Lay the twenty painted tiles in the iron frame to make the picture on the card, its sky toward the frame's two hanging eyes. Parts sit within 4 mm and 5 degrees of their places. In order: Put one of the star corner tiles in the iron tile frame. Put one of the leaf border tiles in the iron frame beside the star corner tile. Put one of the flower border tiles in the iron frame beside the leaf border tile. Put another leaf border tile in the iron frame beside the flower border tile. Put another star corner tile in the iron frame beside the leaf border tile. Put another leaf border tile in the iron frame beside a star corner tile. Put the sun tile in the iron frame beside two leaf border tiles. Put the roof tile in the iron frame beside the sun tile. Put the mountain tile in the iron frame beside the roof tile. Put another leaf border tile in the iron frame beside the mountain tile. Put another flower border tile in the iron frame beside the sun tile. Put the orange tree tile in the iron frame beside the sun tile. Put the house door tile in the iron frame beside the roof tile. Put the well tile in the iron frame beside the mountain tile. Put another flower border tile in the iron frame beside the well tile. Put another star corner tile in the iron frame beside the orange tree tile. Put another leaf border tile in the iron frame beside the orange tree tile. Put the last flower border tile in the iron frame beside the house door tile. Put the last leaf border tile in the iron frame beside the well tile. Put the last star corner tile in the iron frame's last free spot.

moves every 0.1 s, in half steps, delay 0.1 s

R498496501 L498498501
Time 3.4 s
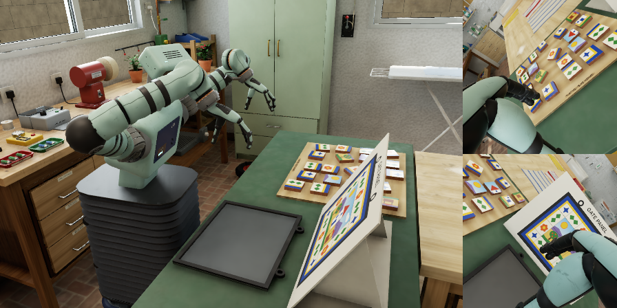C525 R498593478500600500596500471081t513490603i518589604m503590605e413572450 L524602583500600500404500529081t513510603i518411604m503410605e506576662

R495490503 L498490501e496490501
R495474503e505488497 L495474503e484466504
R493456504499500498500e507476498 L491456504499500498500e476446506
R491446502e504466499 L491446504e476440504
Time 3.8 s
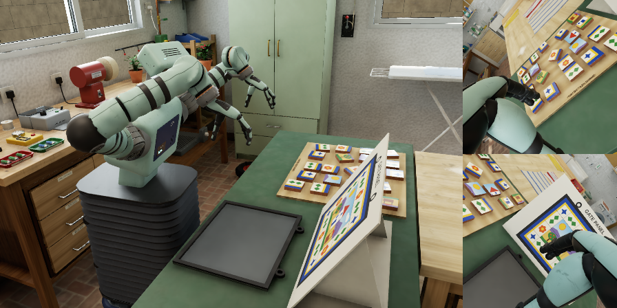C525 R498587479501600500596499471081t513490603i518589604m503590605e414569450 L523597583500600500404500529081t513510603i518411604m503410605e502568664

R493444502e508462502 L495442503e479440501
R500452502e507460504 L500450500e484446500
R504462501e503462503 L502462500e488454499
R504462499e503462503 L502464500e488454499
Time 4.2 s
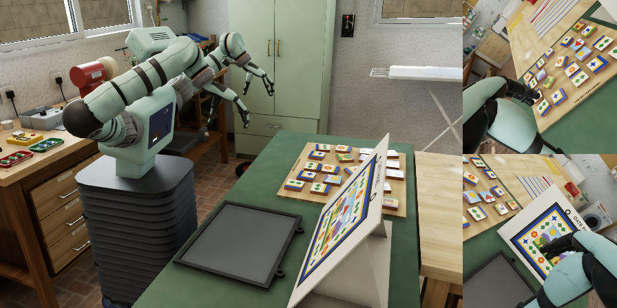C525 R497576479501600500596499471081t513490603i518589604m503590605e414560451 L523586583501600500404501529081t513510603i518411604m503410605e498556664

R502462500e503464503 L502464500e488454499
R500472500500500500500e504468501 L502472500500500500500e490460499
R502490500e506486500 Le496478499
L500500500
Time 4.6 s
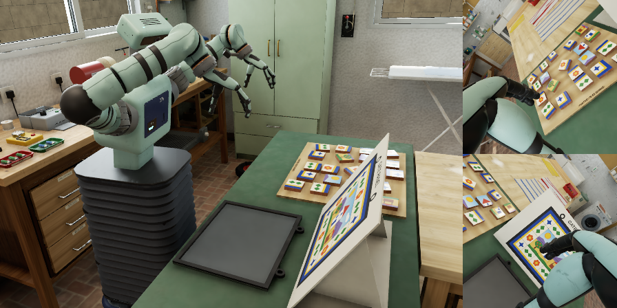C525 R498571478501600500596499471081t513490603i518589604m503590605e414554451 L523580583500600500404500529081t513510603i518411604m503410605e495547664

L502500500
R500496502500500500500
R498494501 L497494503500500500500
R495494503500500500500
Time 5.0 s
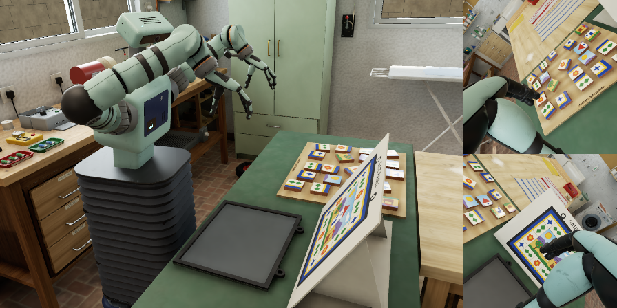C525 R499572478500600500596500471081t513490603i518589604m503590605e415554451 L524581583500600500404500529081t513510603i518411604m503410605e496547664

R495496505502500500500
R495500505505504503500
R494508507513508507500
R493514513520510509500
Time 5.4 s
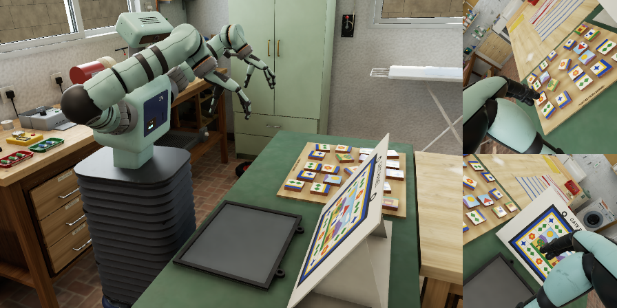C525 R497573479497600505595504468081t513490603i518589604m503590605e415554451 L524581583500600500404500529081t513510603i518411604m503410605e496547664

R489518518528516513500
R486520523534522519500
R483522527541526525500
R480524532548530531500e518522494
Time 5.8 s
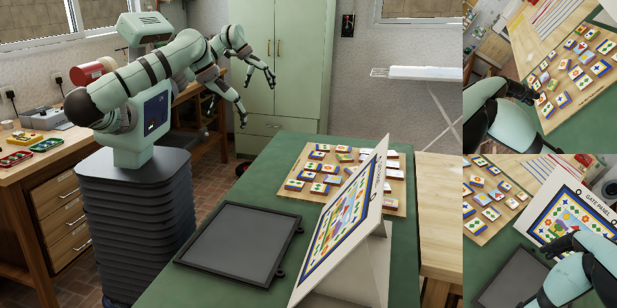C525 R495578485486594532586528458081t513490603i518589604m503590605e417556450 L524581583500600500404500529081t513510603i518411604m503410605e496547664

R477522535552534538500e520524495
R474518537557538545500e518528494
R471512540559542554500
R469502540560544565500
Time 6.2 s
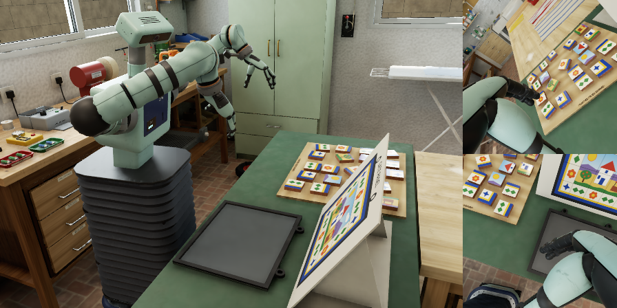C525 R489582494474563573555572458081t513490603i518589604m503590605e420562449 L524581583500600500404500529081t513510603i518411604m503410605e496547664

R470492536562544573500e518536494
R470480530563544584500e520546493
R472468520563540594500e514546493
R476456506563530601500e512548495
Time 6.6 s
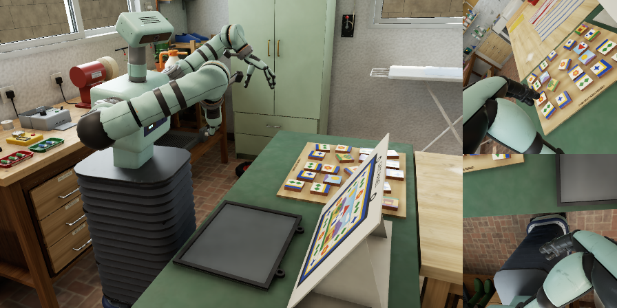C525 R483576502483505598487599493081t513490603i518589604m503590605e422571447 L524581583500600500404500529081t513510603i518411604m503410605e496547664

R479444493562516604500e517554496
R484434482562502604500e519556499
R488426474561484600500e526560502
R489422468562464590500e531558508
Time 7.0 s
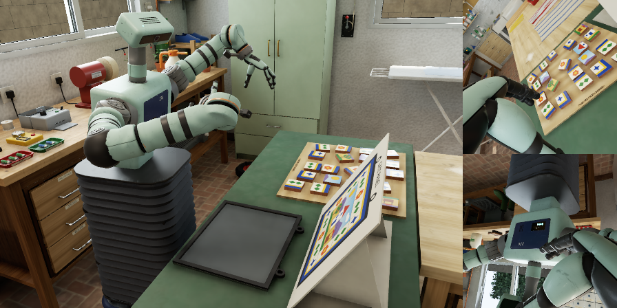C525 R480561497504454589421553531081t513490603i518589604m503590605e425582447 L524581583500600500404500529081t513510603i518411604m503410605e495547664

R490420465559446577500e542558515
R494418466556430564500e554556522
R500422469555416551500e566556531
R505428470552402538500e576550542
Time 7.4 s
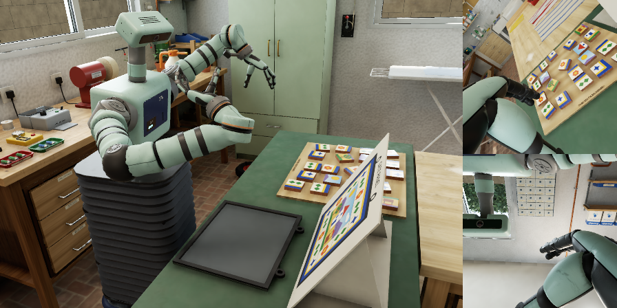C525 R479543488497423563400498492081t513490603i518589604m503590605e436594451 L524581583500600500404500529081t513510603i518411604m503410605e496547664

R514436470547392526500e581542554
R526448470545382518500e583538564
R541460469542370506500e584532575
R552474472540358487500e586528586
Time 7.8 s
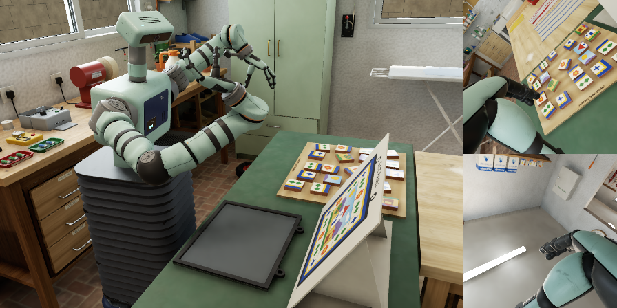C525 R485531478470406518446501416081t513490603i518589604m503590605e453601464 L524581583500600500404500529081t513510603i518411604m503410605e495547664

R545482478536356457500e581522595
R492480475524378413500e568512591
R402480455511428373500e546500571
R331498435505488359500e528494544
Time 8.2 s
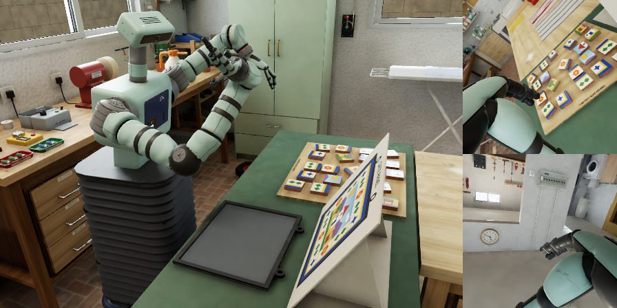C525 R480529469428442462537514408081t513490603i518589604m503590605e467604482 L524581583500600500404500529081t513510603i518411604m503410605e495547664

R303528430503534367500e518490527 L495496497
R313550432508558388500e516484518
R338558438521562419500e515472514
R362560440538554448500e514462512
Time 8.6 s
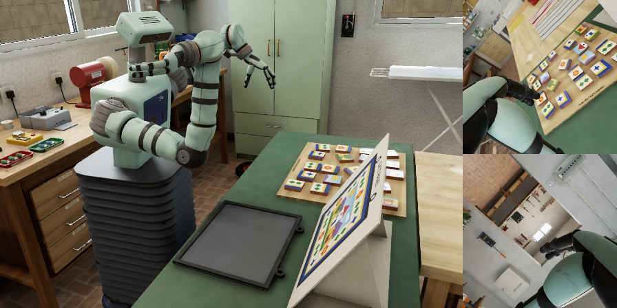C525 R440541454402519494506500400081t513490603i518589604m503590605e470601486 L524581583500600500404500529081t513510603i518411604m503410605e496547664

R379556441557540471500e514452510
R388554447573524488500e514442512
R393548457590506502500e513434514
R395538465611488518500e512422519
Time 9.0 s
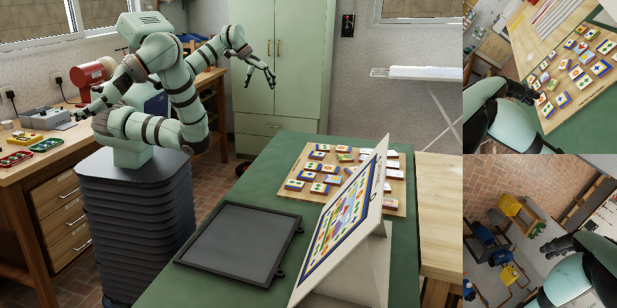C525 R415554443406523527488552415081t513490603i518589604m503590605e473588488 L524581583500600500404500529081t513510603i518411604m503410605e496547664

R404526465629466528500e510414525
R422518449642442534500e505408530
R442520426649420540500e498404532
R459524407648408544500e491414527
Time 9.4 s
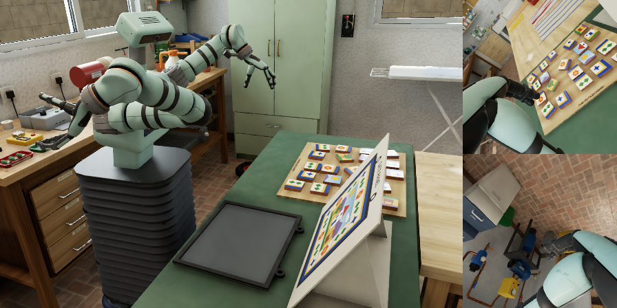C525 R397559429402482488483598498081t513489603i518589604m503590605e473568493 L524581583500600500404500529081t513510603i518411604m503410605e496547664

R465528402636408549500e488434515
R456526413617418552500e484454496
R443524430600430554500e480470481
R430524449590442554500e478478472
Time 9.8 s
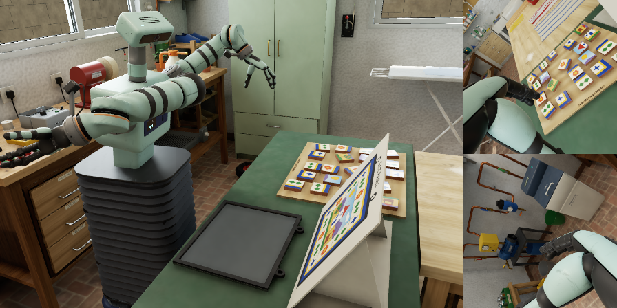C525 R389566408437494422433555550081t513489603i518589604m503590605e469557491 L524581583500600500404500529081t513510603i518411604m503410605e496547664

R426530467586450551500e480490466
R426538481583454548500
R434544494577454544500
R448550501575454539500
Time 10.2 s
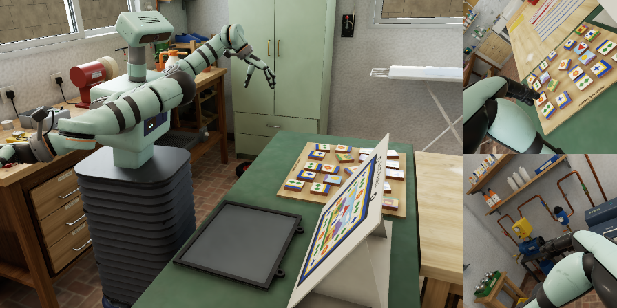C525 R374576401464529411407495536081t513489603i518589604m503590605e463555482 L524581583500600500404500529081t513510603i518411604m503410605e496547664

R466552504571452537500
R485550500566448533500e481496477
R507544496562444530500
R527538492557442527500
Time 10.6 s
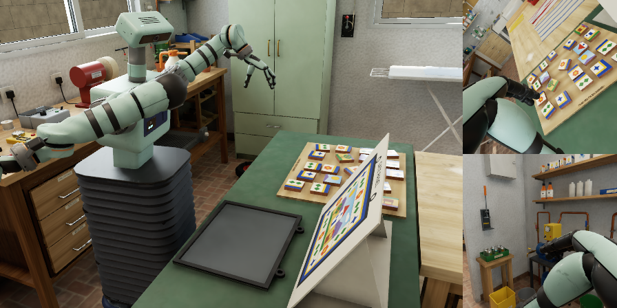C525 R372588401484565425408463487081t513489603i518589604m503590605e459554476 L524581583500600500404500529081t513510603i518411604m503410605e496548664

R543530492552438523500e495492497
R558524492548436520500e500494502
R567520496546436516500e499488506
R570512501542440513500e499484510
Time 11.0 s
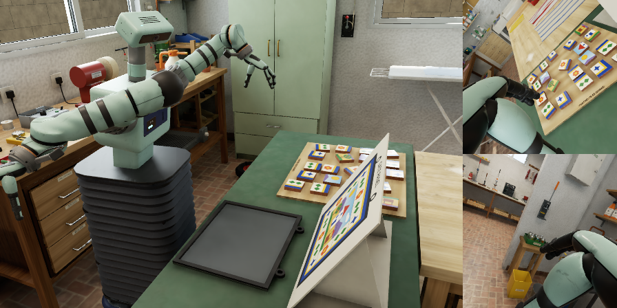C525 R385595400501587451433464435081t513489603i518589604m503590605e458553476 L524581583500600500404500529081t513510603i518411604m503410605e496547664

R568506509540444512500e499482512
R558502517538450512500e501484513
R548498520534458511500e501486513
R538496522529464509500e505488514
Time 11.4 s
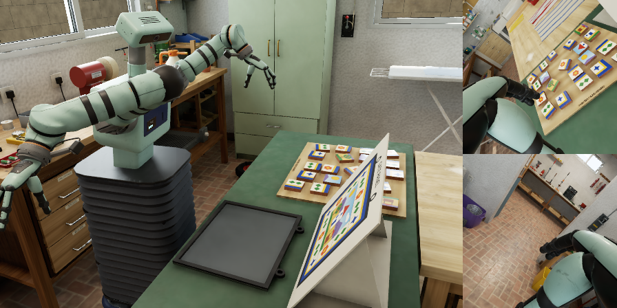C525 R399597403506598479466482408081t513489603i518589604m503590605e458550479 L524581583500600500404500529081t513510603i518411604m503410605e496547664

R529494524525470508500
R521494522523476508500
R514494518519484507500
R511494515513488505500
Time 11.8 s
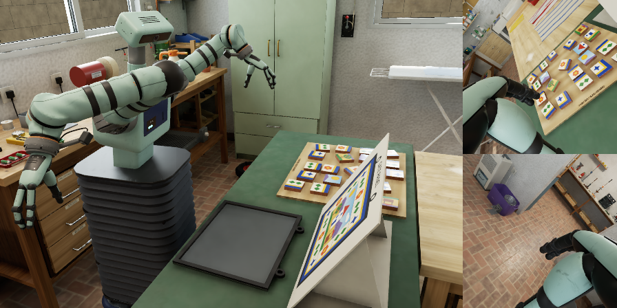C525 R404597408501600496484496401081t513489603i518589604m503590605e458547481 L524581583500600500404500529081t513510603i518411604m503410605e496547664

R507494512508492502500
R502496507504496501500
hold
hold
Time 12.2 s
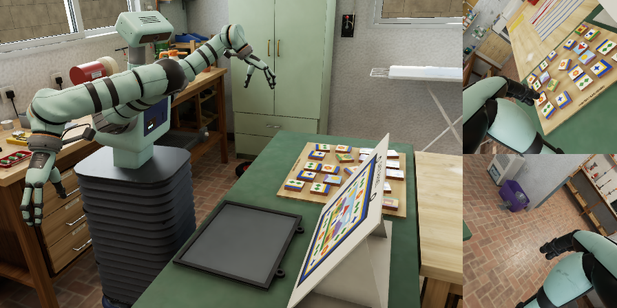C525 R406596409500600500488500401081t513489603i518589604m503590605e459547481 L524581583500600500404500529081t513510603i518411604m503410605e496547664

R498496501
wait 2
R495494503
hold
R497496503
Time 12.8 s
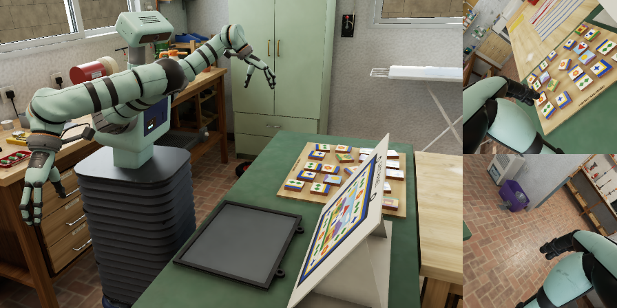C525 R405596410500600500488500401081t513489603i518589604m503590605e458547481 L524581583500600500404500529081t513510603i518411604m503410605e496547664

hold
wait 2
B500499504
R498496501 B501499511
B501498519
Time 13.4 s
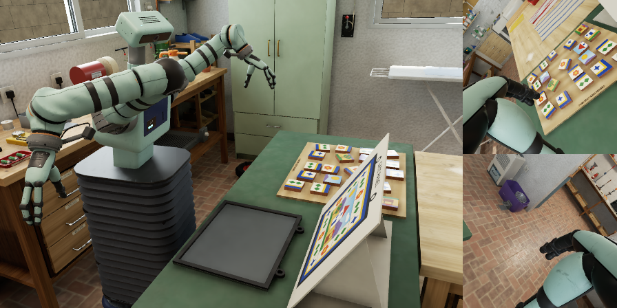C525 R407596409500600500489500401081t513489603i518589604m503590605e460547482 L524581584500600500404500528081t513510603i518411604m503410605e494547665

B502496527
B503495534
B503495541
B503494548
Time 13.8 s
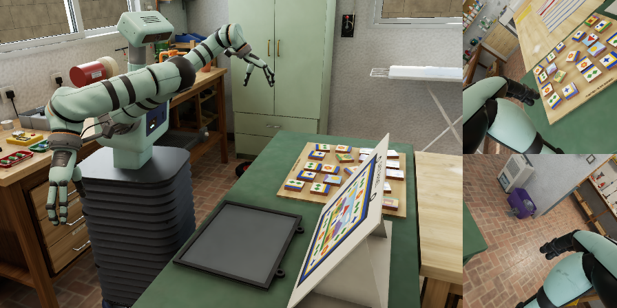C525 R423596409500600500498500400081t513489603i518589604m503590605e470547486 L524581593500600500402500519081t513510603i518411604m503410605e486547672

B504493554
B504492560
B504492565
B505492569
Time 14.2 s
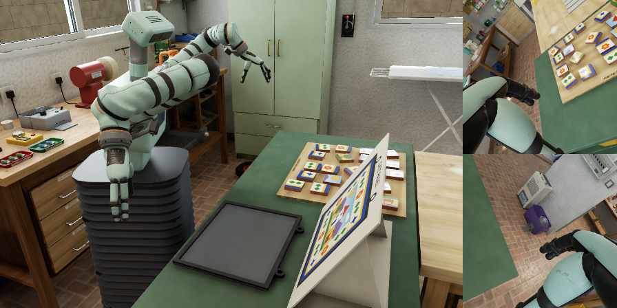C525 R454596411500600500516500401081t513489603i518589604m503590605e487547497 L520581610500600500400500501081t513510603i518411604m503410605e468547682

B506491573
B506490576
B505490578
B505490580
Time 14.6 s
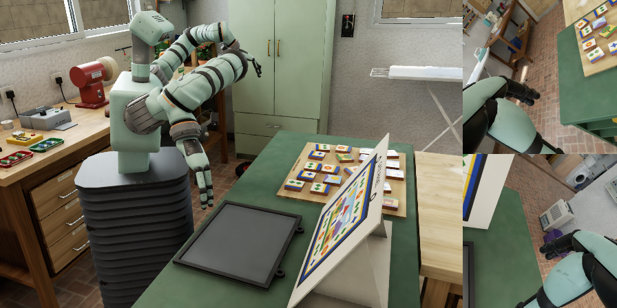C525 R493596423500600500538500407081t513489603i518589604m503590605e506547514 L512581632500600500402500478081t513510603i518411604m503410605e444547690

B506490581
B506489580
B506490579
B506490578
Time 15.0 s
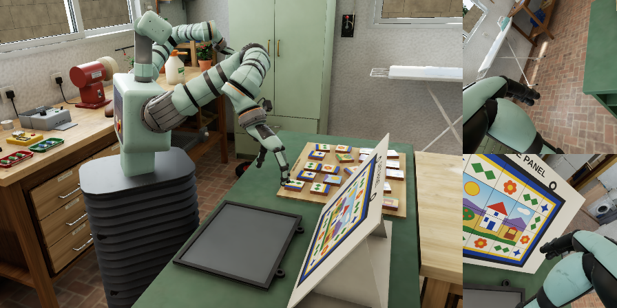C525 R531596445500600500560500420081t513489603i518589604m503590605e521547537 L497581653500600500411500455081t513510603i518411604m503410605e417547692

B506490575
B505491572
B505492568
B504492563
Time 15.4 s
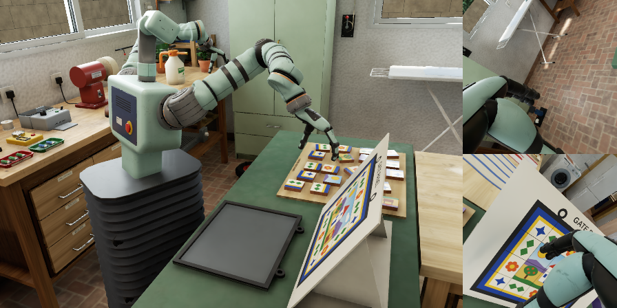C525 R560596474500600500577500436081t513489603i518589604m503590605e529547560 L480581668500600500424500435081t513510603i518411604m503410605e393547688

B504492558
B504493553
B503494546
B503495539
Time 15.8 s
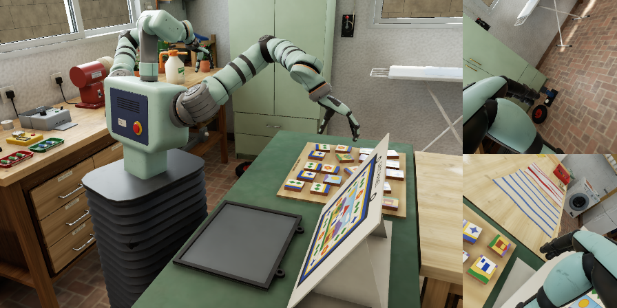C525 R577596499500600500587500450081t513489603i518589604m503590605e532547578 L464581676500600500436500423081t513510603i518411604m503410605e376547681

B502496533
B501497525
B501498517
B501499509
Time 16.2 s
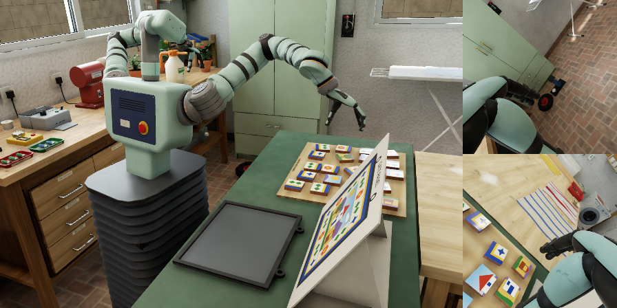C525 R584596514500600500591500458081t513489603i518589604m503590605e532547587 L455581680500600500444500417081t513510603i518411604m503410605e369547677

hold
hold
hold
R512506501t500502501i500498501m500498500
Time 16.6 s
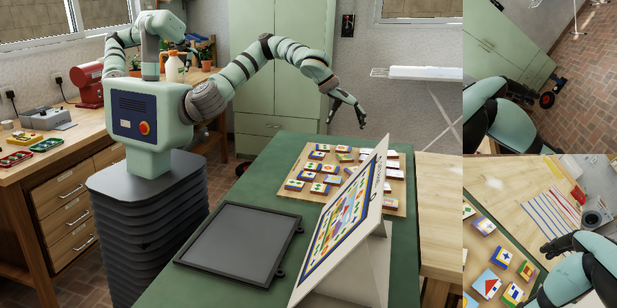C525 R585596516500600500591500459081t513489603i518589604m503590605e532547588 L454581680500600500445500417081t513510603i518411604m503410605e368547677

R530518505t500507501i500493501m500492500
R555536512500498500500t500508501i500492501m500498500
R578554518t500513503i500492502m500494501
R597572523500496500500t500502500i500499500m500498500
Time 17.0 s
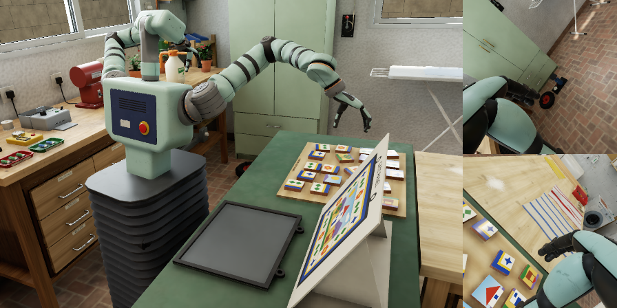C525 R594602518500600500592500460074t513497605i518581606m503585605e537553586 L454581680500600500444500417081t513510603i518411604m503410605e368547677

R612588524500496498500t500502499i500497499m500496499
R613598525500496498500t500499499i500499499m500496500
R607600525500496498500t500501500m500499500
R592588521t500517500i500489501m500493500
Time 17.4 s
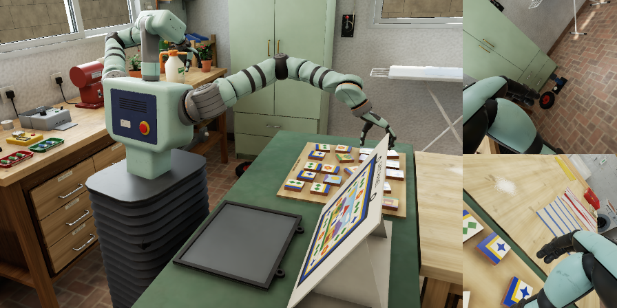C525 R619623524498600500593502462067t513500605i518578605m504580605e547571579 L454581680500600500444500417081t513510603i518411604m503410605e368547677

R572572516501498496500t500501500i500499500m500498500
R548550512t500507500i500494500m500496500
R527530509501498496500t500492499i500505499m500501500
R512512503
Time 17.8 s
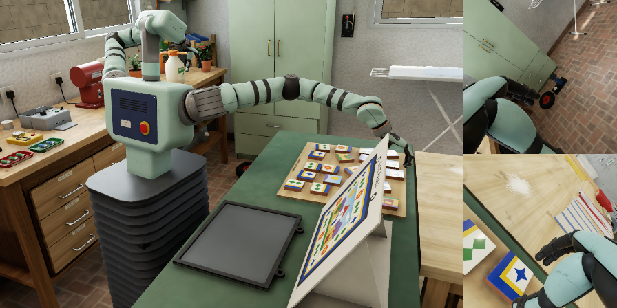C525 R634638527498600500593501463055t513507605i518573606m504576605e551583572 L454581680500600500444500417081t513510603i518411604m503410605e368547677

hold
hold
hold
hold
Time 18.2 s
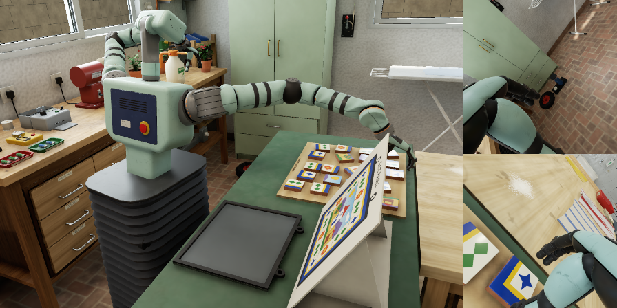C525 R635639527500600500593500464064t513501604i518578605m504577605e551583571 L454581680500600500444500417081t513510603i518411604m503410605e368547677

hold
R498496501
R497496503
hold
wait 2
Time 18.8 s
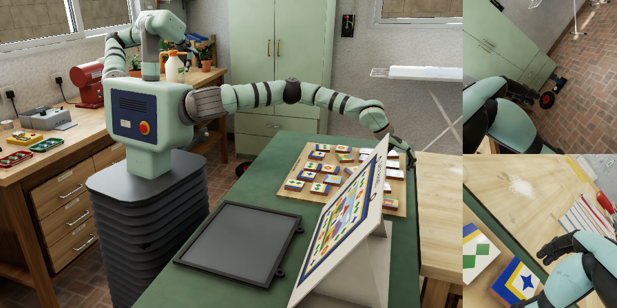C525 R635639528500600500593500464064t513501604i518578605m504577605e551584572 L454581680500600500444500417081t513510603i518411604m503410605e368547677

R496512499
R498528501
R498528501
R496520499t500503500i500496500m500497500
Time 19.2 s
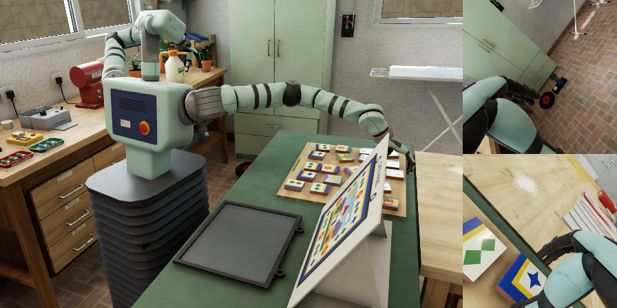C525 R635645528500600500593500464064t513501604i518578605m504577605e551587571 L454581680500600500444500417081t513510603i518411604m503410605e368547677

R496510499t500509500i500491500m500492500
R496502499m500491500
Rt500505500i500497500m500499500
Rt500508500i500496500m500499500
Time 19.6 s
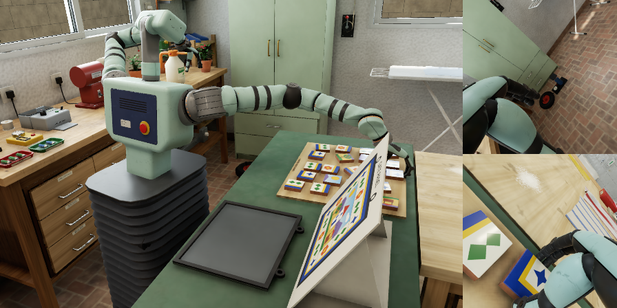C525 R635646528500600500593500464052t513507605i518571605m504572605e551588571 L454581680500600500444500417081t513510603i518411604m503410605e368547677

Rt500511500i500494500
Rm500497500
R498494500t500511499i500492500m500495499
R498478500
R494460499t501511499e496474507
R481458495499506498500e493470519
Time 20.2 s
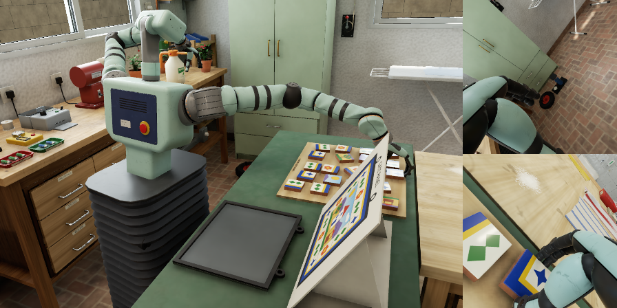C525 R635644528500600500593500464051t513508605i518571605m504571605e551585572 L454581680500600500444500417081t513510603i518411604m503410605e368547677

R465462493499514496500
R437472486499524496500
R413480478499534496500
R390480468501546496500
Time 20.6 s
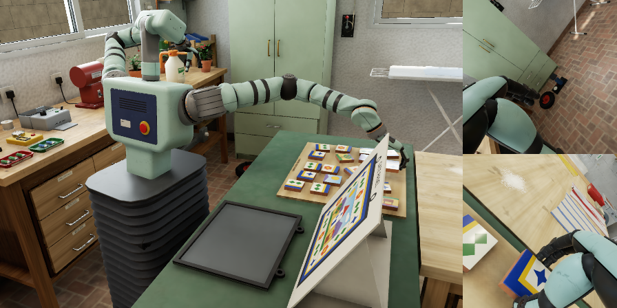C525 R625637525503600500587497451051t513508605i518571605m504571605e546580583 L454581680500600500444500417081t513510603i518411604m503410605e368547677

R374480460501554496500
R368484452501556496500
R367488446500556498500e472484536
R371490440502556499500
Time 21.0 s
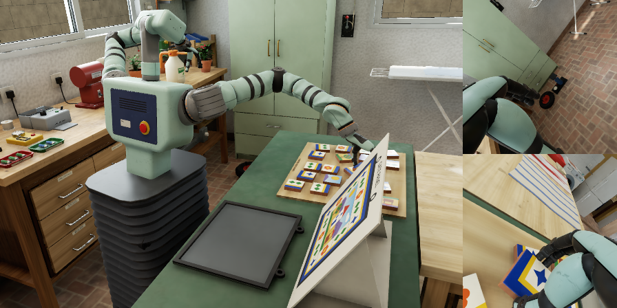C525 R598634516508600499561495421051t513508605i518571605m504571605e539576593 L454581680500600500444500417081t513510603i518411604m503410605e368547677

R374494435502556499500
R378496428502556500500
R381500423501556502500
R384504419503556505500
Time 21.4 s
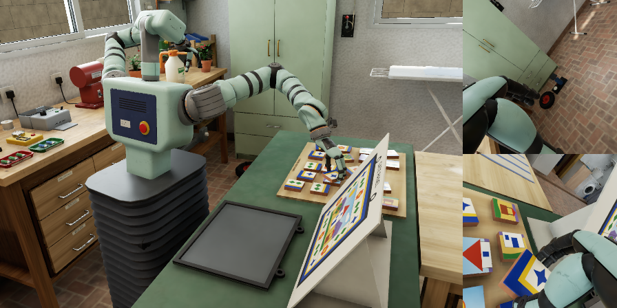C525 R571633501509600498523496403051t513508605i518571605m504571605e540574591 L454581680500600500444500417081t513510603i518411604m503410605e368547677

R388506414503554505500
R393510409503552505500
R397512408504548507500
R412512416502542507500
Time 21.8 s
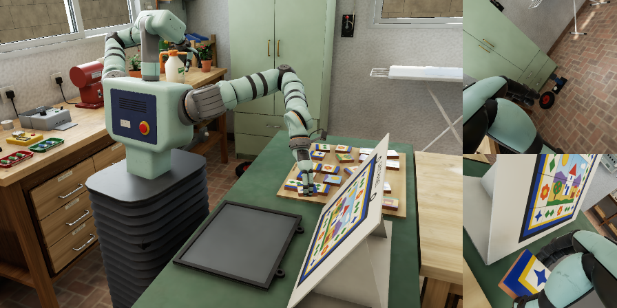C525 R547636482505600498483499401051t513508605i518571605m504571605e550575573 L454581680500600500444500417081t513510603i518411604m503410605e368547677

R430510427500534506500
R451506448501524504500
R469502467501516502500
R483498485
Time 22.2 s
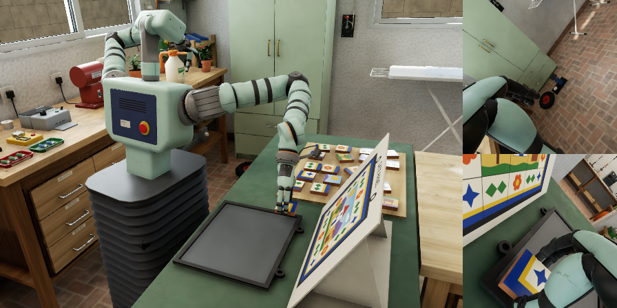C525 R534639469501600500461500408051t513508605i518571605m504571605e554577559 L454581680500600500444500417081t513510603i518411604m503410605e368547677

hold
hold
hold
R499498498
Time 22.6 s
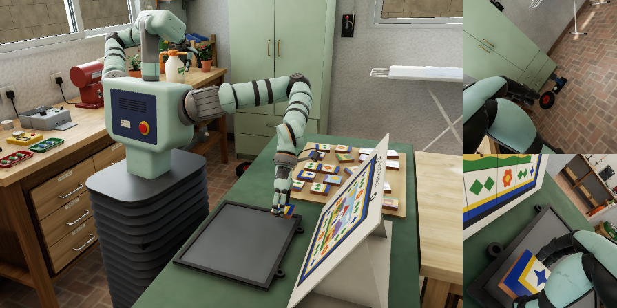C525 R533639468500600500459500409051t513508605i518571605m504571605e554577559 L454581680500600500444500417081t513510603i518411604m503410605e368547677

hold
R497504497
R497516497501502496500
R497524495
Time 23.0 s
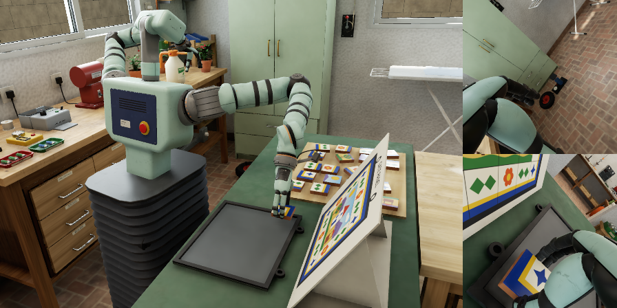C525 R533641467501600500459501409051t513508605i518571605m504571605e554577557 L454581680500600500444500417081t513510603i518411604m503410605e368547677

R497524497
R496516499
R498508500500500498500
R500504500
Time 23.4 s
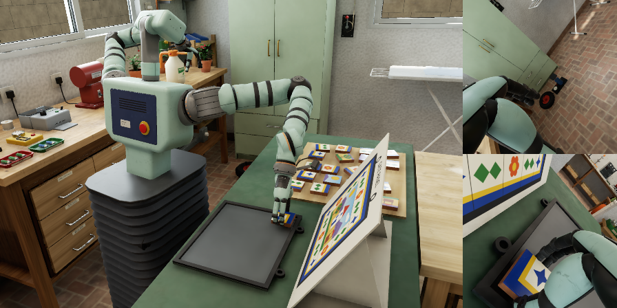C525 R533646467502600501458501409051t513508605i518571605m504571605e555579556 L454581680500600500444500417081t513510603i518411604m503410605e368547677

R506500501502500499500
R505498503t501506500i499496500m500498500
Rt501500500i500499500m500499500
R500496500t500499500i500501500m500501500
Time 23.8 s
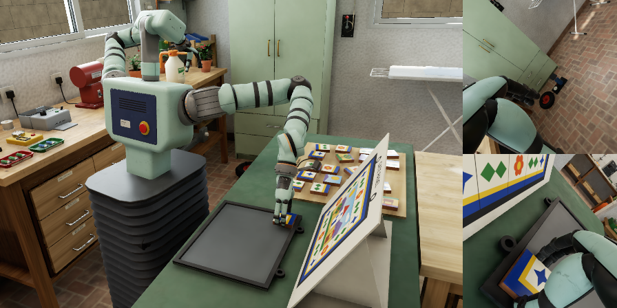C525 R534646467503600502458503409052t513507605i518572605m504572605e554579556 L454581680500600500444500417081t513510603i518411604m503410605e368547677

Rt500498500i500501500m500501500
Rt500498500i500502500m500502500
Rt500497500i500502500m500503500
Rt500495500i500505500m500505500
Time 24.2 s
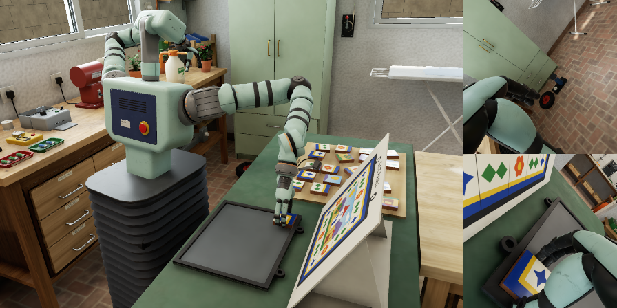C525 R534646467503600502458503409057t513505605i518574605m504574605e554579556 L454581680500600500444500417081t513510603i518411604m503410605e368547677

Ri500504500m500503500
R496498499
hold
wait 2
R498478500
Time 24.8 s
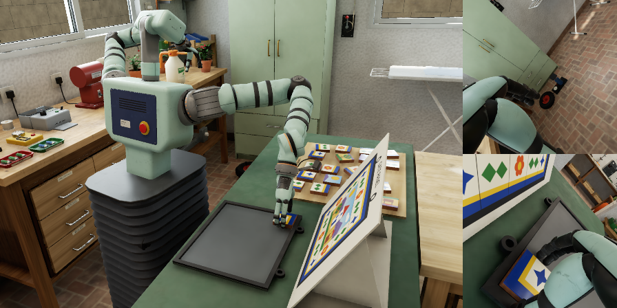C525 R534646467503600502458503409064t513501605i518578605m504577605e554579556 L454581680500600500444500417081t513510603i518411604m503410605e368547677

R500462502
R504460516
R512466534500500502500
R526472562
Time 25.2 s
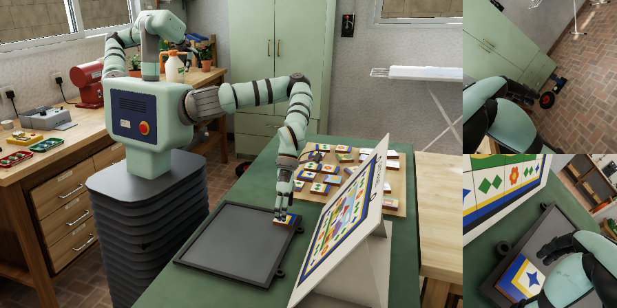C525 R535639470503600501459502409064t513501605i518578605m504577605e553576562 L454581680500600500444500417081t513510603i518411604m503410605e368547677

R539478590498498501500
R550482620497498503500
R560486639
R564490648
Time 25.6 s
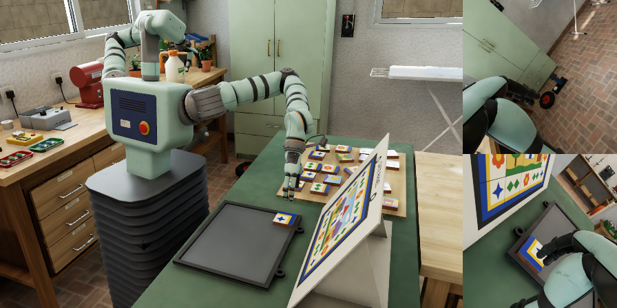C525 R545635492501600499460499409064t513501605i518578605m504577605e542577590 L454581680500600500444500417081t513510603i518411604m503410605e368547677

R564496648
R564504646e421498577
R563510644e430494559
R556514628502498500500e449498537
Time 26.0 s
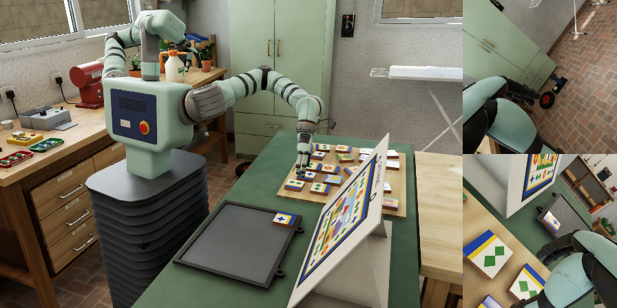C525 R560635526500600499459499409064t513501605i518578605m504577605e524577608 L454581680500600500444500417081t513510603i518411604m503410605e368547677

R546514602
R531512572
R520508544
R510504519
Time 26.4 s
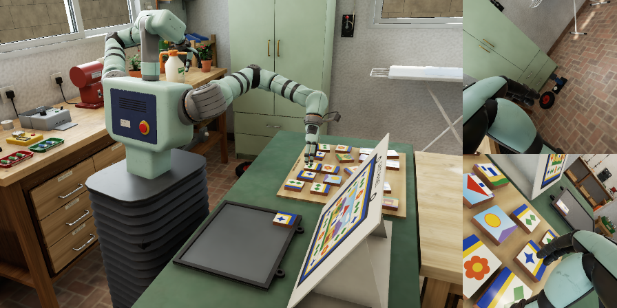C525 R569638546500600498460499408064t513501605i518578605m504577605e518578611 L454581680500600500444500417081t513510603i518411604m503410605e368547677

R501500504
R498498500502500500500
R499498498
R499500498
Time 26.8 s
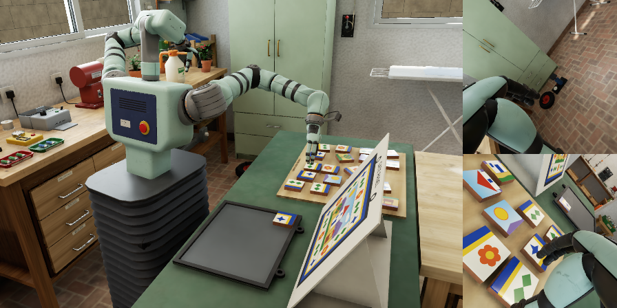C525 R569639548500600499460499408064t513501605i518578605m504577605e519578611 L454581680500600500444500417081t513510603i518411604m503410605e368547677

R500508500
R500514500
R499518498
R499520498
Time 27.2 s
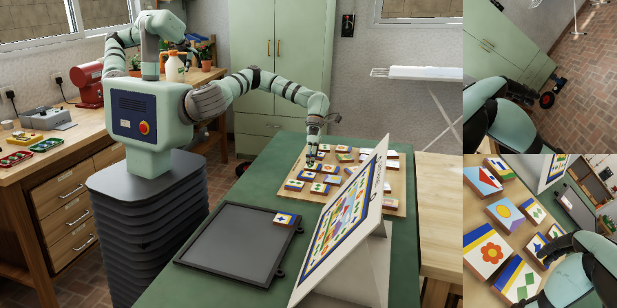C525 R569641548500600499460499408064t513501605i518578605m504577605e519580611 L454581680500600500444500417081t513510603i518411604m503410605e368547677

R499520498
R499520498t500502500i500498500m500497500
R498512500t500508500i500492500m500492500
R498502500t500511500i500489500m500488500
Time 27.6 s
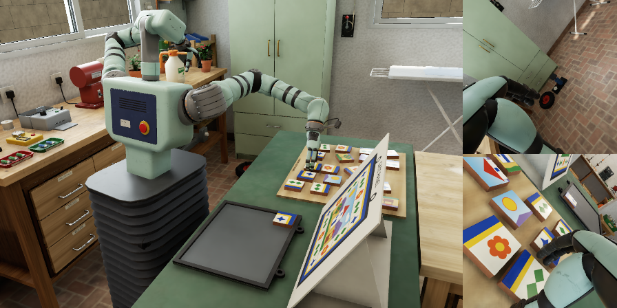C525 R569646548500600499460499408062t513502605i518577605m504576605e519583611 L454581680500600500444500417081t513510603i518411604m503410605e368547677

Rt500501500i499500500m500499500
Rt500504500i500499500m500500499
Rt500509500i500497500m500499500
Rt500511500i500494500m500497500
Rt500511500i500493500m500495500
Rt500510499
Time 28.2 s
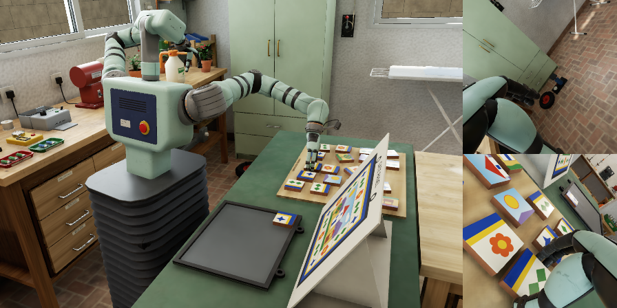C525 R569647548500600499460499408051t513508605i518571606m504571605e519583611 L454581680500600500444500417081t513510603i518411604m503410605e368547677

R499498498m500495499
R499498496
hold
R499498498
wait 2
R499478498e500482500
R497460495
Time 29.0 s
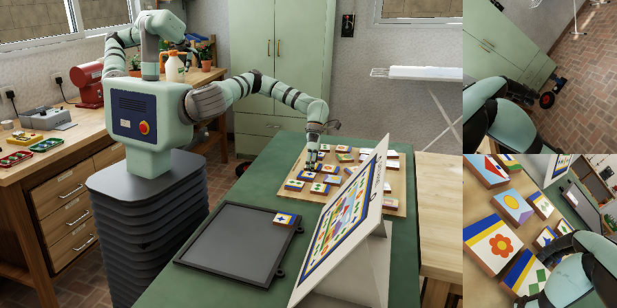C525 R569646548500600499460499408051t513507605i518571606m503571605e519581611 L454581680500600500444500417081t513510603i518411604m503410605e368547677

R492458483
R484464465
R469474436
R457480409e525494482
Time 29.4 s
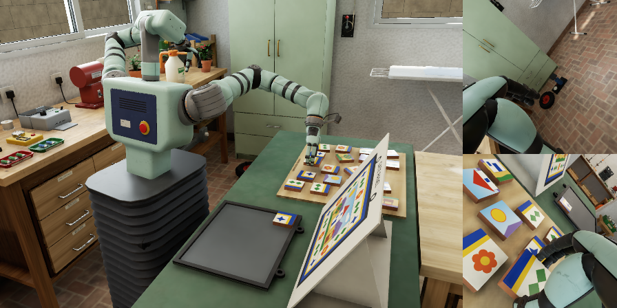C525 R567638542500600500460500408051t513507605i518571606m503571605e521578610 L454581680500600500444500417081t513510603i518411604m503410605e368547677

R447482383e543494468
R437484365500502500500
R433488357
R433492355
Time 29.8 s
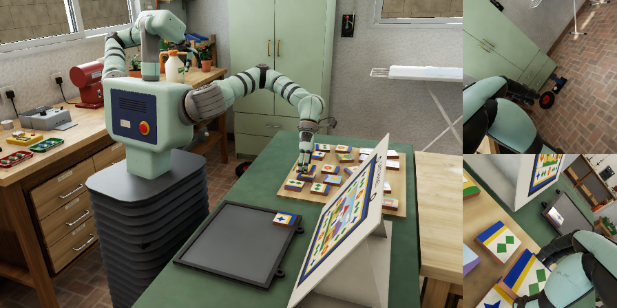C525 R555635515500600501459501409051t513507605i518571606m503571605e534577599 L454581680500600500444500417081t513510603i518411604m503410605e368547677

R433496355t501511500e578496396
R433500355e574492380
R431506355
R432510359
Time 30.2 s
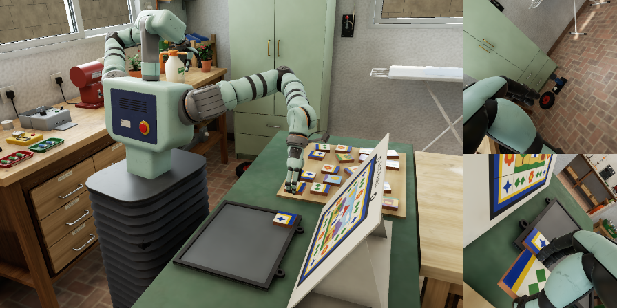C525 R541635483500600501459501409051t513507605i518571606m503571605e551575571 L454581680500600500444500417081t513510603i518411604m503410605e368547677

R440510378
R451508399
R466506430
R478502457
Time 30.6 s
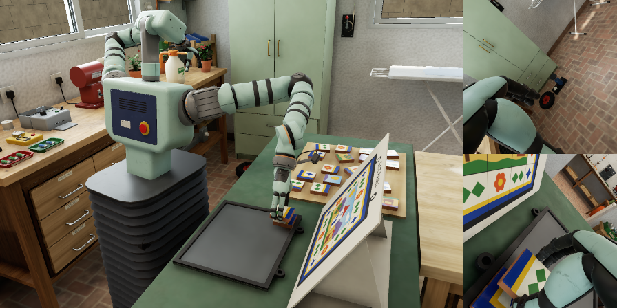C525 R529638458500600501459501409051t513508605i518571606m503571605e555575546 L454581680500600500444500417081t513510603i518411604m503410605e368547677

R488500481
hold
hold
hold
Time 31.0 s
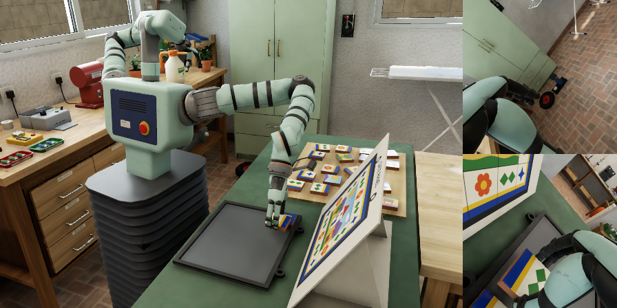C525 R527639454500600500459500409051t513508605i518571606m503571605e555575543 L454581680500600500444500417081t513510603i518411604m503410605e368547677

R497512497505500495500
R495526495513498491500
R493522494515498489500
R495514495517498492500
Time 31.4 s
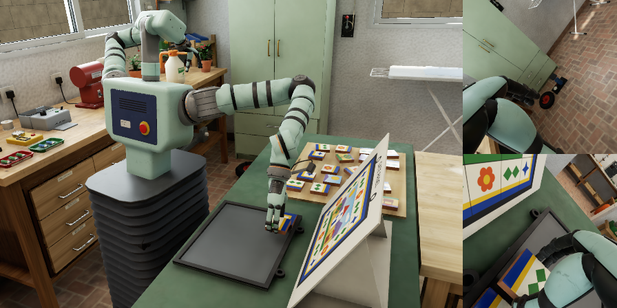C525 R527643454504600506460507409051t513508605i518571606m503571605e554573537 L454581680500600500444500417081t513510603i518411604m503410605e368547677

R497508497512498495500
R498504500505500497500
R503500503502500499500
R507498504502500499500t501508500i500495500m500497500
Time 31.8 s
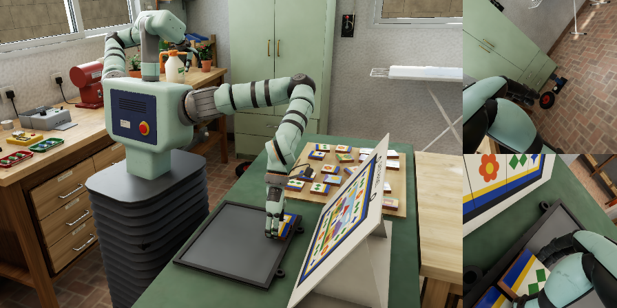C525 R527645454507599514461515409051t513508605i518571606m503571605e553572534 L454581680500600500444500417081t513510603i518411604m503410605e368547677

Rt500503500i500498500m500499500
Rt500499500i500501500m500501500
R500498500t500498500i500501500m500501500
Rt500498500i500502500m500502500
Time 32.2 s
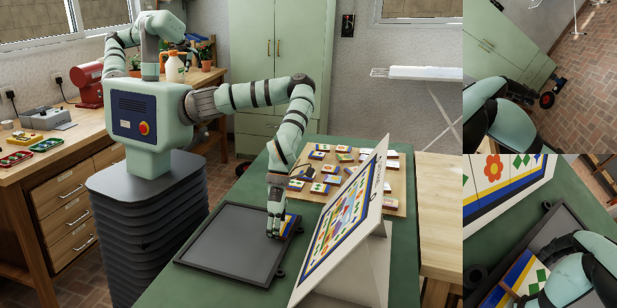C525 R528645454508599514461516409053t513506605i517572606m503572605e553572534 L454581680500600500444500417081t513510603i518411604m503410605e368547677

Rt500497500i500502500m500502500
Rt500496500i500504500m500505500
hold
hold
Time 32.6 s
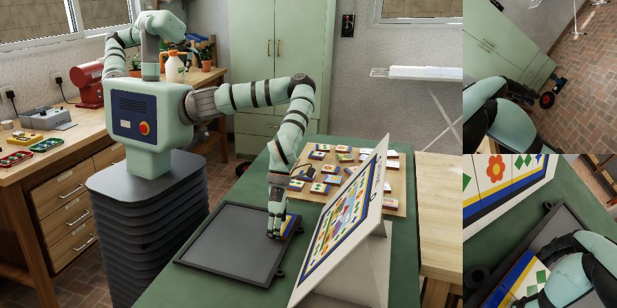C525 R529645454508599514461516409060t513503605i518576606m503576605e553572534 L454581680500600500444500417081t513510603i518411604m503410605e368547677

Rt500498500i500501500
hold
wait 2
R498480500
R498466501
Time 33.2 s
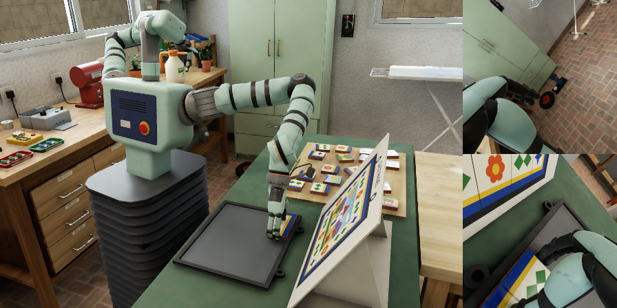C525 R528644454508599514461516409064t513501605i518577606m503578605e553572535 L454581680500600500444500417081t513510603i518411604m503410605e368547677

R504466509495500503500
R511470521490500506500
R525478541488500505500
R536484561488502507500
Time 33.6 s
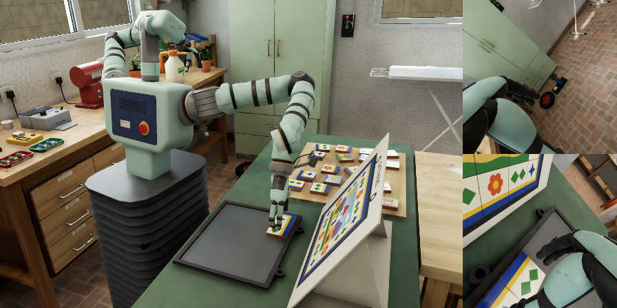C525 R532638459505600508461509408064t513501605i518577606m503578605e554573546 L454581680500600500444500417081t513510603i518411604m503410605e368547677

R553486584488502507500
R565484603488502505500
R571486613
R572490615500502502500
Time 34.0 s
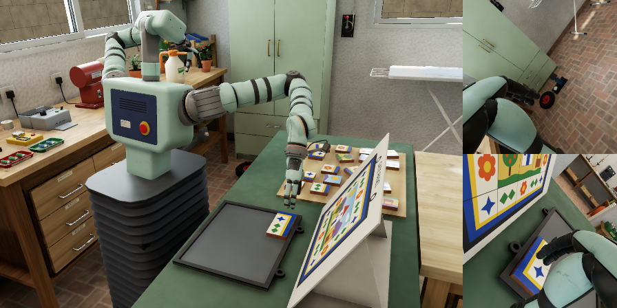C525 R546635481501600499459500409064t513501605i518577606m503578605e550577575 L454581680500600500444500417081t513510603i518411604m503410605e368547677

R572492615
R574496616502502500500
R576500616502504500500
R575504618e455498555
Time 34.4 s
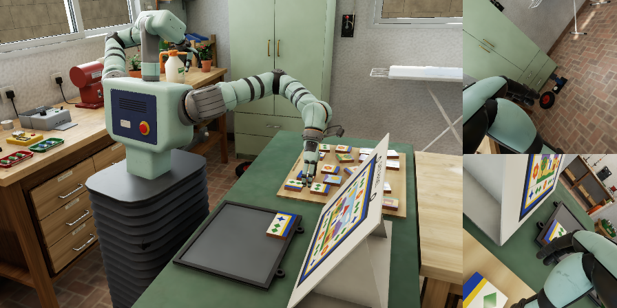C525 R562635507500600499457499410064t513501605i518577606m503578605e538580594 L454581680500600500444500417081t513510603i518411604m503410605e368547677

R573508618502502499500e463494540
R572510613502502499500e475496527
R564512599e486500515
R552512581502502500500e495500505
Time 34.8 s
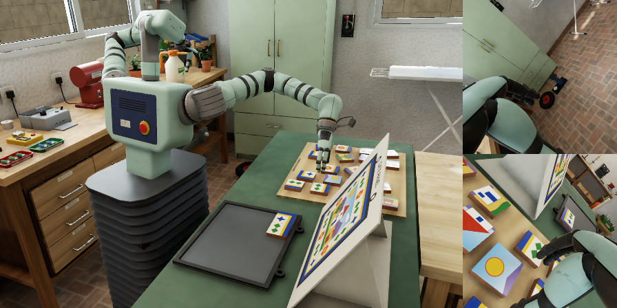C525 R578637532500600499456499410064t513501605i518577606m503578605e532580601 L454581680500600500444500417081t513510603i518411604m503410605e368547677

R535508556
R523504533
R511500515
hold
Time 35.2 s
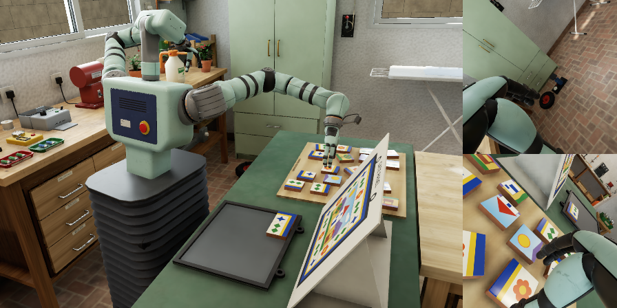C525 R584639541500600499455499411064t513501605i518577606m503578605e532580601 L454581680500600500444500417081t513510603i518411604m503410605e368547677

R498498500502500499500
hold
hold
R500506500
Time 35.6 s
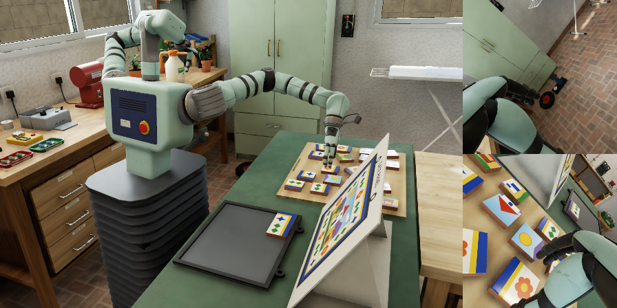C525 R584639541500600500455500411064t513501605i518577606m503578605e532579601 L454581680500600500444500417081t513510603i518411604m503410605e368547677

R500514500
R500518500
R498520500
R498520500
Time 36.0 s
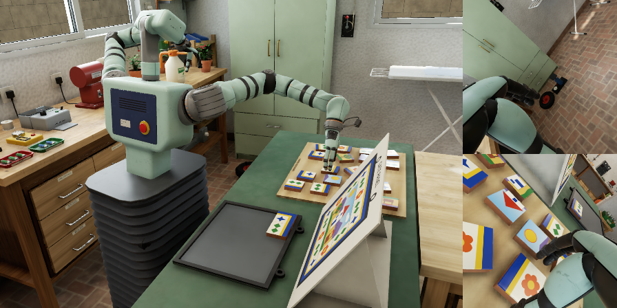C525 R584644541500600500455500411064t513501605i518577606m503578605e532582601 L454581680500600500444500417081t513510603i518411604m503410605e368547677

R498518500i500499500m500497500
R498510500t500506500i500493500m500492500
R498504500t500509500i500490500m500488500
Rt500509499i500490499m500497500
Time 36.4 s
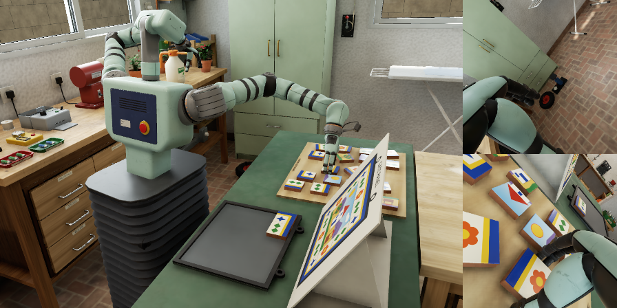C525 R584647542500600500455500411053t513505605i518571606m503571605e532584601 L454581680500600500444500417081t513510603i518411604m503410605e368547677

Rt500501500i500501500m500504500
R499496498t500501500i500501500m500499500
Rt500506500i500497500m500496499
Rt500509500i500493500m500494500
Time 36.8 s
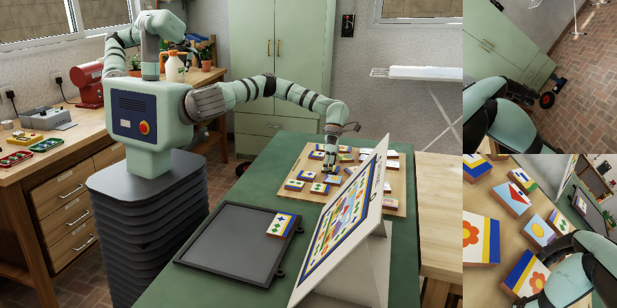C525 R584647541500600500455500411053t513506605i518571606m503571605e532584601 L454581680500600500444500417081t513510603i518411604m503410605e368547677

hold
R498486500t500511499i500493499m500494499
R498468500
R492458492
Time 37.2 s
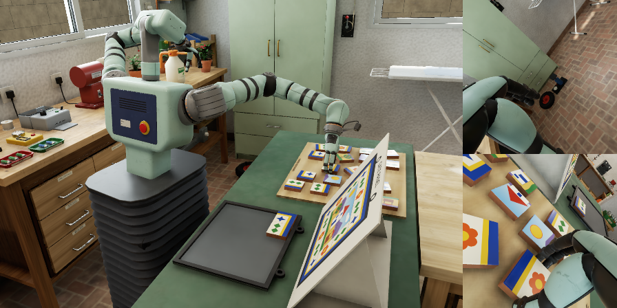C525 R584644541500600500455500411051t513506605i518569605m503569605e532583601 L454581680500600500444500417081t513510603i518411604m503410605e368547677

R483460477
R470468455e500484500
R454476429e505488495
R440484404e514496487
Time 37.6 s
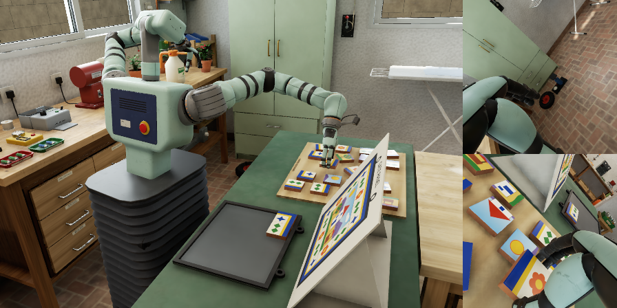C525 R578637532501600500455500411051t513506604i518569605m503569605e532579601 L454581680500600500444500417081t513510603i518411604m503410605e368547677

R426484384500498500500e523500475
R419484372e532502465
R416488367e545502445
R414492367498498501500e551500430
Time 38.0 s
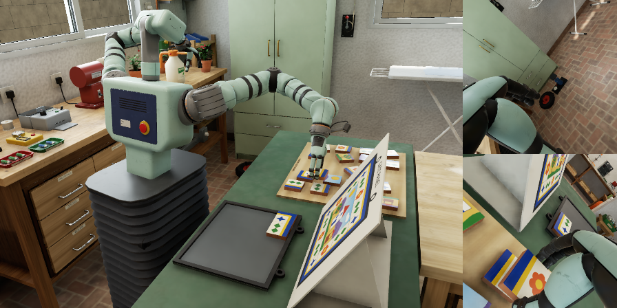C525 R561635504501600501456501410051t513506604i518569605m503569605e540578592 L454581680500600500444500417081t513510603i518411604m503410605e368547677

R415494369e552496418
R415498369
R415502369498498500500
R415504369
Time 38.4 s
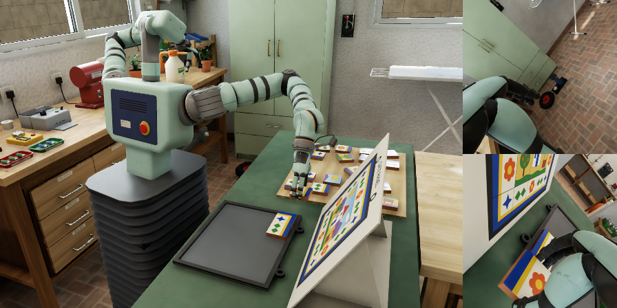C525 R543635476500600501458501409051t513506604i518569605m503569605e552576568 L454581680500600500444500417081t513510603i518411604m503410605e368547677

R414506367
R421508379
R433508398498498500500
R449506423
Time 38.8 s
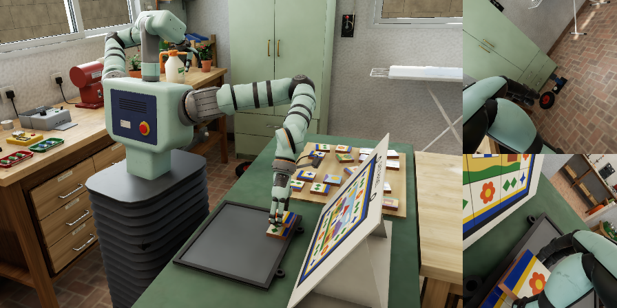C525 R526638449500600501458501409051t513506604i518569605m503569605e554575538 L454581680500600500444500417081t513510603i518411604m503410605e368547677

R466504448
R481500470
hold
hold
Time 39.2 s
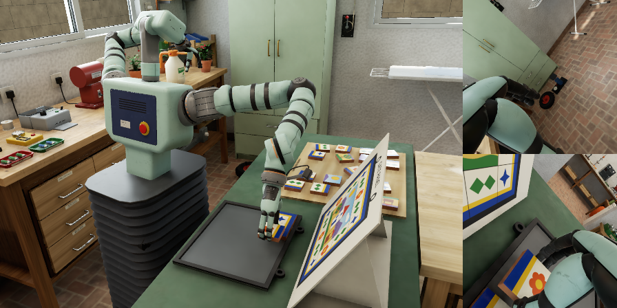C525 R522639442500600501459501409051t513506604i518569605m503569605e553574529 L454581680500600500444500417081t513510603i518411604m503410605e368548677

hold
hold
R496514493507498498500
R494528490516498494500t501512500
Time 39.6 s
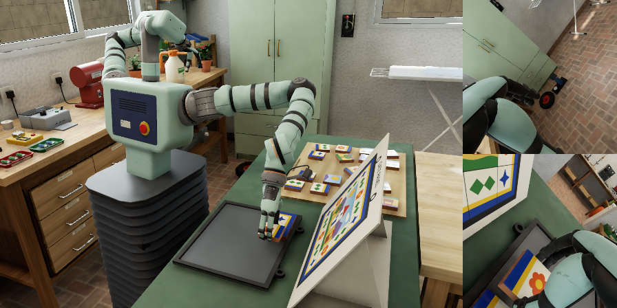C525 R522640442501600502459503409051t513506604i518569605m503569605e552574527 L454581680500600500444500417081t513510603i518411604m503410605e368547677

R494524490521500491500
R495514495519500490500
R495508497512500495500
R498504500505500497500
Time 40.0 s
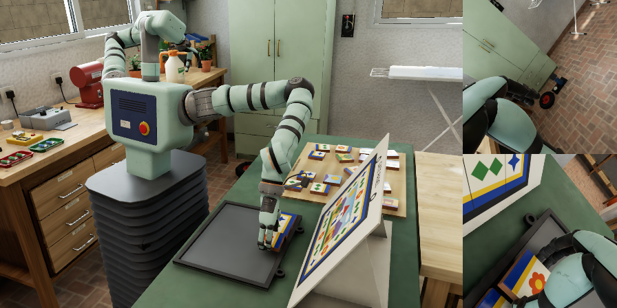C525 R521645441506599516460517410051t513506605i518569605m503569605e549571519 L454581680500600500444500417081t513510603i518411604m503410605e368547677

R503500503502500499500
R507498504502500499500t500509500i500495500m500497500
R506498501t500503500i500498500m500499500
Rt501499500i500501500m500499500
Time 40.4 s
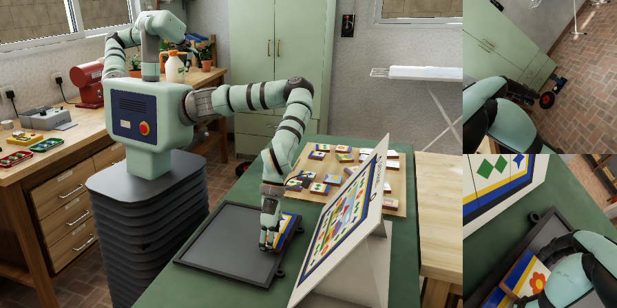C525 R523646441507598517460518410051t512506605i518570605m503570605e549571519 L454581680500600500444500417081t513510603i518411604m503410605e368547677

Rt501498500m500501500
Rt501498500i500501500m500501500
Rt500497500i500502500m500502500
Rt500495500i500507500m500507500
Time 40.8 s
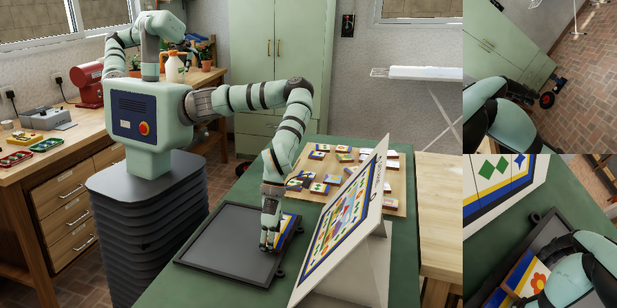C525 R523646441507598517460518410056t513504605i518572605m503572605e549571519 L454581680500600500444500417081t513510603i518411604m503410605e369547677

Rt500497500i500507500
Ri500504500
hold
Rm501500500
hold
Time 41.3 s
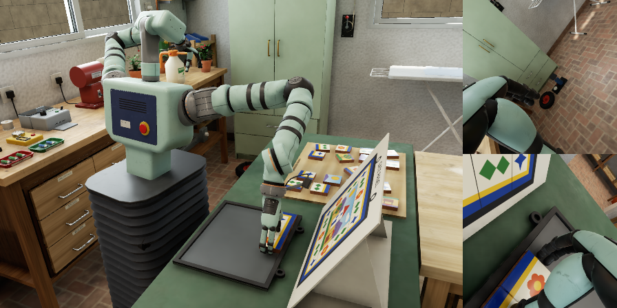C525 R523646441507598517460518410065t513501605i518578605m504578605e549571519 L454581680500600500444500417081t513510603i518411604m503410605e368547677

hold
R496480499
R498464501500498500500
R504462509496494501500
R513468522491486504500
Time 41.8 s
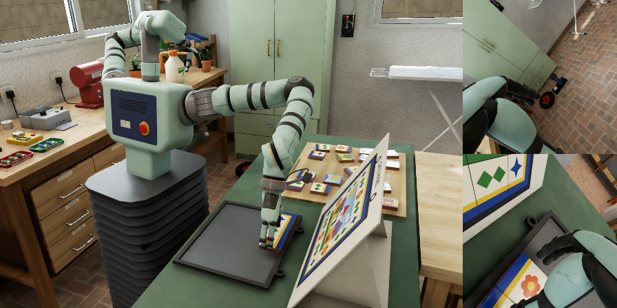C525 R523640442506599516462517409065t513501605i518578605m504578605e550571523 L454581680500600500444500417081t513510603i518411604m503410605e368547677

R527474542491472504500
R542478564493458502500
R561478594495438503500
R578478617497420503500
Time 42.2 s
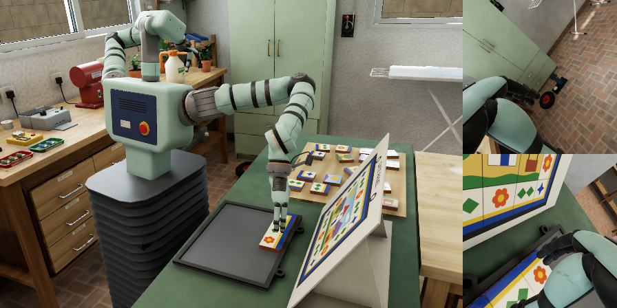C525 R533635457499599510494510401065t513501605i518578605m504578605e554572542 L454581680500600500444500417081t513510603i518411604m503410605e368547677

R586484627500412500500e493494624
R585494629505410497500e484490612
R585504631504408493500e477490599
R584514626501410490500
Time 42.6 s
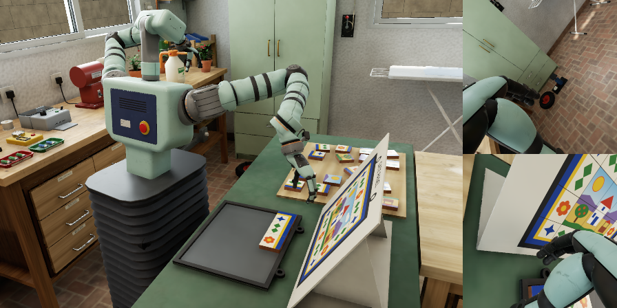C525 R552634485494600507558509419065t513501605i518578605m504578605e551570568 L454581680500600500444500417081t513510603i518411604m503410605e368547677

R573518611496422491500
R559518593496438491500
R540516564498458491500
R524510537500474494500
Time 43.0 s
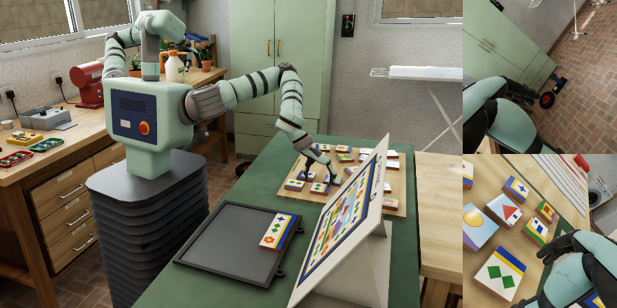C525 R566638506499600500589501455065t513501605i518578605m504578605e546572582 L454581680500600500444500417081t513510603i518411604m503410605e368547677

R510506517501486496500
R501500504
hold
R498498500500500500500
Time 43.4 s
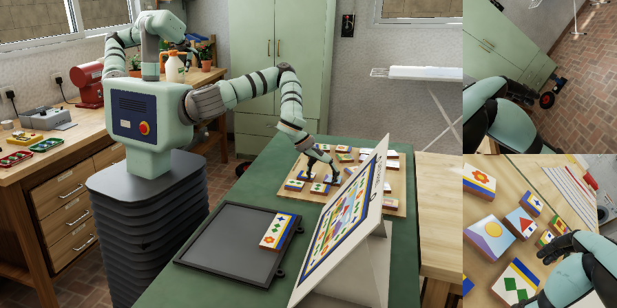C525 R568639508500600500592500461065t513501605i518578605m504578605e545572582 L454581680500600500444500417081t513510603i518411604m503410605e368547677

hold
R498500500
R499516498
R497530495500502500500
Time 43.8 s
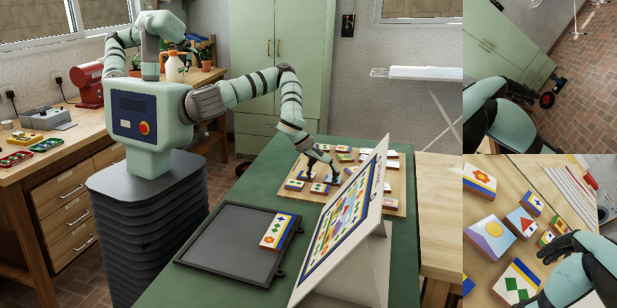C525 R568641508500600500592500461065t513501605i518578605m504578605e546573582 L454581680500600500444500417081t513510603i518411604m503410605e368547677

R497530495
R499524498t500502500i500497500m500497500
R498512500t500508500i500491500m500492500
R498502500t500511500i500488500m500488500
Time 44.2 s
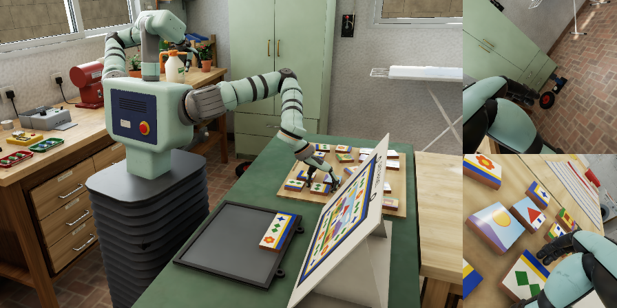C525 R568647508500600500592500460059t513503605i518574605m504575605e547577581 L454581680500600500444500417081t513510603i518411604m503410605e368547677

Rt500511500i500495500m500493500
Rt500499500i500499500m499500500
Rt500504500i500497500m500500499
Rt500509500i500494500m500498499
R498494500t500511499i500493499m500497499
R498476500i500494500
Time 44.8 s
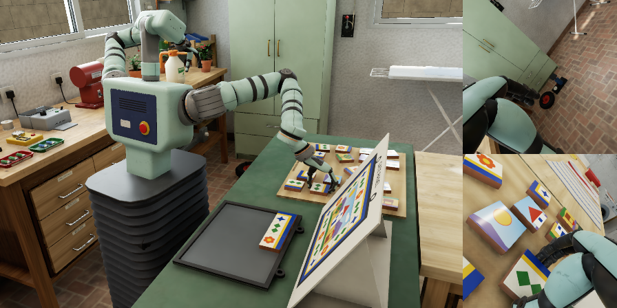C525 R568647508500600500592500460052t513506605i518570605m504571605e547577581 L454581680500600500444500417081t513510603i518411604m503410605e368547677

R497460497t501511500i500492500m500496500
R486456488500500498500t501511500
R475460475503500497500
R461466451503500497500
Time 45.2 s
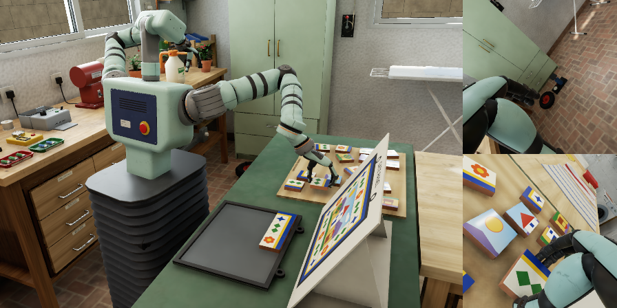C525 R566639506501600500592499460051t513507605i518570606m504570605e547572579 L454581680500600500444500417081t513510603i518411604m503410605e368547677

R444470426503500495500
R429472404501500494500
R421476387501500494500
R419482379499500496500
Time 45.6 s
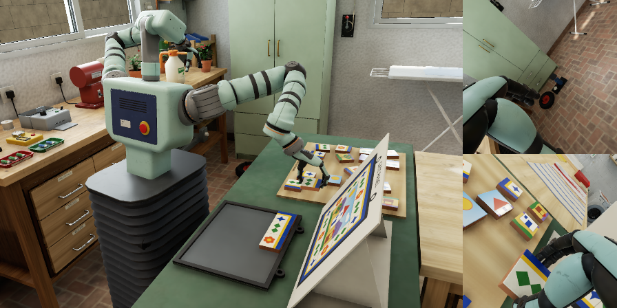C525 R553633488505600502592496460051t513507605i518570606m504570605e553567552 L454581680500600500444500417081t513510603i518411604m503410605e368547677

R420488377
R420496377
R419504379498502501500
R419510379495504505500
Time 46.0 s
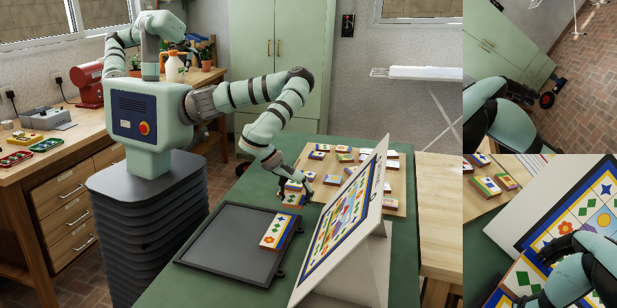C525 R536632461506600502592495460051t513507605i518570606m504570605e547565518 L454581680500600500444500417081t513510603i518411604m503410605e368547677

R423516381497502505500
R433520398499502506500
R445518416496502507500
R463514443497502505500
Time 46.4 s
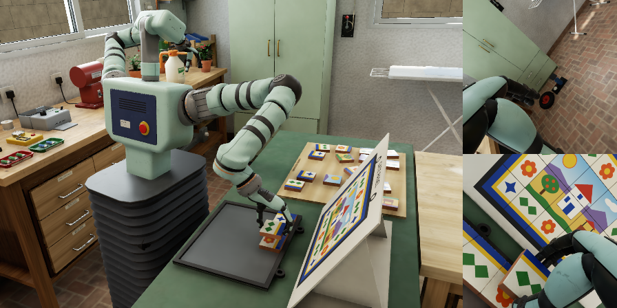C525 R520637436502600501591498459051t513507605i518570606m504570605e531565495 L454581680500600500444500417081t513510603i518411604m503410605e368547677

R480508466
R491502485
hold
R498496500
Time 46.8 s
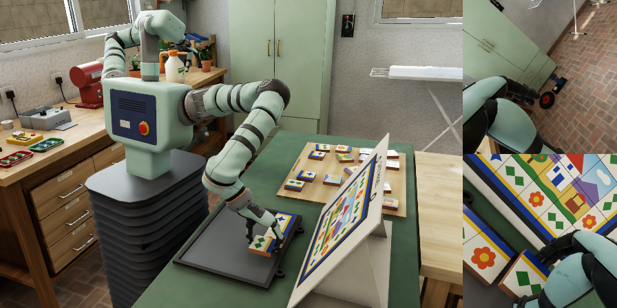C525 R516639429501600500591500459051t513507605i518570606m504570605e527565491 L454581680500600500444500417081t513510603i518411604m503410605e369547677

R498496500500500502500
hold
hold
R499512498501500496500
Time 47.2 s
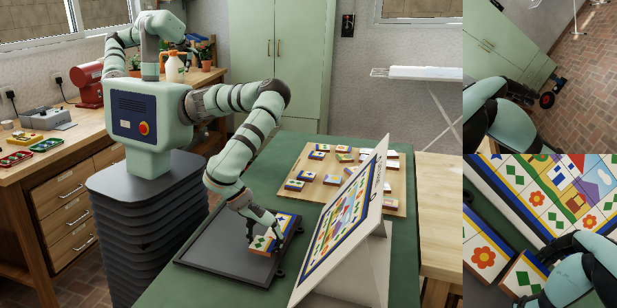C525 R516639429500600500591500459051t513507605i518570606m504570605e528565492 L454581680500600500444500417081t513510603i518411604m503410605e369547677

R499526496501500494500
R497528497
R496522499
R498512501499500498500
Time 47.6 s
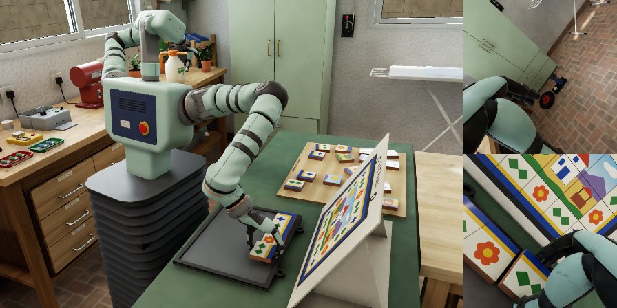C525 R516645429502600501591498459051t513507605i518570606m504570605e525567489 L454581680500600500444500417081t513510603i518411604m503410605e369547677

R498504501
R501500502499502498500
R507498504t500509500i499495500m500497500
R506498501500500498500t500503500i500498500m500499500
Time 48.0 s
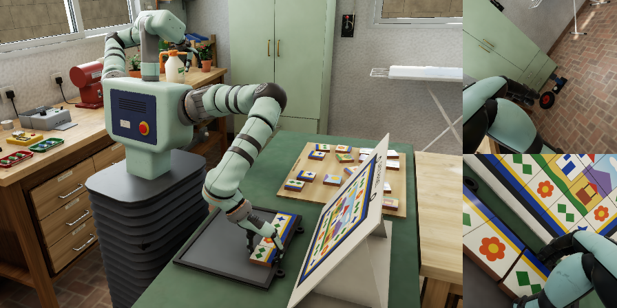C525 R517646429504600500591496458051t513507605i518570606m504570605e525567489 L454581680500600500444500417081t513510603i518411604m503410605e369547677

Rt500499500i500501500m500501500
Rm500502500
Rt500499500i500502500m500503500
Rt500498500i500503500m500503500
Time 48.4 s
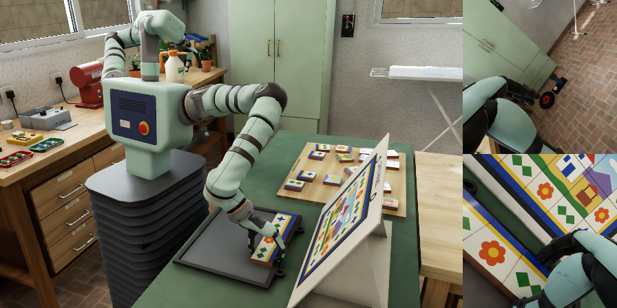C525 R517646429504600500591496458054t512504605i518571606m504571605e525567489 L454581680500600500444500417081t513510603i518411604m503410605e369547677

Rt500496500i500506500m500507500
Rt501496500m500507500
Rt500498500i500504500m500506500
Rm500501500
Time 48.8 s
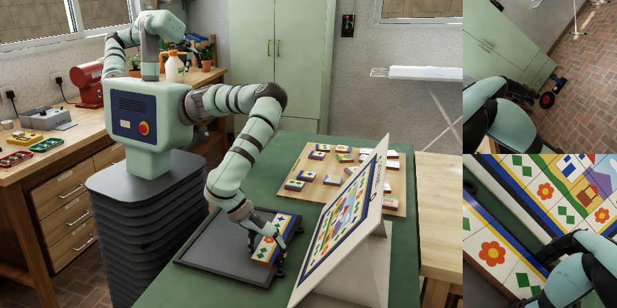C525 R518647430504600500591496459064t513501605i518576606m503578605e525567489 L454581680500600500444500417081t513510603i518411604m503410605e369547677

hold
hold
R498478500m500499500
R498460501
R501458513504504501500
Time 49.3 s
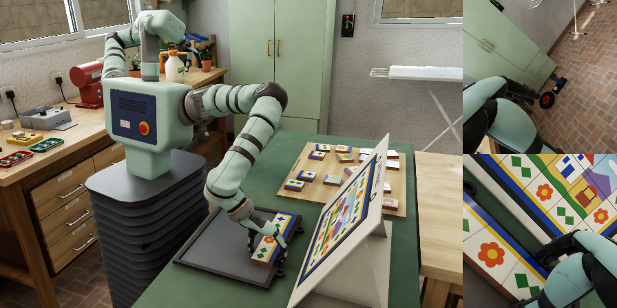C525 R518644430504600500591496459065t512500605i518578606m503578605e527566490 L454581680500600500444500417081t513510603i518411604m503410605e369547677

R510462527509510504500
R522468551517520506500
R535474575524530510500
R546474602529542516500
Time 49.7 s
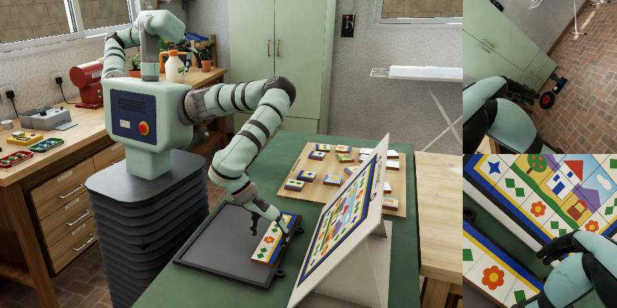C525 R522636439501600509585504448065t512500605i518578606m503578605e538565503 L454581680500600500444500417081t513510603i518411604m503410605e369547677

R554472623530554522500
R557476632523560524500
R557482632514562524500e551528688
R554490631506564524500e523536696
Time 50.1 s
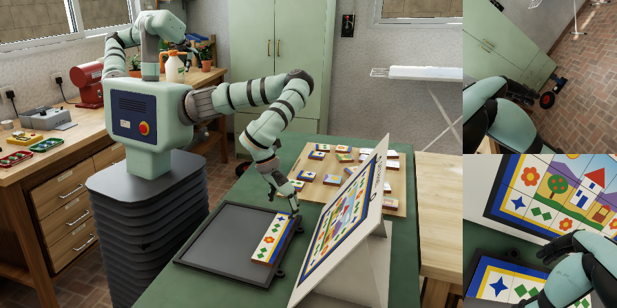C525 R534631467493596528554527421065t512500605i518578606m503578605e553569540 L455581680500600500444500417081t513510603i518411604m503410605e368547677

R553496627498562524500e493536698
R548500619491558520500e466536683
R546506611486554515500e448536664
R544510604483550510500e436534639
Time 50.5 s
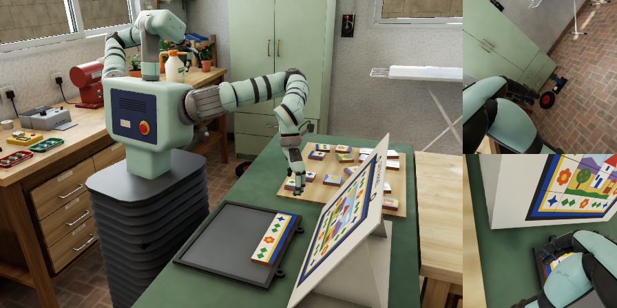C525 R545631494491596528508528404065t512500605i518578606m503578605e547577580 L454581680500600500444500417081t513510603i518411604m503410605e368547677

R540512601480544507500
R539514599477542502500
R538518594476540498500
R533518583478532497500
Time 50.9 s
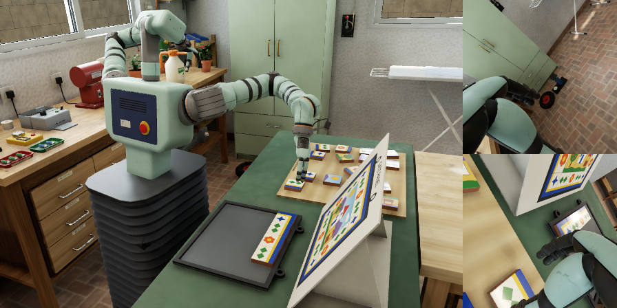C525 R555635517495599513473511404065t512500605i518578606m503578605e531585603 L454581680500600500444500417081t513510603i518411604m503410605e368547677

R527514567481526495500
R519510546487518495500
R512508528493510496500
R505502512
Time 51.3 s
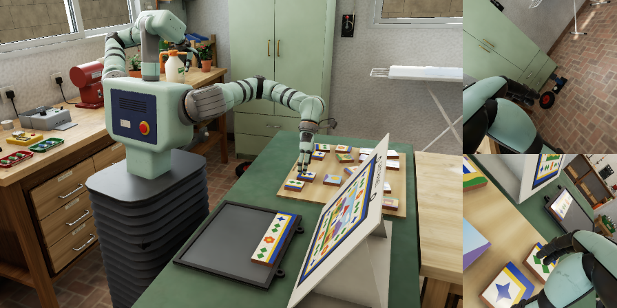C525 R560638530499600500457499410065t512500605i518578606m503578605e523589609 L454581680500600500444500417081t513510603i518411604m503410605e368547677

R500498502500502498500
hold
hold
R500506500502500500500
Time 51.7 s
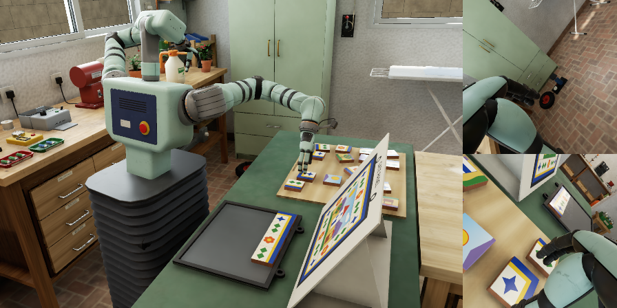C525 R560639531500600499456499410065t512500605i518578606m503578605e522589609 L454581680500600500444500417081t513510603i518411604m503410605e368547677

R502514500
R502518499
R499520498
R498520500
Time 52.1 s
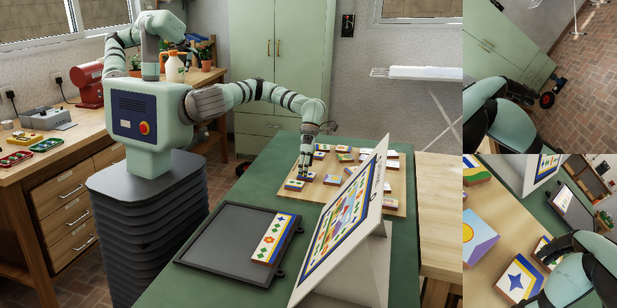C525 R561643531500600500456500410065t512500605i518578606m503578605e523591609 L454581680500600500444500417081t513510603i518411604m503410605e368547677

R498520500t500501500i500499500m500497500
R499512498t500507500i500494500m500492500
R499502498t500510500i500490500m500488500
Rt500510500i500490500m500496500
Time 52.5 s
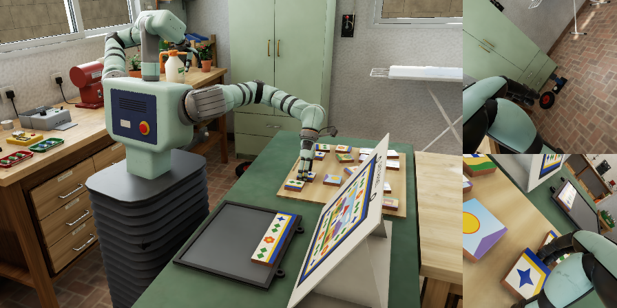C525 R561646531500600500456500410057t513504605i518574606m503573606e523593608 L454581680500600500444500417081t513510603i518411604m503410605e368547677

Rt500499500i500503500m500501500
Rt500503500i500502500m500500499
Rt500508500i500498500m500497499
R499494498t501509500i500495500
R499478498t501510499i500494499m500495499
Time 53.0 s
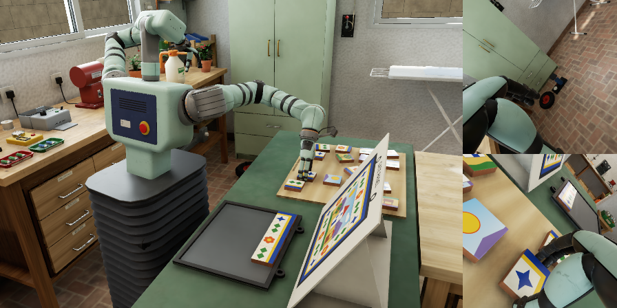C525 R561646531500600500456500410052t513507605i518572606m503572605e523593608 L454581680500600500444500417081t513510603i518411604m503410605e368547677

R497462497m500494499
R493460488504498501500t500510499i500494499
R488466474506492501500
R480474456510484501500m500495500
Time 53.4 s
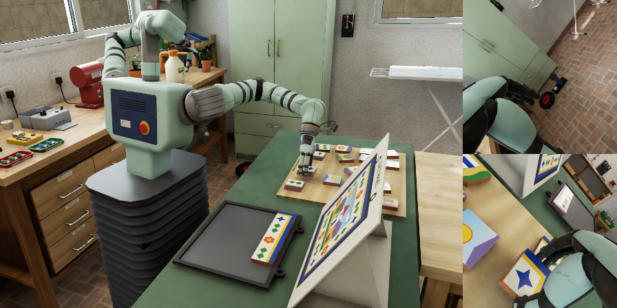C525 R560640529499600502457501410051t513507605i518571605m503571605e524589608 L454581680500600500444500417081t513510603i518411604m503410605e368547677

R473478437514478501500e534478473
R465480419516472502500
R459482407516466500500
R458482405517462496500
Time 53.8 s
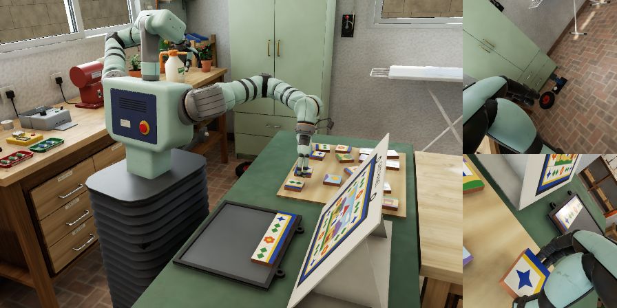C525 R554635514497599513475512404051t513507605i518571605m503571605e535583598 L454581680500600500444500417081t513510603i518411604m503410605e368547677

R456482404516460496500
R453486399512458495500
R450488395511456490500
R448490386509452488500e550476343
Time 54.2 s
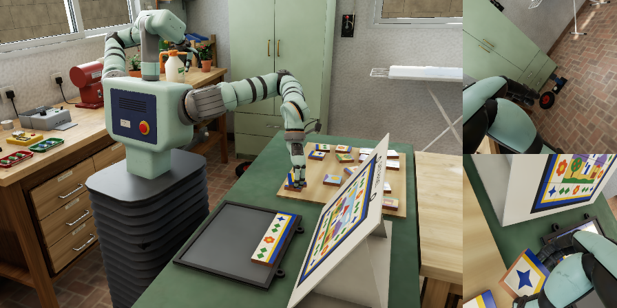C525 R544633493495597524506524403051t513507605i518571605m503571605e550576572 L454581680500600500444500417081t513510603i518411604m503410605e368547677

R446492379505448487500
R441496374500444485500
R438500371496444483500
R436504368492446483500
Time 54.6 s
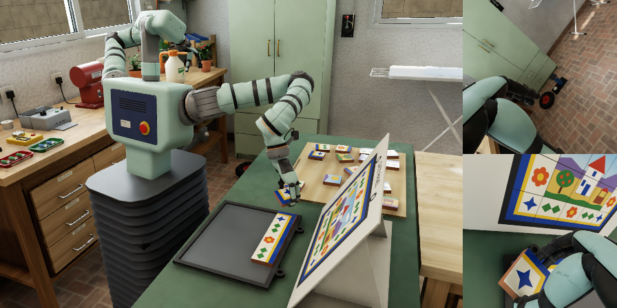C525 R532632466495597525547524415051t513507605i518571605m503571605e552570530 L454581680500600500444500417081t513510603i518411604m503410605e368547677

R436508368487446484500
R440512371481448485500
R441514376478450488500
R447514392479458493500
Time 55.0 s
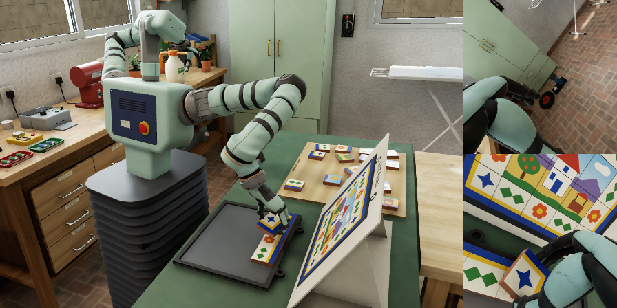C525 R519635436498599514579510439051t513507605i518571605m503571605e531564495 L454581680500600500444500417081t513510603i518411604m503410605e368547677

R457514411481468495500
R473510437484478496500
R483504463488486497500
R494500482
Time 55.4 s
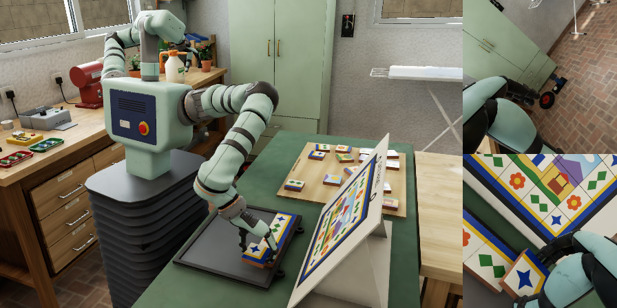C525 R511639418500600502590501457051t513507605i518571605m503571605e516566483 L454581680500600500444500417081t513510603i518411604m503410605e369547677

R499498496
hold
hold
hold
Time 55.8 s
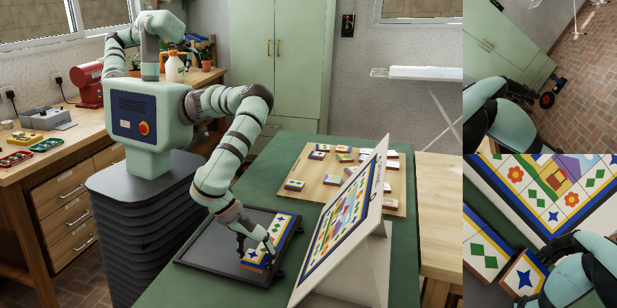C525 R510639417500600500591500459051t513507605i518571605m503571605e515566483 L454581680500600500444500417081t513510603i518411604m503410605e369547677

hold
R500496500t499510499
hold
hold
hold
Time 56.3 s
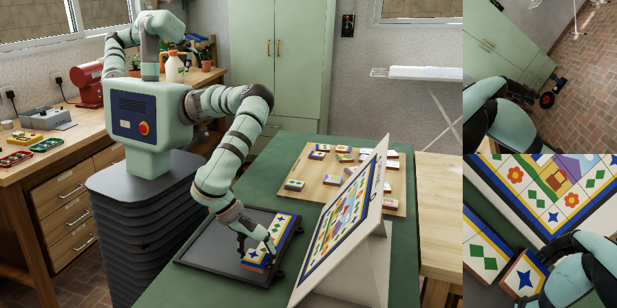C525 R511639417500600500591500459051t512507604i518571605m503571605e516566483 L454581680500600500444500417081t513510603i518411604m503410605e369547677

R498508501497496503500
R498520500492494506500
R498520500
R498516501
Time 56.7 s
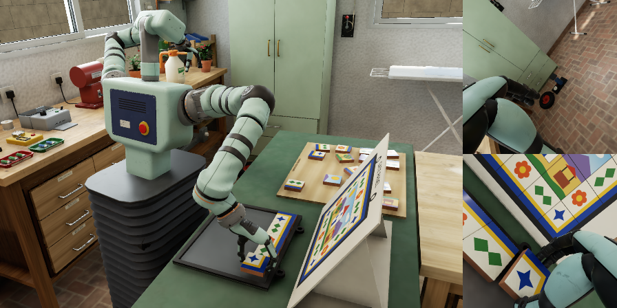C525 R511643417498600497592501461051t512507604i518571605m503571605e516567483 L454581680500600500444500417081t513510603i518411604m503410605e369547677

R499508504
R500502506
R501502504501500502500
R500504502503500505500
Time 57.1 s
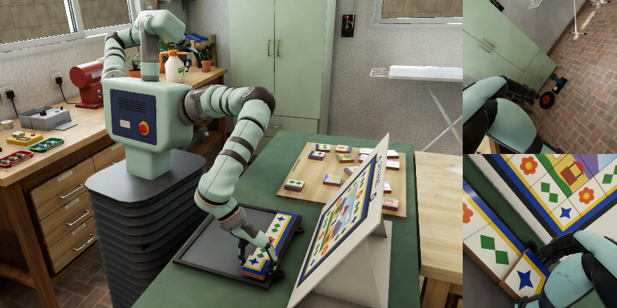C525 R511645417497600497592502461051t512507604i518571605m503571605e517568483 L454581680500600500444500417081t513510603i518411604m503410605e369547677

R500504502499500498500
R497502503495500488500
R500498502
R504498499t501508500i500496500m501496499
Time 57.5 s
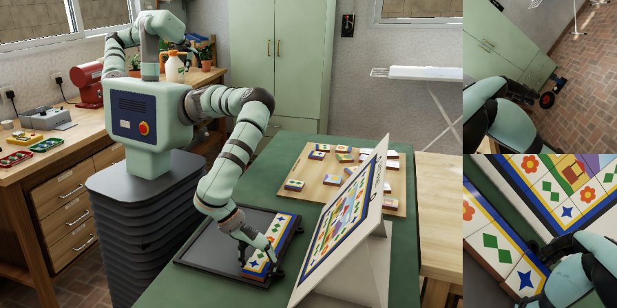C525 R511646417500600495592498461051t511507604i518571605m503570605e516568483 L454581680500600500444500417081t513510603i518411604m503410605e369547677

Rt500503500i500499500m500499500
R502496500t500499500i500501500m500501500
Rt500499500i500502500m500502500
Rt500499500i500502500m500502500
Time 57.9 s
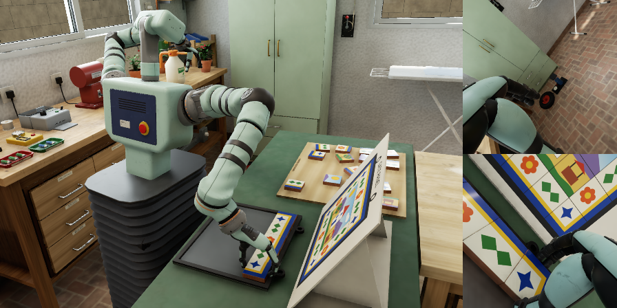C525 R512646417500600495592498461054t511505604i518572605m503572605e516568483 L454581680500600500444500417081t513510603i518411604m503410605e369547677

Rt500498500i500503500m500503500
Rt501495500i500506500m500506500
Ri500505500m500505500
Rt501497500
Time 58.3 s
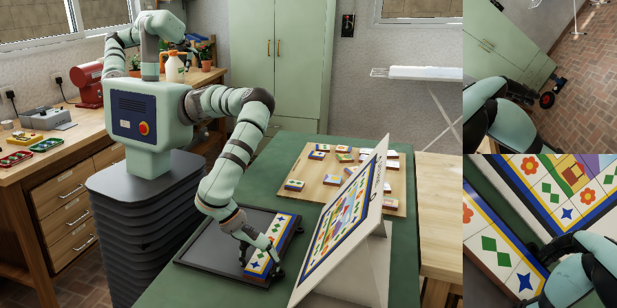C525 R512646417500600495592498461063t512501604i518577605m503577605e516568483 L454581680500600500444500417081t513510603i518411604m503410605e369547677

Rt501500500
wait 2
R498478500
R500462502
R502462515502500499500
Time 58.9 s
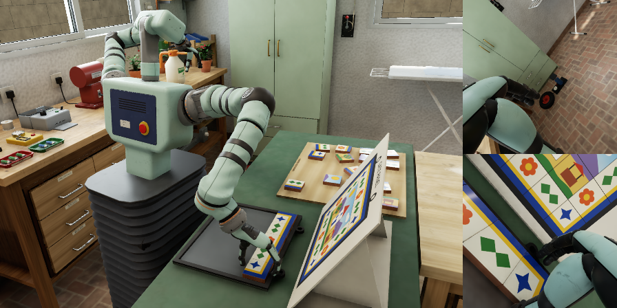C525 R512643417500600495592498461064t513501604i518578605m503578605e517567484 L454581680500600500444500417081t513510603i518411604m503410605e369547677

R509470531
R523480557504500501500
R535486581506500501500
R548488605506500501500
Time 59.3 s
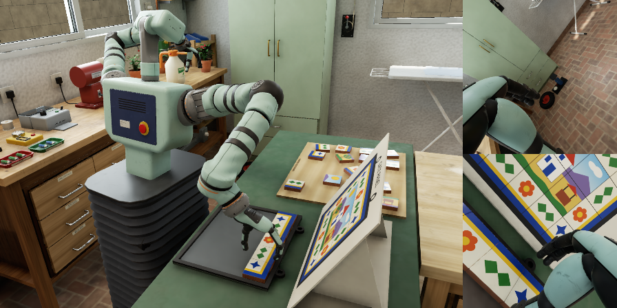C525 R516638427500600497592499461064t513501604i518578605m503578605e529564493 L454581680500600500444500417081t513510603i518411604m503410605e369547677

R556488619
R563490625504498499500
R568490622e575522626
R573490620e562524637
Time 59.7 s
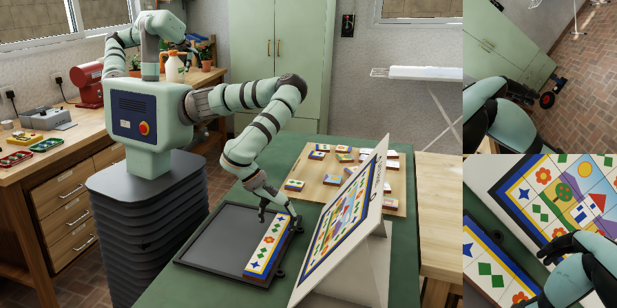C525 R530636454500600499592500461064t513501604i518578605m503578605e548568519 L454581680500600500444500417081t513510603i518411604m503410605e369547677

R574492616
R581494613
R586494610
R588494607
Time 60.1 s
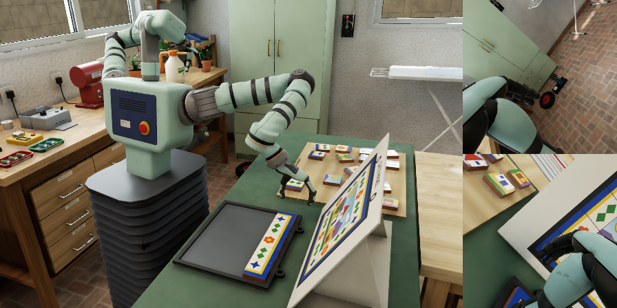C525 R547635480500600499592500461064t513501604i518578605m503578605e554571552 L454581680500600500444500417081t513510603i518411604m503410605e368547677

R591496604
R595496598
R600498595
R603500590
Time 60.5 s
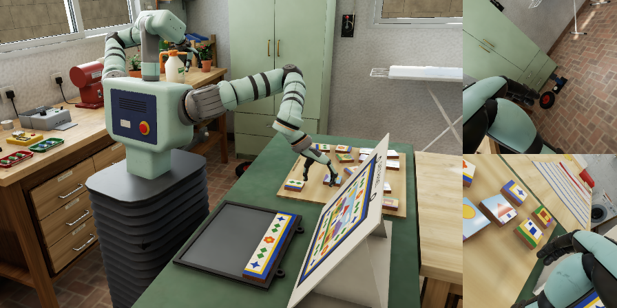C525 R569634503499600500592500461064t513501604i518578605m503578605e546573581 L454581680500600500444500417081t513510603i518411604m503410605e368547677

R606500587
R611502584
R614504578
R616504573
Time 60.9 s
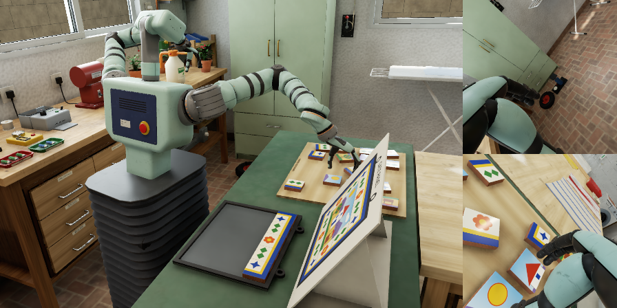C525 R593635523499600500592501461064t513501604i518578605m503578605e539577593 L454581680500600500444500417081t513510603i518411604m503410605e368547677

R619504569
R620506563
R620506557
R606506547
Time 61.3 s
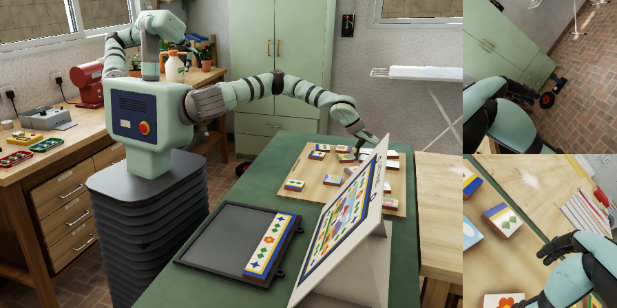C525 R620637539499600500592501461064t513501604i518578605m503578605e543583588 L454581680500600500444500417081t513510603i518411604m503410605e368547677

R586504536
R559502521
R535498509
R516496502
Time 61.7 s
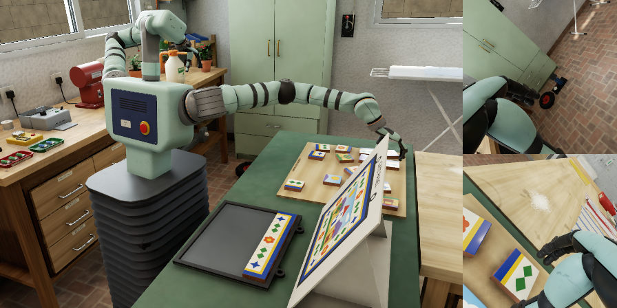C525 R637639547499600500592501461064t513501604i518578605m503578605e548588580 L454581680500600500444500417081t513510603i518411604m503410605e368547677

hold
hold
hold
hold
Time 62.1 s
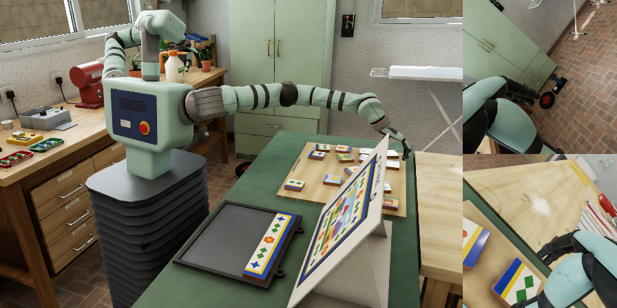C525 R639639547500600500592500461064t513501604i518578605m503578605e548588579 L454581680500600500444500417081t513510603i518411604m503410605e368547677

hold
R497494497
R495494497
hold
hold
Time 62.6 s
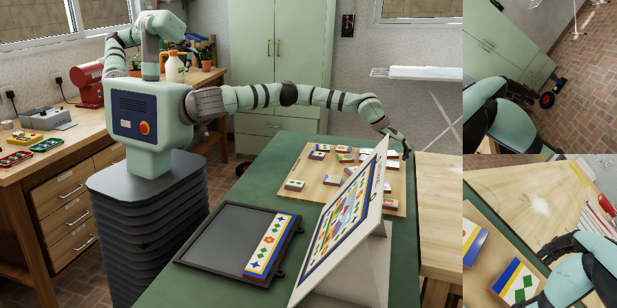C525 R639639546500600500592500461064t513501604i518578605m503578605e548588579 L454581680500600500444500417081t513510603i518411604m503410605e368547677

hold
R498514500
R498530500
R496530499
R497522497t500504500i500496500m500497500
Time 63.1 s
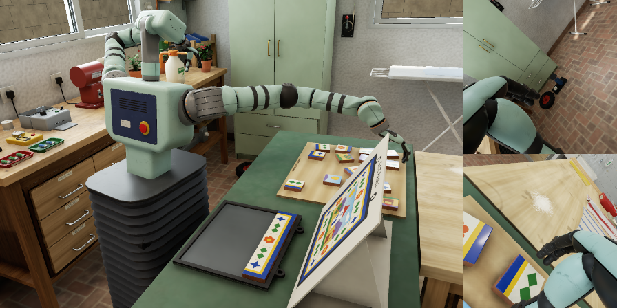C525 R639644546500600500592500461064t513501604i518578605m503578605e548591578 L454581680500600500444500417081t513510603i518411604m503410605e368547677

R496510499t500509500i500490500m500492500
R496502499t500512500i500488500m500488500
Rt500504500i500498500m500499500
Rt500507500i500497500m500501500
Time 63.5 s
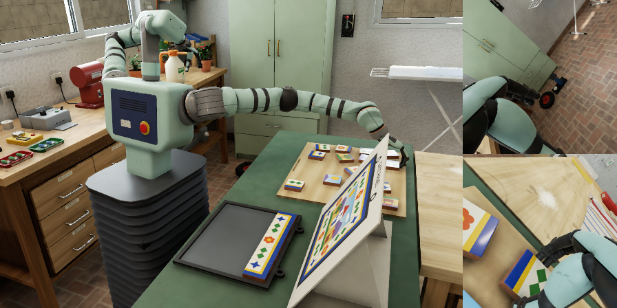C525 R639647546500600500592500461052t513507604i518571605m503571606e548593578 L454581680500600500444500417081t513510603i518411604m503410605e368547677

Rt501511499i500494500m500499499
hold
R498492500t500512499i500491499m500495499
R498476500
R494460499i499491500
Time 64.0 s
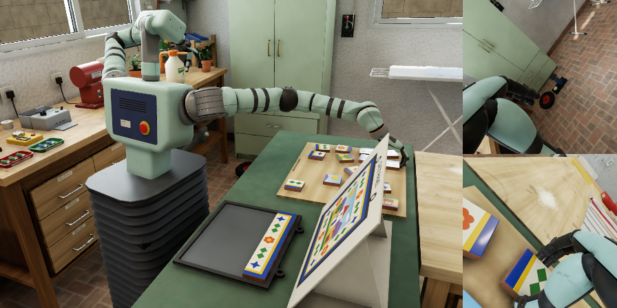C525 R639646546500600500592500461051t513508604i518571605m503572605e548592578 L454581680500600500444500417081t513510603i518411604m503410605e368547677

R482458491500500502500
R468464481499502504500
R444472467497504503500e486470531
R421478453497504505500
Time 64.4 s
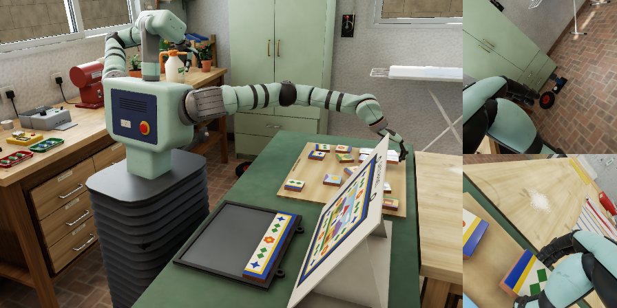C525 R634638543499600500592501460051t512508604i517571605m503572605e546585583 L454581680500600500444500417081t513510603i518411604m503410605e368547677

R400480440498506508500
R386482430500506508500
R379484424502504509500
R377486424504502507500
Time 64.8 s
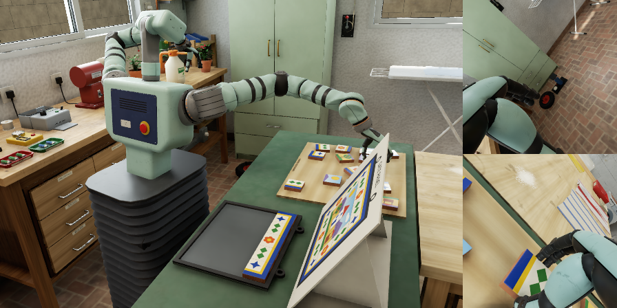C525 R612635529495600499590505457051t512508604i517571605m503572605e542577589 L454581680500600500444500417081t513510603i518411604m503410605e368547677

R377488424505500505500
R375492423505500503500
R375494423506500501500
R377496424506498501500
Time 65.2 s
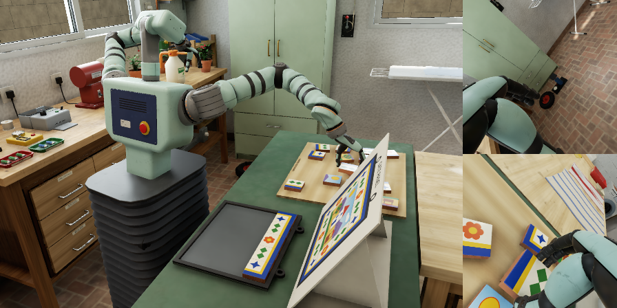C525 R585633513493600503590508457051t512508604i517571605m503572605e544570584 L454581680500600500444500417081t513510603i518411604m503410605e368547677

R377500424504498499500
R375502423503498497500
R375504423501498496500
R376508425499500496500
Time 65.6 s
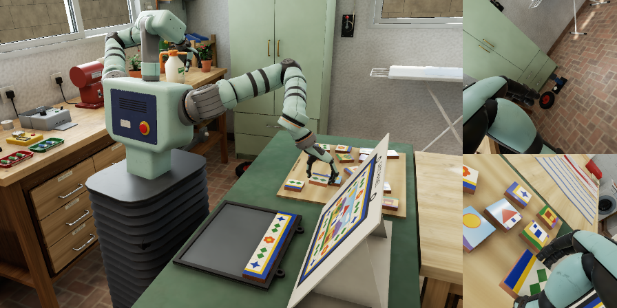C525 R558634496496600506591506459051t512508604i517571605m503572605e551566563 L454581680500600500444500417081t513510603i518411604m503410605e368547677

R376510425497500495500
R380510428495500497500
R394510438494500499500
R412510449494500499500
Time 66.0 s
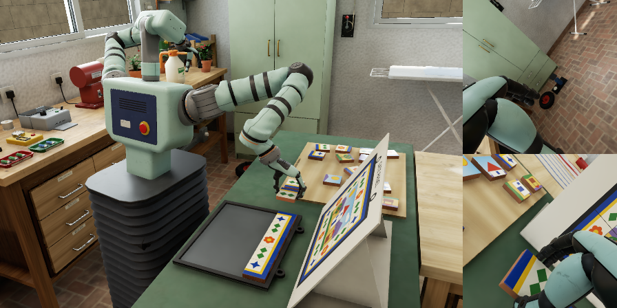C525 R532637480500600503591502459051t512508604i517571605m503572605e551565532 L454581680500600500444500417081t513510603i518411604m503410605e368547677

R439506464
R462502478498500501500
R482498491498500501500
hold
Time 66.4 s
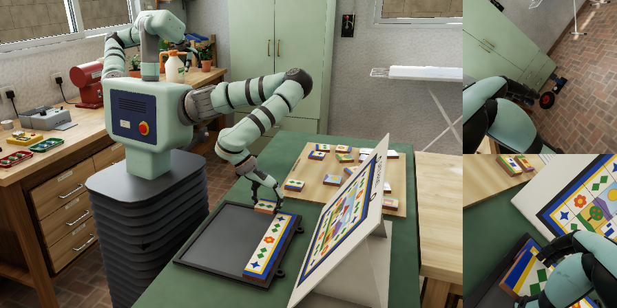C525 R520639473500600501592500460051t512508604i517571605m503572605e548565520 L454581680500600500444500417081t513510603i518411604m503410605e368547677

hold
hold
hold
hold
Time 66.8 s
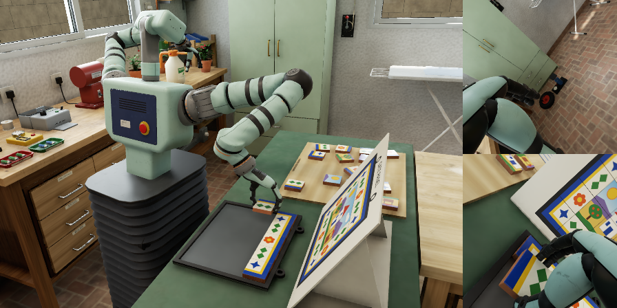C525 R520639473500600500591500459051t512508604i517571605m503572605e548565520 L454581680500600500444500417081t513510603i518411604m503410605e368547677

R498498500
hold
R498498500
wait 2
R496512499500502492500
R494526499498502483500
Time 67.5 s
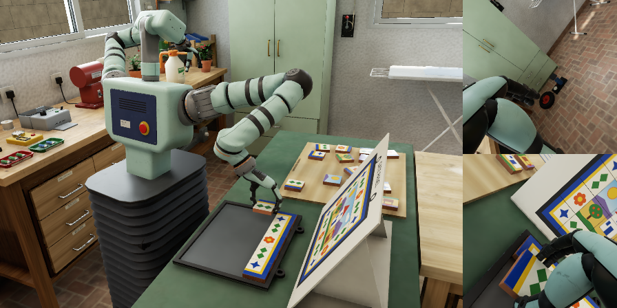C525 R520639473501600500591499459051t512508604i517571605m503572605e547565518 L454581680500600500444500417081t513510603i518411604m503410605e368547677

R492524500495500480500
R492514500492500482500
R496506501495500488500
R500504502
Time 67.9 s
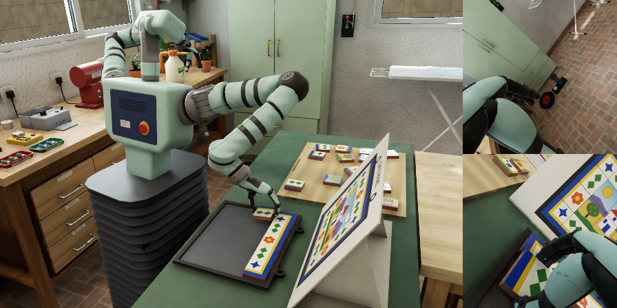C525 R520645473515599496590485459051t512508604i517571605m503572605e542565509 L454581680500600500444500417081t513510603i518411604m503410605e368547677

R503502503499500498500
R507500504t501509500i500494500m500498501
Rt500503500i500498500m500499500
Rt501500500i500501500m500501500
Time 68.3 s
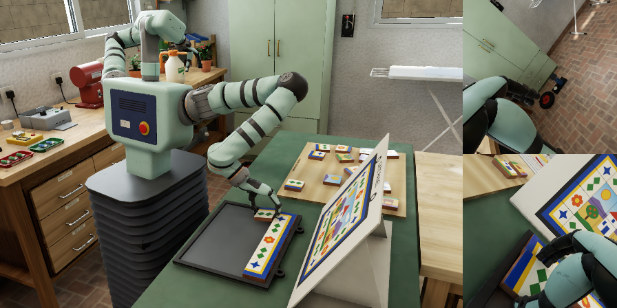C525 R521645473516599495590483459051t512507604i517571606m503571605e543565510 L454581680500600500444500417081t513510603i518411604m503410605e368547677

Rt500499500i500502500m500502500
Rt500499500i500502500m500502500
Rt500498500i500503500m500503500
Rt500494500i500505500m500505500
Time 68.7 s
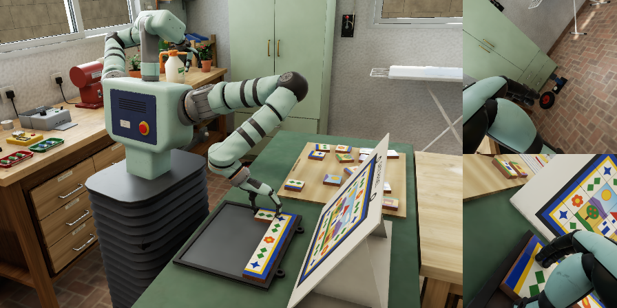C525 R521646473516599495590483459055t512506604i517573606m503574605e543565510 L454581680500600500444500417081t513510603i518411604m503410605e368547677

Rt501495500
Rm501502500
hold
hold
hold
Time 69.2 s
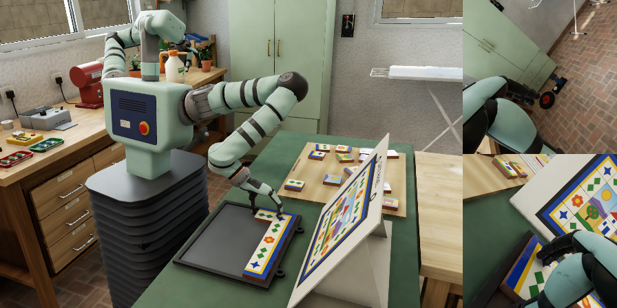C525 R521646473516599495590483459064t513501604i517577606m504578605e543565510 L454581680500600500444500417081t513510603i518411604m503410605e368547677

R498480500
R500466502
R507466506501494504500
R515470512501488511500
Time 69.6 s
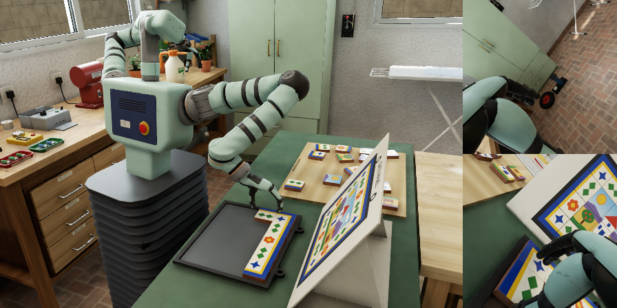C525 R522640474515599496591485461064t513501604i517577606m504578605e545564515 L454581680500600500444500417081t513510603i518411604m503410605e368547677

R534476527502474515500
R555482543502458515500
R581482562500438515500
R603482582501420513500
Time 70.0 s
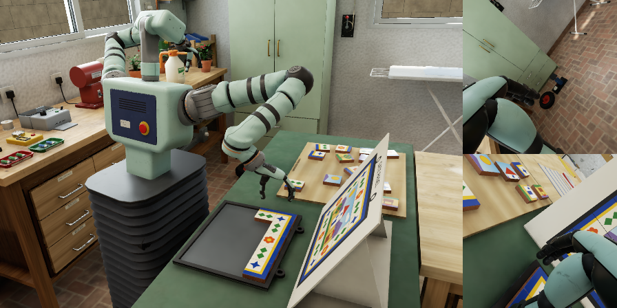C525 R534636484503600499600497492064t513501604i517577606m504578605e551565533 L454581680500600500444500417081t513510603i518411604m503410605e368547677

R613488592500412506500
R614494595502410500500
R614500595502408499500
R613508591500410498500e498518565
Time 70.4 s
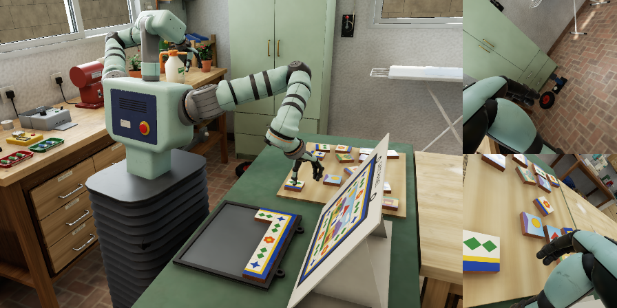C525 R560635505499600499582501558064t513501604i517577606m504578605e552566555 L454581680500600500444500417081t513510603i518411604m503410605e368547677

R599512581500422498500e498524549
R582514568502436499500
R556510547503454497500
R532506527503472497500
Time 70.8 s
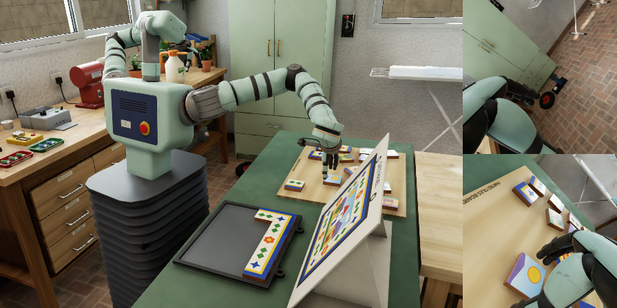C525 R578639520499600499544501590064t513501604i517577606m504578605e552570562 L454581680500600500444500417081t513510603i518411604m503410605e368547677

R514500512501488496500
hold
R498496500
hold
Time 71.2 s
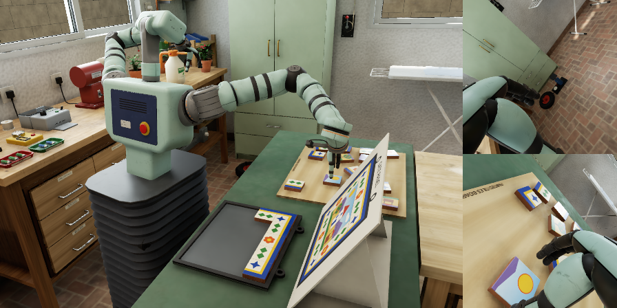C525 R581639522500600499539500592064t513501604i517577606m504578605e552571563 L454581680500600500444500417081t513510603i518411604m503410605e368547677

R498500500
R498514500502500500500
R498526500
R499526498
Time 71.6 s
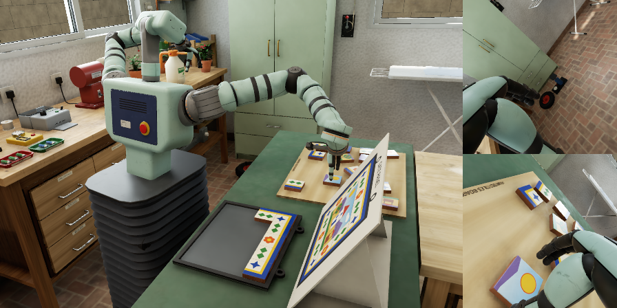C525 R581643522500600500539500592064t513501604i517577606m504578605e553573562 L454581680500600500444500417081t513510603i518411604m503410605e368547677

R498520500t500504500i500498500m500497500
R496510499t500509500i500493500m500492500
R496502499t500512500i500489500m500488500
Rt500502500i501500500m500499500
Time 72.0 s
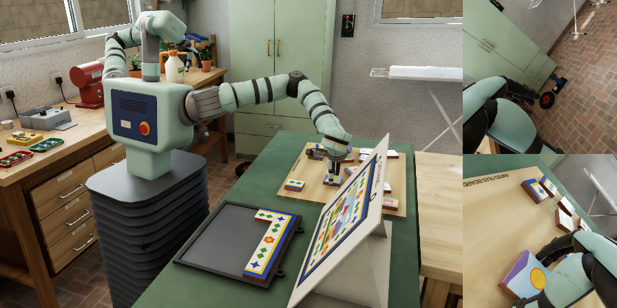C525 R581646522500600500539500592052t513507604i517572606m504571606e553575561 L454581680500600500444500417081t513510603i518411604m503410605e368547677

Rt500504500i501500500m500500499
Rt500509500i500497500m500499499
Rt501511500i500494500m500497500
R498494500
R498478500t501511499i500493499m500494499
R496462499m500494499
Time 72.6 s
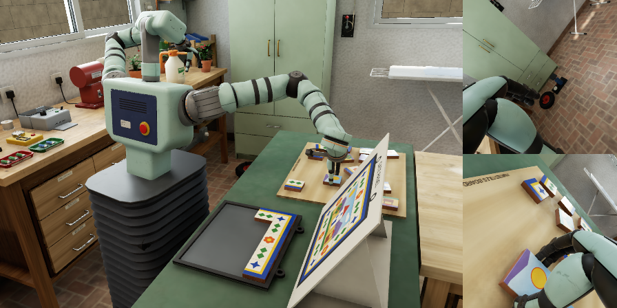C525 R581646522500600500539500592051t513509605i518572606m504572605e553574562 L454581680500600500444500417081t513510603i518411604m503410605e368548677

R488454489499498498500
R477454476t500511499
R460456455497500497500
R444458434495500495500
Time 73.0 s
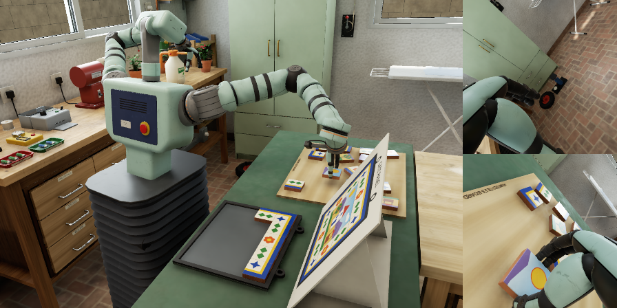C525 R577636518501600499538500592051t513508605i518571605m504572605e553569559 L454581680500600500444500417081t513510603i518411604m503410605e368547677

R426462415495500495500
R410466401495502497500
R400474396
R395486399498500500500
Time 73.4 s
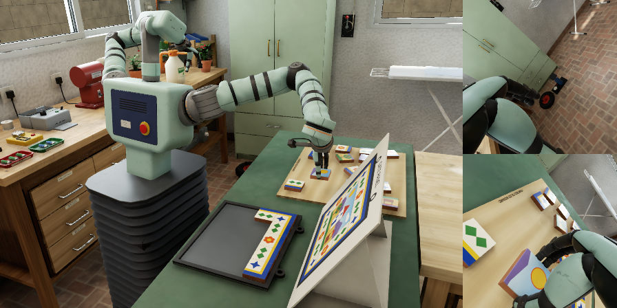C525 R560629498505600495540502592051t513508605i518571605m504572605e553566543 L454581680500600500444500417081t513510603i518411604m503410605e368547677

R395500403498502501500
R392510405499502504500
R389520408503502505500
R390526414503502505500
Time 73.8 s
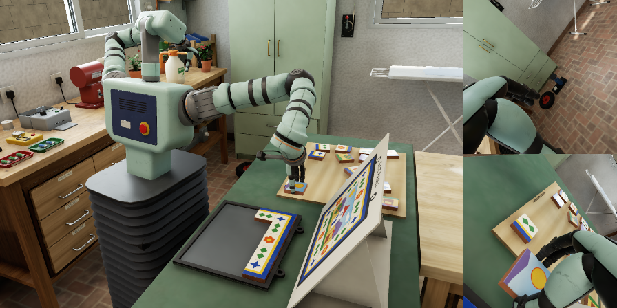C525 R537631477504600496540502591051t513508605i518571605m504572605e547568518 L454581680500600500444500417081t513510603i518411604m503410605e368548677

R403526428503500505500e441482400
R420526443503500505500
R443522463503500505500
R466514479501500504500
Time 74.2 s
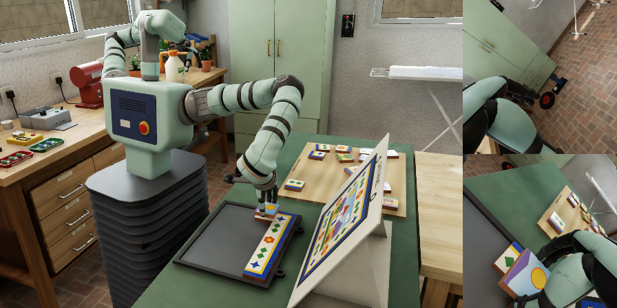C525 R517637462502600500541499591051t513508605i518571605m504572605e534564498 L454581680500600500444500417081t513510603i518411604m503410605e368547677

R484506490
hold
hold
hold
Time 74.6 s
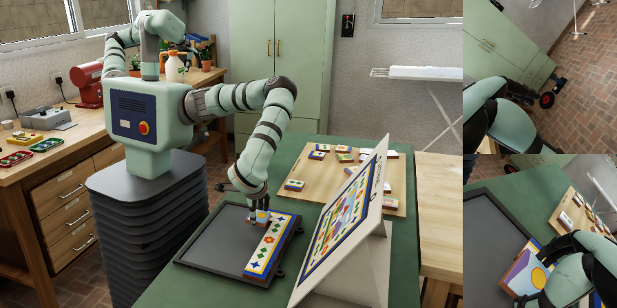C525 R515639460500600500541500591051t513508605i518571605m504572605e533564497 L454581680500600500444500417081t513510603i518411604m503410605e369547677

R497510497505500495500
R497524495510500492500e472510470
R497522495515498491500e469514467
R497514495517500492500e467514467
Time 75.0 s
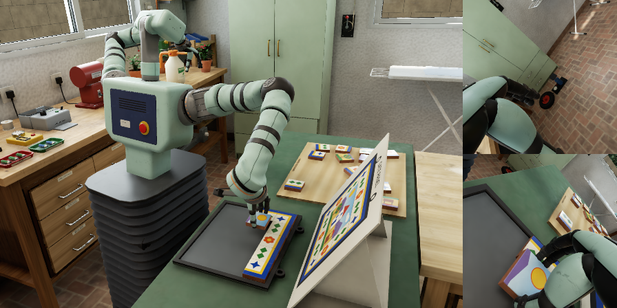C525 R515643460504600506541493591051t513508605i518571605m504572605e528566491 L454581680500600500444500417081t513510603i518411604m503410605e368547677

R497508497512500495500
R498504500505500497500
R503500503
R507498504502500499500t500509499i499496500m500497500
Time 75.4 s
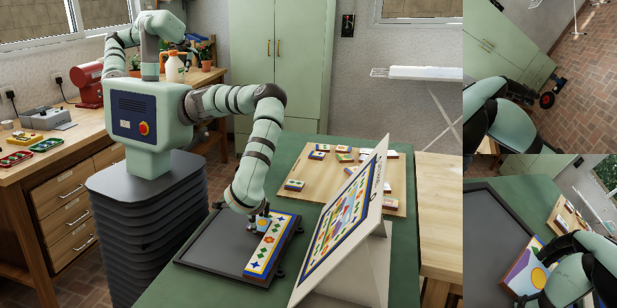C525 R515645460507599513540485590051t513508605i518571605m504572605e525567489 L454581680500600500444500417081t513510603i518411604m503410605e369547677

Rt500503500i500499500m500499500
Rt499501500i500501500m500501500
Rt499500500i500502500m500502500
Rt499499500i500503500m500503500
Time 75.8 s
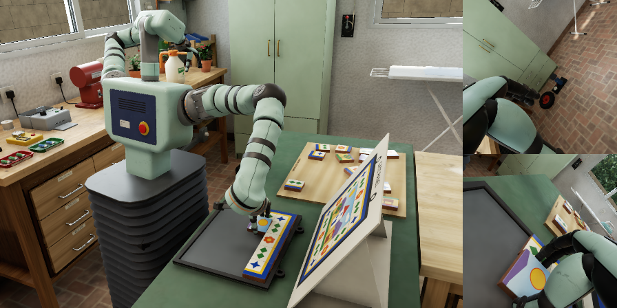C525 R516645460507599514540484590053t514506604i518571605m504572605e524567488 L454581680500600500444500417081t513510603i518411604m503410605e369547677

Rt499499500i500503500m500504500
Rt499496500i500506500m500506500
R498498500t500496500m500504500
Rt500497500i500503500
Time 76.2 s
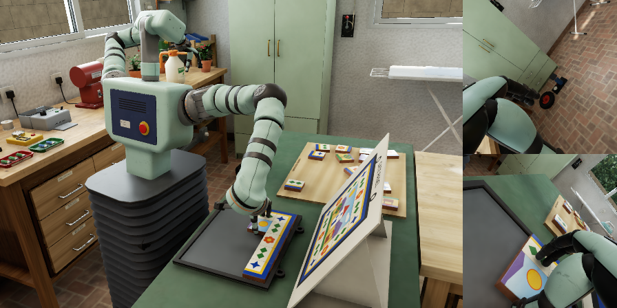C525 R516645460507599514540484590062t513503604i518577605m504577605e525567488 L454581680500600500444500417081t513510603i518411604m503410605e369547677

hold
hold
hold
R498480500
R498466501498502500500
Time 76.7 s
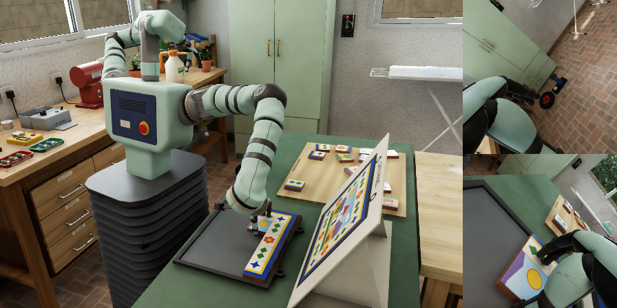C525 R516644460507599514540484590065t513501604i518578605m504578605e525567489 L454581680500600500444500417081t513510603i518411604m503410605e369547677

R501466511495504503500
R511470521492510506500
R528478538490520508500
R545484559490532508500
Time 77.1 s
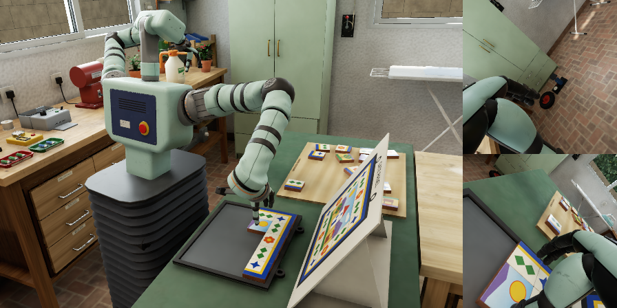C525 R520638465504600507549492587065t513501604i518578605m504578605e535565499 L454581680500600500444500417081t513510603i518411604m503410605e369547677

R568484581490548508500e581508613
R590482599492562508500
R608484604495570505500
R617488600500574500500
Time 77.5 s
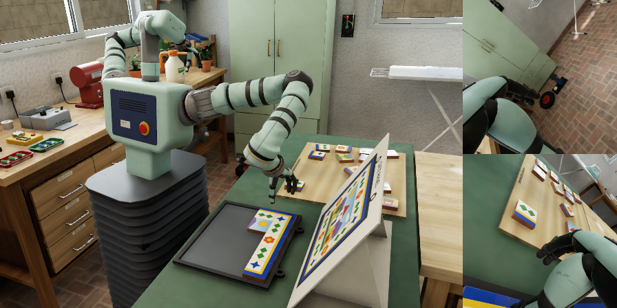C525 R539635485499600499582502557065t513501604i518578605m504578605e551566530 L454581680500600500444500417081t513510603i518411604m503410605e369547677

R624492589503576497500
R633498579503576497500
R640504568501576496500
R640510558501574496500
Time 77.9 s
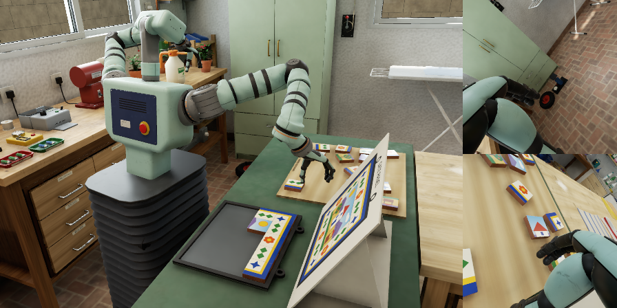C525 R569635503499600500600501502065t513501604i518578605m504578605e550566566 L454581680500600500444500417081t513510603i518411604m503410605e368547677

R627512544501564496500
R608512531499550498500
R576508519499534498500
R547504510499522498500
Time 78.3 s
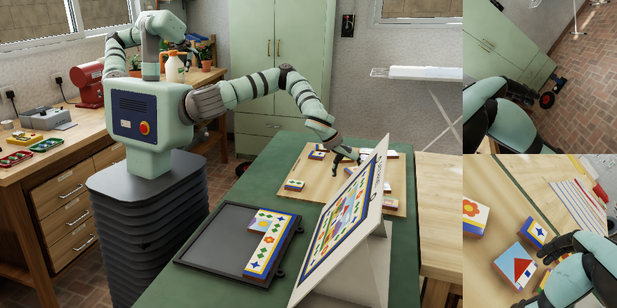C525 R592639511499600500593501464065t513501604i518578605m504578605e546574581 L454581680500600500444500417081t513510603i518411604m503410605e368547677

R522500503
hold
R500496500
R500496500500500498500
R498500500
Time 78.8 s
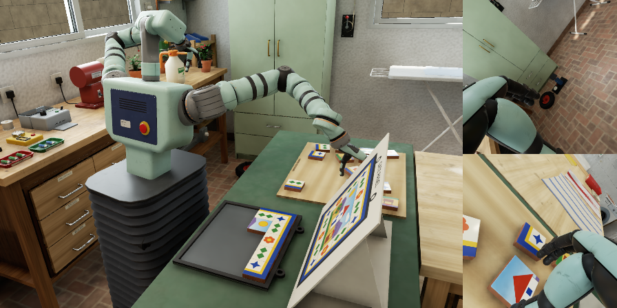C525 R595639511500600500591500460065t513501604i518578605m504578605e546575582 L454581680500600500444500417081t513510603i518411604m503410605e368547677

R498514500
R500528500500502500500
R500528500
R498522500t500503500i500496500m500497500
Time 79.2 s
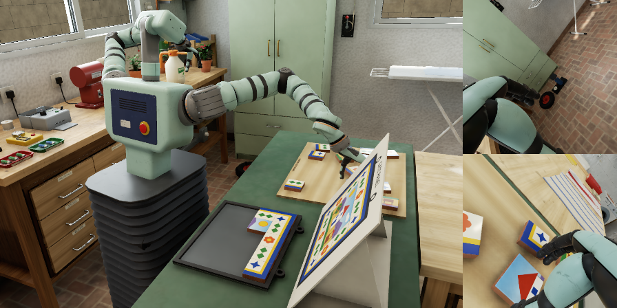C525 R596644512500600500591500459065t513501604i518578605m504578605e546578582 L454581680500600500444500417081t513510603i518411604m503410605e368547677

R496512499t500509500i500490500m500491500
Rt500512500i500488500m500488500
Rt500504500i500497500m500499500
Rt500507500i499497500m500501500
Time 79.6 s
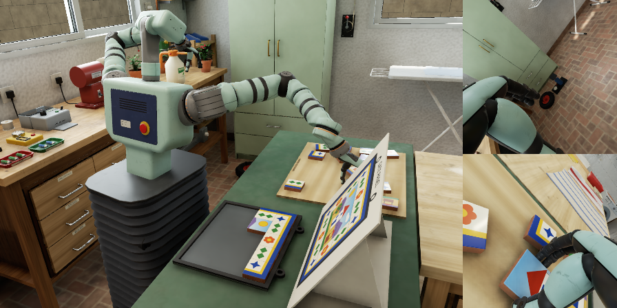C525 R596646512500600500591500459052t513506605i518570605m504570605e547580582 L454581680500600500444500417081t513510603i518411604m503410605e368547677

Rt500512500i499495500m500499500
Rt500511500
Rt501511499i500492499m500495499
Ri500491500
R499488498
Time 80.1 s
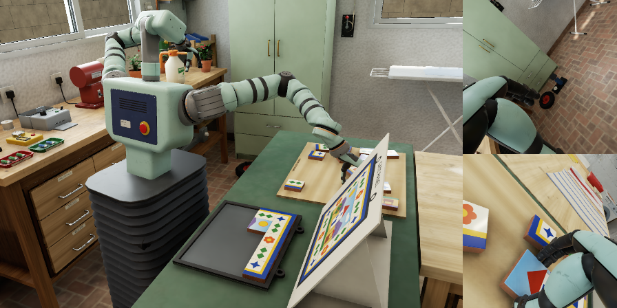C525 R596646512500600500591500459051t513508605i518571605m504571605e547580582 L454581680500600500444500417081t513510603i518411604m503410605e368547677

R499468498i500492500m500497500
R491458496500504498500
R476460488500510498500
R457464475500520498500
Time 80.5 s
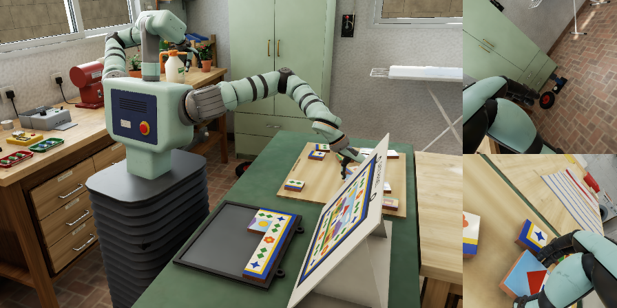C525 R594639510501600500589499455051t513508605i518571605m504571605e546575582 L454581680500600500444500417081t513510603i518411604m503410605e368547677

R434470459500534498500
R413474445502546499500
R394476430502554499500
R384478421500558498500
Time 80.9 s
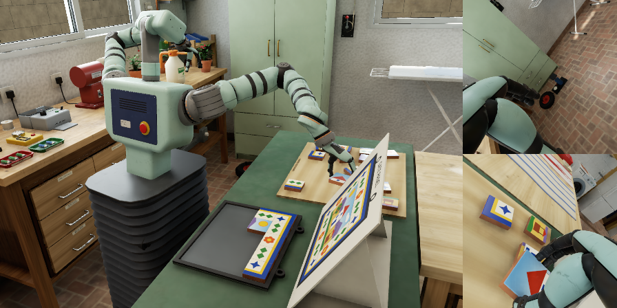C525 R575634498503600501570499429051t513508605i518571605m504571605e546571581 L454581680500600500444500417081t513510603i518411604m503410605e368547677

R380484418502560499500
R381490416502560500500
R381496414501560502500
R383500415500560502500
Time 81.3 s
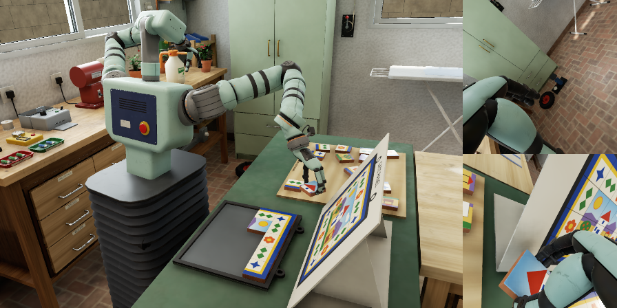C525 R550632480505600501531500405051t513508605i518571605m504571605e550569569 L454581680500600500444500417081t513510603i518411604m503410605e368547677

R383504415500560502500
R384510413500558502500
R386516411501558504500
R395516416500554506500
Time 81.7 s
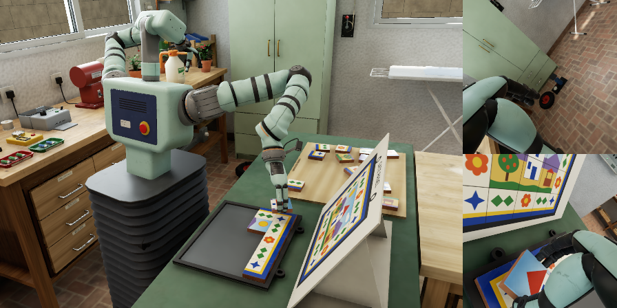C525 R525635461504600501487501401051t513508604i518571605m504571605e554569546 L454581680500600500444500417081t513510603i518411604m503410605e368547677

R411516428499546506500
R433512446497534503500
R457508464497522503500
R476504480499512504500
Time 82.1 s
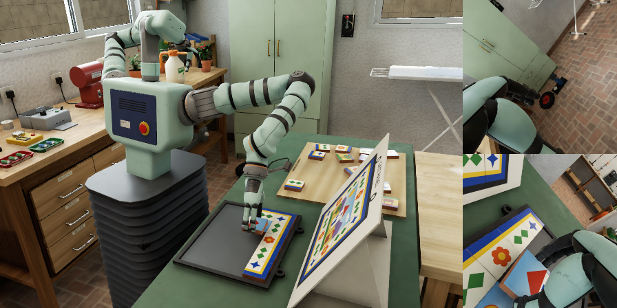C525 R510639448501600500461500408051t513508604i518571605m504571605e552569529 L454581680500600500444500417081t513510603i518411604m503410605e368547677

hold
hold
R496496499
hold
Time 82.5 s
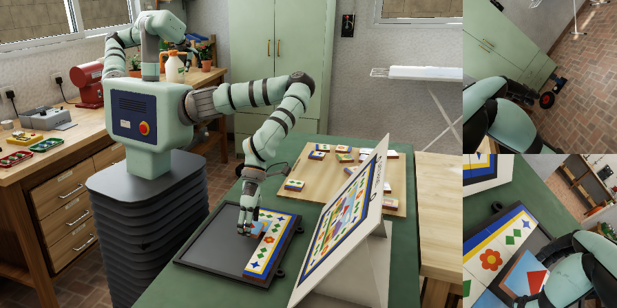C525 R509639448500600500459500409051t513508604i518571605m504571605e551569528 L454581680500600500444500417081t513510603i518411604m503410605e368547677

R497506497503502497500
R497520495508502492500
R495524495513502491500
R495518495515500491500
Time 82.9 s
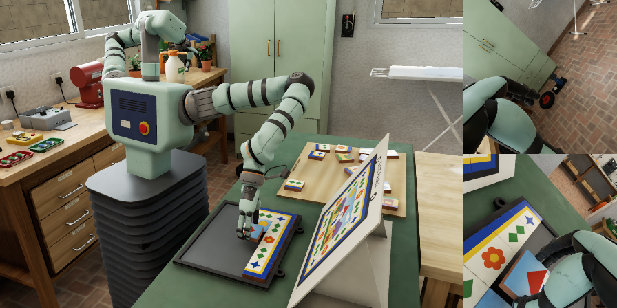C525 R509643447504600506458507409051t513508604i518571605m504571605e549568523 L454581680500600500444500417081t513510603i518411604m503410605e368547677

R495510497512500493500
R497506497507500496500
R500502500
R507500504502500499500
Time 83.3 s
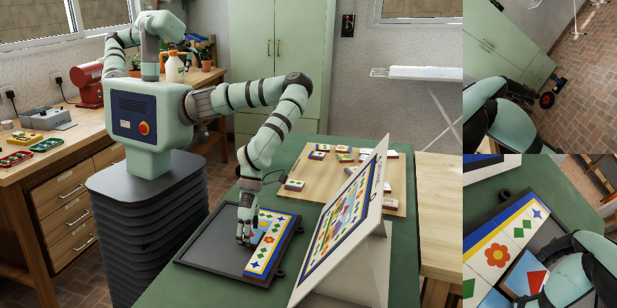C525 R509645447507599512459514410051t513508604i518571605m504571605e548567519 L454581680500600500444500417081t513510603i518411604m503410605e368547677

R507498504t500506500i500496500m500498500
Rt501500500i500499500m500499500
R500498500t500499500i500501500m500501500
Rt500498500i500501500m500501500
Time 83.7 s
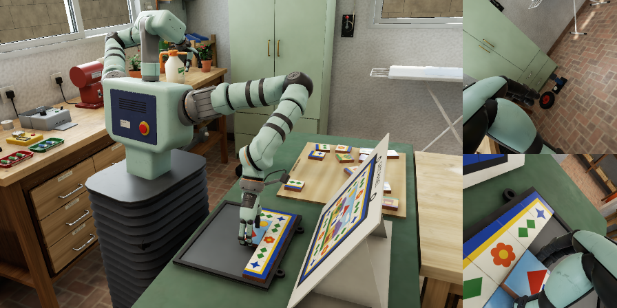C525 R510645447508599513459515410054t513507604i518573605m504573605e548567520 L454581680500600500444500417081t513510603i518411604m503410605e368547677

Rt500498500i500502500m500502500
Rt500497500i500502500m500503500
Rt500495500i500505500m500505500
Ri500504500m500503500
hold
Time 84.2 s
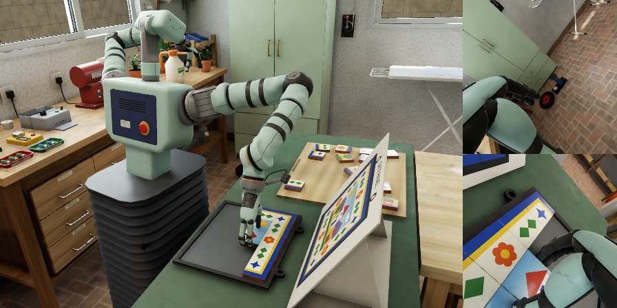C525 R511645447508599513459515410062t513503605i518577606m503577606e548567520 L454581680500600500444500417081t513510603i518411604m503410605e368547677

hold
hold
hold
R498480500
R500466502
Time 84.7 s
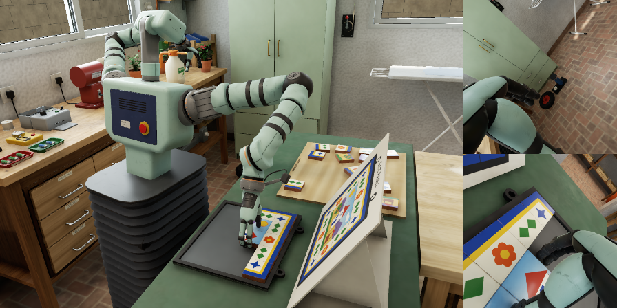C525 R511644447508599513459515410064t513501605i518578606m503578606e548567520 L454581680500600500444500417081t513510603i518411604m503410605e368547677

R507466512496496501500
R523472524491490504500
R545480544488482505500
R562486565488474505500
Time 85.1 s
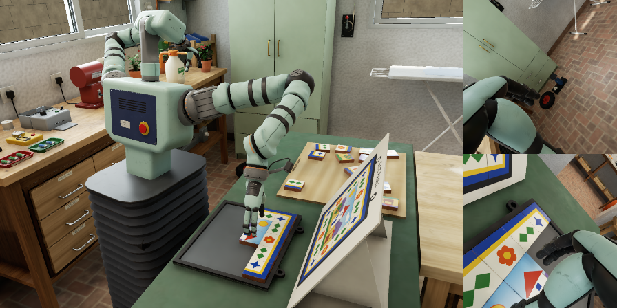C525 R516638453504600507466508406064t513501605i518578606m503578606e552568533 L454581680500600500444500417081t513510603i518411604m503410605e368547677

R580486584488468505500
R593486596489464503500
R598488601495460503500
R599490599500460500500
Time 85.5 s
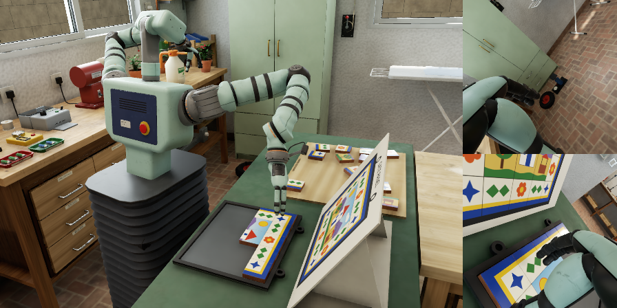C525 R536636474500600499492499400064t513501605i518578606m503578606e552569564 L454581680500600500444500417081t513510603i518411604m503410605e368547677

R599492599502460499500
R599492599502460500500
R601494600502460500500
R603496600502458499500
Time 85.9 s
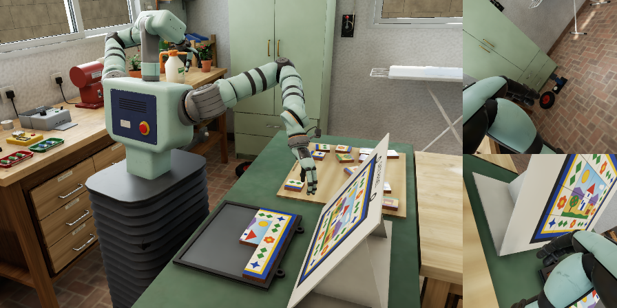C525 R559634496500600499523499403064t513501605i518578606m503578606e542567586 L454581680500600500444500417081t513510603i518411604m503410605e368547677

R601498600502458499500
R601500600502460499500
R601502600500460498500
R603502600500460498500
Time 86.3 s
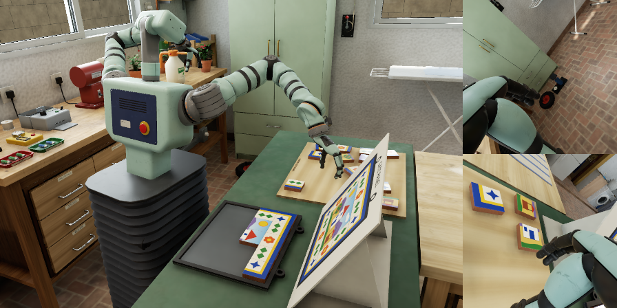C525 R582635519500600499552499415064t513501605i518578606m503578606e533568598 L454581680500600500444500417081t513510603i518411604m503410605e368547677

R603504600502460499500
R601506600502458499500
R601506600502458499500
R599508597502460499500
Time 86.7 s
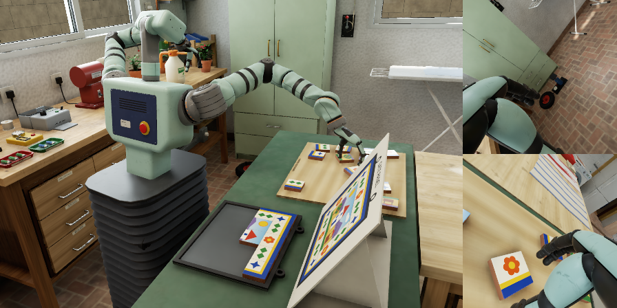C525 R604636542500600500576500435064t513501605i518578606m504578606e531572601 L454581680500600500444500417081t513510603i518411604m503410605e368547677

R586508584500466498500
R571508570502472499500e518520484
R550504548502480499500e517510484
R530500526502488499500
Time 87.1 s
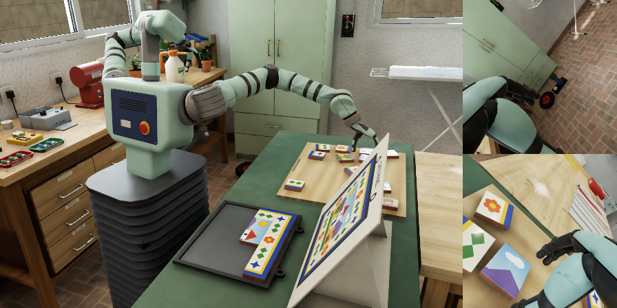C525 R620639559499600500588500452064t513501605i518578606m504578606e535576598 L454581680500600500444500417081t513510603i518411604m503410605e368547677

R514498510500494498500
hold
hold
hold
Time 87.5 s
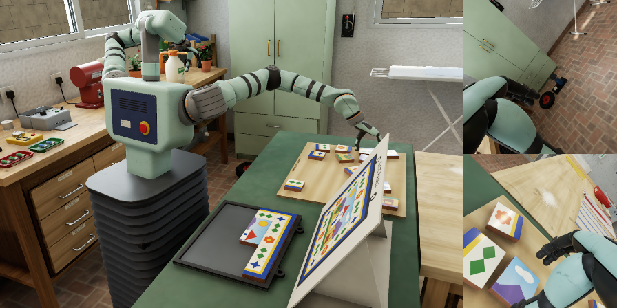C525 R622639560500600500589500455064t513501605i518578606m504578606e535577597 L454581680500600500444500417081t513510603i518411604m503410605e368547677

R499514498
R499530498
R499530498
R499522498502498499500t500503500i500498500m500498500
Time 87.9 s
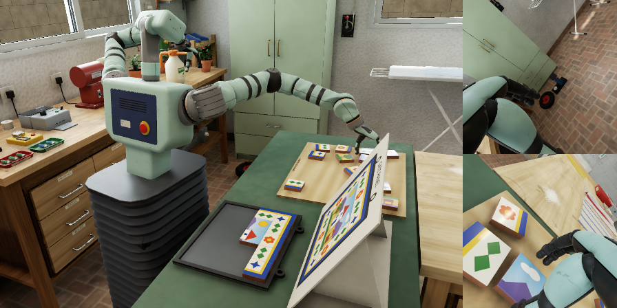C525 R622644560500600500589500455064t513501605i518578606m504578606e536580597 L454581680500600500444500417081t513510603i518411604m503410605e368547677

R498512500t500508500i500492500m500492500
R496502499500500500500t500512500i500489500m500488500
Rt500501500i500501500m500499500
Rt500504500i500499500m500501499
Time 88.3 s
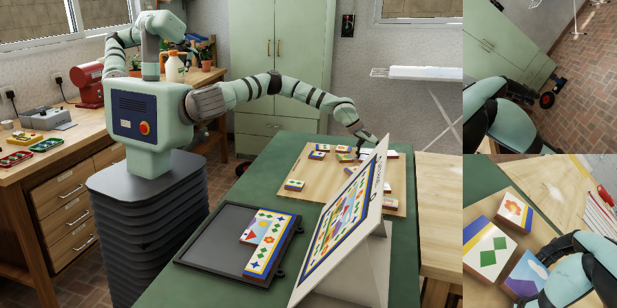C525 R622646560500600500590500455054t513506605i518573606m503572606e536581597 L454581680500600500444500417081t513510603i518411604m503410605e368547677

Rt500509500i500496500m500499499
Rt500511499i500494499m500497499
R499494498i500494500
R499478498t501511499i499493500m500495500
R497460497i499492500m500494500
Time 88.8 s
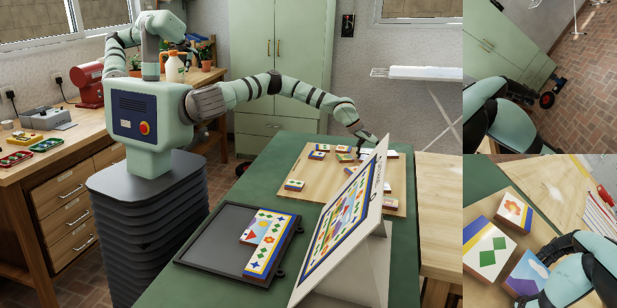C525 R623645560500600500590500455051t513509604i518572605m503572605e536580597 L454581680500600500444500417081t513510603i518411604m503410605e368547677

R485460488
R473466475
R454476453e491460502
R434484434e492456500
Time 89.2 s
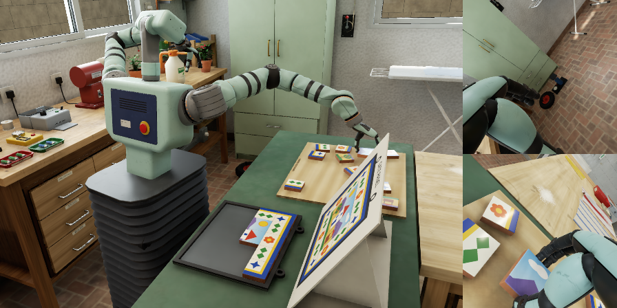C525 R617638554501600501590500455051t513508604i517572606m503572605e535573598 L454581680500600500444500417081t513510603i518411604m503410605e368547677

R416486415e495464497
R405486402
R400486396
R398490396500498502500
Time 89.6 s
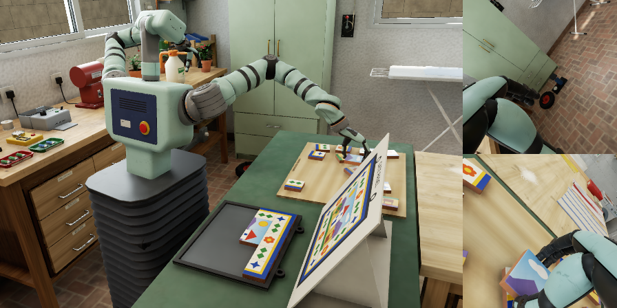C525 R597636534501600501590499456051t513508604i517571606m503572605e535565595 L454581680500600500444500417081t513510603i518411604m503410605e368547677

R398492396
R398492396
R399492394
R399494394t499511499
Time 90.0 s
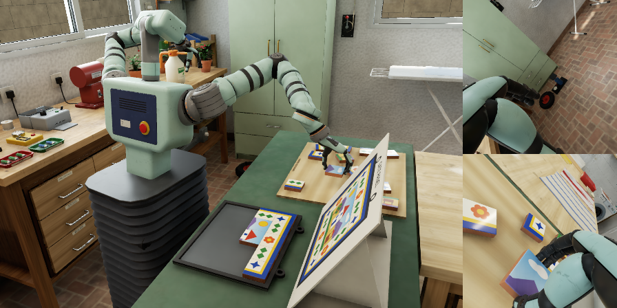C525 R575635511501600501590500457051t513508604i517571606m503572605e543564583 L454581680500600500444500417081t513510603i518411604m503410605e368547677

R400496396500498500500
R400498396e539490380
R400498396
R400498396
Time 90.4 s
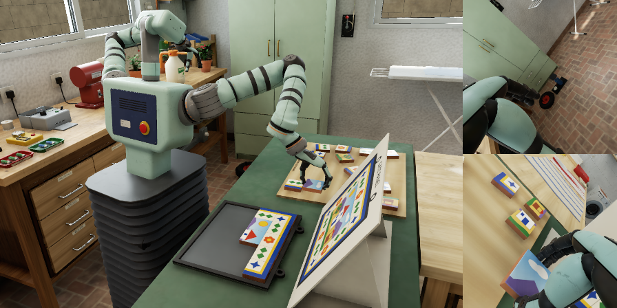C525 R553635487501600501591499458051t512508604i517571606m503572605e551562556 L454581680500600500444500417081t513510603i518411604m503410605e368547677

R400500396500500502500
R398502398
R398502398500500500500
R400504398
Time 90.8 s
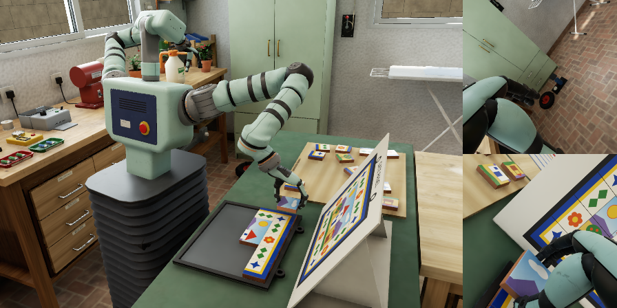C525 R531636464501600501591500458051t512508604i517571606m503572605e548563522 L454581680500600500444500417081t513510603i518411604m503410605e368547677

R399506400
R401506401498500501500
R414506414
R429504430500500500500
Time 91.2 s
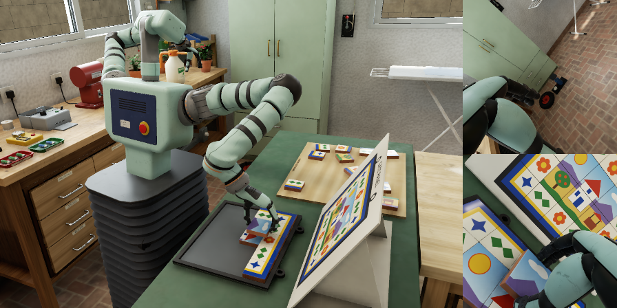C525 R511638443501600501591500459051t512508604i517571606m503572605e533565496 L454581680500600500444500417081t513510603i518411604m503410605e368547677

R451502450
R470500470
R487498486
hold
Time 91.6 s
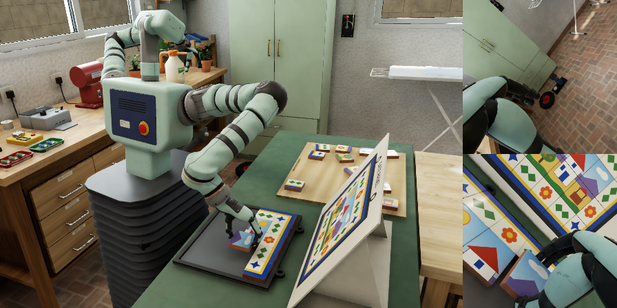C525 R503639435501600501591500459051t512508604i517571606m503572605e525566489 L454581680500600500444500417081t513510603i518411604m503410605e369547677

hold
R500496500498500500500
hold
hold
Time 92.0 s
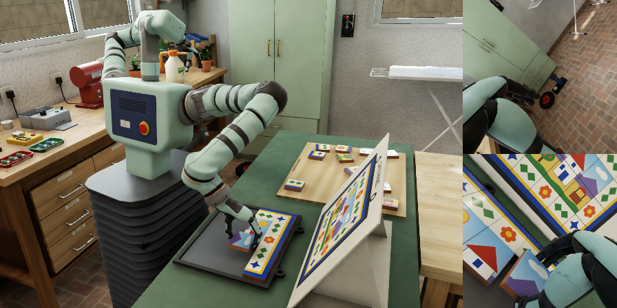C525 R503639435501600500591500459051t512508604i517571606m503572605e525566489 L454581680500600500444500417081t513510603i518411604m503410605e369547677

R496512499495500495500
R496528501493498488500
R496524501492498483500
R494514500492500483500
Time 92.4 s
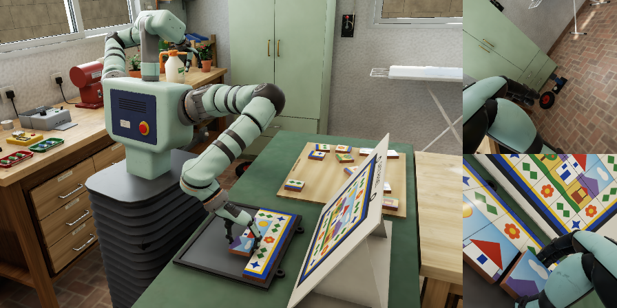C525 R503643435509600496591491460051t512508604i517571606m503572605e522568487 L454581680500600500444500417081t513510603i518411604m503410605e369547677

R494508500495500488500
R498504501498500493500
R503502503
R507500504t501509500i501495500m500496500
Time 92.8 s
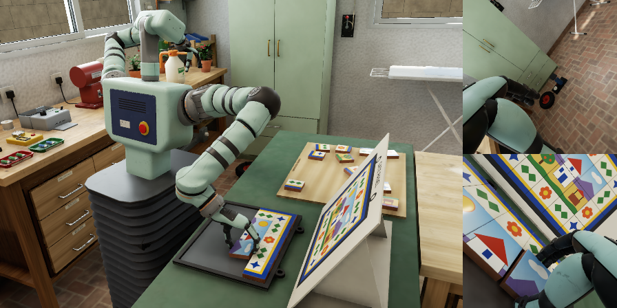C525 R504645435515599493590484460051t512508604i517571606m503572605e520568485 L454581680500600500444500417081t513510603i518411604m503410605e369547677

R505498503t500503500i500498500m500499500
R502498500500500498500t500500499i500501500m500501500
Rt500499500i500502500m500502500
Rt500499500i500503500m500503500
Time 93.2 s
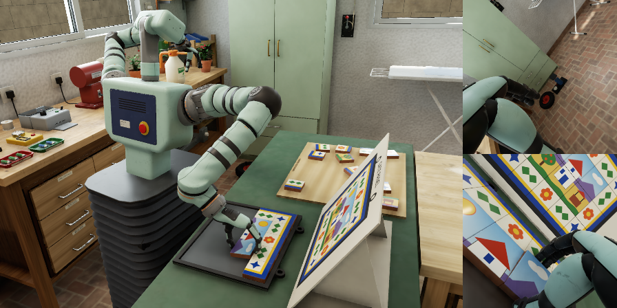C525 R505646436515599493590483460054t512505604i518572606m503572606e521568485 L454581680500600500444500417081t513510603i518411604m503410605e369547677

Rt500499500i500503500m500503500
Rt500495500i500505500m500505500
Rt501495500
Rt501497500
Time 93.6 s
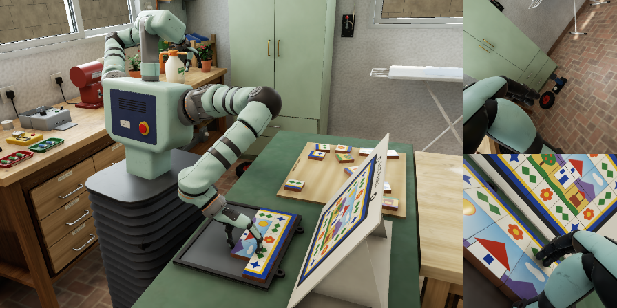C525 R505646436515599493590483460063t512502604i518577606m503577606e521568486 L454581680500600500444500417081t513510603i518411604m503410605e369547677

hold
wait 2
R498480500
R500464502
R509466513502496507500
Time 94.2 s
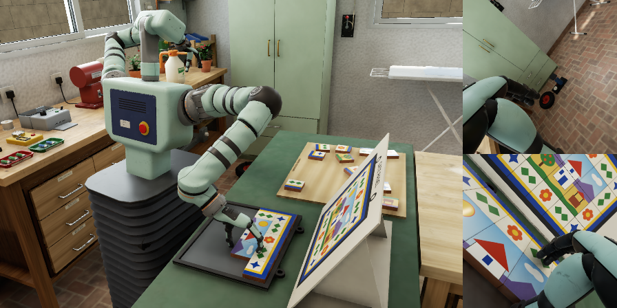C525 R505643436515599493590483460064t513501604i518578606m503578606e522567487 L454581680500600500444500417081t513510603i518411604m503410605e369547677

R522472526503490511500
R542480546505484512500
R560486565505478514500
R577488586505470514500
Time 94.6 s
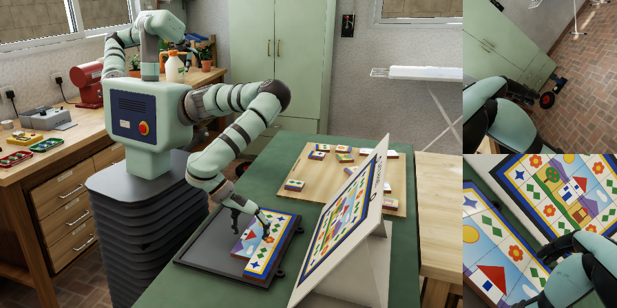C525 R512638444507600497595492468064t513501604i518578606m503578606e533565497 L454581680500600500444500417081t513510603i518411604m503410605e369547677

R590488601505464512500
R595488606504462507500
R594488608503462503500e554500613
R592490608502464499500
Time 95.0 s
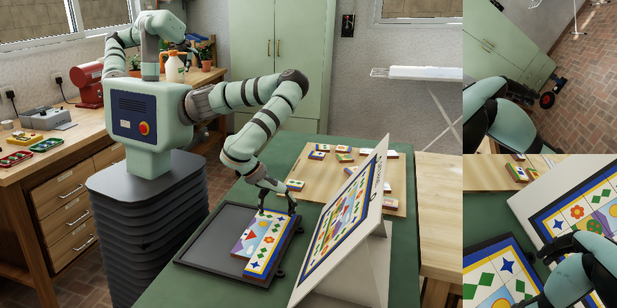C525 R532636466499600499600501494064t513501604i518578606m503578606e548564522 L454581680500600500444500417081t513510603i518411604m503410605e369547677

R593492606502464499500
R595492606502462499500
R594494608502462499500
R594496608502462499500
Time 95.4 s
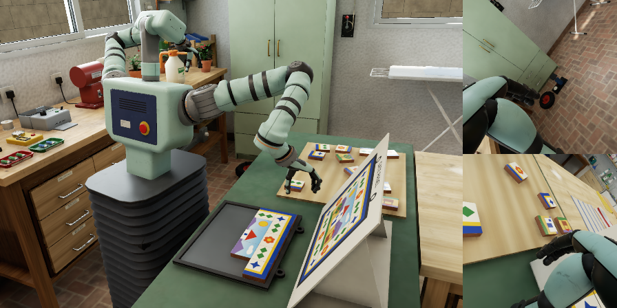C525 R553635491499600500597501522064t513501604i518578606m503578606e552562548 L454581680500600500444500417081t513510603i518411604m503410605e368547677

R594496608502462499500
R594498608502462499500
R593498606502464499500
R595498606501464496500
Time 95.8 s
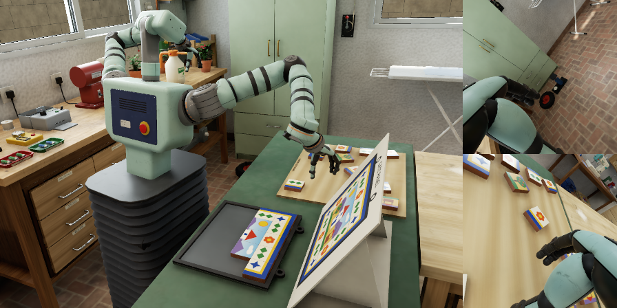C525 R574635515498600500587501549064t513501604i518578606m503578606e549563568 L454581680500600500444500417081t513510603i518411604m503410605e368547677

R594500608501464496500
R594502608502464499500
R594502608502462499500
R595504606500462498500
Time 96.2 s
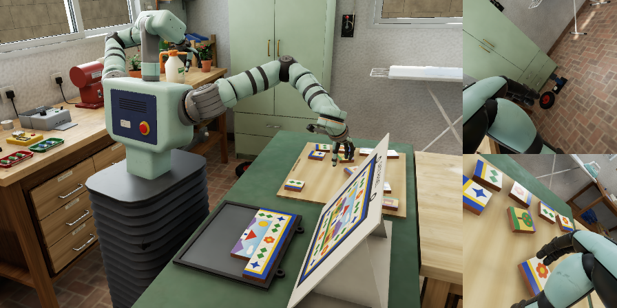C525 R595636539498600500570501571064t513501604i518578606m503578606e546566577 L454581680500600500444500417081t513510603i518411604m503410605e368547677

R593504604501464496500
R589504603503466497500
R585504598503468497500
R570504582503474497500
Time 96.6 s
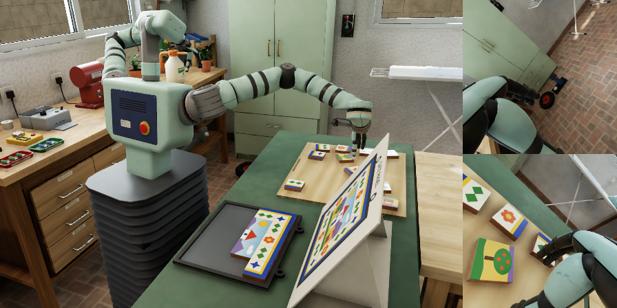C525 R616638562498600499548501588064t513501604i518578606m503578606e549575575 L454581680500600500444500417081t513510603i518411604m503410605e368547677

R555502561503480497500
R537498542501486496500
R520498526503492497500
R507496512503496497500
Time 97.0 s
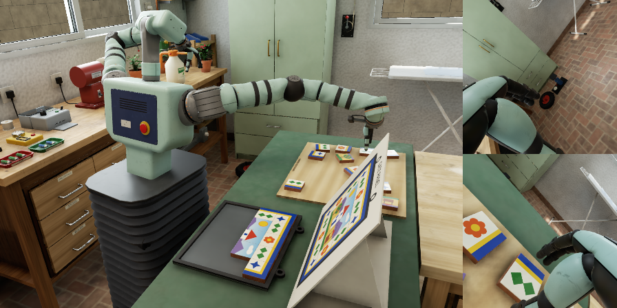C525 R627639575498600499535502594064t513501604i518578606m503578606e553583567 L454581680500600500444500417081t513510603i518411604m503410605e368547677

hold
hold
hold
hold
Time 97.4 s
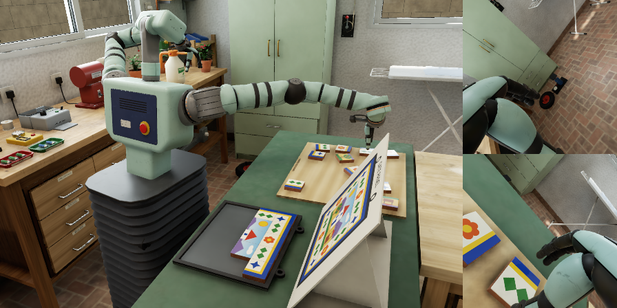C525 R627639576499600500534500594064t513501604i518578606m503578606e553583567 L454581680500600500444500417081t513510603i518411604m503410605e368547677

hold
hold
R496494499
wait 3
R496512499
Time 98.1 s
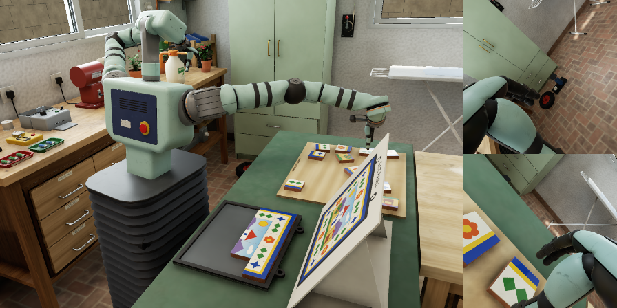C525 R627639576499600500534500594064t513501604i518578606m503578606e553583567 L454581680500600500444500417081t513510603i518411604m503410605e368547677

R494528499e497536503
R496528499e498534501
R496522499t500504501i500499500m500498500e499520496
R496510499t500510501i500493500m500492500
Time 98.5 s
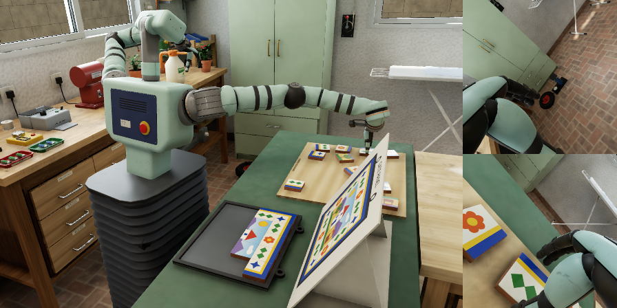C525 R627645575499600500534500594064t513501604i518578606m503578606e553588567 L454581680500600500444500417081t513510603i518411604m503410605e368547677

R496500501t500512500i500489500m500488500
Ri500490500m500490500
Rt500499500i500502500m500501500
Rt500505500i500501500m500501499
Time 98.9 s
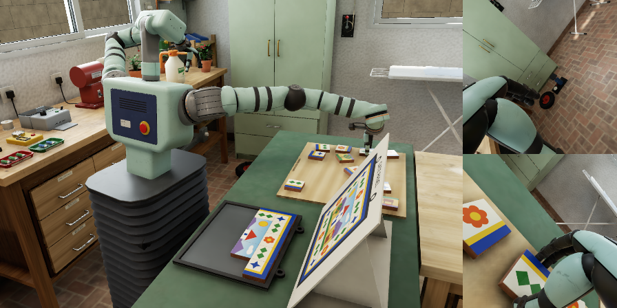C525 R627646576499600500534500594051t513506605i518570606m503570606e552589567 L454581680500600500444500417081t513510603i518411604m503410605e368547677

Rt501510500i500498500m500500499
R496492499i500496500
R496478499t500510499i500493499m501495499
R497462497500502500500t500509499
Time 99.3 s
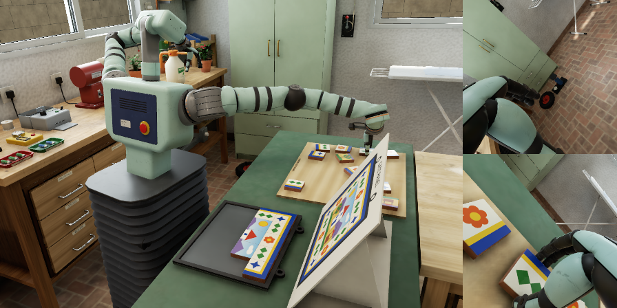C525 R627645576499600500534500594051t513509605i518572606m503573605e552588567 L454581680500600500444500417081t513510603i518411604m503410605e368547677

R490460491500506500500m500494500
R480466482500510500500t500510499m500495500
R469478469500518500500
R458486452498528500500
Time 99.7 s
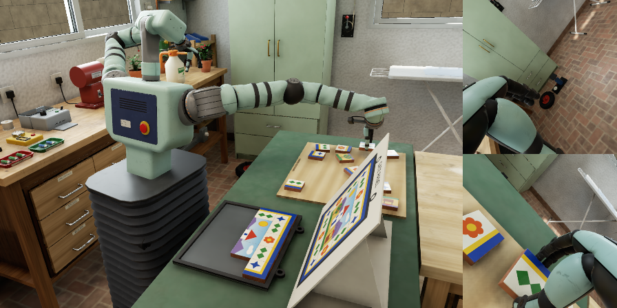C525 R625639573500600501540500592051t513508605i518571605m503571605e550581574 L454581680500600500444500417081t513510603i518411604m503410605e368547677

R442488434498540500500
R429488420500548500500
R419488412500552502500
R417488405500556502500
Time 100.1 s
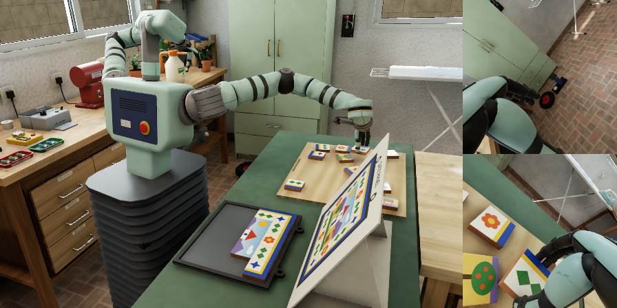C525 R612637557501600501567499574051t513508605i518571605m503571605e545575584 L454581680500600500444500417081t513510603i518411604m503410605e368547677

R415488402500560502500e488480515
R412490399497562503500e492482508
R411490397497560503500
R411490395500562502500
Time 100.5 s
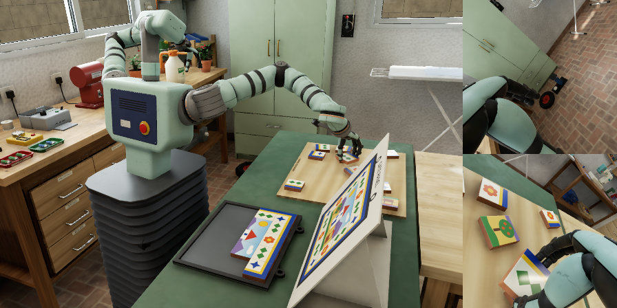C525 R593635535500600501593499537051t513508605i518571605m504571605e543570585 L454581680500600500444500417081t513510603i518411604m503410605e368547677

R409494395500564502500
R409494395500562502500
R411494395498562501500
R409496395498564501500
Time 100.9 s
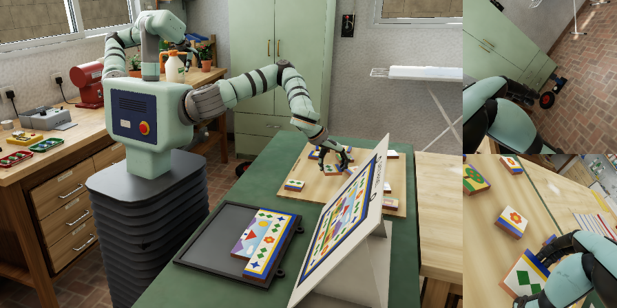C525 R573634512501600501599499490051t513508605i518571605m504571605e547570578 L454581680500600500444500417081t513510603i518411604m503410605e368547677

R409496395500564502500
R409496395500564502500
R409498395498562501500
R409498395498562501500
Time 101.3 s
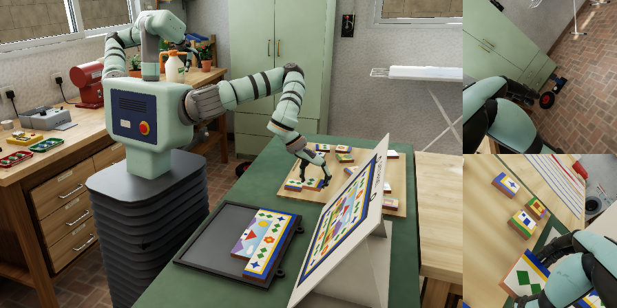C525 R554634489500600501583500444051t513508605i518571605m504571605e552571563 L454581680500600500444500417081t513510603i518411604m503410605e368547677

R409500395500564500500
R409500395500564500500
R410500393498564501500
R409500395498564501500t501511499
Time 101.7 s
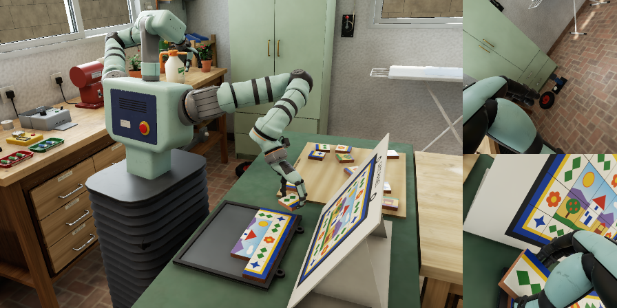C525 R534635466501600501548501412051t513508605i518571605m504571605e554572542 L454581680500600500444500417081t513510603i518411604m503410605e368547677

R409502395498564501500
R409502395498564501500
R411502395498562501500
R412504397498560501500
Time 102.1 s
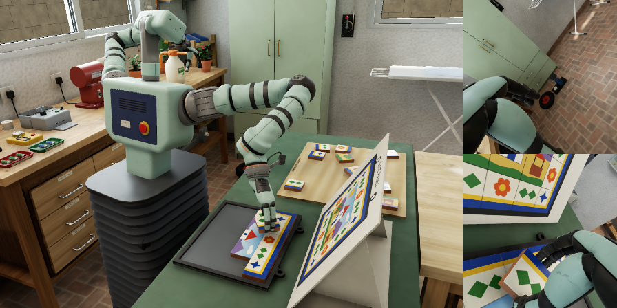C525 R515637443501600502501502400051t513508604i518571605m504571605e549570520 L454581680500600500444500417081t513510603i518411604m503410605e368547677

R422502410498554501500
R436500426496544501500
R456498447495530503500
R473496468498518501500
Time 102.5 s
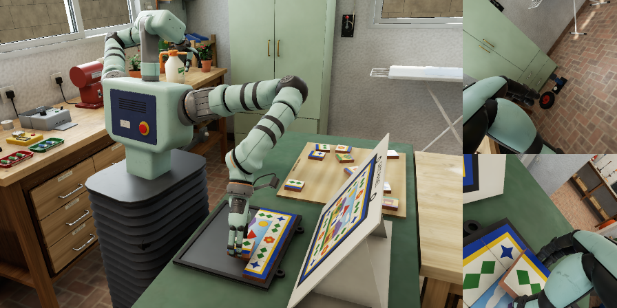C525 R500639425501600501465501406051t513508604i518571605m504571605e539566504 L454581680500600500444500417081t513510603i518411604m503410605e368547677

R487494484498510500500
hold
R497496497498500501500
hold
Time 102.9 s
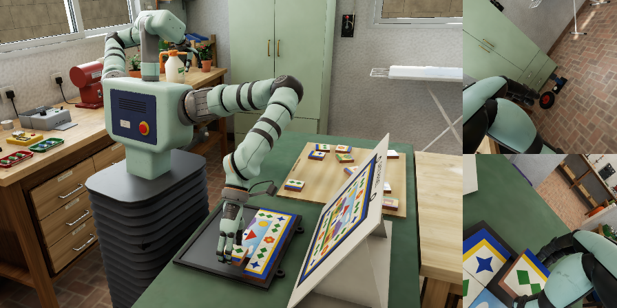C525 R498639422500600500459500409051t513508604i518571605m504571605e538566502 L454581680500600500444500417081t513510603i518411604m503410605e369547677

hold
hold
hold
R500498500
R500500500
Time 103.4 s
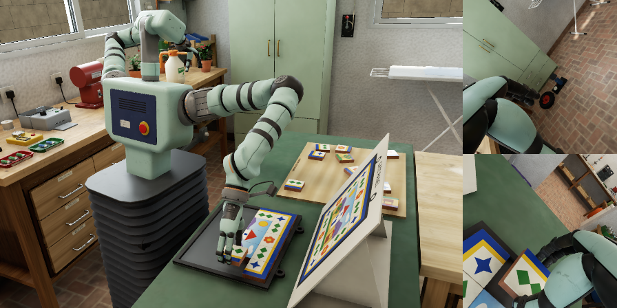C525 R498639422500600500459500409051t513508604i518571605m504571605e538566502 L454581680500600500444500417081t513510603i518411604m503410605e368547677

hold
hold
hold
R498510500502498500500
R498522500
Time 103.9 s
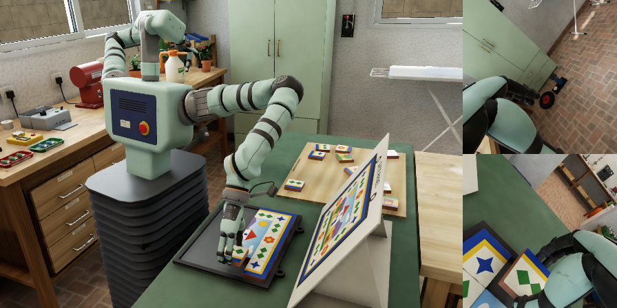C525 R498639422500600500459500409051t513508604i518571605m504571605e537566502 L454581680500600500444500417081t513510603i518411604m503410605e368547677

R496522499501498502500
R498514500
R504506501
R507502504500500498500
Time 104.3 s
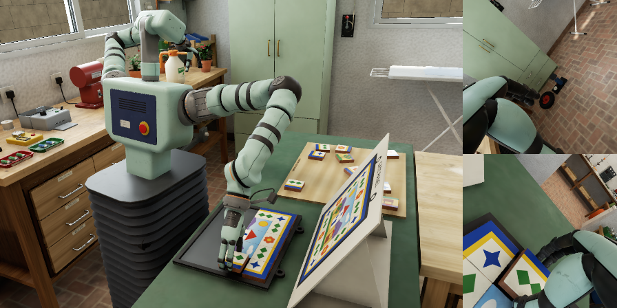C525 R498644422498600501461500408051t513508604i518571605m504571605e536565500 L454581680500600500444500417081t513510603i518411604m503410605e368547677

R506500501505500495500
R500500498512500495500
R497502497514500495500
R497502497512500495500t500507500i500495500m500496499
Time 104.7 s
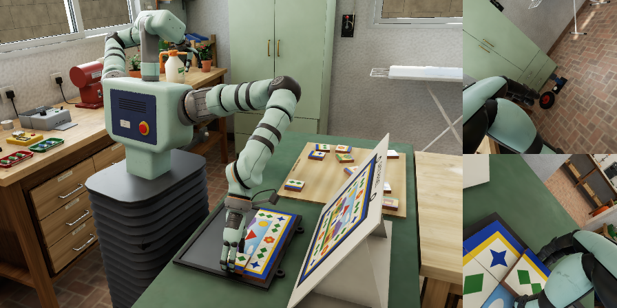C525 R499645423501600506461506408051t513509604i518572605m503572605e534565498 L454581680500600500444500417081t513510603i518411604m503410605e369547677

R498498500507500496500t500502500i500498500m500499500
R498498500t500499500i500501500m500501500
Rt500499500i500501500m500501500
Rt500498500i500502500m500502500
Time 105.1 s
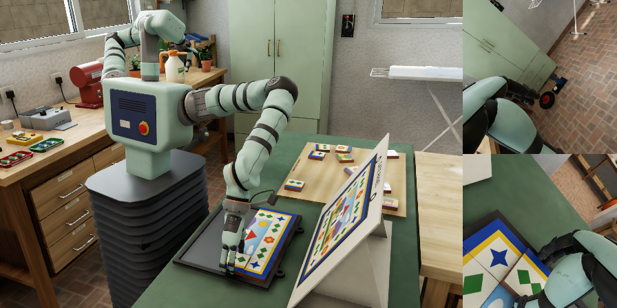C525 R499645422503599511461511409053t513507604i518573605m503573605e533565497 L454581680500600500444500417081t513510603i518411604m503410605e369547677

R498496500t500497500i500502500m500502500
Rt500493500i500505500m500505500
Ri500503500m500504500
Rt500497500m500502500
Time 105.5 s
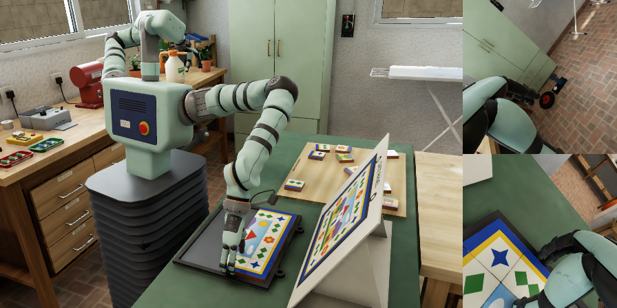C525 R499645422503599511461511409062t513503605i518577605m503577605e533565497 L454581680500600500444500417081t513510603i518411604m503410605e369547677

Rt500499500
hold
hold
R498482500
R500466502
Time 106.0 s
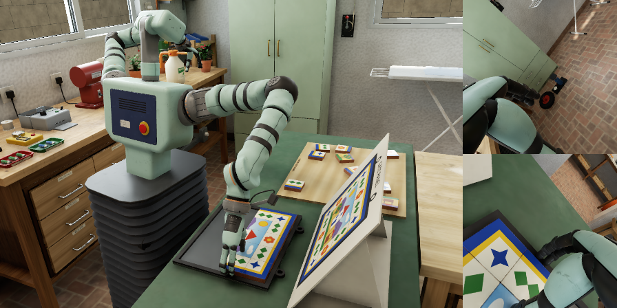C525 R499644422503599511461511409065t513501604i518578605m503578605e534565498 L454581680500600500444500417081t513510603i518411604m503410605e369547677

R506466510496498501500
R517472521492494500500
R536482538492488500500e542504556
R554488555491482502500e549508574
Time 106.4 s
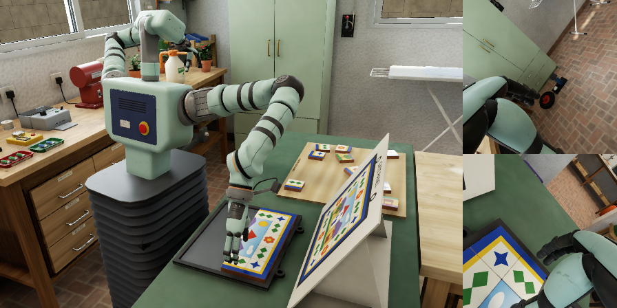C525 R504638427502600506466506406065t513501604i518578605m503578605e541566507 L454581680500600500444500417081t513510603i518411604m503410605e369547677

R570488575491476502500
R580488590491472502500
R587490598496470501500
R586490600500470500500
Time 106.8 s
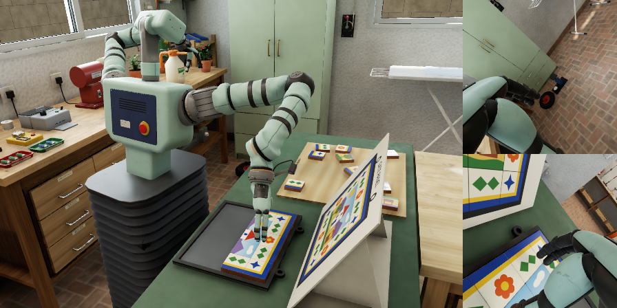C525 R522636447500600499485499401065t513501604i518578605m503578605e552569532 L454581680500600500444500417081t513510603i518411604m503410605e368547677

R586492602502470499500
R585494604502470499500
R585494606502468500500
R582494607502468500500
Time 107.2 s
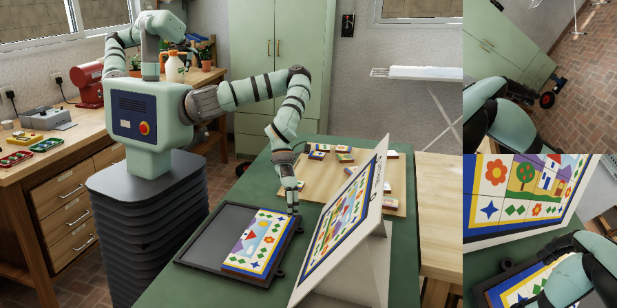C525 R541635470500600499509499400065t513501604i518578605m503578605e552569560 L454581680500600500444500417081t513510603i518411604m503410605e368547677

R580496609504468501500
R579496611504468501500
R577498610502468499500
R575498612502468499500
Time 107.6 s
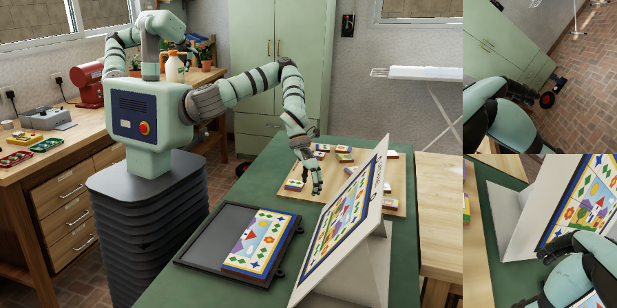C525 R560634495500600499533499406065t513501604i518578605m503578605e543566584 L454581680500600500444500417081t513510603i518411604m503410605e368547677

R572500613502470500500
R572500613502470500500
R570500615502468500500
R568502616502468499500
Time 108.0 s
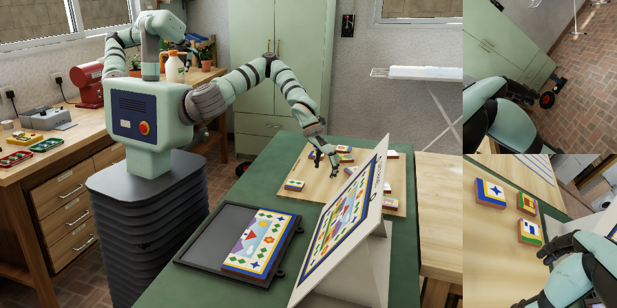C525 R576635521500600500555500416065t513501604i518578605m503578605e530564599 L454581680500600500444500417081t513510603i518411604m503410605e368547677

R565502618502468499500
R565504619500468500500
R563504619500468500500
R560506620502470499500
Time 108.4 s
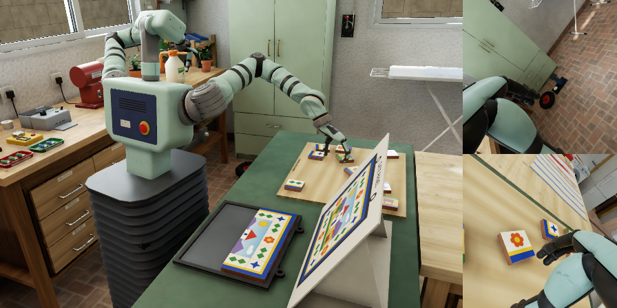C525 R591636548499600499573500432065t513501604i518578605m503578605e521567608 L454581680500600500444500417081t513510603i518411604m503410605e368547677

R560506620502470499500
R557508618502468500500
R548508605502472500500
R538504586502478499500e501518502
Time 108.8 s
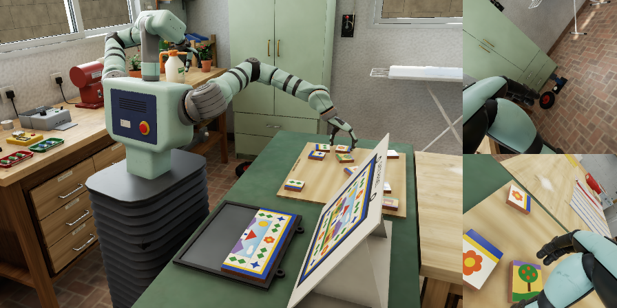C525 R603638575499600499587501450065t513501604i518578605m503578605e517573612 L454581680500600500444500417081t513510603i518411604m503410605e368547677

R525502558502484499500e500506500
R514500533502490499500
R507500514
hold
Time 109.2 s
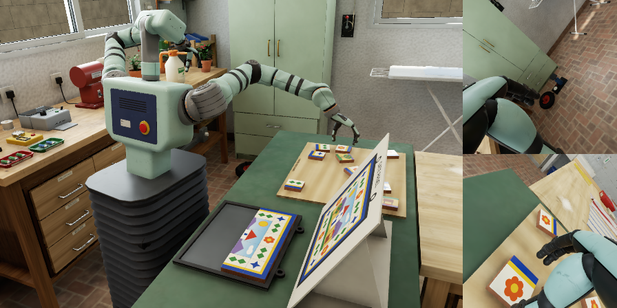C525 R607639584500600500591500458065t513501604i518578605m503578605e517574612 L454581680500600500444500417081t513510603i518411604m503410605e368547677

hold
hold
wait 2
R499496496
hold
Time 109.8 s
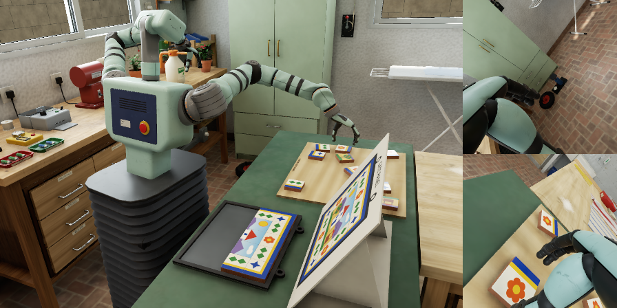C525 R607639584500600501591500458065t513501604i518578605m503578605e518574611 L454581680500600500444500417081t513510603i518411604m503410605e368547677

hold
hold
R499514498
R499532498
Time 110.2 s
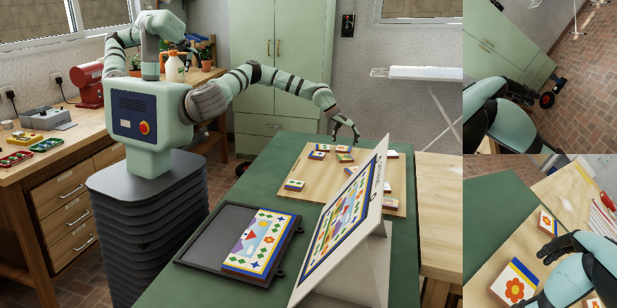C525 R607640584500600500591500458065t513501604i518578605m503578605e518575611 L454581680500600500444500417081t513510603i518411604m503410605e368547677

R499532498
R499522498500502500500t500503500i500496500m500497500
R499512498t500508500i500490500m500492500
Rt500512500i500488500m500488500
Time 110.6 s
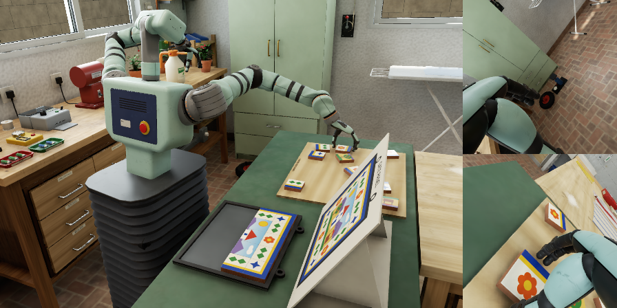C525 R607646584500600500590501457058t513504605i518573605m503575605e519579611 L454581680500600500444500417081t513510603i518411604m503410605e368547677

R496498499t500510500i500494500m500493500
Rt500501500i500499500m501500500
Rt500505500i500497500m500500499
Rt500509500i500493500m500498499
R499494498t500512499i500492499m500496499
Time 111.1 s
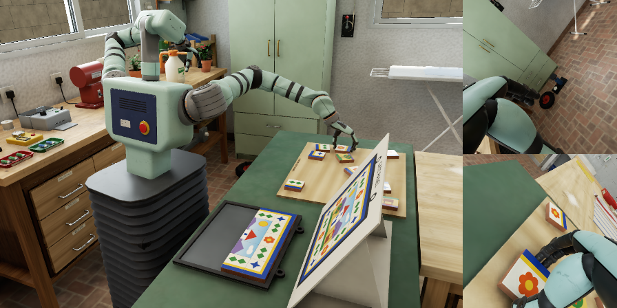C525 R607646584500600500590500457052t513506605i518570605m503571605e518579611 L454581680500600500444500417081t513510603i518411604m503410605e368547677

R499478498i500492500
R499462498m500496500
R494460490500496498500i499492500
R489468479500494500500t501511500
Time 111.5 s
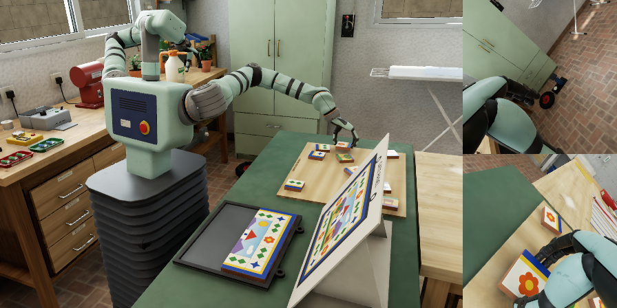C525 R607641583500600500591500458051t512507604i518570605m503571605e518575612 L454581680500600500444500417081t513510603i518411604m503410605e368547677

R482478466500490500500e501466494
R474486454498484500500
R467490442500480500500
R461490434500478500500
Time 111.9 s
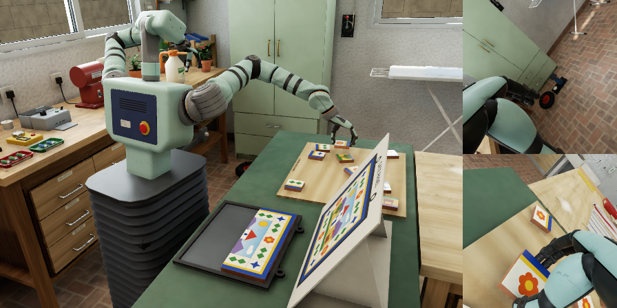C525 R602637574501600500595500469051t513507605i517570605m503570605e518566610 L454581680500600500444500417081t513510603i518411604m503410605e368547677

R453490426500474502500
R446488420500470502500
R440488411500468500500
R432490402500464500500
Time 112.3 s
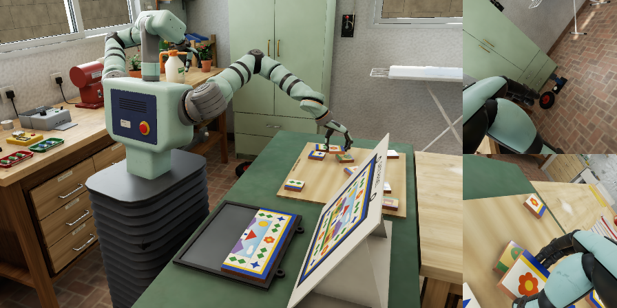C525 R590635556501600500600499490051t513507605i517570605m503570605e523562605 L454581680500600500444500417081t513510603i518411604m503410605e368547677

R425492396500460502500
R420492393500458502500
R413494394500458502500
R409496395500456502500e571484382
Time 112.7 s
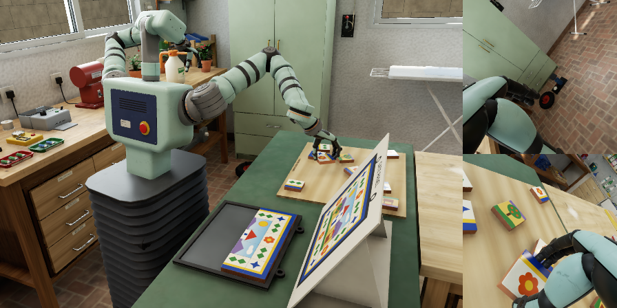C525 R573634533501600500598499522051t513507605i517570606m503570605e538558588 L454581680500600500444500417081t513510603i518411604m503410605e368547677

R404498397501456502500e565492366
R401500401501456502500e552504358
R399500402500456502500e538514359
R396502406499456504500
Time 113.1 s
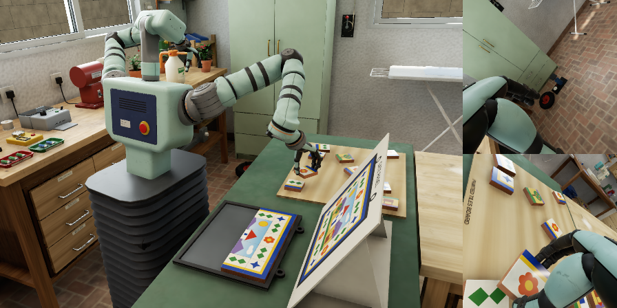C525 R552635511502600500585499553051t513507605i517570606m503570605e550558556 L454581680500600500444500417081t513510603i518411604m503410605e368547677

R391502410501456504500
R388504412501458504500
R388506414499458504500
R388506420500458502500
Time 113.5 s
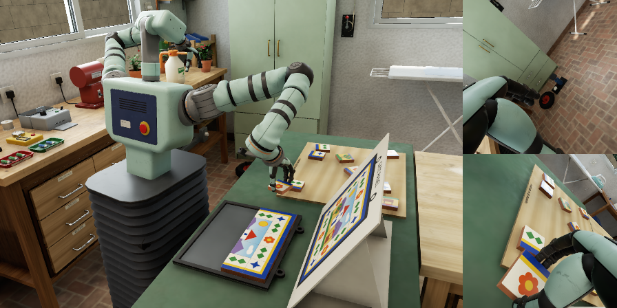C525 R528637491501600500563499578051t513507605i517570606m503570605e550564526 L454581680500600500444500417081t513510603i518411604m503410605e368547677

R399506433500462502500
R415504445499470504500
R439502462499478504500
R462500478499486504500
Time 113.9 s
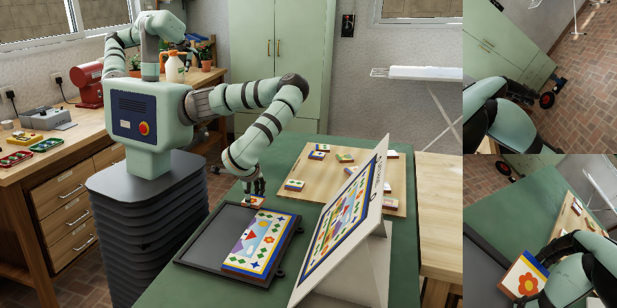C525 R510639479501600500543499590051t513507605i517570606m503570605e542566508 L454581680500600500444500417081t513510603i518411604m503410605e368547677

R480498489
hold
hold
hold
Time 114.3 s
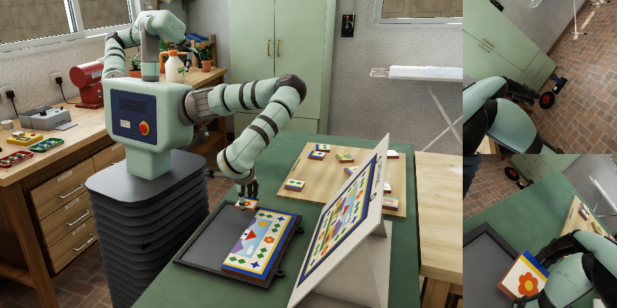C525 R508639478500600500541500591051t513507605i517570606m503570605e541566506 L454581680500600500444500417081t513510603i518411604m503410605e369547677

R498510500501500502500
R498524500503500505500
R498526500501500504500
R498522500
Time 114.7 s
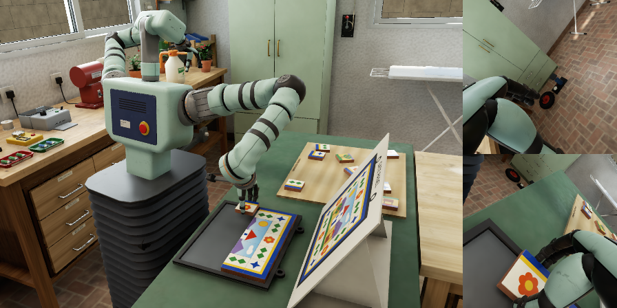C525 R508643478497600501541500591051t513507605i517570606m503570605e540566505 L454581680500600500444500417081t513510603i518411604m503410605e368547677

R498514500
R498504500
R501500502502500499500
R507500504t500509500i500494500m500498500
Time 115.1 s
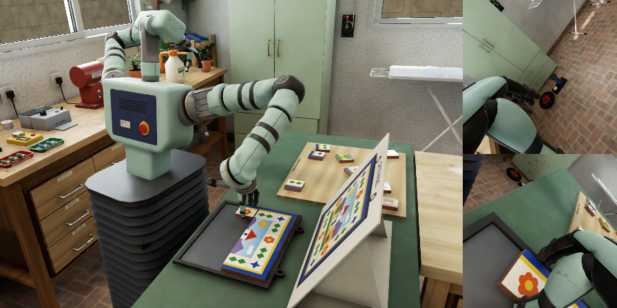C525 R508646478497600502541499591051t513507605i517570606m503570605e539566504 L454581680500600500444500417081t513510603i518411604m503410605e368547677

Rt500503500i500498500m500499500
Rt500499500i500501500m500501500
Rt500499500m500502500
Rt500499500i500502500m500502500
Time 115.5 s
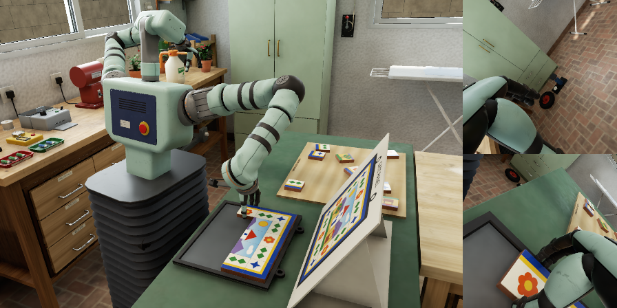C525 R509646479498600502541499591054t513505605i518571606m503571605e539566504 L454581680500600500444500417081t513510603i518411604m503410605e369547677

Rt500498500i500503500m500503500
Rt500495500i500506500m500506500
hold
Rt500498500
hold
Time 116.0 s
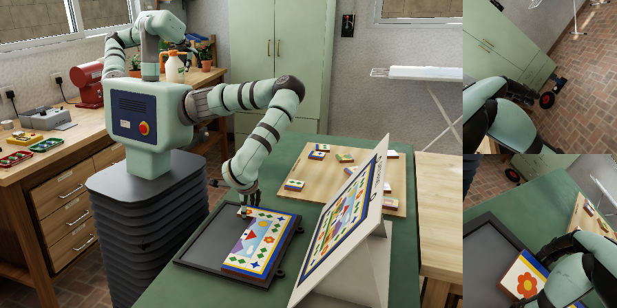C525 R509646479498600502541499591064t513500605i518577606m503577605e539566504 L454581680500600500444500417081t513510603i518411604m503410605e368547677

hold
Ri500501500
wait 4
R498498501
hold
hold
hold
R498478500
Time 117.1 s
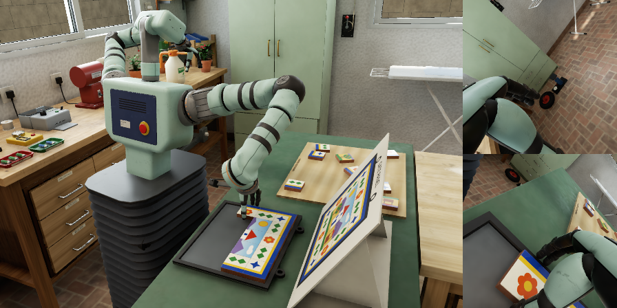C525 R509646479498600502541499591065t513501605i518578606m503578605e540566504 L454581680500600500444500417081t513510603i518411604m503410605e368547677

R500462500
R508462508500504498500
R519470521499508498500
R538478538499514498500
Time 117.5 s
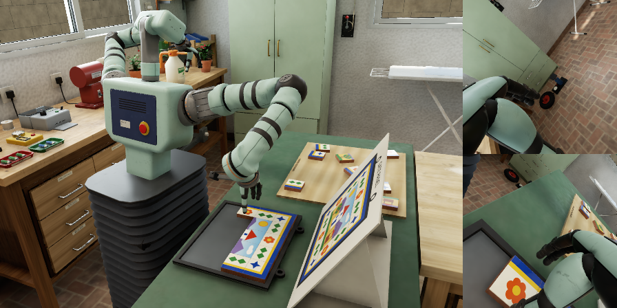C525 R511640480498600501543499590065t513501605i518578606m503578605e544566511 L454581680500600500444500417081t513510603i518411604m503410605e368547677

R558484556499520498500
R580486574499528498500e535482600
R597486589500534498500
R602486596500536498500
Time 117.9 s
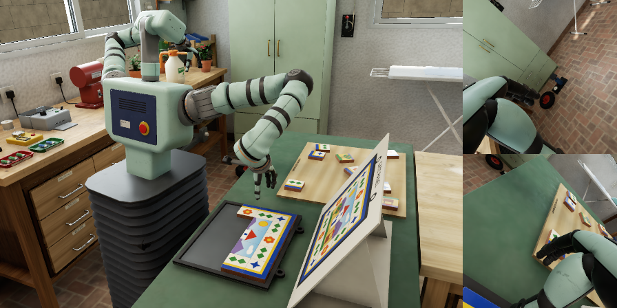C525 R527636494499600499558501581065t513501605i518578606m503578605e551563533 L454581680500600500444500417081t513510603i518411604m503410605e368547677

R604488596500536498500
R605490597502538499500
R605492597503538497500
R605496597501538496500
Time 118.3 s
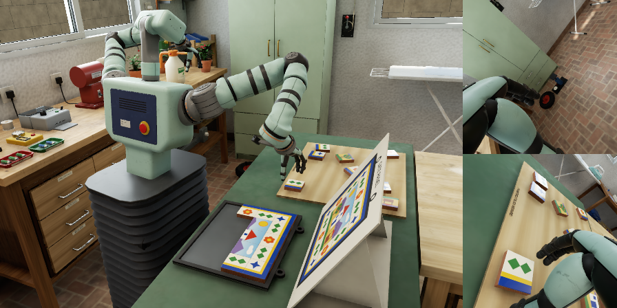C525 R551635516498600500579502562065t513501605i518578606m503578605e548556564 L454581680500600500444500417081t513510603i518411604m503410605e368547677

R605498597500538498500
R607502599500536498500
R607504599501536496500
R607506597501538496500
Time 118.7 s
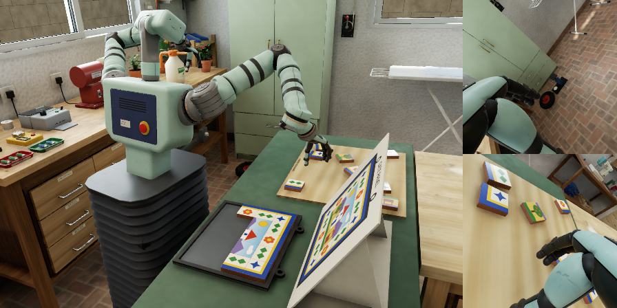C525 R575635538499600500593501537065t513501605i518578606m503578605e536557589 L454581680500600500444500417081t513510603i518411604m503410605e368547677

R604510596500536498500
R590512585500532498500
R575510569499526496500
R554506549499518498500
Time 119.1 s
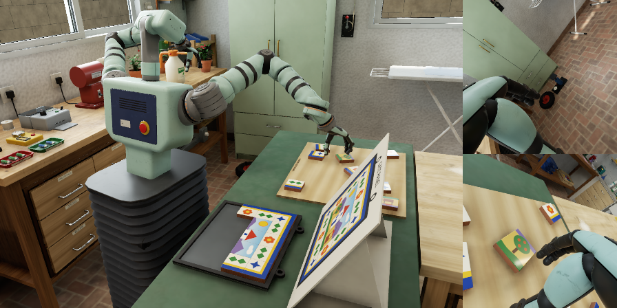C525 R596638558499600500599501512065t513501605i518578606m503578605e529565601 L454581680500600500444500417081t513510603i518411604m503410605e368547677

R532502529500512498500
R514500512
hold
hold
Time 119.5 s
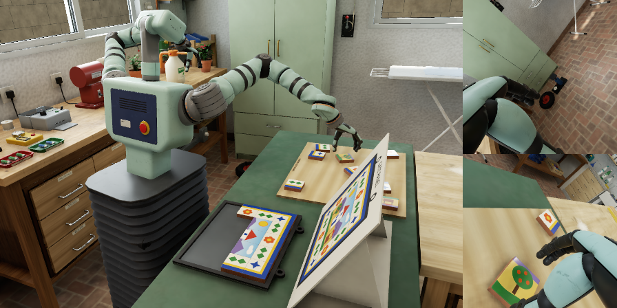C525 R602639564500600500600500505065t513501605i518578606m503578605e528566602 L454581680500600500444500417081t513510603i518411604m503410605e368547677

hold
R499516498e504510499
R499534498500502500500e506524501
R499532498e506524501
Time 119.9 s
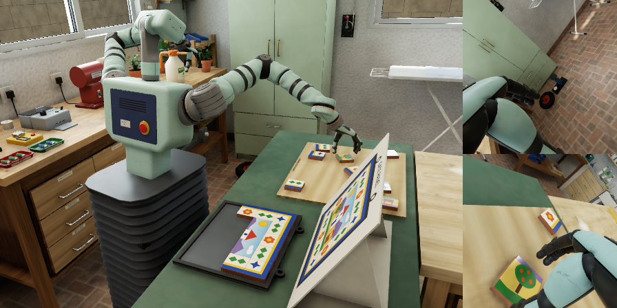C525 R602643564500600500600500504065t513501605i518578606m503578605e529569602 L454581680500600500444500417081t513510603i518411604m503410605e368547677

R498524500t500501500i500499500m500497500
R498510500t500507500i500493500m500492500
R499502498t500511500i500489500m500488500
Rt499510500i500490500m500495500
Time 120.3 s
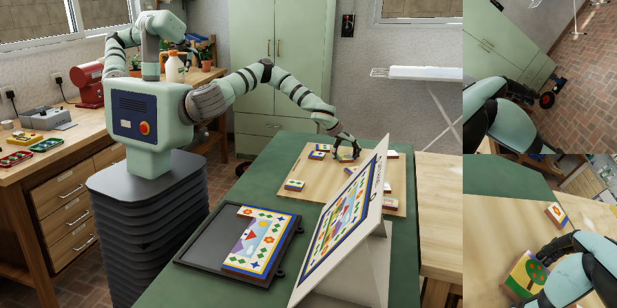C525 R602647564500600500600500504053t513506605i518572606m503571606e530571602 L454581680500600500444500417081t513510603i518411604m503410605e368547677

Rt499499500i500502500m500500499
Rt500503500i500501500m500499499
Rt500508500i500497500m500497500
R498494500t500510500i500495500
R498476500t500510499i500494499m500495499
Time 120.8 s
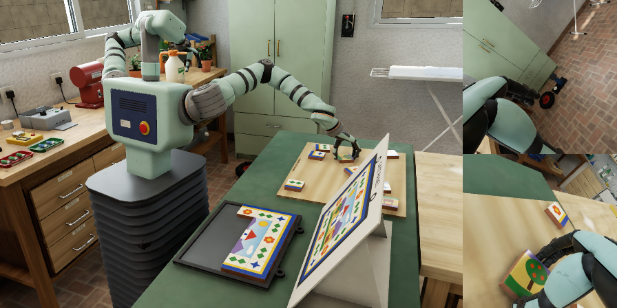C525 R602647564500600500600500504052t513507605i518571606m503571605e529571602 L454581680500600500444500417081t513510603i518411604m503410605e368547677

R497460495
R492458483i500494499m500494499
R486462467500502500500t501510500
R474468440500506500500i500495500
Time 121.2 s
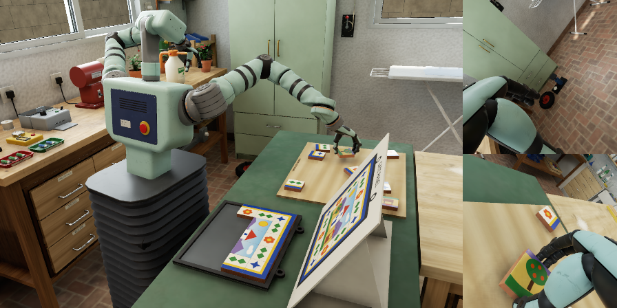C525 R601639560500600500600500503051t513507605i518570605m503570605e529566601 L454581680500600500444500417081t513510603i518411604m503410605e368547677

R460476414500508500500
R445478391502510500500e529472458
R432478378502512500500e536466447
R422480375502514500500
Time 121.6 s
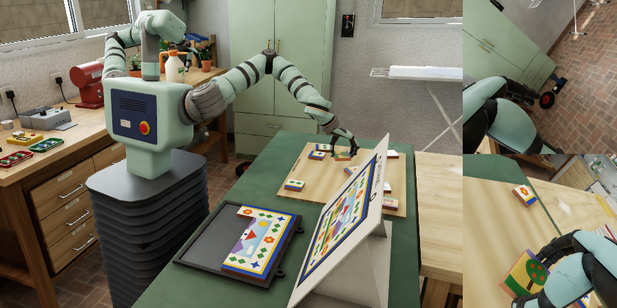C525 R590634537500600501600500495051t514507605i518570605m503570605e535559592 L454581680500600500444500417081t513510603i518411604m503410605e368547677

R415482378501514502500
R410486382500514502500
R403492387500512500500
R397496392500512500500t499511499m501496500
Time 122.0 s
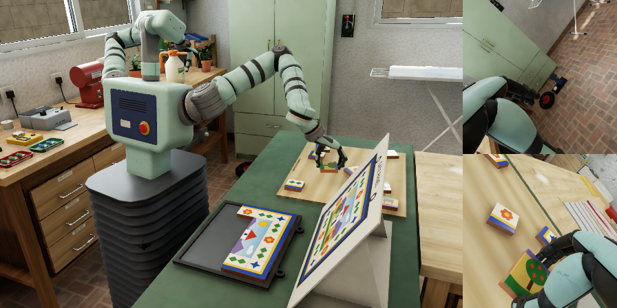C525 R570632511501600503599500485051t514507605i518570605m503570605e544555574 L454581680500600500444500417081t513510603i518411604m503410605e368547677

R393498394500514500500
R387500399500514502500
R383504407500514502500
R379508414500514500500
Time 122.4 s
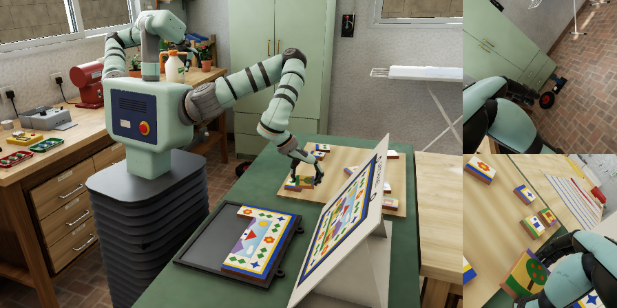C525 R546632489501600503597500475051t513507605i518570605m504571606e550556547 L454581680500600500444500417081t513510603i518411604m503410605e368547677

R376510421498514500500
R372512426498514501500
R373514433498514501500
R386514446498512501500
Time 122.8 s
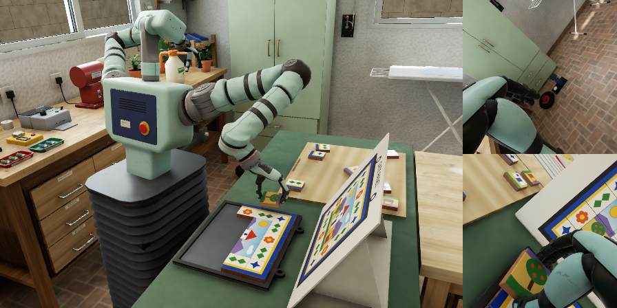C525 R518636472502600501594499465051t513507605i518570605m504571606e544560516 L454581680500600500444500417081t513510603i518411604m503410605e368547677

R405514459497510503500
R434510475497508503500t501510500m500494499
R458504485
R479500493500502502500
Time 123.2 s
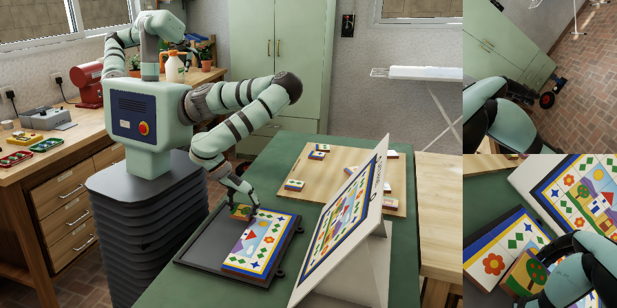C525 R503639466501600500592499460051t513507605i518570605m504570605e537564502 L454581680500600500444500417081t513510603i518411604m503410605e369547677

hold
R498496500
hold
R498500500
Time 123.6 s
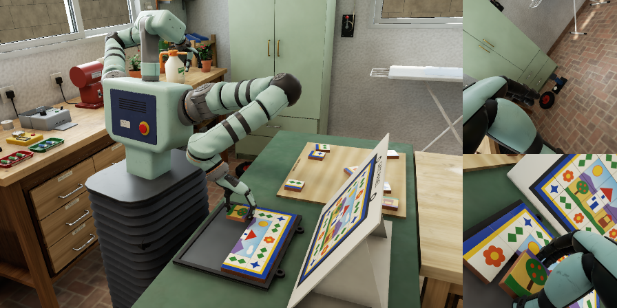C525 R502639466500600500591500459051t513507605i518570605m504570605e536564501 L454581680500600500444500417081t513510603i518411604m503410605e369547677

R498514500495500495500
R498526501488500489500
R496522501488500483500
R496512501490500481500
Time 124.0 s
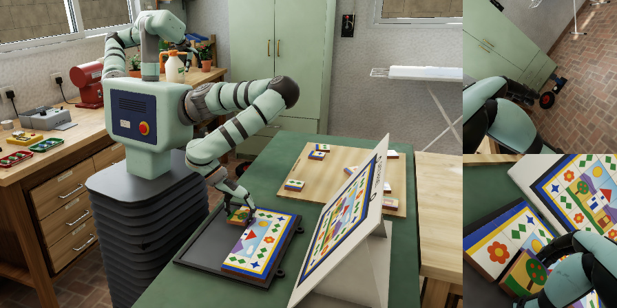C525 R502644466508599493591490460051t513507605i518570605m504570605e533566497 L454581680500600500444500417081t513510603i518411604m503410605e368547677

R496508501495500488500
R498504501498500493500
R503502503
R507500504t501508500i500496500m500496500
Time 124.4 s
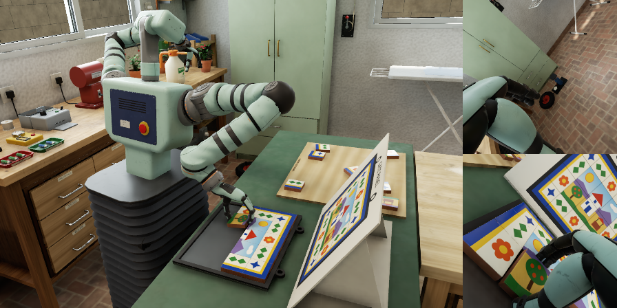C525 R502645466514599491590483460051t513507605i518570605m504570605e531568494 L454581680500600500444500417081t513510603i518411604m503410605e369547677

R506498501500500498500t500503500i500499500m500499500
Rt500499500i500501500m500501500
Ri500502500m500502500
Rt501499500i500503500m500503500
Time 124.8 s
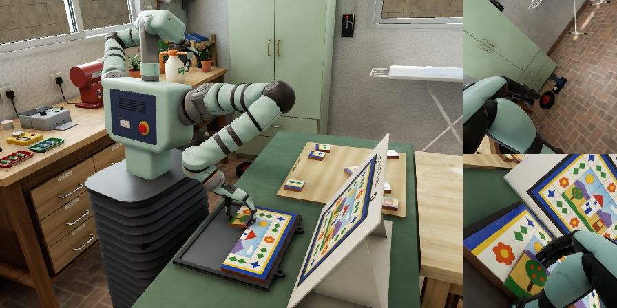C525 R503645466515598491590483460054t513505605i518571605m504571605e531567495 L454581680500600500444500417081t513510603i518411604m503410605e369547677

Rt501498500i500503500m500503500
Rt500496500i500506500m500506500
hold
Rt499498500
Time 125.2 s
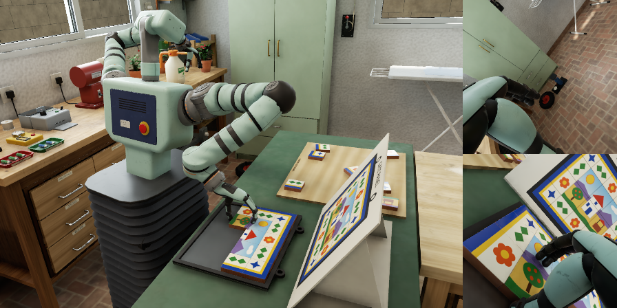C525 R504645466515598491590483460063t513501605i518577605m504577606e531567495 L454581680500600500444500417081t513510603i518411604m503410605e369547677

hold
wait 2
R498482500
R498466500
R507466498503500505500
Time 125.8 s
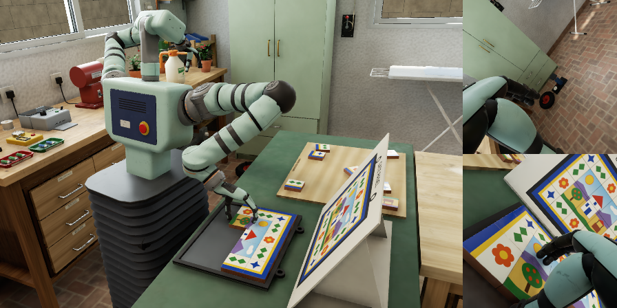C525 R503643466515598491590483460065t513501605i518578605m504578605e533566496 L454581680500600500444500417081t513510603i518411604m503410605e368547677

R522472495508500510500
R542478496509498513500
R562484501507498512500
R586484518507500512500
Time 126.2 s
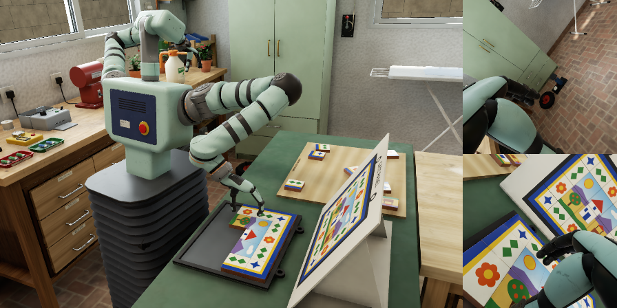C525 R511638466507600496591492460065t513501605i518578605m504578605e541562508 L454581680500600500444500417081t513510603i518411604m503410605e369547677

R606482539507500512500
R612484563
R608488579
R606492587
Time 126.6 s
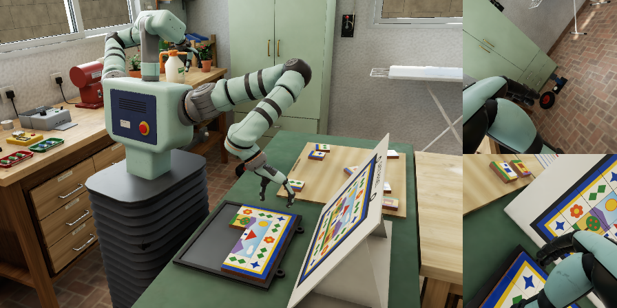C525 R534635477500600500592500460065t513501605i518578605m504578605e550557538 L454581680500600500444500417081t513510603i518411604m503410605e369547677

R606494585
R610498577
R616504564
R623508537
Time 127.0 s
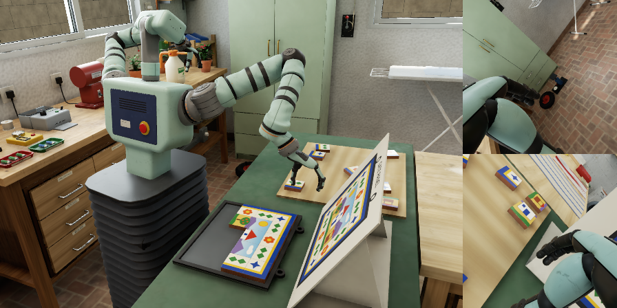C525 R559635496500600500591500460065t513501605i518578605m504578605e547557566 L454581680500600500444500417081t513510603i518411604m503410605e368547677

R626510509500498498500
R611512485
R588510471
R559504470
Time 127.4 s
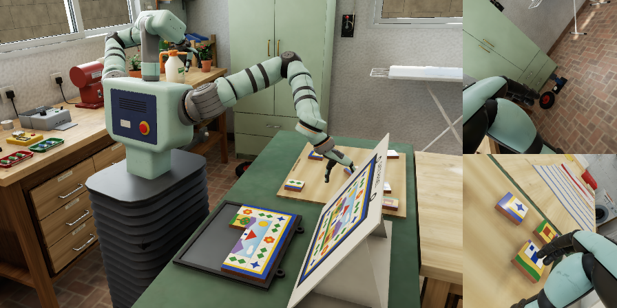C525 R585638497499600500592501460065t513501605i518578605m504578605e549562565 L454581680500600500444500417081t513510603i518411604m503410605e368547677

R535500476
R514496485
hold
hold
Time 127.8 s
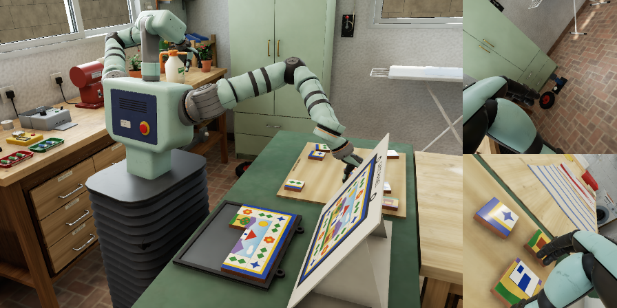C525 R593639493500600500592500460065t513501605i518578605m504578605e551564562 L454581680500600500444500417081t513510603i518411604m503410605e368547677

hold
R497514495
R496532493500502500500
R495530495
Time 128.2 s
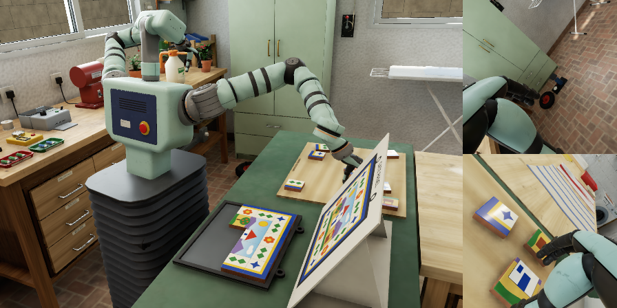C525 R592642493500600500592500460065t513501605i518578605m504578605e552566561 L454581680500600500444500417081t513510603i518411604m503410605e368547677

R497522497t500501500i500497500m500497500
R498510500t500506500i500492500m500492500
Rt500510500i500488500m500488500
R496498501t500510500i500495500m500495500
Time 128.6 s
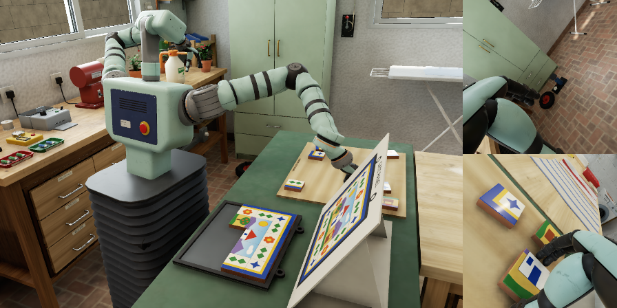C525 R592646492500600500591500460056t513504605i518572605m504572606e552568560 L454581680500600500444500417081t513510603i518411604m503410605e368547677

Rt500498500i499500500m500500499
Rt500502500i500498500m500499499
Rt500506500i500494500m500496500
R498494500t501510500i500492500m500496500
R498476500
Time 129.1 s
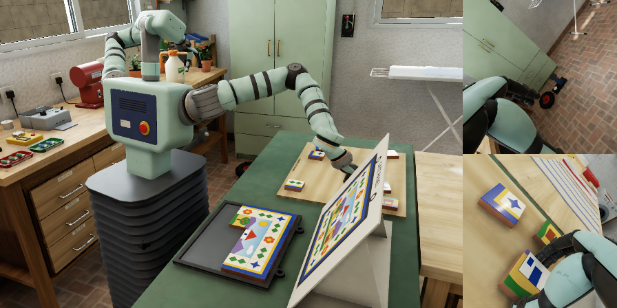C525 R592647493500600500591500460052t513506605i518570605m504570605e552568560 L454581680500600500444500417081t513510603i518411604m503410605e368547677

R494460500t500511499i500493499m500496499
R482460508
R463466515
R438474524
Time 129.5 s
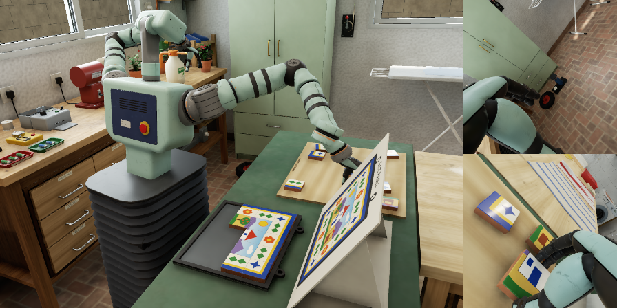C525 R590640494500600500591500460051t513506605i518569605m504569605e550563564 L454581680500600500444500417081t513510603i518411604m503410605e368547677

R410482529502500500500
R384484518
R366482499502500500500
R361484471
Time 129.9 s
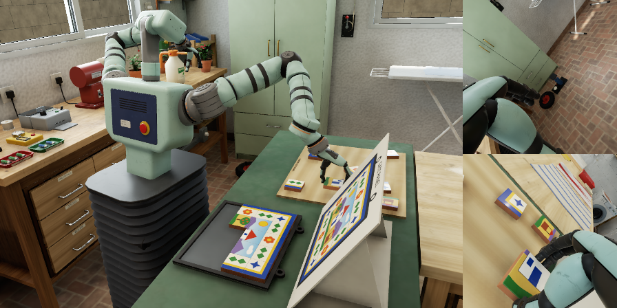C525 R568636498501600500591499460051t512506604i518569605m504569605e547557567 L454581680500600500444500417081t513510603i518411604m503410605e368547677

R366490443
R376494419
R384498403
R388500395
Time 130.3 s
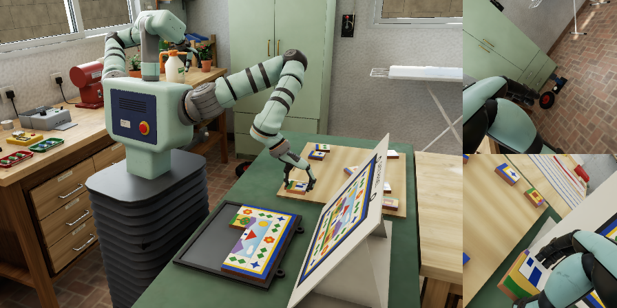C525 R540634484501600501592499460051t512506604i518569605m504569605e550557539 L454581680500600500444500417081t513510603i518411604m503410605e368547677

R390502396
R387506401500502500500
R384510411
R391510433498502501500
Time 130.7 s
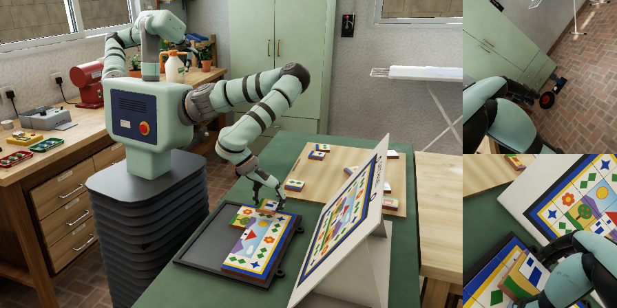C525 R516636462501600502591500459051t512506604i518569605m504569605e540563506 L454581680500600500444500417081t513510603i518411604m503410605e368547677

R406510458
R434506477498500501500
R457504491
R478500497
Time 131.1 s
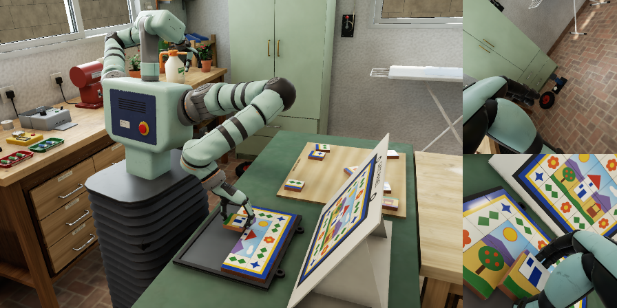C525 R498639453500600501591500459051t512506604i518569605m504569605e530566493 L454581680500600500444500417081t513510603i518411604m503410605e369547677

hold
Rt502511500
hold
R498500500498500500500
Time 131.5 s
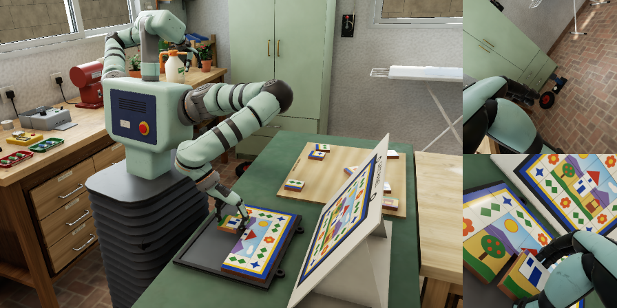C525 R496639453500600500591500459051t513506605i518569605m504569605e529566493 L454581680500600500444500417081t513510603i518411604m503410605e369547677

R498514500496502493500
R499526498493502486500
R496522499492500483500
R494514500492500483500
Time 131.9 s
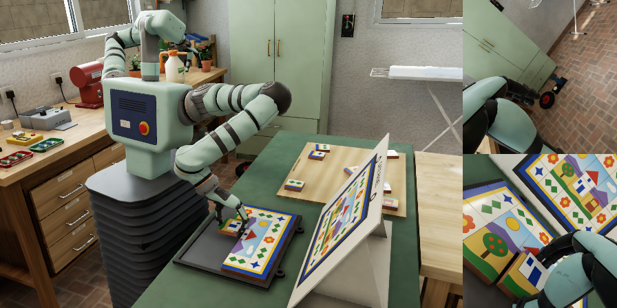C525 R497643453507600496591492459051t514506605i518569605m504569605e526568490 L454581680500600500444500417081t513510603i518411604m503410605e369547677

R494508500495500488500t499511500
R498504501498500493500
R503500503
R509500504500500498500t500508500i500495500m500497500
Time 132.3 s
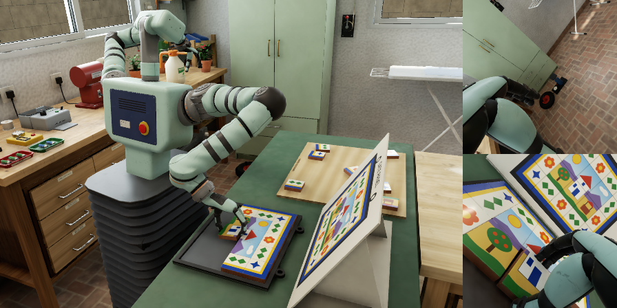C525 R497645453515599493590484459051t513506605i518569605m504569605e524569488 L454581680500600500444500417081t513510603i518411604m503410605e369547677

Rt500503500i500498500m500499500
Rt501500500i500501500m500501500
Rt501499500i500502500m500502500
Rt501499500i500502500m500502500
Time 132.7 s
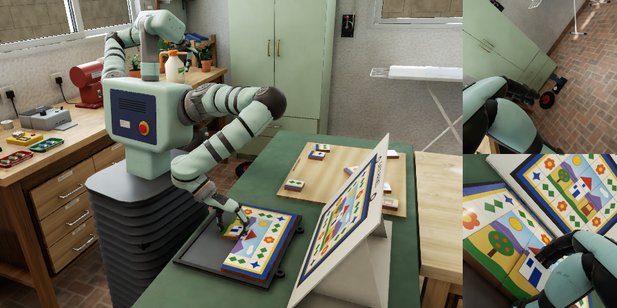C525 R498645453515599493590483459054t512504605i518570605m503570605e525569488 L454581680500600500444500417081t513510603i518411604m503410605e369547677

Rt501498500i500503500m500503500
Rt501496500i500507500m500507500
Rt500497500
Rt500499500
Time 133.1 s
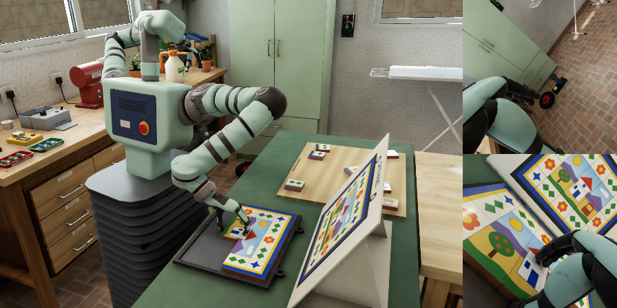C525 R498645453515599493590483459063t513501605i518576605m503576605e525569488 L454581680500600500444500417081t513510603i518411604m503410605e369547677

hold
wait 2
R498480500
R500464500
R510464509503500503500
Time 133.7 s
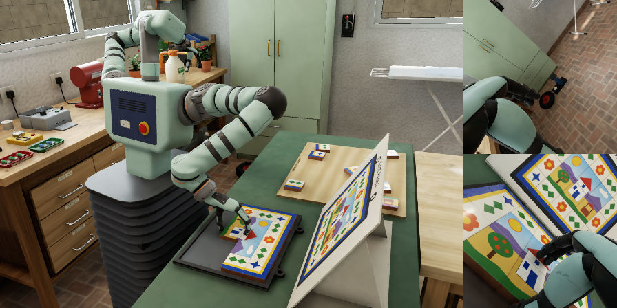C525 R498643453515599493590483459064t513501605i518577605m503578605e526568489 L454581680500600500444500417081t513510603i518411604m503410605e369547677

R522470520508500508500
R542478537512498509500
R562482555514498510500
R579482572516500510500
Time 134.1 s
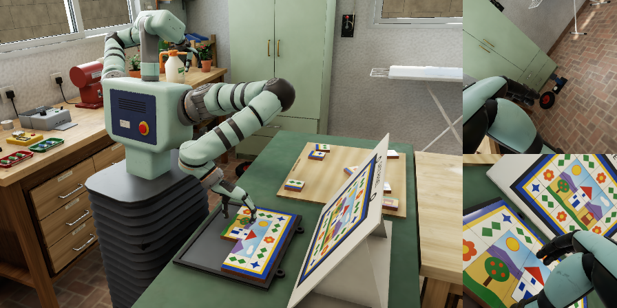C525 R505637460509600500591492459064t513501605i518577605m503578605e537564502 L454581680500600500444500417081t513510603i518411604m503410605e369547677

R592482583518500511500
R600482587515498506500
R603484584510498502500
R604488578508500502500
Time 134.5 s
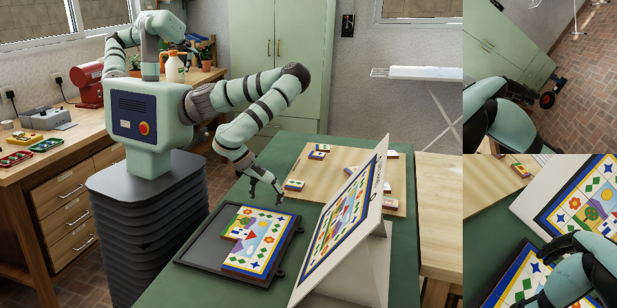C525 R527634479502599510591503458064t513501605i518577605m503578605e549558531 L454581680500600500444500417081t513510603i518411604m503410605e369547677

R608492573506500501500
R615494560501500502500
R622498549499500504500e493512618
R625502536497500503500e492524589
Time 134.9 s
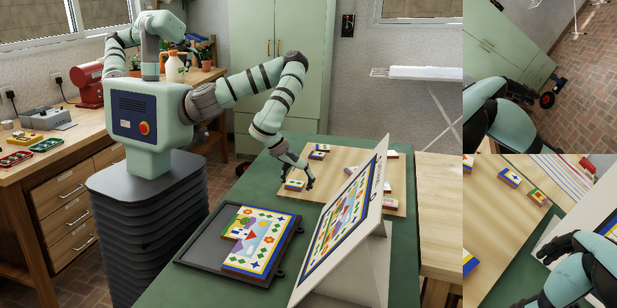C525 R552633495499599513591507458064t513501605i518577605m503578605e549558560 L454581680500600500444500417081t513510603i518411604m503410605e368547677

R627504520494500500500e495530561
R630506500492500500500
R629508481492500498500
R625510463491500496500
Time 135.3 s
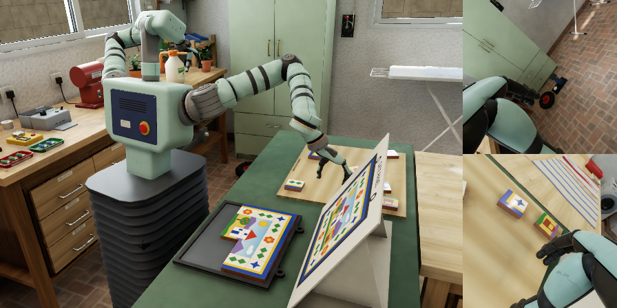C525 R581635498496600509590508458064t513501605i518577605m503578605e550566567 L454581680500600500444500417081t513510603i518411604m503410605e368547677

R618512451489500495500
R600510447491500494500
R579506450494500492500
R551502461493498494500
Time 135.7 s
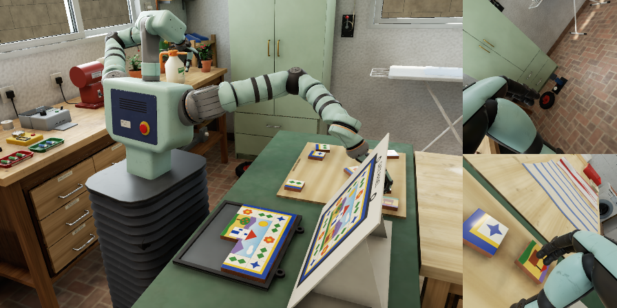C525 R606639489497600503590503458064t513501605i518577605m503578605e554575556 L454581680500600500444500417081t513510603i518411604m503410605e368547677

R530498472
R513494483497500495500
hold
hold
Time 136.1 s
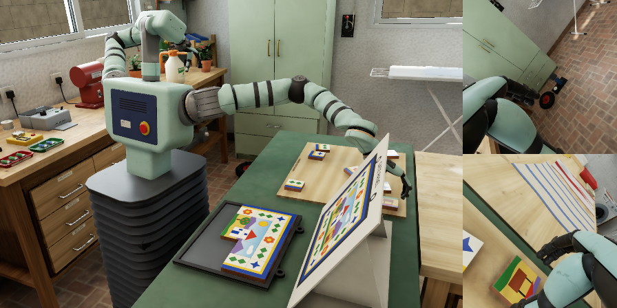C525 R612639484500600500591500458064t513501605i518577605m503578605e555578552 L454581680500600500444500417081t513510603i518411604m503410605e368547677

hold
R498514500
R498532500
R498530500
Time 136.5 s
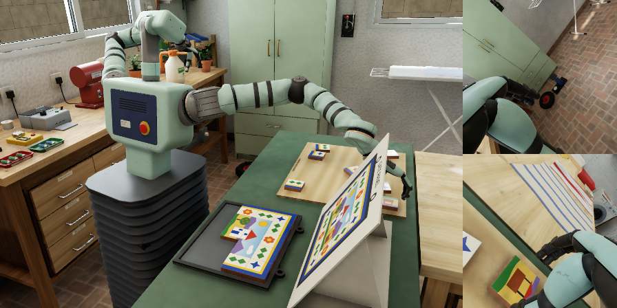C525 R612642484500600500591500458064t513501605i518577605m503578605e555580552 L454581680500600500444500417081t513510603i518411604m503410605e368547677

R498522500t500502500i500497500m500497500
R496510499t500507500i500491500m500492500
R496500499t500511500i500488500m500488500
Rt499511500i500495500m500495500
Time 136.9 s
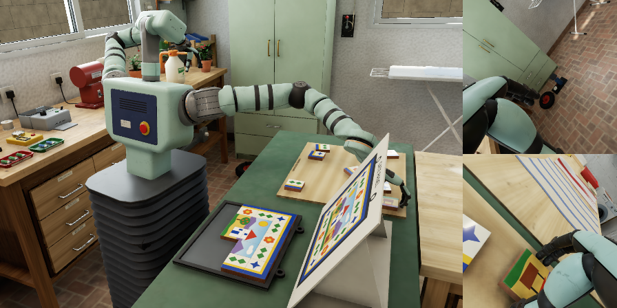C525 R612647484500600500591500458055t513505605i518572605m503572605e555582551 L454581680500600500444500417081t513510603i518411604m503410605e368547677

Rt500499500i500499500m500501500
Rt500504500i500497500m500499500
Rt500508500i499494500m500497500
R498494500t501511499i499492499m500496499
R498478500
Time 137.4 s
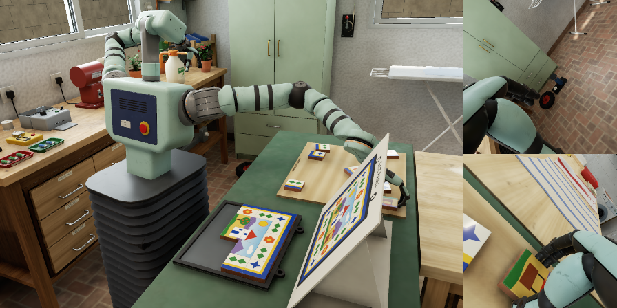C525 R612647484500600500591500458052t513506605i518570605m503570605e555582551 L454581680500600500444500417081t513510603i518411604m503410605e368547677

R496460501t501512499i500492499m500496499
R483458508500498500500
R468466521500494500500
R448478536502486500500e490462541
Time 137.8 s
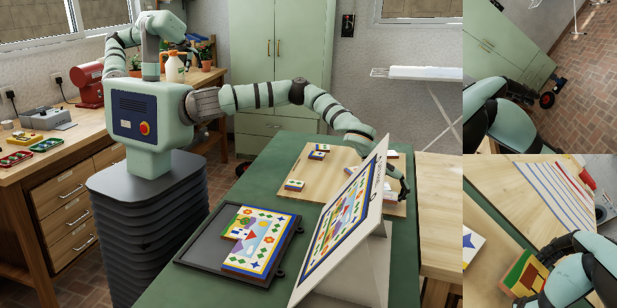C525 R610640485500600500591500459051t513506604i518569605m503570605e554577555 L454581680500600500444500417081t513510603i518411604m503410605e368547677

R426486549502480500500
R399488555500474500500
R381486556500468502500
R373486546501464502500
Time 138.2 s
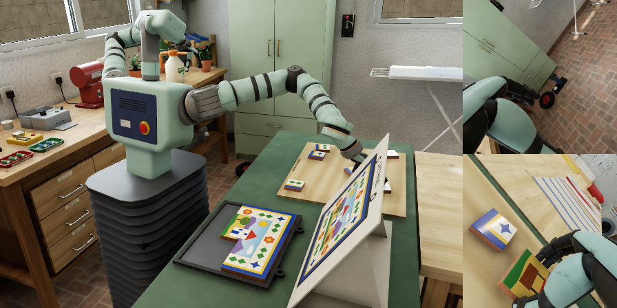C525 R592637496501600499597499475051t513506604i518569605m503570605e551567566 L454581680500600500444500417081t513510603i518411604m503410605e368547677

R371488529501462502500
R368490508501458502500
R369492488501454502500
R373494466503454503500
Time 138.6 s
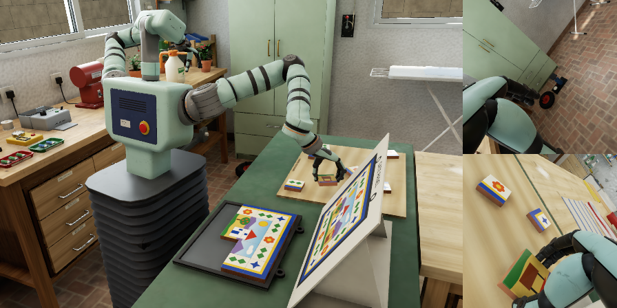C525 R564635501501600499600499506051t513506604i518569605m503570605e551560558 L454581680500600500444500417081t513510603i518411604m503410605e368547677

R375496446503452503500
R382496427501452502500
R387498416500454502500
R392500407501454502500
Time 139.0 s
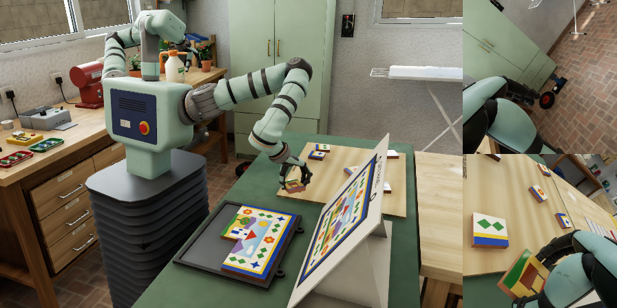C525 R537635488501600500591499540051t513506604i518569605m503570605e549562527 L454581680500600500444500417081t513510603i518411604m503410605e368547677

R397500400501456502500
R402502397500456502500
R404504397498456501500
R402504397498458500500
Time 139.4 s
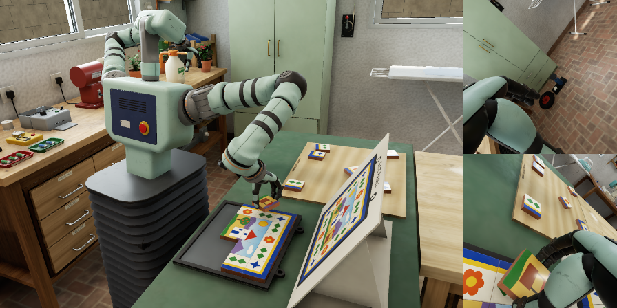C525 R516636466500600501572499569051t513506604i518569605m503570605e534564499 L454581680500600500444500417081t513510603i518411604m503410605e368547677

R404506399498460500500
R413508412498462501500
R428506432498468501500
R448504454496478501500
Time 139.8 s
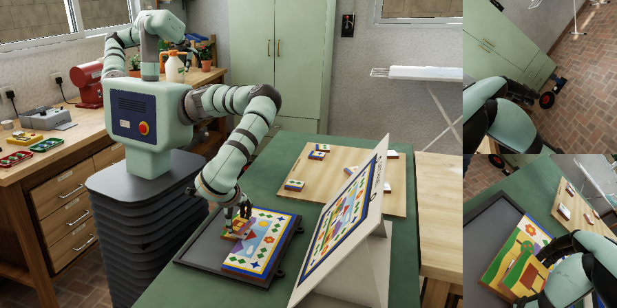C525 R497638446500600502549498587051t513506604i518569605m503570605e515569482 L454581680500600500444500417081t513510603i518411604m503410605e368547677

R466500473496488501500
R483498487498494500500
hold
hold
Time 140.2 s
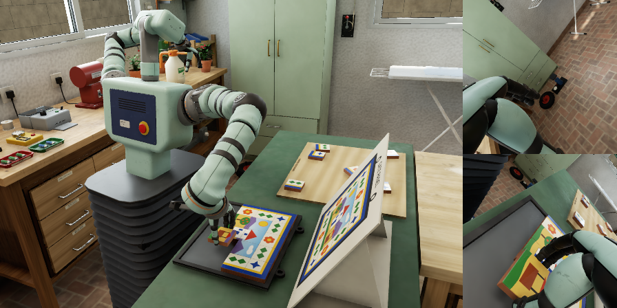C525 R491639441500600501541499591051t513506604i518569605m503570605e510571479 L454581680500600500444500417081t513510603i518411604m503410605e369547677

hold
R499512498504500499500
R500526498512500495500
R499524496517500492500
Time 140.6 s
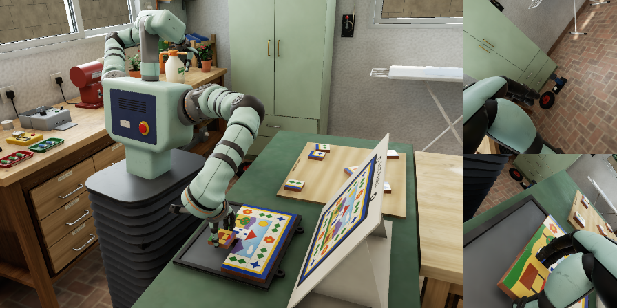C525 R491642441502600505541495591051t513506604i518569605m503570605e507573477 L454581680500600500444500417081t513510603i518411604m503410605e369547677

R497514495518500492500
R495506497512500493500
R498502500t499511500
R506500501502500499500
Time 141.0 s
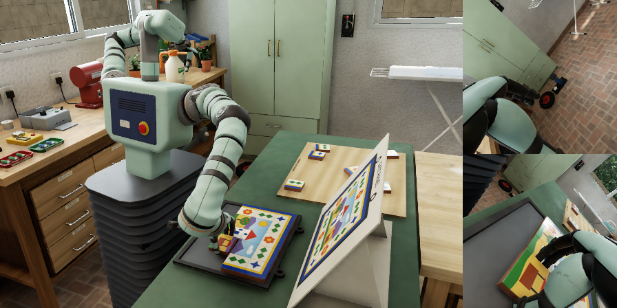C525 R491645440506599514540484590051t513506604i518569605m503570605e500577474 L454581680500600500444500417081t513510603i518411604m503410605e368547677

R509500504t500509500i500495500m500497500
R505498503t501503500i500498500m500499500
Rt501500500i500501500m500501500
Rt500499500i500502500m500502500
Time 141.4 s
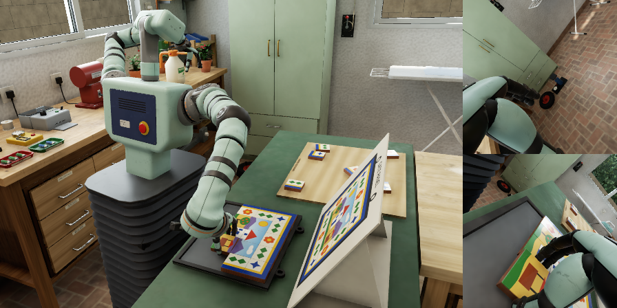C525 R492645441506599515540484590053t514505605i518570605m503570605e500577474 L454581680500600500444500417081t513510603i518411604m503410605e369547677

R500498500t500499500i500502500m500502500
Rt499498500i500503500m500503500
Rt499495500i500507500m500506500
Rt499496500
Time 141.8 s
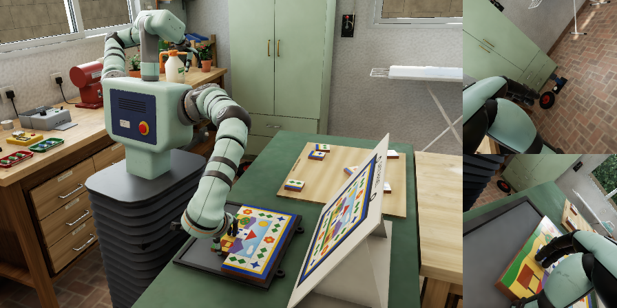C525 R493645441506599515540484590059t513502605i518574605m503574605e500577474 L454581680500600500444500417081t513510603i518411604m503410605e369547677

Rt500499500
hold
Rm500501500
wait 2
R498480500
R500466502
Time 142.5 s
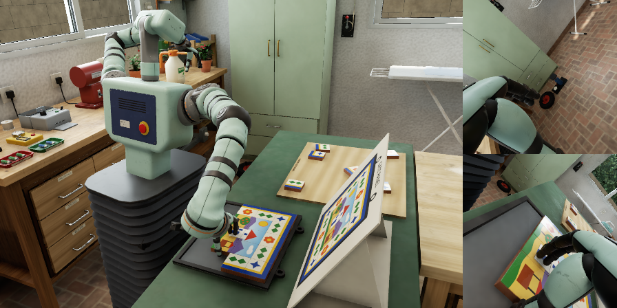C525 R493645441506599515540484590064t513501605i518578605m503578605e500576475 L454581680500600500444500417081t513510603i518411604m503410605e369547677

R506466508495502503500
R516474517490504506500
R532482529488508505500
R547488541488510507500
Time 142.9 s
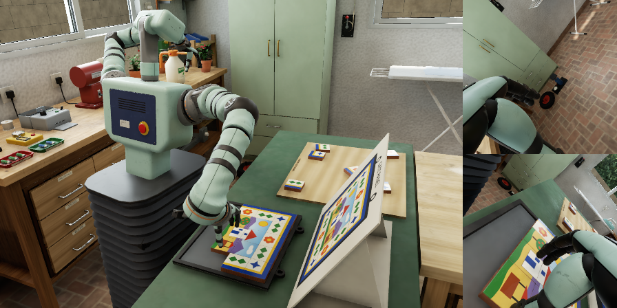C525 R496639443504599510543489590064t513501605i518578605m503578605e511570480 L454581680500600500444500417081t513510603i518411604m503410605e369547677

R566488556488514507500
R581488570488518505500
R591488579493520504500
R597488582500522502500
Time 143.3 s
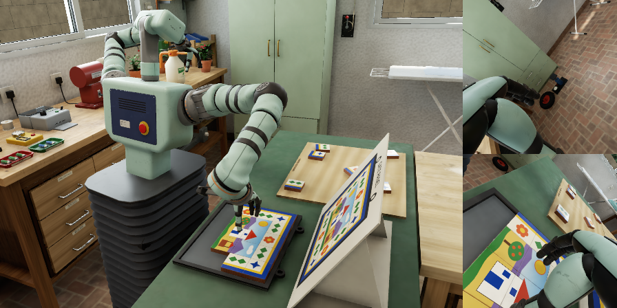C525 R512637456500600499554501584064t513501605i518578605m503578605e533565497 L454581680500600500444500417081t513510603i518411604m503410605e369547677

R600490585502524499500
R602492586502524499500
R604492586502524499500
R607492589502524499500e541490616
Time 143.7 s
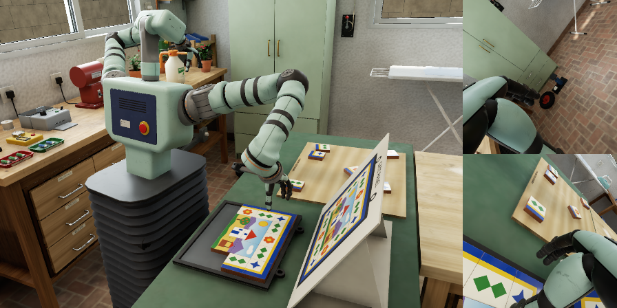C525 R534635476499600498568502573064t513501605i518578605m503578605e547562521 L454581680500600500444500417081t513510603i518411604m503410605e368547677

R607492589503524497500e530492617
R607494591503524497500e516486615
R609496591502524499500
R607496589502524499500
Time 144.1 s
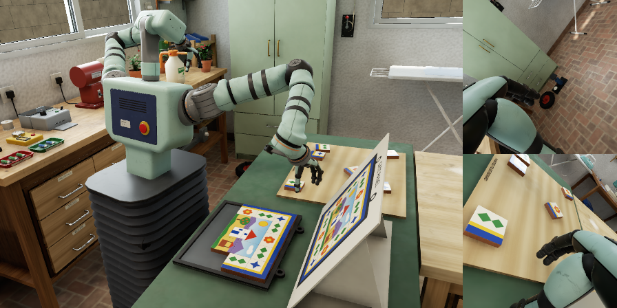C525 R559635496499600499581502559064t513501605i518578605m503578605e551560547 L454581680500600500444500417081t513510603i518411604m503410605e368547677

R607496589503524497500
R609496590503524497500
R609498591500524498500
R609500591500524498500
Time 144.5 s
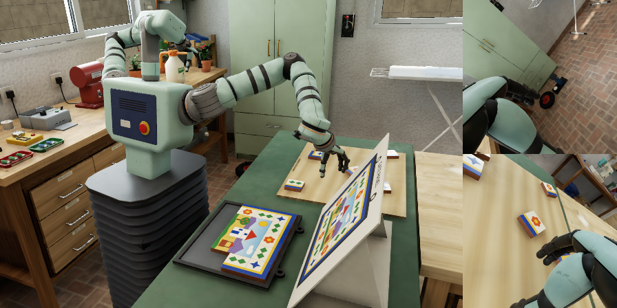C525 R583635516499600500590501543064t513501605i518578605m503578605e548561569 L454581680500600500444500417081t513510603i518411604m503410605e368547677

R609500591501524496500
R609500591501524496500
R607502591502524499500
R606504589502524499500
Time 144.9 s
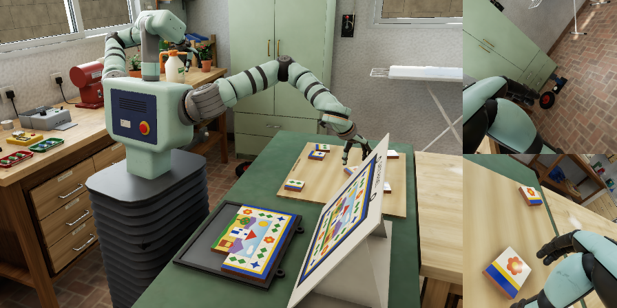C525 R607636536498600499597502526064t513501605i518578605m503578605e545568582 L454581680500600500444500417081t513510603i518411604m503410605e368547677

R604504588501524496500
R600504585501522496500
R593504579501520496500
R587504573501520496500
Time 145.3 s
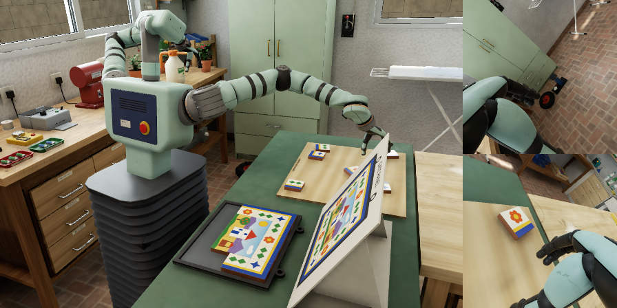C525 R630637555498600500600502508064t513501605i518578605m503578605e545579584 L454581680500600500444500417081t513510603i518411604m503410605e368547677

R571502561501516496500
R554500547501512496500
R535500532503508497500
R520498518503504497500
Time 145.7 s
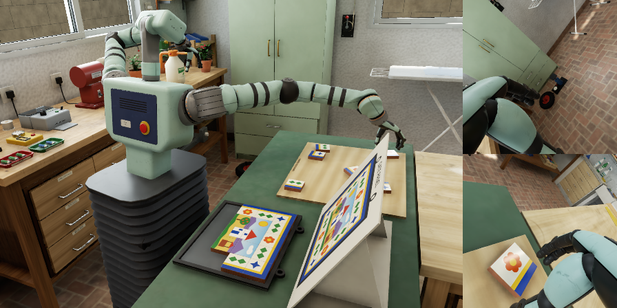C525 R644639567498600499600502497064t513501605i518578605m503578605e550587576 L454581680500600500444500417081t513510603i518411604m503410605e368547677

R508496508
hold
hold
hold
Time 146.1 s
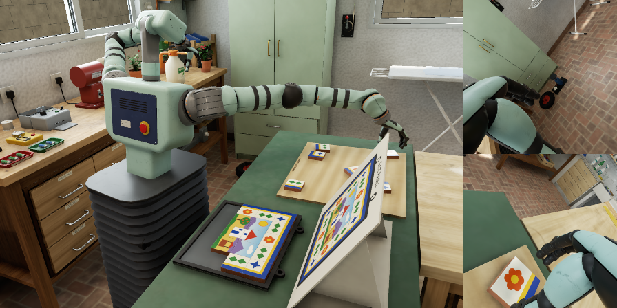C525 R646639569499600500600501495064t513501605i518578605m503578605e550588574 L454581680500600500444500417081t513510603i518411604m503410605e368547677

hold
R496494499
R494492499
hold
hold
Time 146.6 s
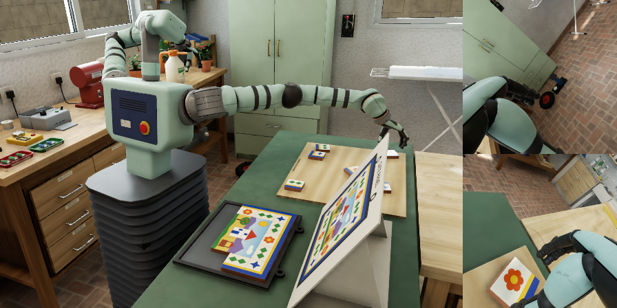C525 R646639569500600500600500496064t513501605i518578605m503578605e550588574 L454581680500600500444500417081t513510603i518411604m503410605e368547677

hold
R496514499
R494530500
R496528501
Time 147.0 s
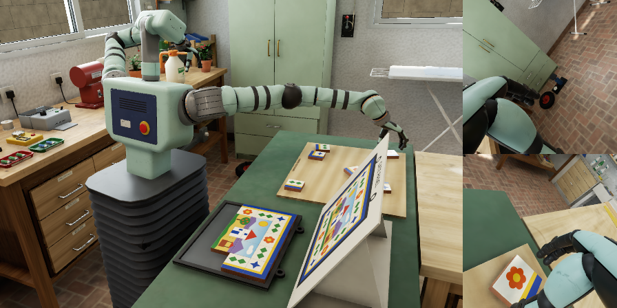C525 R646643569500600500600500496064t513501605i518578605m503578605e550590574 L454581680500600500444500417081t513510603i518411604m503410605e368547677

R496522499t500502500i500496500m500497500
R496510499t500508500i500491500m500491500
R496500499t500511500i500488500m500488500
Rt499510500i500494500m500495500
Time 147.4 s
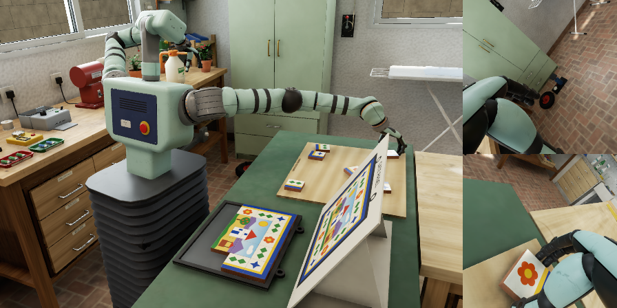C525 R646646569500600500600500496052t513506605i518571605m503571605e550593573 L454581680500600500444500417081t513510603i518411604m503410605e368547677

Rt499500500i500499500m500501500
Rt500505500i500497500m500499500
Rt501510500i499494500m500497500
R496492499t501511500i499493500
R496478499t501512499i500492499m500496499
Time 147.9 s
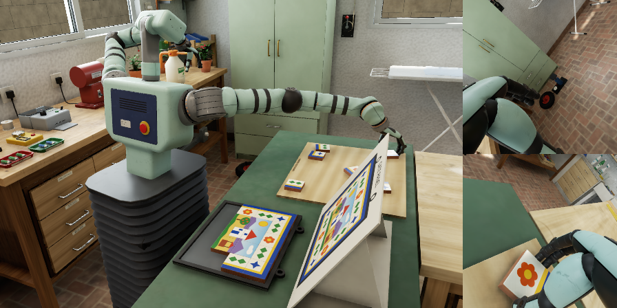C525 R646646569500600500600500496051t513507605i518570605m503571605e550592573 L454581680500600500444500417081t513510603i518411604m503410605e368547677

R495462497e496474507
R486460490498502500500
R473466483496504499500
R458474469496504499500
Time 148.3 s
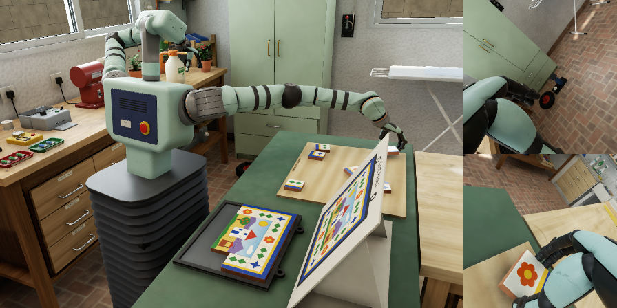C525 R645640567500600500600500495051t513507605i518570605m503570605e548586578 L454581680500600500444500417081t513510603i518411604m503410605e368547677

R441482454494504500500
R421484437492508500500
R406484423492510500500
R398484414493510502500e472466536
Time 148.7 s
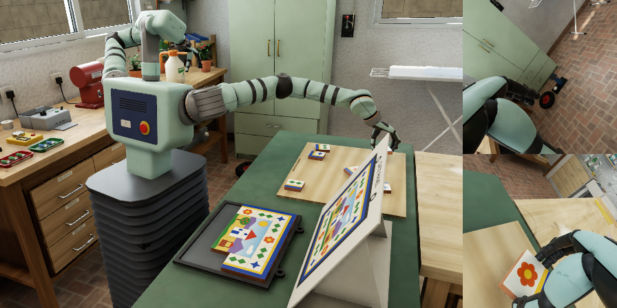C525 R631637556501600495599498490051t513507605i518569605m503570605e541580590 L454581680500600500444500417081t513510603i518411604m503410605e368547677

R395486410493510504500e480470524
R392488407493510504500e486474513
R392488407495510505500
R392490407497510505500
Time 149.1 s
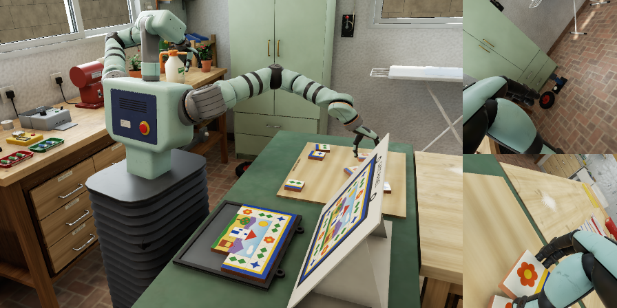C525 R608635536500600491599499483051t513507605i518569605m503570605e538573593 L454581680500600500444500417081t513510603i518411604m503410605e368547677

R392492407499510504500
R390492404499510504500
R390494404501508504500
R390496404501508502500
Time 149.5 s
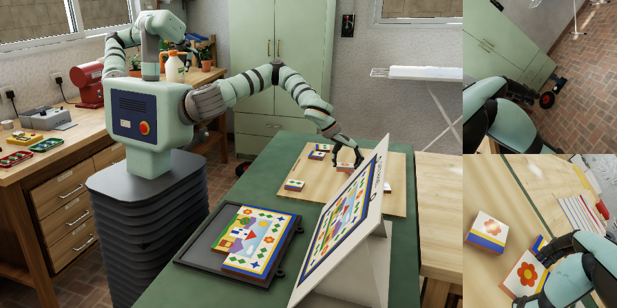C525 R584633515497599490597501476051t513507605i518569605m503570605e542569586 L454581680500600500444500417081t513510603i518411604m503410605e368547677

R391496402501508502500
R393496403503506503500
R390498404504506501500
R390498406504508501500
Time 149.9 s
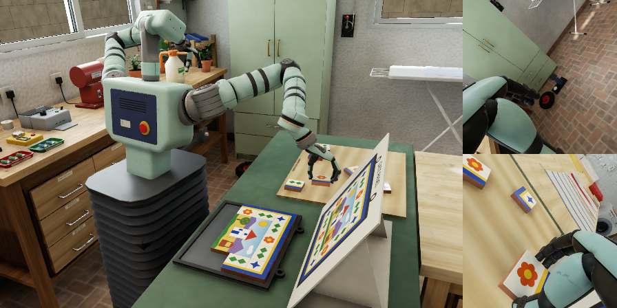C525 R560633494496600493596502471051t513507605i518569605m503570605e551566564 L454581680500600500444500417081t513510603i518411604m503410605e368547677

R392500407504506501500
R392500407502506500500
R392502407502506499500
R392502407504506499500
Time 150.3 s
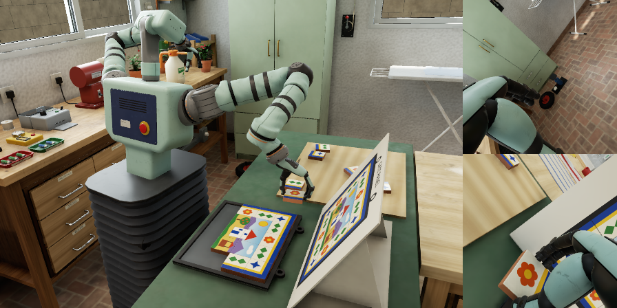C525 R536634473496600496594502467051t513507605i518569605m503570605e551565530 L454581680500600500444500417081t513510603i518411604m503410605e368547677

R390502406504506499500
R389504408502506499500
R391506409500506498500
R392506407500506498500
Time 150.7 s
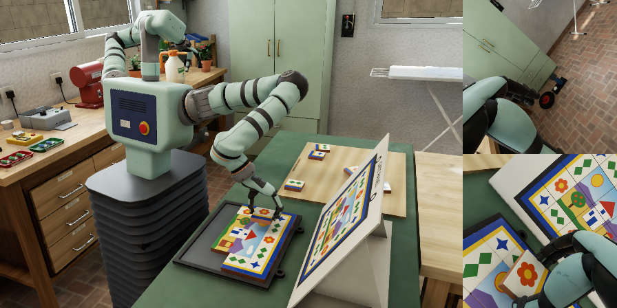C525 R512636452498600500593502463051t513507605i518569605m503570605e535564500 L454581680500600500444500417081t513510603i518411604m503410605e368547677

R395506410500506498500
R407504421499506498500
R424504435
R447502456498504500500
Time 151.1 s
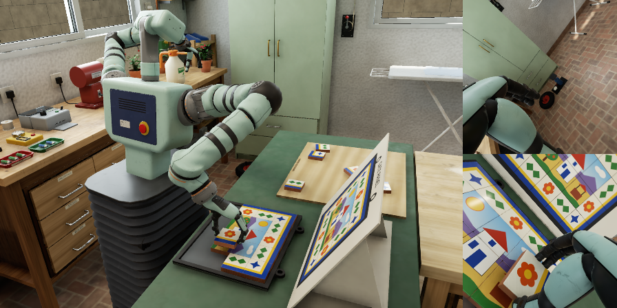C525 R491638433500600501592500460051t513507605i518569605m503570605e515566482 L454581680500600500444500417081t513510603i518411604m503410605e369547677

R470500474
R487498486
hold
hold
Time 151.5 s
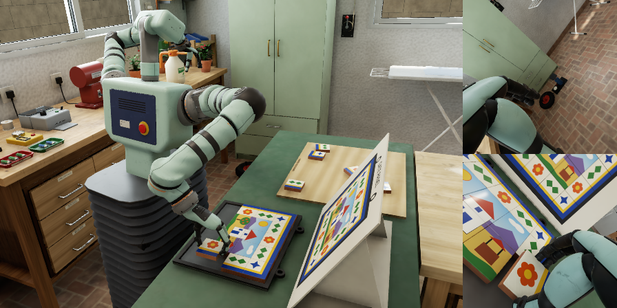C525 R485639428500600500591500459051t513507605i518569605m503570605e510567480 L454581680500600500444500417081t513510603i518411604m503410605e369547677

hold
hold
hold
R500498500
R502498500
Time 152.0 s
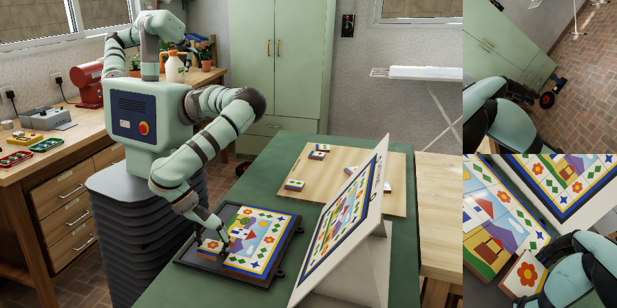C525 R485639428500600500591500459051t513507605i518569605m503570605e510567480 L454581680500600500444500417081t513510603i518411604m503410605e369547677

hold
hold
hold
R500510498
R502522499501500502500
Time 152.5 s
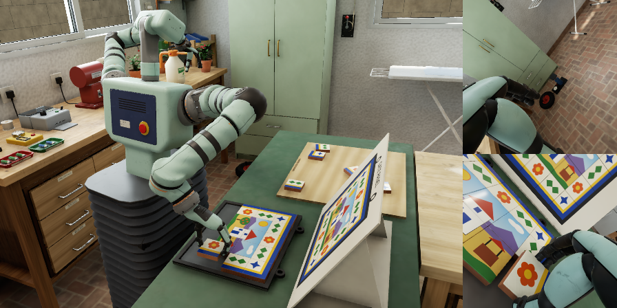C525 R485639428500600500591500459051t513507605i518569605m503570605e510568480 L454581680500600500444500417081t513510603i518411604m503410605e369547677

R500520500
R500514500500500500500
R504506501
R507500504499500498500
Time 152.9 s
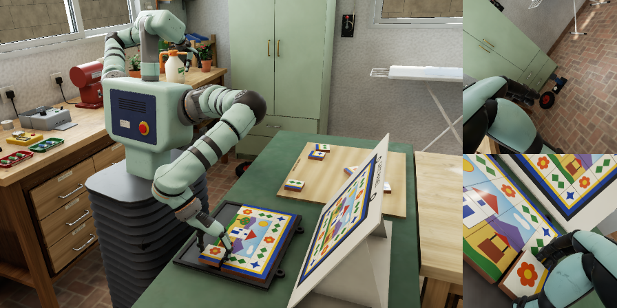C525 R486644428499600501591501459051t513507605i518569605m503570605e511569479 L454581680500600500444500417081t513510603i518411604m503410605e369547677

R503500503496500493500
R498502501494500484500
R495502503491500479500i499494500
R496502501490500481500t500509500i499496500m500498500
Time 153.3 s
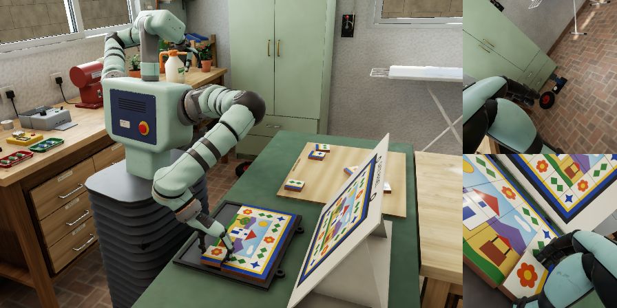C525 R487645428507600497591492459051t513506604i518569605m503569605e508570478 L454581680500600500444500417081t513510603i518411604m503410605e369547677

Rt500503500i500498500m500499500
R500498500t500499500i501500500m500501500
R500498500500500498500t500499500i501501500
Rt500499500i500502500m500502500
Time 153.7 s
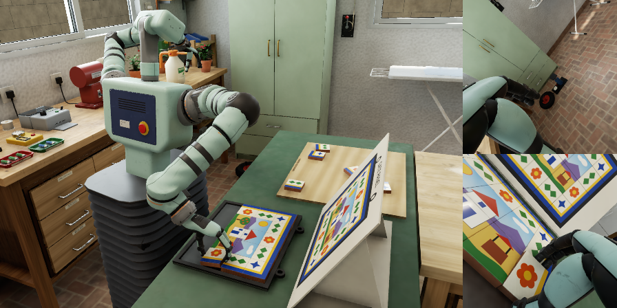C525 R487645429514599493590485459053t512504604i518569605m503570605e506570477 L454581680500600500444500417081t513510603i518411604m503410605e369547677

Rt501499500i500503500m500503500
Rt501495500i500508500m500507500
Rt500496500
Rt500499500
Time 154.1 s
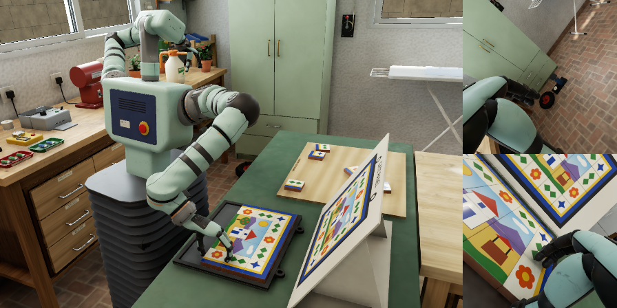C525 R487645428514599494590484459062t513501604i518575605m503575605e506570477 L454581680500600500444500417081t513510603i518411604m503410605e369547677

hold
Ri499500500
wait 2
R498482500
R500466502500498502500
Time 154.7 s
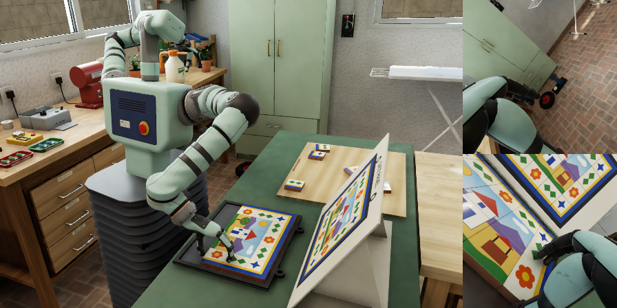C525 R487644428514599494590484459064t513501604i517577605m503577605e506569478 L454581680500600500444500417081t513510603i518411604m503410605e369547677

R507466514500492506500
R519472530504482509500
R535480550503468511500
R550486572503452513500
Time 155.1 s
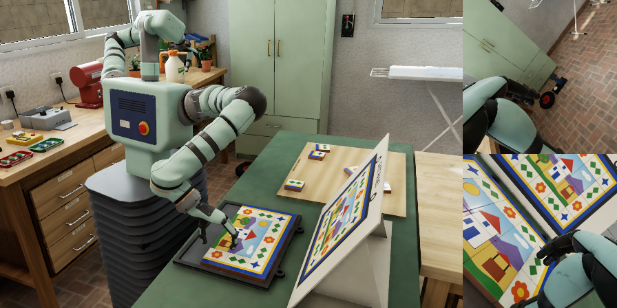C525 R491638435508600496596491472064t513501604i517577605m503577605e514566482 L454581680500600500444500417081t513510603i518411604m503410605e369547677

R563488594505440514500
R572488609505430514500
R576488616504424507500
R575490618504424501500
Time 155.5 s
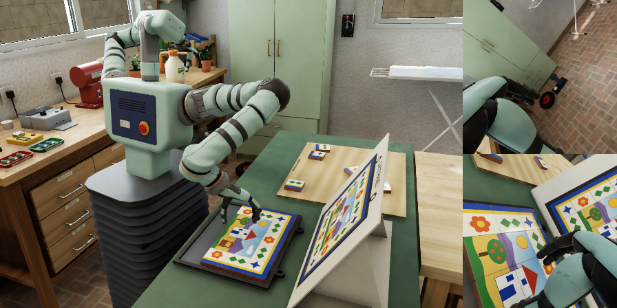C525 R506636459500600499597501523064t513501604i517577605m503577605e532564496 L454581680500600500444500417081t513510603i518411604m503410605e369547677

R573492618502426499500
R575492618502424499500
R573494618504424501500e564506621
R573496618504426501500e555514634
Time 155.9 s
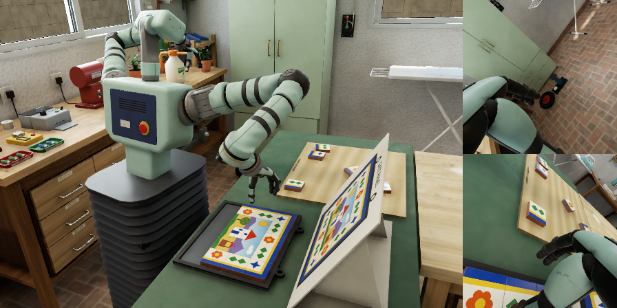C525 R523635485499600499569501572064t513501604i517577605m503577605e548564520 L454581680500600500444500417081t513510603i518411604m503410605e369547677

R575496618502426499500
R575498618502424499500
R573498620504424499500
R573500618504426499500
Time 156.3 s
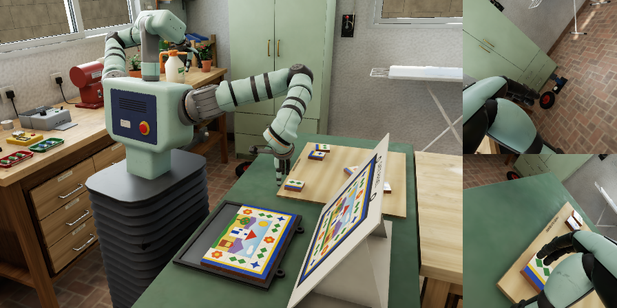C525 R540635511499600499519501598064t513501604i517577605m503577605e553567553 L454581680500600500444500417081t513510603i518411604m503410605e368547677

R573502618502426499500
R573502618502424499500
R575504618502426499500
R575504618502426499500
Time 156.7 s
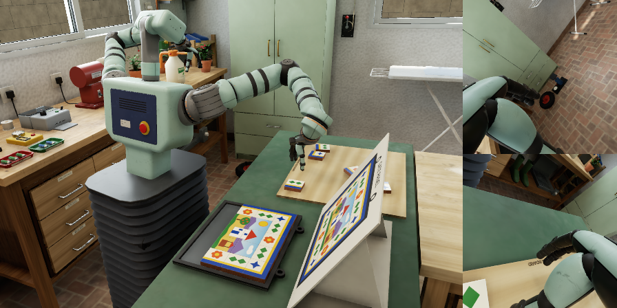C525 R557636538499600499462500593064t513501604i517577605m503577605e546568580 L454581680500600500444500417081t513510603i518411604m503410605e368547677

R573506618502426499500
R574508616502428499500
R565506603502436499500
R553506586503448497500
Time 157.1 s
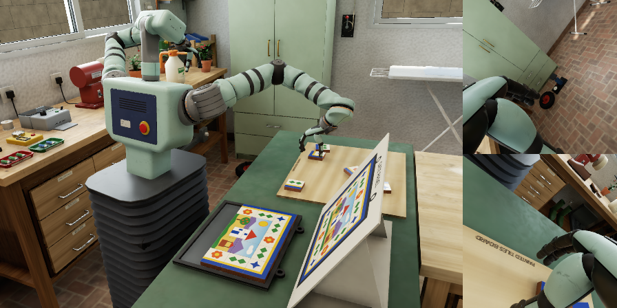C525 R573638562498600499420499560064t513501604i517577605m503577605e539571591 L454581680500600500444500417081t513510603i518411604m503410605e368547677

R537504559503464497500
R522500536502478499500
R508498517502490499500
hold
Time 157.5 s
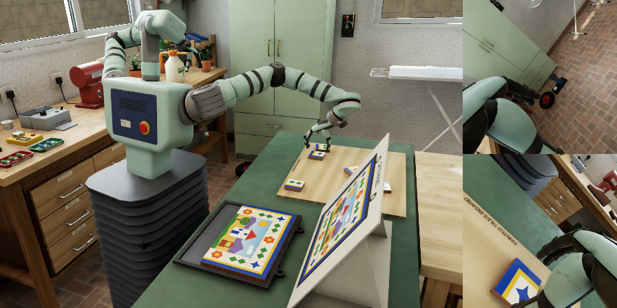C525 R578639572499600500410499544064t513501604i517577605m503577605e539573592 L454581680500600500444500417081t513510603i518411604m503410605e368547677

R498496500500500498500
hold
hold
hold
hold
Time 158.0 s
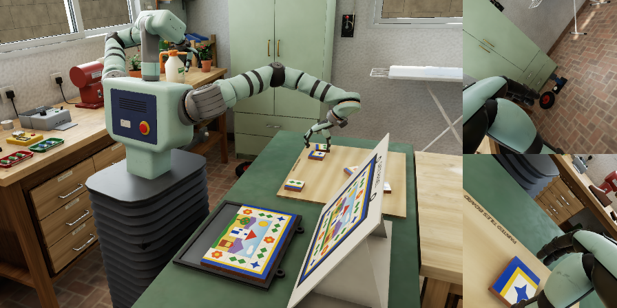C525 R578639572500600500410500544064t513501604i517577605m503577605e539573592 L454581680500600500444500417081t513510603i518411604m503410605e368547677

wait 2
R496514501
R495532503
R496532501
R496522499t500504500i500496500m500497500
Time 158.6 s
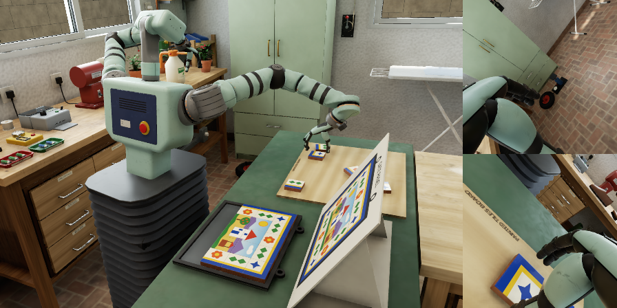C525 R578644572500600500410500544064t513501604i517577605m503577605e539577593 L454581680500600500444500417081t513510603i518411604m503410605e368547677

R499512498t500509500i500491500m500491500
Rt500506500i500496500m500494500
Rt500506500i500497500m500498500
Rt500509500i500495500m500499500
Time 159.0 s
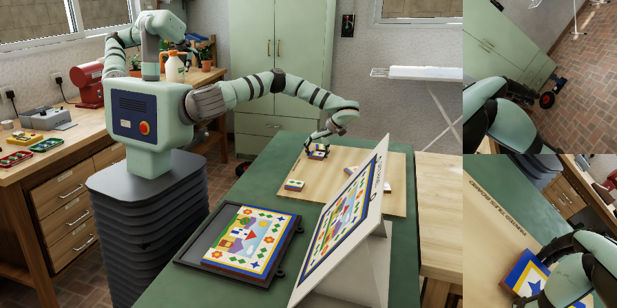C525 R578647572500600500410500544053t513507604i517572605m503572605e539579593 L454581680500600500444500417081t513510603i518411604m503410605e368547677

Rt500511500i500493500m500498500
Rm500497500
R496494499t500511499i500491499m500495499
R496478499
R496460499i500492500
R486458488500506498500t501512499m500496500
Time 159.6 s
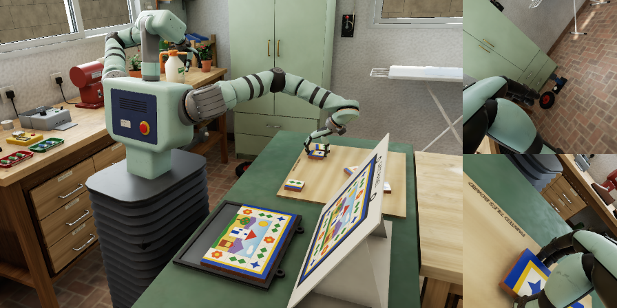C525 R578644572500600500410500544051t513507604i518570605m503571605e539576593 L454581680500600500444500417081t513510603i518411604m503410605e368547677

R473464475499514498500
R454472455499524498500
R437480432499532496500
R426482409498540493500
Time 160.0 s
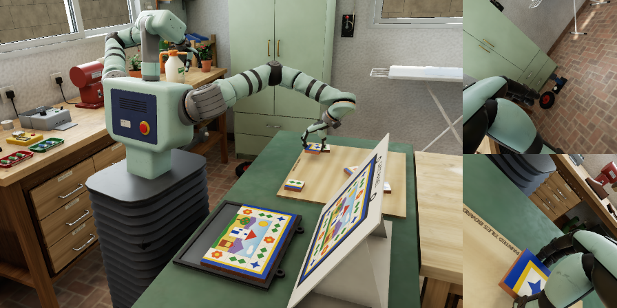C525 R571637564502600500417502556051t513508604i518571605m503571605e536571595 L454581680500600500444500417081t513510603i518411604m503410605e368547677

R418482393497548495500
R418484384499552498500
R421488381499552498500
R421492379498550500500
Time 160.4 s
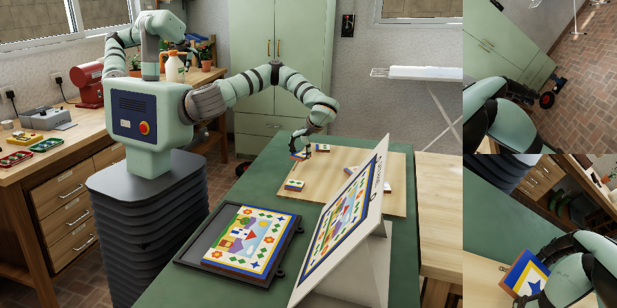C525 R553634541507600497444506582051t513508604i518571605m503571605e543571586 L454581680500600500444500417081t513510603i518411604m503410605e368547677

R421494379500550502500
R418496382500552502500
R413500385500552502500
R406504390501550502500
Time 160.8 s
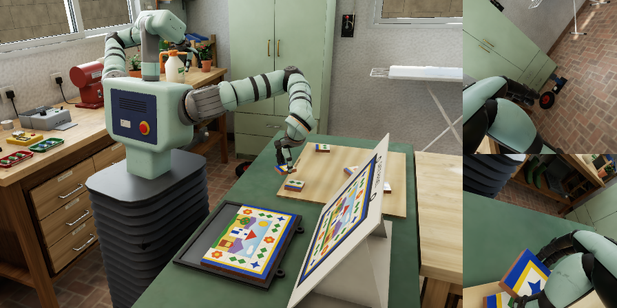C525 R536634515505600496480505598051t513508604i518571605m503571605e554574558 L454581680500600500444500417081t513510603i518411604m503410605e368547677

R398506396501550502500
R392508407501550504500
R387508418503548505500
R396508437503542503500
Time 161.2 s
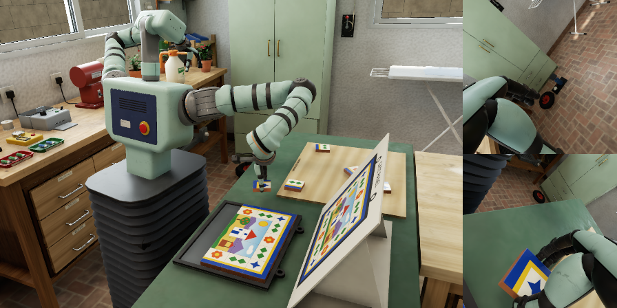C525 R514637493502600497518502598051t513508604i518571605m503571605e550575521 L454581680500600500444500417081t513510603i518411604m503410605e368547677

R410508455503532503500e441456392
R433504471501522504500e444452426
R456502485501514504500
R479500493
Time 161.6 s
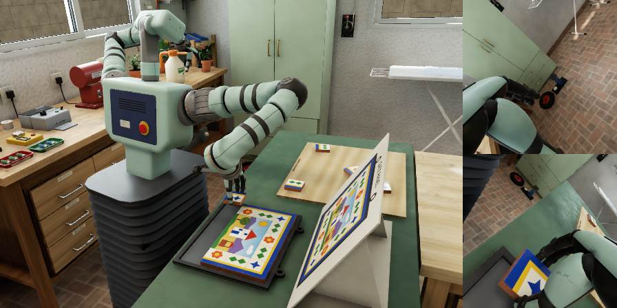C525 R497639484501600500540499592051t513508604i518571605m503571605e539566503 L454581680500600500444500417081t513510603i518411604m503410605e368547677

R493498496
hold
hold
hold
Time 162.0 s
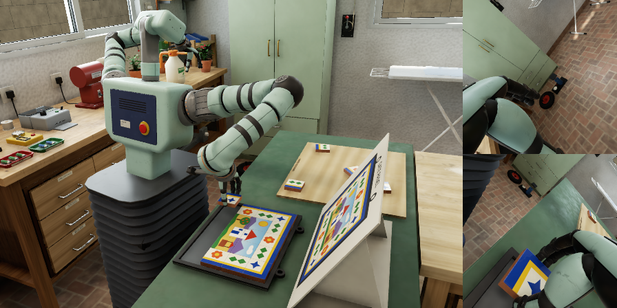C525 R495639484500600500541500591051t513508604i518571605m503571605e538566502 L454581680500600500444500417081t513510603i518411604m503410605e369547677

hold
R498510500
R500522500500502502500
R500522500
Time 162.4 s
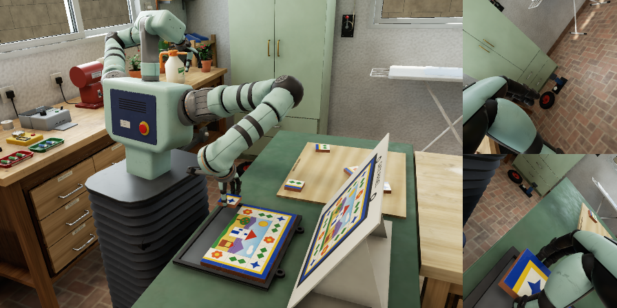C525 R495641484499600500541500591051t513508604i518571605m503571605e537566502 L454581680500600500444500417081t513510603i518411604m503410605e368547677

R498516500
R500508498
R505502497
R502504499496500501500
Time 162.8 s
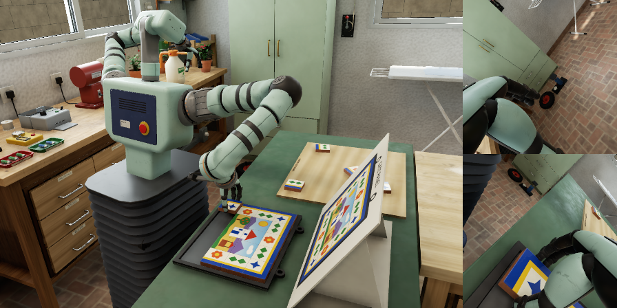C525 R496645483499600500542501591051t513508604i518571605m503571605e537566501 L454581680500600500444500417081t513510603i518411604m503410605e368547677

R500506500
R499504498504500499500
R497502495512500495500
R498500500
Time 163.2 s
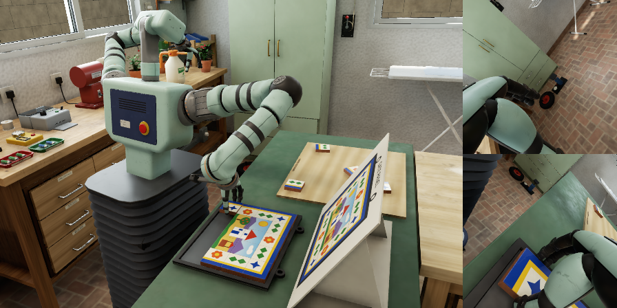C525 R496646483499600501542499591051t513508604i518571605m503571605e535565499 L454581680500600500444500417081t513510603i518411604m503410605e368547677

R501498504t501509500i499494500m500497500
Rt500503500i500498500m500499500
Rt500499500i500501500m500501500
Rt500499500i500502500m500502500
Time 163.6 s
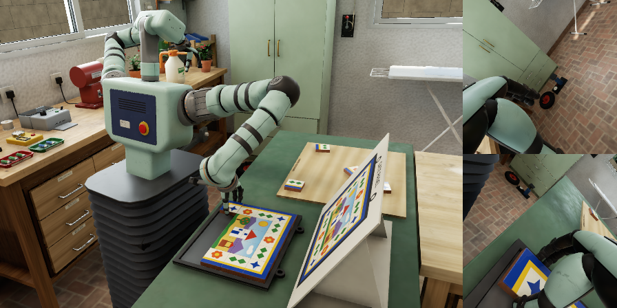C525 R497646484500600503542497591052t513506605i518571606m503571605e535565499 L454581680500600500444500417081t513510603i518411604m503410605e369547677

Rt500499500i500502500m500503500
R498498500t500498500i500503500m500503500
Rt500495500i500505500m500505500
hold
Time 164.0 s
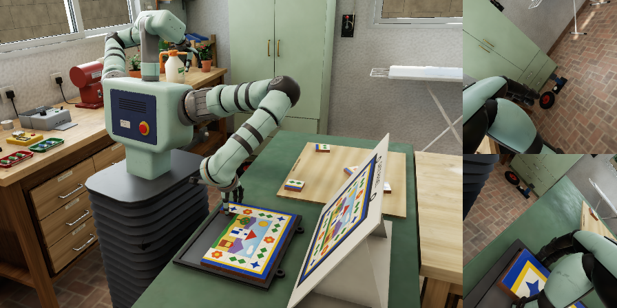C525 R497646484500600503542497591057t514504605i518574606m503575605e535565499 L454581680500600500444500417081t513510603i518411604m503410605e368547677

Rt499497500i500503500
hold
hold
hold
R498478500
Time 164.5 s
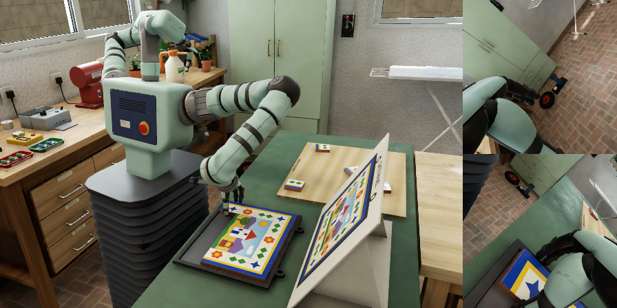C525 R497646484500600503542497591065t513500605i518578606m503578605e535565499 L454581680500600500444500417081t513510603i518411604m503410605e368547677

R498462500
R503462503
R512470509498500500500e520502528
R529478518e529504540
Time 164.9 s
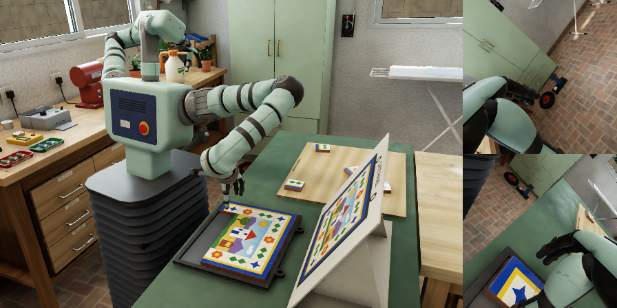C525 R498639485500600502542498591065t513500605i518578606m503578605e540566505 L454581680500600500444500417081t513510603i518411604m503410605e369547677

R548482531498500500500
R582484550496500499500
R614486570498500500500
R630492582
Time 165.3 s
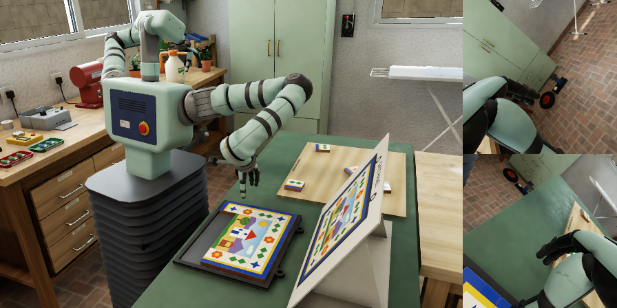C525 R516636496499600500541501591065t513500605i518578606m503578605e551568527 L454581680500600500444500417081t513510603i518411604m503410605e369547677

R632500583500502498500
R614508570501502496500
R591512556
R564510539
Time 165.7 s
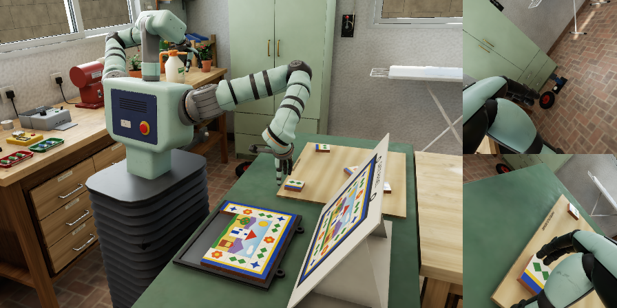C525 R542638512499600499542501591065t513500605i518578606m503578605e552563552 L454581680500600500444500417081t513510603i518411604m503410605e368547677

R539506524
R518504511
R503500503
hold
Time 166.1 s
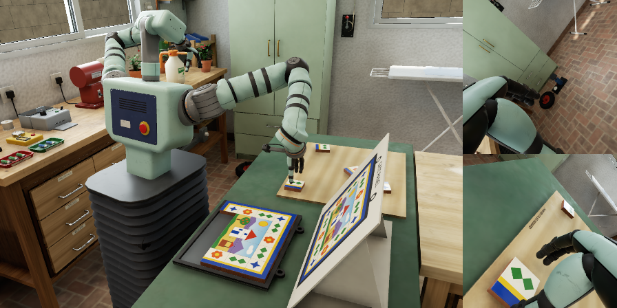C525 R548639516500600500542501591065t513500605i518578606m503578605e552563555 L454581680500600500444500417081t513510603i518411604m503410605e368547677

hold
R497514497
R497530497
R498530500
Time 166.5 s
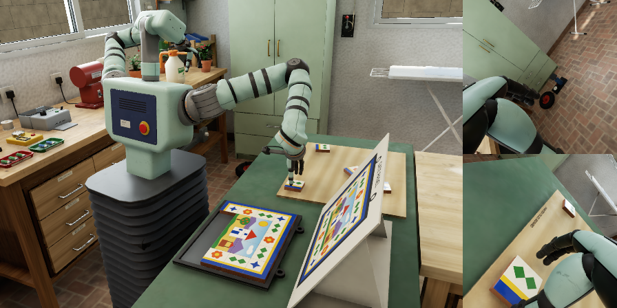C525 R548643515500600500542500591065t513500605i518578606m503578605e552565554 L454581680500600500444500417081t513510603i518411604m503410605e368547677

R498522500t500502500i500498500m500497500
R496510499t500508500i500493500m500492500
R496502499t500512500i500489500m500488500
Rt500508500i500494500m500496500
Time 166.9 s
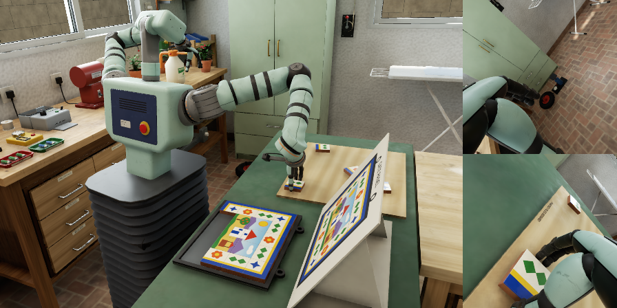C525 R548646515500600500542500591053t513506605i518571606m503571605e553567553 L454581680500600500444500417081t513510603i518411604m503410605e368547677

Rt500502500i500501500m500501500
Rt500507500i500498500m500499499
Rt500510500i500496500m500497499
R498494500t500509500i500495500
R498478500t501510499i500493499m500495499
R497462497
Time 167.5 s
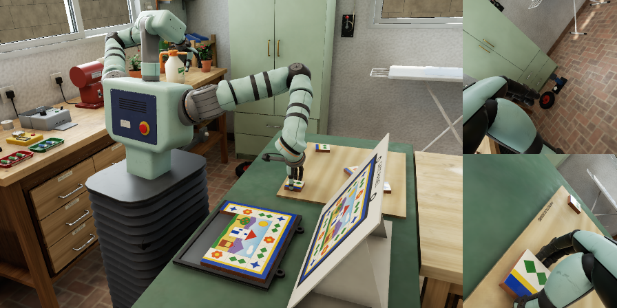C525 R548646515500600500542500591051t513508605i518571606m503572605e553566554 L454581680500600500444500417081t513510603i518411604m503410605e368547677

R490460489500508498500m500495500
R481464479500518498500
R465468458500532498500
R447474439499548498500
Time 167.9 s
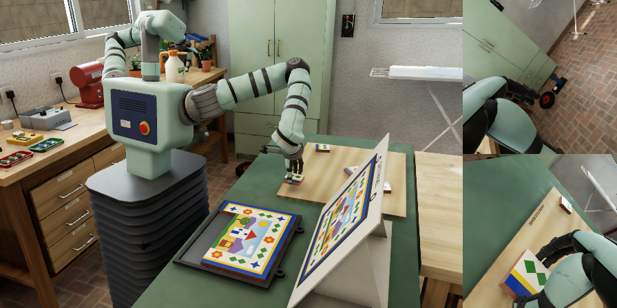C525 R545638512501600499551500586051t513507604i518571605m503571605e552561549 L454581680500600500444500417081t513510603i518411604m503410605e368547677

R425478421499566496500
R407480411501578496500
R395486408502584499500
R388494412502584500500
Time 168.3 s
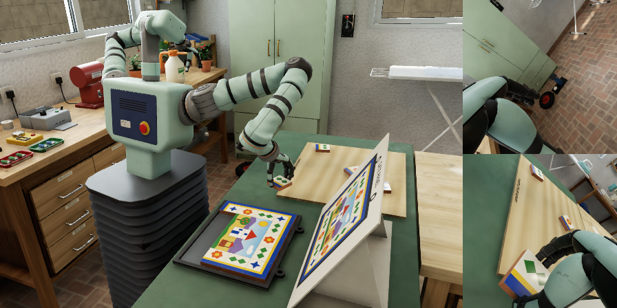C525 R528634494503600499588498548051t513507604i518570605m503571605e548559525 L454581680500600500444500417081t513510603i518411604m503410605e368547677

R382504421501584502500
R379512430501582502500
R389516443501572502500
R406516456501560504500
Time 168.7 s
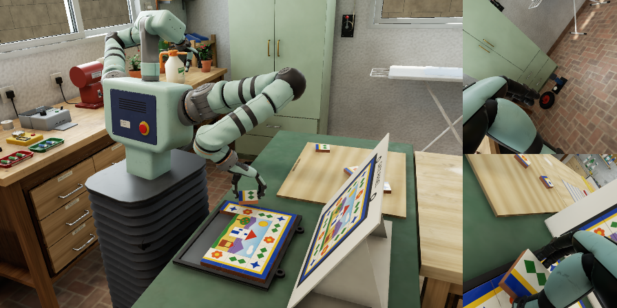C525 R502636477502600500599498486051t513507604i518570605m503571605e536564500 L454581680500600500444500417081t513510603i518411604m503410605e368547677

R433514471499542504500
R461508484500524502500t499511499
R482502491500512502500
hold
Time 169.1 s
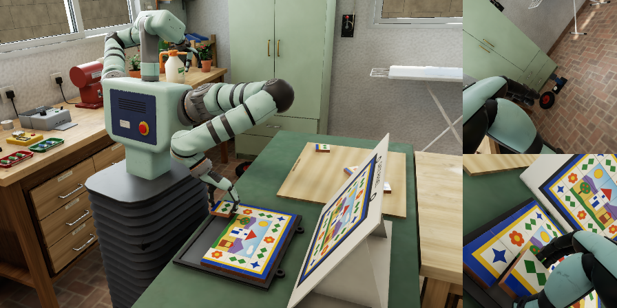C525 R490639471500600500591500460051t513507604i518570605m503571605e530566493 L454581680500600500444500417081t513510603i518411604m503410605e369547677

hold
hold
R498510500498500501500
R500522500495500503500
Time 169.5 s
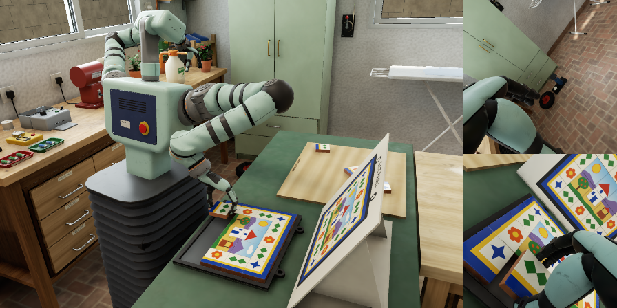C525 R489639471500600499591500459051t512507604i518570605m503571605e530566493 L454581680500600500444500417081t513510603i518411604m503410605e369547677

R502520500
R501512502
R503506503
R505502503
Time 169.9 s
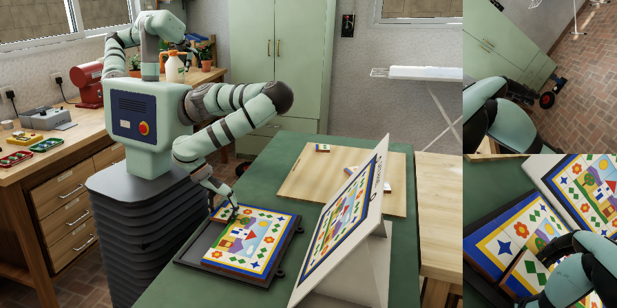C525 R490644471498600498591500459051t512507604i518570605m503571605e530567493 L454581680500600500444500417081t513510603i518411604m503410605e369547677

R504500501498500493500t501511499i499494500
R498500500495500488500
R496500501493500486500
R496500501495500488500t501509500i500496500m500497499
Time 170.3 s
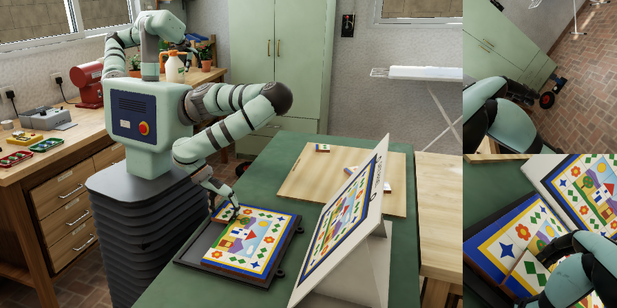C525 R491644472504600495591494459051t512507604i517570605m503570605e528568491 L454581680500600500444500417081t513510603i518411604m503410605e369547677

R496500499498500493500t500503500i500499500m500499500
Rt500499500i500501500m500501500
Rt500499500
Rt500498500i500502500m500502500
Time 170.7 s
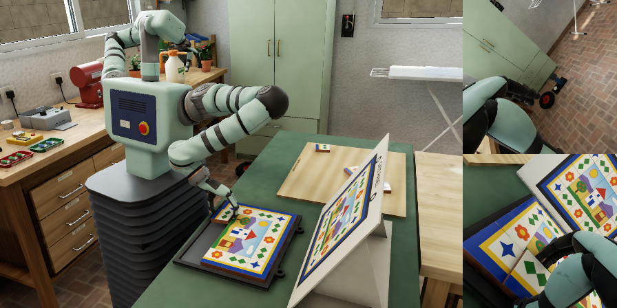C525 R491645472509599493591489459053t512505604i517571605m503571605e526569489 L454581680500600500444500417081t513510603i518411604m503410605e369547677

R498498500t500498500i500503500m500503500
Rt500495500i500506500m500506500
hold
Rt501498500
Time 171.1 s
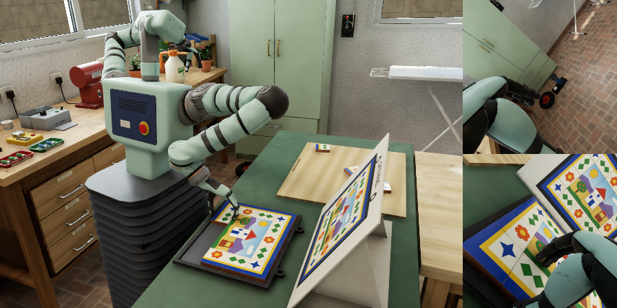C525 R491645472509599493591489459061t512502604i517576605m503576605e526569489 L454581680500600500444500417081t513510603i518411604m503410605e369547677

hold
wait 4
R500498498
hold
R498498500
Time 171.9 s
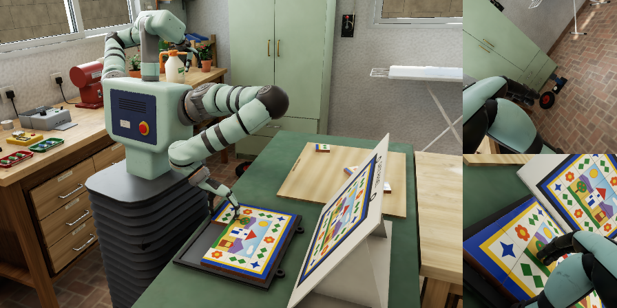C525 R491645472509599493591489459064t513501604i517577605m503577605e526569490 L454581680500600500444500417081t513510603i518411604m503410605e369547677

hold
hold
R498484500
R500470500
R515468500504496501500
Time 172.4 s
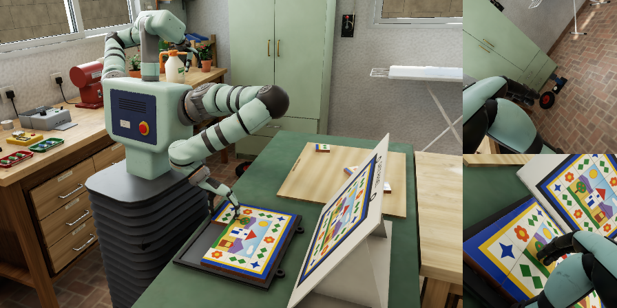C525 R491643472509599493591489459064t513501604i517577605m503577605e527568491 L454581680500600500444500417081t513510603i518411604m503410605e369547677

R534470503506492501500
R564476508508490502500
R592480511510486501500
R618482522510480501500
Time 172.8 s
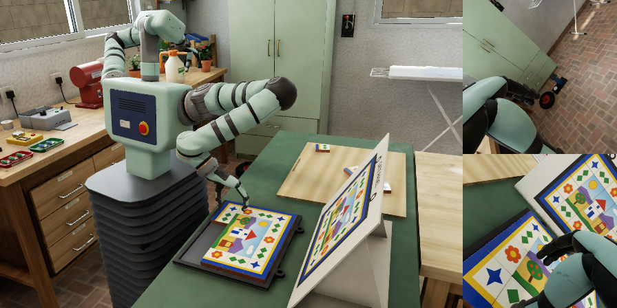C525 R502637473507600498593493464064t513501604i517577605m503577605e538563504 L454581680500600500444500417081t513510603i518411604m503410605e369547677

R637482530510478501500
R642482542509476498500e551482626
R640484550505476495500
R636488557503478497500
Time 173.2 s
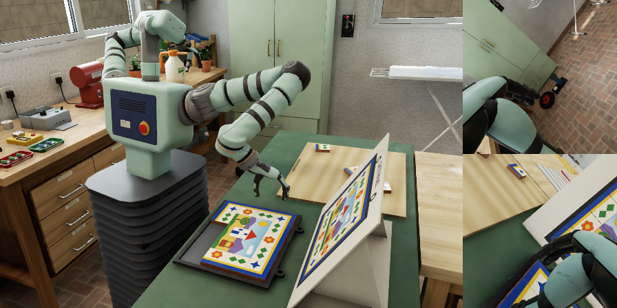C525 R533634482506600507598496481064t513501604i517577605m503577605e549559531 L454581680500600500444500417081t513510603i518411604m503410605e368547677

R635490563500478498500
R633494571500478500500
R628498580498478500500
R623502587496478499500
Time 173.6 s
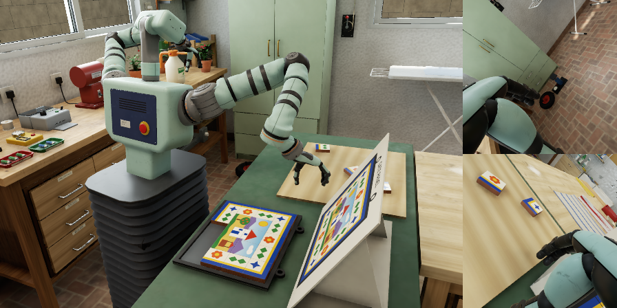C525 R563633497503600508600497498064t513501604i517577605m503577605e550558557 L454581680500600500444500417081t513510603i518411604m503410605e368547677

R617506591496478501500
R613510599496478501500
R606514603494480500500
R588516594494484499500
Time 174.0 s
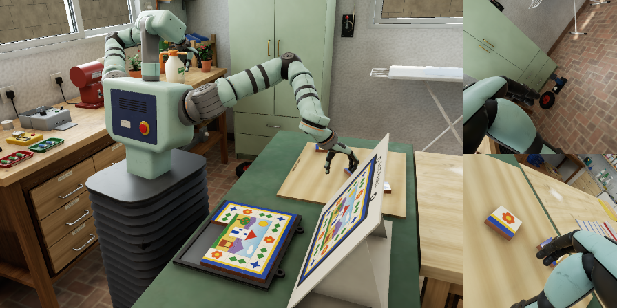C525 R589635519500600504599499515064t513501604i517577605m503577605e547564575 L454581680500600500444500417081t513510603i518411604m503410605e368547677

R567514579494486499500
R544510556496490499500
R525506533499494498500
R511500515499496498500
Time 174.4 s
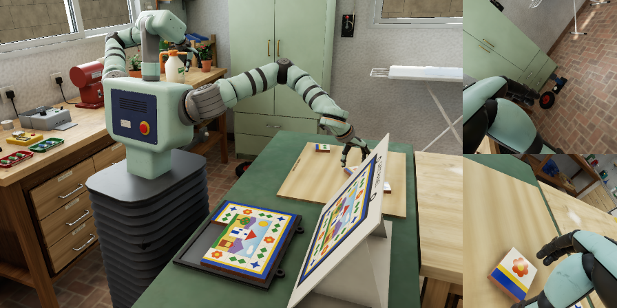C525 R602639535499600500597501524064t513501604i517577605m503577605e545569582 L454581680500600500444500417081t513510603i518411604m503410605e368547677

hold
hold
hold
hold
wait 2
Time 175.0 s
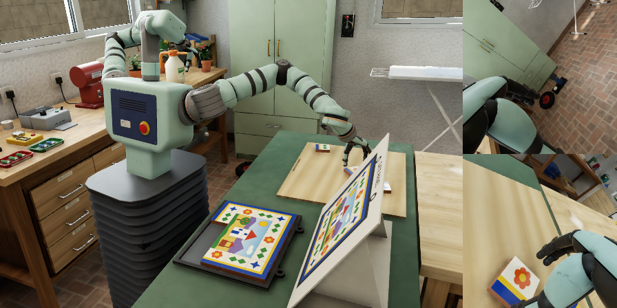C525 R603639536500600500597500525064t513501604i517577605m503578605e544569583 L454581680500600500444500417081t513510603i518411604m503410605e368547677

R496494499
hold
R498496500
hold
R498500500
R498514500
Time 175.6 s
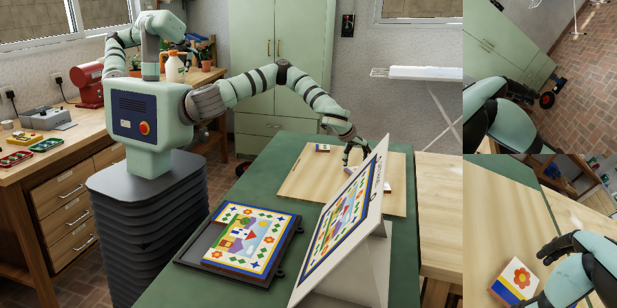C525 R603639536500600500597500525064t513501604i517577605m503577605e544569583 L454581680500600500444500417081t513510603i518411604m503410605e368547677

R498528500
R498528500
R498522500t500504500i500497500m500497500
R498512500t500510500i500491500m500492500
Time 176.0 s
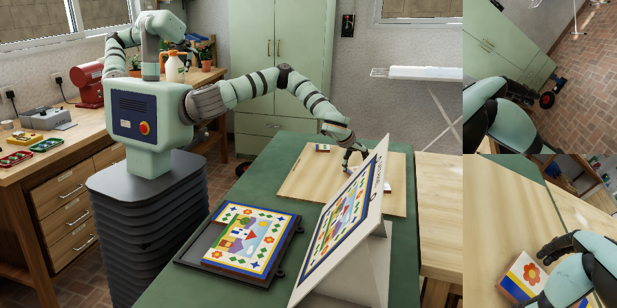C525 R604646536500600500597500525063t513502604i517577605m503577605e545573583 L454581680500600500444500417081t513510603i518411604m503410605e368547677

Rt500512500i500488500m500488500
R496498499t500505500i500498500m500499500
Rt500508500i500498500m501501500
Rt500511500i500496500m501500499
Ri500494500m500498499
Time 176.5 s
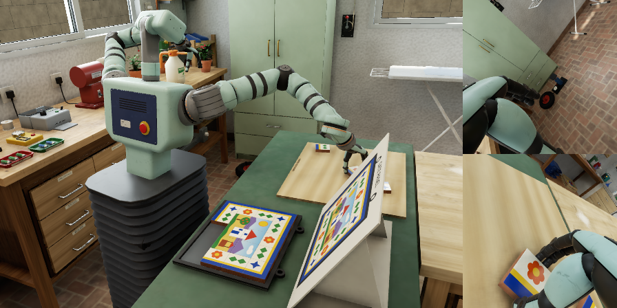C525 R603646536500600500597500525052t513508604i518572605m503573606e545574583 L454581680500600500444500417081t513510603i518411604m503410605e368547677

R498494500t501511499i500492499m500495499
R499478498
R497462497i500492500
R486458488
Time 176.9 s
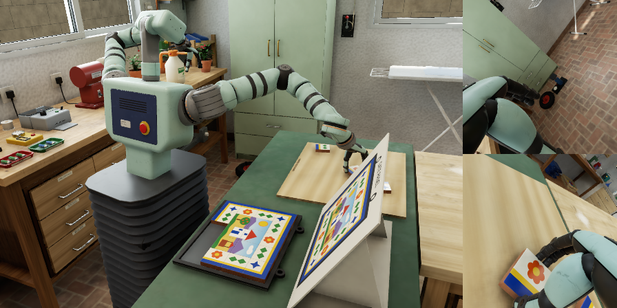C525 R603644536500600500597500525051t513508604i518571605m504572605e545571583 L454581680500600500444500417081t513510603i518411604m503410605e368547677

R472466472502504500500
R453474451502510500500
R435482432500512500500
R414486416500516500500e512478462
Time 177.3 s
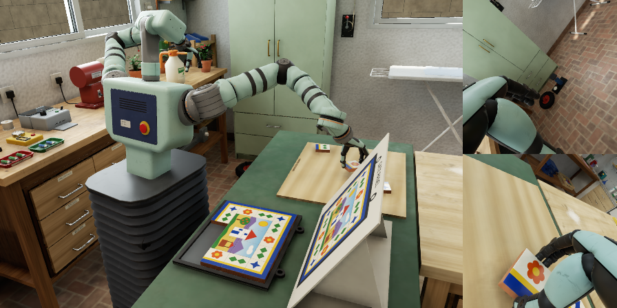C525 R596638528500600500598500520051t513508604i518571605m504572605e546567579 L454581680500600500444500417081t513510603i518411604m503410605e368547677

R398484404500518500500e517474451
R391486402500520500500e517480440
R386488405500520502500
R383490409500520502500
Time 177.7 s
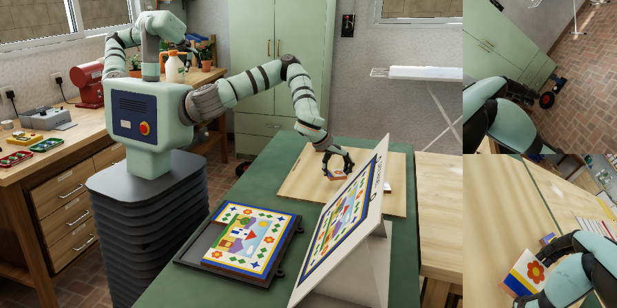C525 R574635507501600500600499506051t513508604i518571606m504572605e549562565 L454581680500600500444500417081t513510603i518411604m503410605e368547677

R380494412500520502500
R379494416500520502500
R376496421500520502500
R371498424500520502500
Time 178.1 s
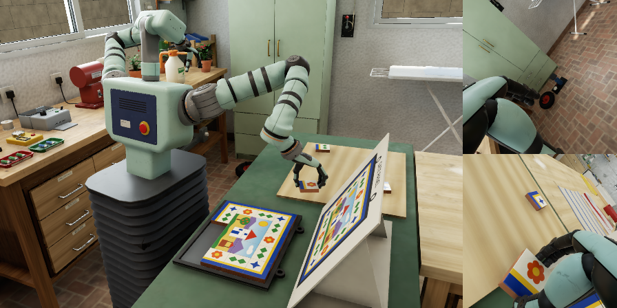C525 R548634488501600500600500491051t513508604i518571606m504572605e551561542 L454581680500600500444500417081t513510603i518411604m503410605e368547677

R370500428500520502500
R367502431500520500500
R364504435500520500500
R364506441500520502500
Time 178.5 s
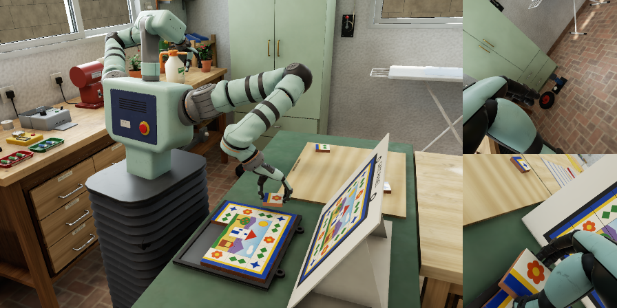C525 R519636472501600501597499476051t513508604i518571606m504572605e543563512 L454581680500600500444500417081t513510603i518411604m503410605e368547677

R365508445500520502500
R379508455500518502500
R399506466500514502500
R430504476498510501500
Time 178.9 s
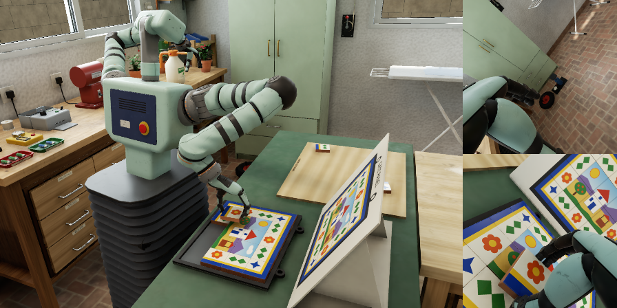C525 R492638461501600501593500463051t513508604i518571606m504572605e527566491 L454581680500600500444500417081t513510603i518411604m503410605e368547677

R456502485498506501500
R479498493
hold
hold
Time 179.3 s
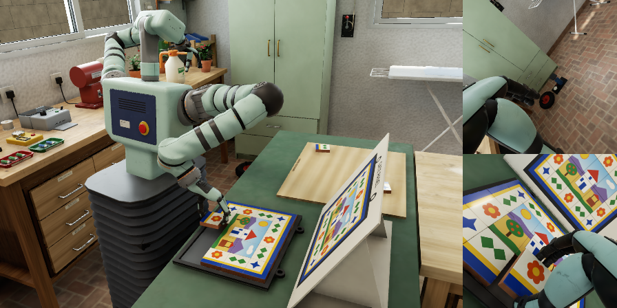C525 R484639459500600500591500459051t513508604i518571606m504572605e522566487 L454581680500600500444500417081t513510603i518411604m503410605e369547677

R498498500
hold
R497504497502502500500
R497516495504502499500
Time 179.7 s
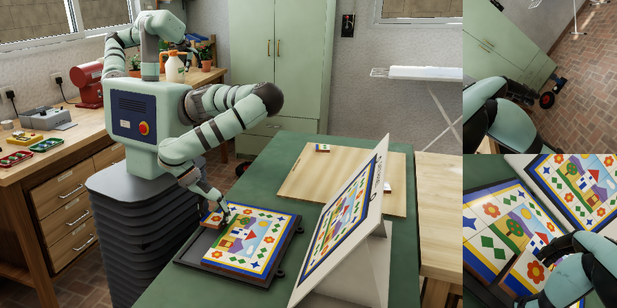C525 R484640459500600500591500459051t513508604i518571606m504572605e522566487 L454581680500600500444500417081t513510603i518411604m503410605e369547677

R497522497t502512499m500497500
R498518500
R502508500
R508502502
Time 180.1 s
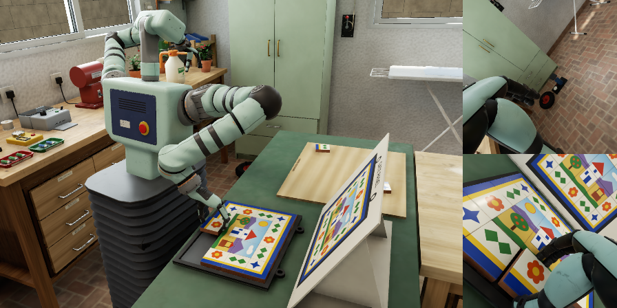C525 R484644458501600502591500458051t514508604i518571606m504572605e521568486 L454581680500600500444500417081t513510603i518411604m503410605e369547677

R507500504499500496500
R500500502496500491500
R496500501495500488500
R496502501495500486500
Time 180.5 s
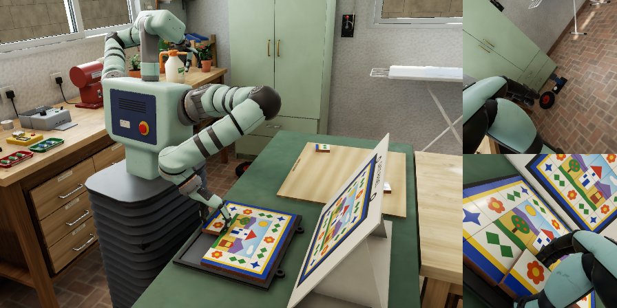C525 R485644459506600499591494459051t513508604i518571606m504572605e520568485 L454581680500600500444500417081t513510603i518411604m503410605e369547677

R498502500497500489500t501506500i500497500m500498500
R498498500t500499500i500499500m500499500
Ri500501500m500501500
Rt500499500i500502500m500502500
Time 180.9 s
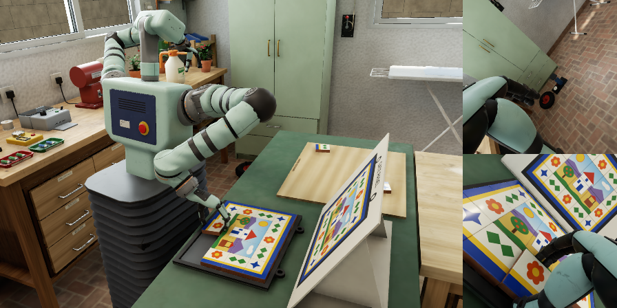C525 R485645459511599498590489459053t513506604i518571606m504572605e517569483 L454581680500600500444500417081t513510603i518411604m503410605e369547677

Rt500499500i500503500m500503500
Rt500497500i500504500m500504500
Rt500495500i500505500m500504500
Rm500503500
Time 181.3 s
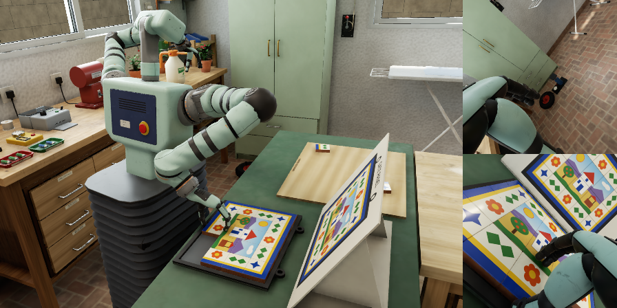C525 R485645459511599498590489459060t513503604i518576606m503576605e517569483 L454581680500600500444500417081t513510603i518411604m503410605e369547677

hold
Rt500499500
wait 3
R498498500
R500500500
hold
hold
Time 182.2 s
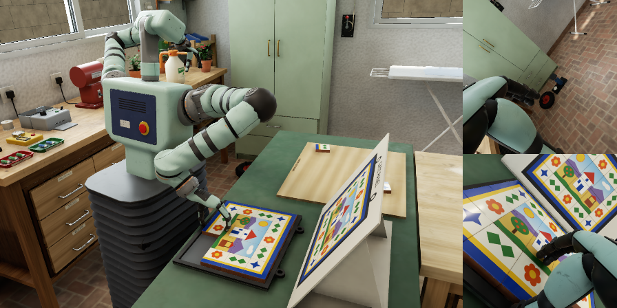C525 R485645459511599498590489459065t513500604i518578606m503577605e518569483 L454581680500600500444500417081t513510603i518411604m503410605e369547677

hold
R498482500
R500468500
R511468507501494502500
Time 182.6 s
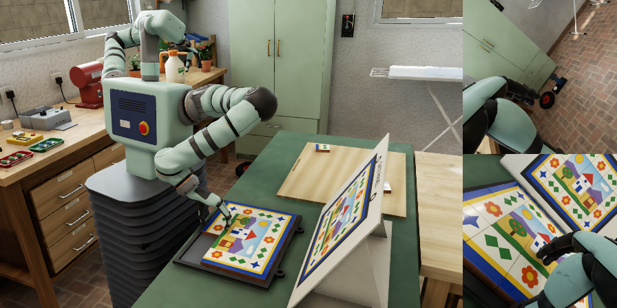C525 R485642459511599498590489459065t513500604i518578606m503577605e519567484 L454581680500600500444500417081t513510603i518411604m503410605e369547677

R527474515500488506500
R552480530502478507500
R574484543505468505500
R594486559505462505500
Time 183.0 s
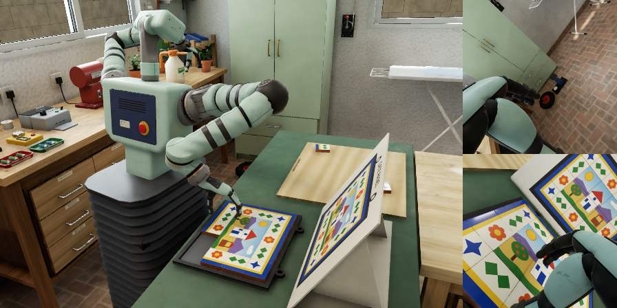C525 R496637466506600500596495474065t513500604i518578606m503577605e530565494 L454581680500600500444500417081t513510603i518411604m503410605e369547677

R609486573505456503500
R611486582504454501500
R608486587505456497500
R603488592505456495500e550494622
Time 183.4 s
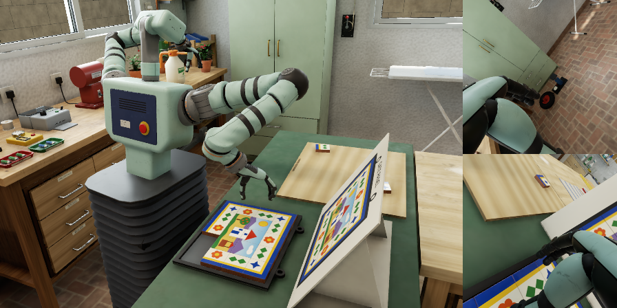C525 R521635484502600504600497507065t513501604i518578606m503577605e546562519 L454581680500600500444500417081t513510603i518411604m503410605e369547677

R600490595503458497500
R597490599503460497500
R594490602503458497500
R591492605501458496500
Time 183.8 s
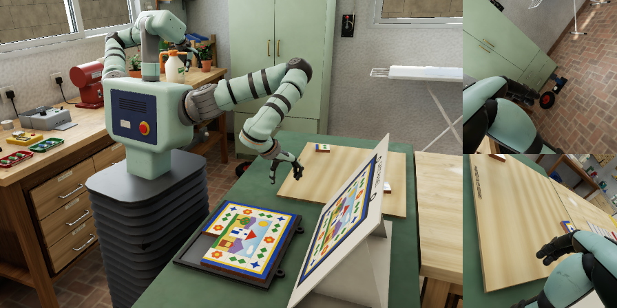C525 R543633506502600506592496538065t513501604i518578606m503577605e551560549 L454581680500600500444500417081t513510603i518411604m503410605e368547677

R586496608501460496500
R583496612501460496500
R580498615500460498500
R575500618500460498500
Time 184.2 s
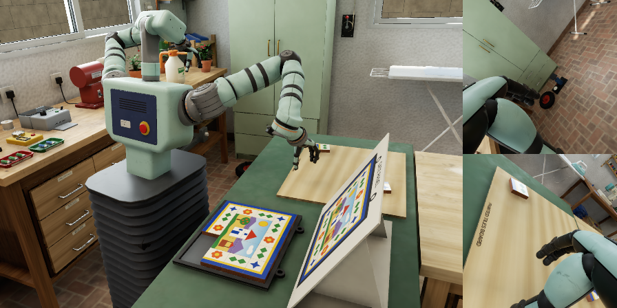C525 R562633531500600506576496565065t513501604i518578606m503577605e545559575 L454581680500600500444500417081t513510603i518411604m503410605e368547677

R571502621500460498500
R566504624499460498500
R561506627499458498500
R556508630499458498500
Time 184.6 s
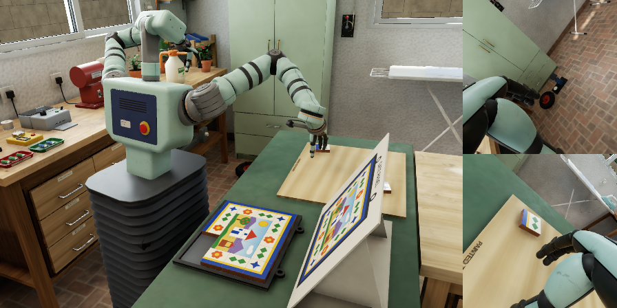C525 R577635559499600504552498585065t513501604i518578606m503577605e536562592 L454581680500600500444500417081t513510603i518411604m503410605e368547677

R550512628497458497500
R539514613497462497500
R530512592499470498500
R519508565500478498500
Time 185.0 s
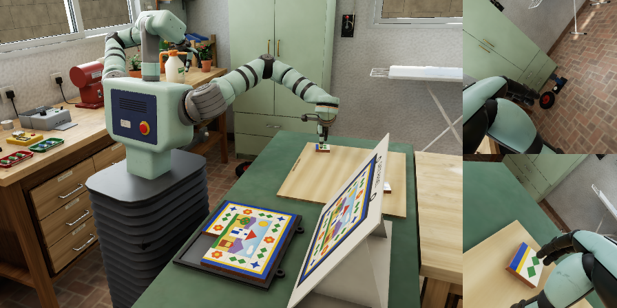C525 R586638584498600500526501597065t513501604i518578606m503577605e530568601 L454581680500600500444500417081t513510603i518411604m503410605e368547677

R511504538501486496500
R504500517
hold
hold
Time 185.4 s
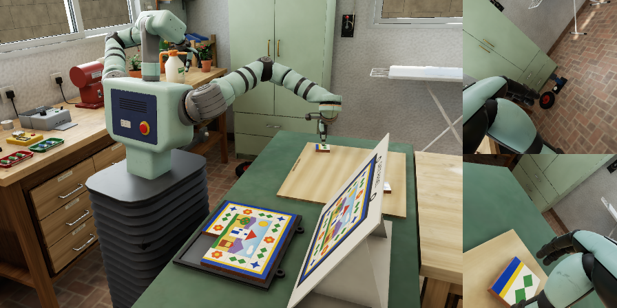C525 R587639589500600500520500598065t513501604i518578606m503577605e529569602 L454581680500600500444500417081t513510603i518411604m503410605e368547677

R499496498500500500500
hold
R500500500
R499514498
R499526498500498500500
R499528498
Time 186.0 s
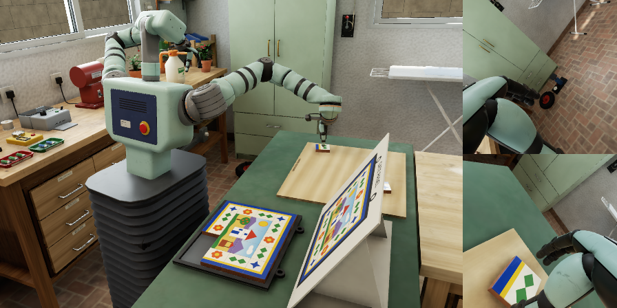C525 R587642589500600500519500598065t513501604i518578606m503577605e530572602 L454581680500600500444500417081t513510603i518411604m503410605e368547677

R499522498t500503500i500499500m500497500
R498512500t500509500i500493500m500492500
Rt500513500i500489500m500488500
Rt500505500i500490500m500495500
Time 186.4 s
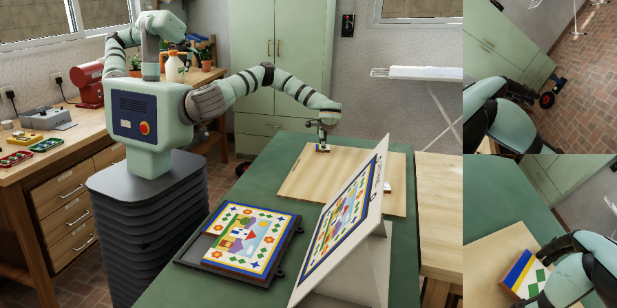C525 R587646589500600500519500598055t513506604i518573606m503572605e531574602 L454581680500600500444500417081t513510603i518411604m503410605e368547677

Rt500501500i500502500m500500499
Rt500507500i500501500m500499499
Rt500512500i500498500m500498500
Ri500495500m500496500
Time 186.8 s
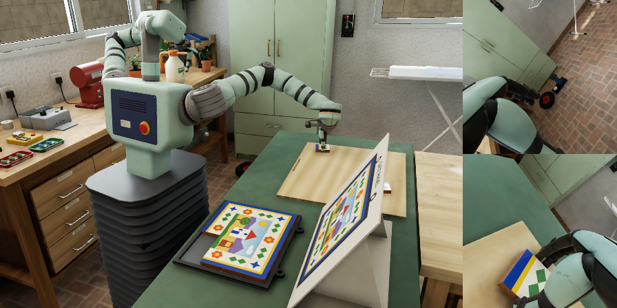C525 R587646589500600500519500598052t513507605i518572606m503572605e531574602 L454581680500600500444500417081t513510603i518411604m503410605e368547677

Rt500510499i499493499m500494499
hold
hold
Rt501511499i500495500
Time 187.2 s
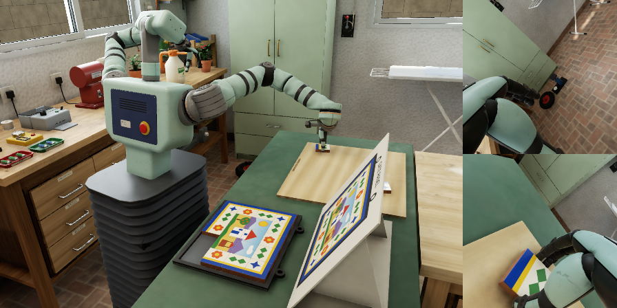C525 R587646589500600500519500598051t513508604i517571605m503571605e531574602 L454581680500600500444500417081t513510603i518411604m503410605e368547677

hold
hold
R496476499
R497458497
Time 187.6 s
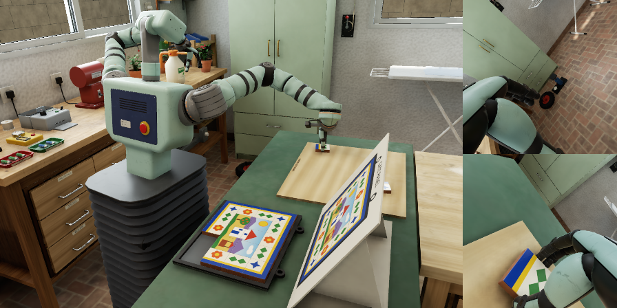C525 R587645589500600500519500598051t513508604i518571605m503571605e530573602 L454581680500600500444500417081t513510603i518411604m503410605e368547677

R496456484500500498500
R494460467500502498500
R488462441499502496500
R482462415500502494500t499511499i500494500
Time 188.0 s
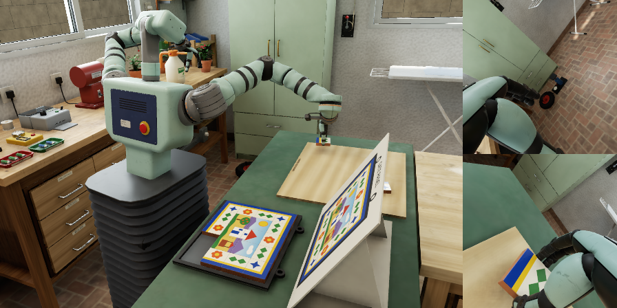C525 R586636582502600500520500598051t513508604i518571605m503571605e531567600 L454581680500600500444500417081t513510603i518411604m503410605e368547677

R472462390498504493500
R462462371496504493500
R454466365498504493500
R447472365497506495500
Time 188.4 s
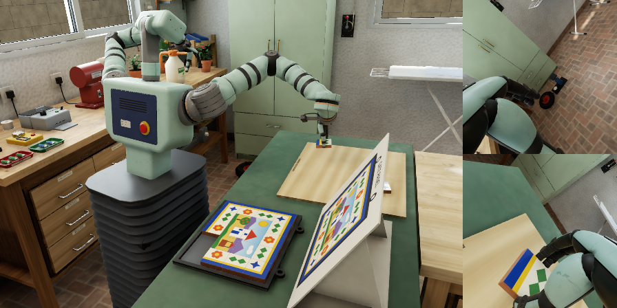C525 R579628555508600498523500597051t513508604i518571605m503571605e538561590 L454581680500600500444500417081t513510603i518411604m503410605e368547677

R443478368495506497500
R438482371494504499500
R431486371494504499500
R425490372496506501500
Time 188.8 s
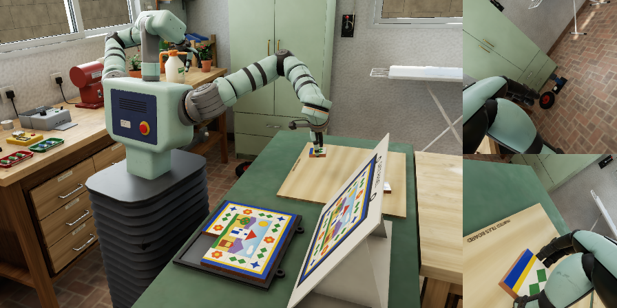C525 R566625526511599495527502596051t513508604i518571605m503571605e547560572 L454581680500600500444500417081t513510603i518411604m503410605e368547677

R420494377496506501500
R415498379496504501500
R410500384497504503500
R407504388497506503500
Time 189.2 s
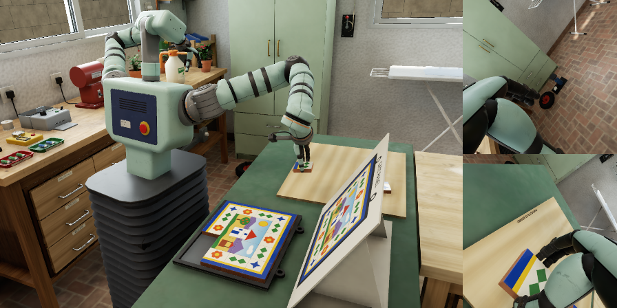C525 R548625499510599493531503595051t513508604i518571605m503571605e552562546 L454581680500600500444500417081t513510603i518411604m503410605e368547677

R402506391497506503500
R396510395497504503500
R393512401499504506500
R390514404500506506500
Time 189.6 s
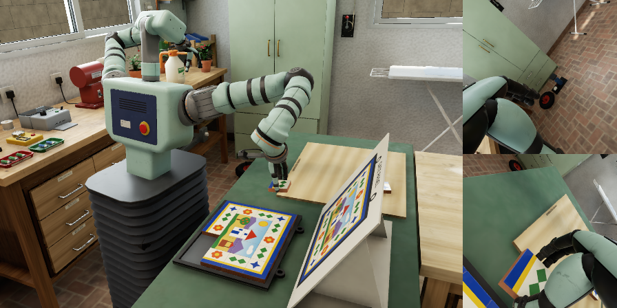C525 R526628476508599493534504594051t513508604i518571605m503571605e547566518 L454581680500600500444500417081t513510603i518411604m503410605e368547677

R385518409500506506500
R381520414500504506500
R380520420502504507500
R378522428504506507500
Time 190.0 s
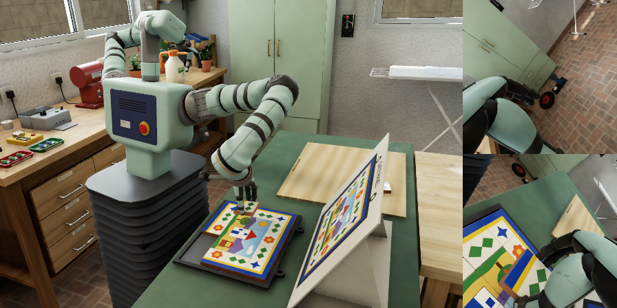C525 R500633457504600496538502593051t512508604i518571605m503571605e528563492 L454581680500600500444500417081t513510603i518411604m503410605e368547677

R391522442503506505500
R410520455503504505500
R438512470
R461506482501502504500
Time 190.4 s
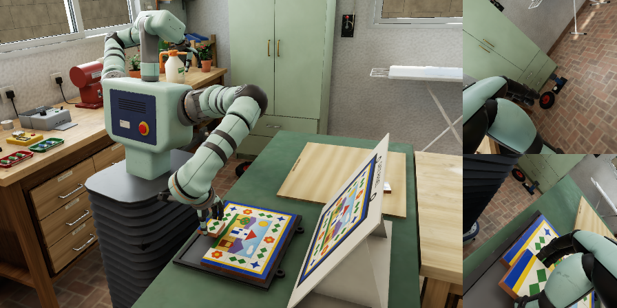C525 R481638447501600500540500591051t512508604i518571605m503571605e509566480 L454581680500600500444500417081t513510603i518411604m503410605e369548677

R479500493
hold
hold
hold
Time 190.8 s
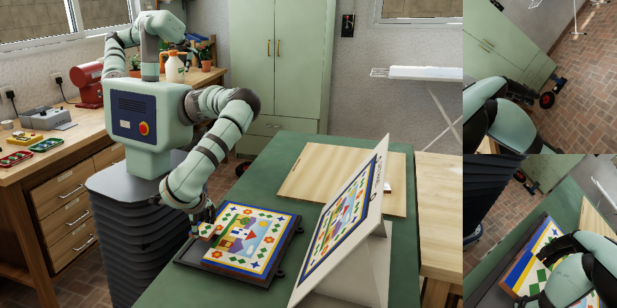C525 R478639446499600500541500591051t512508604i518571605m503571605e507567478 L454581680500600500444500417081t513510603i518411604m503410605e369547677

hold
hold
R500498498
hold
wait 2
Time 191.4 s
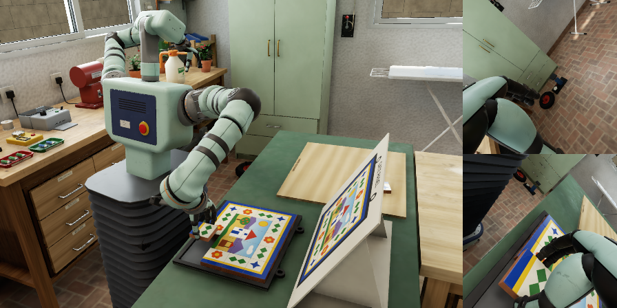C525 R478639446499600500541500591051t512508604i518571605m503571605e507567479 L454581680500600500444500417081t513510603i518411604m503410605e369547677

R498510500498498500500
R498522500
R498520500
R500512500
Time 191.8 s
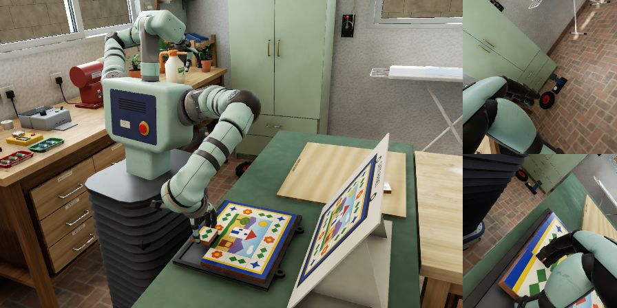C525 R478643446500600500540501591051t512508604i518571605m503571605e506569478 L454581680500600500444500417081t513510603i518411604m503410605e369547677

R504504501
R508500502502500500500
R506500501509500496500
R500502498517500492500
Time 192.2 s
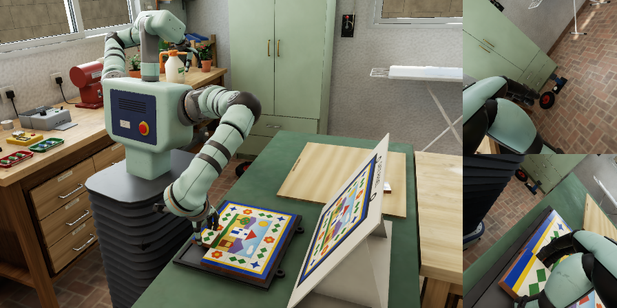C525 R480644446500600503540498591051t513507604i518571605m503571605e506570477 L454581680500600500444500417081t513510603i518411604m503410605e369547677

R497504495519500490500
R497504495519500490500t500509500i500497500m500497500e463528484
R499502498512500493500t500503500i500499500m500499500
Rt500499500i500501500m500501500
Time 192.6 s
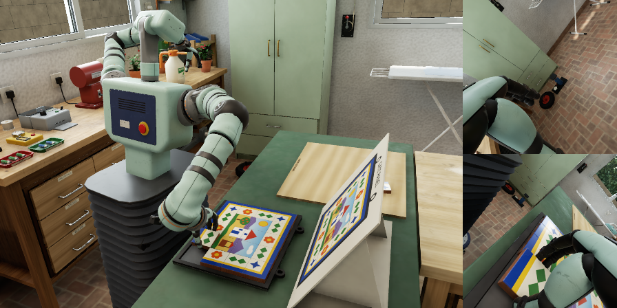C525 R479645446506599516539483590052t513507604i518571605m503571605e498574474 L454581680500600500444500417081t513510603i518411604m503410605e368547677

Rt500499500i500501500m500501500
Rt500498500i500502500m500502500
Rt499498500i500503500m500503500
Rt499495500i500505500m500506500
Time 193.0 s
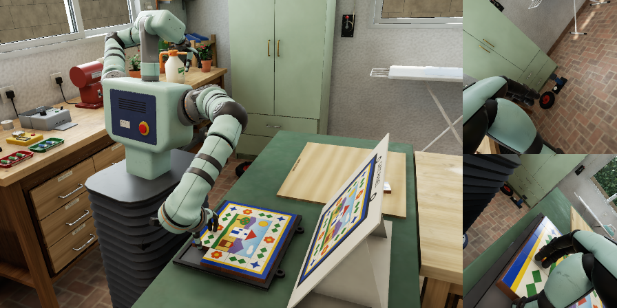C525 R480645446507599515540483590056t513505604i518573605m503573605e498574474 L454581680500600500444500417081t513510603i518411604m503410605e369547677

hold
Ri500503500m500503500
Rt500499500
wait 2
R498482500
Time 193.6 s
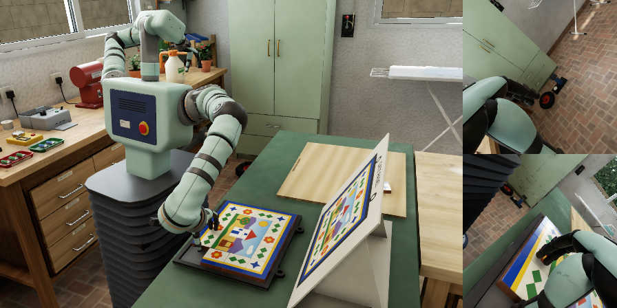C525 R480645446507599515540483590065t513500604i518578606m503578605e498574474 L454581680500600500444500417081t513510603i518411604m503410605e369547677

R500466500500502502500
R512466503495508503500
R527472507490514506500
R548480512488526507500
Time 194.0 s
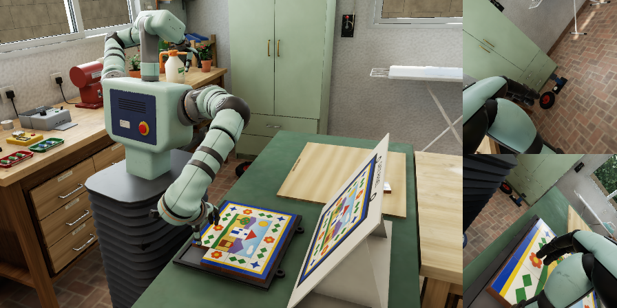C525 R482640446505599512544487589065t513500604i518578606m503578605e504569477 L454581680500600500444500417081t513510603i518411604m503410605e369547677

R570486518488540507500
R593488532490554508500
R612486545490566508500
R617486560495574505500
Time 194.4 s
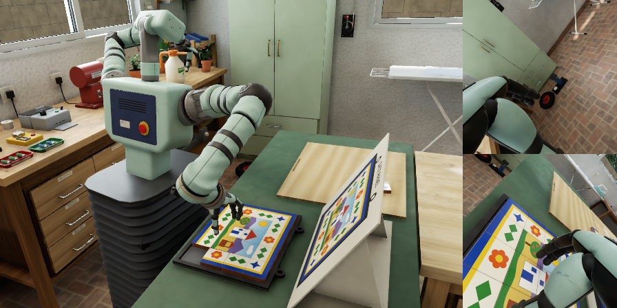C525 R500637452501600501572499569065t513500604i518578606m503578605e524564489 L454581680500600500444500417081t513510603i518411604m503410605e369547677

R616490573500578500500
R614492578500578498500
R611492584501578496500
R609492590501578496500
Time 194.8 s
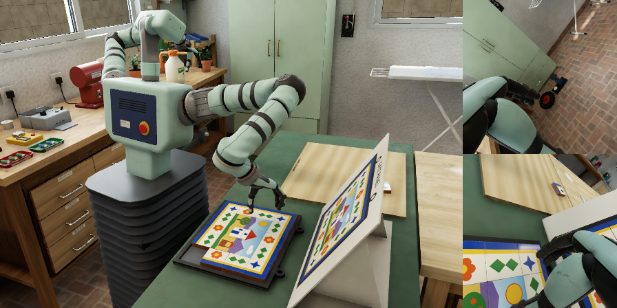C525 R526635468498600499599502516065t513500604i518578606m503578605e548568519 L454581680500600500444500417081t513510603i518411604m503410605e369547677

R607494589501578496500
R606496589501574496500
R603496584501572496500
R597498574500568498500
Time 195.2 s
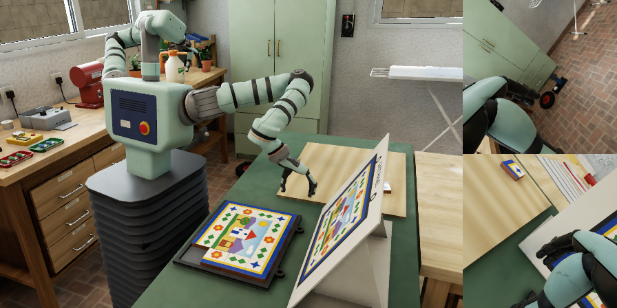C525 R550635488499600500591501458065t513500604i518578606m503578605e552574565 L454581680500600500444500417081t513510603i518411604m503410605e368547677

R593502563500564498500
R590502554500558498500
R584502544500554500500
R578502534500548500500
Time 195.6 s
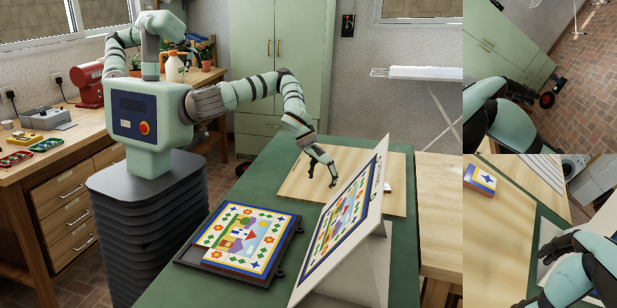C525 R570635502499600501560501420065t513500604i518578606m503578605e542576589 L454581680500600500444500417081t513510603i518411604m503410605e368547677

R572502526498540500500
R569502522498538500500
R568502515498538500500
R569502511500538498500
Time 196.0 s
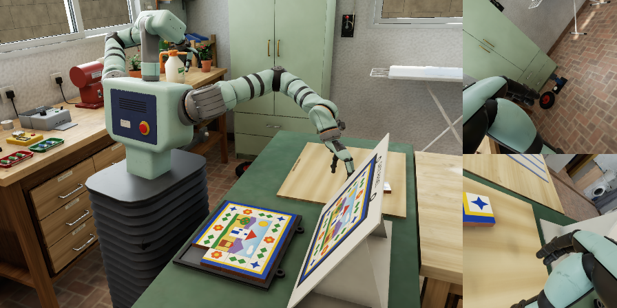C525 R587636508499600500532501405065t513500604i518578606m503578605e542579590 L454581680500600500444500417081t513510603i518411604m503410605e368547677

R568504507500538498500
R572504502500540498500
R575504496500540498500
R568504492500534498500
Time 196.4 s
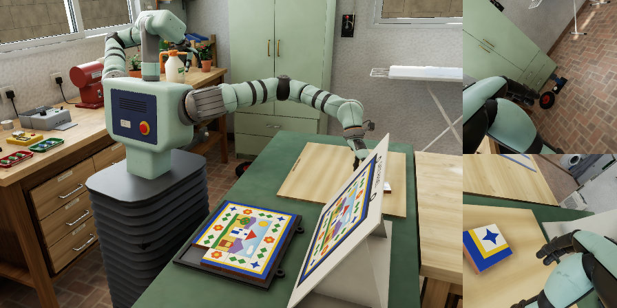C525 R603638509499600500502500400065t513500604i518578606m503578605e548586579 L454581680500600500444500417081t513510603i518411604m503410605e368547677

R556502491500528498500
R537500493501520496500
R522498495501512496500
R509496498500506498500
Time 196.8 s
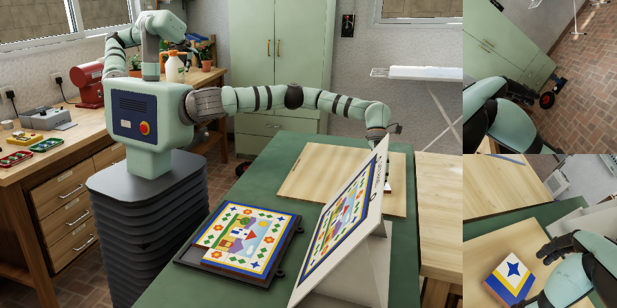C525 R615639508499600500483500402065t513500604i518578606m503578605e553588565 L454581680500600500444500417081t513510603i518411604m503410605e368547677

hold
hold
hold
hold
hold
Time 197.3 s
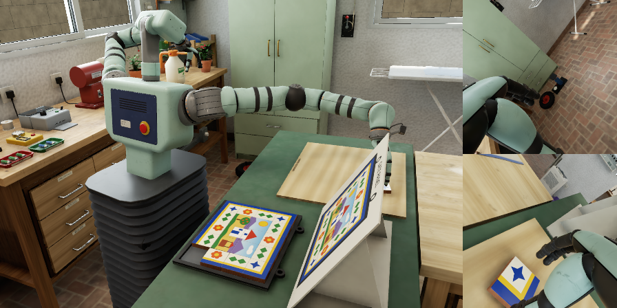C525 R616639508500600500481500402065t513500604i518578606m503578605e553588565 L454581680500600500444500417081t513510603i518411604m503410605e368547677

R496494501
hold
hold
hold
R496514499
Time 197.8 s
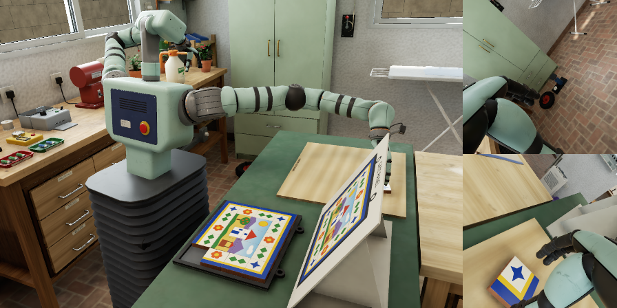C525 R616639508500600500481500402065t513500604i518578606m503578605e553588565 L454581680500600500444500417081t513510603i518411604m503410605e368547677

R496530499
R498530500500502498500
R498522500t500503500i500498500m500497500
R496510499t500509500i500492500m500491500
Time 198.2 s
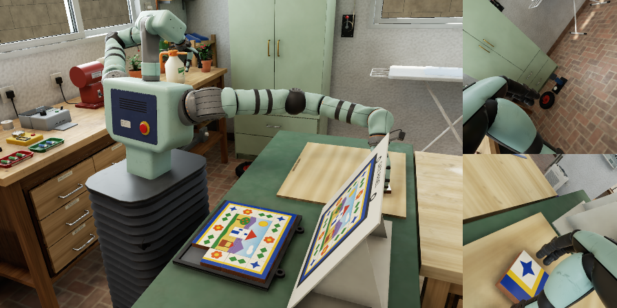C525 R616646508500600500480500402064t513501604i518577606m503577605e553592564 L454581680500600500444500417081t513510603i518411604m503410605e368547677

R496500499t500512500i500489500m500488500
R496498499t500501500i499500500m500499500
Rt500503500i499501500m500501500
Rt500508500i500498500m500500499
Rt500511500i500495500m500498500
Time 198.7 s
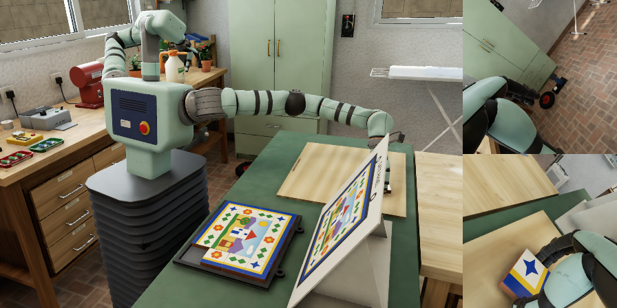C525 R616647508500600500480500402053t513507605i517572606m503572605e553592564 L454581680500600500444500417081t513510603i518411604m503410605e368547677

R496492499t500509500
R496476499t500511499i500493499m500494499
R494462499500498500500m500494499
R484460500502498500500t501510499
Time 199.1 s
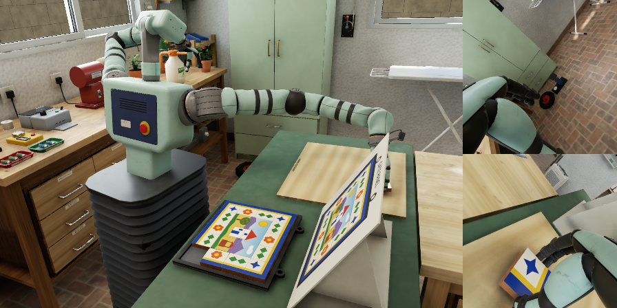C525 R615643508500600500481500402051t513508605i518571605m503572605e553590565 L454581680500600500444500417081t513510603i518411604m503410605e368547677

R469466500503496503500e493470529
R445474496505490503500
R423480495509486504500
R399480491511482505500
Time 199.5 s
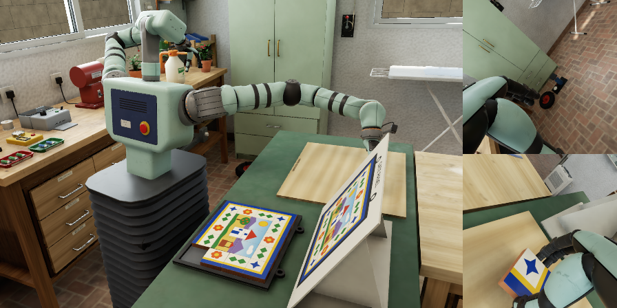C525 R604637507498600505488505401051t513508605i518571605m503571605e550583575 L454581680500600500444500417081t513510603i518411604m503410605e368547677

R382480485513478505500
R375482481515476506500
R376482477516476504500e483440516
R383484473514474501500e487434501
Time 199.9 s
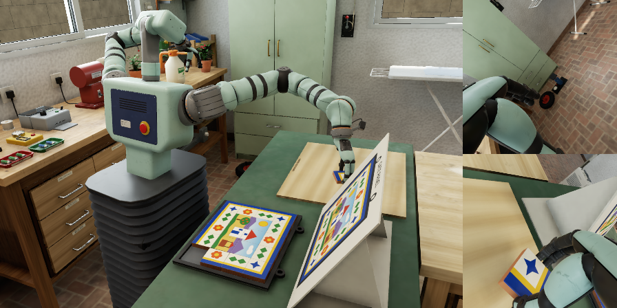C525 R578634503494599516506516401051t513508605i518571605m503571605e545572583 L454581680500600500444500417081t513510603i518411604m503410605e368547677

R388488470513472499500
R393490467511474499500
R395492465509474496500
R396492461509472496500
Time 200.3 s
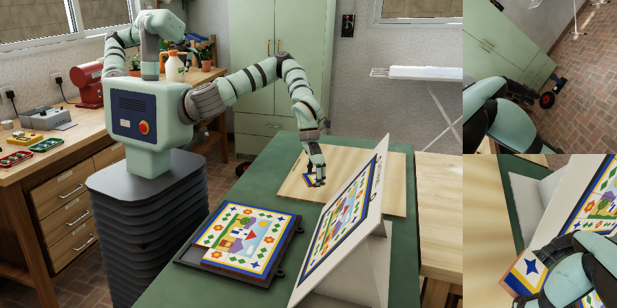C525 R554632497493597523527524407051t513508605i518571605m503571605e545559576 L454581680500600500444500417081t513510603i518411604m503410605e368547677

R395492457508470494500
R391496450506468491500
R387498441504466491500
R385500434501464488500
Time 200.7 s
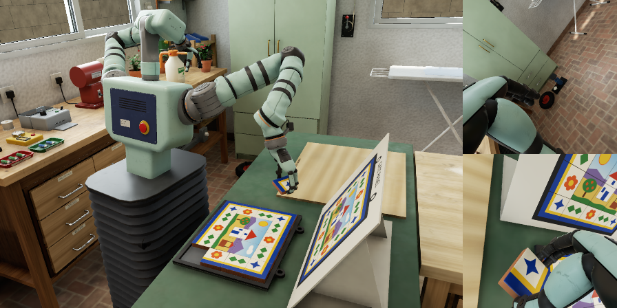C525 R530631486493596526550525417051t513508605i518571605m503571605e549554550 L454581680500600500444500417081t513510603i518411604m503410605e368547677

R384502429497464487500
R386504422495466488500
R387506418491468487500
R390508414488468489500
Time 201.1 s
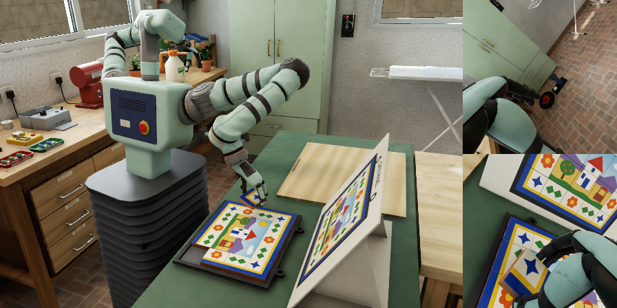C525 R505633468497598520573516433051t513508605i518571605m503571605e541559510 L454581680500600500444500417081t513510603i518411604m503410605e368547677

R393512411486470490500
R396514406484472492500
R403514403483474496500
R421512414484480498500
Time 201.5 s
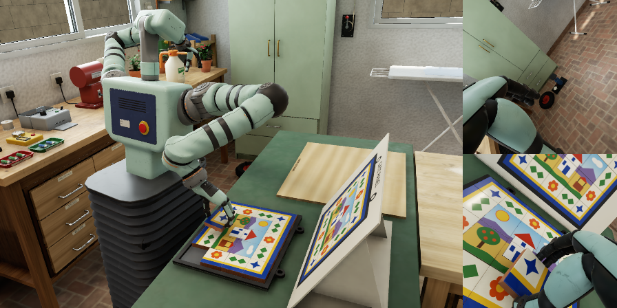C525 R483636447500600509587505451051t513508605i518571605m503571605e520570485 L454581680500600500444500417081t513510603i518411604m503410605e368547677

R438510429486484499500
R457508448488490499500
R475504467492494500500
R489500485496498501500
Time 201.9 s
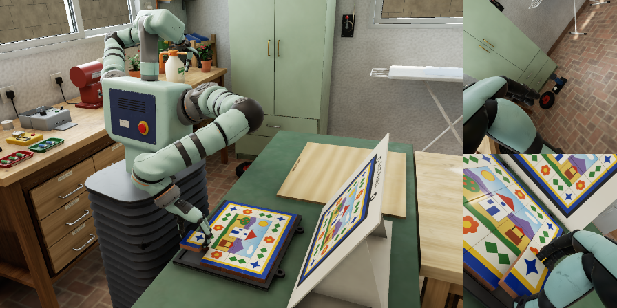C525 R472639434500600501591500459051t513508605i518571605m503571605e507574477 L454581680500600500444500417081t513510603i518411604m503410605e368547677

hold
hold
hold
R500496498
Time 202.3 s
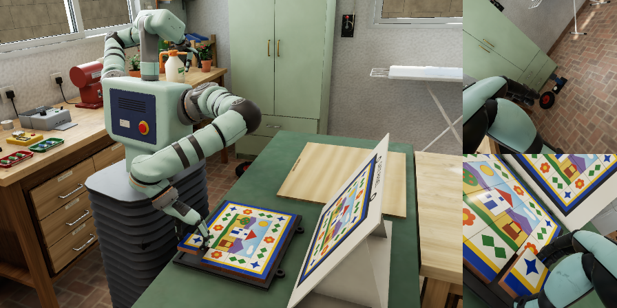C525 R472639434500600500591500459051t513508605i518571605m503571605e507574477 L454581680500600500444500417081t513510603i518411604m503410605e368547677

R500504498498500501500
R500518498497498503500
R500522498498498501500
R500516500
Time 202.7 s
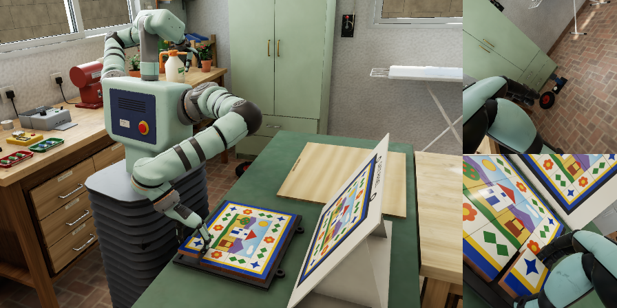C525 R473642433499600499592501460051t513508605i518571605m503571605e507576477 L454581680500600500444500417081t513510603i518411604m503410605e368547677

R502508500
R508502502
R507500504499500498500t499511499i499494500
R501500504496500491500
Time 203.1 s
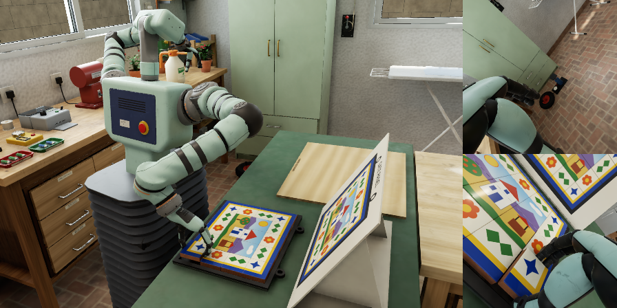C525 R474644434499600498592500460051t513507604i518570605m503571605e508577477 L454581680500600500444500417081t513510603i518411604m503410605e368547677

R498500501493500486500
R496502501493500486500
R498500500495500488500t500506500i500497500m500498500
R498498500t501500500i501500500m501500500
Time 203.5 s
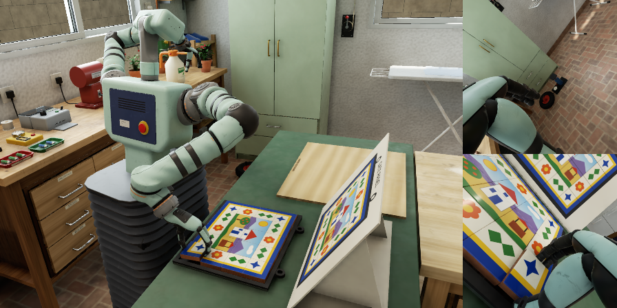C525 R474645434509599494591489460051t512507604i517570605m503571605e505577476 L454581680500600500444500417081t513510603i518411604m503410605e368547677

Rt500499500i500501500m500501500
Rt500499500i500502500m500502500
Rt500498500i500503500m500503500
Rt500497500i500504500m500504500
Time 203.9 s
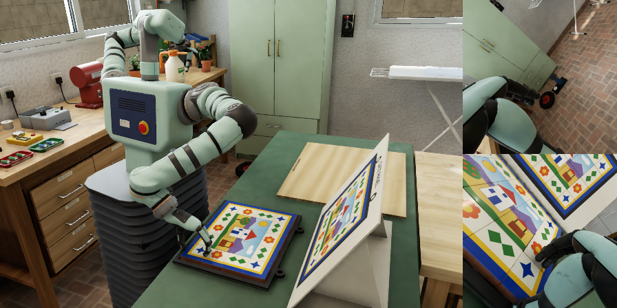C525 R474645434510599493591489460055t513505604i517572605m503573605e504577476 L454581680500600500444500417081t513510603i518411604m503410605e368547677

Rt500496500i500505500m500505500
hold
hold
hold
hold
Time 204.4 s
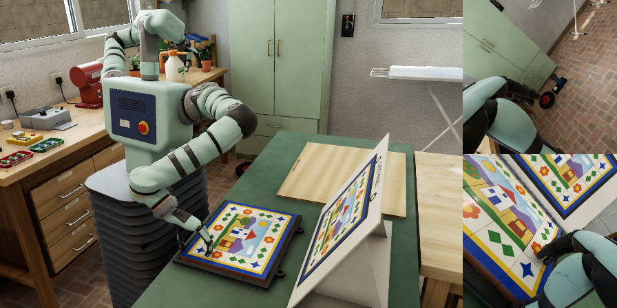C525 R474645434510599493591489460064t513501604i517577605m503577605e504577476 L454581680500600500444500417081t513510603i518411604m503410605e368547677

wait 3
R500498498
hold
R500498500
hold
hold
R498484500
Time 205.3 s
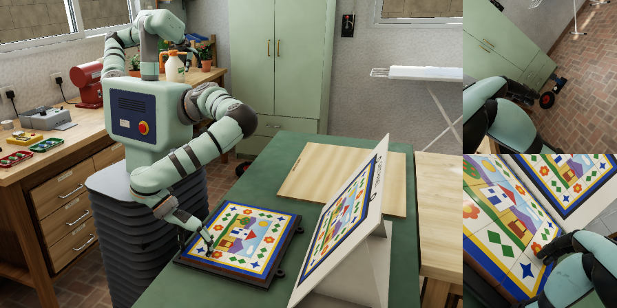C525 R474645434510599493591489460064t513501604i517577605m503577605e505577476 L454581680500600500444500417081t513510603i518411604m503410605e368547677

R498468501
R491458510503500505500
R479450526506502508500t500498500i500503500m500502500
R460434554506504508500t500492500i500508500m500508500
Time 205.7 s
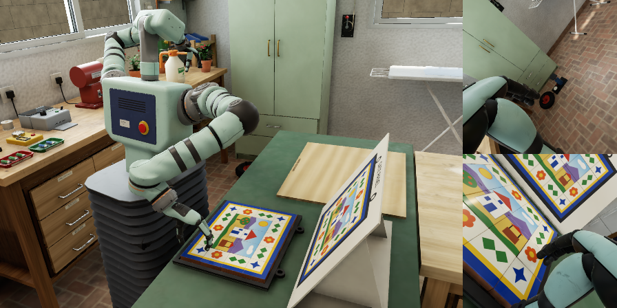C525 R473638436507600495591491459064t513501604i517577605m503578605e507572477 L454581680500600500444500417081t513510603i518411604m503410605e368547677

R443422580507506506500t500489499i500508500m500512500
R433422592507508506500i501508499
R431430592507508506500
R446450573505506503500
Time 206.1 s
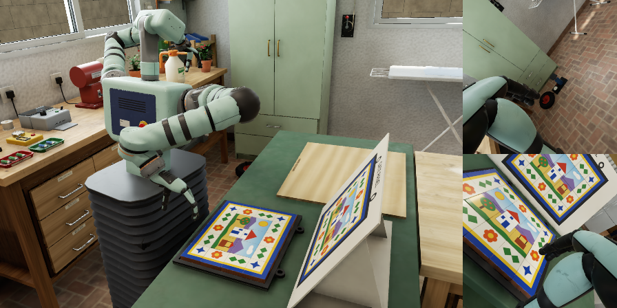C525 R460622453501600498589498454081t512490604i518588605m503589605e504563478 L454581680500600500444500417081t513510603i518411604m503410605e369547677

R465470547504504501500
R482486520
R495496505
R498498500
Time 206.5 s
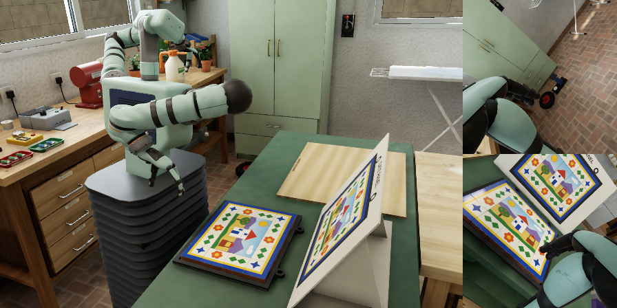C525 R454617462500600499588499452081t512490603i518589604m503590605e501561478 L454581680500600500444500417081t513510603i518411604m503410605e368547677

hold
hold
hold
hold
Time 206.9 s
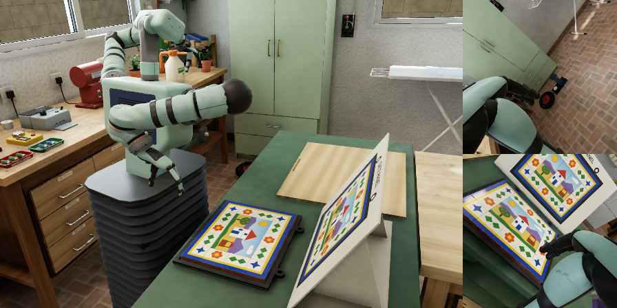C525 R454616462500600500588500452081t512490603i518589604m503590605e501561478 L454581680500600500444500417081t513510603i518411604m503410605e368547677

hold
hold
hold
hold
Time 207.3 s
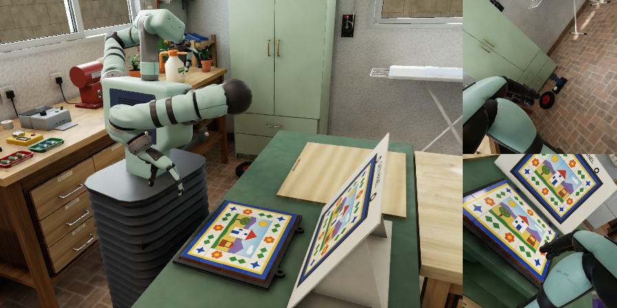C525 R454617462500600500588500452081t512490603i518589604m503590605e501561478 L454581680500600500444500417081t513510603i518411604m503410605e368547677

done
